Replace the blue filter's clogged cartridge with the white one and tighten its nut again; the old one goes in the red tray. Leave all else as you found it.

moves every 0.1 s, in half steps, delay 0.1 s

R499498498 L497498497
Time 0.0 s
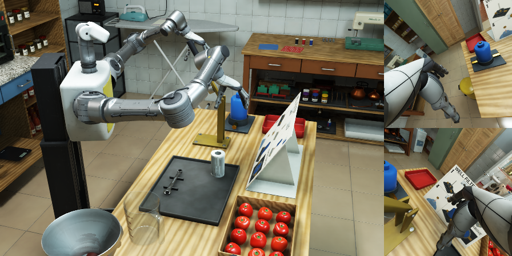C528 R541684654500600500600500503104t509490633i525612635m507613635r489613631e485650572 L509674779500600500400500497104t509510633i525388635m506387635r489387631e421666826

Li499500500m500502500
Li497500500m499521498r500511501
Li494500500m499547484r499545493
Li493500500m500558458r499563468
Lm501541454r500553443
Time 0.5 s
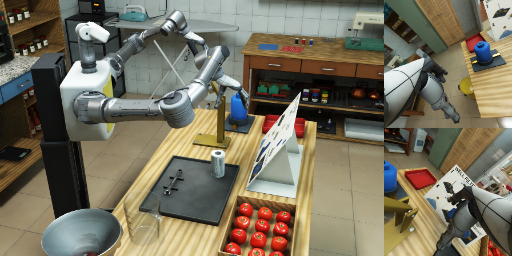C528 R541684653500600500600500503104t509490633i525612635m507613635r489613631e485650572 L509674779500600500400500497082t509510633i519388634m505436617r488433622e421666826

Lm501517467r501524450
hold
Lm500501493r501500492
hold
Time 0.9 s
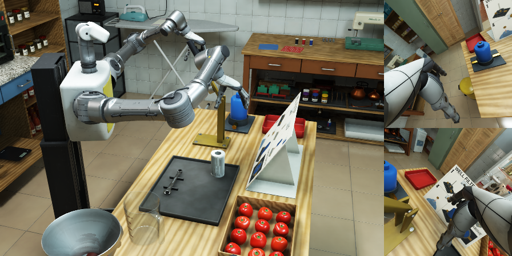C528 R541684654500600500600500503104t509490633i525612635m507613635r489613631e485650572 L509674779500600500400500497073t509510633i517389635m506453584r489457572e421666826

R497494497 L498494499
R497486497e501490502 L498484499e506490500
R497472497e501474502 L497470497e504474499
R498458499e501462502 L497456497e506462500
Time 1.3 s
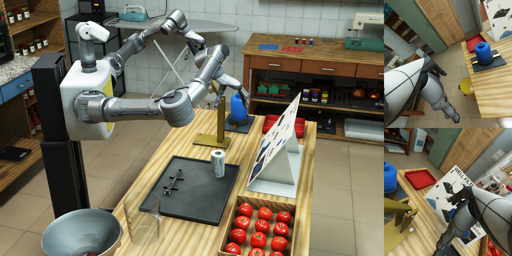C528 R541682653500600500600500503104t509490633i525612635m507613635r489613631e485649572 L509672779500600500400500497073t509510633i517389635m506453581r489457572e421665826

R497448497e501456504 L497448497e509458498
R499450498e501460502 L499450498e509460498
R499454498e501462502 L496454499e507462498
R499460498e501464502 L496458499e506464500
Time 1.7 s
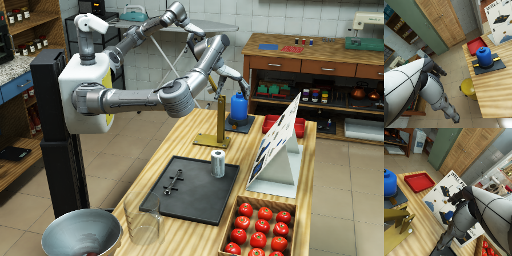C528 R541671654500600500600500503104t509490633i525612635m507613635r489613631e485638572 L509661779500600500400500497073t509510633i517389635m506453581r489457572e421654826

R497462497e501464502 L497462497e504466499
R497462497e501466502 L499462498e506466500
R499462498e501466502 L499462498e506466500
R499462498e503466503 L497462497e504468499
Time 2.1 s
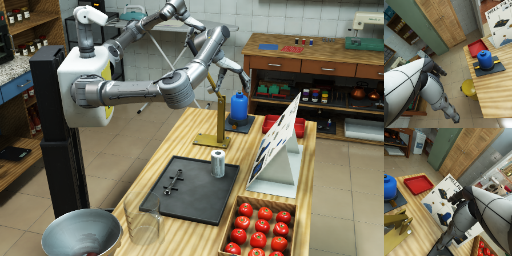C528 R541663653500600500600500503104t509490633i525612635m507613635r489613631e485630572 L509653779500600500400500497073t509510633i517389635m506453581r489457572e421646826

R498458499e501462502 L497458497e504462499
R496460499e501464502 L496458499e506464500
R497462497e501466502 L496460499e506466500
R497460497e501464502 L499460498e506466500
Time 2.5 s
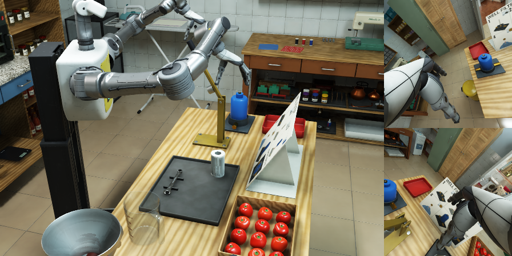C528 R541656654500600500600500503104t509490633i525612635m507613635r489613631e485624572 L508646779500600500400500497073t509510633i517389635m506453581r489457572e421640826

R499460498e501464502 L499462498e506466500
R499462498e501466502 L497462497e504466499
R497466497e501470502 L497466497e504470499
R497474497e502476501 L497474497e504476499
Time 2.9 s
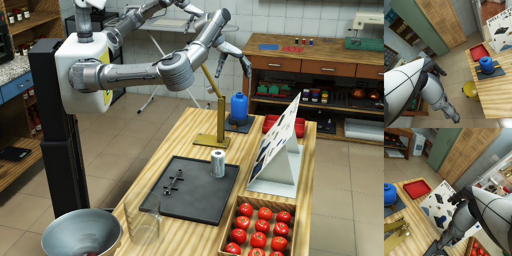C528 R541648654500600500600500503104t509490633i525612635m507613635r489613631e485615572 L509638779500600500400500497073t509510633i517389635m506453581r489457572e421631826

Re504484501 L497486497e502486501
hold
L498498499
hold
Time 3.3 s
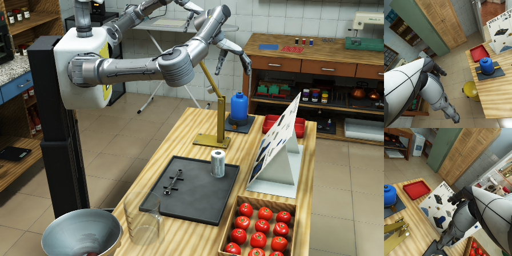C528 R541647654500600500600500503104t509490633i525612635m507613635r489613631e485613572 L509637779500600500400500497073t509510633i517389635m506453581r489457572e420629826

hold
hold
B498502494
B494507483
B490512470
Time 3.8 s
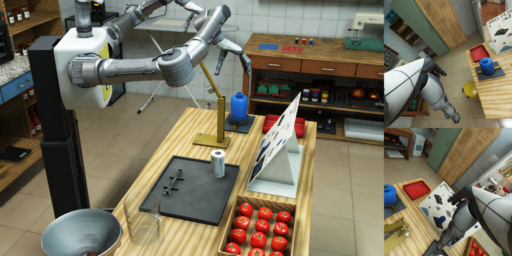C528 R540647652500600500600500502104t509490633i525612635m507613635r489613631e482613571 L510637778500600500400500498073t509510633i517389635m506453581r489457572e423628826

B487516458
B484521447
B481525438
B478528430
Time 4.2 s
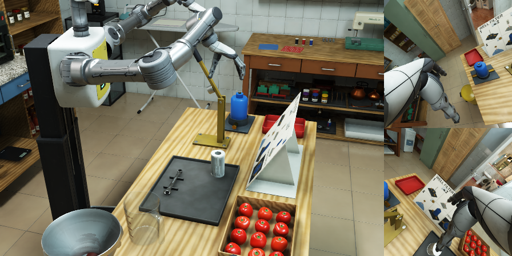C528 R530646638500600500599500489104t509490633i525612635m507613635r489613631e460613565 L516636767500600500401500511073t509510633i517389635m506453581r489457572e438628826

B477530425
B476532421
B476532419
B476532420
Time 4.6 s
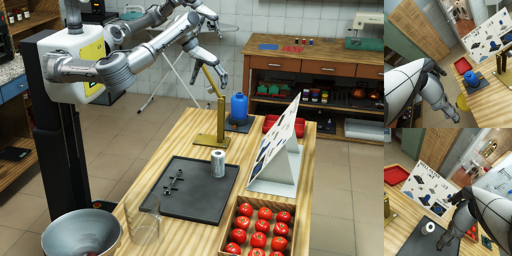C528 R509646619500600500594500467104t509490633i525612635m507613635r489613631e424613562 L524636748500600500405500533073t509510633i517389635m506453581r489457572e461628822

B477531422
B478528428
B480526434
B482522444
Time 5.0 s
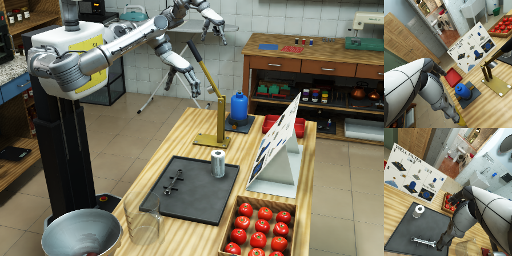C528 R485646604500600500585500448104t509490633i525612635m507613635r489613631e390613567 L527637727500600500415500552073t509510633i517389635m506453581r489457572e481628813

B485518454
B489513466
B493509477
hold
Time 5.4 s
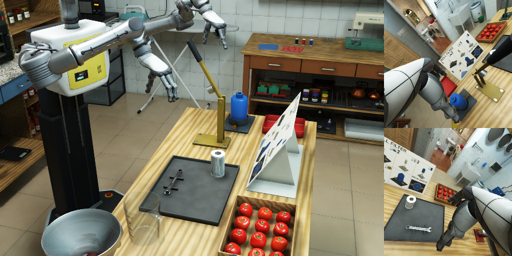C528 R470646598500600500578500437104t509490633i525612635m507613635r489613631e374613572 L527636715500600500422500562073t509510633i517389635m506453581r489457572e491629807

hold
hold
hold
hold
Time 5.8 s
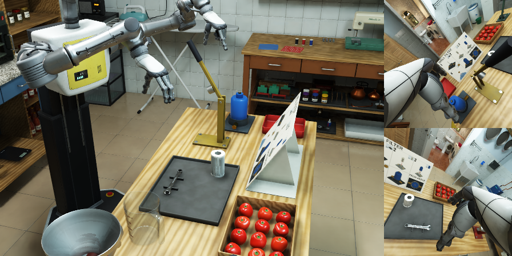C528 R469647597500600500577500437104t509490633i525612635m507613635r489613631e373613572 L527637713500600500422500563073t509510633i517389635m506453581r489457572e491628807

hold
hold
hold
L496498499
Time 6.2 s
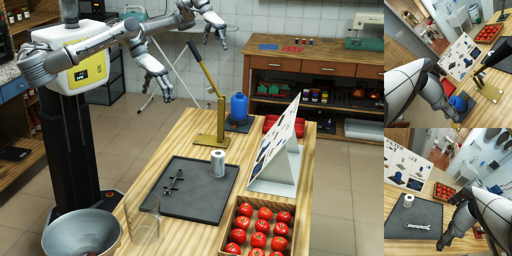C528 R469646598500600500577500437104t509490633i525612635m507613635r489613631e373613572 L527636714500600500422500563073t509510633i517389635m506453581r489457572e491628807

hold
hold
R470500490 L511520507500510500500t501495501i500504501
R442502476 L526546511500520500500t501491501i499507501
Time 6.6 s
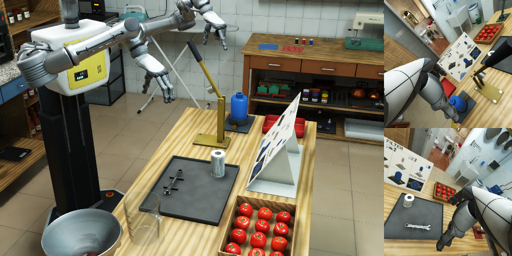C528 R467647597500600500577500437104t509490633i525612635m507613635r489613631e372613572 L528638714500600500424500565071t509509633i517391635m506453581r489457572e490629807

R418504466 L539568517500526500500t502489500i500509500
R405504460 L545578518501530498500t502490500i500506499
R400506457 L551586520501534498500t502491499i500504498
R400506457 L553586520498536499500t502490496i500504499
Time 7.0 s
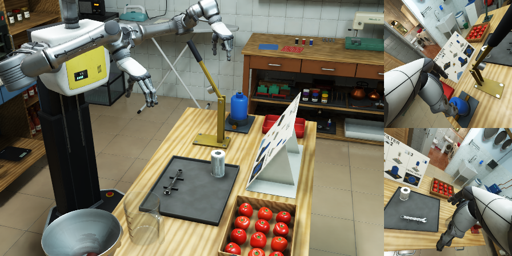C528 R449648590501600499578499437104t509490633i525612635m507613635r489613631e352613567 L538654717500600500440500580052t511495634i517402636m506453581r489457572e488640811

R398506456 L553586520498536499500t502491494i499507496
R398506456 L553586520501534498500t501495495i499505497
R397506458 L551586520501534498500t501498497i500505495
R397506458 L551586520501534498500t500499500i500502499
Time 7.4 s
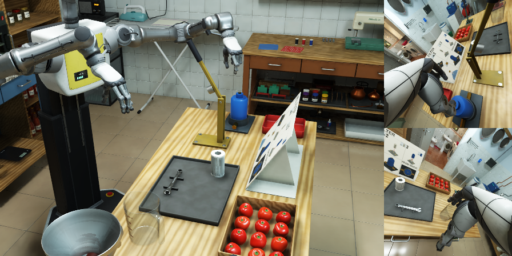C528 R428649581501600499577499437104t509490633i525612635m507613635r489613631e327613566 L550673721499600500462500593039t513486628i516409632m506453581r489457572e488651809

R398506456 L551584520501534498500t500492499i501508500m500500498r500500499
R400506457 L549580519501532498500t500500499i500501498m500500499r500499500
R402506457 L542566515501528498500t500498500i501503499r500500499
R405504460 L530552512501522498500t500491499i501510498m500500498r500500498
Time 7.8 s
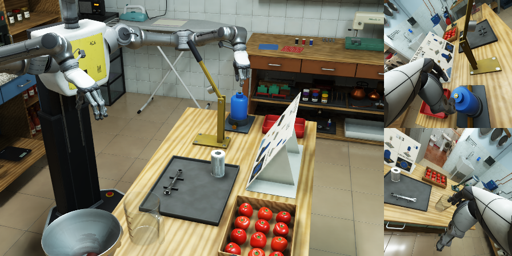C528 R410651574500600499578499437104t509490633i525612635m507613635r489613631e308611571 L559688725499600500482500598033t514483627i516414630m506453580r489456571e490657803

R418502466 L515528506501512498500t501480496i502520496m500500496r500500497
R434502474502502501500 Lt501484496i502516496r500500497
R462502486 L499496502t498512501i499488500m500500503r500500502
Lt498510499i498490497m500500502
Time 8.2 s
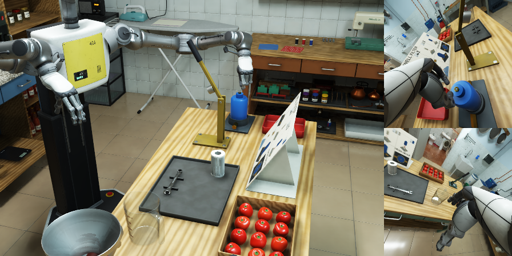C528 R394652567500600500577500436104t509490633i525612635m506613635r489613631e287604584 L562693726500600499490501600013t516470625i518428627m506453577r489456568e492660799

Lt498511498i498490496m500500503
Lt499505499i499495499
Lt499506502i500493504
Lt499504502i500495504
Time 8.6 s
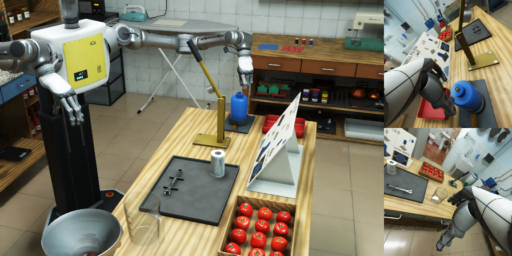C528 R395652567500600500577500436104t509490633i525612635m506613635r489613631e287604584 L563693726500600500490500599033t514483625i516415626m506453580r489456571e492660799

R493498502 L495496503
R493496502 L495494503t500501501
hold
hold
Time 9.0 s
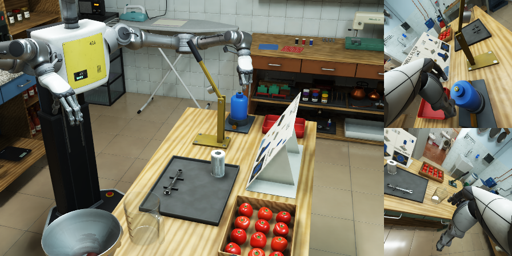C528 R394651567500600500577500436104t509490633i525612635m506613635r489613631e287603584 L562693726500600500490500599036t513485627i516413628m506453580r489456571e492660799

hold
L489500495t501498497i500502498
L482500491500504500500t501494495i500505495
L485500494502524501500t502491496i501508496
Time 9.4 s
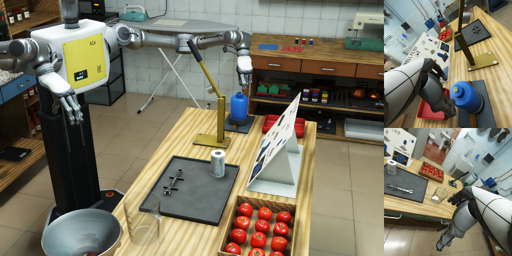C528 R394652567500600500577500436104t509490633i525612635m506613635r489613631e287603584 L561693725500600500491500600032t514483624i516415626m506453580r489456571e492660800

L494500498500546500500t502491498i501510498
L500500500500558500500i501510500
L498502499500558500500t501496500i501505500
L496500499500538500500t501497500i501505500
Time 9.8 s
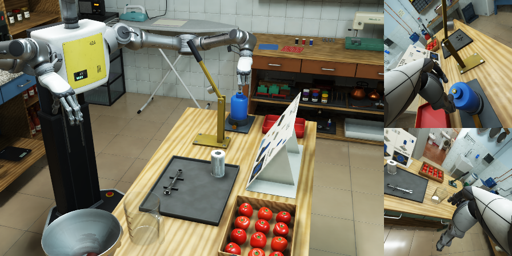C528 R394652567500600500577500436104t509490633i525612635m506613635r489613631e287603584 L560694725500600500522500597019t516475622i517426624m506453580r489456571e495659794

Lt500496500
R495498503 Lt501496500i500503500
L498496501t500498500i500503499
Lt501493498i501508497m500500498r500500498
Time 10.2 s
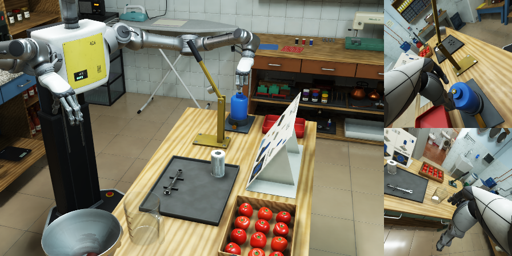C528 R394651567500600500577500436104t509490633i525612635m506613635r489613631e287603584 L560694725500600500533500594013t516470622i518429624m506453580r489456571e497659789

Lt500499500i500501500m500500501r500500501
Li499498501r500500501
hold
hold
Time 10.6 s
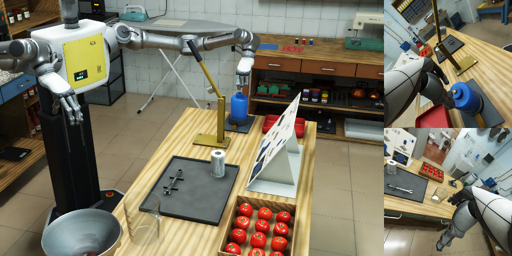C528 R394652567500600500577500436104t509490633i525612635m506613635r489613631e287603584 L560694725500600500533500594011t517469622i518430624m507453580r489456572e498659789

L498500501
hold
hold
hold
hold
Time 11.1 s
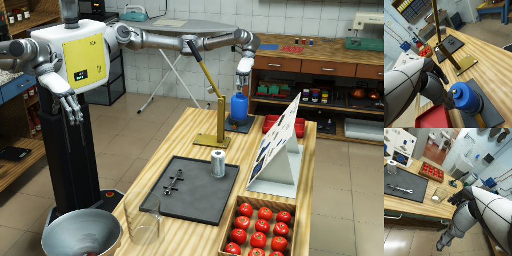C528 R394652567500600500577500436104t509490633i525612635m506613635r489613631e287603584 L560694725500600500533500594011t516469622i518430624m507453580r489456572e498659789

L498500501
L496504501
L496508501
L498510501
L498510501
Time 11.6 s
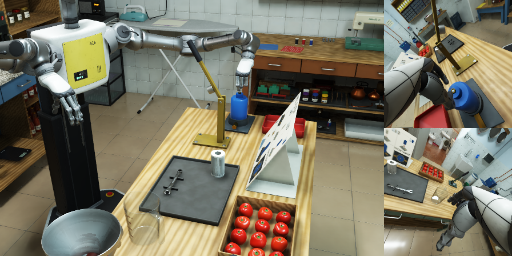C528 R394652567500600500577500436104t509490633i525612635m506613635r489613631e287603584 L560696725500600500533500594011t516469622i518430624m507453580r489456572e497660789

L498510501
L498510501
L498510501
L498510501
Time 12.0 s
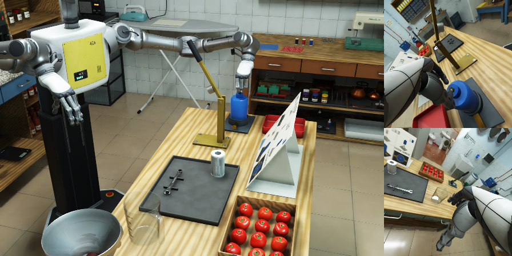C528 R394652567500600500577500436104t509490633i525612635m506613635r489613631e287603584 L560698725500600500533500594011t516469622i518430624m507453580r489456572e497661789

L498510501
L498510501
L498510501
L498510501
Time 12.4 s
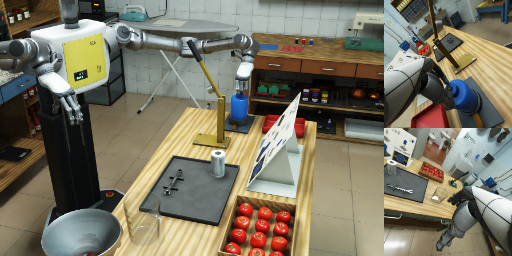C528 R394652567500600500577500436104t509490633i525612635m506613635r489613631e287603584 L560700725500600500533500594011t516469622i518430623m507453580r489456572e497662789

L498512501
L498498501
Lt500499500
L499498502
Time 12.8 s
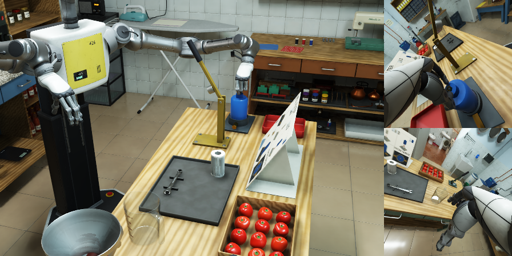C528 R394652567500600500577500436104t509490633i525612635m506613635r489613631e287603584 L560700725500600500533500594011t516469622i518430624m507453580r489456572e497662789

hold
hold
hold
Lt500497500
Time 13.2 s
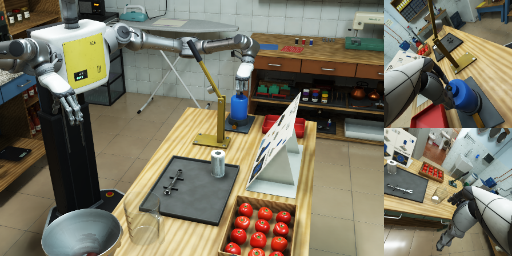C528 R394652567500600500577500436104t509490633i525612635m506613635r489613631e287603584 L560700725500600500533500594011t517468622i518429624m507453580r489456572e497662789

L498496501t500496500
Lt501496500
Lt501496500
Lt501496500
Lt500496500
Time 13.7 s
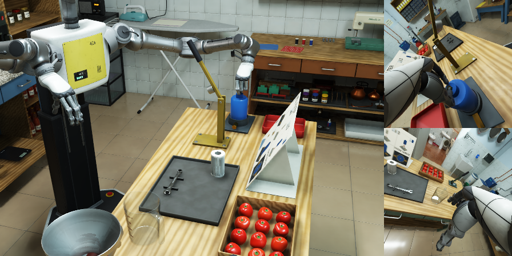C528 R394652567500600500577500436104t509490633i525612635m506613635r489613631e287603584 L560700725500600500533500594006t517464622i518429624m507453580r489456572e497662789

Lt500499500i501503499
Lt500497499i501506498m500500498r500500498
Lt500497499i501506498m500500497r500500497
Lt500495499i500505499m500500496r500500497
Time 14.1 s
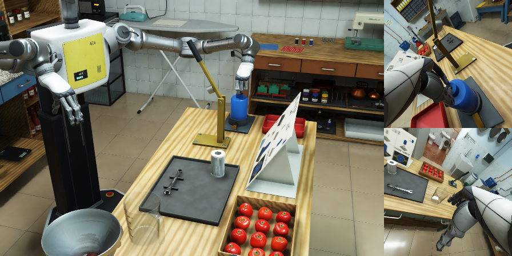C528 R394652567500600500577500436104t509490633i525612635m506613635r489613631e287603584 L560700725500600500533500594002t518462622i519434623m507453579r489456570e497662789

Lt500495499i500503499m500500497r500500497
Li500503500m500500497r500500497
Lt500495499m500499498r500499497
Lm500499498
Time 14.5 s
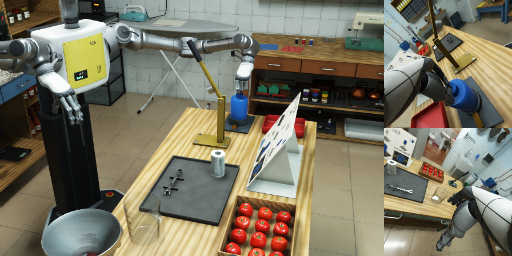C528 R394651568500600500577500436104t509490633i525612635m506613635r489613631e287603584 L560700725500600500533500594000t518461622i519437623m507453574r489456566e497662789

Lt500495498i500502499
hold
L498500499500478500500
L498500501502440501500
L497498503500412500500
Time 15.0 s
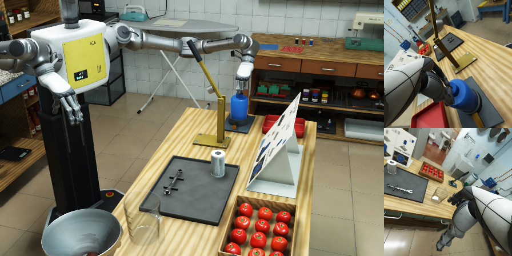C528 R394652567500600500577500436104t509490633i525612635m506613635r489613631e287603584 L560700725500600501522500598000t518461622i519437622m507453573r489455565e494663794

L495500503501400498500
L496500501499398498500
L496502501499398498500e465522538
L496502499499400498500
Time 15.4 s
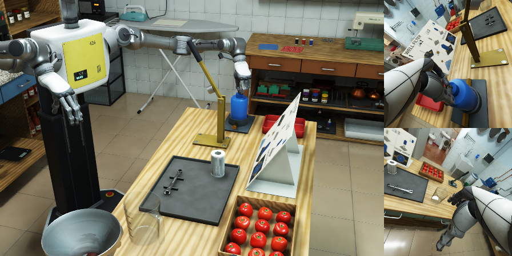C528 R394651568500600500577500436104t509490633i525612635m506613635r489613631e287603584 L560700726500600501454499589000t518460622i519437622m507453573r489455565e486665806

L496502499499400498500
L496502499499400498500
L496502499500398500500t500495499
L497502497500398500500t500495499
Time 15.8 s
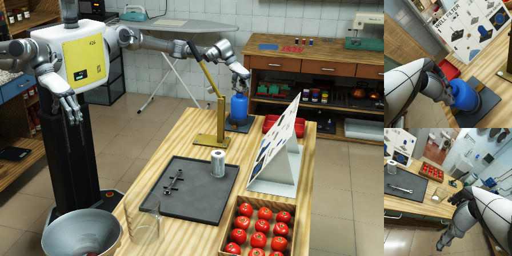C528 R394652567500600500577500436104t509490633i525612635m506613635r489613631e287603584 L559700726500600500407500536000t518460622i519437622m507453573r489455565e485673803

L497502497501398498500t500495499
L499504498502400499500t500495499
L499504498502400501500t500495499
L499502498502420501500t500498500i500501500
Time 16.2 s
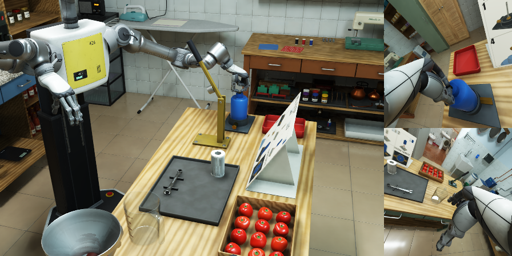C528 R394652567500600500577500436104t509490633i525612635m506613635r489613631e287603584 L559700726500600499406500466000t518460622i519437622m507453573r489455565e490681785

L499504498504458501500t500499500i500499500
Lt500501500
L499502504502498501500t500502500
Li500499500
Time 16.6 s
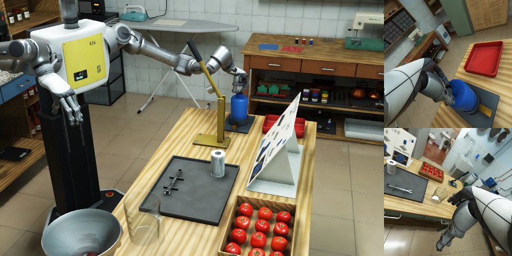C528 R394652567500600500577500436104t509490633i525612635m506613635r489613631e287603584 L559700725500600500419500441000t518461622i519436622m507453573r489455565e491682778

Lt500502500i500498500
Lt499504500i499496500
Li499498500
Lt499504500m500500501r500500501
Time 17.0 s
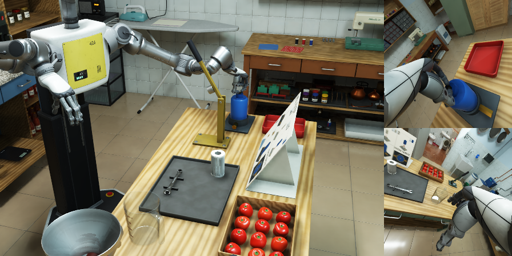C528 R394652567500600500577500436104t509490633i525612635m506613635r489613631e287603584 L559700725500600501419500441004t517463622i519434622m507453573r489455565e491682778

Li500499501m500501503r500501503
L499498502500524500500m500500505r500501505
L499498502498566499500i500499501m500500505
L501498504498596499500m500500502r500500503e473468601
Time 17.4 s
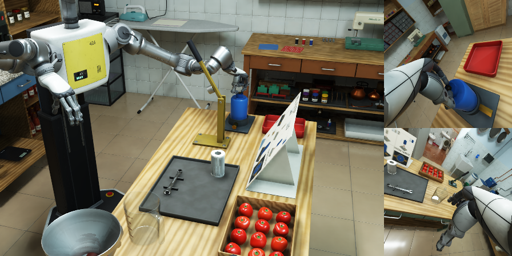C528 R394652567500600500577500436104t509490633i525612635m506613635r489613631e287603584 L559700725500600501413500451008t517467622i518432623m507453577r489456569e490681785

L500496506498608499500m500500502
L499496504498610499500i500499500
L499496502498610499500
L500496500496610501500
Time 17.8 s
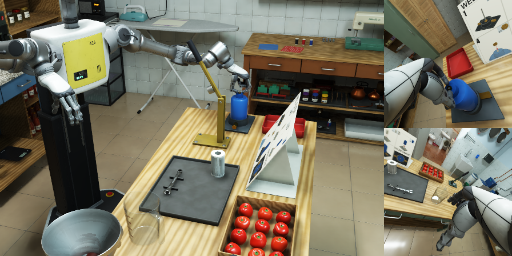C528 R394651568500600500577500436104t509490633i525612635m506613635r489613631e287603584 L559700726500600502401499516009t517467622i518431623m507453579r489456571e486674800

L502496501496610501500
L502496501496608501500
L500496500496608501500i499500501e526470480
L500496500496610501500
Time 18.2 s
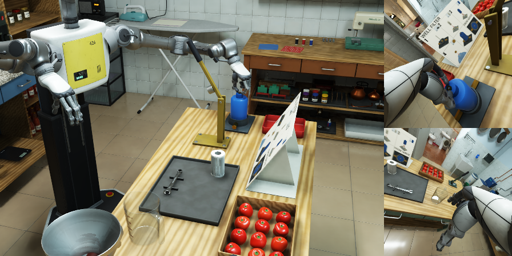C528 R394652567500600500577500436104t509490633i525612635m506613635r489613631e287603584 L560700725500600502449498586009t517467622i518431623m507453580r489456571e487662806

L499496498496610501500
L499496498498610501500
L497496497498610501500
L497498497500610500500t500497500i500504500
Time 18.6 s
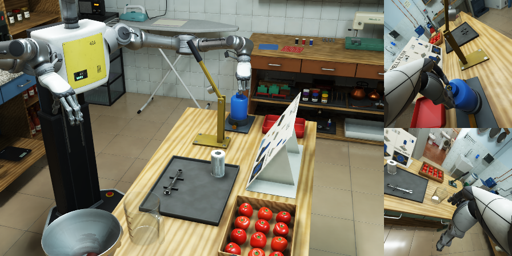C528 R394652567500600500577500436104t509490633i525612635m506613635r489613631e287603584 L560700725501600501515499599009t517467622i518431624m507453580r489456571e494660795

L495498495502612501500t501496500i501505500e554460374
L495498497501588502500i501505500e544450398
L496496499501544502500t501496500i501504500
L497496503502512501500t500496500i500504500
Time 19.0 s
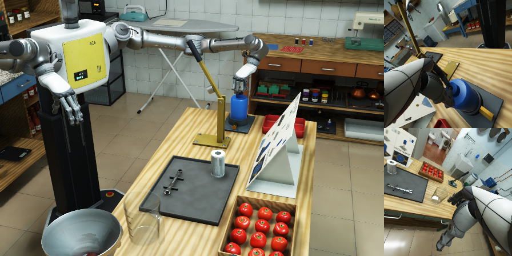C528 R394652567500600500577500436104t509490633i525612635m506613635r489613631e287603584 L560700724500600500580500560003t517464622i519436624m507453580r489456571e504653772

Lt500501500i500505500
Lt500499500i500501500
Lt500496499i501504498m500500499r500500499
L498500501t500492498i501507496m500500496r500500497
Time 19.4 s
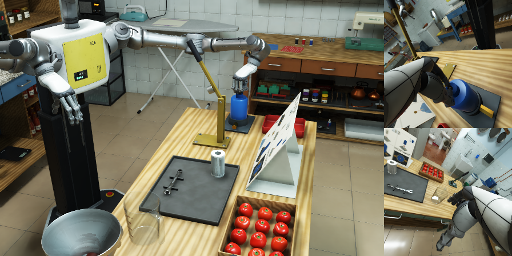C528 R394651568500600500577500436104t509490633i525612635m506613635r489613631e287603584 L560700724500600500581500559002t517463622i519437624m507453580r489456571e505652772

L499500504500478500500t500496499i500504498e495486526
L499500504501436498500t500497499i500502499m500500497r500500497
L498502506501404498500t500497499i500503499m500500497r500500497
L498502508498390499500m500500497r500500497
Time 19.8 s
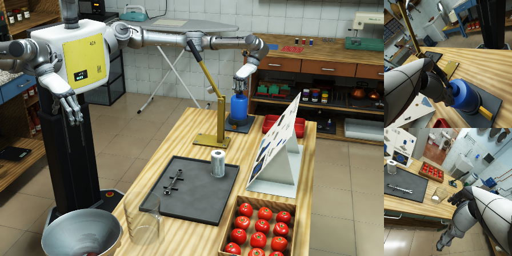C528 R394652567500600500577500436104t509490633i525612635m506613635r489613631e287603584 L560700724500600501568499573000t518462622i519438623m507453576r489456568e503651779

L498500508496390499500t500496499m500500497r500500497
L498502506496390499500t500496499m500499498r500499498
L497502505498392499500t500497499
L497502505498398499500t500498499i501504498e461472562
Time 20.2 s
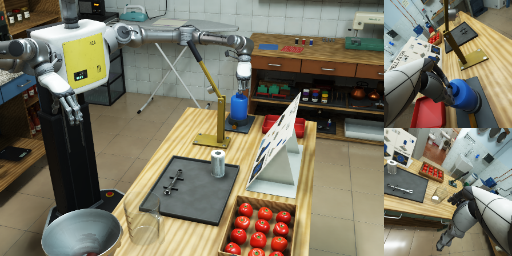C528 R394652567500600500577500436104t509490633i525612635m506613635r489613631e287603584 L560700725500600502496498600000t518461622i519438623m507453572r489456564e493648802

L495504503497402497500t500498499m500500501
L495504503497404497500r500500501e481492526
L493504502499402498500t500497500
L494504500499398498500
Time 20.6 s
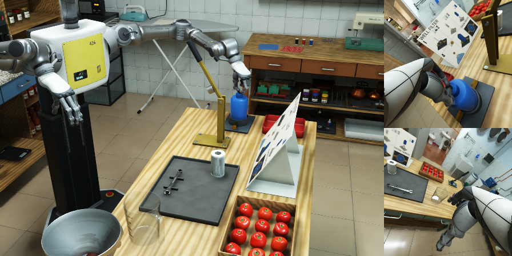C528 R394652567500600500577500436104t509490633i525612635m506613635r489613631e287603584 L560700726499600501432498573000t518461621i519438623m507452573r489455564e487643812

L494504500499392498500
L494504498501390498500
L494504498502390499500
L497504497502390499500
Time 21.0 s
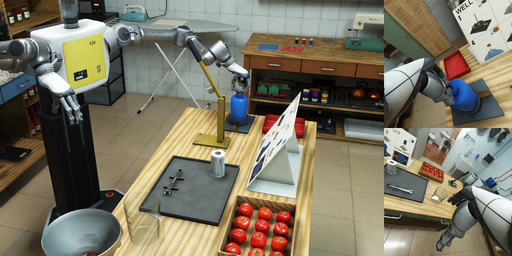C528 R394652567500600500577500436104t509490633i525612635m506613635r489613631e287603584 L559700726500600500400500496000t518461622i519438623m507452573r489455565e491657802

L497504497502398501500t500498499i500503499
L497504497502434501500t500499500i500501500
L496504499t500499500i500499501
L496504501t500501500i500499500
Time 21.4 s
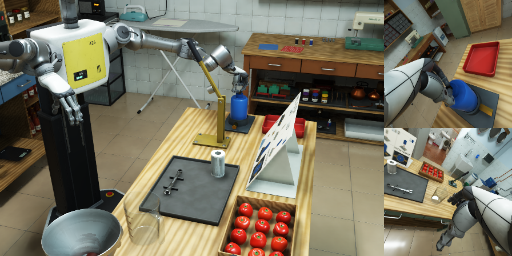C528 R394652567500600500577500436104t509490633i525612635m506613635r489613631e287603584 L559700726500600500419500442000t518462621i519438623m507452573r489455565e496664789

L496504501502500501500i500498500
Lt500502500i500498500
Lt499503500i499496501
Li499496501
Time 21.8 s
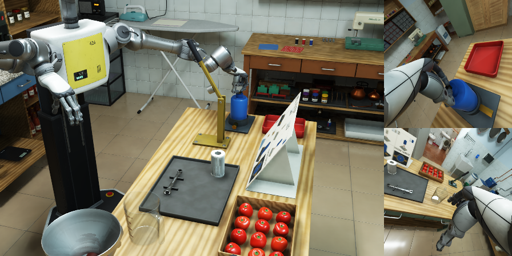C528 R394652567500600500577500436104t509490633i525612635m506613635r489613631e287603584 L559700726500600500419500442002t518463621i519436622m507452573r489455565e496665788

Li500496500
Lt500501500i500498500
L499498502500506500500t500501500
L501498502500542500500t500502500m500501504r500501503e489474541
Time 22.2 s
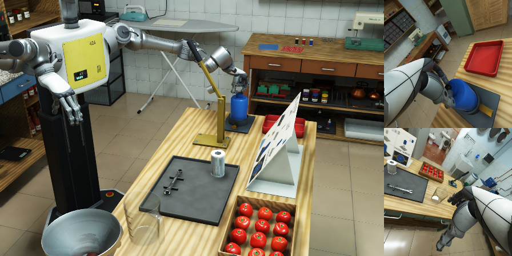C528 R394652567500600500577500436104t509490633i525612635m506613635r489613631e287603584 L559700725500600501418500443007t517465622i519432623m507452573r489455565e496664788

L501496502498584499500m500501505r500501505
L498496506498604499500t500501501m500500505
L498496506498610499500r500500503
L499498502498610501500m500500502
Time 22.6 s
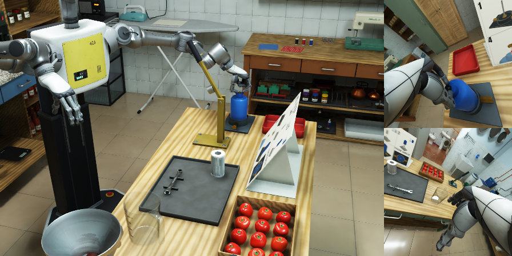C528 R394651568500600500577500436104t509490633i525612635m506613635r489613631e287603584 L559700726500600502400500506008t517467622i519432623m507453578r489456570e490654805

L500498500496610501500t500501500i499499501r500500501
L501496498496604501500
L502496501496598501500e502442507
L502498501496594501500
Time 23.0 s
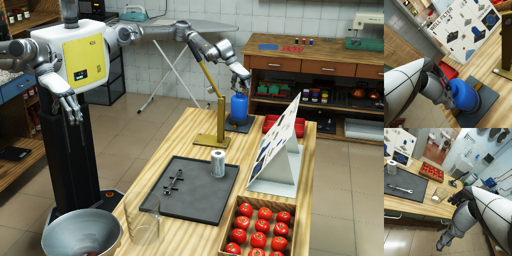C528 R394652567500600500577500436104t509490633i525612635m506613635r489613631e287604584 L559700725499600502431498573009t517468622i518431623m507453579r489456571e487642812

L501498502496594499500
L500498500498598499500
L499498498498604501500
L495498495499608504500
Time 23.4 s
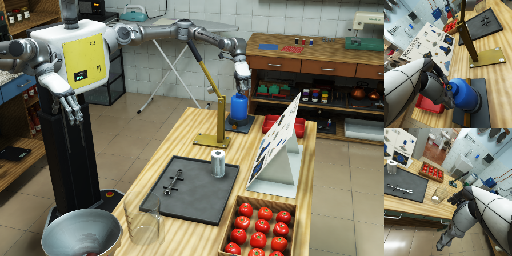C528 R394651567500600500577500436104t509490633i525612635m506613635r489613631e287604584 L560700726501600501494499600010t517468622i518431624m507453579r489456571e493645804

L495498495499610502500
L495498495499610502500t500497500i500503500m500500501r500500501
L495498497501610502500t501495500i501505500
L493498496501590502500t501495500
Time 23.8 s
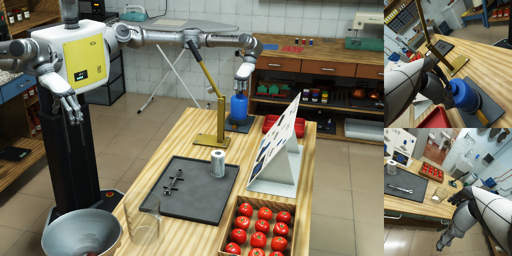C528 R394652567500600500577500436104t509490633i525612635m506613635r489613631e287604584 L560700725501600499559500581007t517467622i518432624m507453580r489456571e500650788

L494498498504550501500t501495500i501505500
L496498501504516501500t501495500i500505500
Lt500500499i500502500
Lt500497498i500502498m500500499r500500499
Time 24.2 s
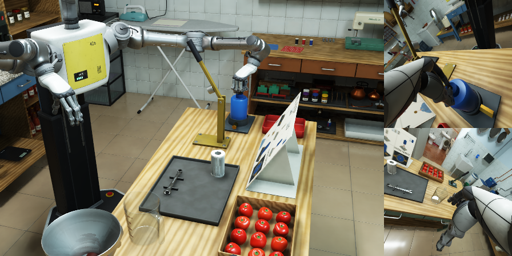C528 R394652567500600500577500436104t509490633i525612635m506613635r489613631e287604584 L560700724500600500581500559001t517463623i519437624m507453580r489456572e505650773

Lt501493497i501506496m500500497r500500497
Lt501490497i502508496m500500496
L497498503500482500500t500491498r500500497e495494517
L497500503500440500500t500492498i501507497m500500497r500500497
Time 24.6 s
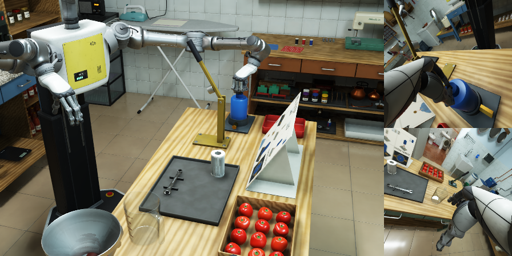C528 R394652567500600500577500436104t509490633i525612635m506613635r489613631e287603584 L560700724500600501578500562000t518462622i520438623m507453576r489456569e505650774

L498500506501406498500t500492498i500506498m500500497r500500497
L498500508498392499500t500496498i500503499m500500497r500500497
L497502505498390499500t500496499i500502499m500500497r500499497
L497502505498388499500e448464602
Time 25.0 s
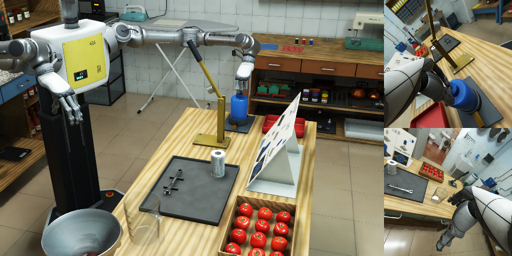C528 R394651568500600500577500436104t509490633i525612635m506613635r489613631e287603584 L560700725500600502518498598000t518461621i519437623m507453573r489456565e496648797

L497502505499392498500
L497502503497398497500
L495504503497404497500t500498500i501505499m500499501r500500501e473478540
L494504500497404497500t500498499e479520525
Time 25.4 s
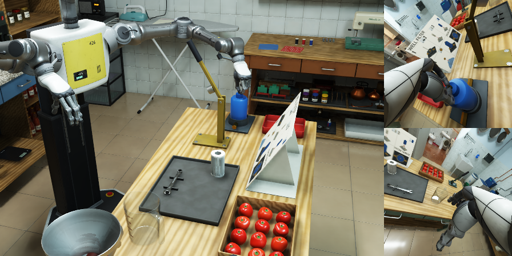C528 R394652567500600500577500436104t509490633i525612635m506613635r489613631e287604584 L560700726499600502447498585000t518460622i519437623m507453572r489455564e488639810

L494504500499402498500t500498499i501504499
L496504501499396498500t500497499
L496504501499392498500
L494504500501392498500
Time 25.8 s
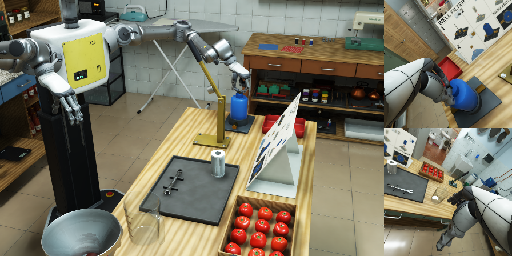C528 R394652567500600500577500436104t509490633i525612635m506613635r489613631e287603584 L559700726499600500404499527000t518461621i519437623m507452573r489455564e488648809

L496506501502392499500
L496506499502390499500e543554410
L496504499502394501500t500497500i500503499
L496504499504430501500t500499500i500501500
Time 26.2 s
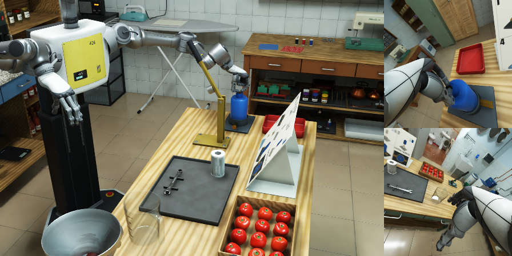C528 R394652567500600500577500436104t509490633i525612635m506613635r489613631e287603584 L559700726500600499412500452000t518461621i519437623m507452573r489455564e495659793

L496504499504470501500t500500499i500499500
Lt500501500
Lt500501500i500499500
L498502501t500502500i500499500
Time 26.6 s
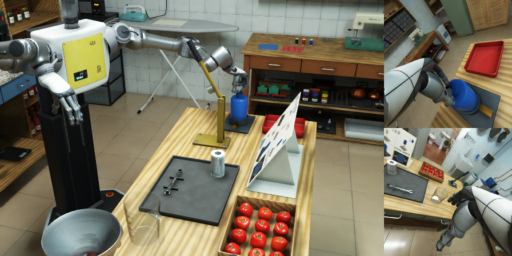C528 R394652567500600500577500436104t509490633i525612635m506613635r489613631e287603584 L559700726500600500419500441002t518462621i519436623m507452573r489455564e497662789

Lt500503500i500497500
Lt499504500i499496500
hold
Lm500500501r500500501
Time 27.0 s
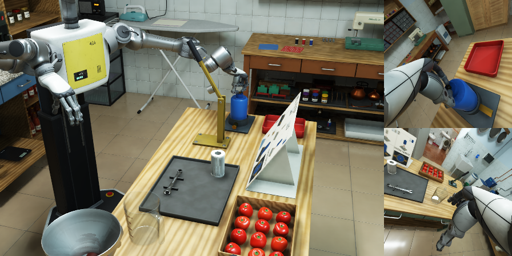C528 R394652567500600500577500436104t509490633i525612635m506613635r489613631e287603584 L559700725500600501419500441006t517465621i519432623m507452573r489455564e497662789

L498498501500506500500
L499498502500540500500m500500502r500501502
L501498504498580499500t500500501m500501503r500501503e474456574
L500496506498602499500
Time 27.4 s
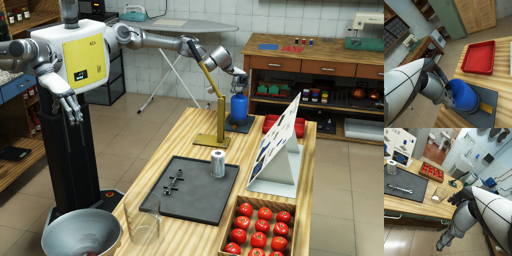C528 R394652567500600500577500436104t509490633i525612635m506613635r489613631e287603584 L559700725500600501406500466008t517466621i518432623m507453575r489456567e494658796

L499496504498608499500r500500501
L499498502498610501500t500501500m500500501r500500501
L500498500496610501500m499500502r500500502
L502496501496606501500i500500501
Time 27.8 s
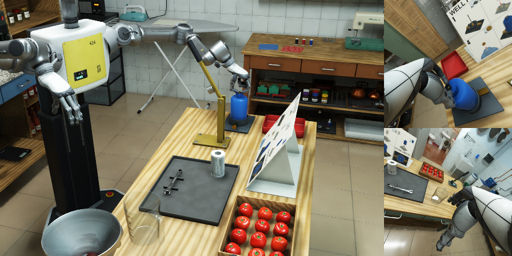C528 R394651567500600500577500436104t509490633i525612635m506613635r489613631e287603584 L559700725499600502409498542008t517467622i518432623m507453577r489456569e488645810

L502496501496598499500
L502498501496594499500
L501498502498594501500
L500498500498598501500
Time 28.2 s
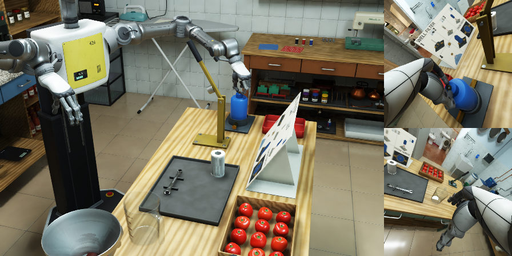C528 R394652567500600500577500436104t509490633i525612635m506613635r489613631e287603584 L560700726501600502450499586008t517467622i518431623m506454578r489456570e488639811

L499498498498604501500
L497498495498608501500
L495498495499610504500
L495498495501610502500t500498500i500503500m500499502r500500502
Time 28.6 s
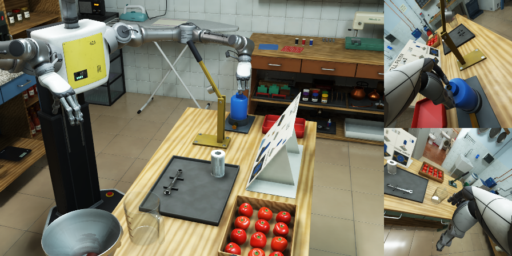C528 R394651567500600500577500436104t509490633i525612635m506613635r489613631e287603584 L560700725501600500531499595008t517467622i518431624m506454578r489456570e497648794

L495498497501610502500t500496500i500505500
L495498497501594502500
L494498498501556502500t501496500i501505500m500500501
Lt501496500i501505500
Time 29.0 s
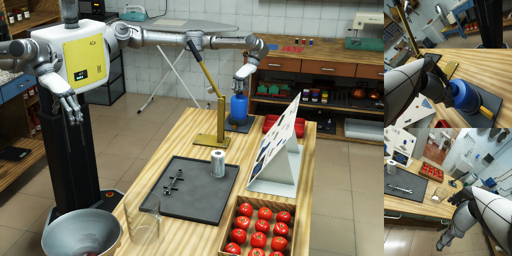C528 R394652567500600500577500436104t509490633i525612635m506613635r489613631e287603584 L560700724500600499580500559003t517464622i519436624m507453580r489456572e505650774

Lt500501500i501505500
Lt500498499i500502499r500500499
L498500501t500494498i500505497m500500498r500500497
Lt501492497i501506496m500500496
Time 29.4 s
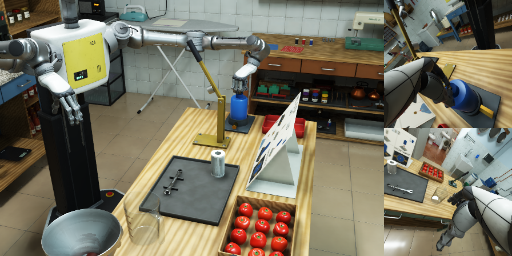C528 R394651567500600500577500436104t509490633i525612635m506613635r489613631e287603584 L559700725500600500581500558002t517463622i519438624m507453580r489456571e505650773

L499500502500484500500t501494498i501505497r500500497
L499500504501444498500t500494499m500500497r500500497e484500562
L499500504501408498500i501505498m500500497r500500497
L498498506500392500500t501493499i501507498m500500497r500500497
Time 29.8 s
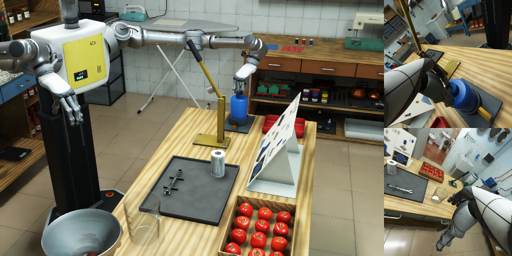C528 R394652567500600500577500436104t509490633i525612635m506613635r489613631e287603584 L560700725501600502556498583001t518462622i519438623m507453575r489456567e501649785

L498498506498390499500t501492498i501508497m500500497r500499497e450480611
L498500506497390497500t500492497m500500497r500499497
L497500505497392497500t500493498i501509496m500500497r500499497
L495500505497398497500t500494498m500500497r500499497
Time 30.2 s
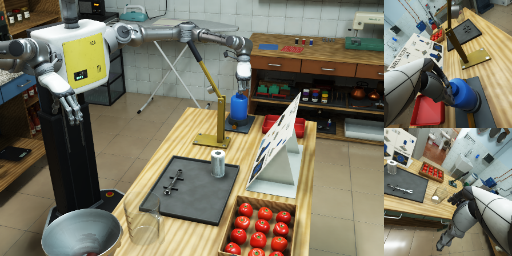C528 R394652567500600500577500436104t509490633i525612635m506613635r489613631e287603584 L560700725500600503481497598000t518461622i519437624m507453571r489455563e492643806

L495502503497406497500t500494498m500499497
L495502503497408497500e481494526
L496502501497408497500
L494502500499402498500
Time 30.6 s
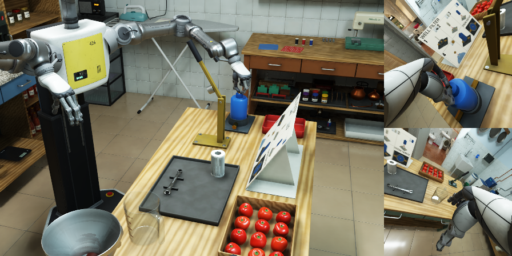C528 R394652567500600500577500436104t509490633i525612635m506613635r489613631e287604584 L560700726499600501424499565000t518461621i519437624m507452568r489454561e487640812

L494502500501396498500
L496502501501392498500
L496502501501390498500
L494502500502390499500
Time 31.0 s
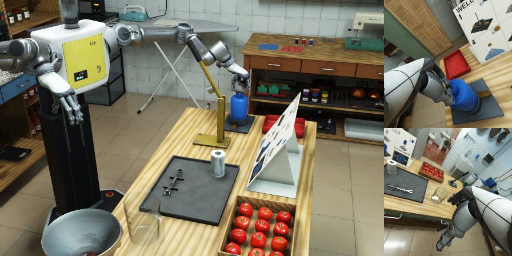C528 R394652567500600500577500436104t509490633i525612635m506613635r489613631e287604584 L559700726499600500400499504000t518461621i519438624m507452568r489454561e490648808

L494502498502390499500t500494498m500499500r500499499
L494502498504418499500t500497499i501504498
L496502499504460499500t500499500i500499500m500501500r500501500
Lt500501500m500501500r500501501
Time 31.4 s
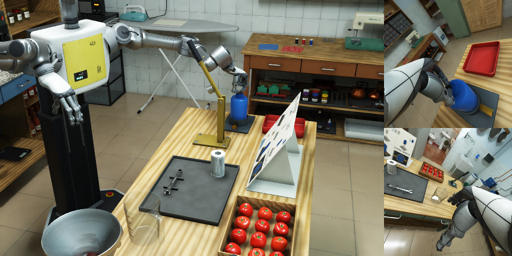C528 R394652567500600500577500436104t509490633i525612635m506613635r489613631e287604584 L559700726501600500419500442001t518462621i519437624m507451568r489454560e497661790

L496500501502498501500
Lt500501500i500499500
Lt500502500
Lt499504500i499496500
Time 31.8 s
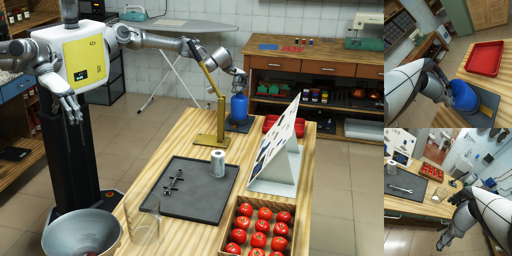C528 R394652567500600500577500436104t509490633i525612635m506613635r489613631e287604584 L559700726500600501419501441003t518463621i519435624m507452568r489455561e497661789

Li499496500
Lt500501500i499496500
hold
L501500502500528500500
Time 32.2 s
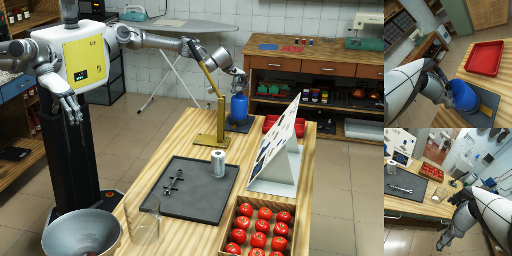C528 R394652567500600500577500436104t509490633i525612635m506613635r489613631e287604584 L559700725500600501419501441008t517466621i518431623m507452568r489455561e497661789

L501498502499570502500
L501498504498598501500e467446584
L499498504498608501500
L499498504498610499500i500500501
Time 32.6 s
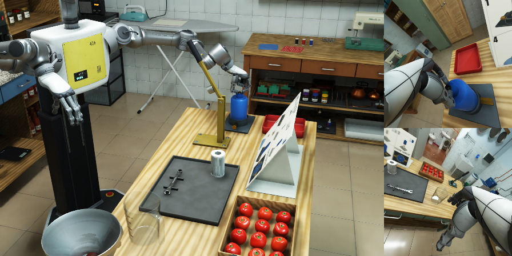C528 R394651567500600500577500436104t509490633i525612635m506613635r489613631e287603584 L559700726499600502400499498008t517466621i518431623m507452568r489455561e491651804

L499498502496610499500i500501501
L500498500496608501500
L500498500496602501500
L502498501496596501500
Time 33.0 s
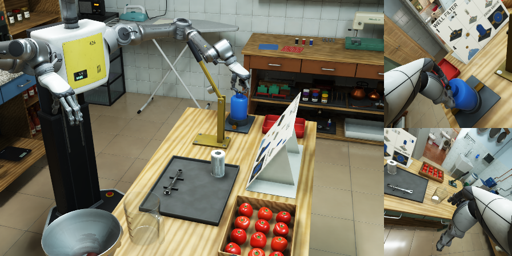C528 R394652567500600500577500436104t509490633i525612635m506613635r489613631e287604584 L559700725500600502426498568007t517465621i518433623m507452568r489455561e487640812

L502498501498594501500
L500498500498596501500
L499498498498602501500
L497498497498606501500
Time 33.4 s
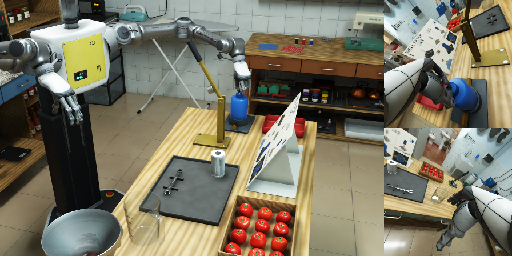C528 R394652567500600500577500436104t509490633i525612635m506613635r489613631e287604584 L560700726501600502486498599007t517465621i518432624m507452568r489455561e492642805

L497498495498610501500
L497498495499612502500t500500501i500502500m500501512r500502510
L495500495501612502500t501497501i501505500
L493500496501604502500
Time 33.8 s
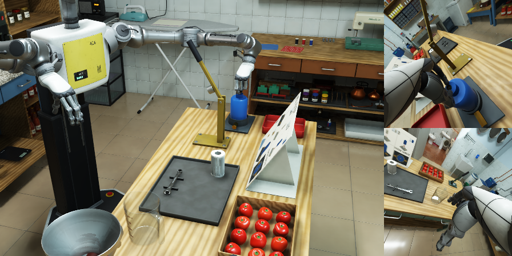C528 R394652567500600500577500436104t509490633i525612635m506613635r489613631e287603584 L560700725501600499560500580005t517465622i518434624m507454577r489457569e502649784

L494498498503566503500t501495500i500500501r500500503
L496498501504526501500t500498500i500501500
Lt500496498i500504498m500500499r500500499
Lt501493497i501507497m500500496r500500497
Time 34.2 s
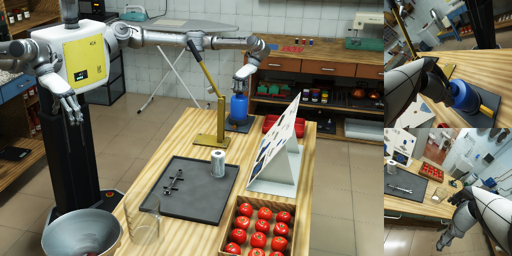C528 R394652567500600500577500436104t509490633i525612635m506613635r489613631e287603584 L560700725500600500581500559002t517463623i519436624m507453580r489457571e505649773

Lt501494498i501505498
Lt500494498m500500496r500500497
L498500499500494500500t500494498m500500497r500500497
L498500501500456500500t500494498i500505498m500500497r500500497e488498544
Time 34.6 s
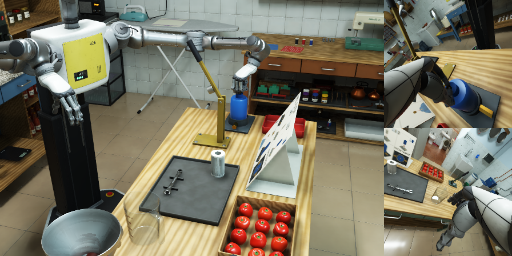C528 R394652567500600500577500436104t509490633i525612635m506613635r489613631e287603584 L560700725500600501581500559001t518463622i519438623m507453575r489457568e505649773

L499498504501416498500t500494498m500500497r500500497
L498498506501396498500t501493498i501505498m500500497r500499497
L497498505498390499500t500492497i501506497m500500497r500499497
L497500505496390499500t500492498m500500497r500499497
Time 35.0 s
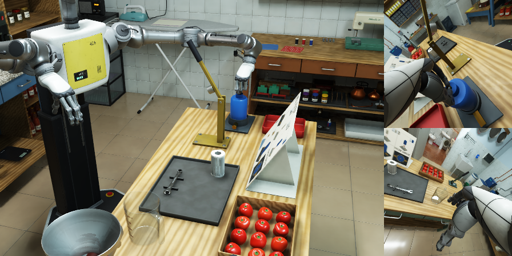C528 R394651568500600500577500436104t509490633i525612635m506613635r489613631e287603584 L560700725500600503525497597001t518462622i519438623m507453571r489456563e497647795

L497500503497392497500t500492498i501507497m500499498e451450590
L497500503499398498500t500492498m500499498r500499498
L495500503499404498500
Re501502496 L495500503497408497500e475492533
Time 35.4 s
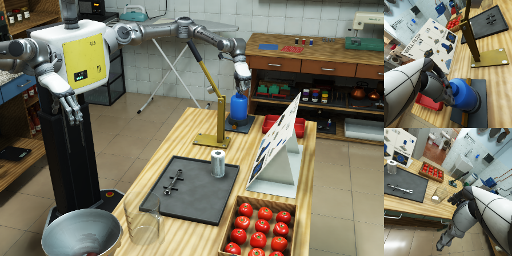C528 R394652567500600500577500436104t509490633i525612635m506613635r489613631e287604584 L560700726499600503453497588000t518461622i519437623m507452568r489455561e489638809

L494500500497408497500
L494500500499404496500
L494500500501398496500
L494500500501392496500
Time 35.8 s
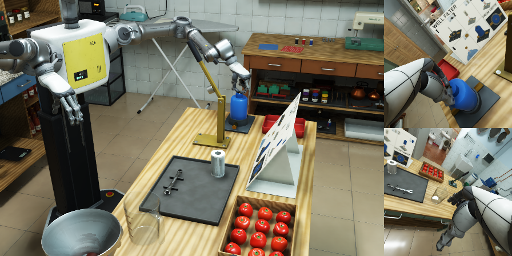C528 R394651567500600500577500436104t509490633i525612635m506613635r489613631e287604584 L559700726499600501412499547000t518461622i519437623m507452568r489455560e487640812

L496500499501390498500
L496500499501390498500
L496500499502390499500
L494500498504406499500t500496499i501505498m500499500r500499500
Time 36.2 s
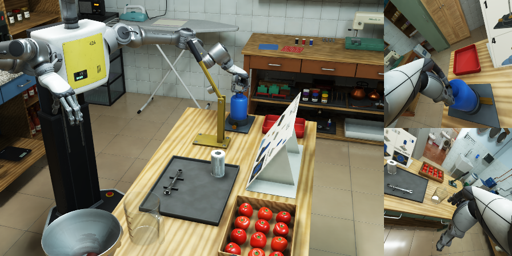C528 R394652567500600500577500436104t509490633i525612635m506613635r489613631e287604584 L559700726500600499407499462000t518461622i519437623m507452568r489455560e494656797

L497500497504446499500t500499500i500501500m500499500r500499500
L496500499t500501500i500499500m500501500r500501500
Lm500501500r500501500
Lt500501500i500499500
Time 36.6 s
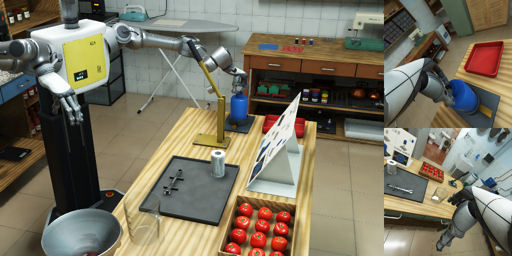C528 R394652567500600500577500436104t509490633i525612635m506613635r489613631e287604584 L559700726501600500419501441002t518462622i519435623m507452568r489455560e497660790

Lt500501500i500499500
Lt499504500i499496500
Li499496500
Li499496500
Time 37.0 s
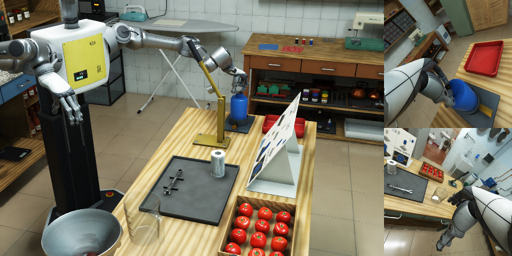C528 R394652567500600500577500436104t509490633i525612635m506613635r489613631e287604584 L559700725500600501419501442006t517465622i518433623m507453568r489455560e497660789

hold
L499498502500516500500t500501500
L501498502499556502500
L501498504499592502500e471450579
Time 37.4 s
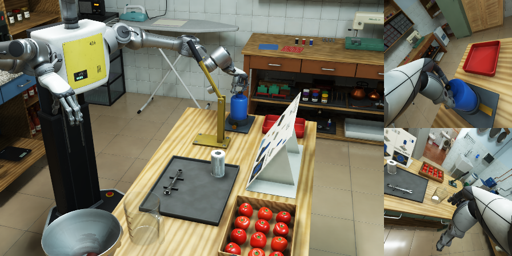C528 R394652567500600500577500436104t509490633i525612635m506613635r489613631e287604584 L559700725500600501410500456009t517467622i518431623m507453568r489455560e496658794

L498498506498606499500
L499498504498610499500i500500501
L499498502498610501500
L500498500496608501500
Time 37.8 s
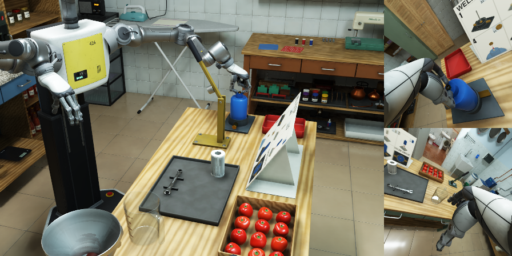C528 R394651568500600500577500436104t509490633i525612635m506613635r489613631e287604584 L559700726499600502405499531009t517467622i518431623m507453568r489455560e489646809

L500498500496600501500i500500501e488440522
L502498501496594501500
L501498502498590501500
L499498502498590501500
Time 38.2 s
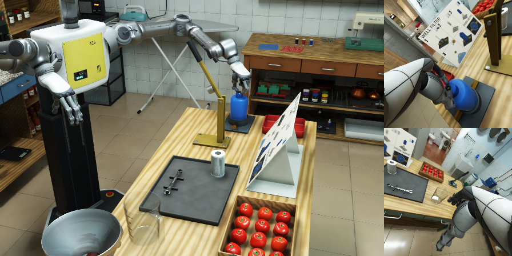C528 R394652567500600500577500436104t509490633i525612635m506613635r489613631e287604584 L560700725500600502440498580009t517467622i518432623m507453568r489455560e488637811

L500498500498594501500
L499498498498602501500
L497498495498608501500
L495498495499610502500
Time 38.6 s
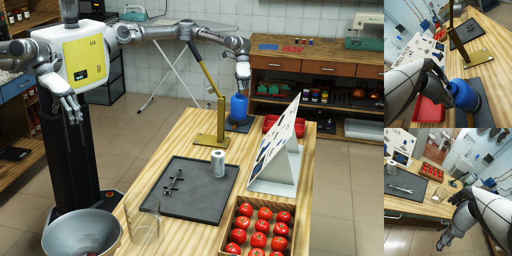C528 R394651567500600500577500436104t509490633i525612635m506613635r489613631e287604584 L560700725501600501515499599009t517467622i518431624m507453568r489455560e495645799

L495500495501612502500t500497500i500503500m500500512r500502511
L493500496501612502500t501495500i501505500
L493500496501586502500e540498387
L494498498503544503500t501495500i501504500
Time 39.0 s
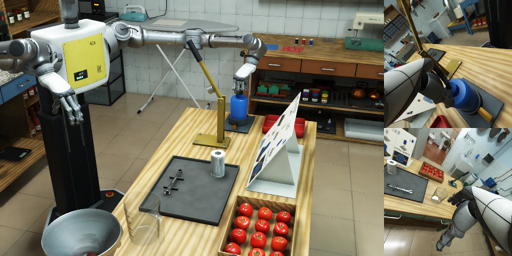C528 R394652567500600500577500436104t509490633i525612635m506613635r489613631e287604584 L560700725501600499574500567004t517464622i519435623m507453578r489457570e503649781

L495498503504514501500t500501500i500504501
Li500504501
Lt501497499i500501499
Lt501492498i501503497m500500499r500500498
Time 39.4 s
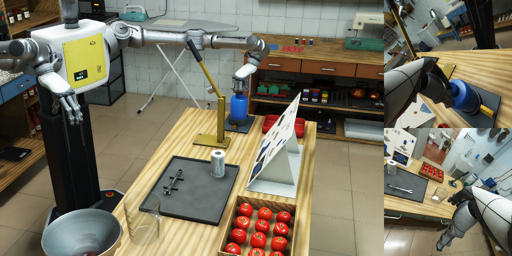C528 R394651567500600500577500436104t509490633i525612635m506613635r489613631e287603584 L559700725500600500581500558003t517465623i519438624m507453580r489457571e505648774

Lt501488497i501506496m500500496r500500497
L499500502500476500500t501489497i501507497r500500497
L499498502501434498500t501490497i501507497m500500497r500500497
L497498503501404498500t501491497m500500497r500500497
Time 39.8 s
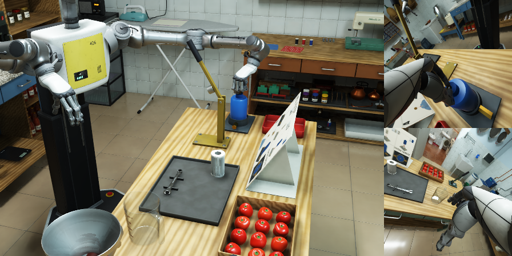C528 R394652567500600500577500436104t509490633i525612635m506613635r489613631e287603584 L560701725500600501573499568001t518462622i519438623m507453576r489457568e505648775

L497498505498392499500t501491497m500500497r500500497e452482618
L497498505498390499500t501491497m500500497r500499497
L497498503499390498500t500491497m500500497r500499497
L497500503499394498500
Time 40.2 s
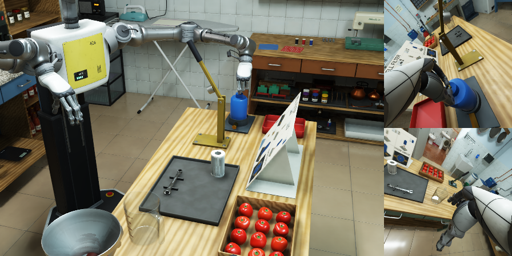C528 R394651568500600500577500436104t509490633i525612635m506613635r489613631e287604584 L560700725500600503506497600000t518462622i519437623m507452573r489456564e496644798

L497500503497402497500t500492497m500500497r500499497
L495500503497406497500
Re503502497 L494500500497408497500t500492497m500499497r500499498e481502526
L494500500497406497500
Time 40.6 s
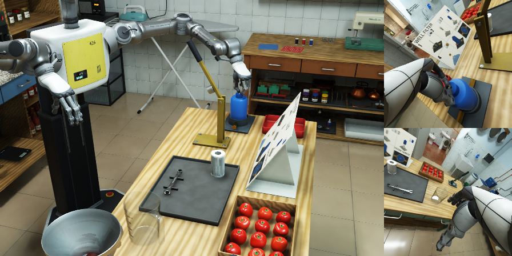C528 R394652567500600500577500436104t509490633i525612635m506613635r489613631e287604584 L560700726499600502433498575001t518461622i519437623m507452569r489455561e488636811

L494500500499400496500t500492497r500498499
L494500500501394496500t500492497
L496500499501392498500t500493498r500499500
L496500499501390498500t500493498
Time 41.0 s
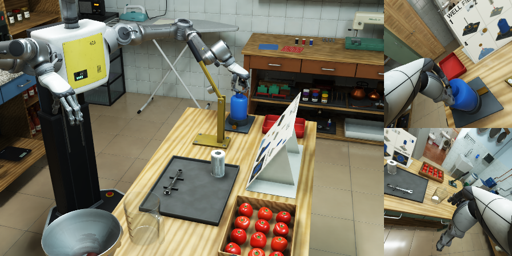C528 R394651567500600500577500436104t509490633i525612635m506613635r489613631e287604584 L559700726499600500402499520001t518461622i519437623m507451568r489453560e489643810

L494500498502390499500t500493498i501509496
L494500498504394499500t500493498i501507497
L496500499504426499500t500497499i501503499
L496498499504468499500t500501500i500499500
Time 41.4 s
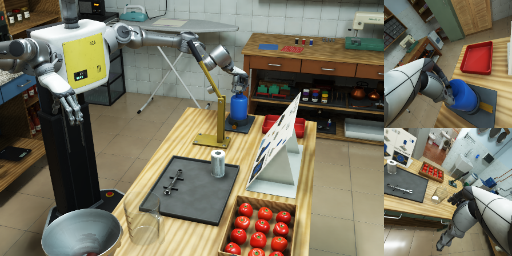C528 R394652567500600500577500436104t509490633i525612635m506613635r489613631e287604584 L559700726500600500417500444001t518462622i519437623m507451568r489453560e497658791

hold
Lt500501500
Lt500501500i500499500
Lt500502500i500498500
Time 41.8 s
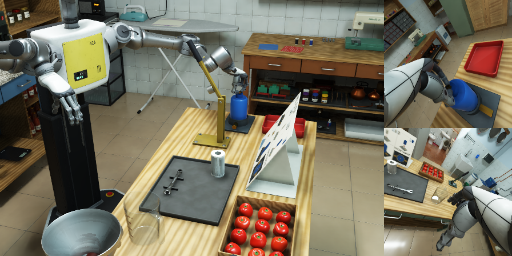C528 R394651567500600500577500436104t509490633i525612635m506613635r489613631e287603584 L559700726500600501419501442003t517463622i519435623m507451568r489453560e497658790

Lt500504500i500496500
hold
Li500497500
L498500501500502500500
L499498502500534500500e492478529
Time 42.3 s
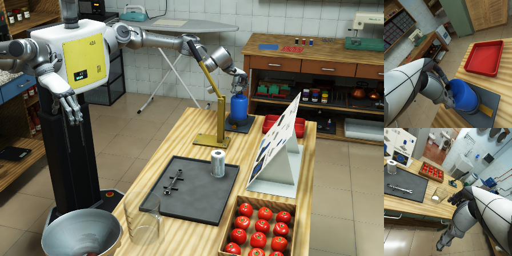C528 R394652567500600500577500436104t509490633i525612635m506613635r489613631e287603584 L559700725500600501419501442009t517467622i519431623m507451568r489453560e497658790

L501498502499576502500i499500500
L501498504498602501500
L499498504498610501500
L499498504498610499500i500501501e464438567
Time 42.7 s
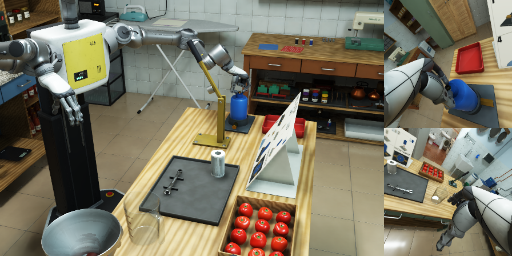C528 R394652567500600500577500436104t509490633i525612635m506613635r489613631e287604584 L559700726499600502400500492009t517467622i518431623m507451568r489453560e491649805

L500498500496610501500
L500498500496604501500
L500498500496596501500e497446510
L500498500498592501500i500499501
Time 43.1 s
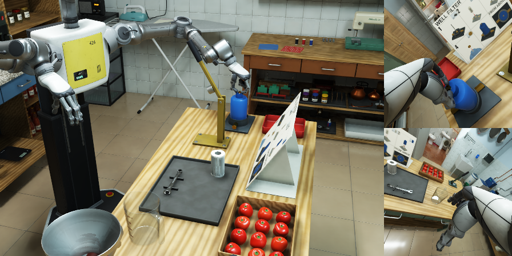C528 R394652567500600500577500436104t509490633i525612635m506613635r489613631e287604584 L559700725500600502423498563008t517467622i518433623m507451568r489453560e488636811

L502498501498590501500
L500498500498592501500
L499498498498598501500i500498501
L497498497497606503500
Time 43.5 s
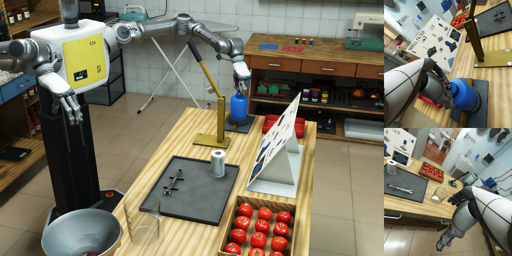C528 R394652567500600500577500436104t509490633i525612635m506613635r489613631e287604584 L560700726501600502469498595009t517467622i518433623m507451568r489453560e490636808

L495498495497610503500
L495498495499610502500t500499500i500501500m499502513r500504511
L495500497501610502500t501495500i500505500
L495500497501604502500r500502509
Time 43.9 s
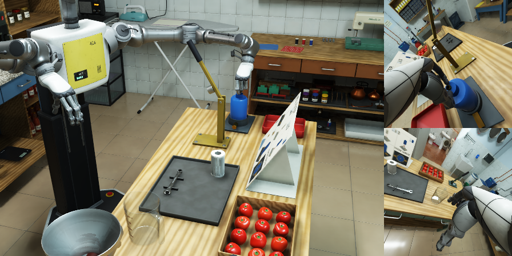C528 R394652567500600500577500436104t509490633i525612635m506613635r489613631e287604584 L560700725501600500552499586007t517466622i518432623m507454574r489456566e502647784

L495498497501568502500t501495500i500504500m500499503
L494498498504528501500t500501500i500504501
L495498503i501504501
Li500502500
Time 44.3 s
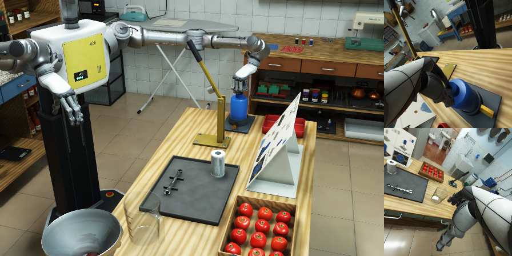C528 R394652567500600500577500436104t509490633i525612635m506613635r489613631e287603584 L560700724500600500581500558003t517464623i519437624m507453580r489457571e505648774

Lt501494498i501502498m500500499r500500499
Lt501490498i501504497m500500497r500500497
L500500500500492500500t501489497i501507496m500500496
L499498502500456500500t501490497r500500497e486498544
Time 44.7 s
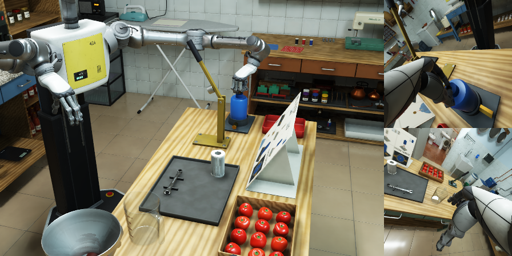C528 R394652567500600500577500436104t509490633i525612635m506613635r489613631e287603584 L560700725500600501581499558001t517463622i519438623m507453579r489457570e505648773

L497498503501416498500t501491497m500500497r500500497
L497498505499396498500t501491497m500500497r500500497e456484619
L498498506498390499500t501491497m500500497r500500497
L499498504498390499500t501491497m500500497r500499497
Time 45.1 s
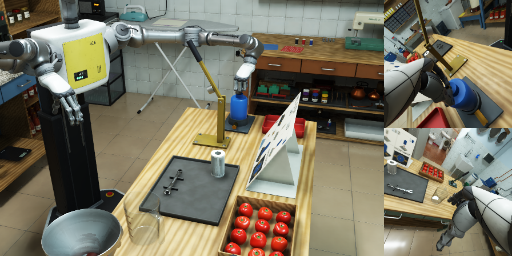C528 R394651568500600500577500436104t509490633i525612635m506613635r489613631e287603584 L560701725500600502535498594000t518462622i519438623m507453574r489457566e498644795

L497498503499392498500
L495498503497400495500t500492497m500500497r500499497
L495500503497408497500
L495500503497412497500t500492498m500500497r500499498
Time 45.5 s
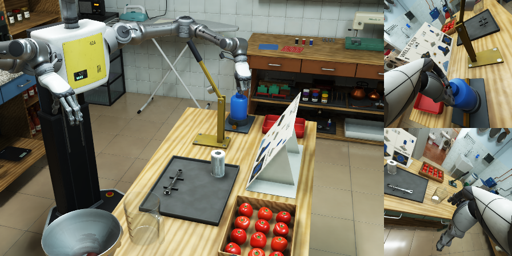C528 R394652567500600500577500436104t509490633i525612635m506613635r489613631e287603584 L560700726499600503462497592000t518462622i519437623m507453571r489455562e489635809

L496500501499410498500
Re503504497 L494500500499408498500t500492498m500499498r500498499e497532505
L494500500499402496500
L496500501501394496500
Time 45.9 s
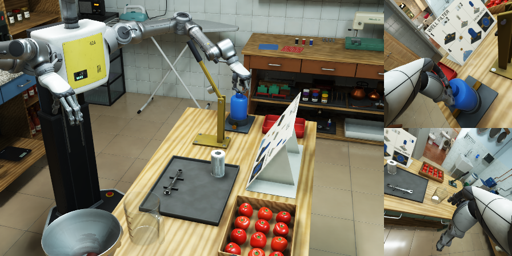C528 R394652567500600500577500436104t509490633i525612635m506613635r489613631e287604584 L560700726499600501418498558000t518461622i519437623m507453568r489454561e488636811

L496500499501390496500
L496500499502390499500
L496500499502390499500
L494500498504400499500t500495498i501506498e542550406
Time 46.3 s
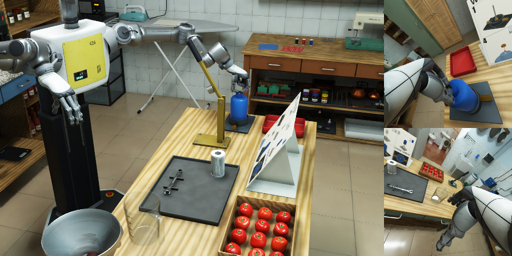C528 R394652567500600500577500436104t509490633i525612635m506613635r489613631e287604584 L559700726500600499403499475001t518461622i519437623m507452568r489453560e495652798

L496498499504438499500t500498499i500502499
Lt500501500i500499500
L498500501502496501500
Lt500501500i500499500
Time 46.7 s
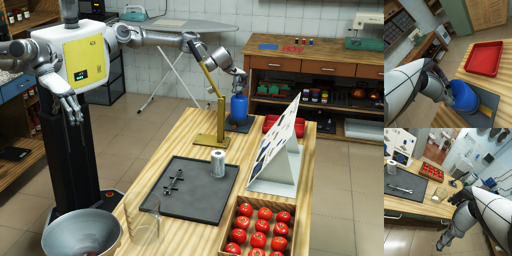C528 R394652567500600500577500436104t509490633i525612635m506613635r489613631e287603584 L559700726500600500419500442002t518462622i519436623m507452568r489453560e498655791

Lt500501500i500499500
Lt499504500i499497500
Li499495500
hold
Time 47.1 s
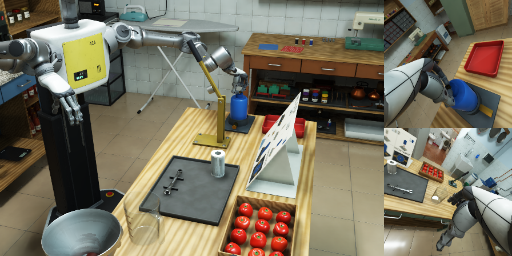C528 R394652567500600500577500436104t509490633i525612635m506613635r489613631e287604584 L559700725500600501419500441006t517465622i518434623m507452568r489453560e498655790

L498498501i500496500
L498498501500510500500t500501500i500498500
L499498502500548500500
L501498504500586500500i500501500
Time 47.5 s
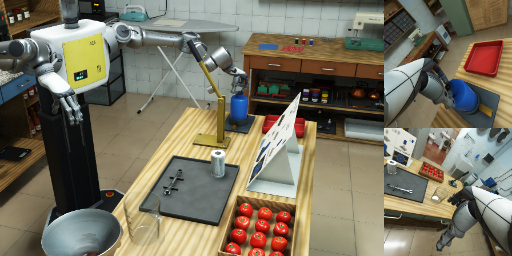C528 R394652567500600500577500436104t509490633i525612635m506613635r489613631e287603584 L559700725500600501415500447009t517467622i518430623m507452568r489453560e497654794

L499496504498606499500t500501500i500500501m500501512r500503511
L499496504498610501500t500499500
L499498502498610501500t500495499i500503499m500500508r500502507e466438559
L502498501496608501500t500501500i500501500m500499503r500500503
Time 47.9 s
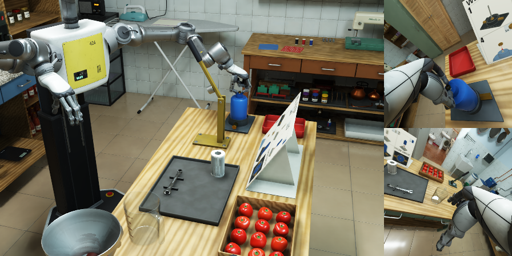C528 R394651568500600500577500436104t509490633i525612635m506613635r489613631e287603584 L559700726499600502402499518009t517467622i518430623m507453579r489456570e490642809

L500498500496600501500i500501501
Re502502499 L500496500496592499500r500500501e499456502
L501498502498588499500t500501500
L501498502498586501500i499499501
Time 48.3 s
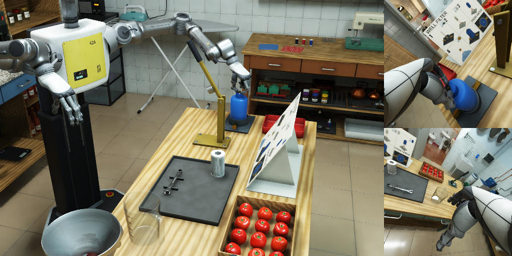C528 R394652567500600500577500436104t509490633i525612635m506613635r489613631e287603584 L559700725500600502437499577009t517468622i518432623m507453580r489456572e488633810

L500498500498588501500
L499498498498598501500i499499501
L497498495499606504500
L495498495499610504500i500499501
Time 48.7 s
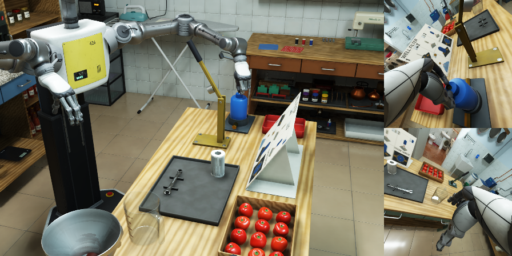C528 R394652567500600500577500436104t509490633i525612635m506613635r489613631e287603584 L560700726501600502488499599009t517468622i518431624m507453580r489456572e492637805

L495500495499610502500t500498500i500502500
L495500497501612502500t501496500i501505500
L495500497501602502500t501496500i501505500
L495498497501564502500t501496500i501505500
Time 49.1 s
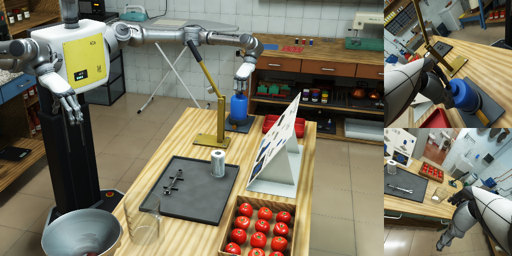C528 R394652567500600500577500436104t509490633i525612635m506613635r489613631e287603584 L560700725501600499569500572005t517465622i519434624m507453580r489456572e504647777

L494498500t500496500i500505500
Lt500501500i500505500
Lt500498499i500502499
L498500501t501494498i501504497m500500498r500500497
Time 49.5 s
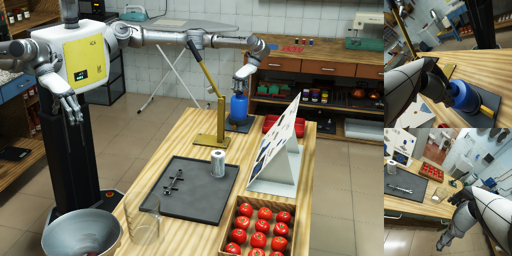C528 R394651567500600500577500436104t509490633i525612635m506613635r489613631e287603585 L559700724500600500581500559003t517465623i519438624m507453580r489456572e505647774

Lt501490497i501507496m500500496
L499500502502490499500t501490497r500500497e501494502
L499498502501452498500t500491497m500500497r500500497
L499498504501414498500t500491497m500500497r500500497
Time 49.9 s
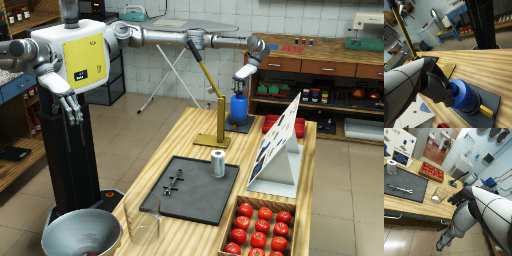C528 R394652567500600500577500436104t509490633i525612635m506613635r489613631e287603585 L560701724500600501577499564001t518463622i519438623m507453576r489456568e504646778

L498498506498394499500t500492498m500500497r500500497e457484615
L498498506498390499500t500491498m500500497r500499497
L498498506498390499500t500492498m500500497r500499497
L497500505499392498500t500492497m500500497r500499497
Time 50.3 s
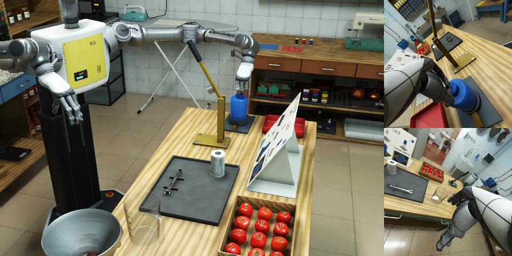C528 R394651568500600500577500436104t509490633i525612635m506613635r489613631e287603584 L560700725500600503514497599001t518462622i519438623m507452573r489456564e495640800

L497500505497400497500
L495500503497408497500t500492497m500500497r500499498
L495500503497412497500t500493497m500499497
L494500500499414498500t500493497i502508496r500499499
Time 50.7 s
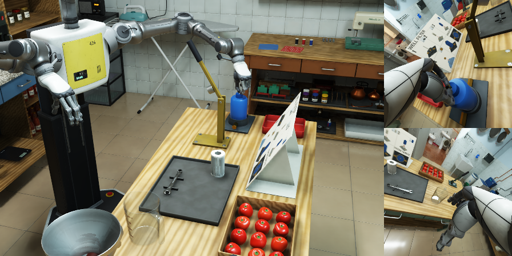C528 R394652567500600500577500436104t509490633i525612635m506613635r489613631e287603584 L560700726499600502453497588001t518462622i519438623m507452570r489455562e490633809

L494500500499412498500t500493497
L494500500499402496500t500493497
L494500500501394496500t500493498
L494500500501390498500t500493498
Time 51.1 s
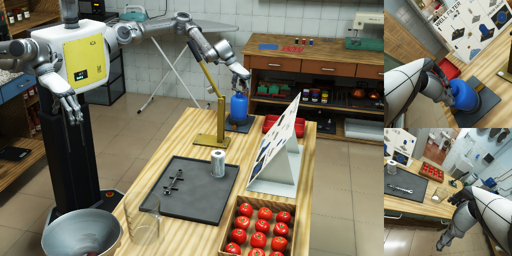C528 R394652567500600500577500436104t509490633i525612635m506613635r489613631e287603584 L560700726499600501406499533001t518462621i520437623m507451568r489454561e490639809

L494500498501390498500t500493498
L494500498502390499500t500493498
L495498497504400499500t500495499i500506498
L497498497504438499500t500498500i500502500
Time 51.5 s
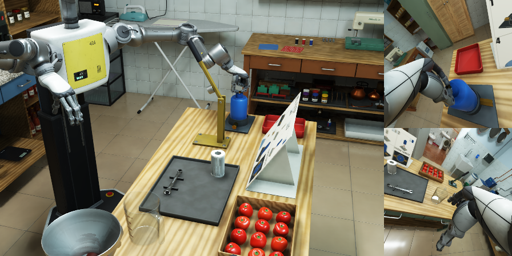C528 R394652567500600500577500436104t509490633i525612635m506613635r489613631e287603584 L559700726500600499410499457001t518462622i520438623m507451567r489454561e497652794

Lt500500499i500499500
L496500501t500501500
Li500499499
Lt500501500
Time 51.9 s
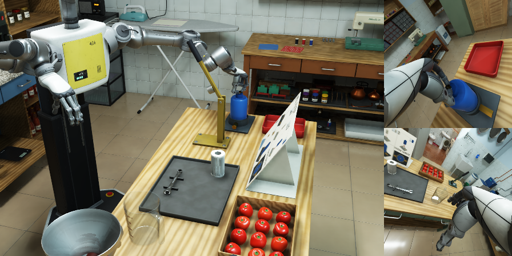C528 R394652567500600500577500436104t509490633i525612635m506613635r489613631e287603584 L559700726500600500419501442003t518463622i519436623m507451567r489454561e498653791

Lt499503500i500497500
Li500497500
hold
Li500498501
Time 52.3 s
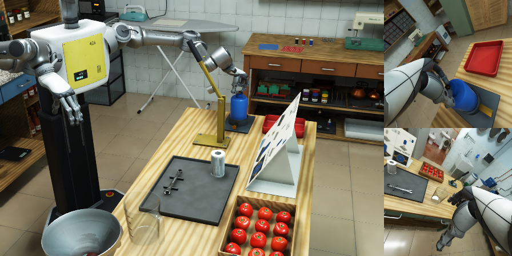C528 R394652567500600500577500436104t509490633i525612635m506613635r489613631e287603584 L559700725500600501419501442007t517465622i519433623m507451567r489454561e498653791

L499498502500508500500
L501498502500546500500
L501498502499586502500i500499500
L498498506499606502500
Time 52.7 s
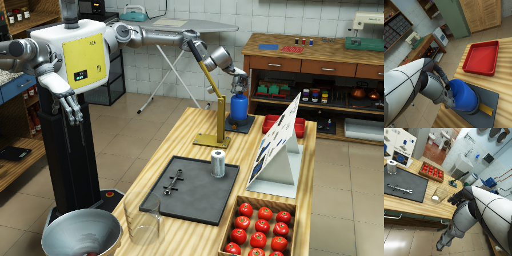C528 R394652567500600500577500436104t509490633i525612635m506613635r489613631e287603584 L559700725500600501408501460008t517466622i519432623m507451567r489454561e495649798

L498498506498610501500e459436576
L499498502496610501500
L500498500496608501500
L500498500496600499500
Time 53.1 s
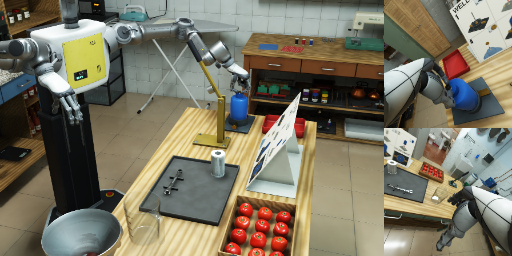C528 R394651568500600500577500436104t509490633i525612635m506613635r489613631e287603584 L559700726499600502404499528008t517466622i519432623m507451567r489454561e490640809

Re503502497 L502498501496592501500i500500501e498456501
L501498502498586501500
L499496502498584501500
L498498499498586501500
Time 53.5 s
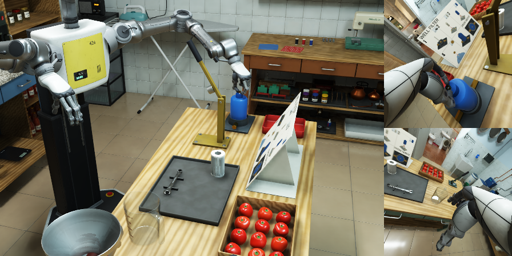C528 R394652567500600500577500436104t509490633i525612635m506613635r489613631e287603584 L560700726500600502449498586008t517466622i519432623m507451567r489454561e490631809

L499498498498594501500
L497498497498604501500
L495498495499610502500
L495498495501612502500t500499500i499501500m499502513r500503511
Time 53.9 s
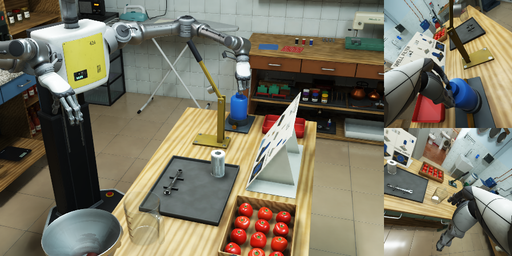C528 R394651567500600500577500436104t509490633i525612635m506613635r489613631e287603584 L560700725501600501515499599008t517466622i519432623m507451567r489454561e497641797

L495498497501612502500t501496500i499504500
L495498497501604504500
L495498497503566503500t501496500i500504500m500499503
Lt500501500i500499500
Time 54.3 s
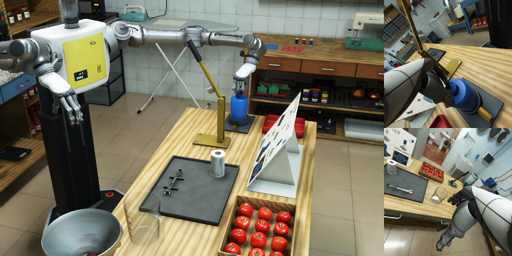C528 R394652567500600500577500436104t509490633i525612635m506613635r489613631e287603584 L560700725500600499578500563002t517463622i519435623m506454580r489457571e505646775

L495498503t500497499i500502499m500499499r500500499
Lt501493498i501505498m500500497r500500497
Lt501491497i501508497m500500496
L496498499500502500500t501492497m500500497r500500497
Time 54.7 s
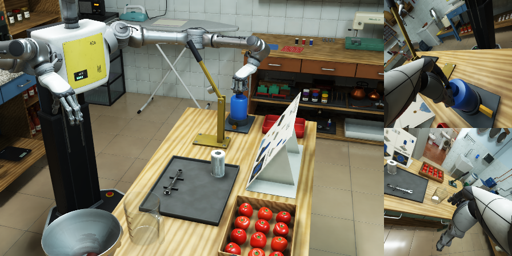C528 R394651568500600500577500436104t509490633i525612635m506613635r489613631e287603585 L560700725500600501581499559001t518462622i519437623m507453578r489457570e505646774

Lt501491497m500500497r500500497
L498498501500472500500t501491498m500500497r500500497e493494525
L497498503500430500500t501491498m500500497r500500497
L497498505500402500500t501491497m500500497r500499497
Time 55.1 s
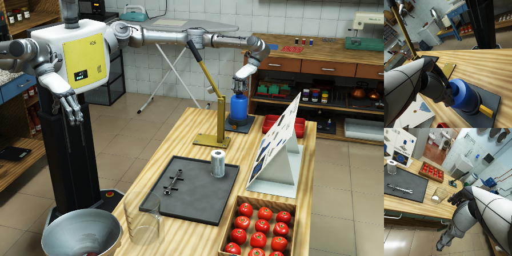C528 R394652567500600500577500436104t509490633i525612635m506613635r489613631e287603585 L560701725500600501572499569000t518462622i519438622m507453574r489457566e503645781

L497498505498392499500
L497498503499388498500t501492497m500500497r500499497e448462608
L497498503499388498500
L497498503497396497500t500492497i501507497m500499497r500499498
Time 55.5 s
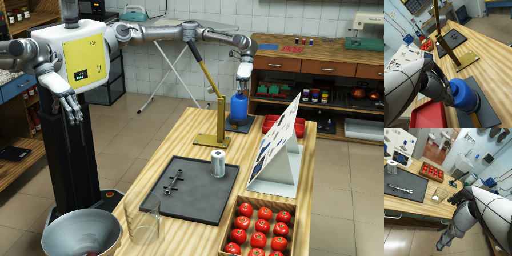C528 R394651568500600500577500436104t509490633i525612635m506613635r489613631e287603584 L560701725499600503504497600000t518461622i519437623m507453571r489456562e494638802

L496498501497406497500t500493498
L496500501497414497500
L494500500497416497500t500493498m500499499r500499499
L494498500497416497500
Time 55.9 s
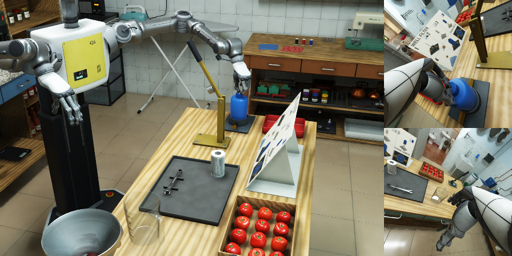C528 R394652567500600500577500436104t509490633i525612635m506613635r489613631e287603584 L560701726499600502441498581001t518461622i519437623m507452568r489455561e488631810

L494500500499412498500
L496500501501402498500
L496500499501394496500
L496498499501390496500
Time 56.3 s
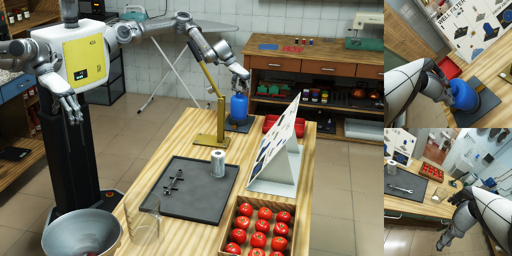C528 R394651567500600500577500436104t509490633i525612635m506613635r489613631e287603584 L559701726498600501407498537001t518461622i519437623m507451568r489454560e489635810

L496498499502390499500
L496500499502390499500
L495498497504412499500
L496494499504452499500
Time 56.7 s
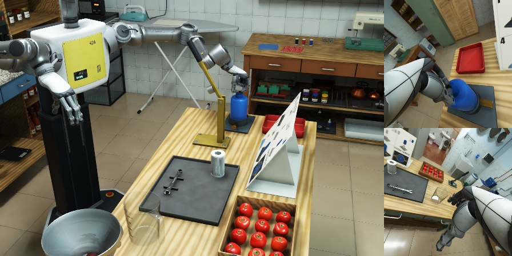C528 R394652567500600500577500436104t509490633i525612635m506613635r489613631e287603584 L559700726500600499412500452001t518461622i519437623m507451568r489454560e497651793

L498490501
L498486501t500493498
L498484501t500495498i501505498
L498482501t500498499i501503499m500500501
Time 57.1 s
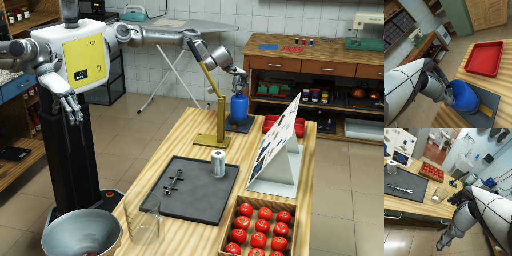C528 R394651567500600500577500436104t509490633i525612635m506613635r489613631e287603584 L559699726500600500419501442001t518461622i519437623m507451568r489454560e498651791

L498478501t500498499m500501502r500500501
L498476499i500503499r500501502
L499474502t500497499m500501502e505486495
L499470502e505482497
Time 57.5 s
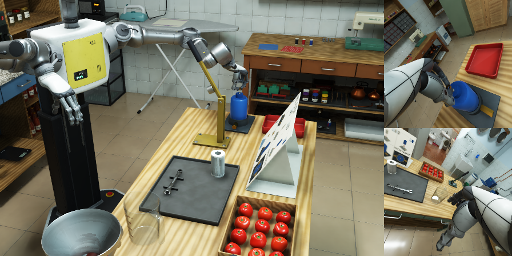C528 R394652567500600500577500436104t509490633i525612635m506613635r489613631e287603584 L559695725500600501419501442001t518462622i519437623m507452569r489454561e499650791

L498474501
hold
hold
hold
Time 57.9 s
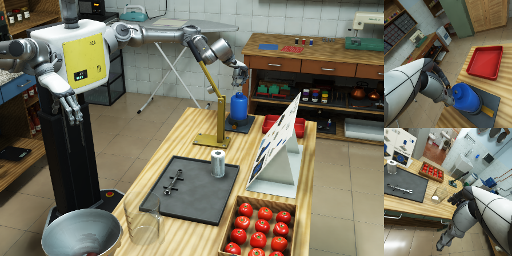C528 R394652567500600500577500436104t509490633i525612635m506613635r489613631e287603584 L559691725500600501419501442001t518462622i519436623m507453570r489455562e499647791

hold
L471498501500510500500
L443498497500522500500
L424500496500532500500
L422508498498536501500t500496499i501504498r500500501
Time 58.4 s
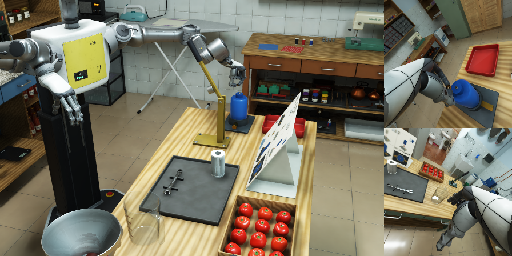C528 R394652567500600500577500436104t509490633i525612635m506613635r489613631e287603584 L554691725500600501415501448001t518462622i519436623m507453570r489455562e498646795

L428526498499538502500t500495499i501505498r500499500
L438542498499538502500t500494498i501506497m500499499r500499499
L451558497499536502500t500493498m500499498r500499498
L459570499498536501500t500493498i501507497
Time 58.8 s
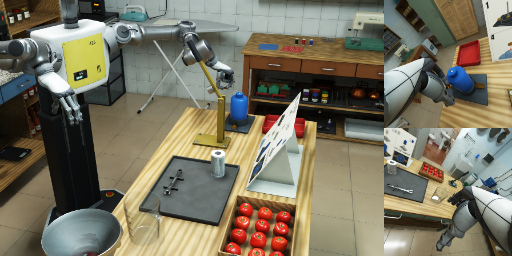C528 R394652567500600500577500436104t509490633i525612635m506613635r489613631e287603584 L538697724501600501403501475001t518462622i519437623m507452570r489454562e491644806

L463576498498536501500t500492498i501508497e478512527
L463578500498538501500t500492498m500500499
L461578500498538499500t500492497
L461578500498536499500t500492497
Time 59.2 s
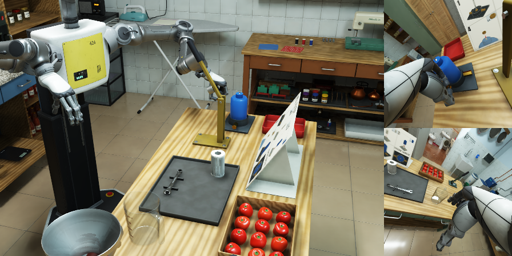C528 R394652567500600500577500436104t509490633i525612635m506613635r489613631e287603584 L530713724500600501400500502001t518461622i519437623m507452568r489454561e487647812

L463578498498536499500t500492497r500500499
L467580500498534501500t500492497
L475578500498526501500t500492497
L485574502500514500500t500492497
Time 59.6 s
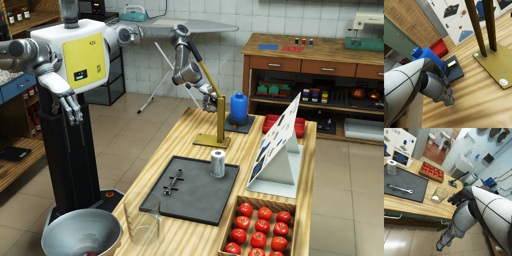C528 R394652567500600500577500436104t509490633i525612635m506613635r489613631e287603584 L523730724500600501403500526001t518461622i519437623m507452568r489454560e483654815

L492560500t500492497e495538495
L496542501498502499500t500494498i502507497e496530493
L498528499t499495498i501506497e497520495
L498522501t499497500i500503499r500500501e497518495
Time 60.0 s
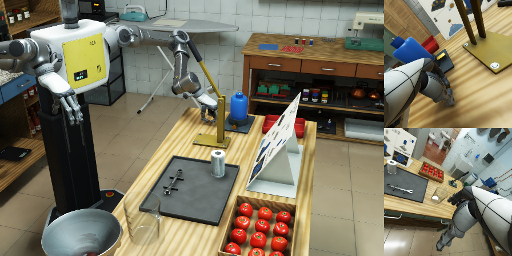C528 R394652567500600500577500436104t509490633i525612635m506613635r489613631e287603584 L522741724500600501405500530001t518461622i519437623m507452568r489454560e481661814

L498512501t499497499m500500502r500500502
Lt500498499
Lt500499499i500501499m500500501r500500499
Lt500500499i500500499m500500499
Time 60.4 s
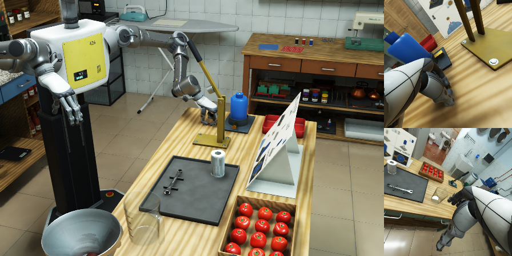C528 R394652567500600500577500436104t509490633i525612635m506613635r489613631e287603584 L522743724500600500405500530002t518462622i519437623m507452569r489454562e481662814

Li500499500
Lt500501500i500499500
Li500499500m500500499
Lt500503500i500497500
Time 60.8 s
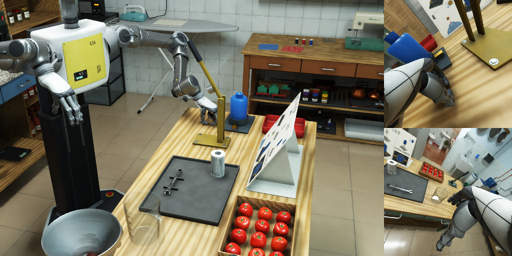C528 R394652567500600500577500436104t509490633i525612635m506613635r489613631e287603584 L522743724500600500405500530004t517464622i519436623m507452568r489454560e481662814

Lt499505500i499494500m500501503r500501503
Li499495501m500502507r500501506
Lm500501509r500501506
Li500498501m500500507r500501506
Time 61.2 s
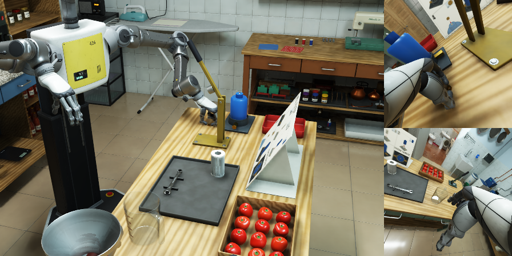C528 R394652567500600500577500436104t509490633i525612635m506613635r489613631e287603584 L522743724500600500405500530010t517468622i518431623m507453573r489455564e481662814

Lm500499505r500501505
Lr500501504
Li499498501m500500502r500501503
hold
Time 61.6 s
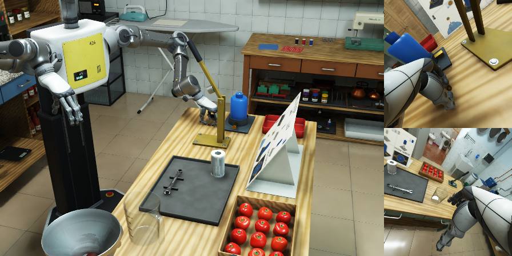C528 R394652567500600500577500436104t509490633i525612635m506613635r489613631e287603584 L522743724500600500405500530011t517469622i518430623m507453579r489456571e481662814

L499496502t500502500i499496501
L499474502
L500448500
L502426501i500501499
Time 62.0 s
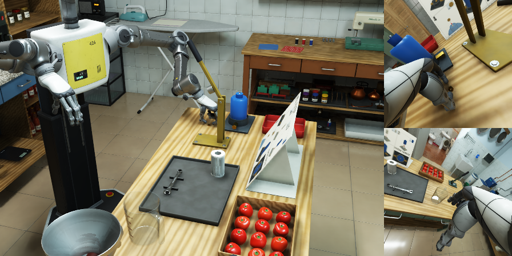C528 R394652567500600500577500436104t509490633i525612635m506613635r489613631e287603584 L522738724500600500405500530014t516470622i517426624m507453580r489457571e482659814

L506416502
L516410500500502500500
L529408501500506500500i500501500
L541408503500508500500
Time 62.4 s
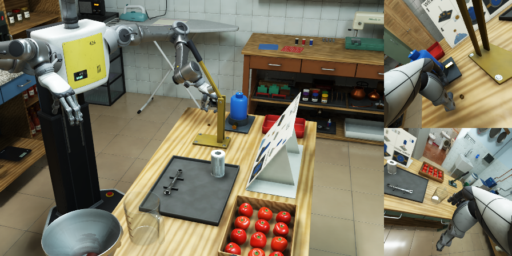C528 R394652567500600500577500436104t509490633i525612635m506613635r489613631e287603584 L526721724500600500405500532014t516471622i518428623m507453580r489457571e483645816

L545408504500508500500
L547408502500508500500
L549410503500510500500e501432496
L555414504500510500500
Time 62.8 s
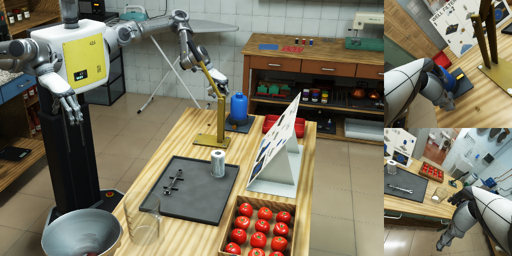C528 R394652567500600500577500436104t509490633i525612635m506613635r489613631e287603584 L534704724500600500407500537014t516471622i518428623m507453580r489457571e484633816

L561420504500508500500
L574444503500508500500
L583470506500508500500
L576488504500508500500
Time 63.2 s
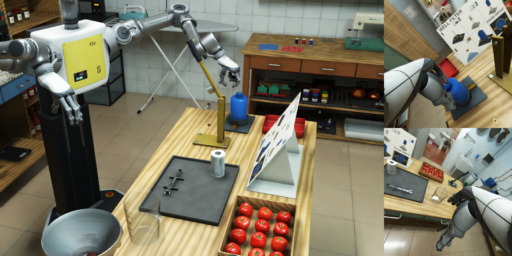C528 R394652567500600500577500436104t509490633i525612635m506613635r489613631e287604584 L551690724499600500410499544014t516471622i518428623m507453580r489457571e486626813

L559496503
L532498502499502498500
L510498503
hold
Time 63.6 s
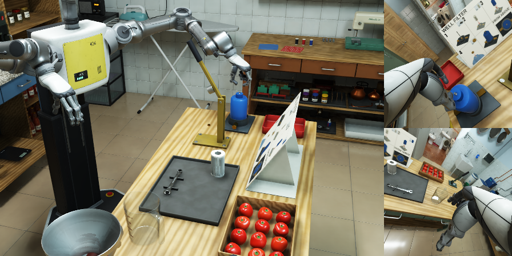C528 R394652567500600500577500436104t509490633i525612635m506613635r489613631e287604584 L559690724499600500411499546014t516471622i518428623m507453580r489457571e488629811

hold
hold
Lt499503504i500495505m499500505
Lt497513510i501483511m499496522
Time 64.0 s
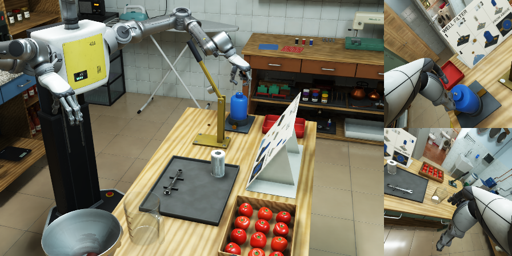C528 R394652567500600500577500436104t509490633i525612635m506613635r489613631e287604584 L559690724500600500411500546015t516471623i518427625m507453581r489457571e488629811

Lt494528512i504470512m498474545
Lt494532507i506468506m500449547
Lt496526501i506482501m501441530
Li505490498m502464509
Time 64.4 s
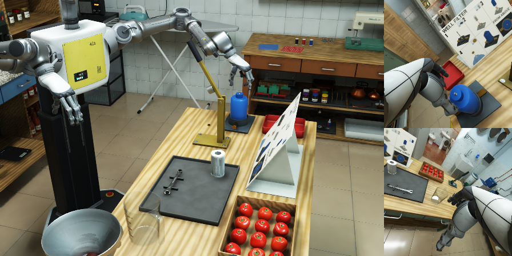C528 R394652567500600500577500436104t509490633i525612635m506613635r489613631e287604584 L559690725500600500411500546089t510505634i523391636m506407635r489457571e488629811

Lm501481501
hold
L498502501
L498520501
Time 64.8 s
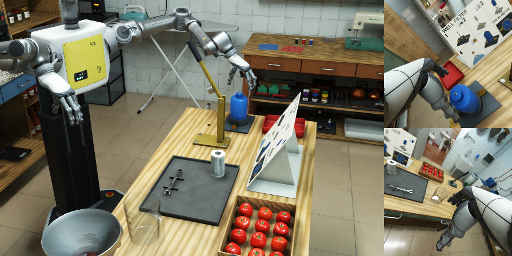C528 R394652567500600500577500436104t509490633i525612635m506613635r489613631e287604584 L559690725500600500411500546104t509510633i526390636m507388636r489457571e488629811

L498540501
L499552502
L499558504
L499560504
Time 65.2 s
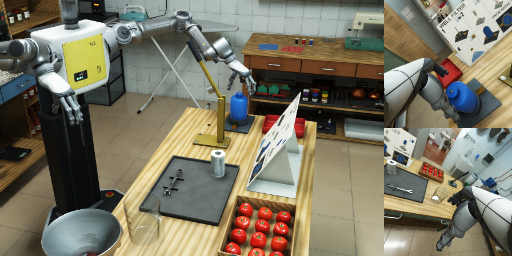C528 R394652567500600500577500436104t509490633i525612635m506613635r489613631e287604584 L560700725500600500411500546104t509510633i526390636m507388636r489457571e488634810

L497560503t500497501i500499500m500501500
L497552503t501494501i500503500m500505500
L498544501
L499524502i500504500m500504500
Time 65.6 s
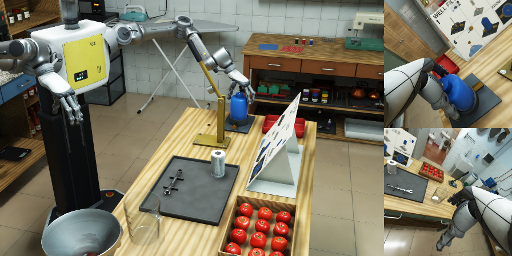C528 R394652567500600500577500436104t509490633i525612635m506613635r489613631e287604584 L560712725500600500411500546096t510504634i526393636m507392636r489457571e489641810

L498508501t500497500i500501500
L498498501t500484501i500507501m500508500r500500498
Lt500500499i500502500m500502500r500499500
Lt499504499i500504499m500504500r500500501
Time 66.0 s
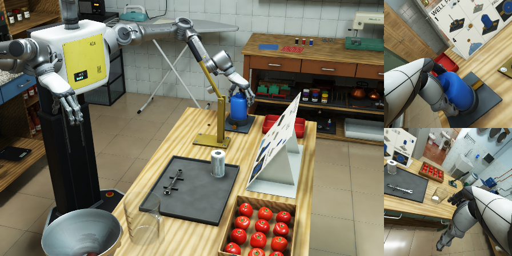C528 R394652567500600500577500436104t509490633i525612635m506613635r489613631e287604584 L559713725500600500411500546082t511496635i526398636m507398636r489456570e489642810

Li500505499m500505500r500500501
Li500508500m500509500
Li500505500m500505500
Li500501500m501500500
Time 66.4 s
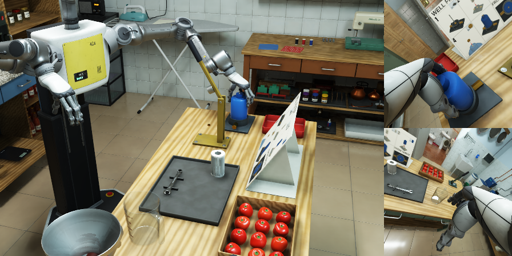C528 R394652567500600500577500436104t509490633i525612635m506613635r489613631e287604584 L560713725500600500411500546084t510503634i526403635m506403636r489456571e489642810

Lt500488501i500504500m500504499r500500499
Lt501472501i499512500m500512498r500500497
Lt502457497i499521499m499520497r500500497
Lt502456495i498522499m500521497r500500497
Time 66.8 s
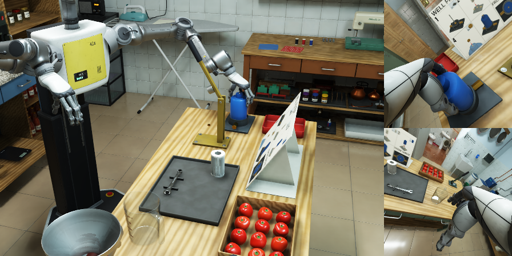C528 R394652567500600500577500436104t509490633i525612635m506613635r489613631e287604584 L559713725500600500411500546075t511497635i526405635m507405635r489456569e489642810

L498494499t503455493i498525498m500523496r500500497
L498470499t502456493r500500497
L498442499t502456493r500500497
L498416499t502456493m499523495r500499497e501450502
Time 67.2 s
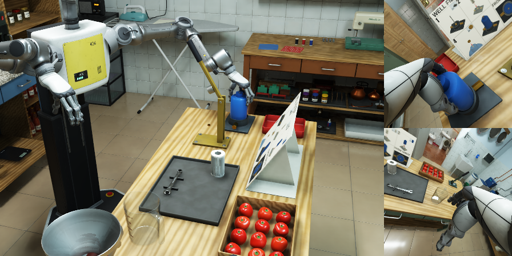C528 R394652567500600500577500436104t509490633i525612635m506613635r489613631e287604584 L560708725500600500411500546074t511496634i526405636m507405635r489456565e488639810

Re503498497 L496406501502502501500t502456493r500499497e500444500
L496402501t502456493r500499497
L498406501t502456493
L498406499t502456493r500499498
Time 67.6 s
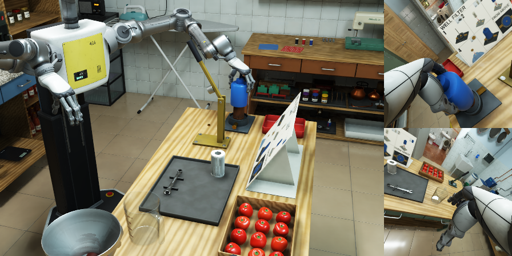C528 R394652567500600500577500436104t509490633i525612635m506613635r489613631e287603584 L559692725500600500411500546074t511496634i526405636m507405635r489455562e488630811

L495410503t502456493
L475422516t502456493r500498499
L452442531t502456493
L435484543t502456493
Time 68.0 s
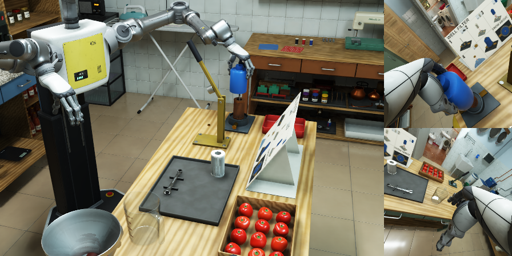C528 R394652567500600500577500436104t509490633i525612635m506613635r489613631e287603584 L557675727500600500411500546074t511496634i526405636m507405635r489454560e485621813

L429528547t502456493
L436564545500500500500t502456493m500523495
L447582538t502456493
L450588532t502456493
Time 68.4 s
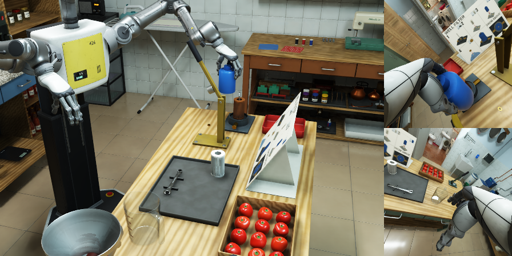C528 R394651567500600500577500436104t509490633i525612635m506613635r489613631e287603584 L542685737501600501411500546074t511496634i526405636m507405635r489453560e474607820

L450588532t502456493
L450586534t501456493
L450586534t501456493
L455586529t501456493
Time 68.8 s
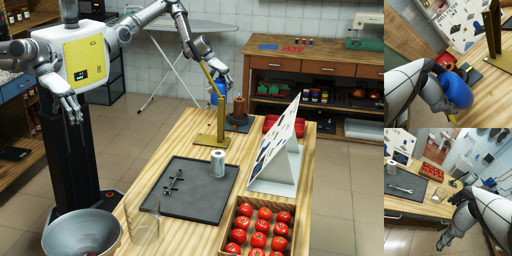C528 R394652567500600500577500436104t509490633i525612635m506613635r489613631e287603584 L533704744501600501411500546074t511496634i526405636m507405635r489453560e472607822

L465582524t501456493
L479568515t501456493
L490550506t501456493
L496536501t501456493
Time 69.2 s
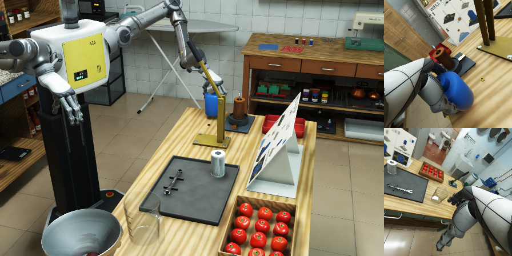C528 R394652567500600500577500436104t509490633i525612635m506613635r489613631e287603584 L528718747500600500411500547074t511496634i526405636m507405635r489453560e474614823

L498524501t501456493
L498510501t501456493
Lt501456493
Lt501456493
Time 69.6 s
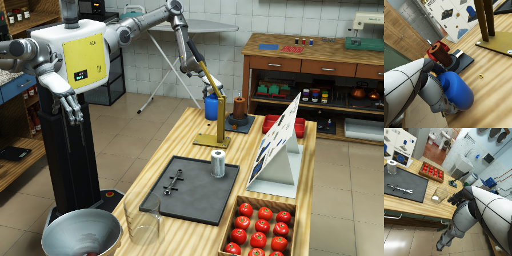C528 R394652567500600500577500436104t509490633i525612635m506613635r489613631e287603584 L528723747500600500411500547074t511496634i526405636m507405635r489453560e475620823

L498496499t501456493
L498498499t500466497i498519499m500517497
Lt500489500i499506500m500506499
Lt500501500i500499500m500499500
L498498501
Li500499500m500499500
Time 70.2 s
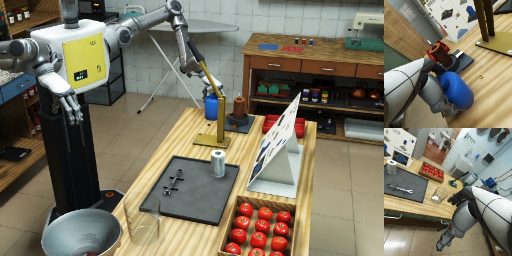C528 R394652567500600500577500436104t509490633i525612635m506613635r489613631e287603584 L528723747500600500411500547079t510499634i526403635m507404635r489453560e475620823

Lt500499500i500499500m500499500
Lt500501500i500497500m500497500
Lt499506500i500492500m500491500r500501503
Lt498510499i500490500m500489500r500503506
Lt499507500i499493500r500503507
Lt500502500r500502507
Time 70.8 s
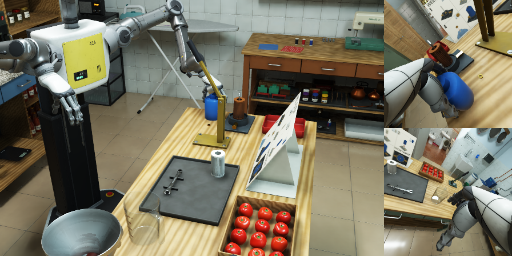C528 R394652567500600500577500436104t509490633i525612635m506613635r489613631e287603584 L528723747500600500412500547093t510505634i526395636m507395635r489455563e475620823

Lt500498500
L498494501t500499500i500498500m500498500r500500503
L498470499
L500442500r500500501
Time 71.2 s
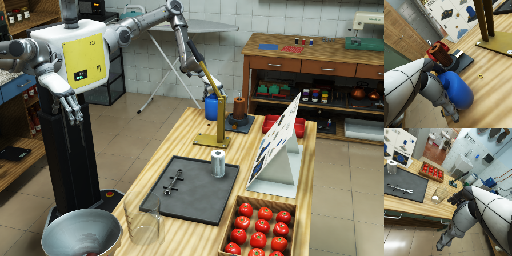C528 R394652567500600500577500436104t509490633i525612635m506613635r489613631e287603584 L528722747500600500411500547101t509508633i526391636m507391635r489456570e475618823

L503420497
L510412492
L533414478
L553426464t500498500i500502500m500502500
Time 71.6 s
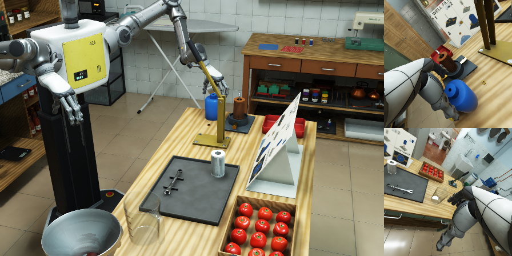C528 R394652567500600500577500436104t509490633i525612635m506613635r489613631e287603584 L529708746500600500411500546101t509507634i526390636m507390635r489457571e472608822

L571438453t501495500i500505500m500505500
L576446448t501492500i500508500m500508500
L581454445i500509500m500505500e553570471
L579466442t501495500i500504500m500505500e558570460
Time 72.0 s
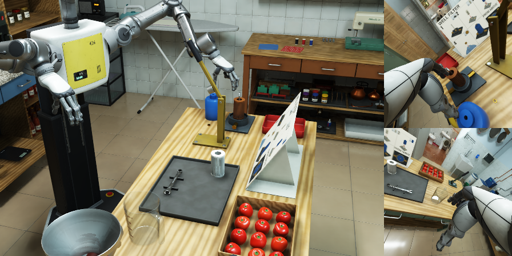C528 R394652567500600500577500436104t509490633i525612635m506613635r489613631e287603584 L545694735499600500412499547087t510501634i525398636m507397635r489457571e479617818

L570492448t501496500i500503500m500505500
L556518459t500489501i500503500m500506500r500500499
L533544478t500499500i500500499m500501500r500500501
L512562493t500496500i500501500m500502500r500500501
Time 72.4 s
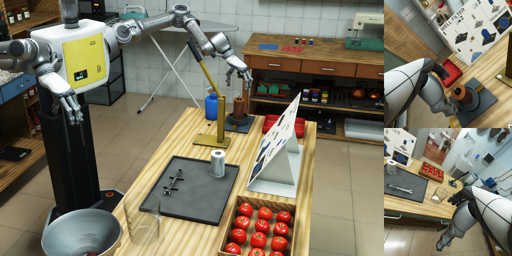C528 R394652567500600500577500436104t509490633i525612635m506613635r489613631e287603584 L558693726499600500412499547077t511495634i525402636m507402635r489457571e487627812

L501570502499498498500t499504499m500499500r500500501
L499568504t500500499i500503500m500502500
L497566503t500497500i500505500m500505500
L498558501
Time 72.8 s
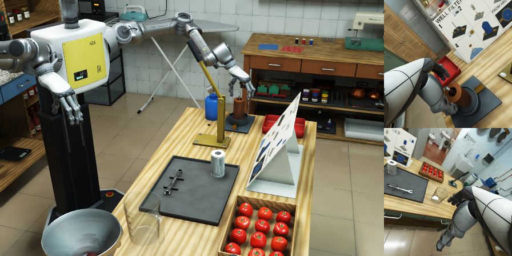C528 R394651567500600500577500436104t509490633i525612635m506613635r489613631e287603584 L560706725500600500411500546075t511494634i525403636m507403635r489457572e489636810

L498534501i500501500m500501500
Lt500490500i500504500m500503500r500500498
L498498501t500499500i500501500m500502500r500500499
Lt500494500i500504500m500504500
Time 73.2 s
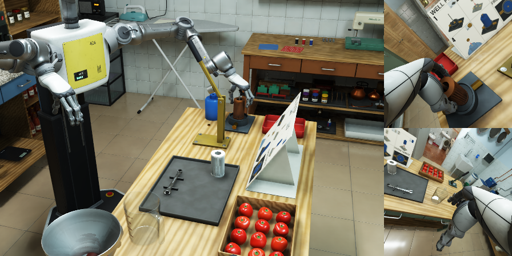C528 R394652567500600500577500436104t509490633i525612635m506613635r489613631e287603584 L559714725500600500411500546062t513486634i525408635m507408635r489456571e489641809

Lt501482497i499511499m500511498r500500498
Lt500498500i500503500m500503500r500500501
Lt499504500i500503500m500503500
Lt500489499i500506500m500505500r500500501
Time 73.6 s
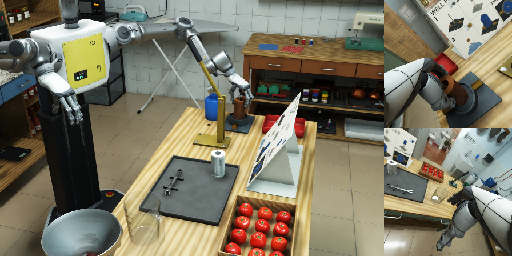C528 R394652567500600500577500436104t509490633i525612635m506613635r489613631e287603584 L559714725500600500411500546052t513482634i525413635m507413635r489457570e489641809

Lt503470493i499515498m499514497r500500497
Lt505456486i499521496m499519494
Lt504459486m499519494r500500497
Lt504458485i498524494m500522493r500500497
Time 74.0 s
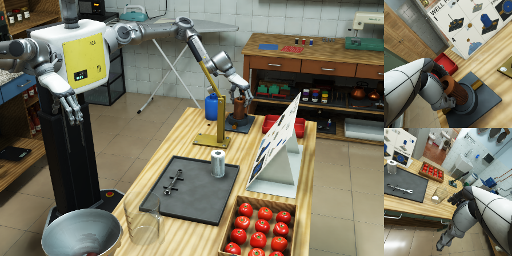C528 R394652567500600500577500436104t509490633i525612635m506613635r489613631e287603584 L559714725500600500411500546047t514479634i526416635m506416635r489457568e489641809

Lt504458486i497524495r500500497
Lt504458485r500500497
Lt504458485m499521494r500499497
Lt504457485m499520494r500499497
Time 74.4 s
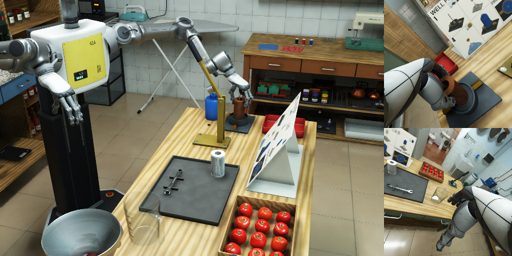C528 R394652567500600500577500436104t509490633i525612635m506613635r489613631e287603584 L559714725500600500411500546046t514480634i526417635m507417635r489456565e489641809

Lt504457485r500499497
Lt504457485r500499498
L500498500t504457485
Lt504457485r500498499
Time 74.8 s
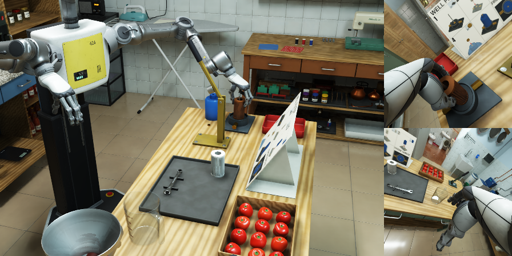C528 R394652567500600500577500436104t509490633i525612635m506613635r489613631e287603584 L560714725500600500411500546046t514480634i525417635m506417635r489454561e489641809

Lt504457485
Lt504457485
Lt504457485
Lt504457485
L500482500t504457485
L500454500t504457485
L500424500t504457485
L496410501t504457485
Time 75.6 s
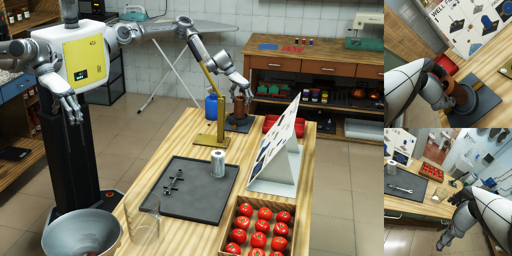C528 R394652567500600500577500436104t509490633i525612635m506613635r489613631e287603584 L560708725500600500411500546046t514479634i525417635m506417635r489453560e489636810

L496402501t504457485
L496402501t504457485
L500402500t503457485
L502404499t503457485
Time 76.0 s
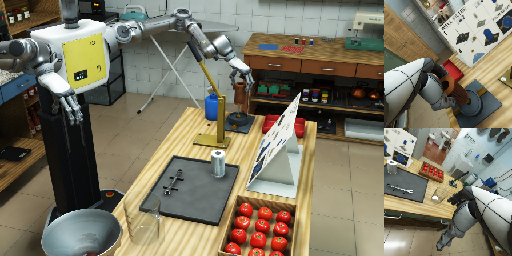C528 R394652567500600500577500436104t509490633i525612635m506613635r489613631e287603584 L560689725500600500411501546046t514479634i525417635m506417635r489453560e488626811

L522416494t503457485
L554436483500496500500t503457485e531510461
L581470476500492500500t503457485e547530438
L595508471500490500500t503457485
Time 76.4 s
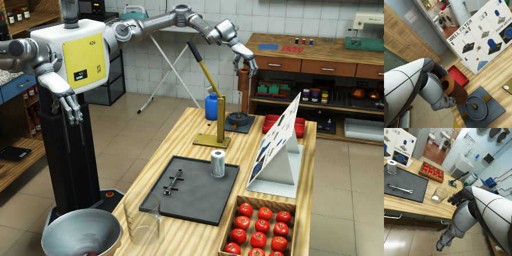C528 R394651567500600500577500436104t509490633i525612635m506613635r489613631e287603584 L567673722500600500410500544046t514479634i525417635m506417635r489453560e493626804

L593540471500490500500t503457485
L585564475501492498500t503457485
L578574477501492496500t503457485
L574578478501490496500t503457485
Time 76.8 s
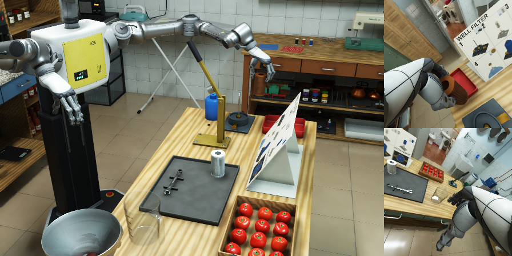C528 R394652567500600500577500436104t509490633i525612635m506613635r489613631e287603584 L584681717498600500408499539046t514479634i525417635m506417635r489453560e500635792

L572580478501490496500t503457485m500520494
L574580478501490496500t503457485
L567572481501492496500t503457485
L554560483501492496500t503457485
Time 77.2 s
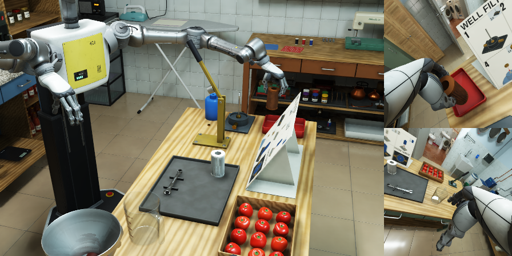C528 R394652567500600500577500436104t509490633i525612635m506613635r489613631e287603584 L602699711498600500406498533046t514479634i526417635m507417635r489453560e506648768

L534538490t503457485
L513516497t503457485
Lt503457485
Lt503457485
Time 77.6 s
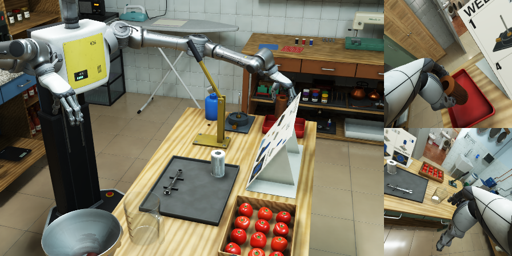C528 R394652567500600500577500436104t509490633i525612635m506613635r489613631e287603585 L608706709499600500405499530046t514479634i526417635m507417635r489453560e507651761

Lt502457485
Lt502457485
Lt502457485
L498508501t502457485
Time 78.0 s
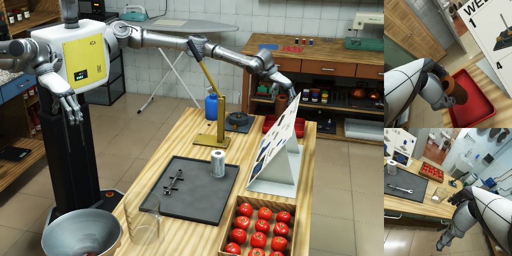C528 R394652567500600500577500436104t509490633i525612635m506613635r489613631e287603585 L608706709500600500405500530046t514479634i526417635m507417635r489453560e507651761

L498528501t502457485
L498546501t502457485
L498554501t502457485
L498548501t502457485
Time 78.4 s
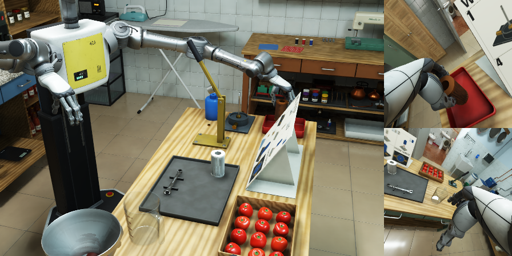C528 R394652567500600500577500436104t509490633i525612635m506613635r489613631e287603585 L609713709500600500405500530046t514479634i526417635m507417635r489453560e506655758

L496538501t502457485
L498528501t502457485
L496522501t502457485
L496514501t502457485
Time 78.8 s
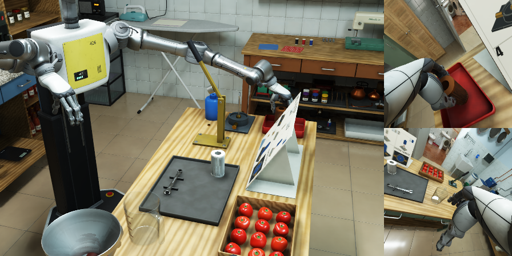C528 R394652567500600500577500436104t509490633i525612635m506613635r489613631e287603585 L609722709500600500405500530046t514479634i526417635m507417635r489453560e505659755

Lt502457485
L498498501t502457484
Lt502457485
Lt502457485
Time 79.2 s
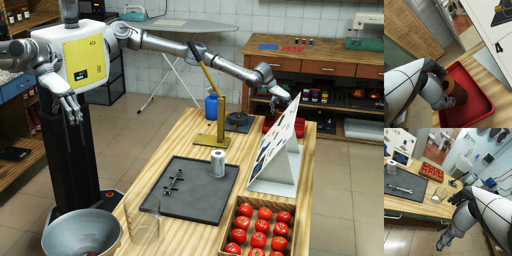C528 R394652567500600500577500436104t509490633i525612635m506613635r489613631e287603585 L609723709500600500405500530046t514479634i526417635m507417635r489453560e505659755

Lt500477495i499512498m500510498
Lt500500499i500500501m500501500
Lt500501500i500499500m500499500
hold
Lt500499500i500499499m500499500
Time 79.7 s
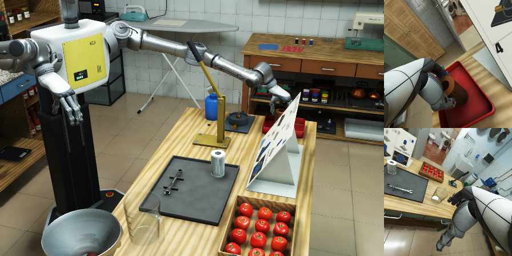C528 R394652567500600500577500436104t509490633i525612635m506613635r489613631e287603585 L609723709500600500405500530051t513483634i526415636m507416635r489453560e505659755

Lt500499500i500499500m500499500
Lt500503500i500495500m500495500
Lt499509500i500492500m500491500r500502505
Lr500503507
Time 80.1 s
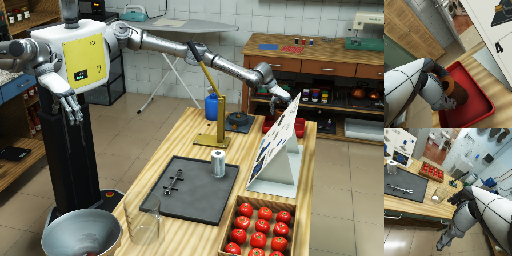C528 R394652567500600500577500436104t509490633i525612635m506613635r489613631e287603585 L609723709500600500405500530059t513486634i526410635m507410635r489454561e505660755

Lt499505500i500497500m500496500r500503507
Lt500501500i500501500m500501500r500501506
Lt500499500m500502500
L496484501t499503500i500497500m500497500
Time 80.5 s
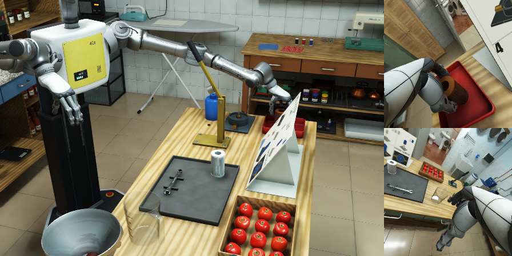C528 R394652567500600500577500436104t509490633i525612635m506613635r489613631e287603585 L609723709500600500405500530066t512490634i526408635m507408635r489456570e505659755

L493458502t499505500i500494500m500495500r500500501e506476516
L483434510500504500500t499505500
L459422520500514500500
L437430533498524499500
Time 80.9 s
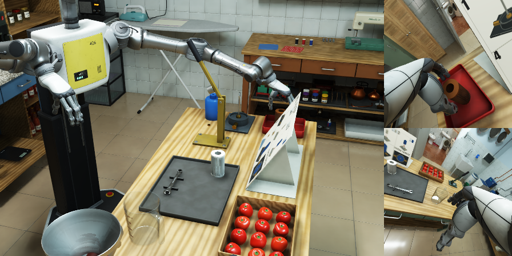C528 R394652567500600500577500436104t509490633i525612635m506613635r489613631e287603585 L607714710501600501405500532076t511495634i526403635m507403635r489456571e506655761

L420442543498532501500
L412456545499534504500
L410462544499536504500
L410466544499536502500e463444592
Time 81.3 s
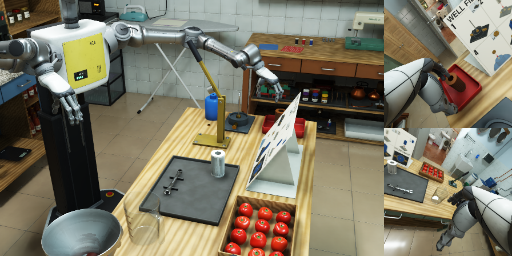C528 R394651568500600500577500436104t509490633i525612635m506613635r489613631e287603585 L589702720501600501416501555077t511496634i526402635m507403635r489456571e499645791

L409464546499538502500
L407464548499536504500
L407462546499536504500
L410464544499536504500
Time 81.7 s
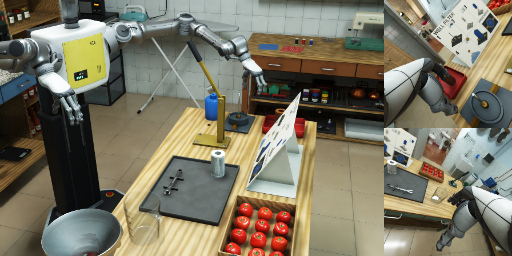C528 R394652567500600500577500436104t509490633i525612635m506613635r489613631e287603584 L570695729502600500433501574077t511496634i526402635m507403635r489456571e490631808

L410464544499536504500
L410464544499536504500
L410464544499536502500
L419468539499532502500
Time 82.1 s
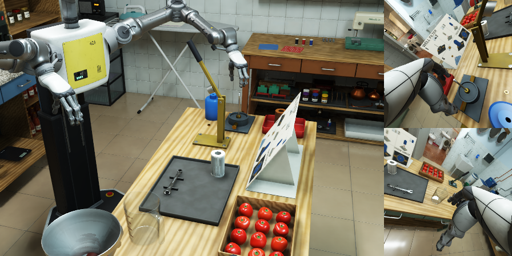C528 R394652567500600500577500436104t509490633i525612635m506613635r489613631e287603584 L552688739502600500454501589077t511496634i526402635m507403635r489456571e479614818

L434472530499526504500
L455480521499518504500
hold
hold
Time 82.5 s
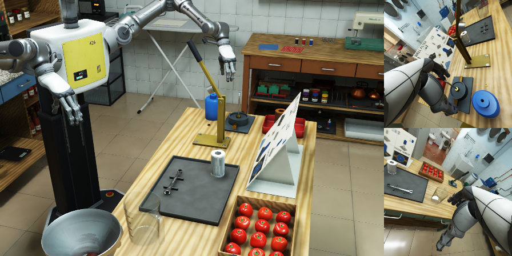C528 R394652567500600500577500436104t509490633i525612635m506613635r489613631e287603584 L543684743501600500466501594077t511496634i526402635m507403635r489456571e473604820

hold
L498498501
hold
hold
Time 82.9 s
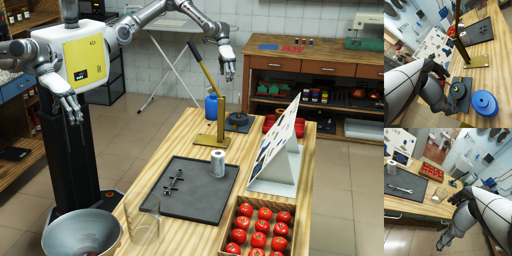C528 R394652567500600500577500436104t509490633i525612635m506613635r489613631e287603584 L543684743500600500466501594077t511496634i526402635m507403635r489456571e473604820

L495498503
L495498503
hold
hold
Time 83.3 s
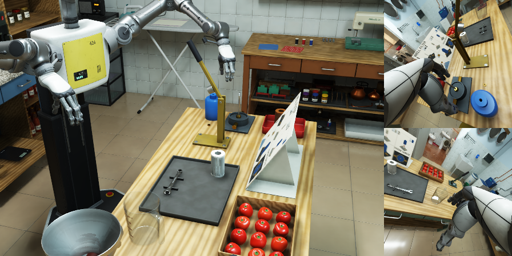C528 R394652567500600500577500436104t509490633i525612635m506613635r489613631e287603584 L542684743500600500466501594077t511496634i526402635m507403635r489456571e472604820

L470490511502514501500
L442486518502526501500
L415494508500534500500
L403510491500534500500
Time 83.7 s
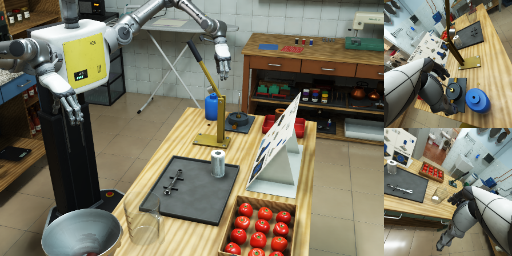C528 R394652567500600500577500436104t509490633i525612635m506613635r489613631e287603584 L535683746501600500478500597077t511496634i526402635m507403635r489456571e470599821

L410534466499528502500
L424552445499518502500
L437566432499512502500
L443566427500512500500
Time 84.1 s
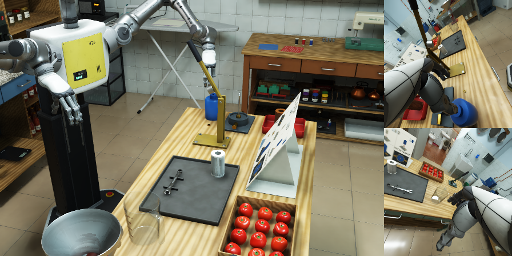C528 R394652567500600500577500436104t509490633i525612635m506613635r489613631e287603584 L517691737500600501495499600077t511496634i526402635m507403635r489456571e468598821

L445566425498512499500
L443566425498510499500
L446566424498510499500
L446568424498510499500e545614477
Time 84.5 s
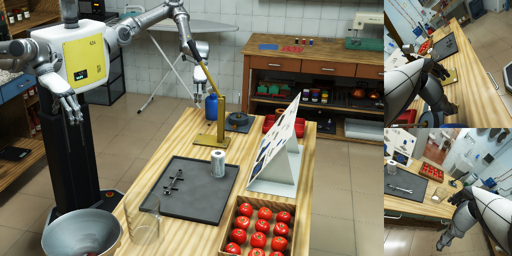C528 R394651567500600500577500436104t509490633i525612635m506613635r489613631e287603584 L505707720500600501504499600077t511496634i526402635m507403635r489456571e480620819

L446566422498510499500
L446562422498510499500
L447556418498510499500
L450546416
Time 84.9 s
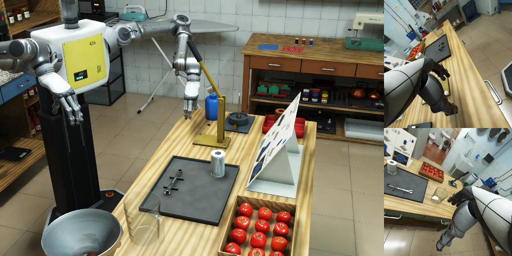C528 R394652567500600500577500436104t509490633i525612635m506613635r489613631e287603584 L494720703499600500511500599077t511496634i526402635m507403635r489456571e487645811

L455532420501488498500
L463520428501470498500
L467510431499462498500
L469504430498460499500
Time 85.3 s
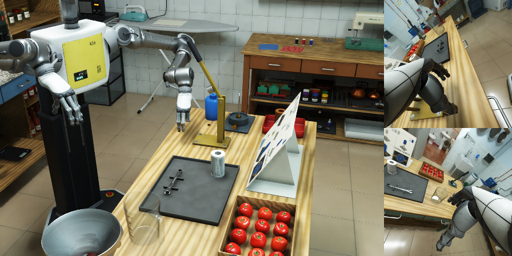C528 R394652567500600500577500436104t509490633i525612635m506613635r489613631e287603584 L486726687500600501495499600077t511496634i526402635m507403635r489456571e489668800

L471500428498460499500
L476496427499460498500
L482494427501460498500
L488492429501460498500
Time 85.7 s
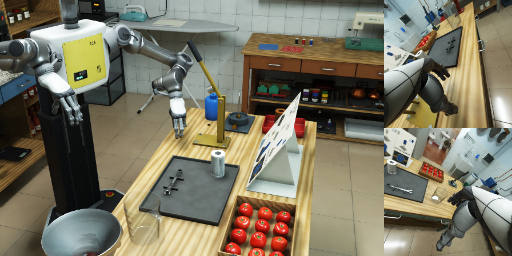C528 R394652567500600500577500436104t509490633i525612635m506613635r489613631e287603584 L481725672500600500467500594077t511496634i526402635m507403635r489456571e486688782

L498490431501462498500
L510486432501462498500
L522482431501462498500
L535478429501460498500
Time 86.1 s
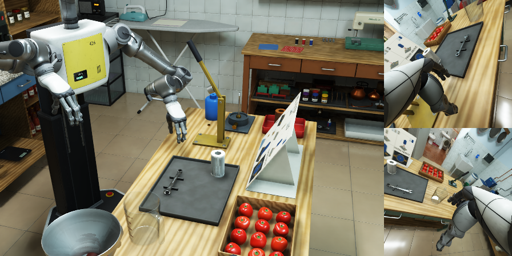C528 R394652567500600500577500436104t509490633i525612635m506613635r489613631e287603584 L482723657500600500442500582077t511496634i526402635m507403635r489456571e485697761

L552474429500460500500
L562472432500462500500
L567470433501462498500
L569468436501460498500e509470405
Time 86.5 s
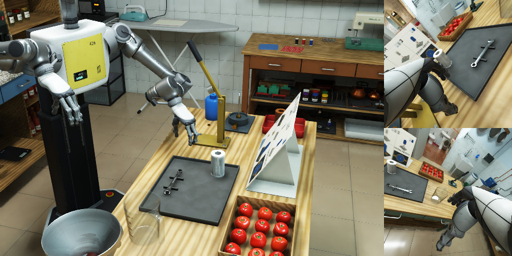C528 R394652567500600500577500436104t509490633i525612635m506613635r489613631e287603584 L494718641499600500422499562077t511496634i526402635m507403635r489456571e485696741

L571468434501460498500
L571468434499460498500
L571468434499460498500
L571468436501462498500
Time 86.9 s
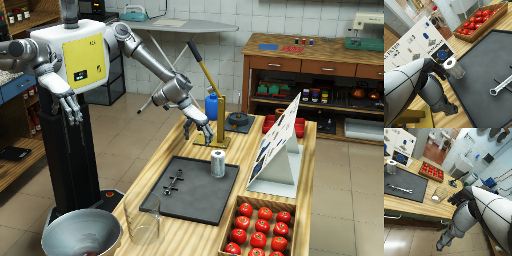C528 R394652567500600500577500436104t509490633i525612635m506613635r489613631e287603584 L508711626499600500407499537077t511496634i526402635m507403635r489456571e485689721

L571468436501462498500
L568468437499462498500e490434404
L562472446499466498500
L550476459499472498500
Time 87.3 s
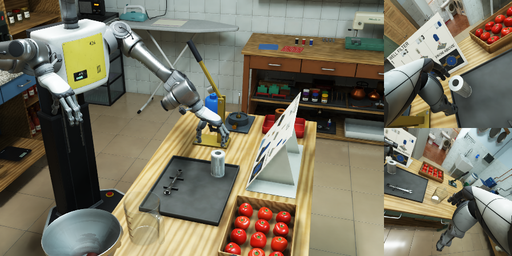C528 R394652567500600500577500436104t509490633i525612635m506613635r489613631e287603584 L521705613499600501401499511077t511496634i526402635m507403635r489456571e482676701

L528486479499484498500
L512492495
L505498505
hold
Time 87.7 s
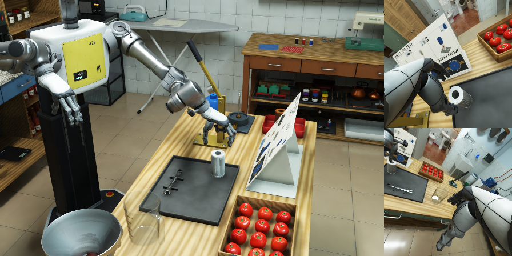C528 R394652567500600500577500436104t509490633i525612635m506613635r489613631e287603584 L525704609500600501400500504077t511496634i526402635m507403635r489456571e481672696

hold
hold
hold
hold
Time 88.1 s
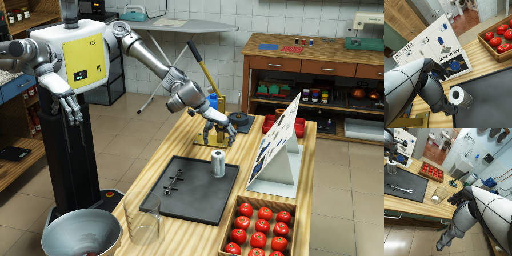C528 R394652567500600500577500436104t509490633i525612635m506613635r489613631e287603584 L525704609500600500400500504077t511496634i526402635m507403635r489456571e481673696

L501498504
L503500503
hold
hold
hold
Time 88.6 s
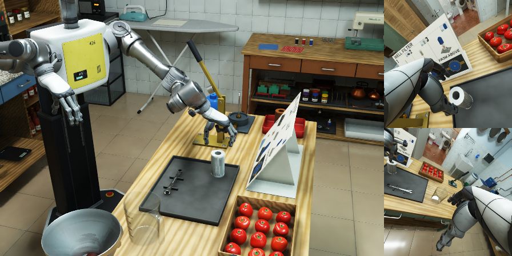C528 R394652567500600500577500436104t509490633i525612635m506613635r489613631e287603584 L526704609500600500400500504077t511496634i526402635m507403635r489456571e481672696

L498520506m500499500
L498544508
L500562508
L500562506t500499500i500502500m500502500
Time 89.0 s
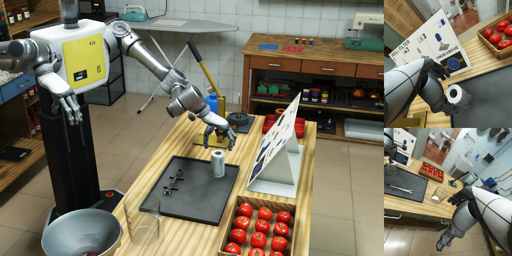C528 R394652567500600500577500436104t509490633i525612635m506613635r489613631e287603584 L526712610500600500400500505077t511496634i526402635m507402635r489456571e479676697

L498560506t501496500i500505500m500505500
L497548505i500505500m500505500
L497528505t501496500i500505500m500505500
Lt500499500i500501500m500501500
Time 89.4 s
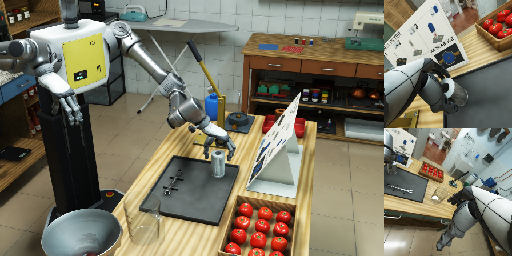C528 R394652567500600500577500436104t509490633i525612635m506613635r489613631e287603584 L525722610500600501400500505069t512492634i526407635m507407635r489456571e477680698

Lt500490500i499505500m500505500r500500499
L501498504t500499500i500502500m500501500r500500501
Lt500498500i500505500m500504500
Lt500497500i500506500m500506500r500500501
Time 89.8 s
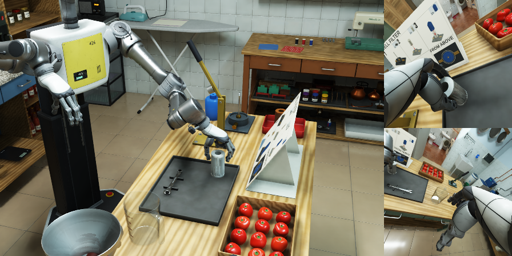C528 R394652567500600500577500436104t509490633i525612635m506613635r489613631e287603584 L525722611500600500400500505061t512488634i526411635m507410635r489456571e477681698

Lt501492500i500509500m500510500
Lt502490500i500510500m500511500
Lt501494500i500505500m500503500
Lt500491499m500504499r500500499
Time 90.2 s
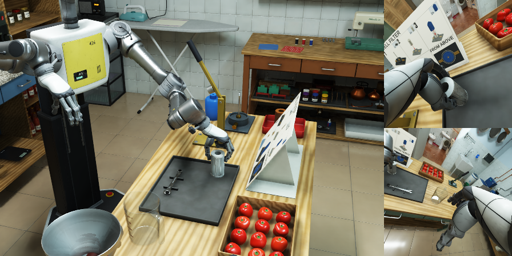C528 R394652567500600500577500436104t509490633i525612635m506613635r489613631e287603584 L525722611500600500400500505050t513484634i526419636m507417636r489456572e477681698

Lt502473494i499510497m500511496r500500497
Lt504458487i498519495m499519493
Lt504457486i498521495m499521493r500500497
Lt505456485i497524494m499524492r500500497
Lt504457485r500500497
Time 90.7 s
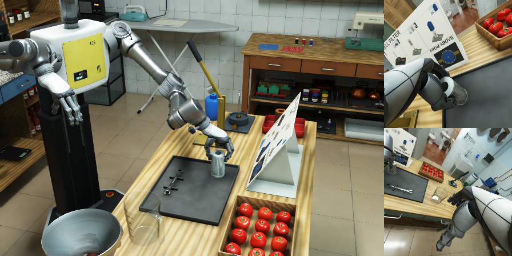C528 R394652567500600500577500436104t509490633i525612635m506613635r489613631e287603584 L526722611500600500400500505046t513481634i526420635m507417635r489456568e477681698

Lt504457485r500500497
Lt504457485r500500497
Lt504457485r500499497
L499492504t504457485r500499497
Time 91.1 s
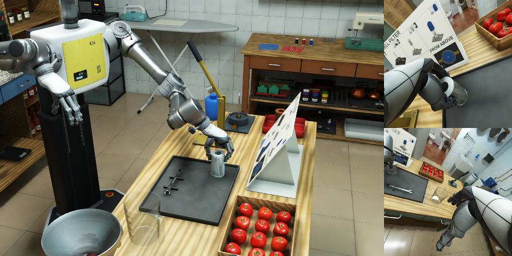C528 R394652567500600500577500436104t509490633i525612635m506613635r489613631e287603584 L525722611500600500400500505046t513481634i526420635m507418635r489456564e477681698

L497468503t504457485e509484498
L492444508500502500500t504457485r500499498e517480505
L469442525500514500500t504456485
L445460545500526500500t504456485r500499499
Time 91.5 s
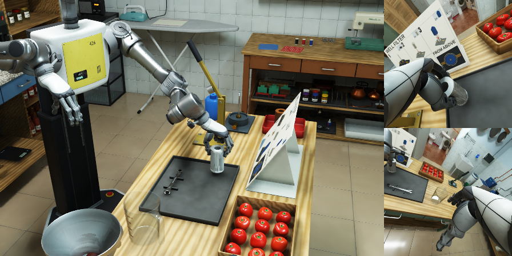C528 R394652567500600500577500436104t509490633i525612635m506613635r489613631e287603584 L524715611500600500400500506046t513481634i526420635m507418635r489455561e479679699

L428478560500534500500t504456485r499499499
L420486566500538500500t504456485
L416492567501540502500t504456485e512536580
L416494567501540502500t504456485e511528577
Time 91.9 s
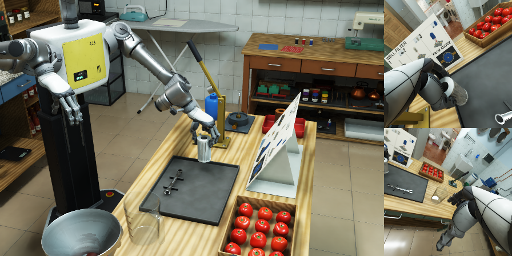C528 R394652567500600500577500436104t509490633i525612635m506613635r489613631e287603584 L507711625501600499406502534046t513481634i526420635m507418635r488454560e484689719

L418494567501540502500t504456485e509526575
L421494570501540502500t504456485e506524572
L433496573501540502500t504456485e507518576
L446498577501538502500t504456485e508510585
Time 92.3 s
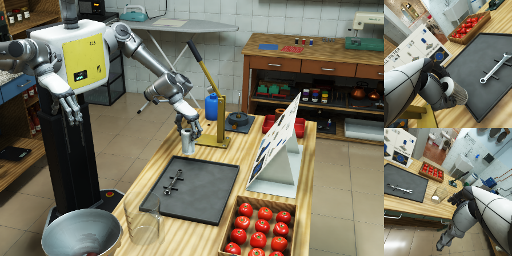C528 R394652567500600500577500436104t509490633i525612635m506613635r489613631e287603584 L492710639502600499419502559046t513481634i526420635m507418635r488454560e486694735

L464502580501540502500t504456485
L479504579501540502500t504456485
L491506582501540502500t504456485
L494506585501540502500t504456485
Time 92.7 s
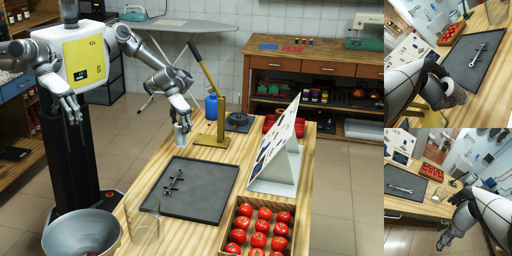C528 R394652567500600500577500436104t509490633i525612635m506613635r489613631e287603584 L486710653501600500436501577046t513481634i526420635m507418635r488454560e488694750

L497506588499540502500t504456485
L497506588499538502500t504456485
L498506586499538502500t504456485
L498506586500540500500t504456485
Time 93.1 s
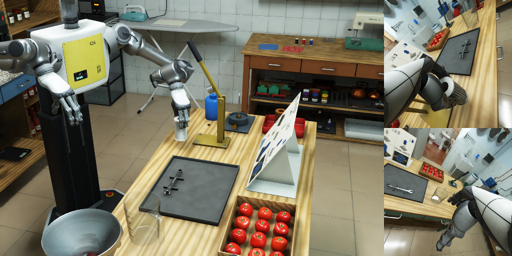C528 R394652567500600500577500436104t509490633i525612635m506613635r489613631e287603584 L486712670501600500460501592046t513481634i526420635m507418635r488454560e488689775

L498506586500540500500t504456485
L500506585501538502500t504456485
L507504583501538502500t504456485
L517500583499532502500t504456485
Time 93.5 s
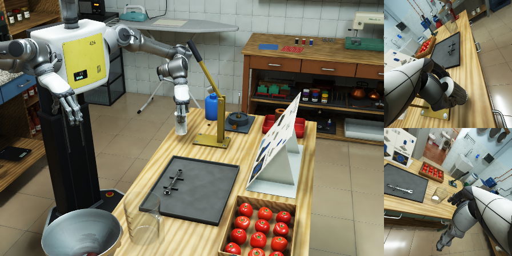C528 R394652567500600500577500436104t509490633i525612635m506613635r489613631e287603584 L487713690501600500491500600046t513481634i526420635m507418635r488454560e486671802

L535492588499506502500t504456485
L552486592499478502500t504456485
L565482592500464500500t504456485
L573476585500462500500t504456485
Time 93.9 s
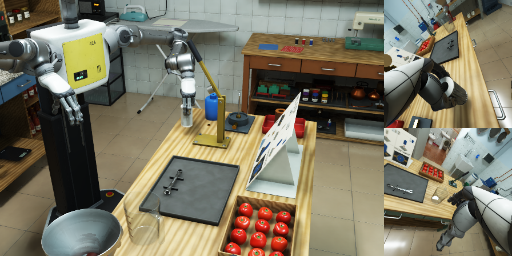C528 R394652567500600500577500436104t509490633i525612635m506613635r489613631e287603584 L497711708500600500483501598046t513481634i526420635m507418635r488454560e479652819

L578466574500462500500t503456485
L581456563502462501500t503456485
L581440546502464499500t503456485
L579428529501466498500t503456485
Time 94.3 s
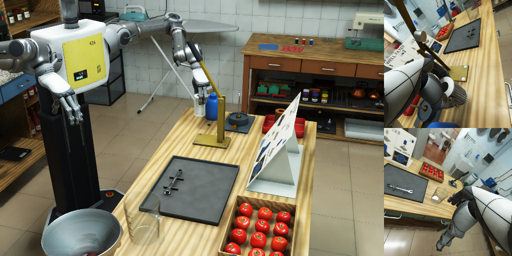C528 R394652567500600500577500436104t509490633i525612635m506613635r489613631e287603584 L514702720500600499457500590046t513481634i526420635m507418635r488454560e475635826

L576418518501468498500t503456485
L574414511501468498500t503456485
L574414509502468501500t503456485
L574416509502468501500t503456485
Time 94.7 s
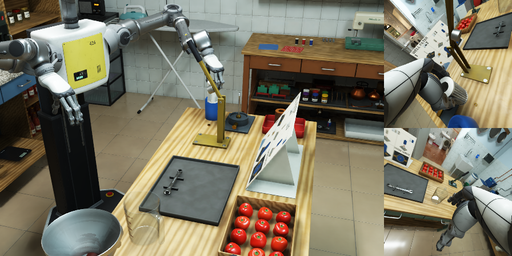C528 R394652567500600500577500436104t509490633i525612635m506613635r489613631e287603584 L530685723500600500437500578046t513481634i526420635m507418635r488454560e477626823

L578424508501468498500t503456485
L584440510501466498500t503456485
L588462511501464498500t503456485
L586484510501464498500t503456485
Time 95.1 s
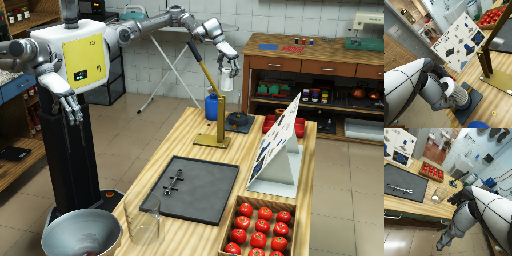C528 R394652567500600500577500436104t509490633i525612635m506613635r489613631e287603584 L548673724499600500420500560046t513481634i526420635m507418635r488454560e483629817

L570506508501470498500t503456485
L548520505501478498500t503456485
L522518504t503456485
L504508501501496498500t503456485
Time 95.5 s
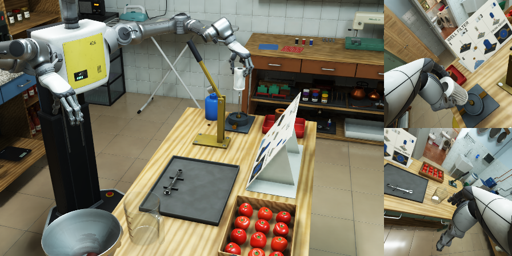C528 R394652567500600500577500436104t509490633i525612635m506613635r489613631e287603584 L559675725499600499411500546046t513481634i526420635m507418635r488454560e488637812

Lt503456485
L498498501501500498500t503456485
L498502501t503456485
L499520498t503456485
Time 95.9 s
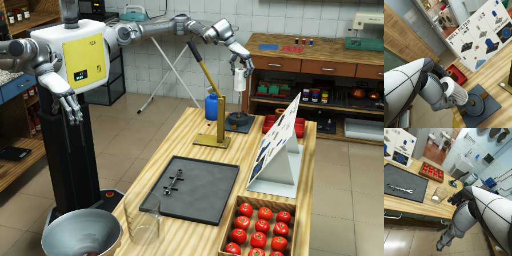C528 R394652567500600500577500436104t509490633i525612635m506613635r489613631e287603584 L559676725500600500411500546046t513481634i526420635m507418635r488454560e488637812

L497540495t503456485
L497558495t503456485
L498566499t503456485
L498572501t503456485
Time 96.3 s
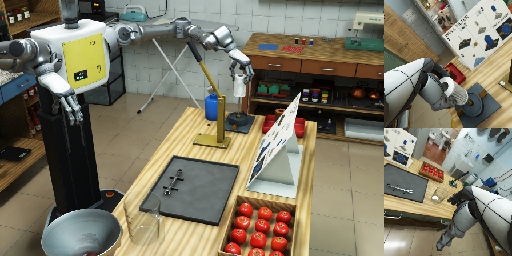C528 R394652567500600500577500436104t509490633i525612635m506613635r489613631e287603584 L559687724500600500411500546046t513481634i526420635m507418635r488454560e487643811

L498572501t503456485
L498572501t503456485
L498568501t503456485
L498558501t503456485
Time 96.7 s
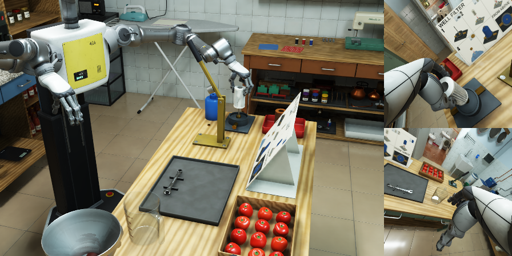C528 R394652567500600500577500436104t509490633i525612635m506613635r489613631e287603584 L559702725500600500411500546046t513481634i526420635m507418635r488454560e486652811

L498546501t503456485
L498536501t503456485
L498530501t502456485
L498526499t502456485
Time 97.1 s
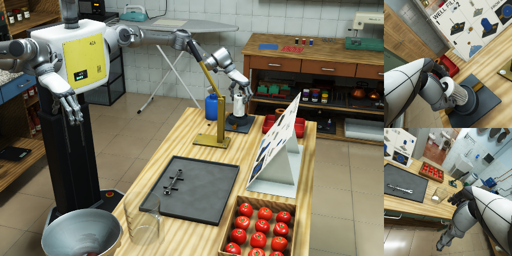C528 R394652567500600500577500436104t509490633i525612635m506613635r489613631e287603584 L559710725500600500411500546046t513481634i526420635m507418635r488454560e486657810

L498524499t502456485
L498516501t502456485
Lt502456485
Lt502456485
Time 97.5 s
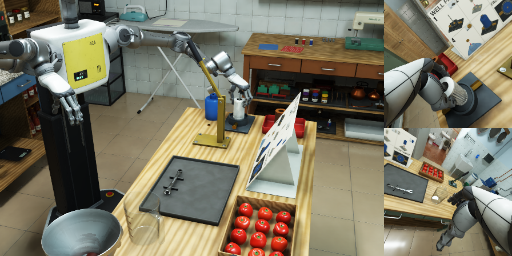C528 R394652567500600500577500436104t509490633i525612635m506613635r489613631e287603584 L559714724500600500411500546046t513481634i526420635m507418635r488454560e485660810

Lt502456485
Lt501466491i498517496m500518495
L498502501t500488498i499506499m500506499
Lt500501500i500499500m499500500
Lm500499500
Li500499500
Lt500499500m500499500
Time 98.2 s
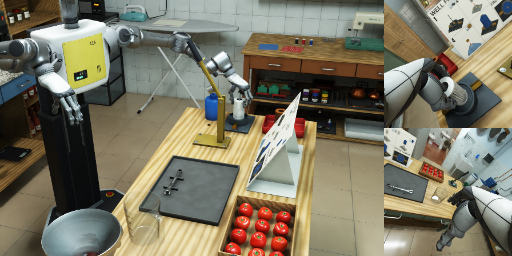C528 R394652567500600500577500436104t509490633i525612635m506613635r489613631e287603584 L559714724500600500411501546051t513484634i526418635m506416636r488454560e485660809

Lt500502500i500497500m500498500
Lt499506500i500493500m500494500r500501503
Lt499508500i499489500m500491500r500501506
Lt499505500i500493500m500493500r501501506
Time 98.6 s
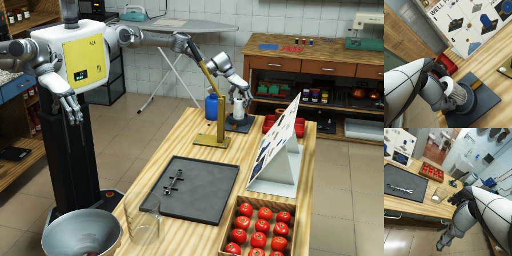C528 R394652567500600500577500436104t509490633i525612635m506613635r489613631e287603584 L559715724500600500411500546059t512487634i526413635m507412636r488454562e485660810

Lt500501500i500498500m500498500r501501506
Lm500502500r500501505
L499494502t500502500i500498500m500499500r500501504
L499472502t499505500i500494500m500495500
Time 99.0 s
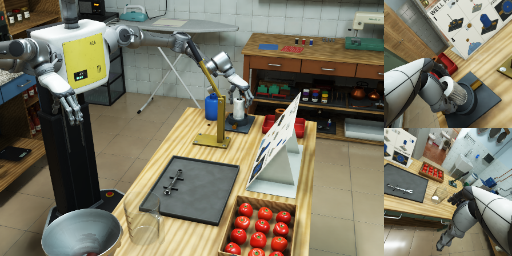C528 R394652567500600500577500436104t509490633i525612635m506613635r489613631e287603584 L559715725500600500411500546066t512490634i526408635m507408636r489456569e485660810

L498446501t499509500i500491500m500491500
L498426499t498510500i500490500m500489500
L496418501t498511500i500490500m500489500r500500501e509448504
L486420507t498510499i499493500m500489499
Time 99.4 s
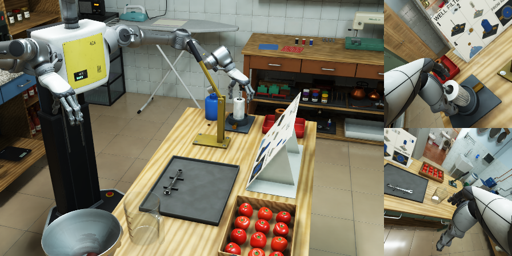C528 R394652567500600500577500436104t509490633i525612635m506613635r489613631e287603584 L559706725501600500411501546083t510499634i526399636m507399636r489456571e486655811

L473428518t499508499i500493500m500492500
L450456534m500495500
L429488549i500497499
L419512557502500501500i500499500
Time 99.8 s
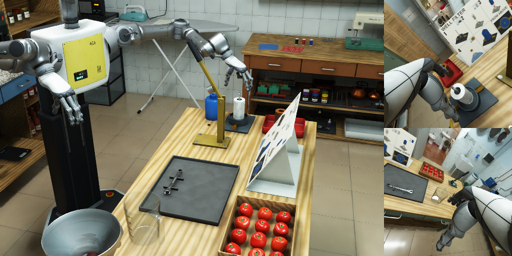C528 R394652567500600500577500436104t509490633i525612635m506613635r489613631e287603584 L552692729501600500411501546104t509510633i526389635m507387636r489456572e480638820

L419524557
L420530551e445452545
L423530548e445492543
L435524543e448524540
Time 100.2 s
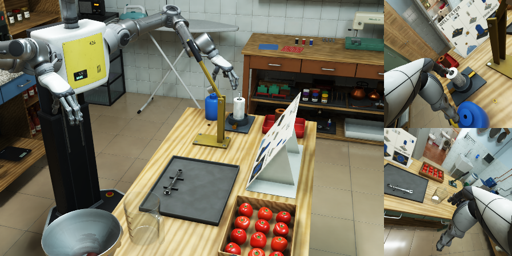C528 R394652567500600500577500436104t509490633i525612635m506613635r489613631e287603584 L538696739501600500411501546104t509510633i526388635m507387636r489456572e472628828

L449518536e456528532
L469512523e474518520
Re503504497 Le490504506
hold
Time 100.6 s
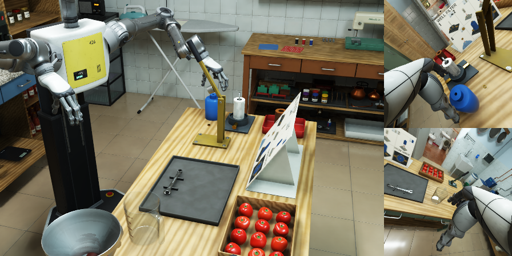C528 R394651567500600500577500436104t509490633i525612635m506613635r489613631e287602584 L527700746501600500411501546104t509510633i526388635m507387636r489456572e462633835

hold
hold
L497500503
hold
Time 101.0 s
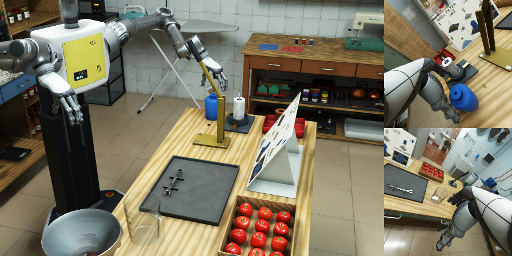C528 R394652567500600500577500436104t509490633i525612635m506613635r489613631e287603584 L527700746501600500411500546104t509510633i526388635m507387636r489456572e462634835

hold
hold
L496498499
hold
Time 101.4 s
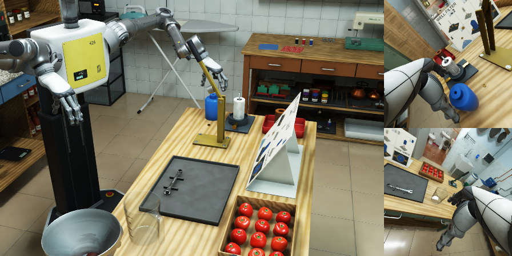C528 R394652567500600500577500436104t509490633i525612635m506613635r489613631e287603584 L527700746500600500411500546104t509510633i526388635m507387636r489456572e462634835

hold
hold
L499520502
L499540502
L501554502
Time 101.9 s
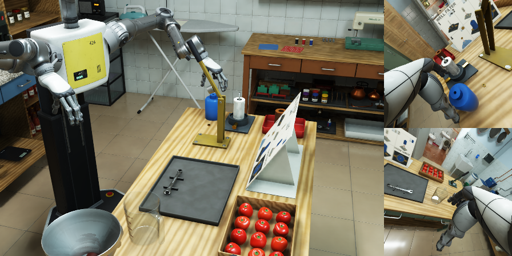C528 R394652567500600500577500436104t509490633i525612635m506613635r489613631e287603584 L527703746500600500411500546104t509510633i526388635m507387636r489456572e463636835

L499558502
L499560502
L499558502t501496501i500502501m500502500
L499552502t501493501i500505501m500505500
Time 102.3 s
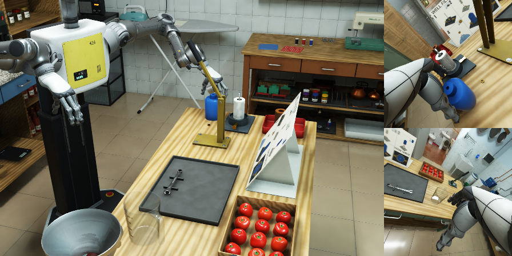C528 R394652567500600500577500436104t509490633i525612635m506613635r489613631e287603584 L528714746500600501411500546104t509510633i526388635m507387636r489456572e463643834

L499542502
L498526501m500504500
Lt500497501i500495499m500501500
Lt500483502i500501500m500508500r500500498
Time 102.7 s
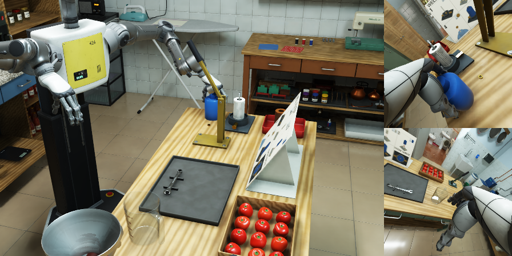C528 R394652567500600500577500436104t509490633i525612635m506613635r489613631e287603584 L528723747500600500411500546093t510504634i525396637m507392636r489456572e462652834

L498498501t501466501i499511502m500515500r500500497
Lt502455497i499519503m500521499r500500497
L500494500t501459496i499519502r500500497
L500468500t502457493i498523501m500515498r500500497
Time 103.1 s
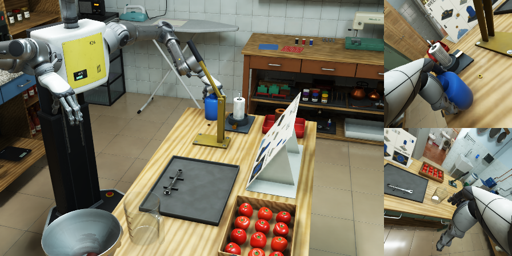C528 R394652567500600500577500436104t509490633i525612635m506613635r489613631e287603584 L528723747500600500411500546079t511496635i526396637m507403636r489456569e462652834

L502438499t502458493r500500497
L510412492500500500500t501459493i498517500m499517497r500500497e522412495
L521402483t501459493r500499497
L536396474t501460494r500499497
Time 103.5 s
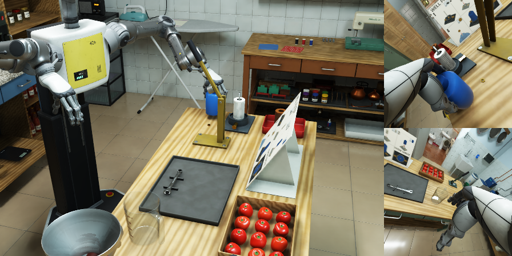C528 R394652568500600500577500436104t509490633i525612635m506613635r489613631e287604584 L530710746500600500411500546075t511493635i525401637m507402635r489456565e466637833

L548398469t501460494i499516501m500518498r500499497
L550400466t500461494
L550402466t500461494r500499498
L550402468t500461494
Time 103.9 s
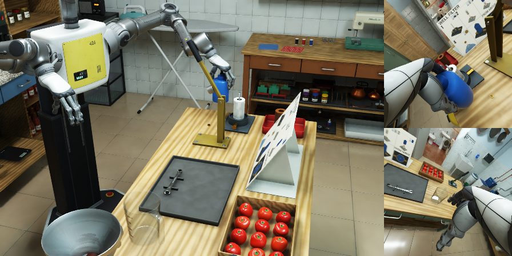C528 R394652567500600500577500436104t509490633i525612635m506613635r489613631e287604584 L539691739500600501411499546075t511493635i525401637m507402635r489455561e473621825

L552404466t500461494r500499499
L561426458t500461494
L569454450t499461494
L560488454t499461494
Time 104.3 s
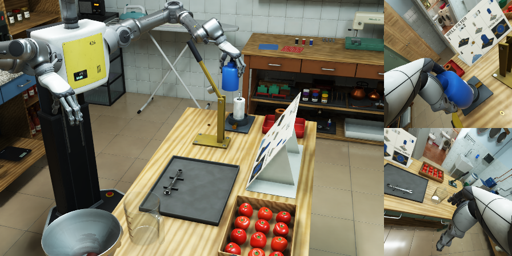C528 R394651567500600500577500436104t509490633i525612635m506613635r489613631e287604584 L552674731500600500411499546075t511493635i525401637m507402635r489454560e483630816

L542510468t499461494i499516501
L519512484t499461494
L501500496499500498500t499461494
Lt499461494
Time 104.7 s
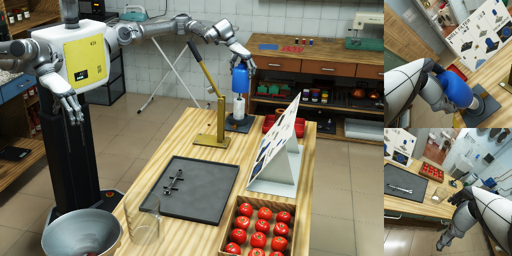C528 R394652567500600500577500436104t509490633i525612635m506613635r489613631e287603584 L560676725499600501411499546075t511493635i526401637m507402635r489454560e488637811

L495496503t499461494
Lt498461494
L500498500t498461494
Lt498461493
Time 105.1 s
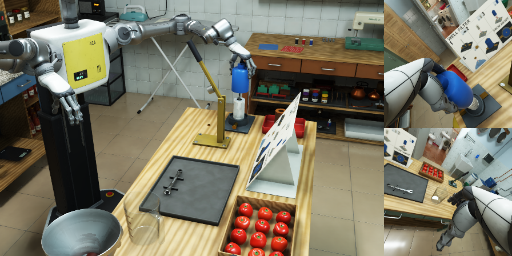C528 R394652567500600500577500436104t509490633i525612635m506613635r489613631e287604584 L559676725500600500411500546075t511493635i526401637m507402635r489454560e488637811

Lt498461493
L495492503t498461493
Lt498461494
Lt498461494
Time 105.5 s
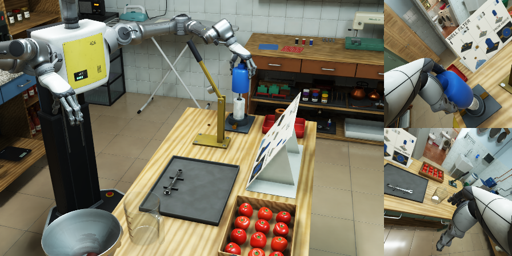C528 R394652567500600500577500436104t509490633i525612635m506613635r489613631e287603584 L560675725500600500411500546075t511493635i526401637m507402635r489454560e488637811

Lt497461494
Lt497461494
Lt497461493
L495506503t497461493
L495526505t497461493
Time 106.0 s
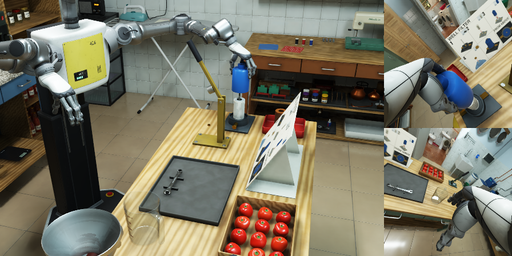C528 R394652567500600500577500436104t509490633i525612635m506613635r489613631e287604584 L559676725500600500411500546075t511493635i526401637m507402635r489454560e488637811

L495546503t497461494i499516501
L496560501t497461494
L496566501t497461494
L498568501t496461494
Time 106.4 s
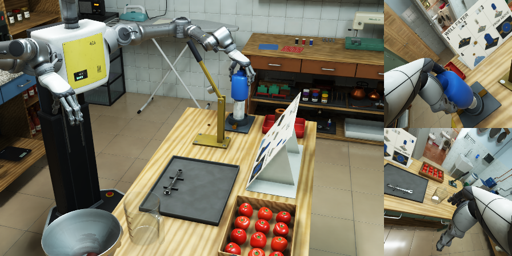C528 R394652567500600500577500436104t509490633i525612635m506613635r489613631e287604584 L559688725500600500411500546075t511493635i526401637m507402635r489454560e487643812

L498568501t496461494
L498566501t496461494
L498558501t496461494
L496546501t496461494
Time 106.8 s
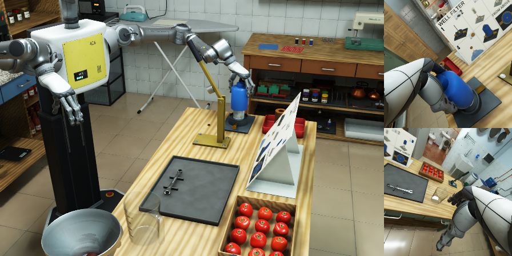C528 R394652567500600500577500436104t509490633i525612635m506613635r489613631e287604584 L559701725500600500411500546075t511493635i526401637m507402635r489454560e486649811

L496534501t496461494
L496528501t496461494
L498526501t496461494
L498526499t496461494
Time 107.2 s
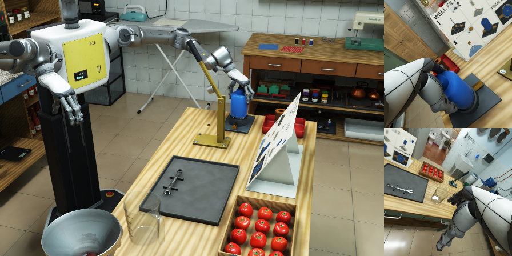C528 R394652567500600500577500436104t509490633i525612635m506613635r489613631e287604584 L559710726500600500411500546075t511493635i526401637m507402635r489454560e485656811

L498518499t495461494
L498506501t495461493
Lt495460493
Lt495460494i499515501
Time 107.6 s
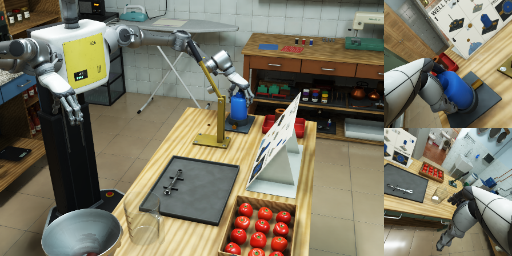C528 R394652567500600500577500436104t509490633i525612635m506613635r489613631e287604584 L559713726500600500411500546075t511493634i526401637m507402635r489454560e485658810

Lt495461494
Lt495461493
Lt495460493
L499496498t495460493
Lt495461494
Lt494460493
Lt494460493
Lt494460493
L498498499t495470497i500511501m500514500
Lt498490500i500504500m500505500
Lt500501500i500499500m500499500
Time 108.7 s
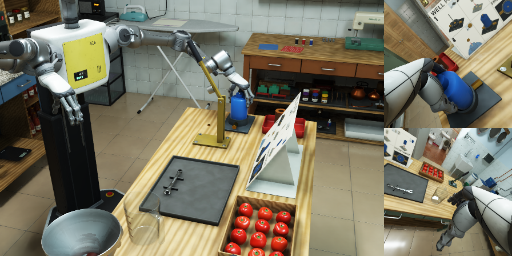C528 R394652567500600500577500436104t509490633i525612635m506613635r489613631e287604584 L559713725500600500411500546076t511494635i527401637m507402635r489454560e485658810

hold
Lm500499500
Lt500499500i500499501m500499500
Lt500501500i500497500m500497500
Lt499508500i499494499m500492500r500502503
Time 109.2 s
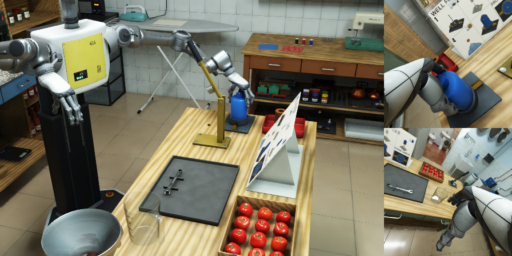C528 R394652567500600500577500436104t509490633i525612635m506613635r489613631e287604584 L559713725500600500411500546084t511497634i527395637m507400635r489454560e485658810

Lt498511499i499494498r500502506
Lt499510499i499491497r500503507
L495494503t499505499i499491497m500496500r500501506
L498472501t500503499i499492497m500494500r500500503
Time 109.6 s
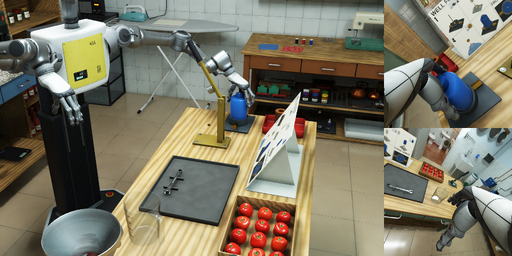C528 R394652567500600500577500436104t509490633i525612635m506613635r489613631e287604584 L559713725500600500411500546102t509509633i525390636m507392635r489457567e485658810

L498446501t500501500i500496499r500500504
L498422499i501499500
L498410499r500500502
L498410501
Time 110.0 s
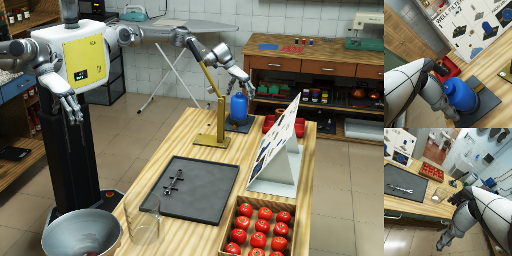C528 R394652567500600500577500436104t509490633i525612635m506613635r489613631e287604584 L559699725500600500411500546104t509510633i526388635m507387635r489457571e486650811

L498424501
L498454501
hold
L499496502
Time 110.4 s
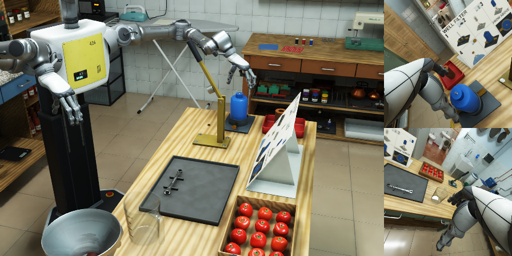C528 R394652567500600500577500436104t509490633i525612635m506613635r489613631e287604584 L559689725500600500411500546104t509510633i526388635m507387635r489457571e487644812

hold
hold
Li499499500m499508500
Li496499499m498528494
Li493500499m498554474
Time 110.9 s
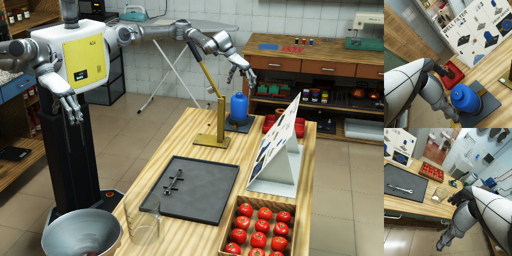C528 R394652567500600500577500436104t509490633i525612635m506613635r489613631e287604584 L559689725500600500411500546104t509510633i525388635m507392635r489457571e487644812

Li492500499m500555451
Lm502533458
Lm501511476
Lm501502492
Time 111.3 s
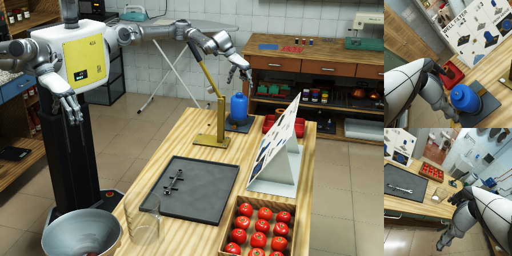C528 R394652567500600500577500436104t509490633i525612635m506613635r489613631e287604584 L559689725500600500411500546074t509510633i516388634m506452588r489457571e487644812

Lm500501494
hold
L494498500t501497501i500507502
L471498501500498500500t501493501i500510502
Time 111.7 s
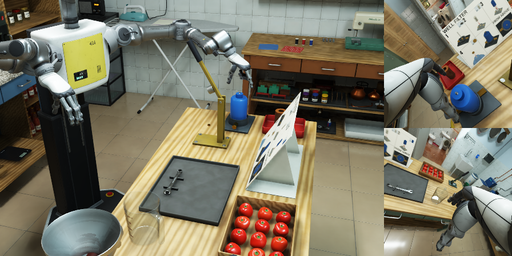C528 R394652567500600500577500436104t509490633i525612635m506613635r489613631e287604584 L559689725500600500411500546073t509510633i516388634m506453581r489457571e487644812

L440498501500496500500t502490501i500512501
L411500499500494500500t502489500i500511500e478474527
L395508497500492500500t502491500i500510497
L397530498500490500500t502491497i500510493
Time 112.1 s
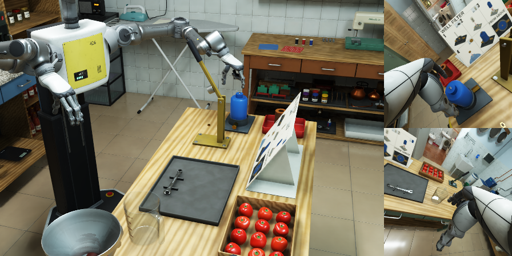C528 R394652567500600500577500436104t509490633i525612635m506613635r489613631e287603584 L548689725500600500410500544056t510500634i516402636m506453580r489457571e484641816

L411560499499490502500t502491494i500510490
L434586499499490502500t503490491i500504495
L455602498499492502500t502493493i500504495
L465610499499492502500t501496495i500503497
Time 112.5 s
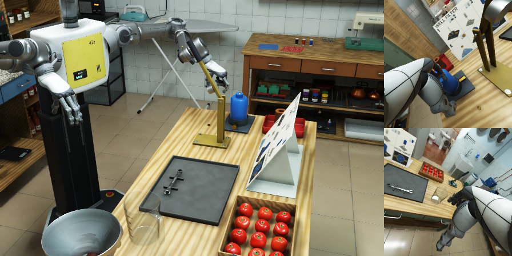C528 R394652567500600500577500436104t509490633i525612635m506613635r489613631e287603584 L529703725501600500407501536035t513485627i516414627m506453580r489457571e479651820

L467610501500492500500t501497497
L469600500500492500500t500498500i500502500
L475592500500494500500t500492501i501509498m500500498r500500498e480572489
L485578500t500501500i500500499m500499500r500500501
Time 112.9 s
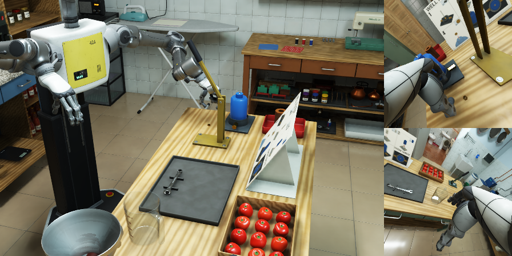C528 R394652567500600500577500436104t509490633i525612635m506613635r489613631e287603584 L523725724500600500405500531030t514482624i516418624m506453580r489457571e474668818

L492566500t500500498i500497500r500500501
L498538501m500500501r500500501
L498514501
hold
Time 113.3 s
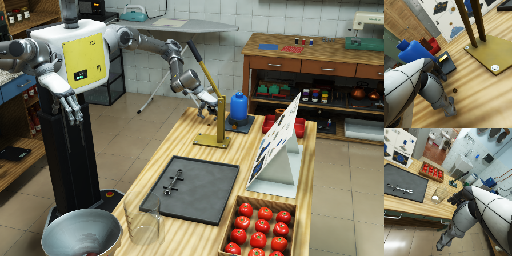C528 R394652567500600500577500436104t509490633i525612635m506613635r489613631e287603584 L522736724500600500405500531029t515481623i517418623m506453580r489457572e471675817

hold
hold
L499498502
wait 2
L501498502
hold
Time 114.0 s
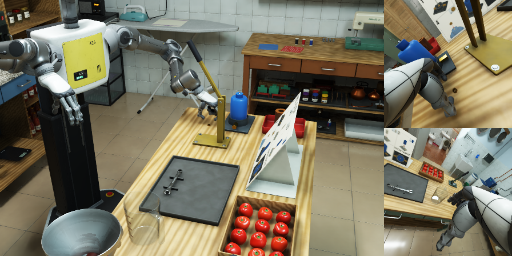C528 R394652567500600500577500436104t509490633i525612635m506613635r489613631e287603584 L522736724500600500405500531029t515481622i517417624m506453580r489457571e471675817

hold
hold
L499504502500508500500t501496500i500503500
L500510500500514500500t501493500i500506500
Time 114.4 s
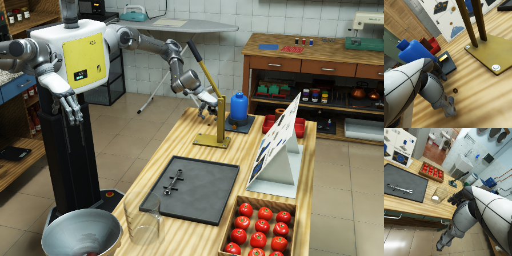C528 R394652567500600500577500436104t509490633i525612635m506613635r489613631e287603584 L522737725500600500405500532028t515480622i517418624m506453580r489457571e471674818

L500512500500512500500t502490500i501509500
L498514501t501496500i501505500
L498516501t501496500i501505500
L498516501t500498499i500503499
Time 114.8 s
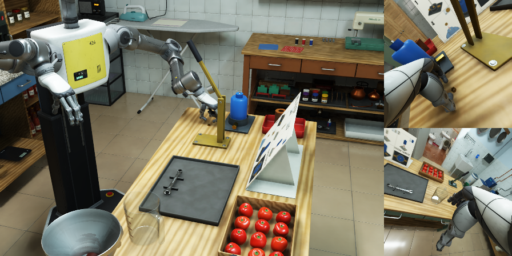C528 R394652567500600500577500436104t509490633i525612635m506613635r489613631e287603584 L522739725500600500407500537017t516472622i518425624m506453580r489457571e471674818

L498514501t501489497i502512496m500500498r500500498
L498512501t500499500i500502500m501500500r500500499
L499510502t500494499i501506498m500500499r500500499
L499508502t499504501i499496502m500500501r500500501
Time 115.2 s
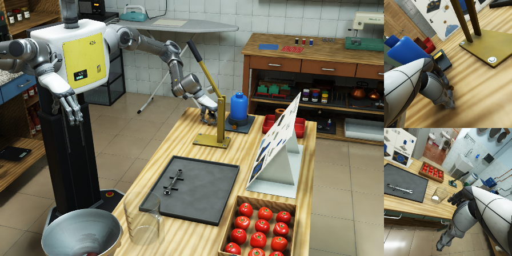C528 R394652567500600500577500436104t509490633i525612635m506613635r489613631e287603584 L522743724500600500407500537008t517467621i518432622m507453579r489457570e470677817

hold
Lt499504501i499496502
hold
hold
Lt500497500i500503500
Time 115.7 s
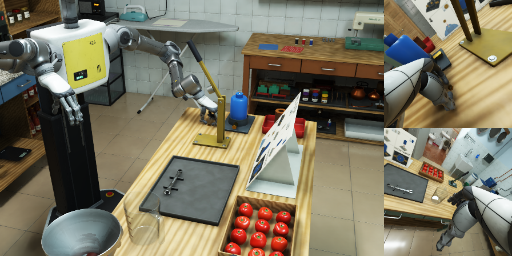C528 R394652567500600500577500436104t509490633i525612635m506613635r489613631e287603584 L522743725500600500407500537012t516470622i518430624m507453580r489457571e470677817

Lt501496500i501505500
Lt501495500
Lt501496500i501505500
Lt501496500i500505500
Lt501496500i500505500
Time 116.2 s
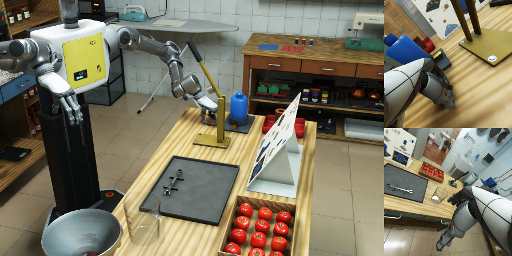C528 R394652567500600500577500436104t509490633i525612635m506613635r489613631e287603584 L522743725500600500407500537004t517464622i519435624m507453580r489457571e470677817

Lt501496500i500505500
Lt500499500i500501500
Lt500497499i501504498m500500499r500500499
L498502501t500496498i501504497m500500497r500500497
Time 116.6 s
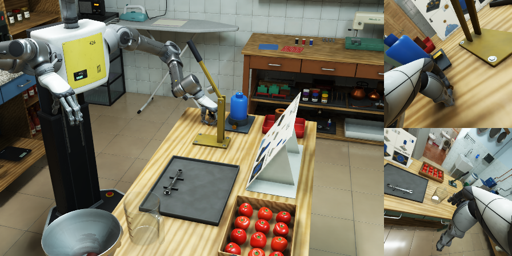C528 R394652567500600500577500436104t509490633i525612635m506613635r489613631e287603584 L522743725500600500407500537001t518462622i519438624m507453579r489457571e470677817

Lt500495498i501506497m500500496
Lt500495499r500500497
L499498502t500495499i500504499m500500497r500500497
Lt500495499m500500497r500500497
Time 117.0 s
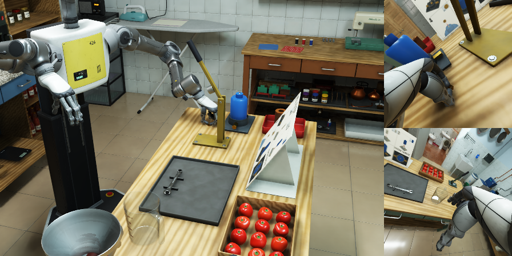C528 R394652567500600500577500436104t509490633i525612635m506613635r489613631e287603584 L522743725500600500407500537000t518462622i519439623m507453575r489457567e470677817

Lt500496499m500500497r500499497
Lm500500497
Lm500499498r500499498
Lr500499499
Lm500499499r500499499
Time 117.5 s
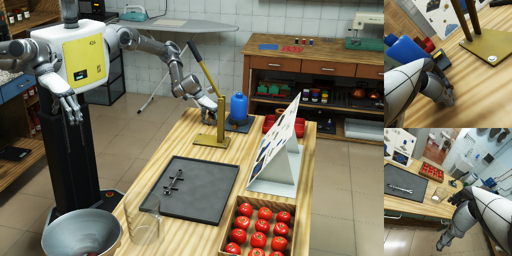C528 R394652567500600500577500436104t509490633i525612635m506613635r489613631e287603584 L522743725500600500407500537000t518462622i519439623m507453571r489455564e470677817

L499496502
L498492499m500500501r500500501
L498486499t500495499i501504499
L499480502t500496499m500500501
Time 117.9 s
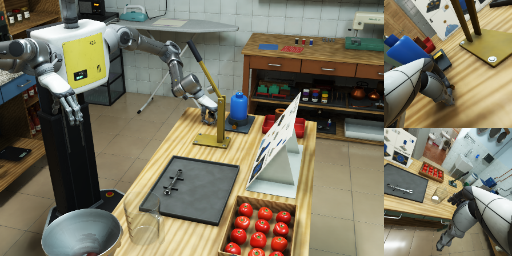C528 R394652567500600500577500436104t509490633i525612635m506613635r489613631e287603584 L522742724500600500407500537000t518461622i519440623m507452571r489455564e470676817

L499464502t500497499
L498444499t500496499r500500499
L504422499t500496499
L516404502t500496499i500504498
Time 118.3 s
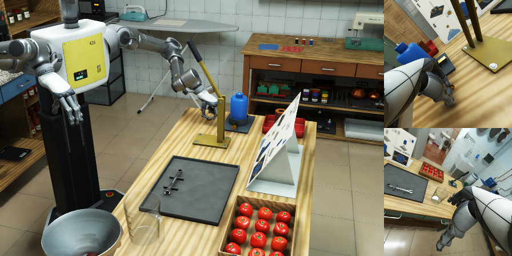C528 R394652567500600500577500436104t509490633i525612635m506613635r489613631e287603584 L523731724500600500407500537000t518460622i519440624m507452572r489455563e473670819

L527394501t500496498i500505498e534418503
L534392503t500495498m500500499
L539394502502498501500i501506497m500500498r500499499
L541394503t500497499r500499498
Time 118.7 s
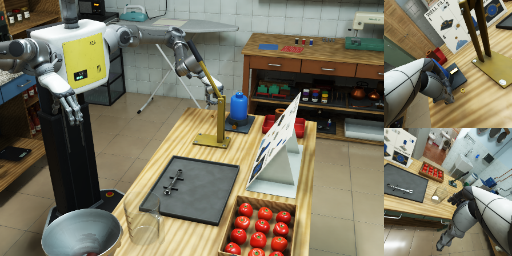C528 R394652567500600500577500436104t509490633i525612635m506613635r489613631e287604584 L530710725500600500407500537000t519457621i520443622m507452571r489455563e479653819

L551402503t500502501i500499501m499501510r500502509
L551430503t500498502i500501502
L531466502m500500508
Lt501496500r500500502
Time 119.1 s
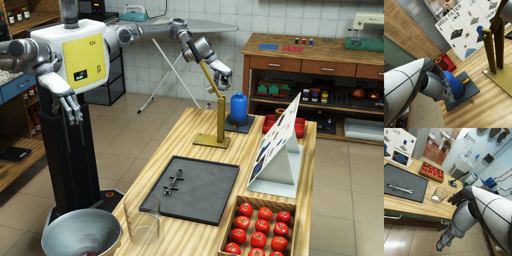C528 R394652567500600500577500436104t509490633i525612635m506613635r489613631e287604584 L539695725500600501407499536000t518457623i520443624m507453580r489457571e482643818

Li500504498
Lt501496498i501505497m500500498r500500497
L498498501m500500497
Lr500500497
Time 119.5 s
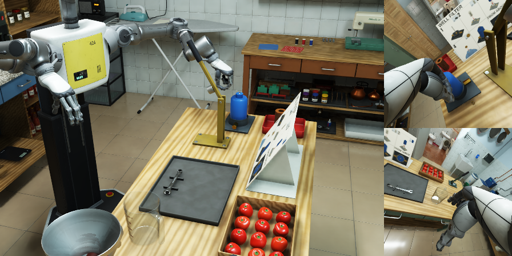C528 R394652567500600500577500436104t509490633i525612635m506613635r489613631e287604584 L539695725500600501407500536000t519456623i520444624m507453579r489457570e482643818

L494506500501512498500t500499499i500501499r500500499
L489516501503528497500t499506500i499494500m500500501r500500501
L486522505503536497500t498512500i498487500m500500502r500500503
L484524504503538497500t498512500i498487500m500500502
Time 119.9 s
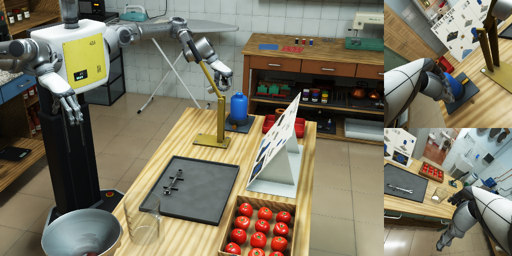C528 R394652567500600500577500436104t509490633i525612635m506613635r489613631e287604584 L537698725502600502414500551000t518461622i519438624m507453578r489457570e480642820

L484524504503538497500m500500502
L485524502503538495500
L487524503503536495500t500501500
L487524503503536497500
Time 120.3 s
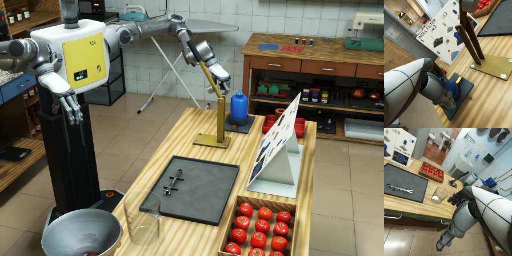C528 R394652567500600500577500436104t509490633i525612635m506613635r489613631e287604584 L535704725506600504431501572011t516469622i518429624m507453580r489457571e478639822

L487524503503538497500
L489524501503538497500
L491524502503538497500
L491526502501536496500
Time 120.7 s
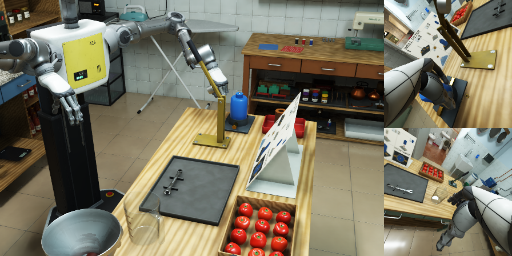C528 R394652567500600500577500436104t509490633i525612635m506613635r489613631e287604584 L533709726510599505453500588011t516469622i518429624m507453580r489457571e478637822

L493532502501536496500
L496540501502538494500
L498548499502538494500
L502550499500538494500t500499500
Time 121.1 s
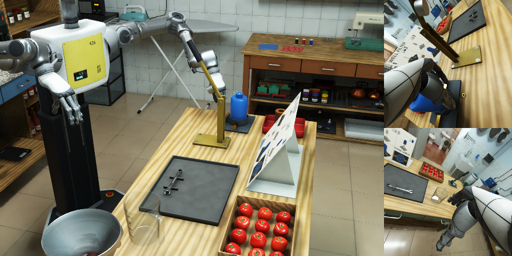C528 R394652567500600500577500436104t509490633i525612635m506613635r489613631e287604584 L533718726515599503479500598011t516469622i518429624m507453580r489457571e480638820

L506550500500538494500
L508550500502536492500
L509550498502532494500
L507552496502528494500
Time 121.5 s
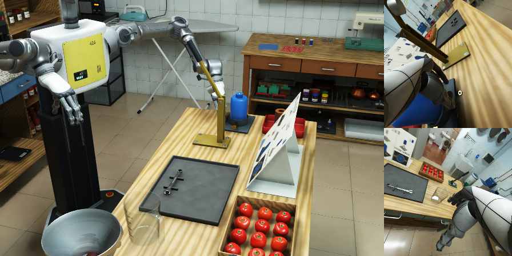C528 R394652567500600500577500436104t509490633i525612635m506613635r489613631e287604584 L535729725519598499504500600011t517468622i518429624m507453580r489457571e483644817

L509554496501518496500
L509554498
L506536500
L502514501
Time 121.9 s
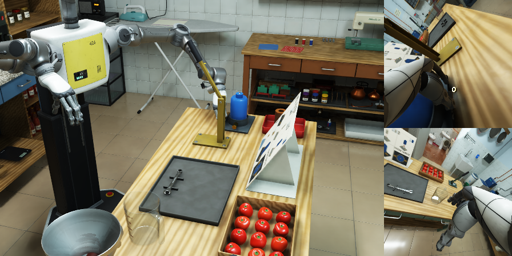C528 R394652567500600500577500436104t509490633i525612635m506613635r489613631e287604584 L537739724520598498512500599011t517468622i518429624m507453580r489457571e484653813

hold
hold
hold
L498504499
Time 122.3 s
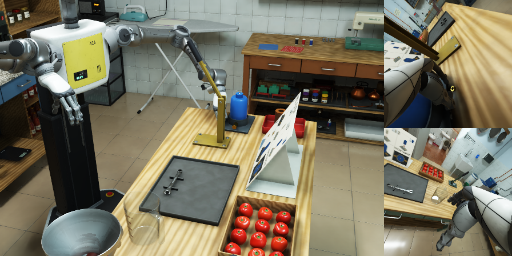C528 R394652567500600500577500436104t509490633i525612635m506613635r489613631e287604584 L537740724521598498512500599011t517468622i518429624m507453580r489457571e484653813

L500512500498500499500
L499514502
L498512501
L498508501
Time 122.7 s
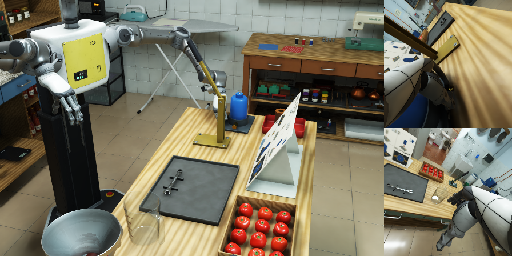C528 R394652567500600500577500436104t509490633i525612635m506613635r489613631e287604584 L537742724521598497512500599011t517468622i518429624m507453580r489457571e484655813

hold
L498500499
L498500499
hold
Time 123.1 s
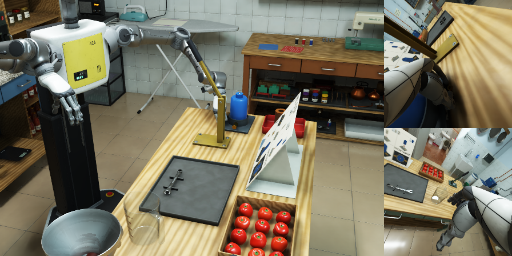C528 R394652567500600500577500436104t509490633i525612635m506613635r489613631e287604584 L537743724521598497512501599011t517468622i518430623m507453580r489457571e484656813

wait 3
L498500501
Li500501500
hold
hold
Lt500497500i500503500
Lt501495500i501504500
Lt501495500
Lt501495500i500504500
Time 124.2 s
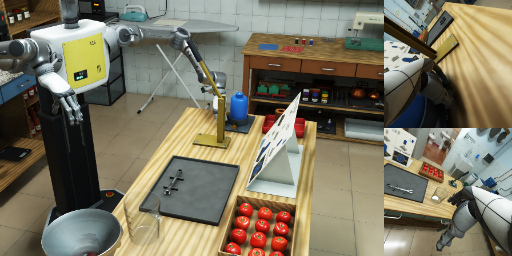C528 R394652567500600500577500436104t509490633i525612635m506613635r489613631e287604584 L537743724521598497512501599005t517464622i519433623m507453580r489457571e484656813

Lt501495500i500504500
Lt501495500
Lt500499500
Lt500498499i500502499m500500499
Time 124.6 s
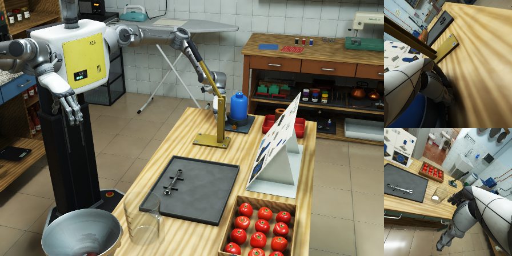C528 R394652567500600500577500436104t509490633i525612635m506613635r489613631e287604584 L537743724521598497512500599000t518460623i518435624m507453580r489457571e484656813

Lt500496498i501505498m500500497r500500497
Li501504498m500500496
Lt500495499i501505499r500500497
L498498501m500500497r500500497
Lt500496499m500500497r500500497
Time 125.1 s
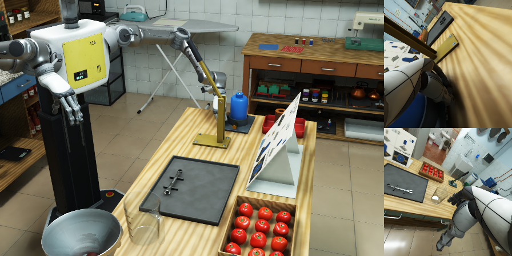C528 R394652567500600500577500436104t509490633i525612635m506613635r489613631e287604584 L537743724521598497512500599000t518460622i519436623m507453576r489457568e484655813

Lm500500497r500500497
Lm500500497r500499497
hold
Lm500499497r500499498
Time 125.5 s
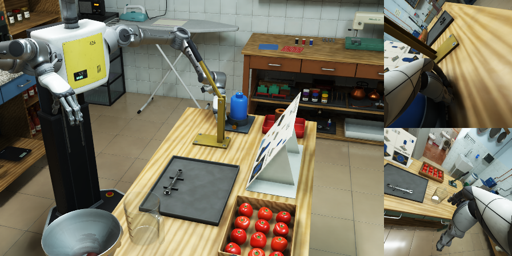C528 R394652567500600500577500436104t509490633i525612635m506613635r489613631e287604584 L537743724521598497512500599000t518460622i519437624m507453572r489456564e484655813

hold
Lr500499499
L498496501
L500492500
L500486500t500495498
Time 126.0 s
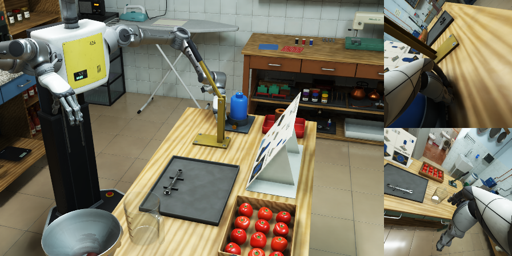C528 R394652567500600500577500436104t509490633i525612635m506613635r489613631e287604584 L537743724521598497512500599000t518460622i519437623m507452570r489455562e484655813

L500482500
L498478501
L496478501
L493478502
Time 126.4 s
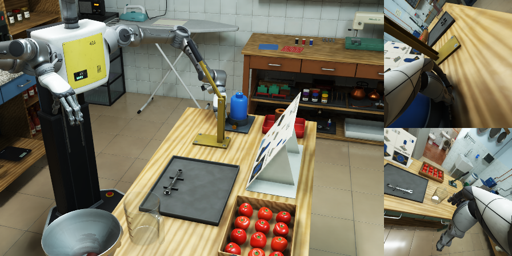C528 R394652567500600500577500436104t509490633i525612635m506613635r489613631e287604584 L537740724521598497512500599000t518459622i519437624m507452570r489455562e484653813

L493480502
L493484502
L496490501i500505498
hold
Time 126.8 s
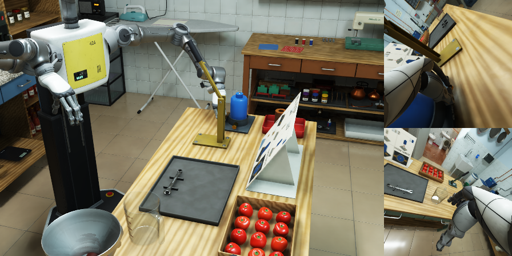C528 R394652567500600500577500436104t509490633i525612635m506613635r489613631e287604584 L536736724521598497512500599000t518459622i519437624m507452570r489455562e484650815

hold
hold
L498472501500498500500
L498444501500494500500
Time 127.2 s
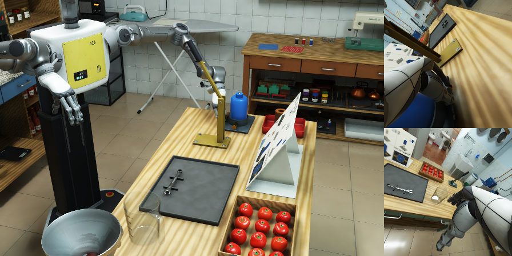C528 R394652567500600500577500436104t509490633i525612635m506613635r489613631e287604584 L536736724521598497512500599000t518459622i519437624m507452570r489455562e484649815

L496422501500490500500
L494414500500488500500
L496410501500488500500
L496410501499488502500
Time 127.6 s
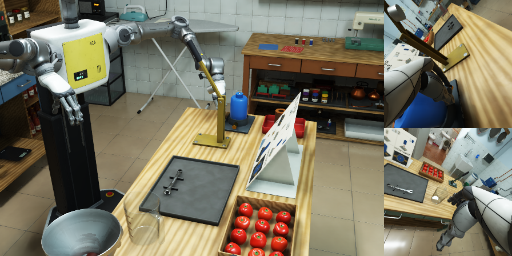C528 R394652567500600500577500436104t509490633i525612635m506613635r489613631e287604584 L535719724521598499505500600000t518459622i519437624m507452570r489455562e482636818

L496410501499488502500
L498410501500488500500
L510414503500488500500
L526422503500486500500
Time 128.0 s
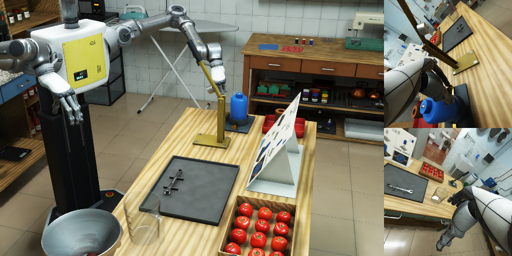C528 R394652567500600500577500436104t509490633i525612635m506613635r489613631e287604584 L535701725521598501496500600000t518459622i519437624m507452570r489455562e480623819

L553448504501488502500
L573476505499492502500
L583496506500494500500
L581504507501494498500
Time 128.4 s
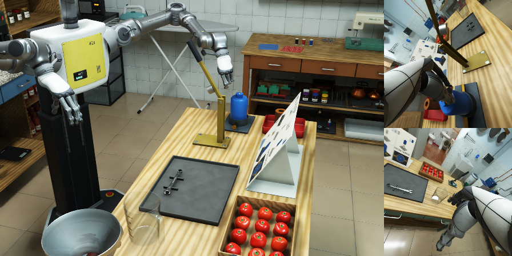C528 R394652567500600500577500436104t509490633i525612635m506613635r489613631e287604584 L545692725520598502489500599000t518459622i519437624m507452570r489455562e482625817

L567508505501494498500
L548512505
L524508502501498498500
L506502502501498498500
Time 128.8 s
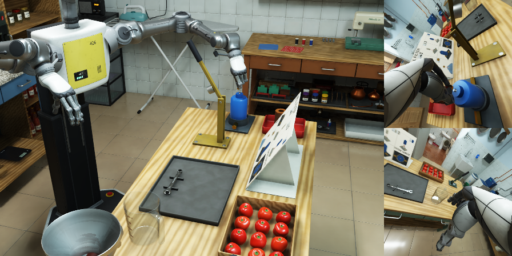C528 R394652567500600500577500436104t509490633i525612635m506613635r489613631e287603584 L560694726520598503485500599000t518459622i519437624m507452570r489455562e487634812

hold
hold
hold
hold
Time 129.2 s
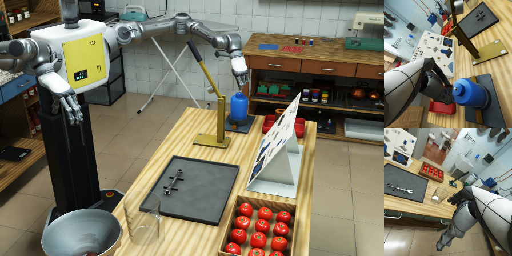C528 R394652567500600500577500436104t509490633i525612635m506613635r489613631e287603584 L561694726520598503484500599000t518459622i519437624m507452570r489455562e488635811

L499504502490500508500
L499510502482500514500t500496499i501505497
L499512504485500510500
L497510503
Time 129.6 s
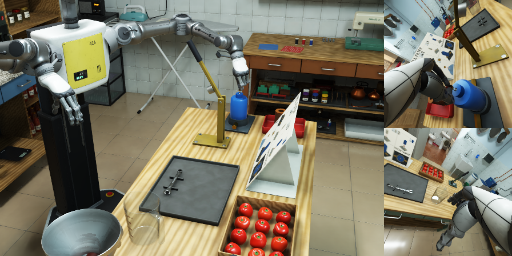C528 R394652567500600500577500436104t509490633i525612635m506613635r489613631e287604584 L561696726514599495484507598000t518459622i519438623m507452570r489455562e488637811

L498508501
L496506499
L498506499
L498504501
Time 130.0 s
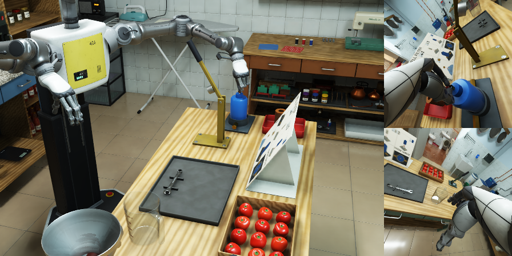C528 R394652567500600500577500436104t509490633i525612635m506613635r489613631e287603584 L561698726514599494484508598000t518459622i519438623m507452570r489455562e488638811

L498504501e506500493
hold
hold
hold
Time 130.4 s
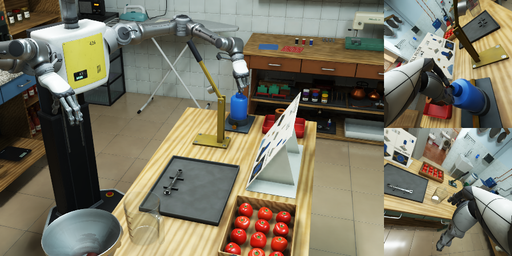C528 R394652567500600500577500436104t509490633i525612635m506613635r489613631e287604584 L561698726514599494484508598000t518459622i519438623m507452570r489455562e488638811

hold
L498504501500516500500t500493498i501506497m500500499r500499499
L498504501500532500500t500493498
L498504501499538502500t500493498i501507497m500499499r500499499
L498504499499538502500t500494498m500499499r500500499
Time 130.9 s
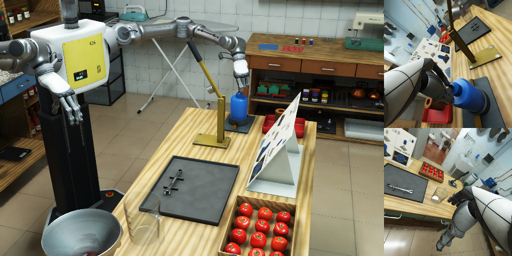C528 R394652567500600500577500436104t509490633i525612635m506613635r489613631e287604584 L561698726512599492501508600000t518459622i519437623m507452569r489453561e490641808

L498502499500538500500
L498502499500540500500
L498502499502540501500
L496502501502538501500
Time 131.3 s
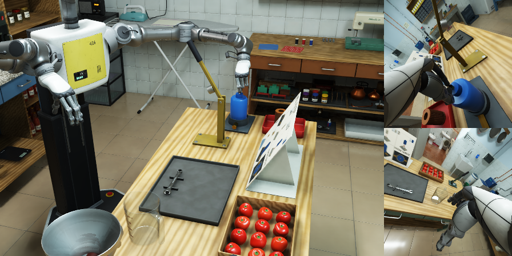C528 R394652567500600500577500436104t509490633i525612635m506613635r489613631e287604584 L561698725510599489525508596000t518459622i519437623m507451568r489454560e493645803

L496502501500538500500
L496502501500538500500
L496502501500538500500
L496502501500538500500
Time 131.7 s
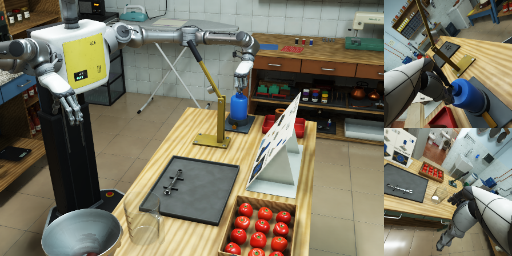C528 R394652567500600500577500436104t509490633i525612635m506613635r489613631e287604584 L561698725506599486553509584000t518459622i519437623m507451568r489454560e498649792

L496502501502540501500
L496502501502540499500
L498502501502538499500
L498502501502536501500
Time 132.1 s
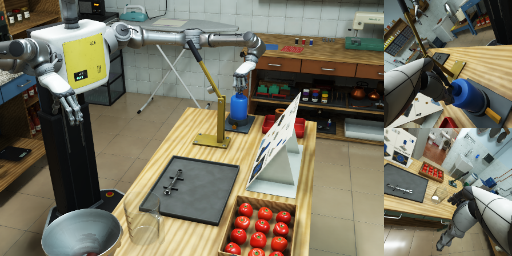C528 R394652567500600500577500436104t509490633i525612635m506613635r489613631e287603584 L561698725503599485574508567000t518459622i519437623m507451568r489454560e502650782

L498502501500524500500
hold
hold
L498498501500500500500
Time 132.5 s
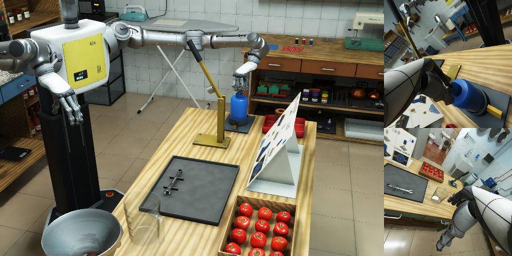C528 R394652567500600500577500436104t509490633i525612635m506613635r489613631e287603584 L560698724501599485581508559000t518459622i519437623m507451568r489454560e504650777

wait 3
Lt500494498i501506497
Lt500498499i500503499
Lt500501500i500499500
hold
Lt500501500
Lt500502500i500498500
L498498501t500503500i500497500
Lt499507500i499494500m500501502r500501502
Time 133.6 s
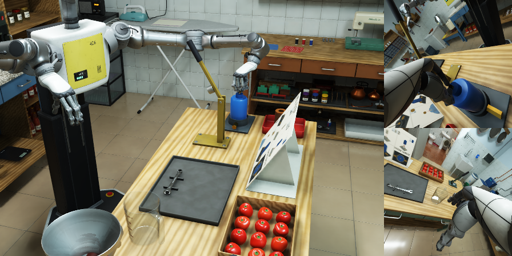C528 R394652567500600500577500436104t509490633i525612635m506613635r489613631e287603584 L561698725501599485581508559002t518461622i519435623m507451568r489454560e504650777

Li499496500m500501506r500501505
Lm500500506r500503507
Lm499500507r500502507
L496502501515500500500m499501506r500501505
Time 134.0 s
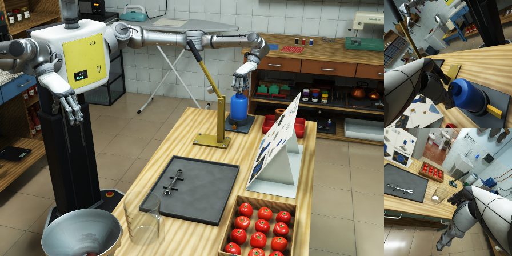C528 R394652567500600500577500436104t509490633i525612635m506613635r489613631e287603584 L561698725501599485581508559009t517467622i518431623m507452574r489456566e504650777

L496506499531498502500m500500502r500500503
L496506499526466503500m500500502r500500502
L498504499512424503500m500500502
L498500508502398501500
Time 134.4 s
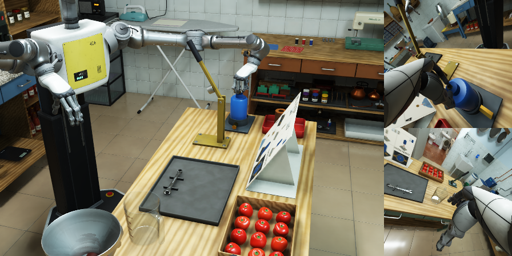C528 R394652567500600500577500436104t509490633i525612635m506613635r489613631e287603584 L561700725500600501570499571009t517467622i518431623m507453578r489457571e504649776

L497498510498390499500e452486618
L496498507499390498500m500500501
L497498503499390498500
L496498501497396497500
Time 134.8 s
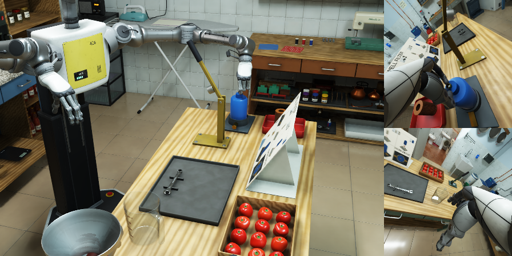C528 R394651568500600500577500436104t509490633i525612635m506613635r489613631e287604584 L561700726500600503490497599009t517467622i518431623m507453580r489457571e493644803

L496498501497404497500
L496500501497408497500e477484533
L494498500497408497500
L494498500497404497500
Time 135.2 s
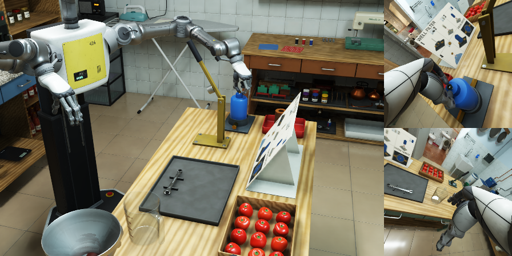C528 R394652567500600500577500436104t509490633i525612635m506613635r489613631e287604584 L560700726499600502436498577009t517467622i518431623m507453580r489457571e488639811

L496500501499398498500i500500501
L498500499501394498500
L498498499502392499500
L496498499502390499500
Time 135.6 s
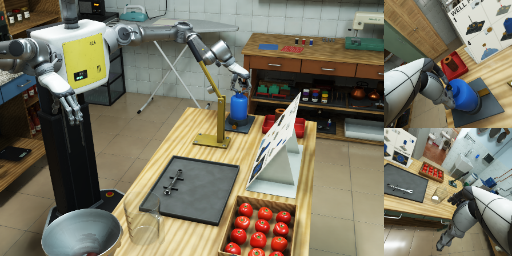C528 R394652567500600500577500436104t509490633i525612635m506613635r489613631e287604584 L560700726499600500400499505009t517467622i518431624m507453580r489457571e490650806

L496498499502390499500
L496498499504400499500
L496498499504438499500
L496500501
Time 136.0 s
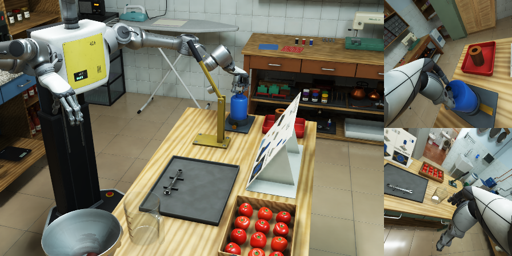C528 R394652567500600500577500436104t509490633i525612635m506613635r489613631e287604584 L560700726500600499418499443009t517467622i518431624m507453580r489457571e497660790

hold
hold
hold
hold
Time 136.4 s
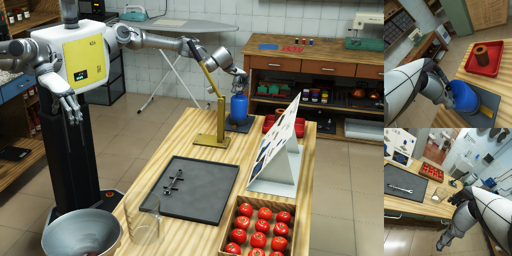C528 R394651567500600500577500436104t509490633i525612635m506613635r489613631e287604584 L559700726500600500419500442009t517467622i518431624m507453580r489457571e497661790

Lt500498500i500503499
L498498499500498500500t501495500i501506499
L498498499i500501499
L498498499500506500500t500499500
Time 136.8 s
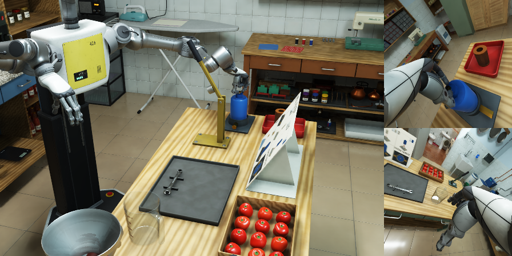C528 R394652567500600500577500436104t509490633i525612635m506613635r489613631e287604584 L560700726500600500419500441007t517465622i518431624m507453580r489457571e497661789

L500500500500544500500t500498499i501505498m500500499
L501500502500584500500t500495498i501509497m500500497r500500497
L498498506498604499500t501492497i502511496m500500496
L498498506498610501500t501492497r500500497e461438583
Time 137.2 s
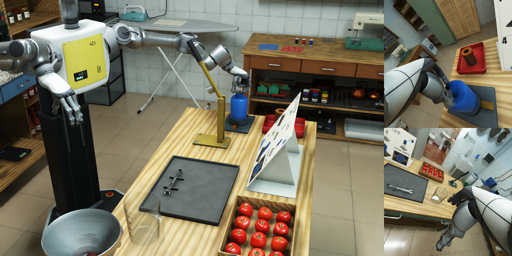C528 R394652567500600500577500436104t509490633i525612635m506613635r489613631e287604584 L560701726500600501401500486006t517465622i518432624m507453577r489457569e492655801

L499498502498610501500t501492498m500500497r500500497
L500498500496610501500t501493498m500500497r500500497
L499498498496600499500t500493498m500500497r500500497
L497496497496564499500t500493498m500500497r500499497
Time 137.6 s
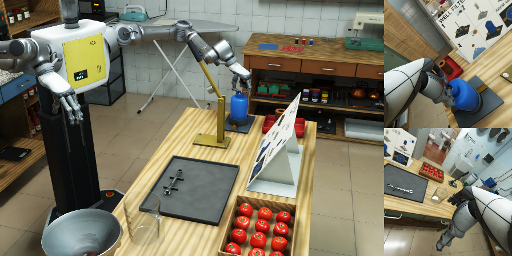C528 R394651568500600500577500436104t509490633i525612635m506613635r489613631e287604584 L561701726500600502419499558005t517463621i518432624m507453574r489457565e487642811

Lt500494498m500500497r500499497
Lt500494498m500500497r500499497
Lt500494498m500500497r500499498
L496496501500500500500t500494498m500499498r500499498
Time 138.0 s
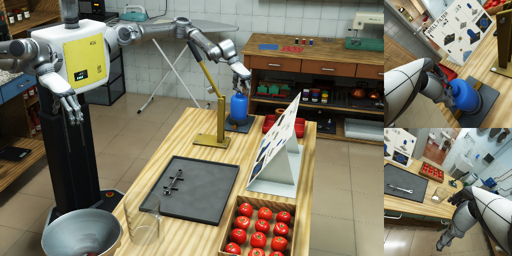C528 R394652567500600500577500436104t509490633i525612635m506613635r489613631e287604584 L561701726500600501426499567005t517463622i518432624m507453570r489455562e487641812

Lt500494498m500499498r500499499
Lt500494498m500499499r500499499
Lt500494498m500499499
Lt500494498
Lt500494498
Lt500494498
Lt500494498
Lt500494498
Lt500494498
Lt500494498
Lt500494498
Lt500494498
Lt500494498
Lt500494498
Lt500494498
Lt500494498
Lt500494498
Lt500494498
Lt500494498
Lt500494498
Lt500494498
Lt500494498
Lt500494498
Lt500494498
Lt500494498
Lt500494498
Lt500494498
Lt500494498
Lt500494498
Lt500494498
L494494498t500494498
L492492498498500499500t500494498
Lt500494498
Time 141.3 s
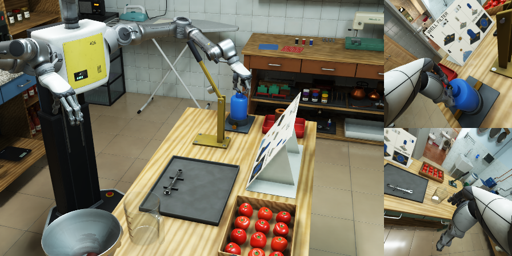C528 R394652567500600500577500436104t509490633i525612635m506613635r489613631e287604584 L561700726500600501426499567006t517463622i518432624m507451568r489454560e487641812

Lt500494498i502511495
L492494498t500494498
Lt500494498
Lt499494498
Lt499494498
Lt499494498
Lt499494498
Lt499494498
Lt499494498
L496496499t499494498
Lt499494498
Lt499494498
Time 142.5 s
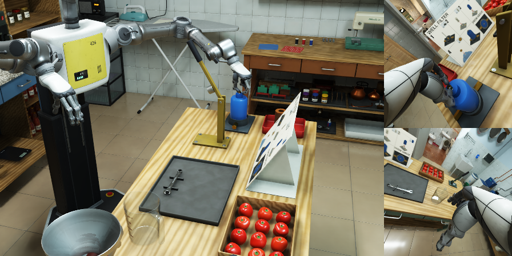C528 R394651568500600500577500436104t509490633i525612635m506613635r489613631e287603584 L561700726500600500426500567006t517464622i518432624m507451568r489454560e487640812

Lt499494498
Lt499494498
L496496499t499493498
Lt499493498
Lt499493498
Lt500493498
Lt499496498i501507497
L496496501t500499500i500502500
Lt500501500i500499500
hold
Lt500501500i500499500
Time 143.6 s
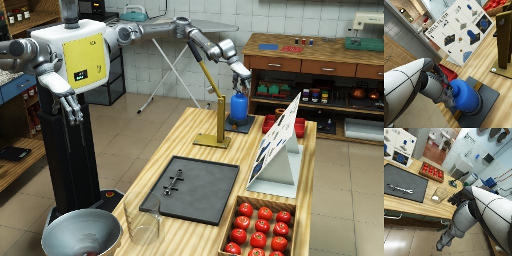C528 R394652567500600500577500436104t509490633i525612635m506613635r489613631e287604584 L560700726500600500426500567007t517465622i518431624m507451568r489454560e487641812

Lt500501500i500498500
Lt500501500i500499500
L496498501
L494496500t500501500m500500501r500500501
Lt500501500m500501506r500502505
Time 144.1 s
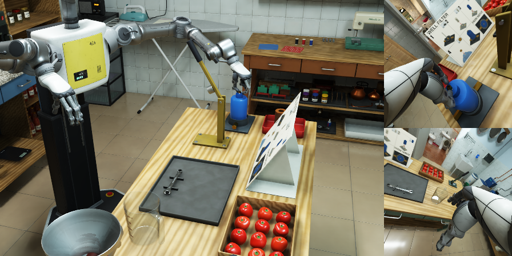C528 R394652567500600500577500436104t509490633i525612635m506613635r489613631e287604584 L560700726500600500426500567009t517466622i518430624m507451568r489454560e487640812

Lt500501500r500501506
Lt500499500i500502500m500501511r500502510
Lt501495500i501505500r500501507
Li501506500
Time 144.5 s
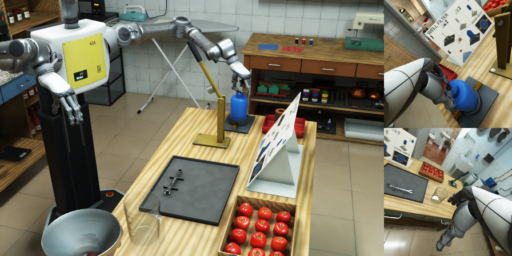C528 R394652567500600500577500436104t509490633i525612635m506613635r489613631e287604584 L560700726500600500426500567008t517466622i518431624m507453577r489456569e487640812

Lt501495500i501506500
Lt500500499i500506500
Lt500498499i500502499
Lt501494498i501505497m500500499r500500499
Lt501490497i501507495m500500496r500500497
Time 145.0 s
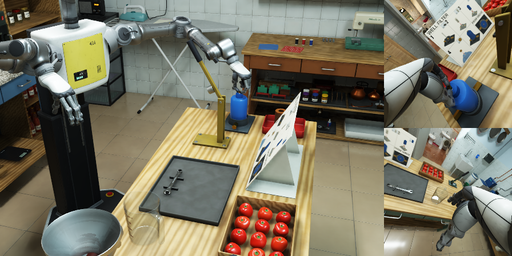C528 R394652567500600500577500436104t509490633i525612635m506613635r489613631e287604584 L560700726500600500426500567002t517464622i519437624m507453580r489456571e487640812

Lt501489497i501508496
Lt501490497m500500497r500500497
Lt500493498i501506498m500500497r500500497
L498496499t500496499i501503499m500500497r500500497
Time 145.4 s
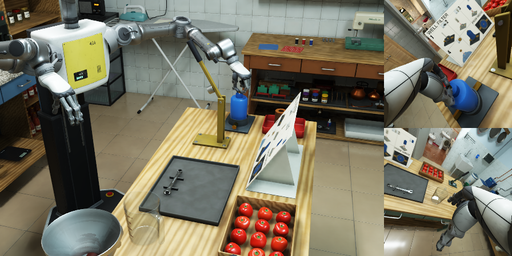C528 R394652567500600500577500436104t509490633i525612635m506613635r489613631e287604584 L560700726500600500426500567001t518462622i519437624m507453576r489456567e487640812

Lt500496499m500500497r500500497
Lt500496499m500500497r500499497
L498498499500526500500
L500498500500564500500r500499499
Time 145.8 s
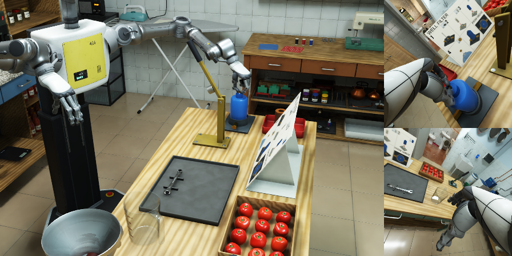C528 R394652567500600500577500436104t509490633i525612635m506613635r489613631e287604584 L560700726500600500430500572001t518462623i519437624m507453572r489455564e487640812

L502498501500588500500t500495498i500504498
L500496500500598500500t500495498i500505498m500499499r500499499
L499496498498600499500t500494498i500506497m500499498r500499498
L499496498498600501500t500493498i501507497m500499497
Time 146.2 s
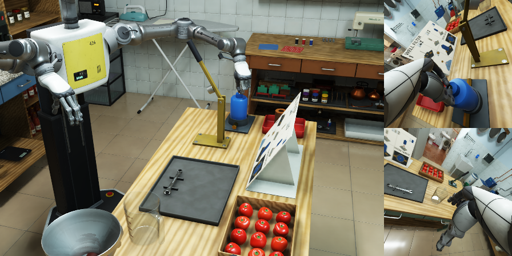C528 R394652567500600500577500436104t509490633i525612635m506613635r489613631e287604584 L560700725501600501489500599001t518462622i519437624m507452570r489454562e492643805

L497496497499600502500t500493497i501508496r500499498
L497496497501600502500t500492497i502509496
L496496499502600501500t500493498m500500499
L496496499502600501500t500493498
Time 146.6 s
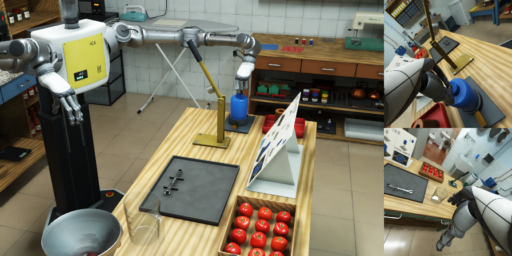C528 R394652567500600500577500436104t509490633i525612635m506613635r489613631e287604584 L560700725501600499556500583001t518461622i519436624m507451568r489453560e501650785

L496496499502576501500t500497499i500504498
L496496501504538501500t500501500i499500500m500500501
hold
Lt500501500i500499500
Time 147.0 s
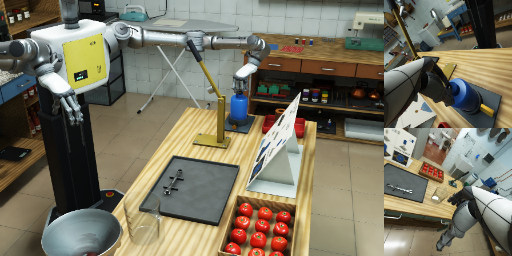C528 R394652567500600500577500436104t509490633i525612635m506613635r489613631e287603584 L560700725500600500581500559003t518462622i518435624m507451568r489453560e505649773

hold
Lt500502499i500499499
Lt499504499i499496499
hold
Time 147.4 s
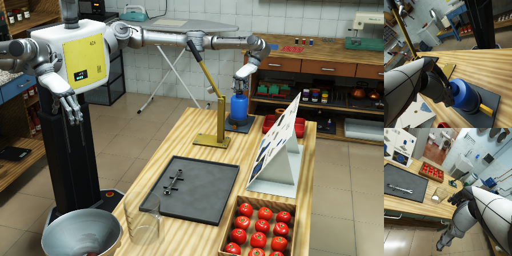C528 R394652567500600500577500436104t509490633i525612635m506613635r489613631e287603584 L560700725500600500581500559004t517463622i518434624m507451569r489453560e505649773

Li500497500m500501503r500501503
Lt500501501m500501506r500502506
L498498501500472500500t500501501m500502508r500503507
L499496502500430500500m500500506r500502507e476500576
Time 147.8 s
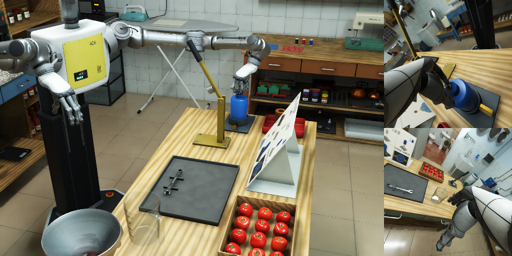C528 R394652567500600500577500436104t509490633i525612635m506613635r489613631e287603584 L560700725500600501577499564009t517467622i518430624m507453575r489456566e504650775

L498496506498402499500i500501500m500500505
L498496508498392499500r500500503
L497496505496390499500
L498496501496388499500e449460598
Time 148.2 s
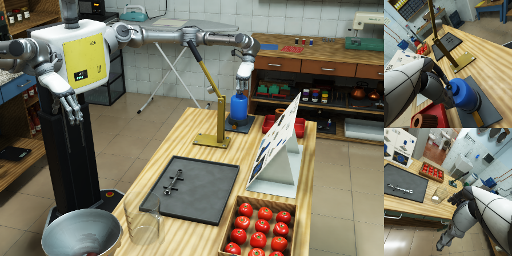C528 R394651568500600500577500436104t509490633i525612635m506613635r489613631e287603584 L561700726500600502514498599009t517467622i518431624m507453579r489457571e496647798

L498496501496394499500m499500501
L496498501497402497500
L494498500499408498500e471480540
L494498498497406497500e479530523
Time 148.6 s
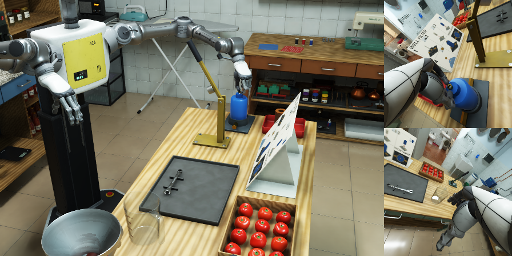C528 R394652567500600500577500436104t509490633i525612635m506613635r489613631e287604584 L560700726499600502445498584009t517467622i518431624m506453580r489457571e488639811

L496498499497402497500
L496500499499396498500
L496498499501392498500
L496498499501390498500
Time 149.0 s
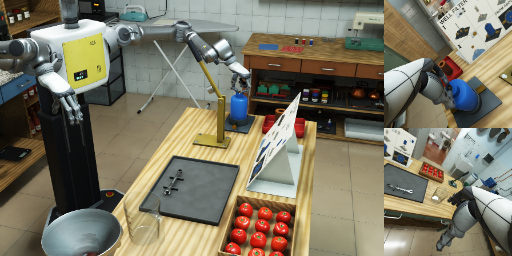C528 R394651568500600500577500436104t509490633i525612635m506613635r489613631e287604584 L560700726499600500403499525009t517467622i518431624m506453580r489457571e488649809

L498496499502390499500t500498500i500502500
L497498497502392499500t501495500i500505500
L497500497504398499500
L495500497504434499500t500500499i500505500
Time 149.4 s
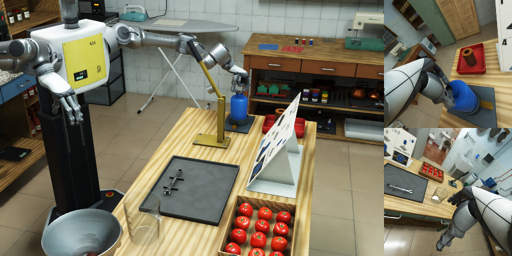C528 R394652567500600500577500436104t509490633i525612635m506613635r489613631e287604584 L559700726500600498413499451005t517465623i518434624m506453580r489457571e495662793

L496498499t500501500i501505500
Li501505500
Lt500499500i500502499
Lt500496499i500504498m500500499r500500499
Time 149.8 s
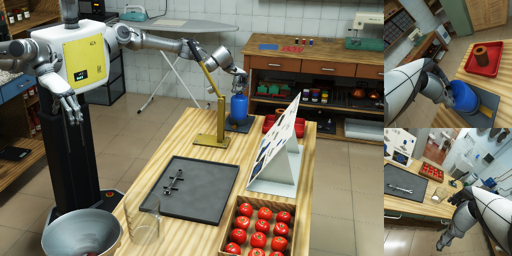C528 R394651567500600500577500436104t509490633i525612635m506613635r489613631e287604584 L559700726500600500419500442004t517465622i519437625m506453580r489457571e496663789

Lt501493498i501506496m500500496r500500497
Lt501492497i502508495
L498498499500498500500t500493498m500500497r500500497
L499498502500522500500t500492498i501509496m500500497r500500497
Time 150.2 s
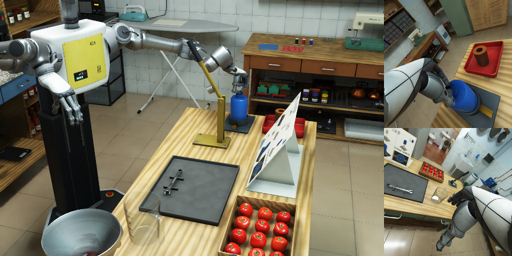C528 R394652567500600500577500436104t509490633i525612635m506613635r489613631e287604584 L559700726500600500419500441001t518463621i520438623m506453576r489457568e496663789

L501498502500564500500t501492498i501508497m500500497r500500497
L501498502498596499500t501492498m500500497r500500497
L501498502498608499500t500492498m500500497r500499497e462444589
L501498502498610499500
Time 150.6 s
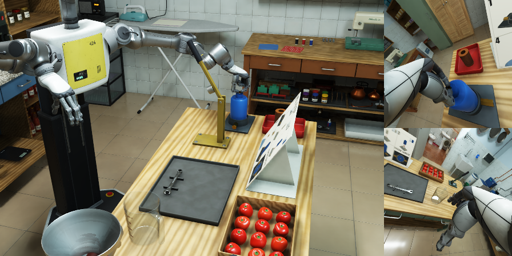C528 R394652567500600500577500436104t509490633i525612635m506613635r489613631e287604584 L560700726500600501401500486001t517463622i520439623m507453573r489456564e493659799

L501498502498610499500t501492497m500500497r500499497
L499498502496606499500
L500496500496600499500t501492497m500499498r500499498e493444519
L501498502496596501500
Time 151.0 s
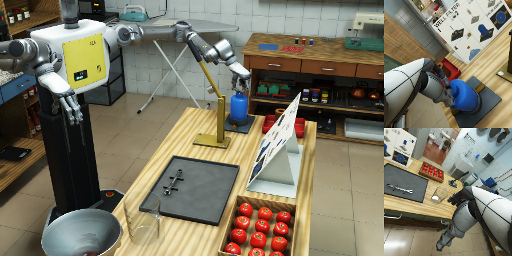C528 R394652567500600500577500436104t509490633i525612635m506613635r489613631e287604584 L560700725500600502425499566001t518463621i520439623m507453569r489455561e487643812

L501496502498594501500
L501498502498596499500t501492498m500499499r500499499
L502498501498602499500
L500496500498606501500
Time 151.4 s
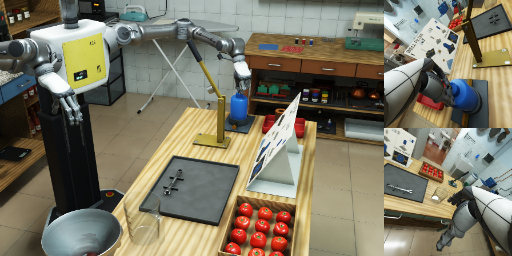C528 R394652567500600500577500436104t509490633i525612635m506613635r489613631e287604584 L560700725501600501484499599001t518462621i520438624m507451568r489454560e491644805

L498498499498610501500
L498498499499612502500t500494498i501510495e559522379
L498498499501610502500e558502366
L498498499501606502500t500496499i501508497
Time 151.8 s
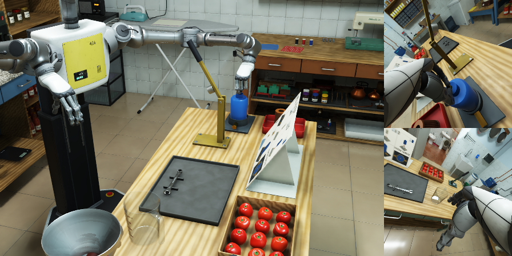C528 R394652567500600500577500436104t509490633i525612635m506613635r489613631e287604584 L560700725501600499551500586001t518461621i519437624m507451568r489454560e499649791

L498496499502570501500t500498500i501503499
L498498501502530501500t500501500i501500500
Li500499500
Lt500501500
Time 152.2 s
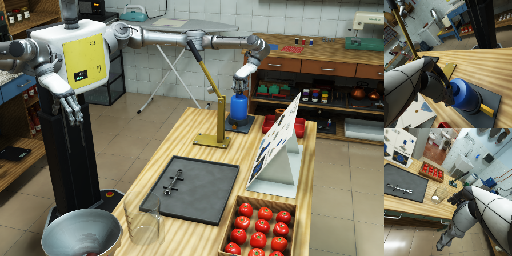C528 R394652567500600500577500436104t509490633i525612635m506613635r489613631e287603584 L560700725501600499581500559002t518462621i519435625m507451568r489454560e505649773

L498498501t500501500i500500499
Lt499503500i500498499
Lt499504500i500496499
hold
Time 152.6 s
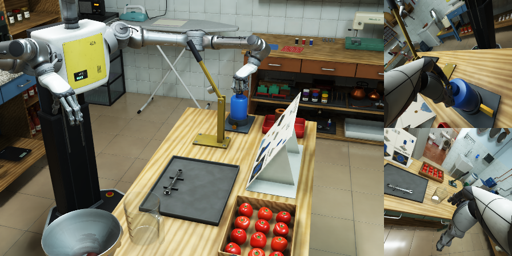C528 R394652567500600500577500436104t509490633i525612635m506613635r489613631e287604584 L560700725500600500581500559006t517465621i519433624m507451568r489454560e505649773

L498498501m500501504r500502504
L498498501500496500500m500501506r500502505
L498498501500460500500t500501501m500500506r500501506
L499496504500420500500m500500507r500501506e472498590
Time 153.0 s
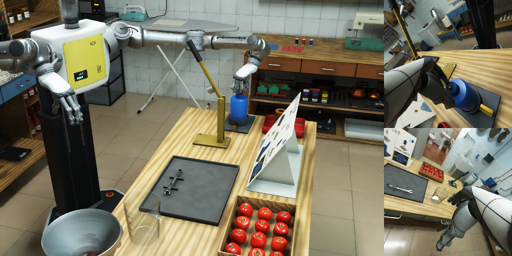C528 R394652567500600500577500436104t509490633i525612635m506613635r489613631e287603584 L560700724500600500574500567009t517466622i519431624m507452573r489456565e504649776

L498496508500396500500i499500500m500500506r500501506
L496496507498390499500m500501505
L497496503496390499500m500500502
L499496502498390499500m500500501r500500501e452452589
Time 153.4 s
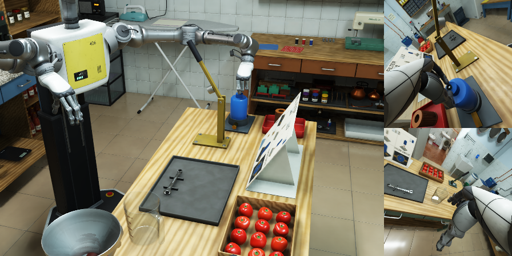C528 R394651568500600500577500436104t509490633i525612635m506613635r489613631e287604584 L560700726500600502518498598009t517467622i518431624m507453579r489457570e498647794

L498498501498396499500
L496498501497404497500
Re503502497 L494498500497408497500e474492536
L492498500497408497500e482542520
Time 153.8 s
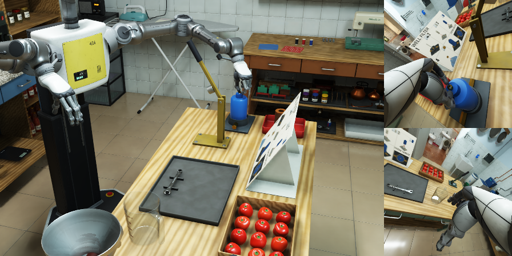C528 R394652567500600500577500436104t509490633i525612635m506613635r489613631e287604584 L560700726499600501441498581009t517467622i518430624m507453580r489457571e488637811

L496500501499404498500e493566502
L498500501501398498500
L498496499501392496500
L496498499501390496500
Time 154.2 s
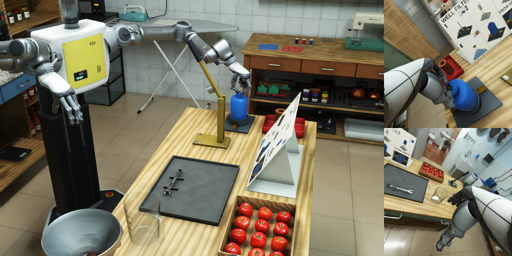C528 R394651567500600500577500436104t509490633i525612635m506613635r489613631e287604584 L560700726499600500402499522009t517467622i518430624m507453580r489457571e489649809

L496498499502390499500t500497500i500503500
L496498499502390501500t501495500i501505500
L497498497504404499500t501495500i501505500
L497498497504442499500t500499500i501505500
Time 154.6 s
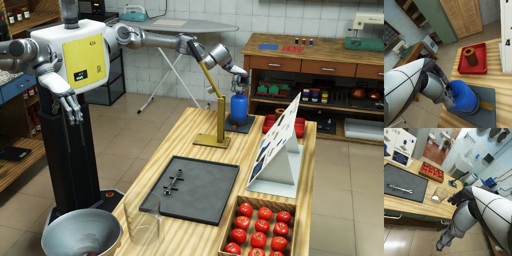C528 R394652567500600500577500436104t509490633i525612635m506613635r489613631e287604584 L560700726500600498411499455005t517465623i518434624m507453580r489457571e494659797

L498498499i500505500
Li500505500
Lt500497499i500502499
Lt501494498i501504497m500500499r500500499
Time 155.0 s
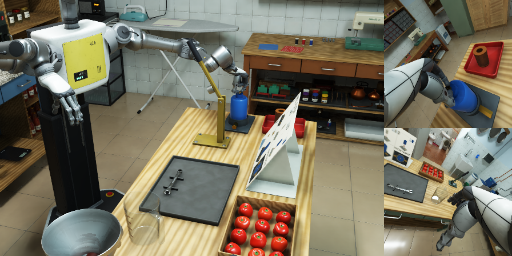C528 R394651567500600500577500436104t509490633i525612635m506613635r489613631e287604584 L559700726500600500419500441003t517464623i519437625m507453580r489457571e496663789

Lt501490497i501507496m500500496r500500497
L498498501500512500500t501490497i502508496
L499498504500552500500t501491497m500500497r500500497
L501500504500590500500t501491497i502509496m500500497r500500497e470454581
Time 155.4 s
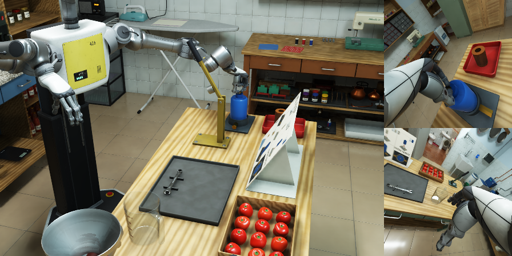C528 R394652567500600500577500436104t509490633i525612635m506613635r489613631e287604584 L559700725500600500411500454001t518462622i520438624m507453576r489457568e495661793

L501498504498606499500t501492497i501508496m500500497r500500497
L501498504498608499500t501491497m500500497r500500497
L501498502498610499500t501492497m500500497r500499497
L501498502496608499500
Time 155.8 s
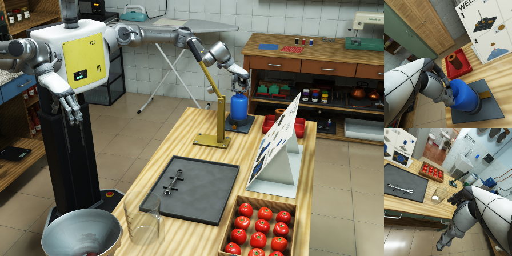C528 R394652567500600500577500436104t509490633i525612635m506613635r489613631e287603584 L560700725500600502404499529001t518462622i520438623m507453572r489456564e488649809

L501498502496602501500t501491498m500500497r500499497
L501498502496598501500e503450503
L503498503496596499500t501492498m500499497r500499498
L503496503498594499500
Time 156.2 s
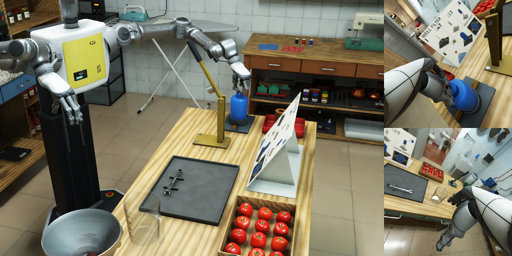C528 R394652567500600500577500436104t509490633i525612635m506613635r489613631e287603584 L560700725500600501440499580000t518462622i520438623m507453569r489455561e487641811

L502496501498598499500
L500498500498604501500t501492497r500499499
L501498498498608501500
L499498498499610502500
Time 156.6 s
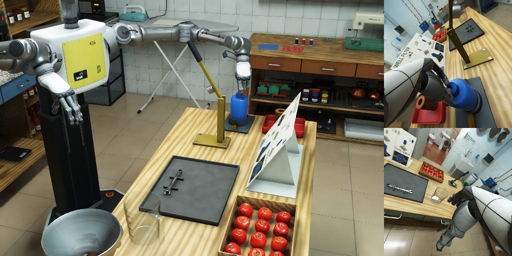C528 R394652567500600500577500436104t509490633i525612635m506613635r489613631e287603584 L560700725501600500517500599000t518461621i519437624m507452568r489454560e495647798

L499498498499612502500e557510370
L499496498501610502500t500494498
L498496499501584502500t500497499i500504498
Lt500501500i500501500
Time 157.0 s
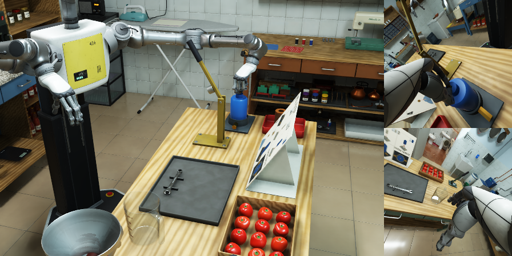C528 R394652567500600500577500436104t509490633i525612635m506613635r489613631e287604584 L560700725500600499578501563000t518461621i519436624m507452568r489454560e504649775

L497496503504484501500i500499500
L499498504504434501500t500501500e478498567
L498498506502402501500t500501500i500499500
L498496506498390499500t500502500i500499500
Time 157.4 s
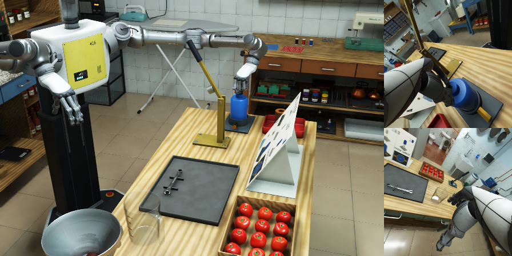C528 R394651567500600500577500436104t509490633i525612635m506613635r489613631e287603584 L560700725500600502551499586003t518462621i519434624m507452568r489454560e501648786

L497496505498388499500t500504500i500497499
L497498503498390499500i500497499e450454596
L498498501499394498500t500502500
L496498501497402497500t500501500m500501505r500502505
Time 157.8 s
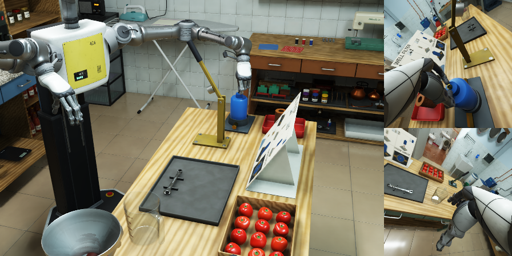C528 R394652568500600500577500436104t509490633i525612635m506613635r489613631e287604584 L561700726499600503475497597008t517466621i519431623m507452568r489454560e491640806

Re501502496 L494496500497408497500t500501500i499500500m500502508e473480538
L492498498497408497500t500501501m500502508r500501506e479536523
L496498499497406497500t500501501m500500507r500501506e490564508
L498500501499398498500r500501506
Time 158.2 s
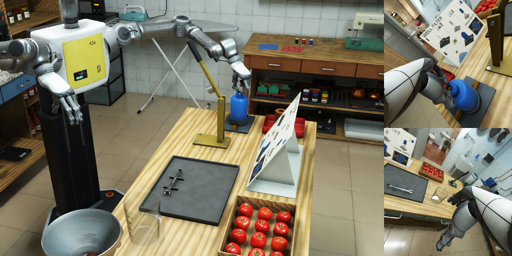C528 R394651567500600500577500436104t509490633i525612635m506613635r489613631e287604584 L560700725499600501426499568008t517467622i518431623m507454576r489456566e488639812

L498498501501394498500t500501500
L498498499501390498500m500500502
L496498499502390499500t500498500i500501500r500500501
L496498499502390499500t501495500i501504500
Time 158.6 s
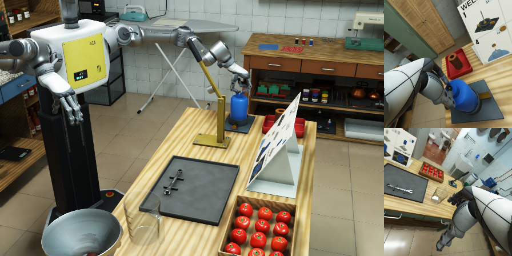C528 R394652567500600500577500436104t509490633i525612635m506613635r489613631e287604584 L560700726499600499400499498009t517468622i518431623m507453580r489457571e490652807

L496498499504394499500
L496500499504430499500t500499500i500504500
L497498497504470499500i500504501
L498498501t500501500i500504501
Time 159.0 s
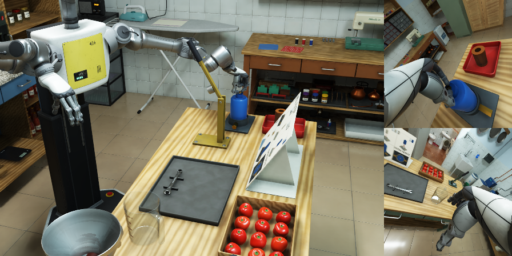C528 R394652567500600500577500436104t509490633i525612635m506613635r489613631e287604584 L559700726500600499418500442004t517465622i519435624m507454580r489457571e496663790

Li501505500
Lt500497499i500502498
Lt501494498i501505497m500499498r500500498
L498498499500504500500t501491497i501507495m500500496r500500497
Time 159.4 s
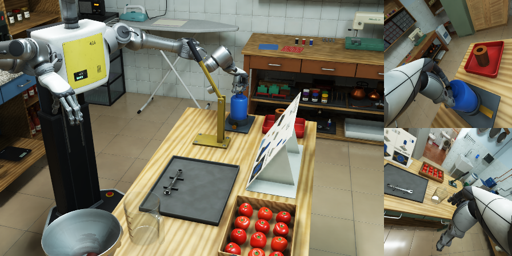C528 R394651567500600500577500436104t509490633i525612635m506613635r489613631e287604584 L559700726500600500419500441002t517464622i519437624m507454580r489457571e496663789

L499498502500540500500t500492497i501508496r500500497e490476537
L501498504500580500500t500492498m500500497r500500497
L501498504498604499500t500493498m500500497r500500497
L501498504498610499500t500492498m500500497r500500497
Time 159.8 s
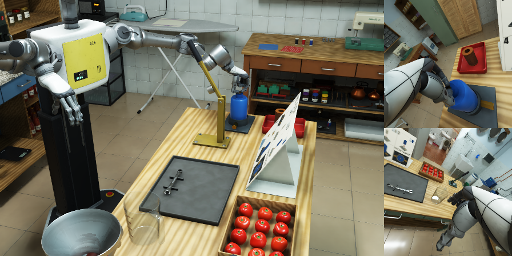C528 R394652567500600500577500436104t509490633i525612635m506613635r489613631e287604584 L560700725500600501401500484001t518463622i519438623m507453575r489457567e492656801

L501498502498610499500t500492498m500500497r500500497
L501498502496608501500t500492498m500500497r500499497
L501496502496604501500t500492498m500500497r500499497
L501496502496600499500t500492498m500500497r500499497
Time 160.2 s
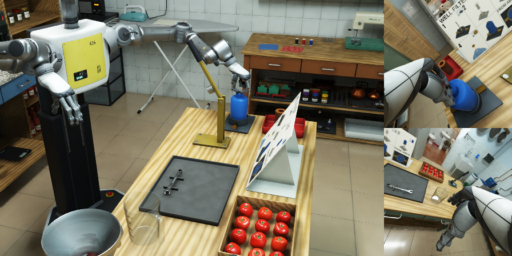C528 R394652567500600500577500436104t509490633i525612635m506613635r489613631e287604584 L560700725499600502419498558001t518462622i519438623m507453571r489456563e487644811

L503498503496596499500t500493498m500499497r500499498
L503498503496594501500t500493498
L501496502498596501500t500493497m500499498r500498499
L500496500498602501500t500493498m500499499
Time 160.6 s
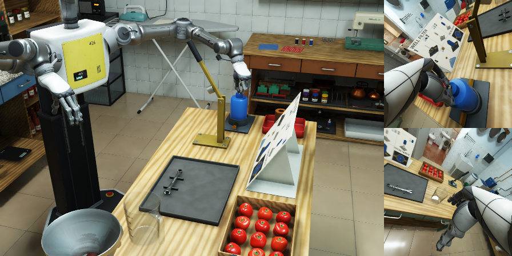C528 R394652567500600500577500436104t509490633i525612635m506613635r489613631e287604584 L560700725500600501473499596001t518462622i519438623m507452568r489454561e490643807

L501496498498608501500t500493498
L501496498498612501500t500494498
L499498498499610502500t500494498i502509496
L498498499502610501500t499494498
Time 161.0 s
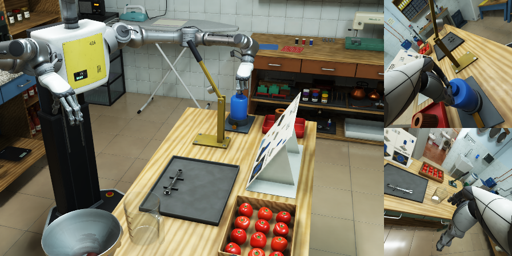C528 R394652567500600500577500436104t509490633i525612635m506613635r489613631e287604584 L560700725501600499548500587001t518461621i519437623m507451568r489453560e500650788

L496496499502594501500t500497499i501506498
L498496499501554502500t500499500i500501500
L499496502501502502500t500501500i499500500
L499498504502446501500i500499499e486496554
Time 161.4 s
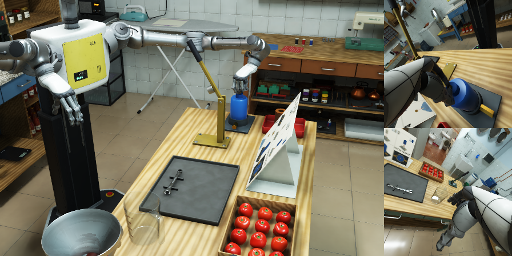C528 R394652567500600500577500436104t509490633i525612635m506613635r489613631e287604584 L560700725500600499578501562002t518462621i519436624m507451568r489453560e504650774

L498498506502410501500t500501500i500499499
L498496508500394500500t500502500
L498496506498390499500t499504500i499497500
L497496503498388499500
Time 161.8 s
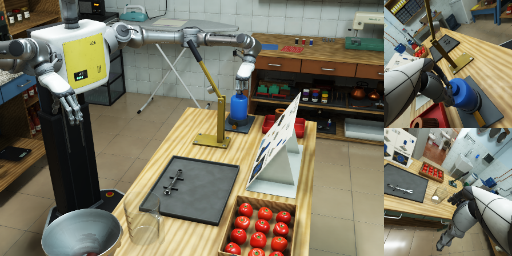C528 R394651568500600500577500436104t509490633i525612635m506613635r489613631e287604584 L561700725500600502520498598005t517464621i518434624m507451568r489453560e496648796

L497498503498392499500t500502500i500497500
L496498501499398498500t500501500m500501505r500502504
L496498501497402497500t500501501m500502508r500503507
L494498498497404497500m500502508r500503507e478508527
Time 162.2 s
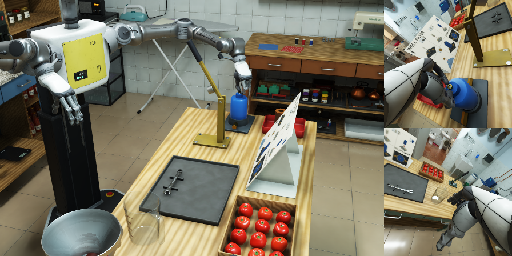C528 R394652567500600500577500436104t509490633i525612635m506613635r489613631e287604584 L561700726499600502448498585008t517466622i518431624m507453572r489455564e489640810

L494498498497402497500t500501501m500500506r500501506
L496500501499398498500t500501500m500500505r500500504
L496498501501394498500r500500503
L498498499501390498500
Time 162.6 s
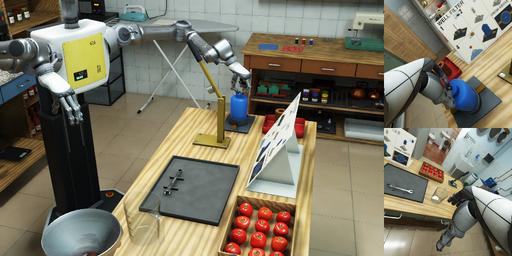C528 R394652567500600500577500436104t509490633i525612635m506613635r489613631e287604584 L560700726499600500408499539009t517467622i518431624m507453579r489456570e487645811

L499496498502388499500t500499500i500501500
L496498499504390499500t501495500i500504500
L496498499504394499500i500505500
L494500498504426499500t500498500i500505500
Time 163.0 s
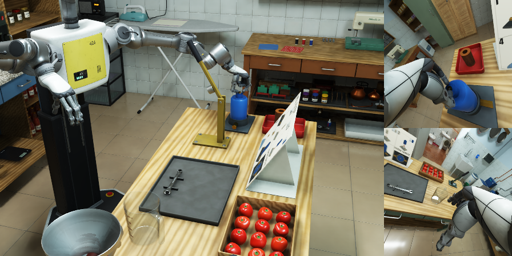C528 R394652567500600500577500436104t509490633i525612635m506613635r489613631e287604584 L560700726499600498411499454005t517465622i518434624m507453580r489457571e495661794

L496498499504466499500t500501500i501505500
Li501505500
Lt500499500i500501500
Lt500494499i500503498m499500499r500500499
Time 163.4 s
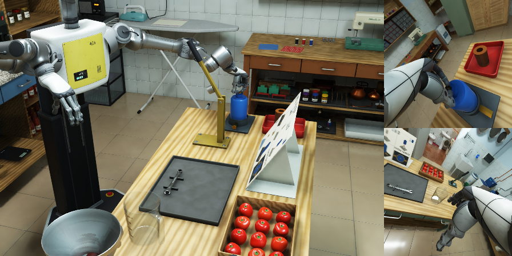C528 R394652567500600500577500436104t509490633i525612635m506613635r489613631e287604584 L559700726500600500419500441004t517465622i519437624m507453580r489457571e496663789

Lt501491497i501506496m500500497r500500497
L498500499500504500500t501491497i502508496m500500496
L500500500500536500500t500492497r500500497
L501500502498576499500t500492498m500500497r500500497
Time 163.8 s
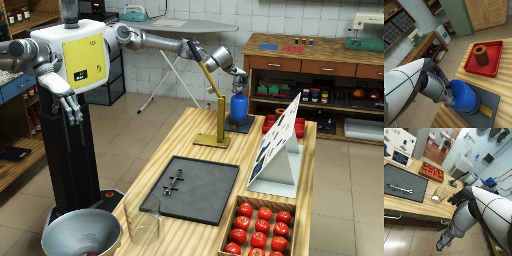C528 R394652567500600500577500436104t509490633i525612635m506613635r489613631e287604584 L559700725500600500414500449000t518462622i520438623m507453576r489457568e496662791

L501498504498602499500t501492498m500500497r500500497e466446588
L501498504498608499500t500492498m500500497r500500497
L501500502498610499500t500492498m500500497r500499497
L502500501498610501500
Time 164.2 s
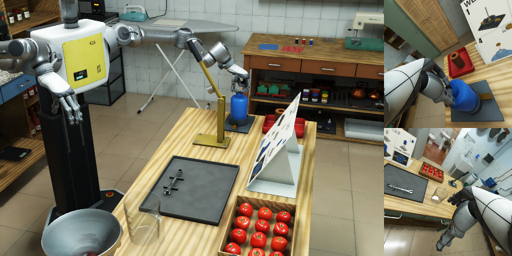C528 R394651567500600500577500436104t509490633i525612635m506613635r489613631e287603584 L560700726499600501401499512000t518462622i520438623m507453573r489456564e491654804

L502498501496606501500t500492498m500500497r500499497
L502498501496600501500e497448512
L501498502496594499500
L501498502496594499500i500507497m500499498r500498499
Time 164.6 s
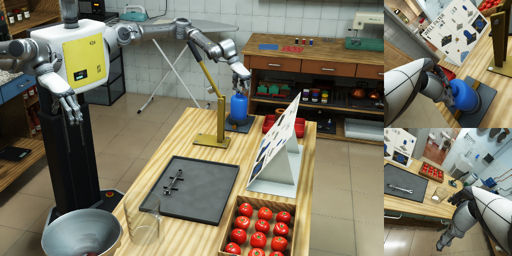C528 R394652567500600500577500436104t509490633i525612635m506613635r489613631e287604584 L560700725500600502442498581000t518462622i520438623m507453570r489455561e488640811

L502498501498596501500
L502498499498602501500
L501498498498608501500
L499500498498612501500
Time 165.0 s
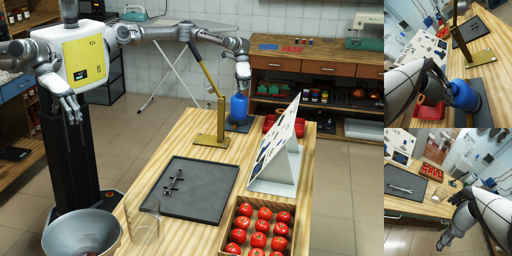C528 R394652567500600500577500436104t509490633i525612635m506613635r489613631e287604584 L560700725501600501509499600000t518461622i519438623m507452568r489453560e495647800

L499500498499610502500e558516377
L498500499501610502500
L498498499501598502500t500496499i501506498m500499500
L498498499501558502500t500499500i500502500m500499500
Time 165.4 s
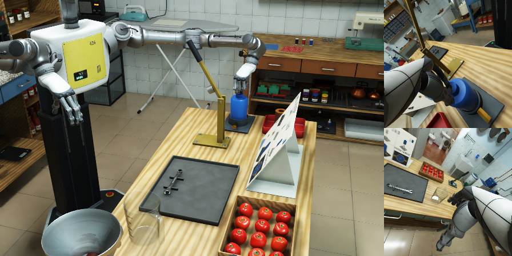C528 R394652567500600500577500436104t509490633i525612635m506613635r489613631e287604584 L560700725500600499575500566000t518461622i519437624m507452568r489453560e504649776

L498498499502522501500t500501500i500501500m500501500
L497498503502504501500t500501500i500500499m500501500
L497500503t500502500i500500499
Li500499499
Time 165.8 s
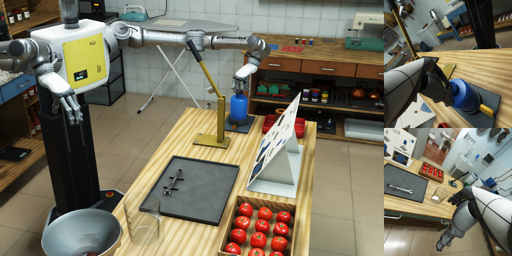C528 R394651568500600500577500436104t509490633i525612635m506613635r489613631e287604584 L560700725500600500581500559002t518462622i518435624m507453568r489453560e505649772

Lt499504500i499497500
Lt499504500i499496500
Li500496500
Lt500501500i500497500
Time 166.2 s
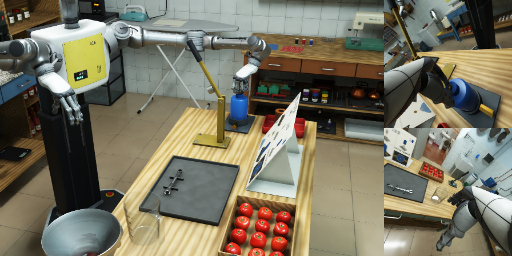C528 R394652567500600500577500436104t509490633i525612635m506613635r489613631e287604584 L560700725500600500581500559008t517466622i518432623m507453568r489453560e505649772

L498498501500488500500i500499500
L499498502500448500500m500500504r500502504e486498554
L499496504500410500500t500501500i500501500m500501505r500502505
L498496508500394500500
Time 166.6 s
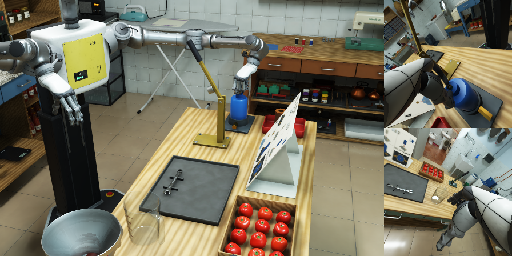C528 R394652567500600500577500436104t509490633i525612635m506613635r489613631e287604584 L561700725500600501565499576008t517467622i518431623m507453570r489455563e504649777

L497496505498390499500m500500502
L497496503499390498500m500500503r500500502e450460603
L498498501499392498500m500500505r500501504
L496498501497398497500m500500505r500501504
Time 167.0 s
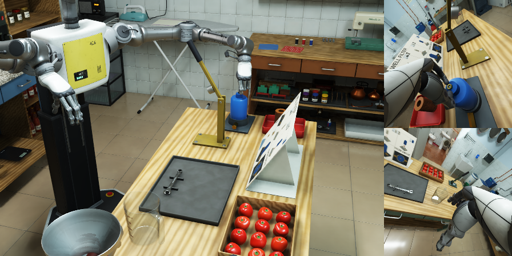C528 R394651568500600500577500436104t509490633i525612635m506613635r489613631e287604584 L561700726499600503492497600009t517467622i518431623m507453575r489455566e495644801

L494498500497406497500m500499504r500501504
Re503502497 L492498498497408497500e478506529
L494500498497408497500e486552515
L496500501499402498500
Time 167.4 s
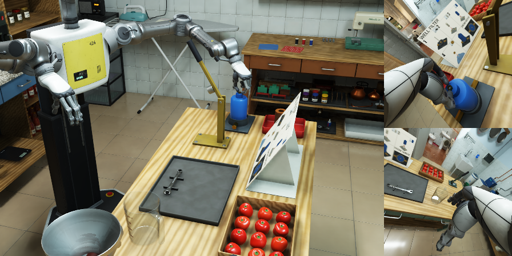C528 R394652567500600500577500436104t509490633i525612635m506613635r489613631e287604584 L560700726499600501425499566009t517467622i518431623m507453579r489457571e487640812

L498498501501396498500
L498498499501392498500m500500501
L497498497501390498500
L496498499502390499500t500497500i500503500
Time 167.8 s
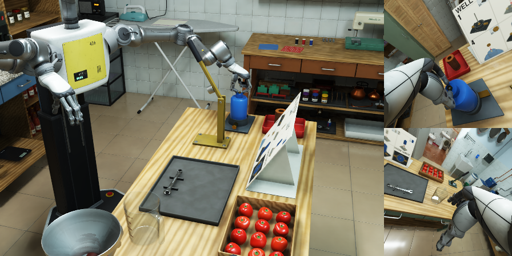C528 R394652567500600500577500436104t509490633i525612635m506613635r489613631e287604584 L560700726499600499400499506009t517467622i518431623m507453580r489457571e489649808

L496500499504390499500t501495500i500504500
L497500497504414499500i501504500
L495500497504456499500t500501500i501504500
Lt500502500i501504500
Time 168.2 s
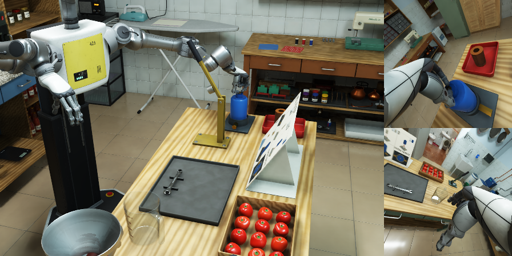C528 R394652567500600500577500436104t509490633i525612635m506613635r489613631e287604584 L559700725500600499419500442004t517464622i519436623m507453580r489457571e496662790

L497498503t500498500i499500500
Lt501494499i500503499m500500499r500500499
Lt501491498i501506497m500500496r500500497
Lt501491497i502507496
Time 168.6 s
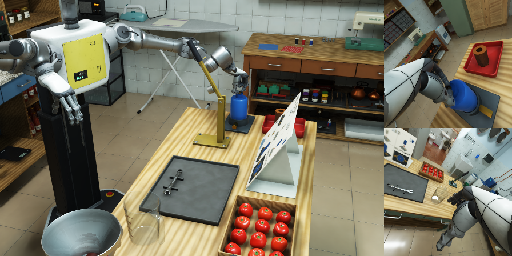C528 R394652567500600500577500436104t509490633i525612635m506613635r489613631e287604584 L559700725500600500419500442001t518463622i519437623m507453579r490457570e497662789

L499498502500522500500t500491497i501508496m500500497r500500497
L501500502500564500500t501492498m500500497r500500497
L503500505500596500500t501492497i501507497m500500497r500500497
L501498504498608499500t500491497m500500497r500500497
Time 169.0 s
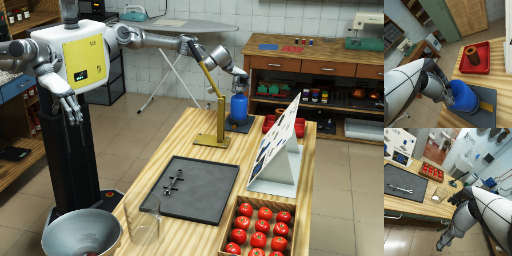C528 R394652567500600500577500436104t509490633i525612635m506613635r489613631e287604584 L560700726500600501403500476001t518462622i519438622m507453574r490457566e493657799

L501498502498610501500t501491497i501506498m500500497r500499497e463436577
L501498502498610501500
L501498502496606499500t501491497m500500497r500499497
L501498502494602498500t500492497i501507497m500500497
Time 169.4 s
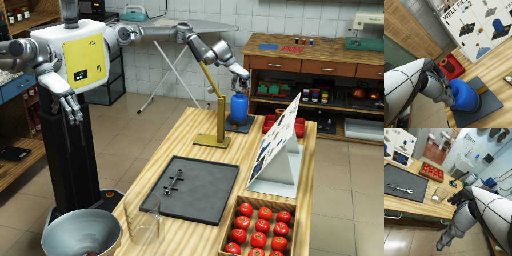C528 R394652567500600500577500436104t509490633i525612635m506613635r489613631e287604584 L560700725499600502414498552001t518462622i519438623m507453571r489456562e487645811

L503498503496596501500t500492497r500499498
L503498503498594501500t500492498m500499498r499498499
L504498501498596499500
L502498501496600501500
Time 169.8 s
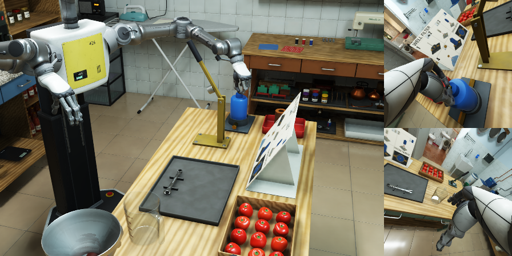C528 R394652567500600500577500436104t509490633i525612635m506613635r489613631e287604584 L560700725500600502467498594000t518461622i519438623m507452568r489454560e490642808

L501500498498606501500
L499500498498610501500
L499502498499612502500t500497499i501504499m500500501r500500501
L496502499501612502500t500497499m500501503r501501502
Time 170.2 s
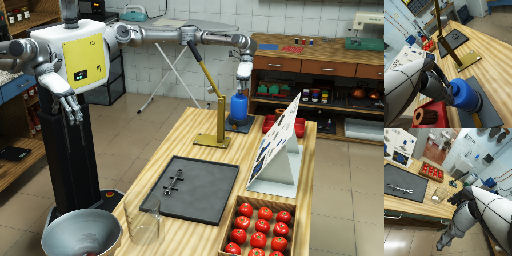C528 R394652567500600500577500436104t509490633i525612635m506613635r489613631e287604584 L561700725501600499542500591000t518460622i519438623m507452568r489453561e499650790

L496502499501606502500t499498499i500503499
L496502501501570502500t500499500i500501500m500500499r500501500
L495502503504524501500t500500501i500501500r499499498
L497502505504468501500t500501500i500499500m500499498
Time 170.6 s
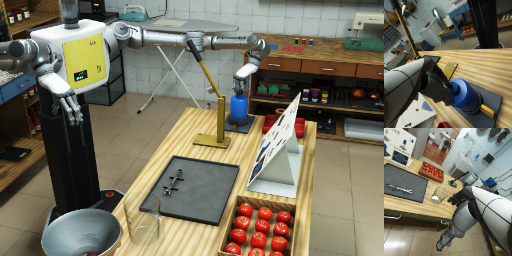C528 R394652567500600500577500436104t509490633i525612635m506613635r489613631e287604584 L560700724500600499580501560000t518461622i519438623m507452569r489455562e505650773

L498502508502420501500i500499500e473500588
L498502508500396500500t500501500i500498500
L498498508500390500500t500503500i500497500
L499498504498390499500t499504500i499496500
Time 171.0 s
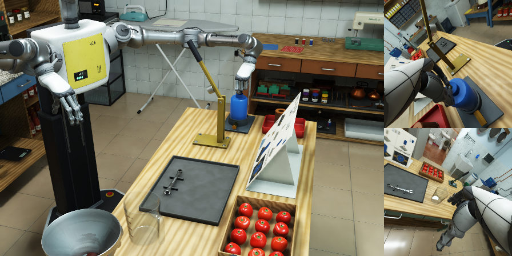C528 R394651568500600500577500436104t509490633i525612635m506613635r489613631e287604584 L560700725500600502528498596003t518463622i519435623m507451568r488453560e498648794

L499498504498390499500i499496500
L497498503497394497500r500500501
L496498501497400497500t500501500i500499500m500501504r501502504
L492498498497404497500t500501500m500501506r501501505e474494535
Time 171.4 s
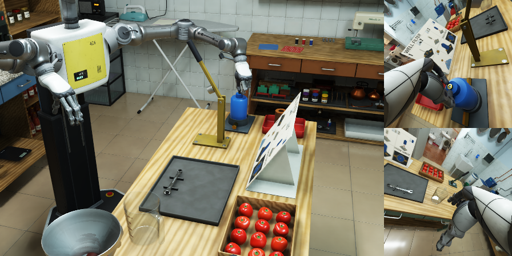C528 R394652567500600500577500436104t509490633i525612635m506613635r489613631e287604584 L561700726499600502454498589008t517466622i518431623m507452569r489454562e489640809

L494498498499404498500t500501500m500501507r500501505e486530515
L496500501499400498500m499500506r500501505
L498498501499394498500i500500501m499500505r500502505
L496498499501390496500t500501500m500500504r500501504
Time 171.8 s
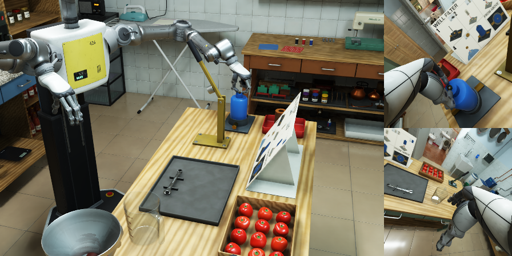C528 R394651567500600500577500436104t509490633i525612635m506613635r489613631e287604584 L560700726498600500411498546009t517467622i518431623m507453577r489456568e487645811

L496498499503390497500m500500502
L497498497502390499500t501498500m500500502r500500502
L496500499502390499500t501496501
L496500499504410499500
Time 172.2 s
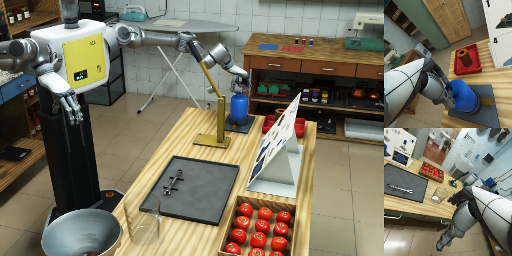C528 R394652567500600500577500436104t509490633i525612635m506613635r489613631e287604584 L560700726499600499405499470008t517466622i518431624m507453580r489456571e492657800

L496498499504450499500t499500500i500501500
Lt500497498i500505498m500500499r500500499
Lt500494497i501509496m500500496r500500497
Lt501492497i502510496
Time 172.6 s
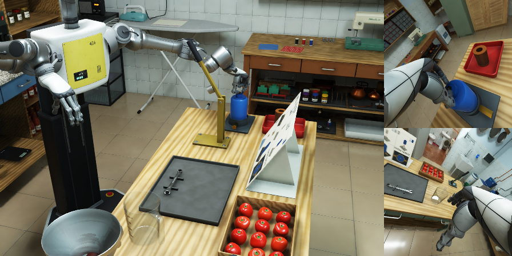C528 R394652567500600500577500436104t509490633i525612635m506613635r489613631e287604584 L560700726500600500419500442006t517464621i518431624m507453579r489456570e496664788

Lt500493498m500500497r500500497
Lt500493498m500500497r500500497
Lt500493498m500500497r500500497
Lt500494498i501510496m500500497r500500497
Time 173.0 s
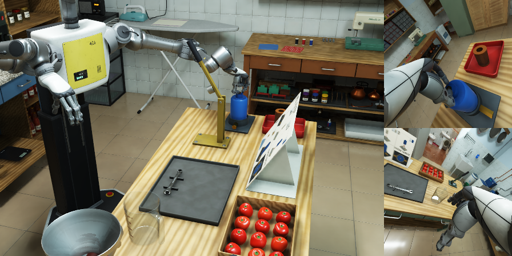C528 R394652567500600500577500436104t509490633i525612635m506613635r489613631e287604584 L560700726500600501419500442006t517464621i519431624m507453575r489456567e496664788

Lt500494498m500500497r500499497
Lt500494498m500500497r500499497
Lt500494498m500500497r500499497
Lt500494498m500500497r500499497
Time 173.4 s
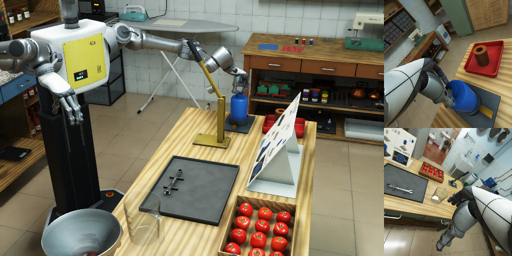C528 R394652567500600500577500436104t509490633i525612635m506613635r489613631e287604584 L560700726500600501419500442006t517464621i518431624m507453571r489455563e496664788

Lt500494498m500499498r500499498
Lt500494498m500499498r500499499
Lt500494498m500499499r500499499
Lt500494498
Lt500494498
Lt500494499
Lt500494499
Lt500494498
Lt500494498
Lt500494498
Lt500494498
Lt500494498
Lt500494498
Lt500494498
Lt500494498
Lt500494498
Lt500494499
Lt500494498i502509496
Lt500497499i501504498
Lt500500499i499500500
Lt500501500i500499500
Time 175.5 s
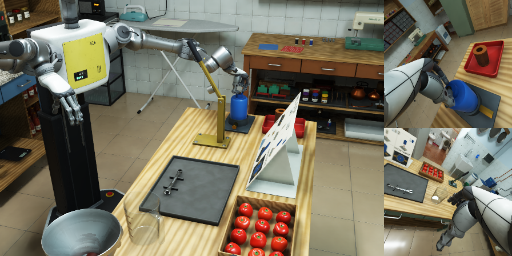C528 R394652567500600500577500436104t509490633i525612635m506613635r489613631e287604584 L559700726500600501419500442007t517464621i518430624m507452568r489454560e496664788

L498496501498500499500t500501501i500501500m500501506r500502505
Lt500498500i501504498m500501512r500503511
Lt500495499i501507497m500501508r500502507
Lt501492497i502509496m500500499r500499500
Lt500493498i501506498m500500497r500500497
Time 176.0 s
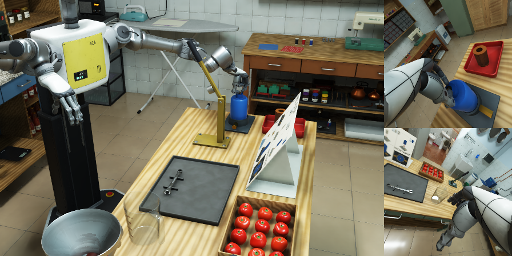C528 R394652567500600500577500436104t509490633i525612635m506613635r489613631e287604584 L559700726500600500419500442003t517463622i519435622m507453577r489456569e496664789

Lt500496499i500502500m500500497r500500497
Lm500500497r500499497
Li500501501r500499497
Lt500496499m500499498r500499499
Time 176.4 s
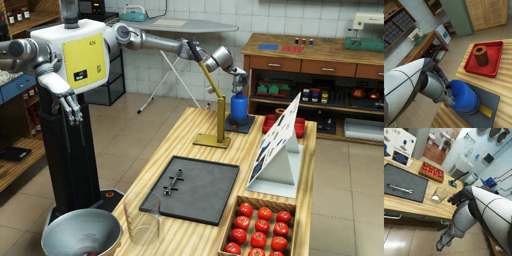C528 R394652567500600500577500436104t509490633i525612635m506613635r489613631e287604584 L559700725500600500419500442001t518462621i519437621m507453572r489455564e496664788

Lt500496499m500499500
Lm500500501r500500501
Lt500495499
L501500504500530500500t500495499m500500501r500500501
L503502505500574500500
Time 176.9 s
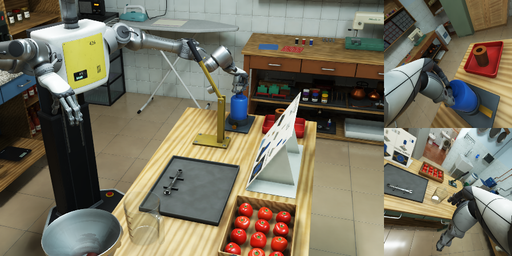C528 R394652567500600500577500436104t509490633i525612635m506613635r489613631e287604584 L559700725500600500415500448001t518463622i519437622m507453572r489455564e496663791

L502502507500600500500i500502500
L502502509498608499500t500494498i500502499e462440589
L502502507498610499500m500500499r500500499
L503502505498610499500t500495499i500501499
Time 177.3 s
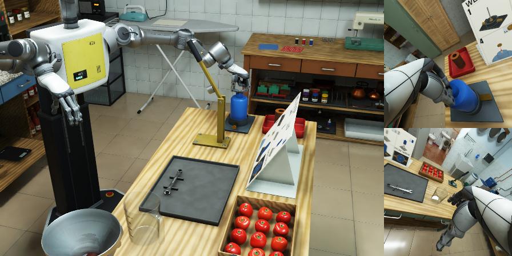C528 R393652567500600500577500436104t509490633i525612635m506613635r489613631e287604584 L560700726500600501402499519001t518462621i519438622m507452572r489455564e489651807

L503504503496606501500m500500501r500501500
L503502503496600501500t500497500m500500501
L503502503496596499500t500497500r500500501e507464496
L504502501498594499500
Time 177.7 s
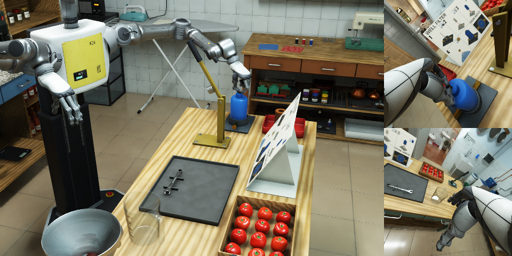C528 R394652567500600500577500436104t509490633i525612635m506613635r489613631e287604584 L560700726500600501440499580000t518461621i519437622m507453573r489456564e488641811

L502502501498596499500t500497500i500502500
L501502498498602501500t500498500
L499500498498608501500t500498500
L495500497499612502500t499499500
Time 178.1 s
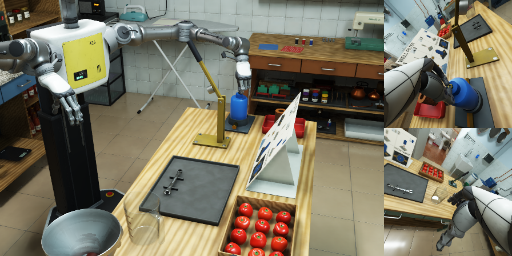C528 R394652567500600500577500436104t509490633i525612635m506613635r489613631e287604584 L561700726501600500507500600000t518460621i519436622m507453573r489455565e494647800

L492500498499612502500t500498499e557518379
L492500498501610502500t500498499i501504499e554500367
L494500500502600501500i500503499e544492375
L494500500502562501500t500499500i500501500
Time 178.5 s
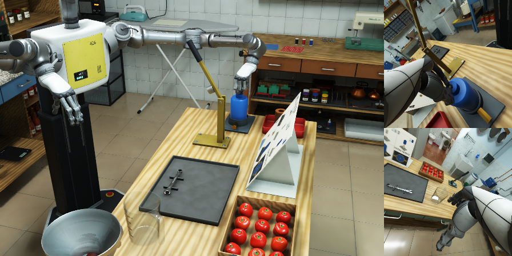C528 R394652567500600500577500436104t509490633i525612635m506613635r489613631e287604584 L561700725501600499574501567000t518460621i519436623m507452573r489455565e504648777

L495500503502524501500t500500501i500499500
Lt500501500
Li500499500
Lt500501500i500499500
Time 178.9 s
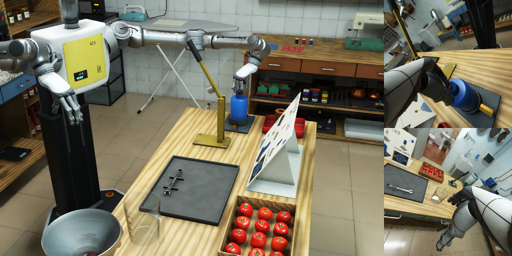C528 R394651567500600500577500436104t509490633i525612635m506613635r489613631e287603584 L560700725500600499581500559001t518461622i519434623m507452573r489455565e505648773

Lt499504500i499497500
Lt499503500i499497500
Li500497500
Lt500503500i500499500m500500503r500501502
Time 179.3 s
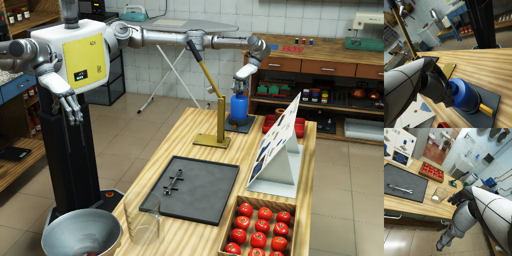C528 R394652567500600500577500436104t509490633i525612635m506613635r489613631e287604584 L560700725500600500581500559006t517464622i518431623m507452573r489455565e505648773

L498496501500490500500m500501505r500501504
L498496501500452500500t500503501i500501501m500500505r500501505
L499498504500414500500m500500504
L498496508500394500500r500500503
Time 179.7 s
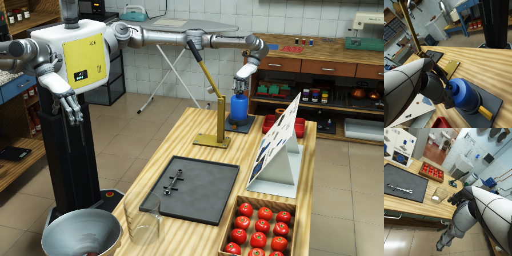C528 R394652567500600500577500436104t509490633i525612635m506613635r489613631e287604584 L561700725500600501559499581008t517467622i518431623m507453578r489456570e502649783

L496496507498390499500
L497498505498390499500r500500501e447462606
L498498501498392499500
L498498501499398498500i500499500m500500501
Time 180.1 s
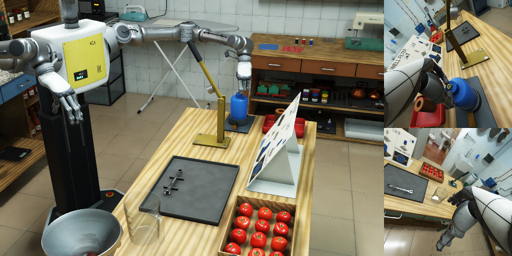C528 R394651568500600500577500436104t509490633i525612635m506613635r489613631e287604584 L561700726499600502484498599009t517467622i518432624m507453579r489456571e492642805

L496498501497406497500
Re503504497 L494498500497410497500e475502533
L494500498497408497500e483554516
L496500501499402498500
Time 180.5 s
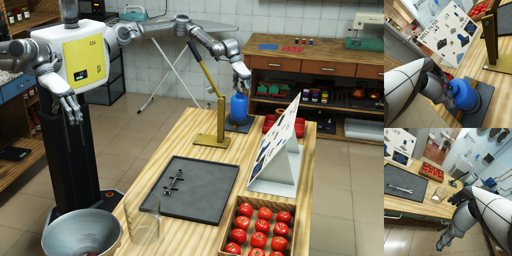C528 R394652567500600500577500436104t509490633i525612635m506613635r489613631e287604584 L560700726499600501432498574009t517467622i518431624m507453580r489456571e488638811

L498498501499396498500
L496498499501392498500
L496498499502390499500
L496498499502390499500t501496500i500503500
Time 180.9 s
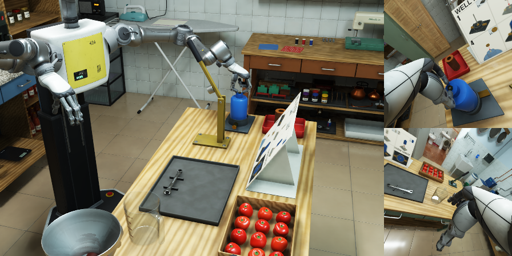C528 R394652567500600500577500436104t509490633i525612635m506613635r489613631e287603584 L560700726499600499400499498009t517467622i518431624m507453580r489456571e490654805

L496500499504390499500t501495500i500505500
L496498499504410499500t501495500i500505500
L497498497504452499500t500498499i500501499
Lt500496498i500502498m500500499r500500499
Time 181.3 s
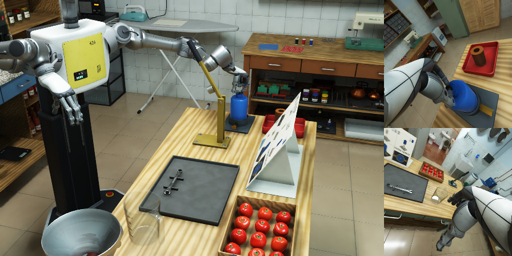C528 R394652567500600500577500436104t509490633i525612635m506613635r489613631e287603584 L559700726500600499418500442004t517464623i518435624m507453580r489456571e496663790

Lt500495498i500503498m500500497r500500497
Lt500495499m500500496r500500497
Li500502500r500500497
Lt500495499i500502500m500500497r500500497
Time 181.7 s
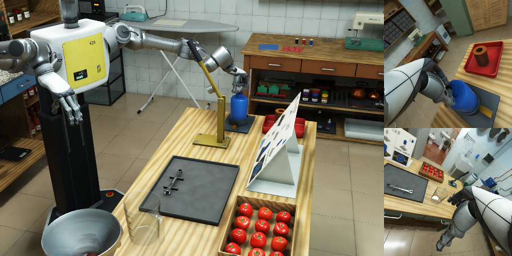C528 R394652567500600500577500436104t509490633i525612635m506613635r489613631e287603584 L559700726500600500419500442001t517463622i519437622m507453576r489456568e496663789

L501500504500518500500m500500497r500499497
L501502504500560500500i500502499
L503502505500594500500
L502502509500606500500t500495499e464442590
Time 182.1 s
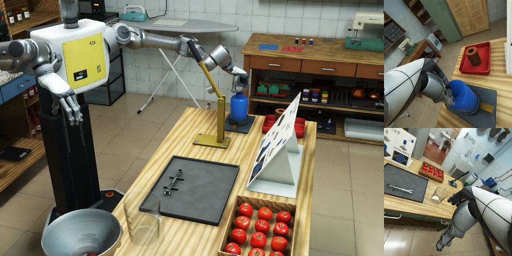C528 R394652567500600500577500436104t509490633i525612635m506613635r489613631e287603584 L560700725500600501406500466001t518463622i519438622m507453574r489455565e495661794

L502502509498610501500
L503502505498610501500i500501500
L503500503496608501500
L503500503496602499500t500496499
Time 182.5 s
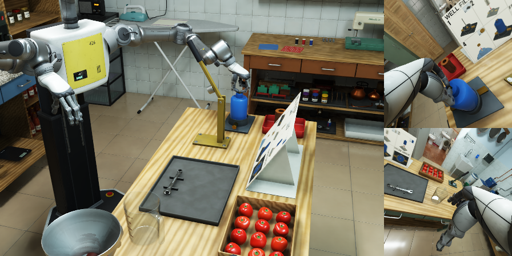C528 R394651567500600500577500436104t509490633i525612635m506613635r489613631e287604584 L560700726499600502413498550000t518462622i519438622m507453574r489455565e487646811

L503502503496598499500t500496499e504454501
L503502503496594499500t500496499
L503500503498594501500
L502502501498600501500
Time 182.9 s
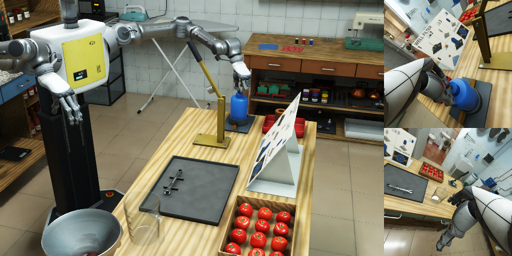C528 R394652567500600500577500436104t509490633i525612635m506613635r489613631e287604584 L560700726501600501464499593000t518460621i519437622m507453574r489455565e490641809

L499502498498608501500
L497500497498610501500t500498500i501504499
L495500497499610502500t500499500
L492500498500610500500t500498500i501505498m500500499r500500499e557510372
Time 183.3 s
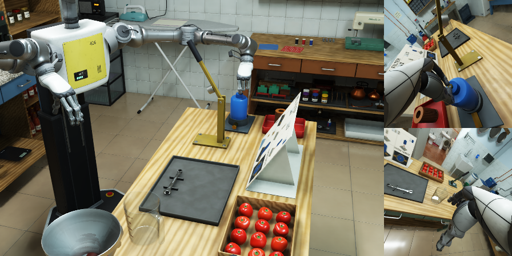C528 R394652567500600500577500436104t509490633i525612635m506613635r489613631e287604584 L561700725501600499539500592000t518459621i519436623m507453573r489455565e499649791

L492500500502608501500t500499500e549492368
L493500502502576501500i500502500
Lt500499499i500499500m500500501r500500501
L498500508504472501500t500500499
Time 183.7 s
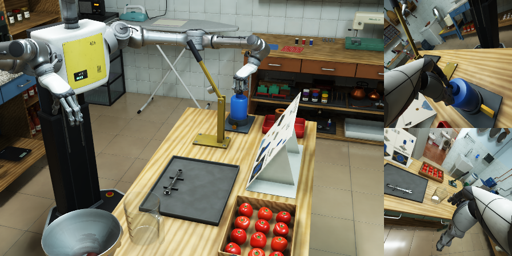C528 R394652567500600500577500436104t509490633i525612635m506613635r489613631e287603584 L560700724500600499580500560000t518460622i519437623m507453573r489455564e505648774

L498500508504424501500i500498500
L498500508500398500500t500501500i500498500
L498498506498390499500t500503500i500497500e450480619
L499498504498390499500t499504500i499496500
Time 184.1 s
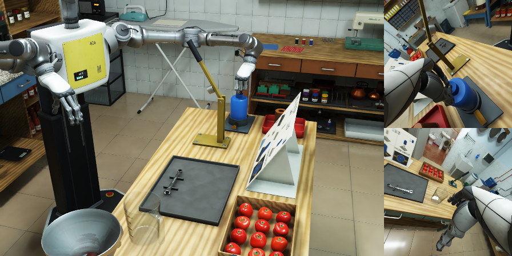C528 R394651568500600500577500436104t509490633i525612635m506613635r489613631e287603584 L561700726500600502529498596002t518461621i519433623m507453574r489455565e498647794

L497498503498390499500i499496500
L496498501496396499500i500498500
L496498501497402497500t499503501i500501501m500500503r500501503
Re503502497 L494498500499408498500m500500505r500501504e474486535
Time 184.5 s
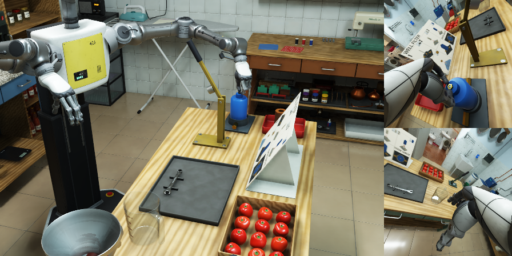C528 R394652567500600500577500436104t509490633i525612635m506613635r489613631e287604584 L561700726499600502456498590007t517465621i518430623m507453574r489456566e489637809

L492498498497408497500r500501504e479536523
L496498499497404497500e490566506
L498500501499398498500t500501500m499500502r500500502
L498500501501394498500
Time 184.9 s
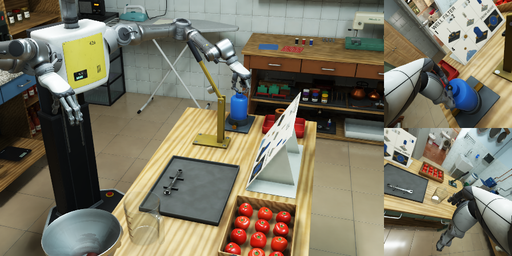C528 R394651567500600500577500436104t509490633i525612635m506613635r489613631e287603584 L560700726498600500409499542008t517467622i518431624m507453579r489456570e487646811

L496498499503390497500
L497498497502390499500t500498500i500502500
L497498497502390499500t501496500i501505500
L494498498504400499500t501496500
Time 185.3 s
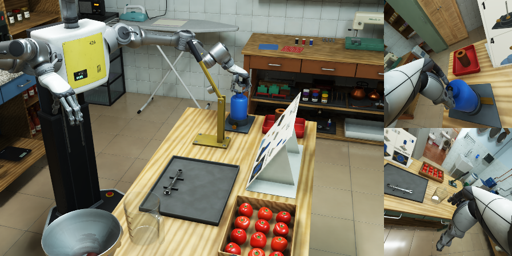C528 R394652567500600500577500436104t509490633i525612635m506613635r489613631e287603584 L560700726500600498406499465006t517466622i518433624m506453580r489456571e493659797

L494498498504438499500t500501500i500505500
Lt500501500i500505500
L498500501502496501500i500505500
Li501506500
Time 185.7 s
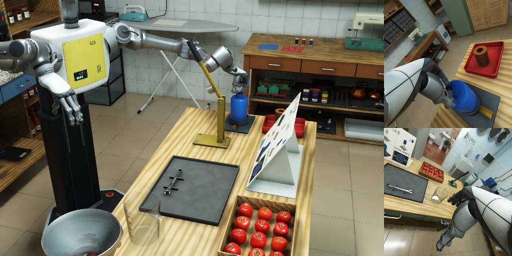C528 R394652567500600500577500436104t509490633i525612635m506613635r489613631e287603584 L560700726500600500419500441004t517466622i519438624m506453580r489456571e496663789

Lt500497499i500503498
L498500499t501495499i501504497m500500498r500500498
L498500499500510500500t500495499m500500497r500500497e500490508
L500500500500548500500t500495499i501505498m500500496r500500497
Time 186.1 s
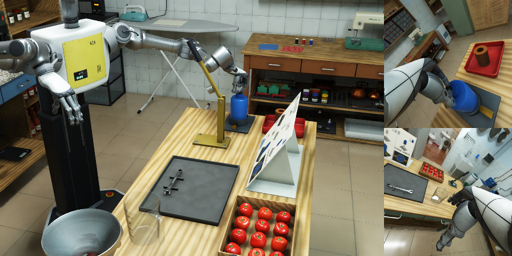C528 R394652567500600500577500436104t509490633i525612635m506613635r489613631e287603584 L560700726500600500418500443002t517464622i519439623m506453578r489456569e496662789

L499502502500586500500t500496499m500500497r500500497
L499502504498606499500t500496499m500500497r500499497
L499502504498610499500t500496499
L499502504498610501500
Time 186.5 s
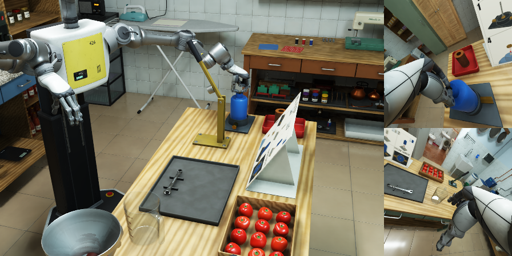C528 R394651567500600500577500436104t509490633i525612635m506613635r489613631e287603584 L560700725500600501400500508001t517463621i519440623m507453574r489455566e490653805

L499502502498610501500e477434548
L499500502496604499500
L501500504496598499500
L501500504496594501500
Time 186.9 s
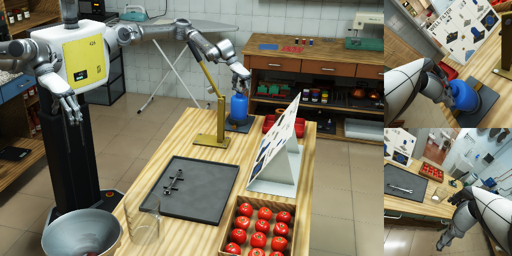C528 R394652567500600500577500436104t509490633i525612635m506613635r489613631e287604584 L560700725500600502432499573000t518463621i519440623m507453574r489455565e487641811

L501502502498594501500
L501502502498598501500
L499502502498606501500
L498502499498610501500
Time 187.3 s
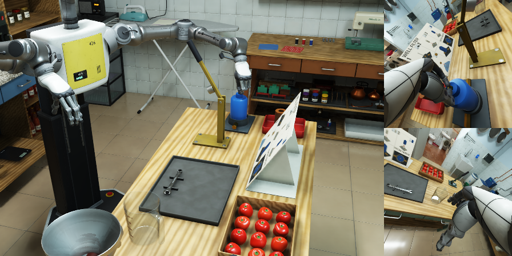C528 R394652567500600500577500436104t509490633i525612635m506613635r489613631e287604584 L561700725501600501495499600000t518462621i519439624m507453574r489455565e493645803

L496502499499612502500t500499500m500499499
L496502501499610502500t499499500i501506498
L496502501502610501500t499499500
L495502503502586501500i501503499
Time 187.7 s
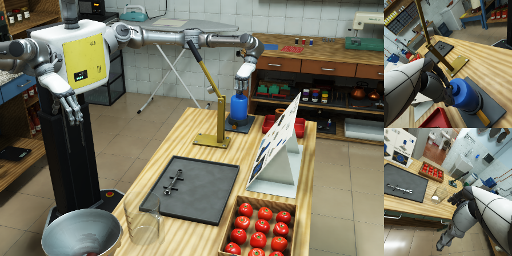C528 R394652567500600500577500436104t509490633i525612635m506613635r489613631e287604584 L561700724501600499560501580000t518462621i519438624m507452573r489455565e501650786

L497500505503546503500t500501500i500499500m500501501
L498502508503490503500
L499500510502436501500e480504567
L499498510502404499500t500502500i500499500e463498610
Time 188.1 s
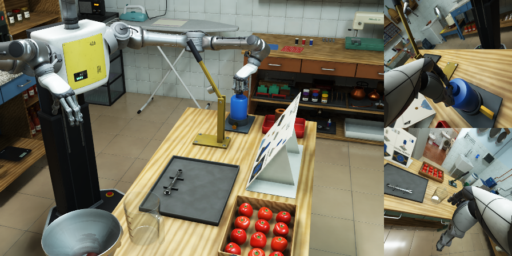C528 R394652567500600500577500436104t509490633i525612635m506613635r489613631e287604584 L560700725500600500567500574001t518462621i519437624m507453574r489455565e503650779

L498498508500392500500i500499500e452490620
L498500506498390499500t499504500i499497500e447478614
L499500504498388499500
L497498503499392498500t500501500i499497500
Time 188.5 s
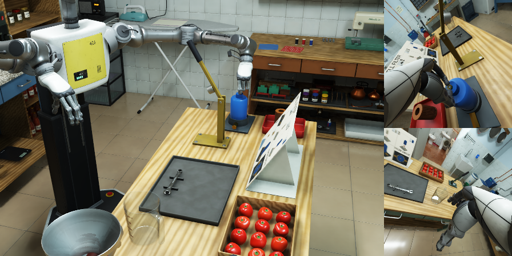C528 R394652568500600500577500436104t509490633i525612635m506613635r489613631e287604584 L561700726499600502496498600006t517466621i518434624m507453574r489455565e494645802

L495498503499398498500i500498500
L494498500497404497500e470482542
L494500498497404497500i500498500m500500501r500500501e482522522
L496500499499402498500t500501501m500500503r500501503
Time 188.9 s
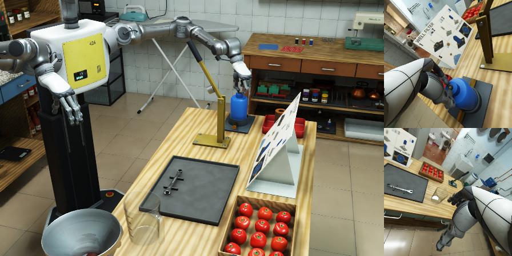C528 R394652567500600500577500436104t509490633i525612635m506613635r489613631e287604584 L560700726499600502439498579007t517465621i518432624m507453574r489455565e488640810

L496498499499396498500m500500504r500501504
L496498499501392496500
L498498499501390496500t500501500m500500502
L498498499502390499500t500499500i500502500m500500503r500500502
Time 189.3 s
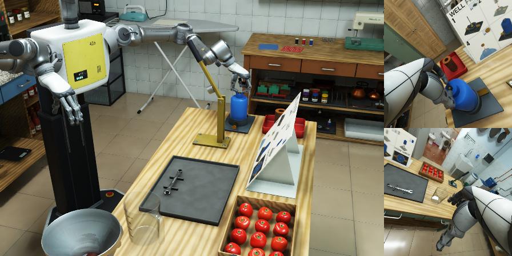C528 R394651567500600500577500436104t509490633i525612635m506613635r489613631e287604584 L560700726499600499400499506008t517466622i518430624m507453578r489456569e490652806

L496498499502390499500t501495500i500505500
L495498497504396499500
L495498497504434499500t500499500i500501500
L496498499504474499500t500498499i500502499m500499499
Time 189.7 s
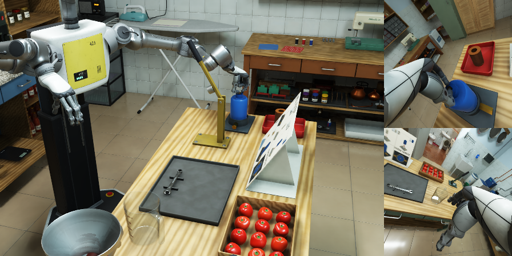C528 R394652567500600500577500436104t509490633i525612635m506613635r489613631e287604584 L559700725500600499418499443003t517463622i518434624m507454580r489456571e496663790

Lt500497499i501503498m500500497r500500497
Lt500495499i501506498m500500496
Lt500496499i500504499m500500496r500500497
Lt500496499i500502500m500500497r500500497
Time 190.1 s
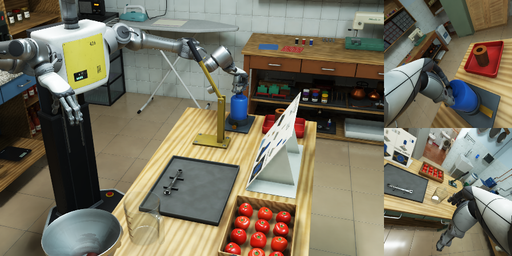C528 R394651567500600500577500436104t509490633i525612635m506613635r489613631e287604584 L559700726500600500419500442000t518462622i519438622m507453576r489456568e497663789

L500502500500506500500t500496499i500502499m500499498r500499497
L501502502499534502500t500496499m500499498
L503504503498566501500t500497499i500502499m500500499
L503504505498584499500t500499500i500501500m500501500r500501501
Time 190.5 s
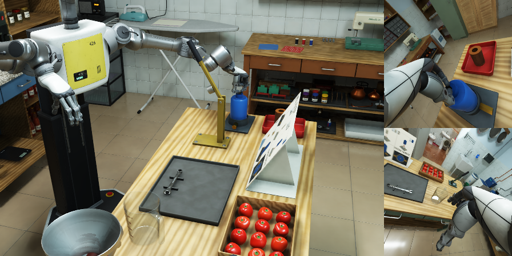C528 R394652567500600500577500436104t509490633i525612635m506613635r489613631e287604584 L559700725499600500408499462001t518462622i519438622m507452573r489455565e495660795

L502502507498582499500t500499500i500499501m500501501e468456572
L500500506498552499500t500499500
L501498504498522499500t500500499i500498500
L501490502i500498500
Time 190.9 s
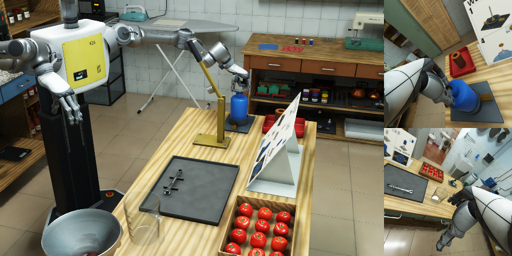C528 R394652567500600500577500436104t509490633i525612635m506613635r489613631e287604584 L560700726500600501400500500002t517463622i519437623m507453574r489456566e491654804

L501478502t499503500i499496500
L499466502
L498466501m500500502r500500502
L496478501t500502500i500498500r500500503
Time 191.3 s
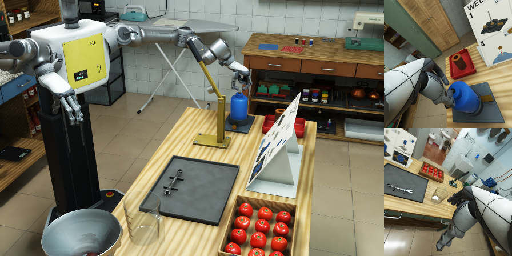C528 R394652567500600500577500436104t509490633i525612635m506613635r489613631e287604584 L560695726500600500400500500006t517466622i518433623m507454575r489456567e491651805

Li500498501m500499504r500500504
Lm500500502
L500498500m500500502r500500502
Lm500500502
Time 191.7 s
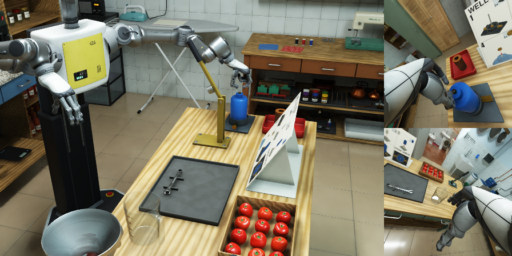C528 R394652567500600500577500436104t509490633i525612635m506613635r489613631e287604584 L560694726500600500400500500009t517467622i518431624m507453578r489457570e491651805

Lt500500501
L498498501500494500500i500501500
L495498503500462500500t500499500i500502499
L494500500500434500500t500495498i500506498m500500498r500500498
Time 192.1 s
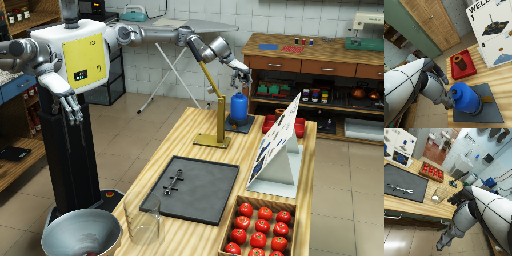C528 R394652567500600500577500436104t509490633i525612635m506613635r489613631e287604584 L560694726499600500400499496009t517467622i518431624m507453580r489457571e491651804

L494510498501448498500t500499500i500501500m500500501r500500501
L494518498502478499500i500499501r500500501
L495522503
L495520503
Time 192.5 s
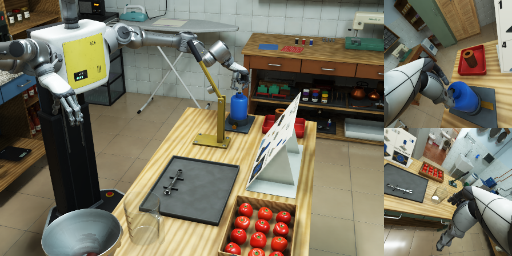C528 R394652567500600500577500436104t509490633i525612635m506613635r489613631e287604584 L559697726500600500406500467007t517466622i518432624m507453580r489457572e494657797

L498516501
L498510499
L498506499
L498504501
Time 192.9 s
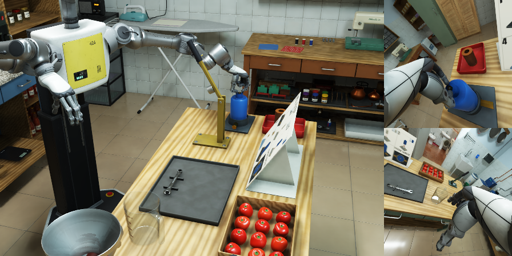C528 R394652567500600500577500436104t509490633i525612635m506613635r489613631e287604584 L559700726500600500406500467007t517466622i518432624m507453580r489457572e494659797

hold
hold
Lt500498500i500501500
Lt501495500i500505500
Lt501495500
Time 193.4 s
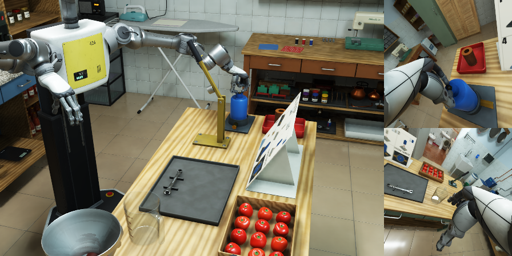C528 R394652567500600500577500436104t509490633i525612635m506613635r489613631e287604584 L559700726500600500406500467006t517465622i519433623m507453580r489457572e494659797

Lt501495500i500504500
Lt500499500i500501500
Lt500496498i500503498m500500499r500500499
Lt500495498i501505498m500500497r500500497
Lm500500496
Lt500495499r500500497
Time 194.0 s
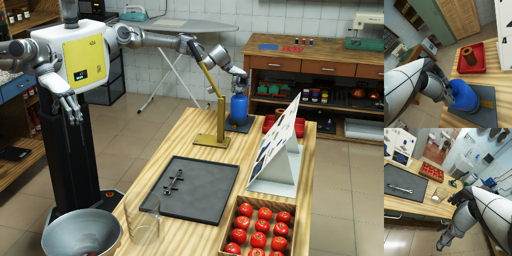C528 R394652567500600500577500436104t509490633i525612635m506613635r489613631e287604584 L559700726500600500406500467000t518461622i519437623m507453578r489456569e494659797

Lt500495499m500500497r500500497
Lm500500497
L499500502500506500500r500499498
L501500502500544500500e486472536
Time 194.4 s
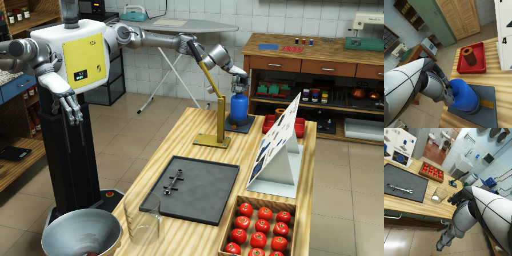C528 R394652567500600500577500436104t509490633i525612635m506613635r489613631e287604584 L559700726500600500405500469000t518461622i519437623m507453574r489456566e493659797

L501500502500586500500
L501500504498608501500
L501500504498612501500
L503500503496606499500
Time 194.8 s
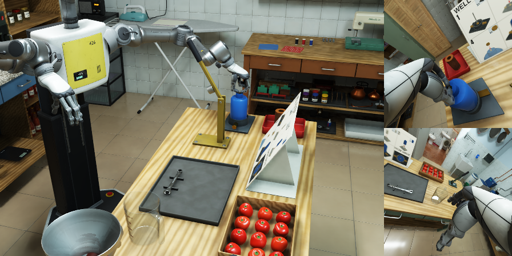C528 R394651567500600500577500436104t509490633i525612635m506613635r489613631e287604584 L559700726499600501404499527000t518461622i519437623m507453574r489455566e489650807

L502502501496600499500e496442514
L501504502498596501500
L501504502498594501500
L501504502498594501500
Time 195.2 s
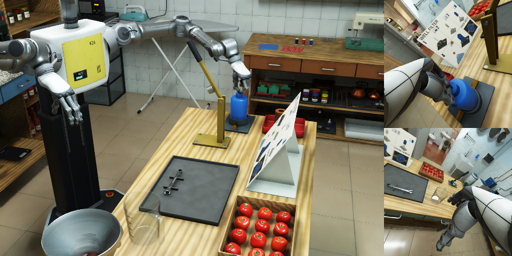C528 R394652567500600500577500436104t509490633i525612635m506613635r489613631e287604584 L560700726500600502452499588000t518460622i519437623m507453574r489455566e489639810

L502504501498602501500
L500504500498612501500
L497504497498616501500
L495502497499614502500t500497499i501507498m500499499r500500499e558526375
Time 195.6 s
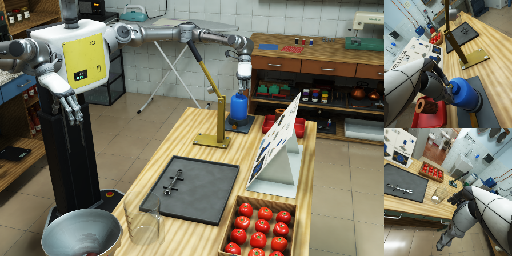C528 R394652567500600500577500436104t509490633i525612635m506613635r489613631e287604584 L561700725501600499526500597000t518458622i519436623m507453574r489455566e497648795

L492502498501614502500t499499500i501506498m500499498r500499498
L494502500504602501500t499499499m500499499r500500499
L495504503504562501500t500498499i501505498
Lt500498499i501503499
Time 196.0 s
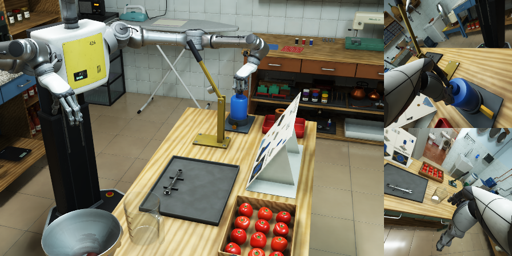C528 R394652567500600500577500436104t509490633i525612635m506613635r489613631e287603584 L561700724501600499580500560000t518460622i519437623m507452572r489455564e505648773

Lt500499500i500501500
Lt500500501i500499500
L497502505t500501500
Li500499500
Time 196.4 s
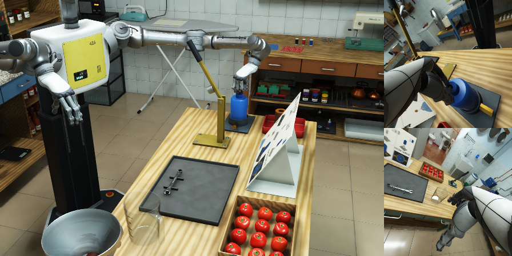C528 R394651567500600500577500436104t509490633i525612635m506613635r489613631e287603584 L560700725500600500581500559000t518460622i519435623m507452572r489455564e505648773

Lt500502500i500499500
Lt499504500i499496500
Lt499507500i499494500m500501503r500500503
Li499494500m500501505r500501505
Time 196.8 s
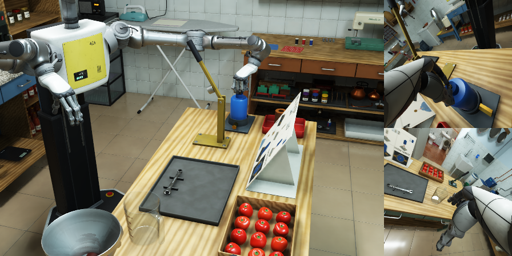C528 R394652567500600500577500436104t509490633i525612635m506613635r489613631e287603584 L560700725500600500581500559006t517464622i518431623m507452573r489455565e505649773

Li499498500m500501506r500501505
Li500501500r500501504
L496494499m499500503e504492493
L496490499
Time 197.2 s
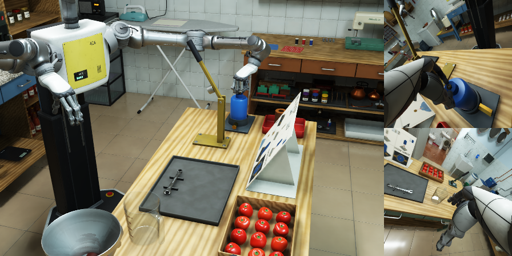C528 R394652567500600500577500436104t509490633i525612635m506613635r489613631e287603584 L560700725500600500581500559010t517467622i518430623m507453579r489457571e505648773

L496482501
L496476501
L498468501
L498470501
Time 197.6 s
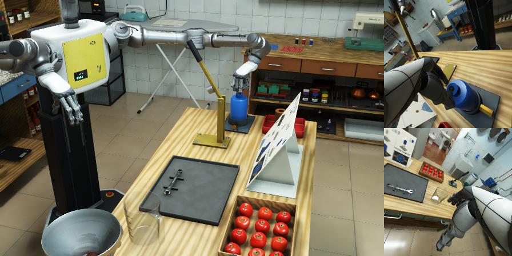C528 R394652567500600500577500436104t509490633i525612635m506613635r489613631e287603584 L560696725500600500581500559010t517467622i518430623m506454580r489457571e505646774

L498480501
hold
hold
L475494500500496500500t500502500i500499500
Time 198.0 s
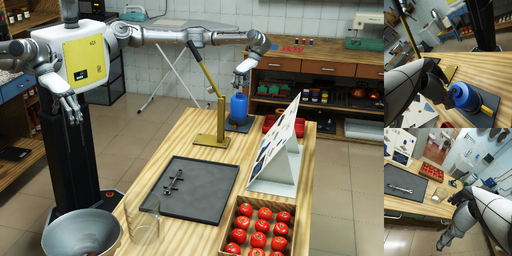C528 R394652567500600500577500436104t509490633i525612635m506613635r489613631e287603584 L560694725500600500581500559010t517467622i518430623m506454580r489457571e505645774

L451488499500492500500t499506500i499496500
L419496501500488500500t499507500i499495500
L399508500498484501500e459496601
L385516498498482501500e455484600
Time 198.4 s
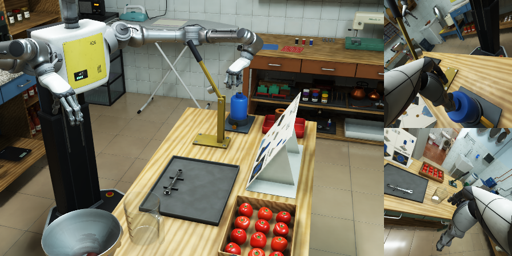C528 R394652567500600500577500436104t509490633i525612635m506613635r489613631e287603584 L546694725501600501576499565018t516474622i517425623m506453580r489457571e499644791

L383518496498482501500
L383520496497482503500
L383520496497482503500
L383520496497482503500
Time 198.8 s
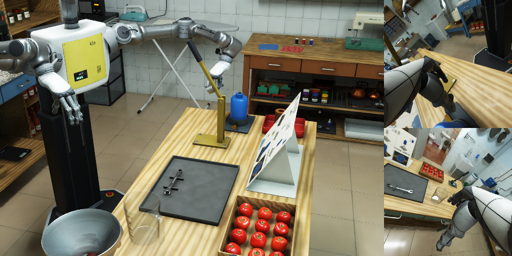C528 R394652567500600500577500436104t509490633i525612635m506613635r489613631e287604584 L523698724501600501566499575020t516475622i517424623m506453580r489457571e490638809

L387524491498482501500
L394536478499478502500
L406548463499474502500
L425560447498468501500
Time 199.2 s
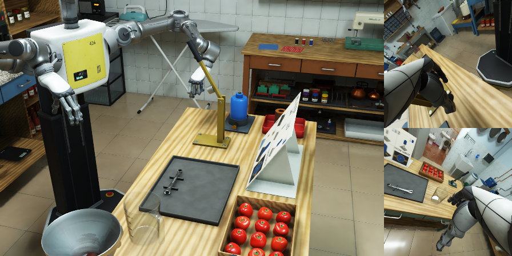C528 R394651567500600500577500436104t509490633i525612635m506613635r489613631e287604584 L503704721501600502556498583020t516475622i517424623m506453580r489457571e485633815

L441568435498464501500
L454570424498462501500
L462564416496462499500
L466550410496462499500
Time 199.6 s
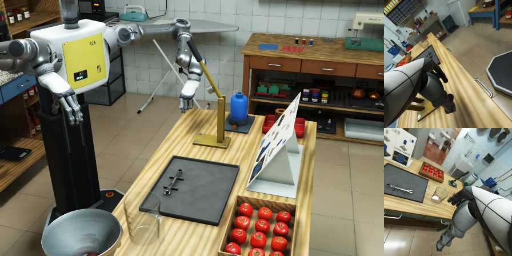C528 R394652567500600500577500436104t509490633i525612635m506613635r489613631e287604584 L491720705499600502530499595020t516475622i517424623m506453580r489457571e486650811

L467532406497462497500
L471516405497460497500
L475502408499460498500
L477490409499460498500
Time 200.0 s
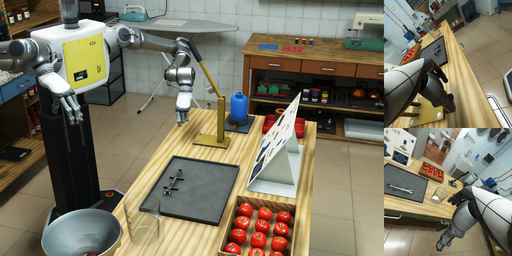C528 R394652567500600500577500436104t509490633i525612635m506613635r489613631e287604584 L486724686499600501503499600020t516475622i517424623m506453580r489457571e487673799

L477482407499460498500
L480478406499460498500
L480476406499460498500
L478478405498460499500
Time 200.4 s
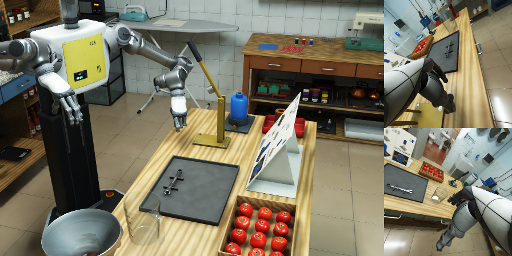C528 R394652567500600500577500436104t509490633i525612635m506613635r489613631e287604584 L482721669499600501478499598020t516475622i517424623m506453580r489457571e487686783

L478476405498460499500
L480478406501460498500
L480478406501460498500
L483484409501460498500
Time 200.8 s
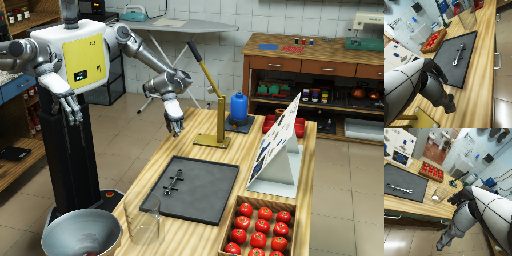C528 R394652567500600500577500436104t509490633i525612635m506613635r489613631e287604584 L478717650499600500451499587020t516475622i517424623m506453580r489457571e486697756

L490494413501460498500
L500504421499460498500
L506514429499462498500
L513524437499462498500
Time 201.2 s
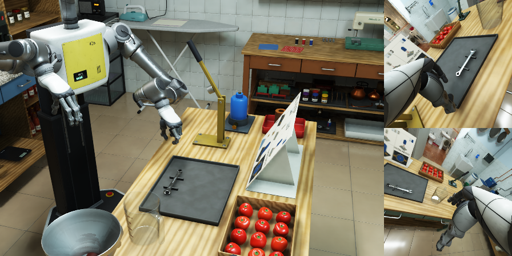C528 R394652567500600500577500436104t509490633i525612635m506613635r489613631e287604584 L477718630499600500426499568020t516475622i517424623m506453580r489457571e478700728

L518530441499460498500
L523536444501460498500
L525540447501460498500
L524538448499464498500e469490438
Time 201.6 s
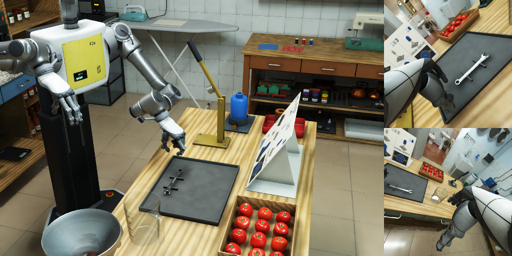C528 R394652567500600500577500436104t509490633i525612635m506613635r489613631e287604584 L480724619499600501412498548020t516475622i517424623m506453580r489457571e472701717

L520534456499468498500e473486445
L513518474499480498500
L504506493
hold
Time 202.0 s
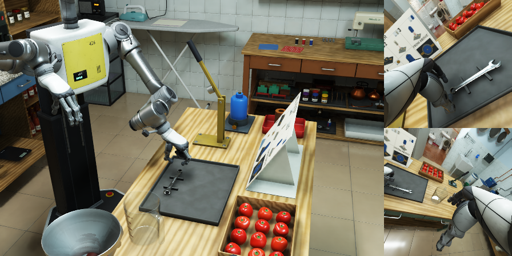C528 R394652567500600500577500436104t509490633i525612635m506613635r489613631e287604584 L484730611499600501405499530020t516475622i517424623m506453580r489457571e467699706

hold
hold
hold
hold
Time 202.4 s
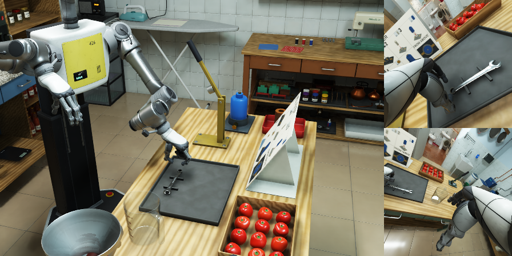C528 R394652567500600500577500436104t509490633i525612635m506613635r489613631e287604584 L484730612499600500405499531020t516475622i517424623m506453580r489457571e467699706

hold
hold
L501496502
hold
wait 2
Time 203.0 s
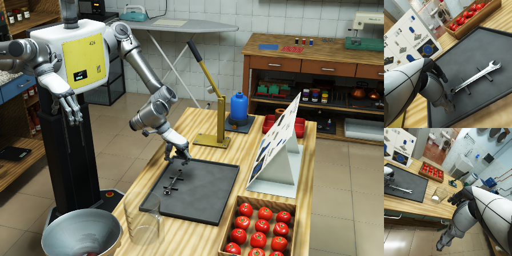C528 R394652567500600500577500436104t509490633i525612635m506613635r489613631e287603584 L484730611499600500405499531020t516475622i517424623m506453580r489457571e467699706

L506516508
L511532511498502499500
L513538512
L510536509500502500500t500498500i500501500
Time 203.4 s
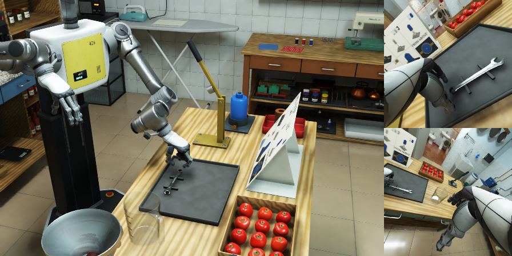C528 R394652567500600500577500436104t509490633i525612635m506613635r489613631e287604584 L486735613500600500405500532020t516475622i517424623m506453580r489457571e467700709

L505534505500502500500t501495500i501504500
L501528504
L499516504t501495500i501504500
Lt500498500i500502500
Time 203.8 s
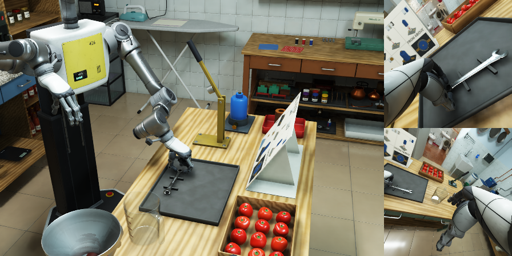C528 R394652567500600500577500436104t509490633i525612635m506613635r489613631e287603584 L487741613500600500405500532013t516470622i518428623m506453580r489457571e466702710

Lt500495499i500505499m500500498r500500498
Lt500498500i499502500m501500500r500500501
Lt501496500i500504500m500500501r500500501
Lt500496501i500504501
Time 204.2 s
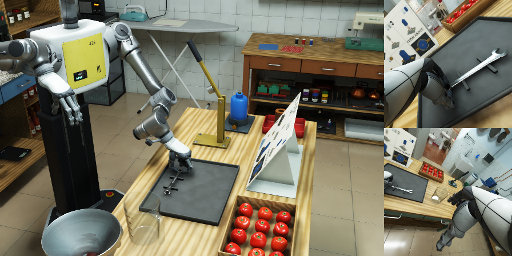C528 R394652567500600500577500436104t509490633i525612635m506613635r489613631e287603584 L487741613500600500405500532008t517467622i518431623m507454579r489457571e466702710

hold
Lt500499500i500501500
L499500502t500496498i501504497m500499499r500500499
Lt501493497i502508496m500500497r500500497
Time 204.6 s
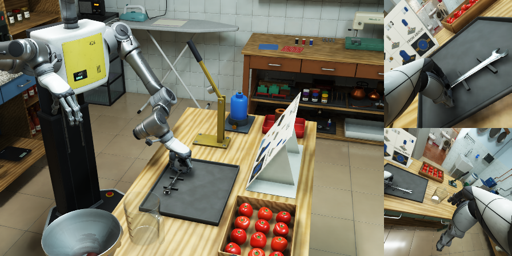C528 R394652567500600500577500436104t509490633i525612635m506613635r489613631e287604584 L487741613500600500405500532005t517465622i518433624m506454580r489457571e466702710

Lt501491497i502509496m500500496
Lt500492498r500500497
Lt501491498i501509497m500500497r500500497
Lt501491498m500500497r500500497
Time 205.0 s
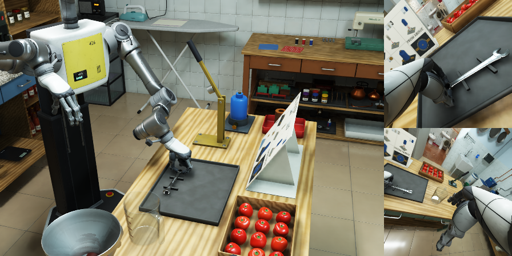C528 R394652567500600500577500436104t509490633i525612635m506613635r489613631e287604584 L487741613500600500405500532004t517463622i519434623m507453576r489457567e466702710

Lt501491497m500500497r500500497
Lt500492497m500500497r500499497
Lt500492497m500500497r500499497
hold
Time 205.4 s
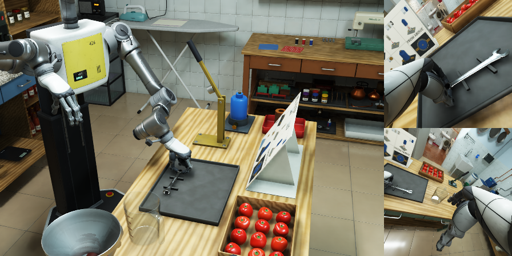C528 R394652567500600500577500436104t509490633i525612635m506613635r489613631e287604584 L487741613500600500405500532004t517463622i519434623m507453572r489456563e466702710

L499494502t500492497m500499497r500499497
L500470500
L498444493e513478481
L494426484t500491497m500499499r500498499
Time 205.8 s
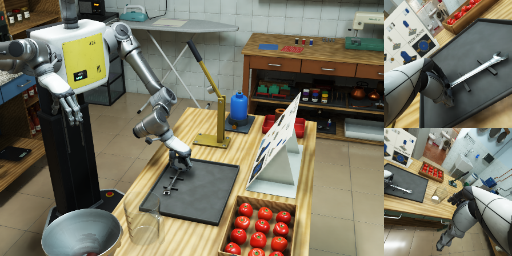C528 R394652567500600500577500436104t509490633i525612635m506613635r489613631e287604584 L487738613500600500405500532004t517463622i519434623m507452569r489455561e466702710

L492418475
L488418468
L486424461
L484428452
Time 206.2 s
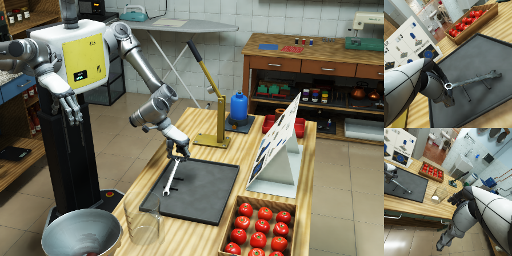C528 R394652567500600500577500436104t509490633i525612635m506613635r489613631e287604584 L484720605500600500405500532004t518463621i519434623m507452568r489453560e467693699

L479434445e490446435
L479442441
L478448434
L475458429e472438433
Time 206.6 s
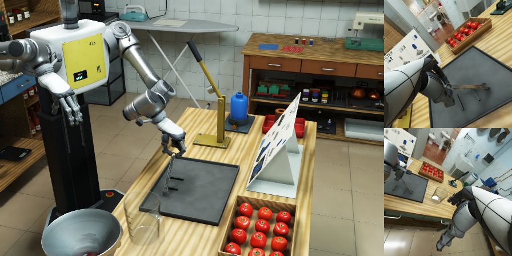C528 R394652567500600500577500436104t509490633i525612635m506613635r489613631e287604584 L481709594499600500405499532003t518463622i519435623m507452568r489453560e465685690

L473462429e480424437
L478452442e493416448
L486442465498502499500e509420465
L490454506498508499500e540448504
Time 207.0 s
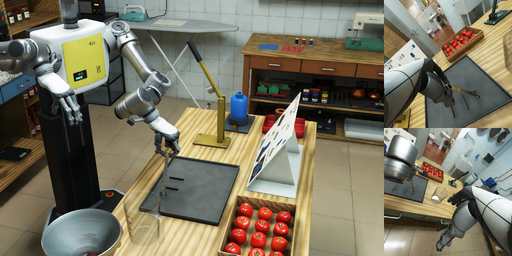C528 R394652567500600500577500436104t509490633i525612635m506613635r489613631e287603584 L475699580500600501405500533004t517463622i519434624m507452568r489453560e462666676

L492474545498516499500t501491498i502510496e568478541
L493486575498522499500e590482567
L490490591499526502500e595474579
L486488600501530502500e585484587
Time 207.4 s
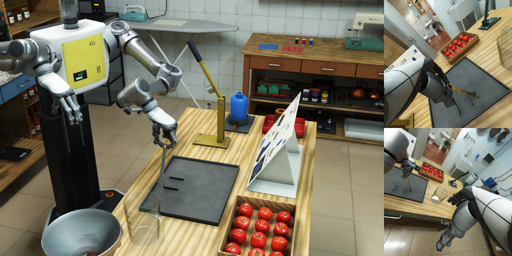C528 R394652567500600500577500436104t509490633i525612635m506613635r489613631e287604584 L474695592501600499411502546004t517463622i519434624m507452568r489453560e479661688

L483488603501532502500e568504588
L482488605501532502500e557512590
L484488606503532503500
L486486606503532503500
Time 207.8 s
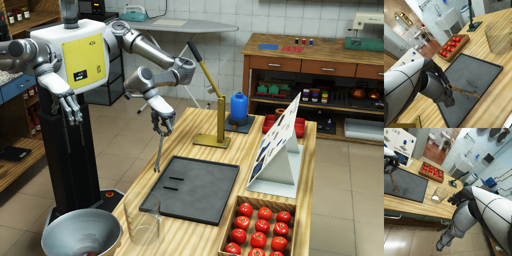C528 R394652567500600500577500436104t509490633i525612635m506613635r489613631e287603584 L471693610501600499422502562004t517463622i519434624m507452568r489453560e490662702

L489486605501532502500
L490490607502532501500
L495494606502532501500
L501496606501532502500
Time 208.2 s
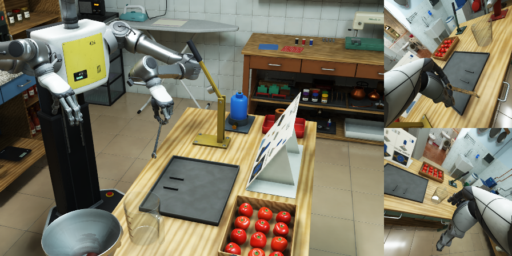C528 R394652567500600500577500436104t509490633i525612635m506613635r489613631e287603584 L469691634501600499440501580004t517463622i519434624m507452568r489453560e500664727

L509500606501532502500e519504623
L517506606502530501500
L523508601502528501500
L523508585501524502500
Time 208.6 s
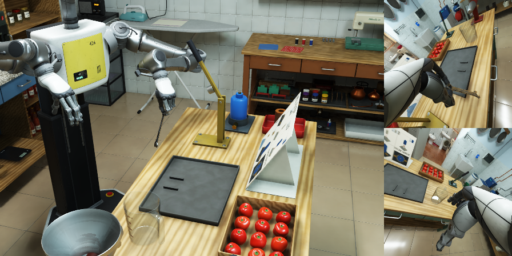C528 R394652567500600500577500436104t509490633i525612635m506613635r489613631e287604584 L472692654501600499459501591004t517463622i519434624m507452568r489453560e504664754

L519508567501518502500
L517508554500516500500e482518574
L516504550500516500500e444624541
L521504553500516500500e400702504
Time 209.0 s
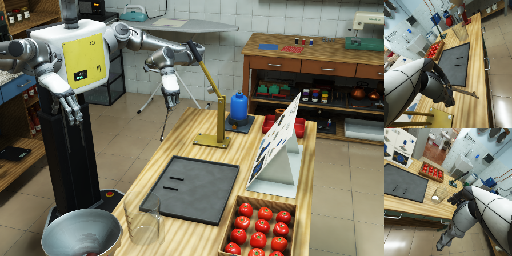C528 R394652567500600500577500436104t509490633i525612635m506613635r489613631e287604584 L476693665501600499470501595004t517464622i519434624m507452568r489453560e502663768

L525508561502514501500e369714469
L526510565502514501500e378662459
L532508573502514499500e408600480
L542506584502512499500e458530541
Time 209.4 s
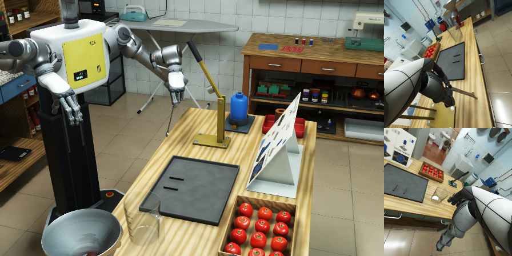C528 R394652567500600500577500436104t509490633i525612635m506613635r489613631e287604584 L482694679499600498482501598004t517463622i519434624m507452568r489453560e475706766

L551500590502510499500e503464606
L556496592502506499500e518436629
L561490589
L563488583
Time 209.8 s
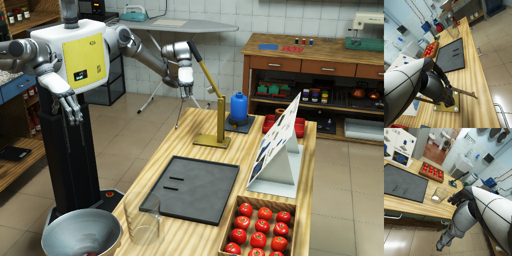C528 R394652568500600500577500436104t509490633i525612635m506613635r489613631e287604584 L494694697500600499487501599004t517463622i519434624m507452568r489453560e475698789

L562482577500498500500
L562478570502492501500
L555476558502482501500e499480527
L546476545500472500500
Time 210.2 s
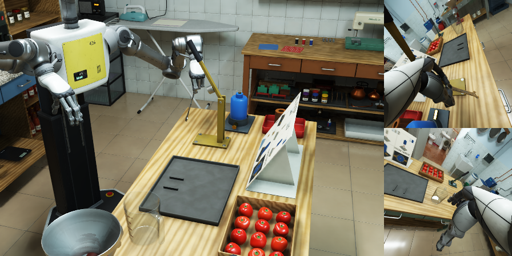C528 R394652567500600500577500436104t509490633i525612635m506613635r489613631e287604584 L506691710500600500483500599004t517463622i519434624m507452568r489453560e474693798

L537474533500466500500
L533474525502466501500
L524480519502472499500
L517486513501480498500
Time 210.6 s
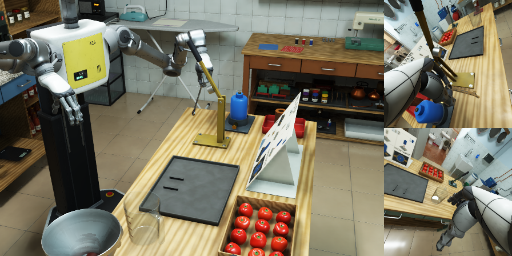C528 R394652567500600500577500436104t509490633i525612635m506613635r489613631e287604584 L514686716499600500459500591004t517463622i519434624m507452568r489453560e475690801

L506490508
L501494504500496500500
hold
hold
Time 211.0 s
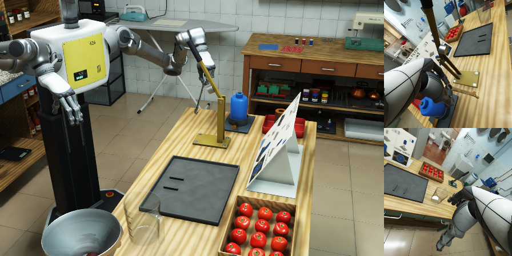C528 R394652567500600500577500436104t509490633i525612635m506613635r489613631e287604584 L515684717500600500455500589004t517464622i519434624m507452568r489453560e475690801

hold
hold
hold
L498500501t503490496
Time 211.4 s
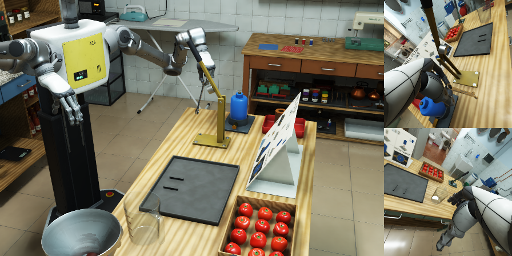C528 R394652567500600500577500436104t509490633i525612635m506613635r489613631e287604584 L515685717500600500455500589004t517463622i519434624m507452568r489453560e475689801

hold
hold
hold
L513484507500484500500
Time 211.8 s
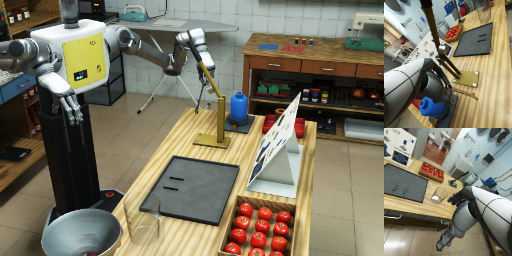C528 R394652567500600500577500436104t509490633i525612635m506613635r489613631e287604584 L515685717500600500455500589004t517463622i519434624m507452568r489453560e475690801

L529470516500468500500
L536462520500462500500e522460512
L536462520500462500500e524450519
L542456521501460498500t503491497e527444515
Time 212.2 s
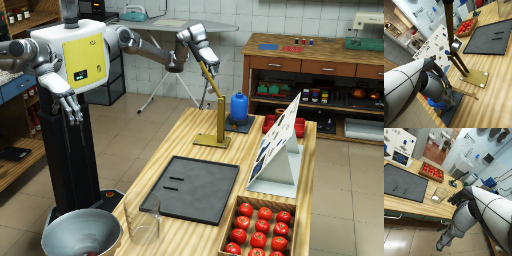C528 R394652567500600500577500436104t509490633i525612635m506613635r489613631e287604584 L522678720499600500434500576004t517463622i519434624m507452568r489453560e479683803

L548448521501460498500e531430516
L551440518500460500500e535426507
L551438518500460500500t503491497i501510495e533424507
L554442516501462498500t503491497e532418502
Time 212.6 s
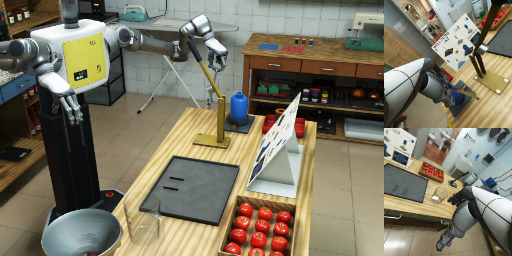C528 R394652567500600500577500436104t509490633i525612635m506613635r489613631e287604584 L533667724499600500415499553004t517463622i519434624m507452568r489453560e485668805

L554446514501462498500t503491497e528414505
L543460509501460498500t503490498e522426502
L529476508501460498500t503490497e516434500
L519488505501462498500t503490497e513446499
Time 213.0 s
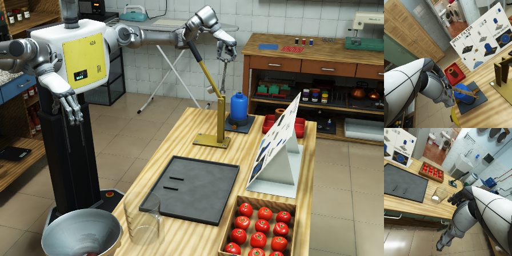C528 R394652567500600500577500436104t509490633i525612635m506613635r489613631e287604584 L542659726499600500405499531004t517463622i518434624m507452568r489453560e489655806

L518492503501462498500e511450497
L516494502498460499500e512446493
L516494502498460499500e513442489
L515496504500462500500e515452483
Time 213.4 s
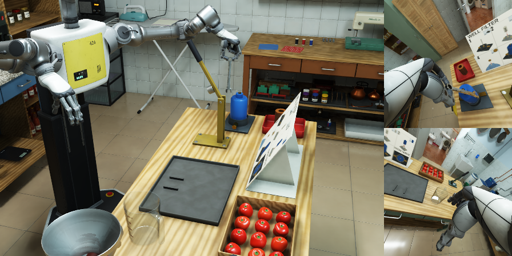C528 R394652567500600500577500436104t509490633i525612635m506613635r489613631e287603584 L546658726499600500400499502004t517463622i518434624m507452568r489453560e492643805

L515494504500462500500e516456479
L516496502500462500500e517462476
L518498503501462498500e516466471
L518498503501460498500e518474470
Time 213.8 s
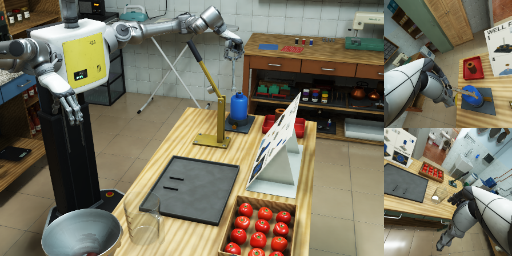C528 R394652567500600500577500436104t509490633i525612635m506613635r489613631e287603584 L551658727499600500404499471004t517463622i518434624m507452568r489453560e495632800

L518498503500460500500e519476466
Re503506497 L518496503500462500500e518474463
L518496503500462500500e519474461
L516498502501462498500e516474463
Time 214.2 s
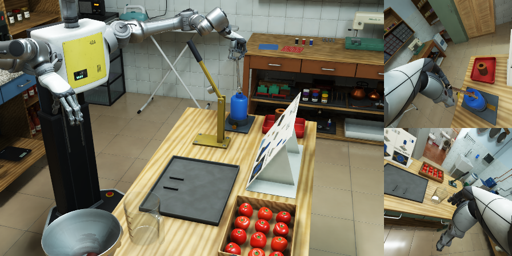C528 R394652567500600500577500436104t509490633i525612635m506613635r489613631e287603584 L555658727500600500414500448004t517463622i518434624m507452568r489453560e498627795

L516498502501462498500e517474459
L516498502500464500500e517482459
L514496502500468500500e514482464
L508498502500480500500
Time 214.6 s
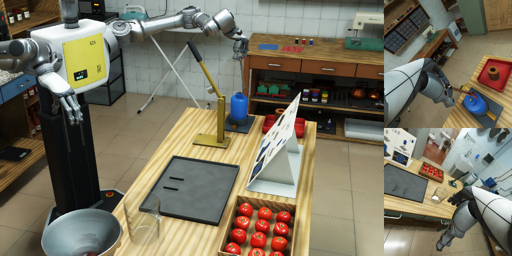C528 R394652567500600500577500436104t509490633i525612635m506613635r489613631e287603584 L559658727500600500433499425004t517463622i518434624m507452568r489453560e501621787

hold
hold
hold
hold
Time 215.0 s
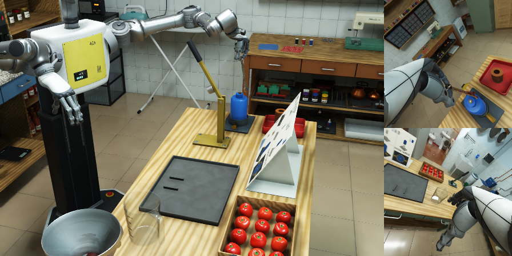C528 R394651567500600500577500436104t509490633i525612635m506613635r489613631e287603584 L559658727500600500436500423004t517463622i518434624m507452568r489453560e501621786

hold
hold
hold
hold
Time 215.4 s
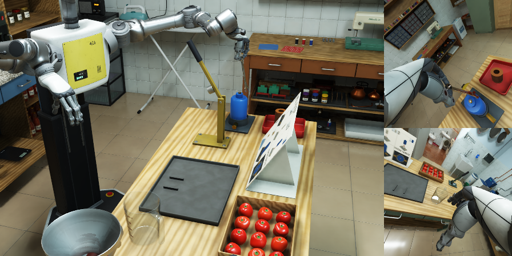C528 R394652567500600500577500436104t509490633i525612635m506613635r489613631e287604584 L559658727500600500436500423004t517463622i518434624m507452568r489453560e501621786

hold
hold
hold
hold
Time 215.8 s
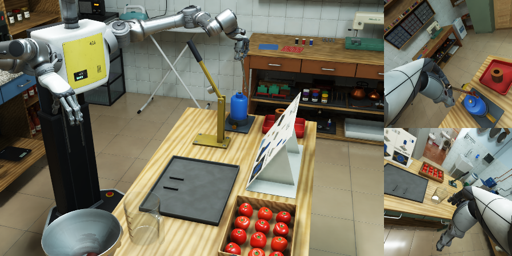C528 R394652567500600500577500436104t509490633i525612635m506613635r489613631e287604584 L559658727500600500436500423004t517463622i518434624m507452568r489453560e501621786

hold
hold
hold
hold
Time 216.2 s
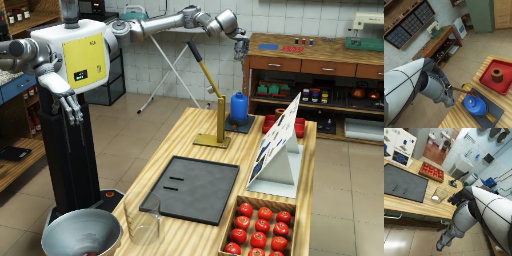C528 R394652567500600500577500436104t509490633i525612635m506613635r489613631e287604584 L559658727500600500436500423004t517463622i518434624m507452568r489453560e501621786

L492500506501496498500
L487504511501494498500e497492505
L484504512500492500500e497488503
L484502514500492500500e497488503
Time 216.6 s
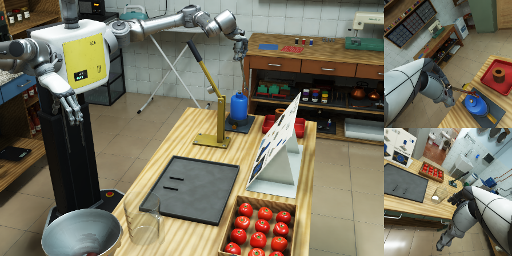C528 R394652567500600500577500436104t509490633i525612635m506613635r489613631e287604584 L558659728500600500438500422004t517463622i518434624m507452568r489453560e501620787

L484502512500492500500e497490503
L485504510500494500500e497492503
L487502509500494500500e497492503
L492500508
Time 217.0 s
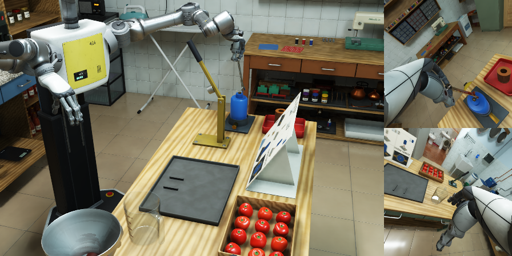C528 R394652567500600500577500436104t509490633i525612635m506613635r489613631e287604584 L555660731501600500443500418004t517463622i518434624m507452568r489453560e500617789

L495498505
hold
hold
hold
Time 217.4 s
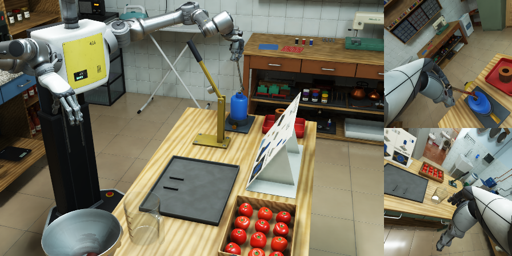C528 R394652567500600500577500436104t509490633i525612635m506613635r489613631e287604584 L555660731501600500443500418004t517463622i518434624m507452568r489453560e499617789

hold
L500508500499500502500
L498518501e501498496
L493516504e498492501
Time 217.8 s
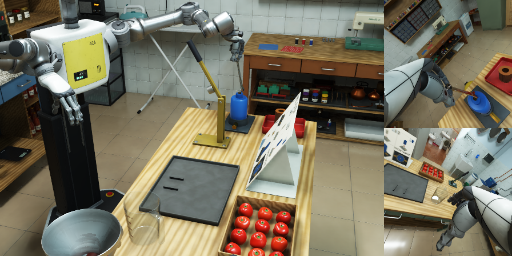C528 R394652567500600500577500436104t509490633i525612635m506613635r489613631e287604584 L555662731499600500443500418004t517463622i518434624m507452568r489453560e499617789

L483508510e494488509
L473508518e490484516
L462516525503500503500e486482521
L454524531506500510500e486488521
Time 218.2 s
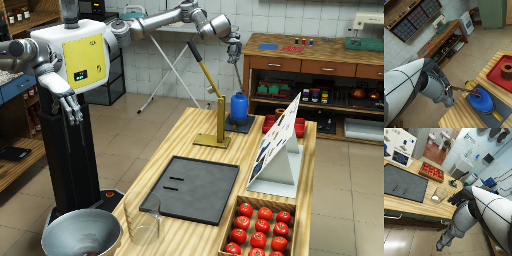C528 R394652567500600500577500436104t509490633i525612635m506613635r489613631e287603584 L550665734499600501443500418004t517463622i518434623m507452568r489453560e497613793

L451530535509500513500e489496518
L450540534510500515500
L448548534512500516500
L450554532512500516500
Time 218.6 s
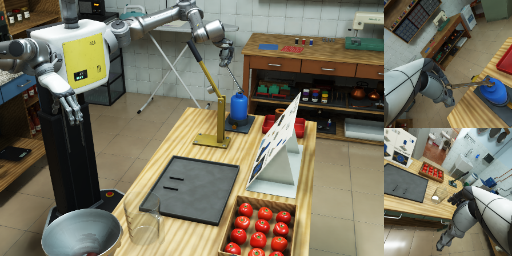C528 R394652567500600500577500436104t509490633i525612635m506613635r489613631e287604584 L539673741490599508443501418004t517463622i518434623m507452568r489453560e495613797

L452558531514500516500
L460564527514500516500
L465568522514500516500
L473566516513500514500e516518477
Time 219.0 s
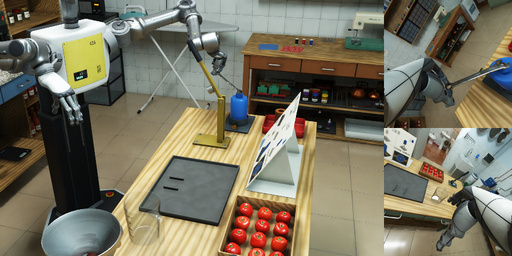C528 R394652567500600500577500436104t509490633i525612635m506613635r489613631e287604584 L530686747479596518443503418003t518463622i519435623m507452568r489453560e495617798

L480562511511500511500e518512472
L487550509510498509500e515506473
L490542506508498508500e516508471
L493528502505500505500e512508478
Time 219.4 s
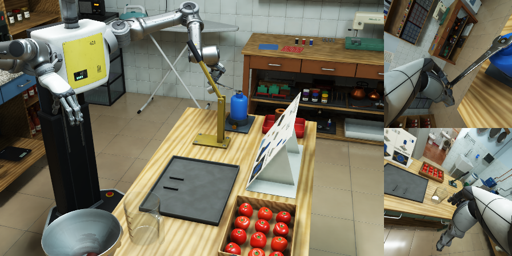C528 R394652567500600500577500436104t509490633i525612635m506613635r489613631e287604584 L527698749472592526443505418003t518462622i519435623m507452568r489453560e498619793

L495516503503502503500e508506486
L497508503502504501500
L498504501500506500500
L498502501500508500500
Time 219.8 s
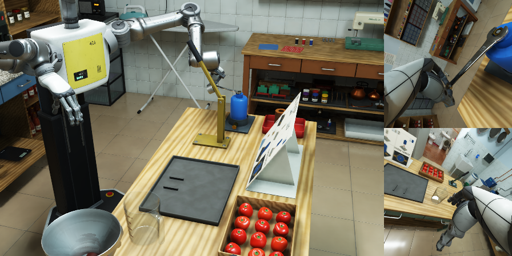C528 R394652567500600500577500436104t509490633i525612635m506613635r489613631e287603584 L527701749471592528441506420004t517463622i518434623m507452568r489453560e499620792

L498500501500508500500
L498498501500508500500
L498498499500508500500
L498498499500508500500
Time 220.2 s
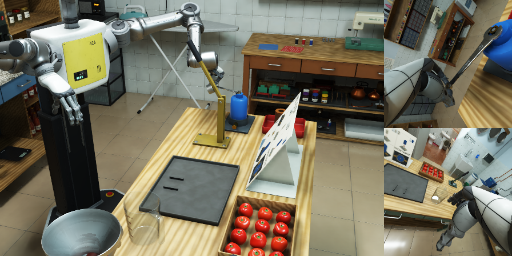C528 R394652567500600500577500436104t509490633i525612635m506613635r489613631e287603584 L527701750472591530437506423004t517463622i518434623m507452568r489453560e499620792

L498498501500508500500
L498498501500508500500
L499498502500506500500
L500500500498494499500
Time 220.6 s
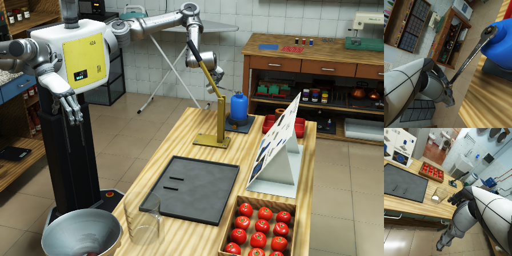C528 R394652567500600500577500436104t509490633i525612635m506613635r489613631e287604584 L527701750474591531432506427004t518463622i518433624m507452568r489453560e498620793

L502500501498484499500
L504500499500486500500
L504500499
hold
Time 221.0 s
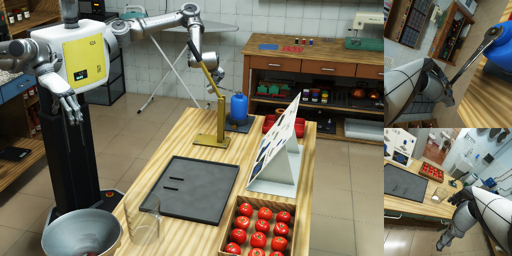C528 R394652567500600500577500436104t509490633i525612635m506613635r489613631e287604584 L528701749472592529439506421004t517463622i518433624m507452568r489453560e499620792

hold
hold
hold
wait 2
L508500510495510503500
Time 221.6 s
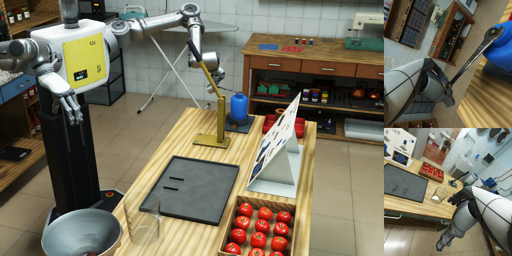C528 R394652567500600500577500436104t509490633i525612635m506613635r489613631e287604584 L528701749472592529438506421004t517463622i518433624m507452568r489453560e499620791

L517500521490520506500
L527498532491530504500
L533498533496534501500
L537498531498536499500
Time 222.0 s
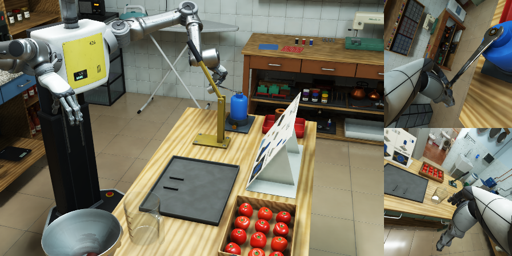C528 R394651568500600500577500436104t509490633i525612635m506613635r489613631e287604584 L533702755475592529424500434004t517463622i518434624m507452568r489453560e495618799

L538498529500536500500
L541498525500536500500
L542498521498536499500
L542498520498536499500
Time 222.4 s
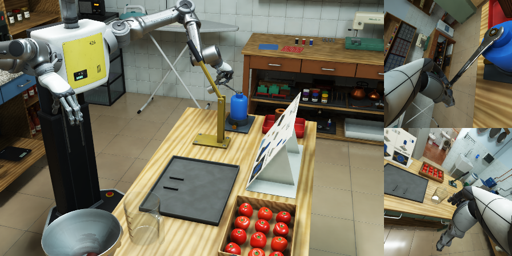C528 R394652567500600500577500436104t509490633i525612635m506613635r489613631e287604584 L541702760481592535412500453004t517463622i518434623m507452568r489453560e492617803

L542498520498538499500
L543498516499538498500
L544498512499536498500
L545498510500536500500
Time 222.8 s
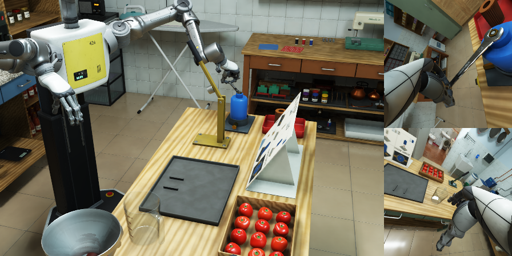C528 R394651567500600500577500436104t509490633i525612635m506613635r489613631e287604584 L552702764492592538402499482004t517464622i518434623m507452568r489453560e488616809

L546496506500536500500
L547496504498536499500
L548498500498536499500
L546498498498536499500t503490496i502509497
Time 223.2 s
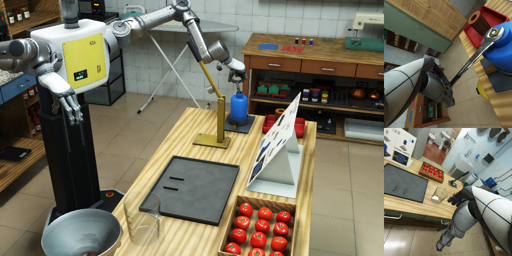C528 R394652567500600500577500436104t509490633i525612635m506613635r489613631e287604584 L562702764501592539400498508005t517464622i518434623m507452568r489453560e486616810

L545498493498536499500
L546496491499536498500
L547496488500536500500e509500488
L545498485500536500500
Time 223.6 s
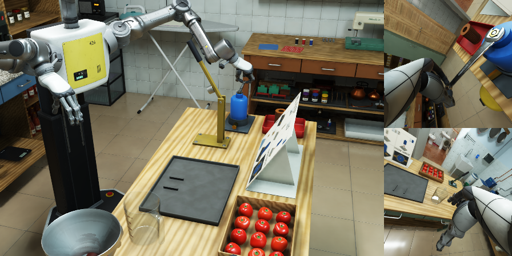C528 R394652567500600500577500436104t509490633i525612635m506613635r489613631e287604584 L572702762511592538406498533005t517464622i519435623m507452568r489453560e487616810

L544496481500536500500
L541498478500536500500
L540498475500536500500
L538498473499536502500
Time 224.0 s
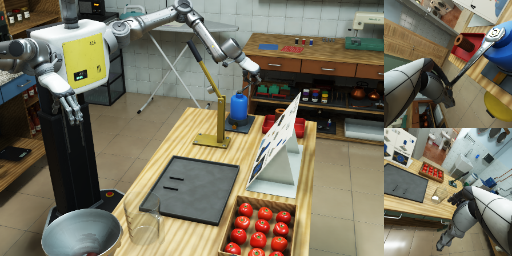C528 R394651567500600500577500436104t509490633i525612635m506613635r489613631e287604584 L582701758520592534418497557005t517465622i519435623m507452568r489453560e489617807

L537498469499538502500
L536498466500538500500
L532498465500534500500
L521496477500520500500t503488496i500506497
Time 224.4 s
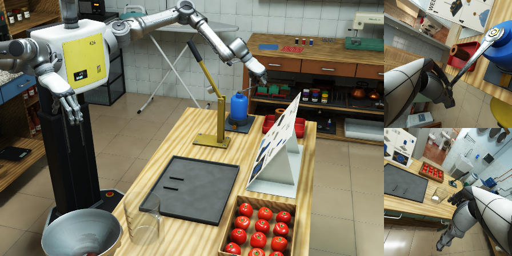C528 R394652567500600500577500436104t509490633i525612635m506613635r489613631e287604584 L588702752527592529433496574005t517465622i519436623m507452568r489453560e492618803

L507498489500508500500t503488496
L501498498t504487496
L500498500t504487496
Lt504487496
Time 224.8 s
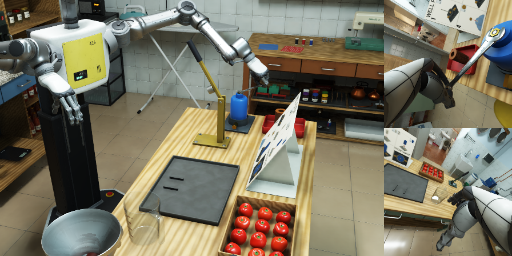C528 R394651568500600500577500436104t509490633i525612635m506613635r489613631e287604584 L590701750529592527438496579006t517466622i519436623m507452568r489453560e494618800

Lt504487496
Lt504487496
Lt504487496
L501498496500502500500t504487496
L511500482501514502500t504487496
L521500466501528502500t504487496i501505498
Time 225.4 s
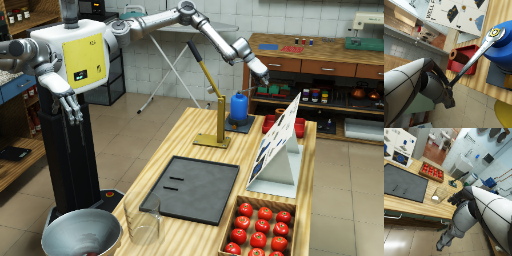C528 R394651568500600500577500436104t509490633i525612635m506613635r489613631e287604584 L591701748530592526442496581006t517466622i519436623m507452568r489453560e495618799

L524498455501534502500t504487496
L523496452502534501500t504487496
L519496451502534501500t504487496
L515498450502536501500t504487496
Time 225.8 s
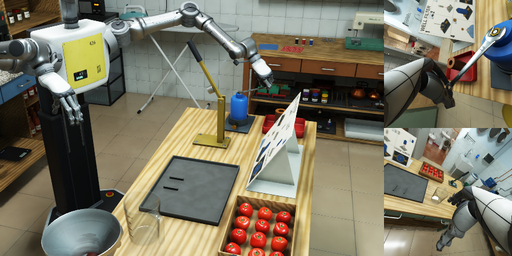C528 R394652567500600500577500436104t509490633i525612635m506613635r489613631e287604584 L596701741535591521460495592006t517466622i519436623m507452568r489453560e498619793

L512498447501536502500t504487496e525526451
L508498446503536503500t504487496
L505496441501536502500t504487496
L501498442501536502500t504487496
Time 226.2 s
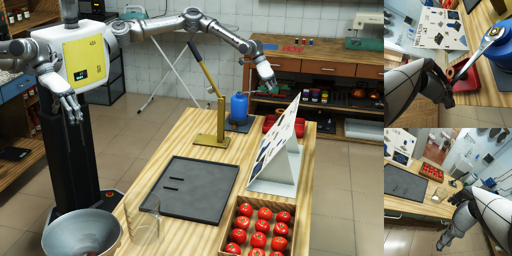C528 R394651568500600500577500436104t509490633i525612635m506613635r489613631e287604584 L599701730540591512488493599006t517466622i519436623m507452568r489453560e503625783

L497498441501536502500t504487496
L494498445502534501500t504486496i500504499
L494498459502522501500t505486496
Lt505486495
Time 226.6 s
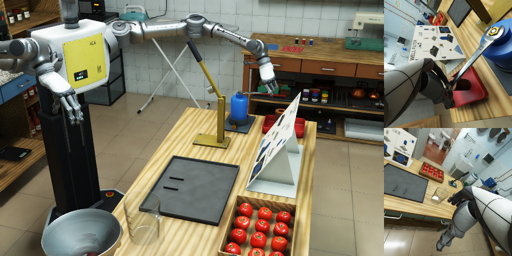C528 R394651568500600500577500436104t509490633i525612635m506613635r489613631e287604584 L599702722542591504509491599006t517467623i519437623m507452568r489453560e505630776

Lt505486495
L493496488t505486495
Lt505486496
Lt505486496
Lt505486495
Lt505486495
L492496483499502502500t505486495
L491496473501512502500t505486495
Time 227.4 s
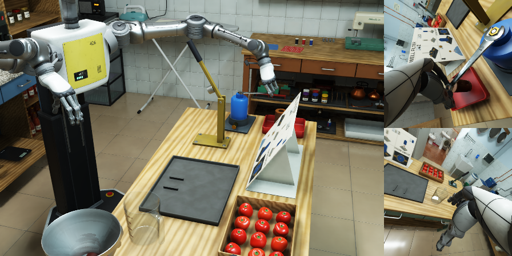C528 R394651568500600500577500436104t509490633i525612635m506613635r489613631e287604584 L599701722541591504509491599006t517467622i519437623m507452568r489453560e506631776

L487498461501520502500t505485495
L486498465501516502500t505485495
Lt505485495
L490496489495502503500t505485495i500503499
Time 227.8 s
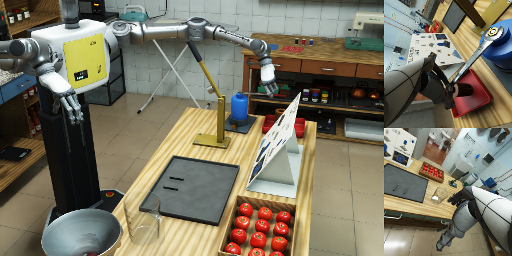C528 R394651568500600500577500436104t509490633i525612635m506613635r489613631e287604584 L599702718541591501519491598007t517467622i519437623m507452568r489453560e506632772

L492496498489500501500t505485495
L494496507487498503500t505485495
L495498511489496503500t505486496
L496498507493496504500t505487496i501505498
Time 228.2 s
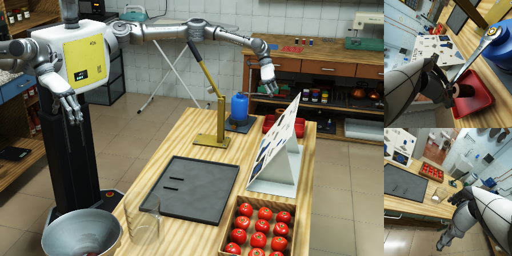C528 R394651567500600500577500436104t509490633i525612635m506613635r489613631e287604584 L599701719540591494517499598005t517464622i518435624m507452568r489453560e506634774

Lt505488496i501507497
Lt505489496
Lt505489496
Lt505489496
Lt505489496
L496496501t505489496
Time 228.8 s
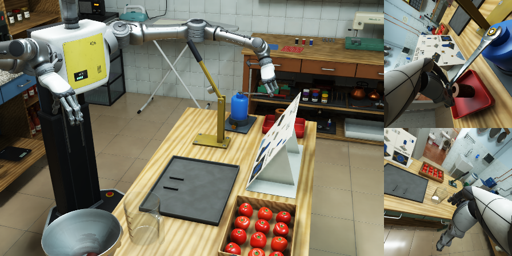C528 R394652567500600500577500436104t509490633i525612635m506613635r489613631e287604584 L599701720539592493516500599005t517464622i518434624m507452568r489453560e506635774

L498494508500496500500t505489496
L500494515500492500500t505489496
L504496516500492500500t504489496e504492493
L508498510t504489496e505500481
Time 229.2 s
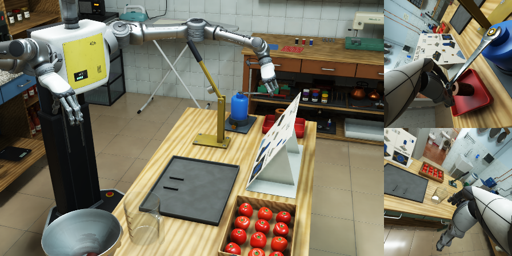C528 R394652567500600500577500436104t509490633i525612635m506613635r489613631e287604584 L599701722539592494513500599004t517463622i518434624m507452568r489453560e506634775

L510496503502498501500t504490497
L510494503t504490497i501509497
L506486502501498502500t504490497
L498476501501500504500t504490497
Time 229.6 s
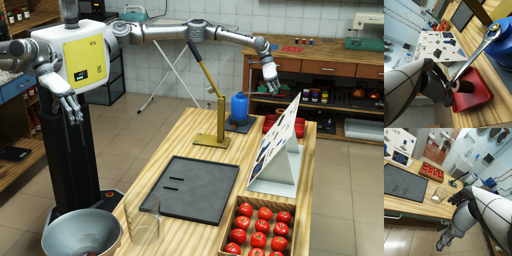C528 R394652567500600500577500436104t509490633i525612635m506613635r489613631e287604584 L602700722538592496512500599004t518463622i518433624m507452568r489453560e507634771

L491456502500500506500t504490496
L487438503501500511500t504490496
L481422501502500515500t504490497
L473416501502500517500t504491497
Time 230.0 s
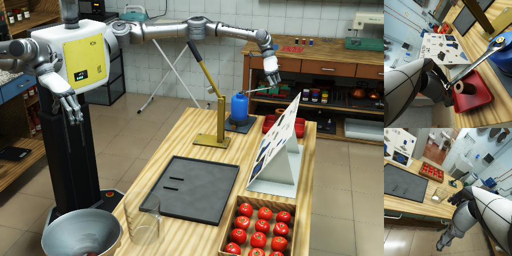C528 R394651568500600500577500436104t509490633i525612635m506613635r489613631e287604584 L601691723533594496512500599004t518462621i518433625m507452568r489453560e507631770

L460416504501498519500t504491497i502510495e496450507
L449418505503500519500t504492497
L438424508503500519500t504492497
L430432508501500519500t504492498
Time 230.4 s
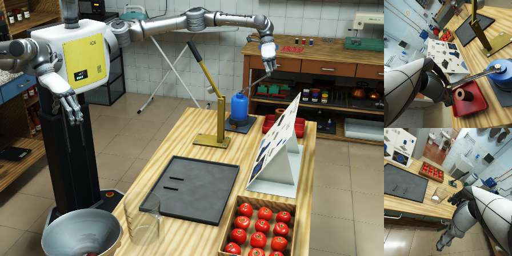C528 R394652567500600500577500436104t509490633i525612635m506613635r489613631e287603584 L590673724519598498511499599003t518462621i518432624m507452568r489453560e504618776

L423442509501500521500t504492498
L423452509501500521500t504492498
L428466506502502517500t504492498
L436476506500502515500t504492498
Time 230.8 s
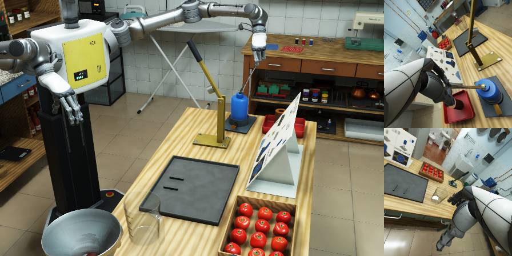C528 R394652567500600500577500436104t509490633i525612635m506613635r489613631e287603584 L575663725507600500511500599004t518461621i518431625m507452568r489453560e499612787

L448486507501500513500t503493498
L461488508501500511500t503493498
L476480506t503494498
L488470505t503494498
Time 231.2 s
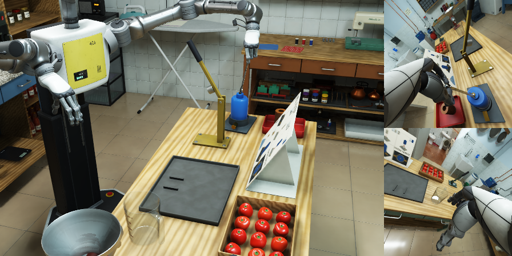C528 R394652567500600500577500436104t509490633i525612635m506613635r489613631e287603584 L567660726501600501511499599004t518461621i518430625m507452568r489453560e497610792

L495468503t503494498i502513494e501486490
L495478505t500494498i502512495
L498488501t500496500
Lt499505503i499495504m500501512r500504511
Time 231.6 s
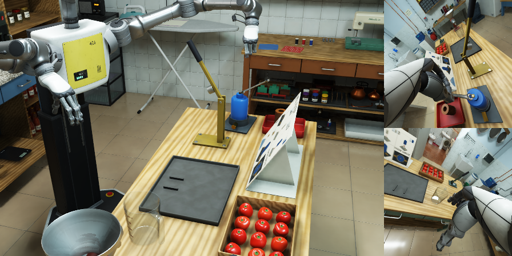C528 R394651568500600500577500436104t509490633i525612635m506613635r489613631e287603584 L566656727501600501511499599000t519455619i520442620m507452568r489453560e496608792

Lt499502503i499499504
Lt500499502i500501503r500502509
Li500505501
Lt500499500i500502499m500500501
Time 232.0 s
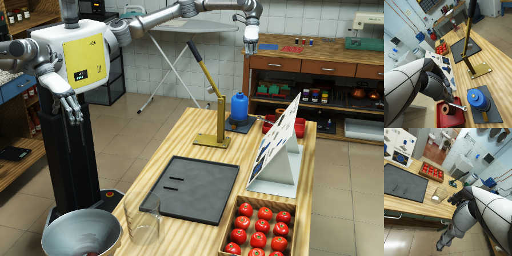C528 R394652567500600500577500436104t509490633i525612635m506613635r489613631e287604584 L567656726500600501511499599000t518456622i519441624m507453579r489457571e496608791

Lt500495498i501506497m500500499r500500499
Lt501491497i502510495m500500496r500500497
Lt501490496r500500497
Lt500494498i501506498
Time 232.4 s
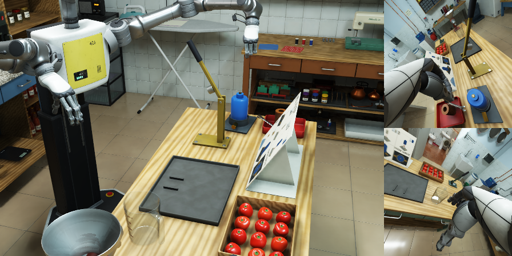C528 R394652567500600500577500436104t509490633i525612635m506613635r489613631e287604584 L567656727500600501511499599000t519454622i520443624m507453576r489456568e496608791

Lt500500503i500498503r500500499
Lt496519512i497475513m500500502r500500501
Lt492538513i496455512r500500502
Lt491549507i497456506m500500502r500500503
Lt494537500i500473498m500500502
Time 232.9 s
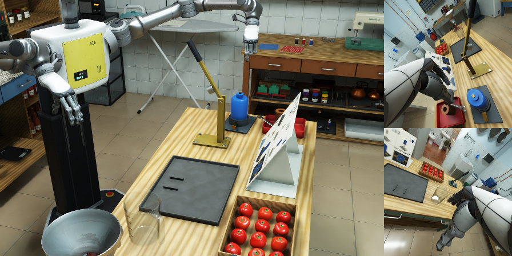C528 R394652567500600500577500436104t509490633i525612635m506613635r489613631e287604584 L567656727500600501511499599034t513481636i516408638m507453578r489457569e496608791

Lt497521496i501486496m500500502
Lm500500502
Li500496499
L500500500500496500500t501496501i500501500
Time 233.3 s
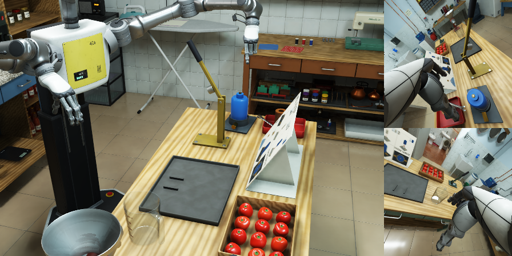C528 R394652567500600500577500436104t509490633i525612635m506613635r489613631e287604584 L567656727500600501511499599071t509510633i517391635m507453580r489457571e496608791

L507506496499482502500t501491501i499504500
L513514491498468501500t502489501i500509500
L517516490498462501500t502489500i500510500
L517516490498462501500t502490500i500510500
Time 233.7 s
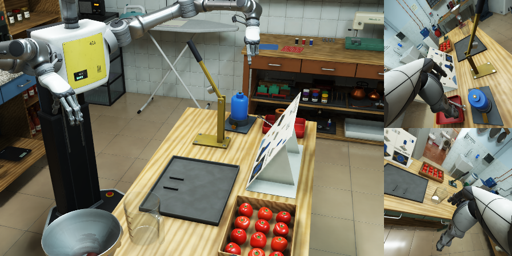C528 R394652567500600500577500436104t509490633i525612635m506613635r489613631e287604584 L569658725499600500496500600058t510500634i516398635m507453580r489457571e496608793

L517516490498462499500t502489500i500510500
L515516490498462499500t502489500i500510500
L516516488498462499500t502489500i500511500
L518516488498462501500t502490500i500511500
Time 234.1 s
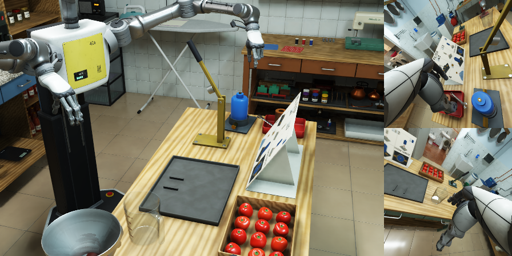C528 R394652567500600500577500436104t509490633i525612635m506613635r489613631e287604584 L573662723498600498469501595038t513486634i516411635m507453580r489457571e495608795

L518516488498462501500t502491500i500511500
L517516490498462499500t501493500i500511500e503496495
L517516490500462500500t501494500i500511500e502494492
L515516490499462502500t501493500i500505500e503496490
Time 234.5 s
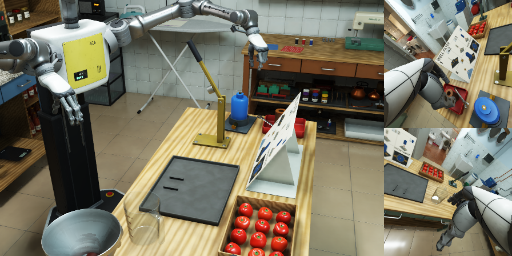C528 R394652567500600500577500436104t509490633i525612635m506613635r489613631e287604584 L577666720497600497444501583021t514476634i516425636m507453580r489457571e495608794

L516516488498460499500t500499500
L517516490498462499500t500497500i501506499m500500499
L517516490498462499500t500501500i500502500m499500500
L515516490498462499500t501496500m499500500
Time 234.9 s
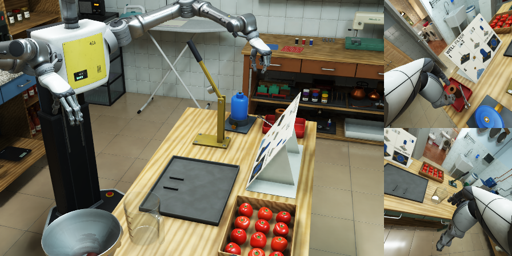C528 R394652567500600500577500436104t509490633i525612635m506613635r489613631e287604584 L581669718497600495424501565014t515472634i517431635m507453580r489457571e496608792

L515518490498462499500t500498500i500501500m500500501
L515518491498462501500t500501500i499500500
L512518493498462501500t500499500
L512520495500462500500t500496499i500503499m500500499
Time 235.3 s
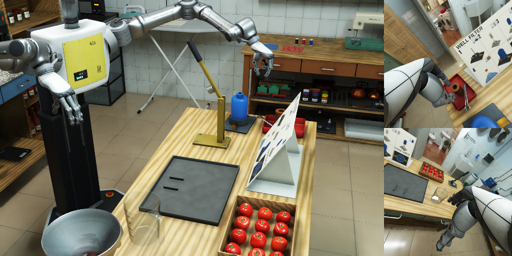C528 R394652567500600500577500436104t509490633i525612635m506613635r489613631e287604584 L584673716497600493411501545012t515470634i517431635m507453580r489457571e497609790

L510524494500462500500t500500501i500499500m500500499
L511528497496462499500t500501500i500499500m500499500e513508474
L509532498494462498500t500496499i500504499m500500499e512510476
L508536502494462498500t500498500i499499500m500500501
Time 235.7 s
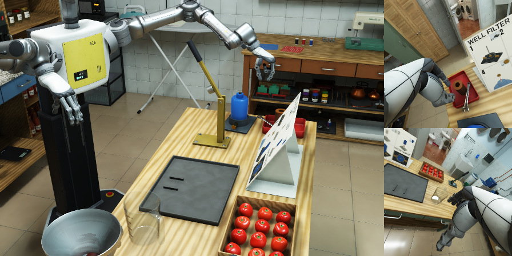C528 R394652567500600500577500436104t509490633i525612635m506613635r489613631e287604584 L587678714498600491402500519012t515470634i517431635m507453580r489457571e500611786

L503540503496462499500i500499500
L503540503494462498500m500500501
L501542504494462498500
L500542506494462498500
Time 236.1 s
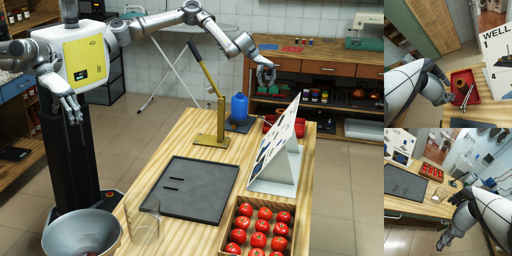C528 R394652567500600500577500436104t509490633i525612635m506613635r489613631e287603584 L589688714503599486401501487010t515468634i517431635m507453581r489457571e502616782

L498542508496462499500
L498542506496464499500
L499544504495464497500
L501544504495464497500
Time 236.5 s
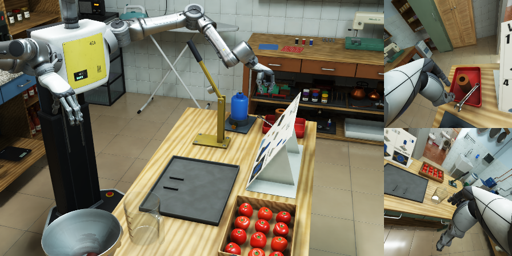C528 R394652567500600500577500436104t509490633i525612635m506613635r489613631e287603584 L590697715507598484408500462010t515468634i517431635m507453581r489457571e504621778

L503548503496464499500e513526460
L502552499496468499500
L505558495497474497500
L506562493497478497500
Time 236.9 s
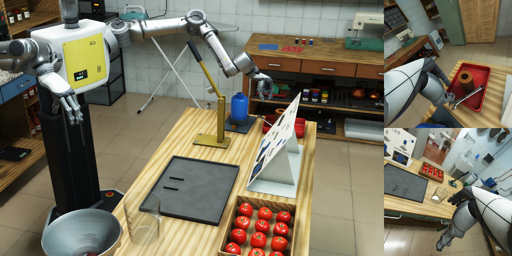C528 R394652567500600500577500436104t509490633i525612635m506613635r489613631e287604584 L591706715512598483418500442010t515468634i517431635m507453581r489457571e506626772

L506560491497480497500
L506550493499484498500
L503528497
L499506498501496498500
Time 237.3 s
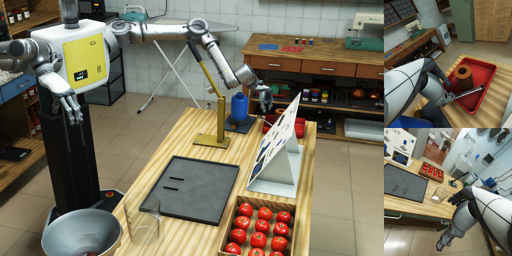C528 R394652567500600500577500436104t509490633i525612635m506613635r489613631e287603584 L593720714516597483428500431010t515468634i517431635m507453581r489457571e508636764

hold
hold
hold
hold
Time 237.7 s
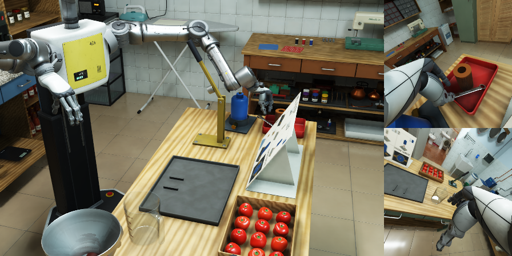C528 R394652567500600500577500436104t509490633i525612635m506613635r489613631e287603584 L593720713517597483429500430010t515468634i517431635m507453581r489457571e508636764

L505520497
L508540492499502502500
L509550490501502502500e503536457
L508542492
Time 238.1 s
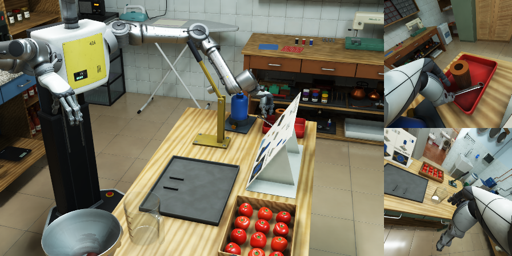C528 R394652567500600500577500436104t509490633i525612635m506613635r489613631e287603584 L594727712515597483428500430010t515468634i517431635m507453581r489457571e508641759

L505532495
L502524499
L502520499
L502518499
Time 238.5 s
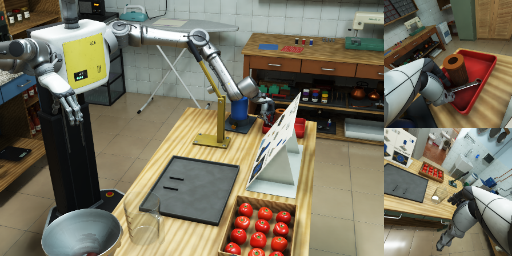C528 R394652567500600500577500436104t509490633i525612635m506613635r489613631e287603584 L595732711515597484428500431010t515468634i517431635m507453581r489457571e508644756

L500512500
L498504499
hold
hold
hold
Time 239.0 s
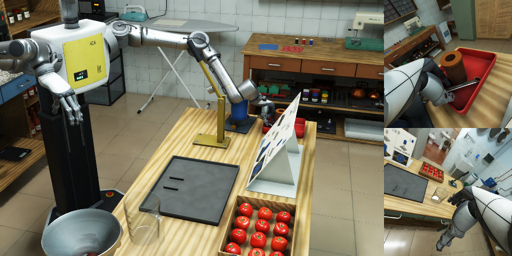C528 R394652567500600500577500436104t509490633i525612635m506613635r489613631e287603584 L596735710516597484428500431010t515468634i517431635m507453581r489457571e508647754

hold
Lt500498500
Lt501494500i500503501
hold
Lt501495500i500504500
Lt501495500i501506500
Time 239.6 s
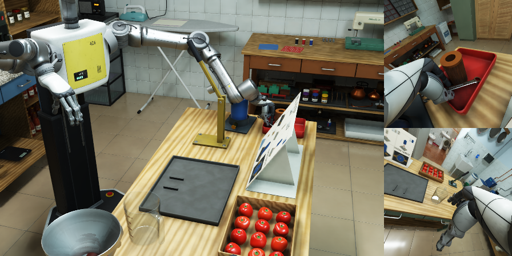C528 R394652567500600500577500436104t509490633i525612635m506613635r489613631e287603584 L596735710516597484428500430003t516463634i517434636m507453581r489457571e508647754

Li501507500
Lt500497499i500504499
Lt501492497i501508496m500500498r500500498
Lt501486495i502513494m500500496r500500497
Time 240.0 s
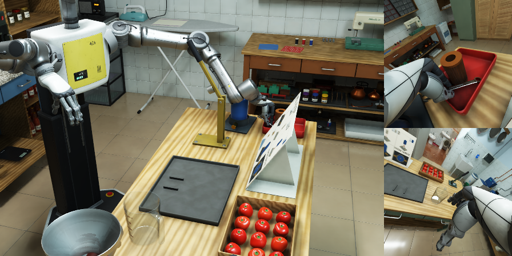C528 R394652567500600500577500436104t509490633i525612635m506613635r489613631e287603584 L596735710516597484428500430001t516462635i517436636m507453580r489456571e508647754

Lt501485495i502514495r500500497
Lt500493497i501506498m500500497r500500497
Lt499502501i500499501m500500497r500500497
Lt499503501i500498501m500500497r500500497
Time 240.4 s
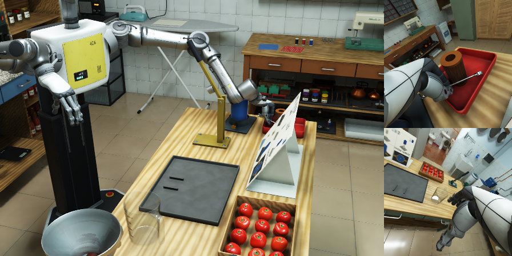C528 R394652567500600500577500436104t509490633i525612635m506613635r489613631e287603584 L596735710516597484428500430000t518453632i518445633m507453576r489456566e508647754

Lt499502501m500500497r500499497
Lt500499500i500501500m500500497
Lt500498500m500500497r500499498
Lt500498499m500499497r500499499
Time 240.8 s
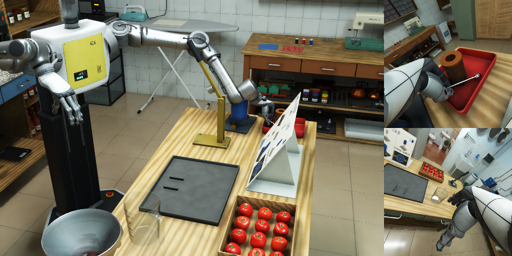C528 R394652567500600500577500436104t509490633i525612635m506613635r489613631e287603584 L596735710516597484428500430000t518456633i518442634m507453572r489455563e508647754

Lt500497499r500499499
L498496501t499500500i500499500m500501509r500501508
Lt500497499i500503499m500501507r500501506
Lt500497499m500500502r500500502
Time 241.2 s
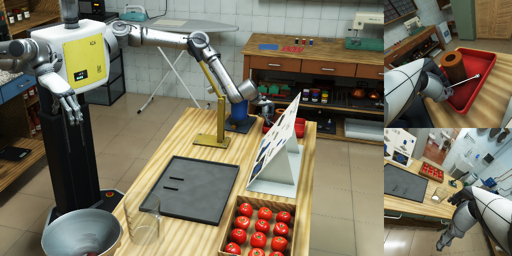C528 R394652567500600500577500436104t509490633i525612635m506613635r489613631e287603584 L596734710516597484428500430000t517456633i518441634m507453577r489456568e508647754

Lt500496499m500500497r500500497
Lt500497499m500500497r500500497
Li500502499m500500497r500499497
Lt499498499m500500497
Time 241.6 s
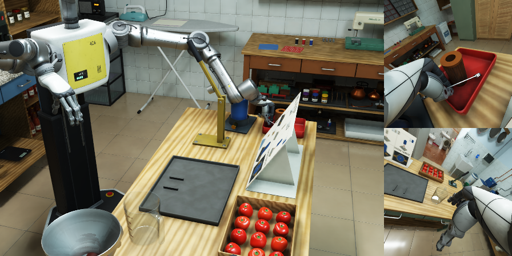C528 R394652567500600500577500436104t509490633i525612635m506613635r489613631e287603584 L596734710516597484428500430000t518455633i518443634m507453573r489455565e508647754

Lt499498499m500500497r500499498
Lt499498500
hold
L497494503
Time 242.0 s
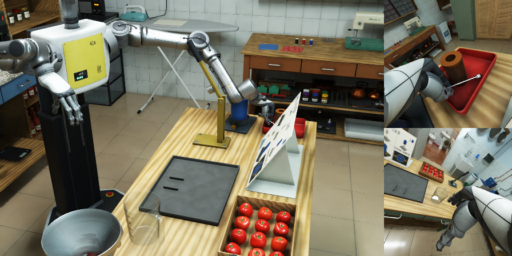C528 R394652567500600500577500436104t509490633i525612635m506613635r489613631e287603584 L596734710516597484428500430000t518456633i518443634m507453571r489454563e508647754

L497490503t500497499
L498486501t500497499
L498484501t500497499
L497480503t499498499
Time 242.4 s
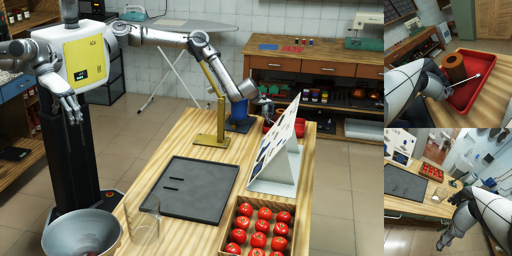C528 R394652567500600500577500436104t509490633i525612635m506613635r489613631e287603584 L596732711516597484428500430000t518455633i518443634m507453571r489454563e508645755

L495476503t499497499
L495474505t500495498i501504499m500499499r500500499
L495476505t500494498i501505498m500499498r500499498
L495478505t500493498i501507498
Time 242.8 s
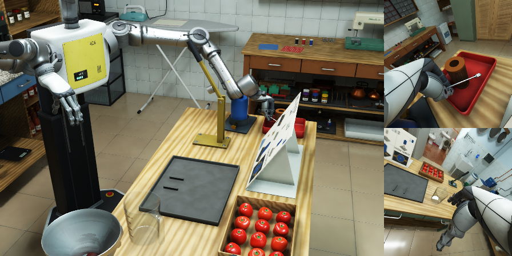C528 R394652567500600500577500436104t509490633i525612635m506613635r489613631e287603584 L595728711516597484428500430000t518454633i518443634m507452570r489454562e508642758

L497480503t500493497i501507497m500500498
L497486503t500493497i501507497r500500499
L498492501t499493497
L498496501t500493498i501506498
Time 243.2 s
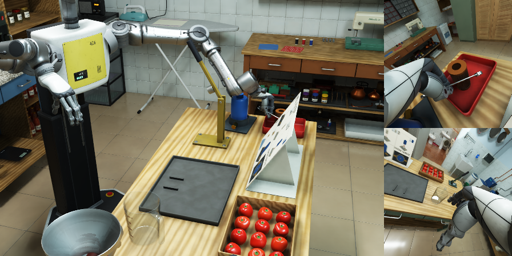C528 R394652567500600500577500436104t509490633i525612635m506613635r489613631e287603584 L595726712516597484428500430000t518452632i518446633m507452568r489453561e508641759

Lt500493498
Lt500493497
Lt500493497i501508497
Lt500492497
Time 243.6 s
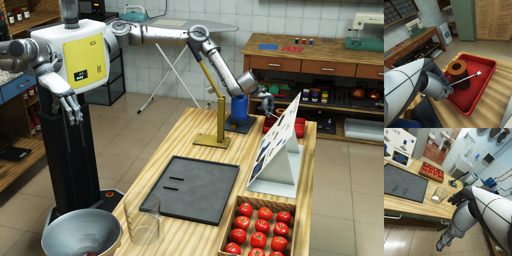C528 R394652567500600500577500436104t509490633i525612635m506613635r489613631e287603584 L595725712516597484428500430000t518452632i518445634m507452568r489454560e508641759

Lt500492497
Lt500492497
L496488501500502500500t500492497e502488494
L491466502500504500500t500492497
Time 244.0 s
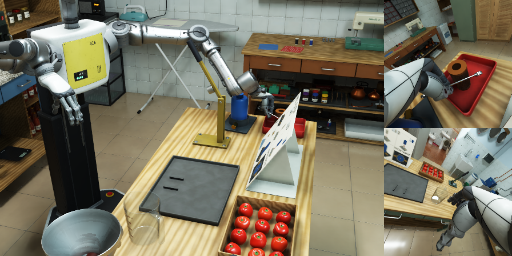C528 R394652567500600500577500436104t509490633i525612635m506613635r489613631e287603584 L595725712516597484428500431000t518452632i518444634m507452568r489454560e508640759

L486446505500508500500t500492497
L481438509502512501500t500492497
L478430511502520501500t500492497
L475424516503528503500t501491497
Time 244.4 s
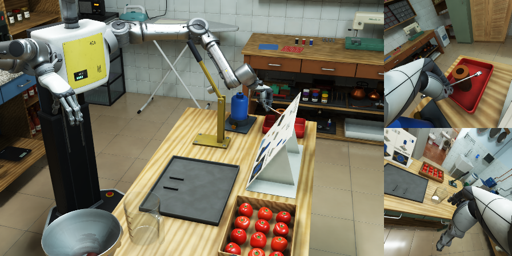C528 R394652567500600500577500436104t509490633i525612635m506613635r489613631e287603584 L591713713514598484422501438000t518453633i518444634m507452568r489454560e507631767

L472420519503534503500t501491497
L470420521503536503500t501491497e480446559
L470420521503536503500t501491496i502510496e477448556
L466424520503536505500t501491496e473450555
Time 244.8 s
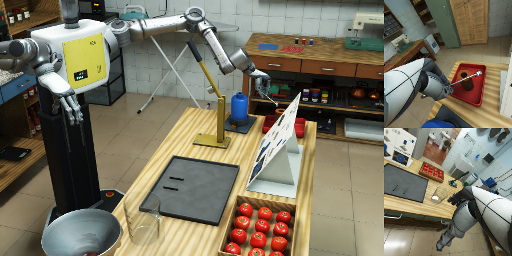C528 R394652567500600500577500436104t509490633i525612635m506613635r489613631e287603584 L586697717509598484409502459000t518453633i518444634m507452568r489454560e503619781

L459432522503536505500t501491496
L448442525501536502500t500491497
L435454528499534502500t500491497
L423468533498532501500t500491497
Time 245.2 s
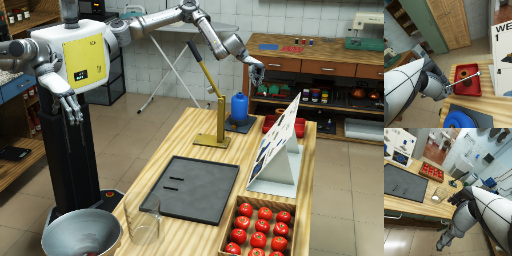C528 R394652567500600500577500436104t509490633i525612635m506613635r489613631e287603584 L577686721504599484402501480000t518453633i519444634m507452568r489454560e498613791

L415480533496532501500t500491496
L411492530495532503500t500491496
L411504524497532503500t500491496
L412516518499534502500t500491497
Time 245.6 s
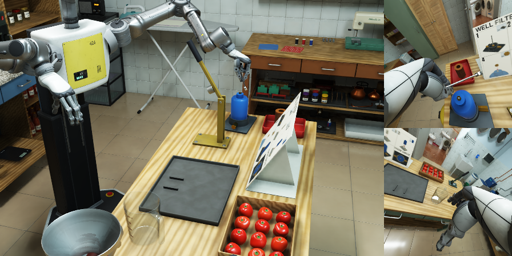C528 R394651568500600500577500436104t509490633i525612635m506613635r489613631e287604584 L557683728500598482400500505000t518453632i519444634m507452568r489454560e484608810

L416530513502536501500t500491497
L418542505502536499500t500491497
L419550501504534499500t500491496
L421552500504534499500t500491496
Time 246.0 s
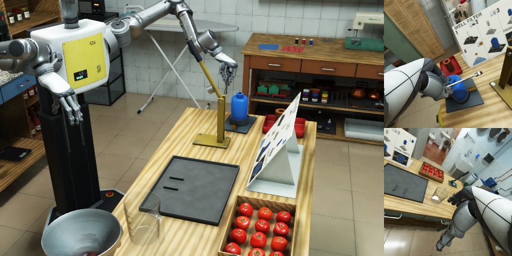C528 R394652567500600500577500436104t509490633i525612635m506613635r489613631e287604584 L540691729497599485404502529000t518453633i519444634m507452568r489454560e478608817

L422552498504536499500t500491497
L422554498504536499500t500491497
L422554498504534499500t500491497
L421554500502534499500t500491496
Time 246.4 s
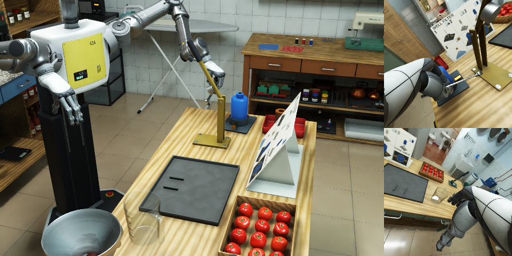C528 R394652567500600500577500436104t509490633i525612635m506613635r489613631e287604584 L524702729496599490415502552000t518453633i519444634m507452568r489454560e476609819

L421554500502534499500t500491496
L421554500504534499500t500491496
L424552498504534501500t500491497
L430548498504530501500t500491497
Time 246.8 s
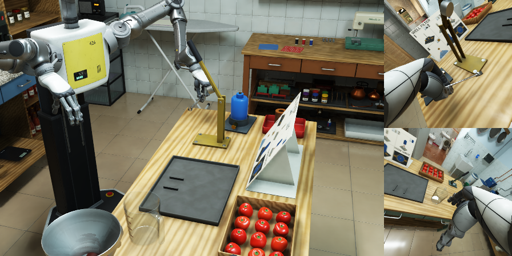C528 R394652567500600500577500436104t509490633i525612635m506613635r489613631e287604584 L510712729496600493427501569000t518453632i519444634m507452568r489454560e476611820

L442540499502526499500t500491497
L454530500502520499500t500491496
L469520500502514501500t500491496
Lt500491496
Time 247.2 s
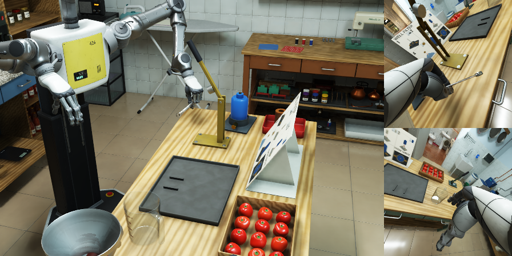C528 R394652567500600500577500436104t509490633i525612635m506613635r489613631e287604584 L500720729496600496440500580000t518453633i519444634m507452568r489454560e478614819

Lt500491497
L499498502t500491497
Lt500491497
Lt500491496
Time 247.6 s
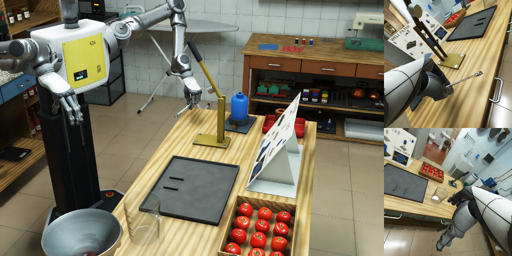C528 R394652567500600500577500436104t509490633i525612635m506613635r489613631e287604584 L499720729495600497441500581000t518453633i519444634m507452568r489454560e479615819

Lt500491496
Lt500491496
Lt500491497
L498500501t500491497
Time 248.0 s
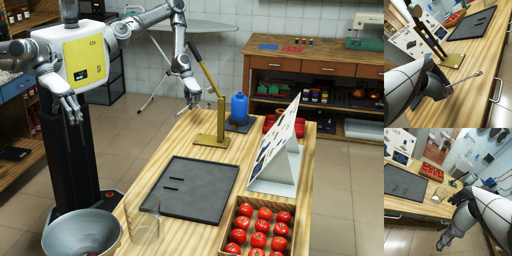C528 R394652567500600500577500436104t509490633i525612635m506613635r489613631e287604584 L499720729495600497441500581000t518453632i519444634m507452568r489454560e479615819

Lt500491497
Lt500491496
Lt500491496
Lt500491497
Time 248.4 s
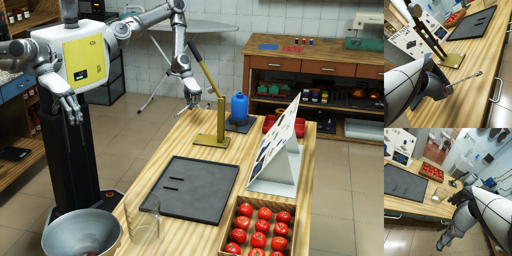C528 R394652567500600500577500436104t509490633i525612635m506613635r489613631e287604584 L499721729495600497441500581000t518453632i519444634m507452568r489454560e479615819

Lt500491497
Lt500491497 B501496499
Lt500491496 B504488497
Lt500491496 B508478495
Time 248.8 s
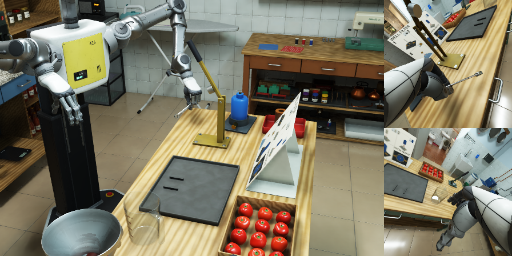C528 R393651566500600500577500436104t509490633i525612635m506613635r489613631e286604582 L498721727495600496442500581000t518453633i519444634m507452568r489454560e478615816

Lt500491496 B511468493
Lt500491497 B514459491
Lt500491497 B517452489
Lt500491497 B519445487
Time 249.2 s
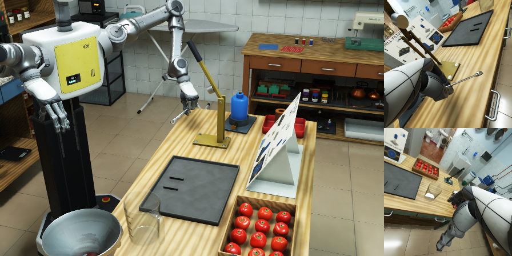C528 R383652548500600500575500434104t509490633i525612635m506613635r489613631e277604568 L492721707495600497444500583000t518453633i519444634m507452568r489454560e475615797

L499498502t500491496 B520440486
Lt500491496 B521436485
Lt500491496 B523433485
Lt500491497 B523432485
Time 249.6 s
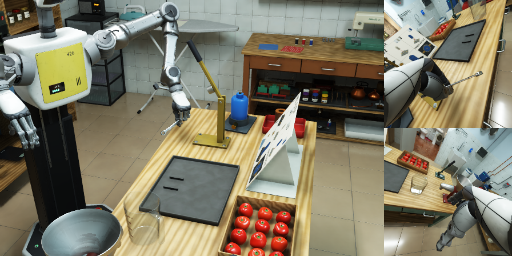C528 R368651526500600500573500431104t509490633i525612635m506613635r489613631e265604552 L483721680495600497447500585000t518453632i519444634m507452568r489454560e470615775

Lt500491497 B523433484
Lt500491497 B522435484
Lt500491496 B521438486
Lt500491496 B519443487
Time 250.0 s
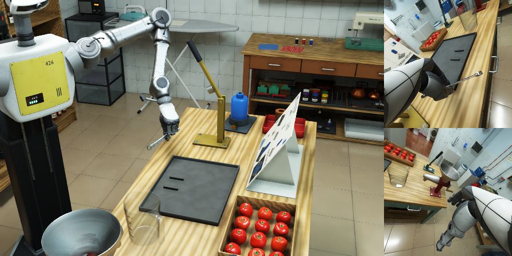C528 R349652497500600500570500428104t509490633i525612635m506613635r489613631e247604529 L471721646495600497451500587000t518453633i519444634m507452568r489454560e462615742

Lt500491497 B517450488
Lt500491497 B515457490
Lt500491497 B512465492
Lt500491496 B509474494
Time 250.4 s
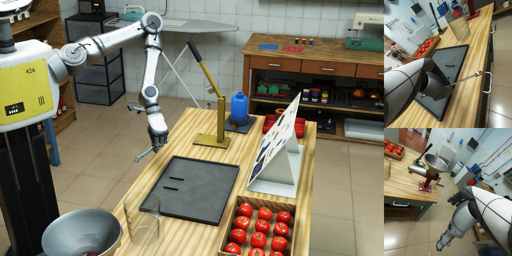C528 R333652476500600500567500426104t509490633i525612635m506613635r489613631e230604509 L460721621495600498454500589000t518453633i519444634m507452568r489454560e453615713

Lt500491496 B505484496
Lt500491496
Lt500491497
Lt500491497
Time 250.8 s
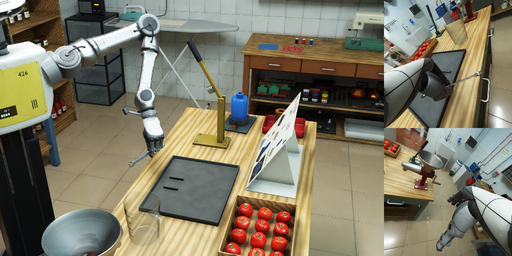C528 R329652473500600500567500425104t509490633i525612635m506613635r489613631e227604506 L458721617495600498454500589000t518453633i519444634m507452568r489454560e451615709

Lt500491497
Lt500491496
Lt500491496
Lt500491496
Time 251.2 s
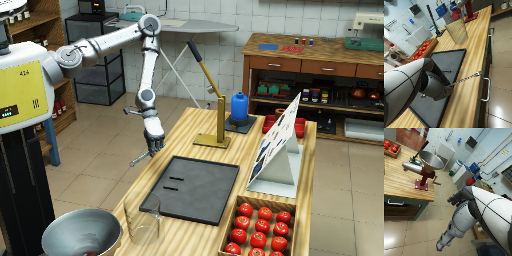C528 R330652473500600500567500425104t509490633i525612635m506613635r489613631e227604506 L458721617495600498454500589000t518453633i519444634m507452568r489454560e452615709

Lt500491497
Lt500491497
Lt500491497
Lt500491496
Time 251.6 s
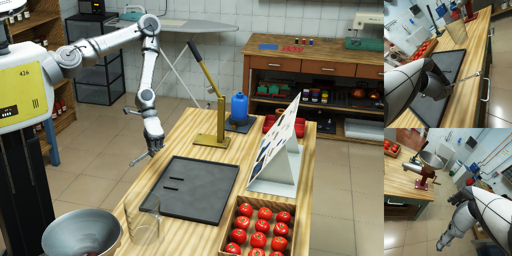C528 R330652473500600500567500425104t509490633i525612635m506613635r489613631e227604506 L458721617495600497454500589000t518453633i519444634m507452568r489454560e452615709

L506488491501506498500t500491496
L521470477502518494500t500491496
L534456466503526490500t500491497
L542448459503532488500t500491497
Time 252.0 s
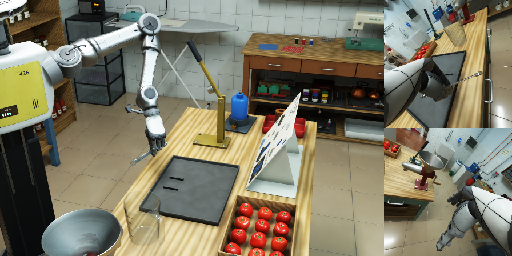C528 R330652473500600500567500425104t509490633i525612635m506613635r489613631e227604506 L462716613498600499464500593000t518453632i519444634m507452568r489454560e452614708

L543444454501534488500t500491497
L543442454501534488500t500491497
L540450457503534488500t500491496
L537460460504536486500t500491496
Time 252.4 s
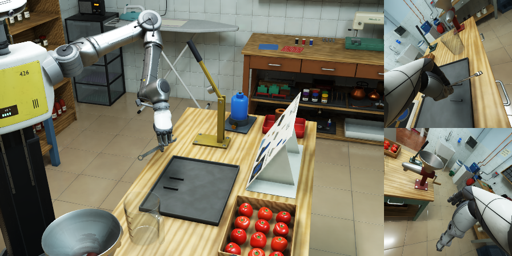C528 R330652473500600500567500425104t509490633i525612635m506613635r489613631e227604506 L472705603506600500488501599000t518453633i519444634m507452568r489454560e454610703

L529478468504536491500t500491496
L520492480505534497500t500491497
L509502490506534502500t500491497
L505506495508536502500t500491497e519478451
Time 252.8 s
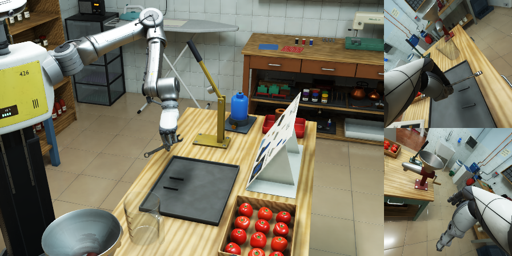C528 R330652473500600500567500425104t509490633i525612635m506613635r489613631e227604506 L476703598509600500510499599000t518453633i519444634m507452568r489454560e457607697

L503508497507536504500t500491496
L502506492507536504500t500491496
L500510494507536506500t500491496
L502512494507536506500t500491497
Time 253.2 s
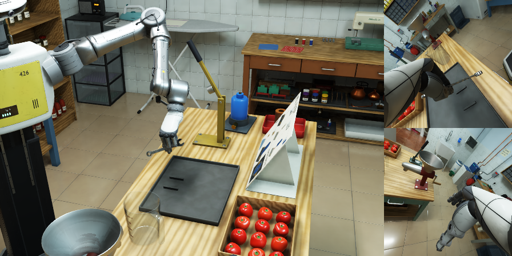C528 R330652473500600500567500425104t509490633i525612635m506613635r489613631e227604506 L478705597507600503539495592000t518453632i519444634m507452568r489454560e462605686

L501516496507536506500t500491497
L501518496507536504500t500491497
L499518496507536504500t500491496
L499518496507536506500t500491496e520518447
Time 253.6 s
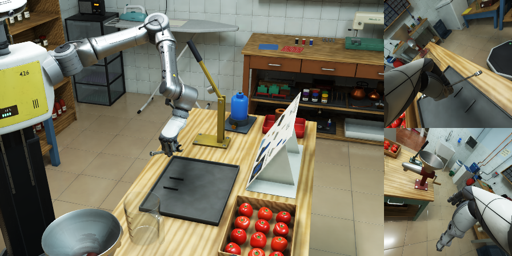C528 R330652473500600500567500425104t509490633i525612635m506613635r489613631e227604506 L478709596505600506559492581000t518453633i519444634m507452568r489454560e465609680

L499518498507534506500t500491496
L501518496507534504500t500491497
L501518496507536504500t500491497
L501520496507536504500t500491497
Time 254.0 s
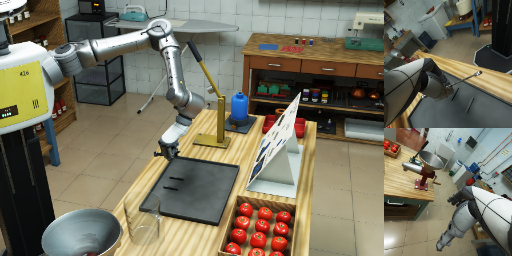C528 R330652473500600500567500425104t509490633i525612635m506613635r489613631e227604506 L478713595503599510580492560000t518453633i519444634m507452568r489454560e469614668

L501518496507536504500t500491497
L499520498507534504500t500491496
L499518496507534504500t500491496e509520442
L499518498507536504500t500491496
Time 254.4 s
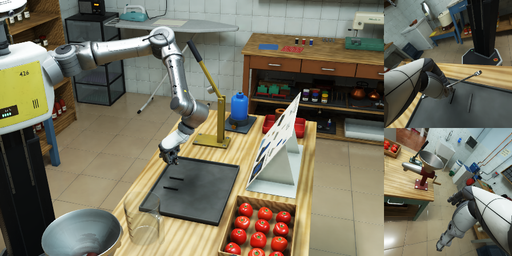C528 R330652473500600500567500425104t509490633i525612635m506613635r489613631e226604506 L478718594503599514592492538000t518453633i519444634m507452568r489454560e471619658

L501518496507536504500t500491497
L501520496507536504500t500491497
L501520496507534504500t500491497
L499518496507534504500t500491496
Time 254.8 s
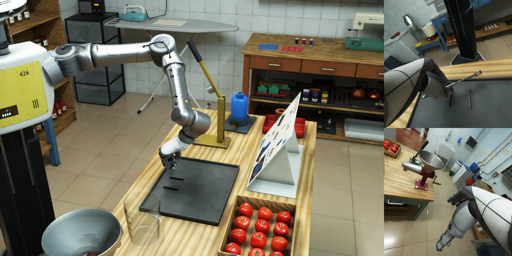C528 R330652473500600500567500425104t509490633i525612635m506613635r489613631e226604506 L479721593503599517599494515000t518453633i519444634m507452568r489454560e472623651

L499518498507536504500t500491496e498522446
L499520498505536503500t500491496e498522446
L499518498506536502500t500491497e496522451
L499518498507536504500t500491497e492522450
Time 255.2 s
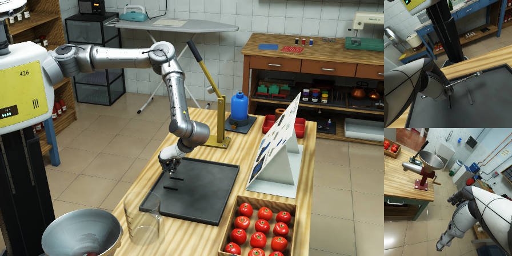C528 R330652473500600500567500425104t509490633i525612635m506613635r489613631e226604506 L479726592506598520599497486000t518453632i519444634m507452568r489454560e471628639

L499520498507530504500t500491497
L501522498506524502500t500491497
L500526500502516501500t500491496
L500524500500506500500t500491496
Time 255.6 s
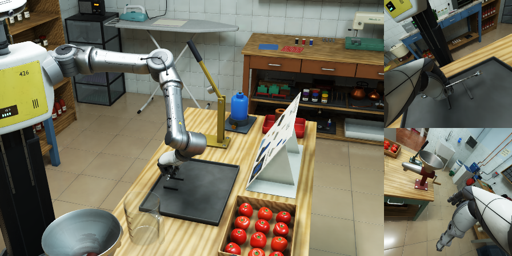C528 R330652473500600500567500425104t509490633i525612635m506613635r489613631e226603506 L479730591507597523595500469000t518453633i519444634m507452568r489454560e470632633

L498526501t500491496
L499526504t500491497
L499524502t500491497
L499518502t500491497
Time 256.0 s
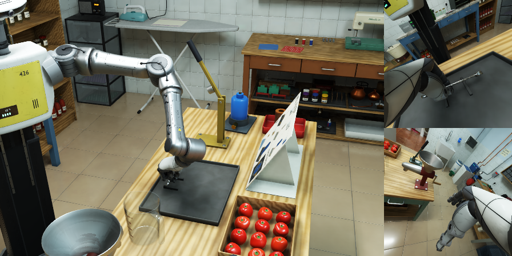C528 R330652473500600500567500425104t509490633i525612635m506613635r489613631e226603506 L479737591507597523595500468000t518453633i519444634m507452568r489454560e470637630

L498514501t500491496
L498508501t500491496
Lt500491496
L499500502t500491497
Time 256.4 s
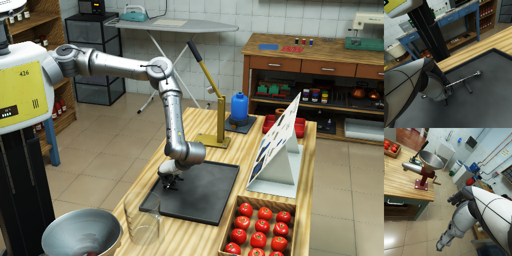C528 R330652473500600500567500425104t509490633i525612635m506613635r489613631e226603506 L479739591507597523595500468000t518453632i519444634m507452568r489454560e469639630

Lt500491497
Lt499501501i499500500m499501512r500503511
Lt500496498i501505498m499501509r500503508
Lt500491497i501510496m500500503r500501503
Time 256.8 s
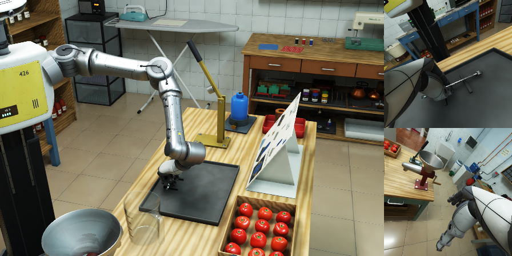C528 R330652473500600500567500425104t509490633i525612635m506613635r489613631e226603506 L479739591508597523595500468000t518454633i518443635m507453576r489456568e469639630

Lt499503501i499498501m500500502r500500503
Lt500501501i500499501m500500502r500500502
Lt500503500i500499500m500500502
Lt500503500i500497500m500500501
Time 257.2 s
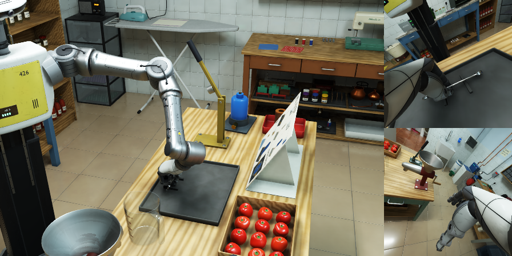C528 R330652473500600500567500425104t509490633i525612635m506613635r489613631e226603506 L479739591508597523595500468000t518455634i518441635m507453578r489456570e469639630

hold
hold
hold
Lt499505500i499497500
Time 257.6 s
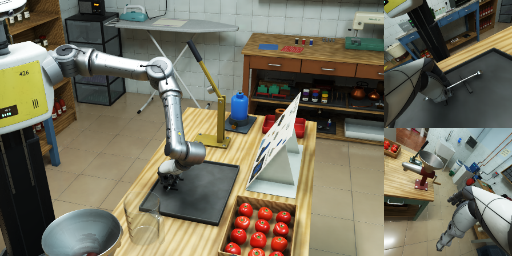C528 R330652473500600500567500425104t509490633i525612635m506613635r489613631e226603506 L479739591508597523595500468000t517457633i518440635m507453578r489456570e469639630

Lt499504501
L499498502t499507501i499494500
Lt499505501i499496500
Lt498509501i499495501m500500501r500500501
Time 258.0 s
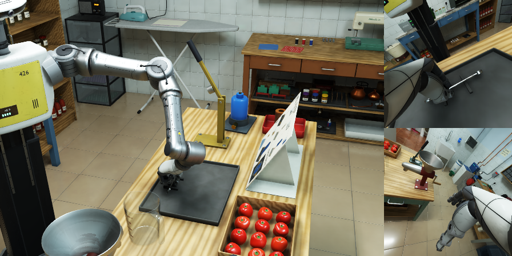C528 R330652473500600500567500425104t509490633i525612635m506613635r489613631e226603506 L479739591508597523595500468001t517462634i517435635m507453578r489456570e469639630

Li500499501
L499498502t498510500i499496500m500500501
Lt499509500r500500501
hold
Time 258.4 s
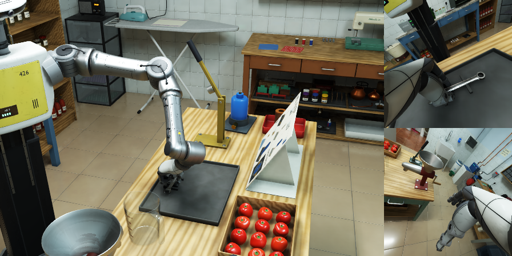C528 R330652473500600500567500425104t509490633i525612635m506613635r489613631e226603506 L479739591508597523595500468012t515471634i516432635m507453580r489456571e469639630

Lt499504500i500498500
L499498504i500497500
hold
L499498502t500500501
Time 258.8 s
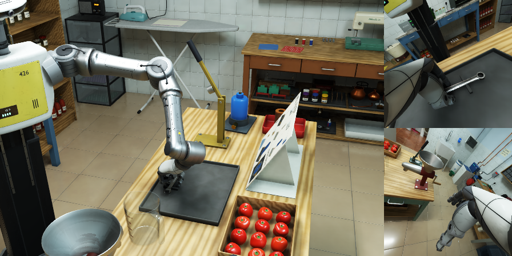C528 R330652473500600500567500425104t509490633i525612635m506613635r489613631e226603506 L479739591508597523595500468017t514474634i517430635m507453580r489456571e469639630

L499496502t501497500
L499482502t501496500
L499462502e501474502
L496444501e504460509
L489432501496498501500e505456520
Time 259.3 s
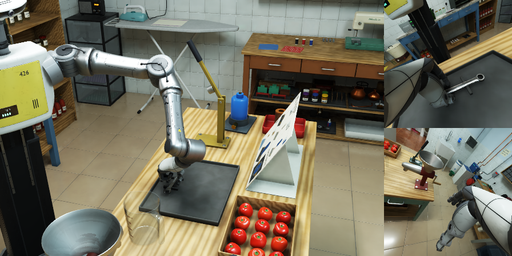C528 R330652473500600500567500425104t509490633i525612635m506613635r489613631e226603506 L479734591508597523595500468014t515471634i517429635m507453580r489456571e470633632

L482420499493496502500e505450528
L475408500491494504500t500501500i500498500e502440538
L469404498488494505500t500502500i500497500e501444542
L469408498488494505500t500501500i500498500e497446543
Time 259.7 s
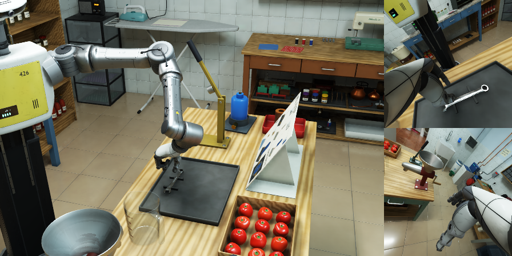C528 R330652473500600500567500425104t509490633i525612635m506613635r489613631e226603506 L476719591507598518595499470014t515471634i517429635m507453580r489456571e471624638

L475422500491496504500t499504500i499496500
L482440499493496504500
L488464499
hold
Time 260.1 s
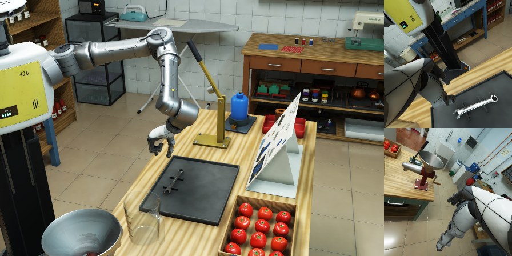C528 R330652473500600500567500425104t509490633i525612635m506613635r489613631e226604506 L470702590504599510596499474020t514475634i516424635m507453580r489456571e470613648

L498498501499500502500
hold
hold
L499498504
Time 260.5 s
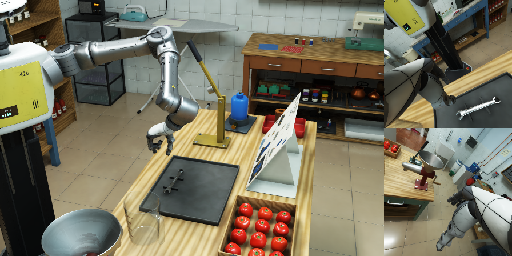C528 R330652473500600500567500425104t509490633i525612635m506613635r489613631e226604506 L470701589503599510596500474021t514475634i516424635m507453580r489456571e470614648

hold
hold
hold
hold
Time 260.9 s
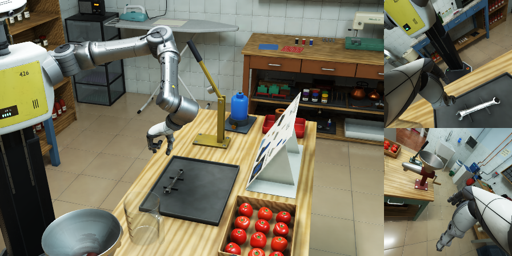C528 R330652473500600500567500425104t509490633i525612635m506613635r489613631e226604506 L470701590503599510596500474021t514475634i516424635m507453580r489456571e470614648

hold
hold
hold
hold
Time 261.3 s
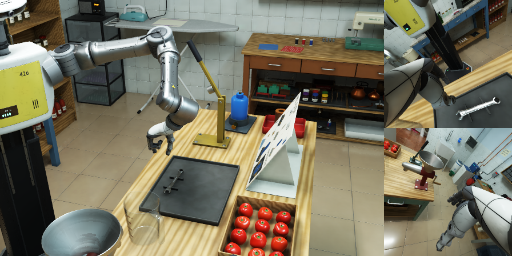C528 R330652473500600500567500425104t509490633i525612635m506613635r489613631e226604506 L470701590503599510596500474021t514475634i516424635m507453580r489456571e470614648

done
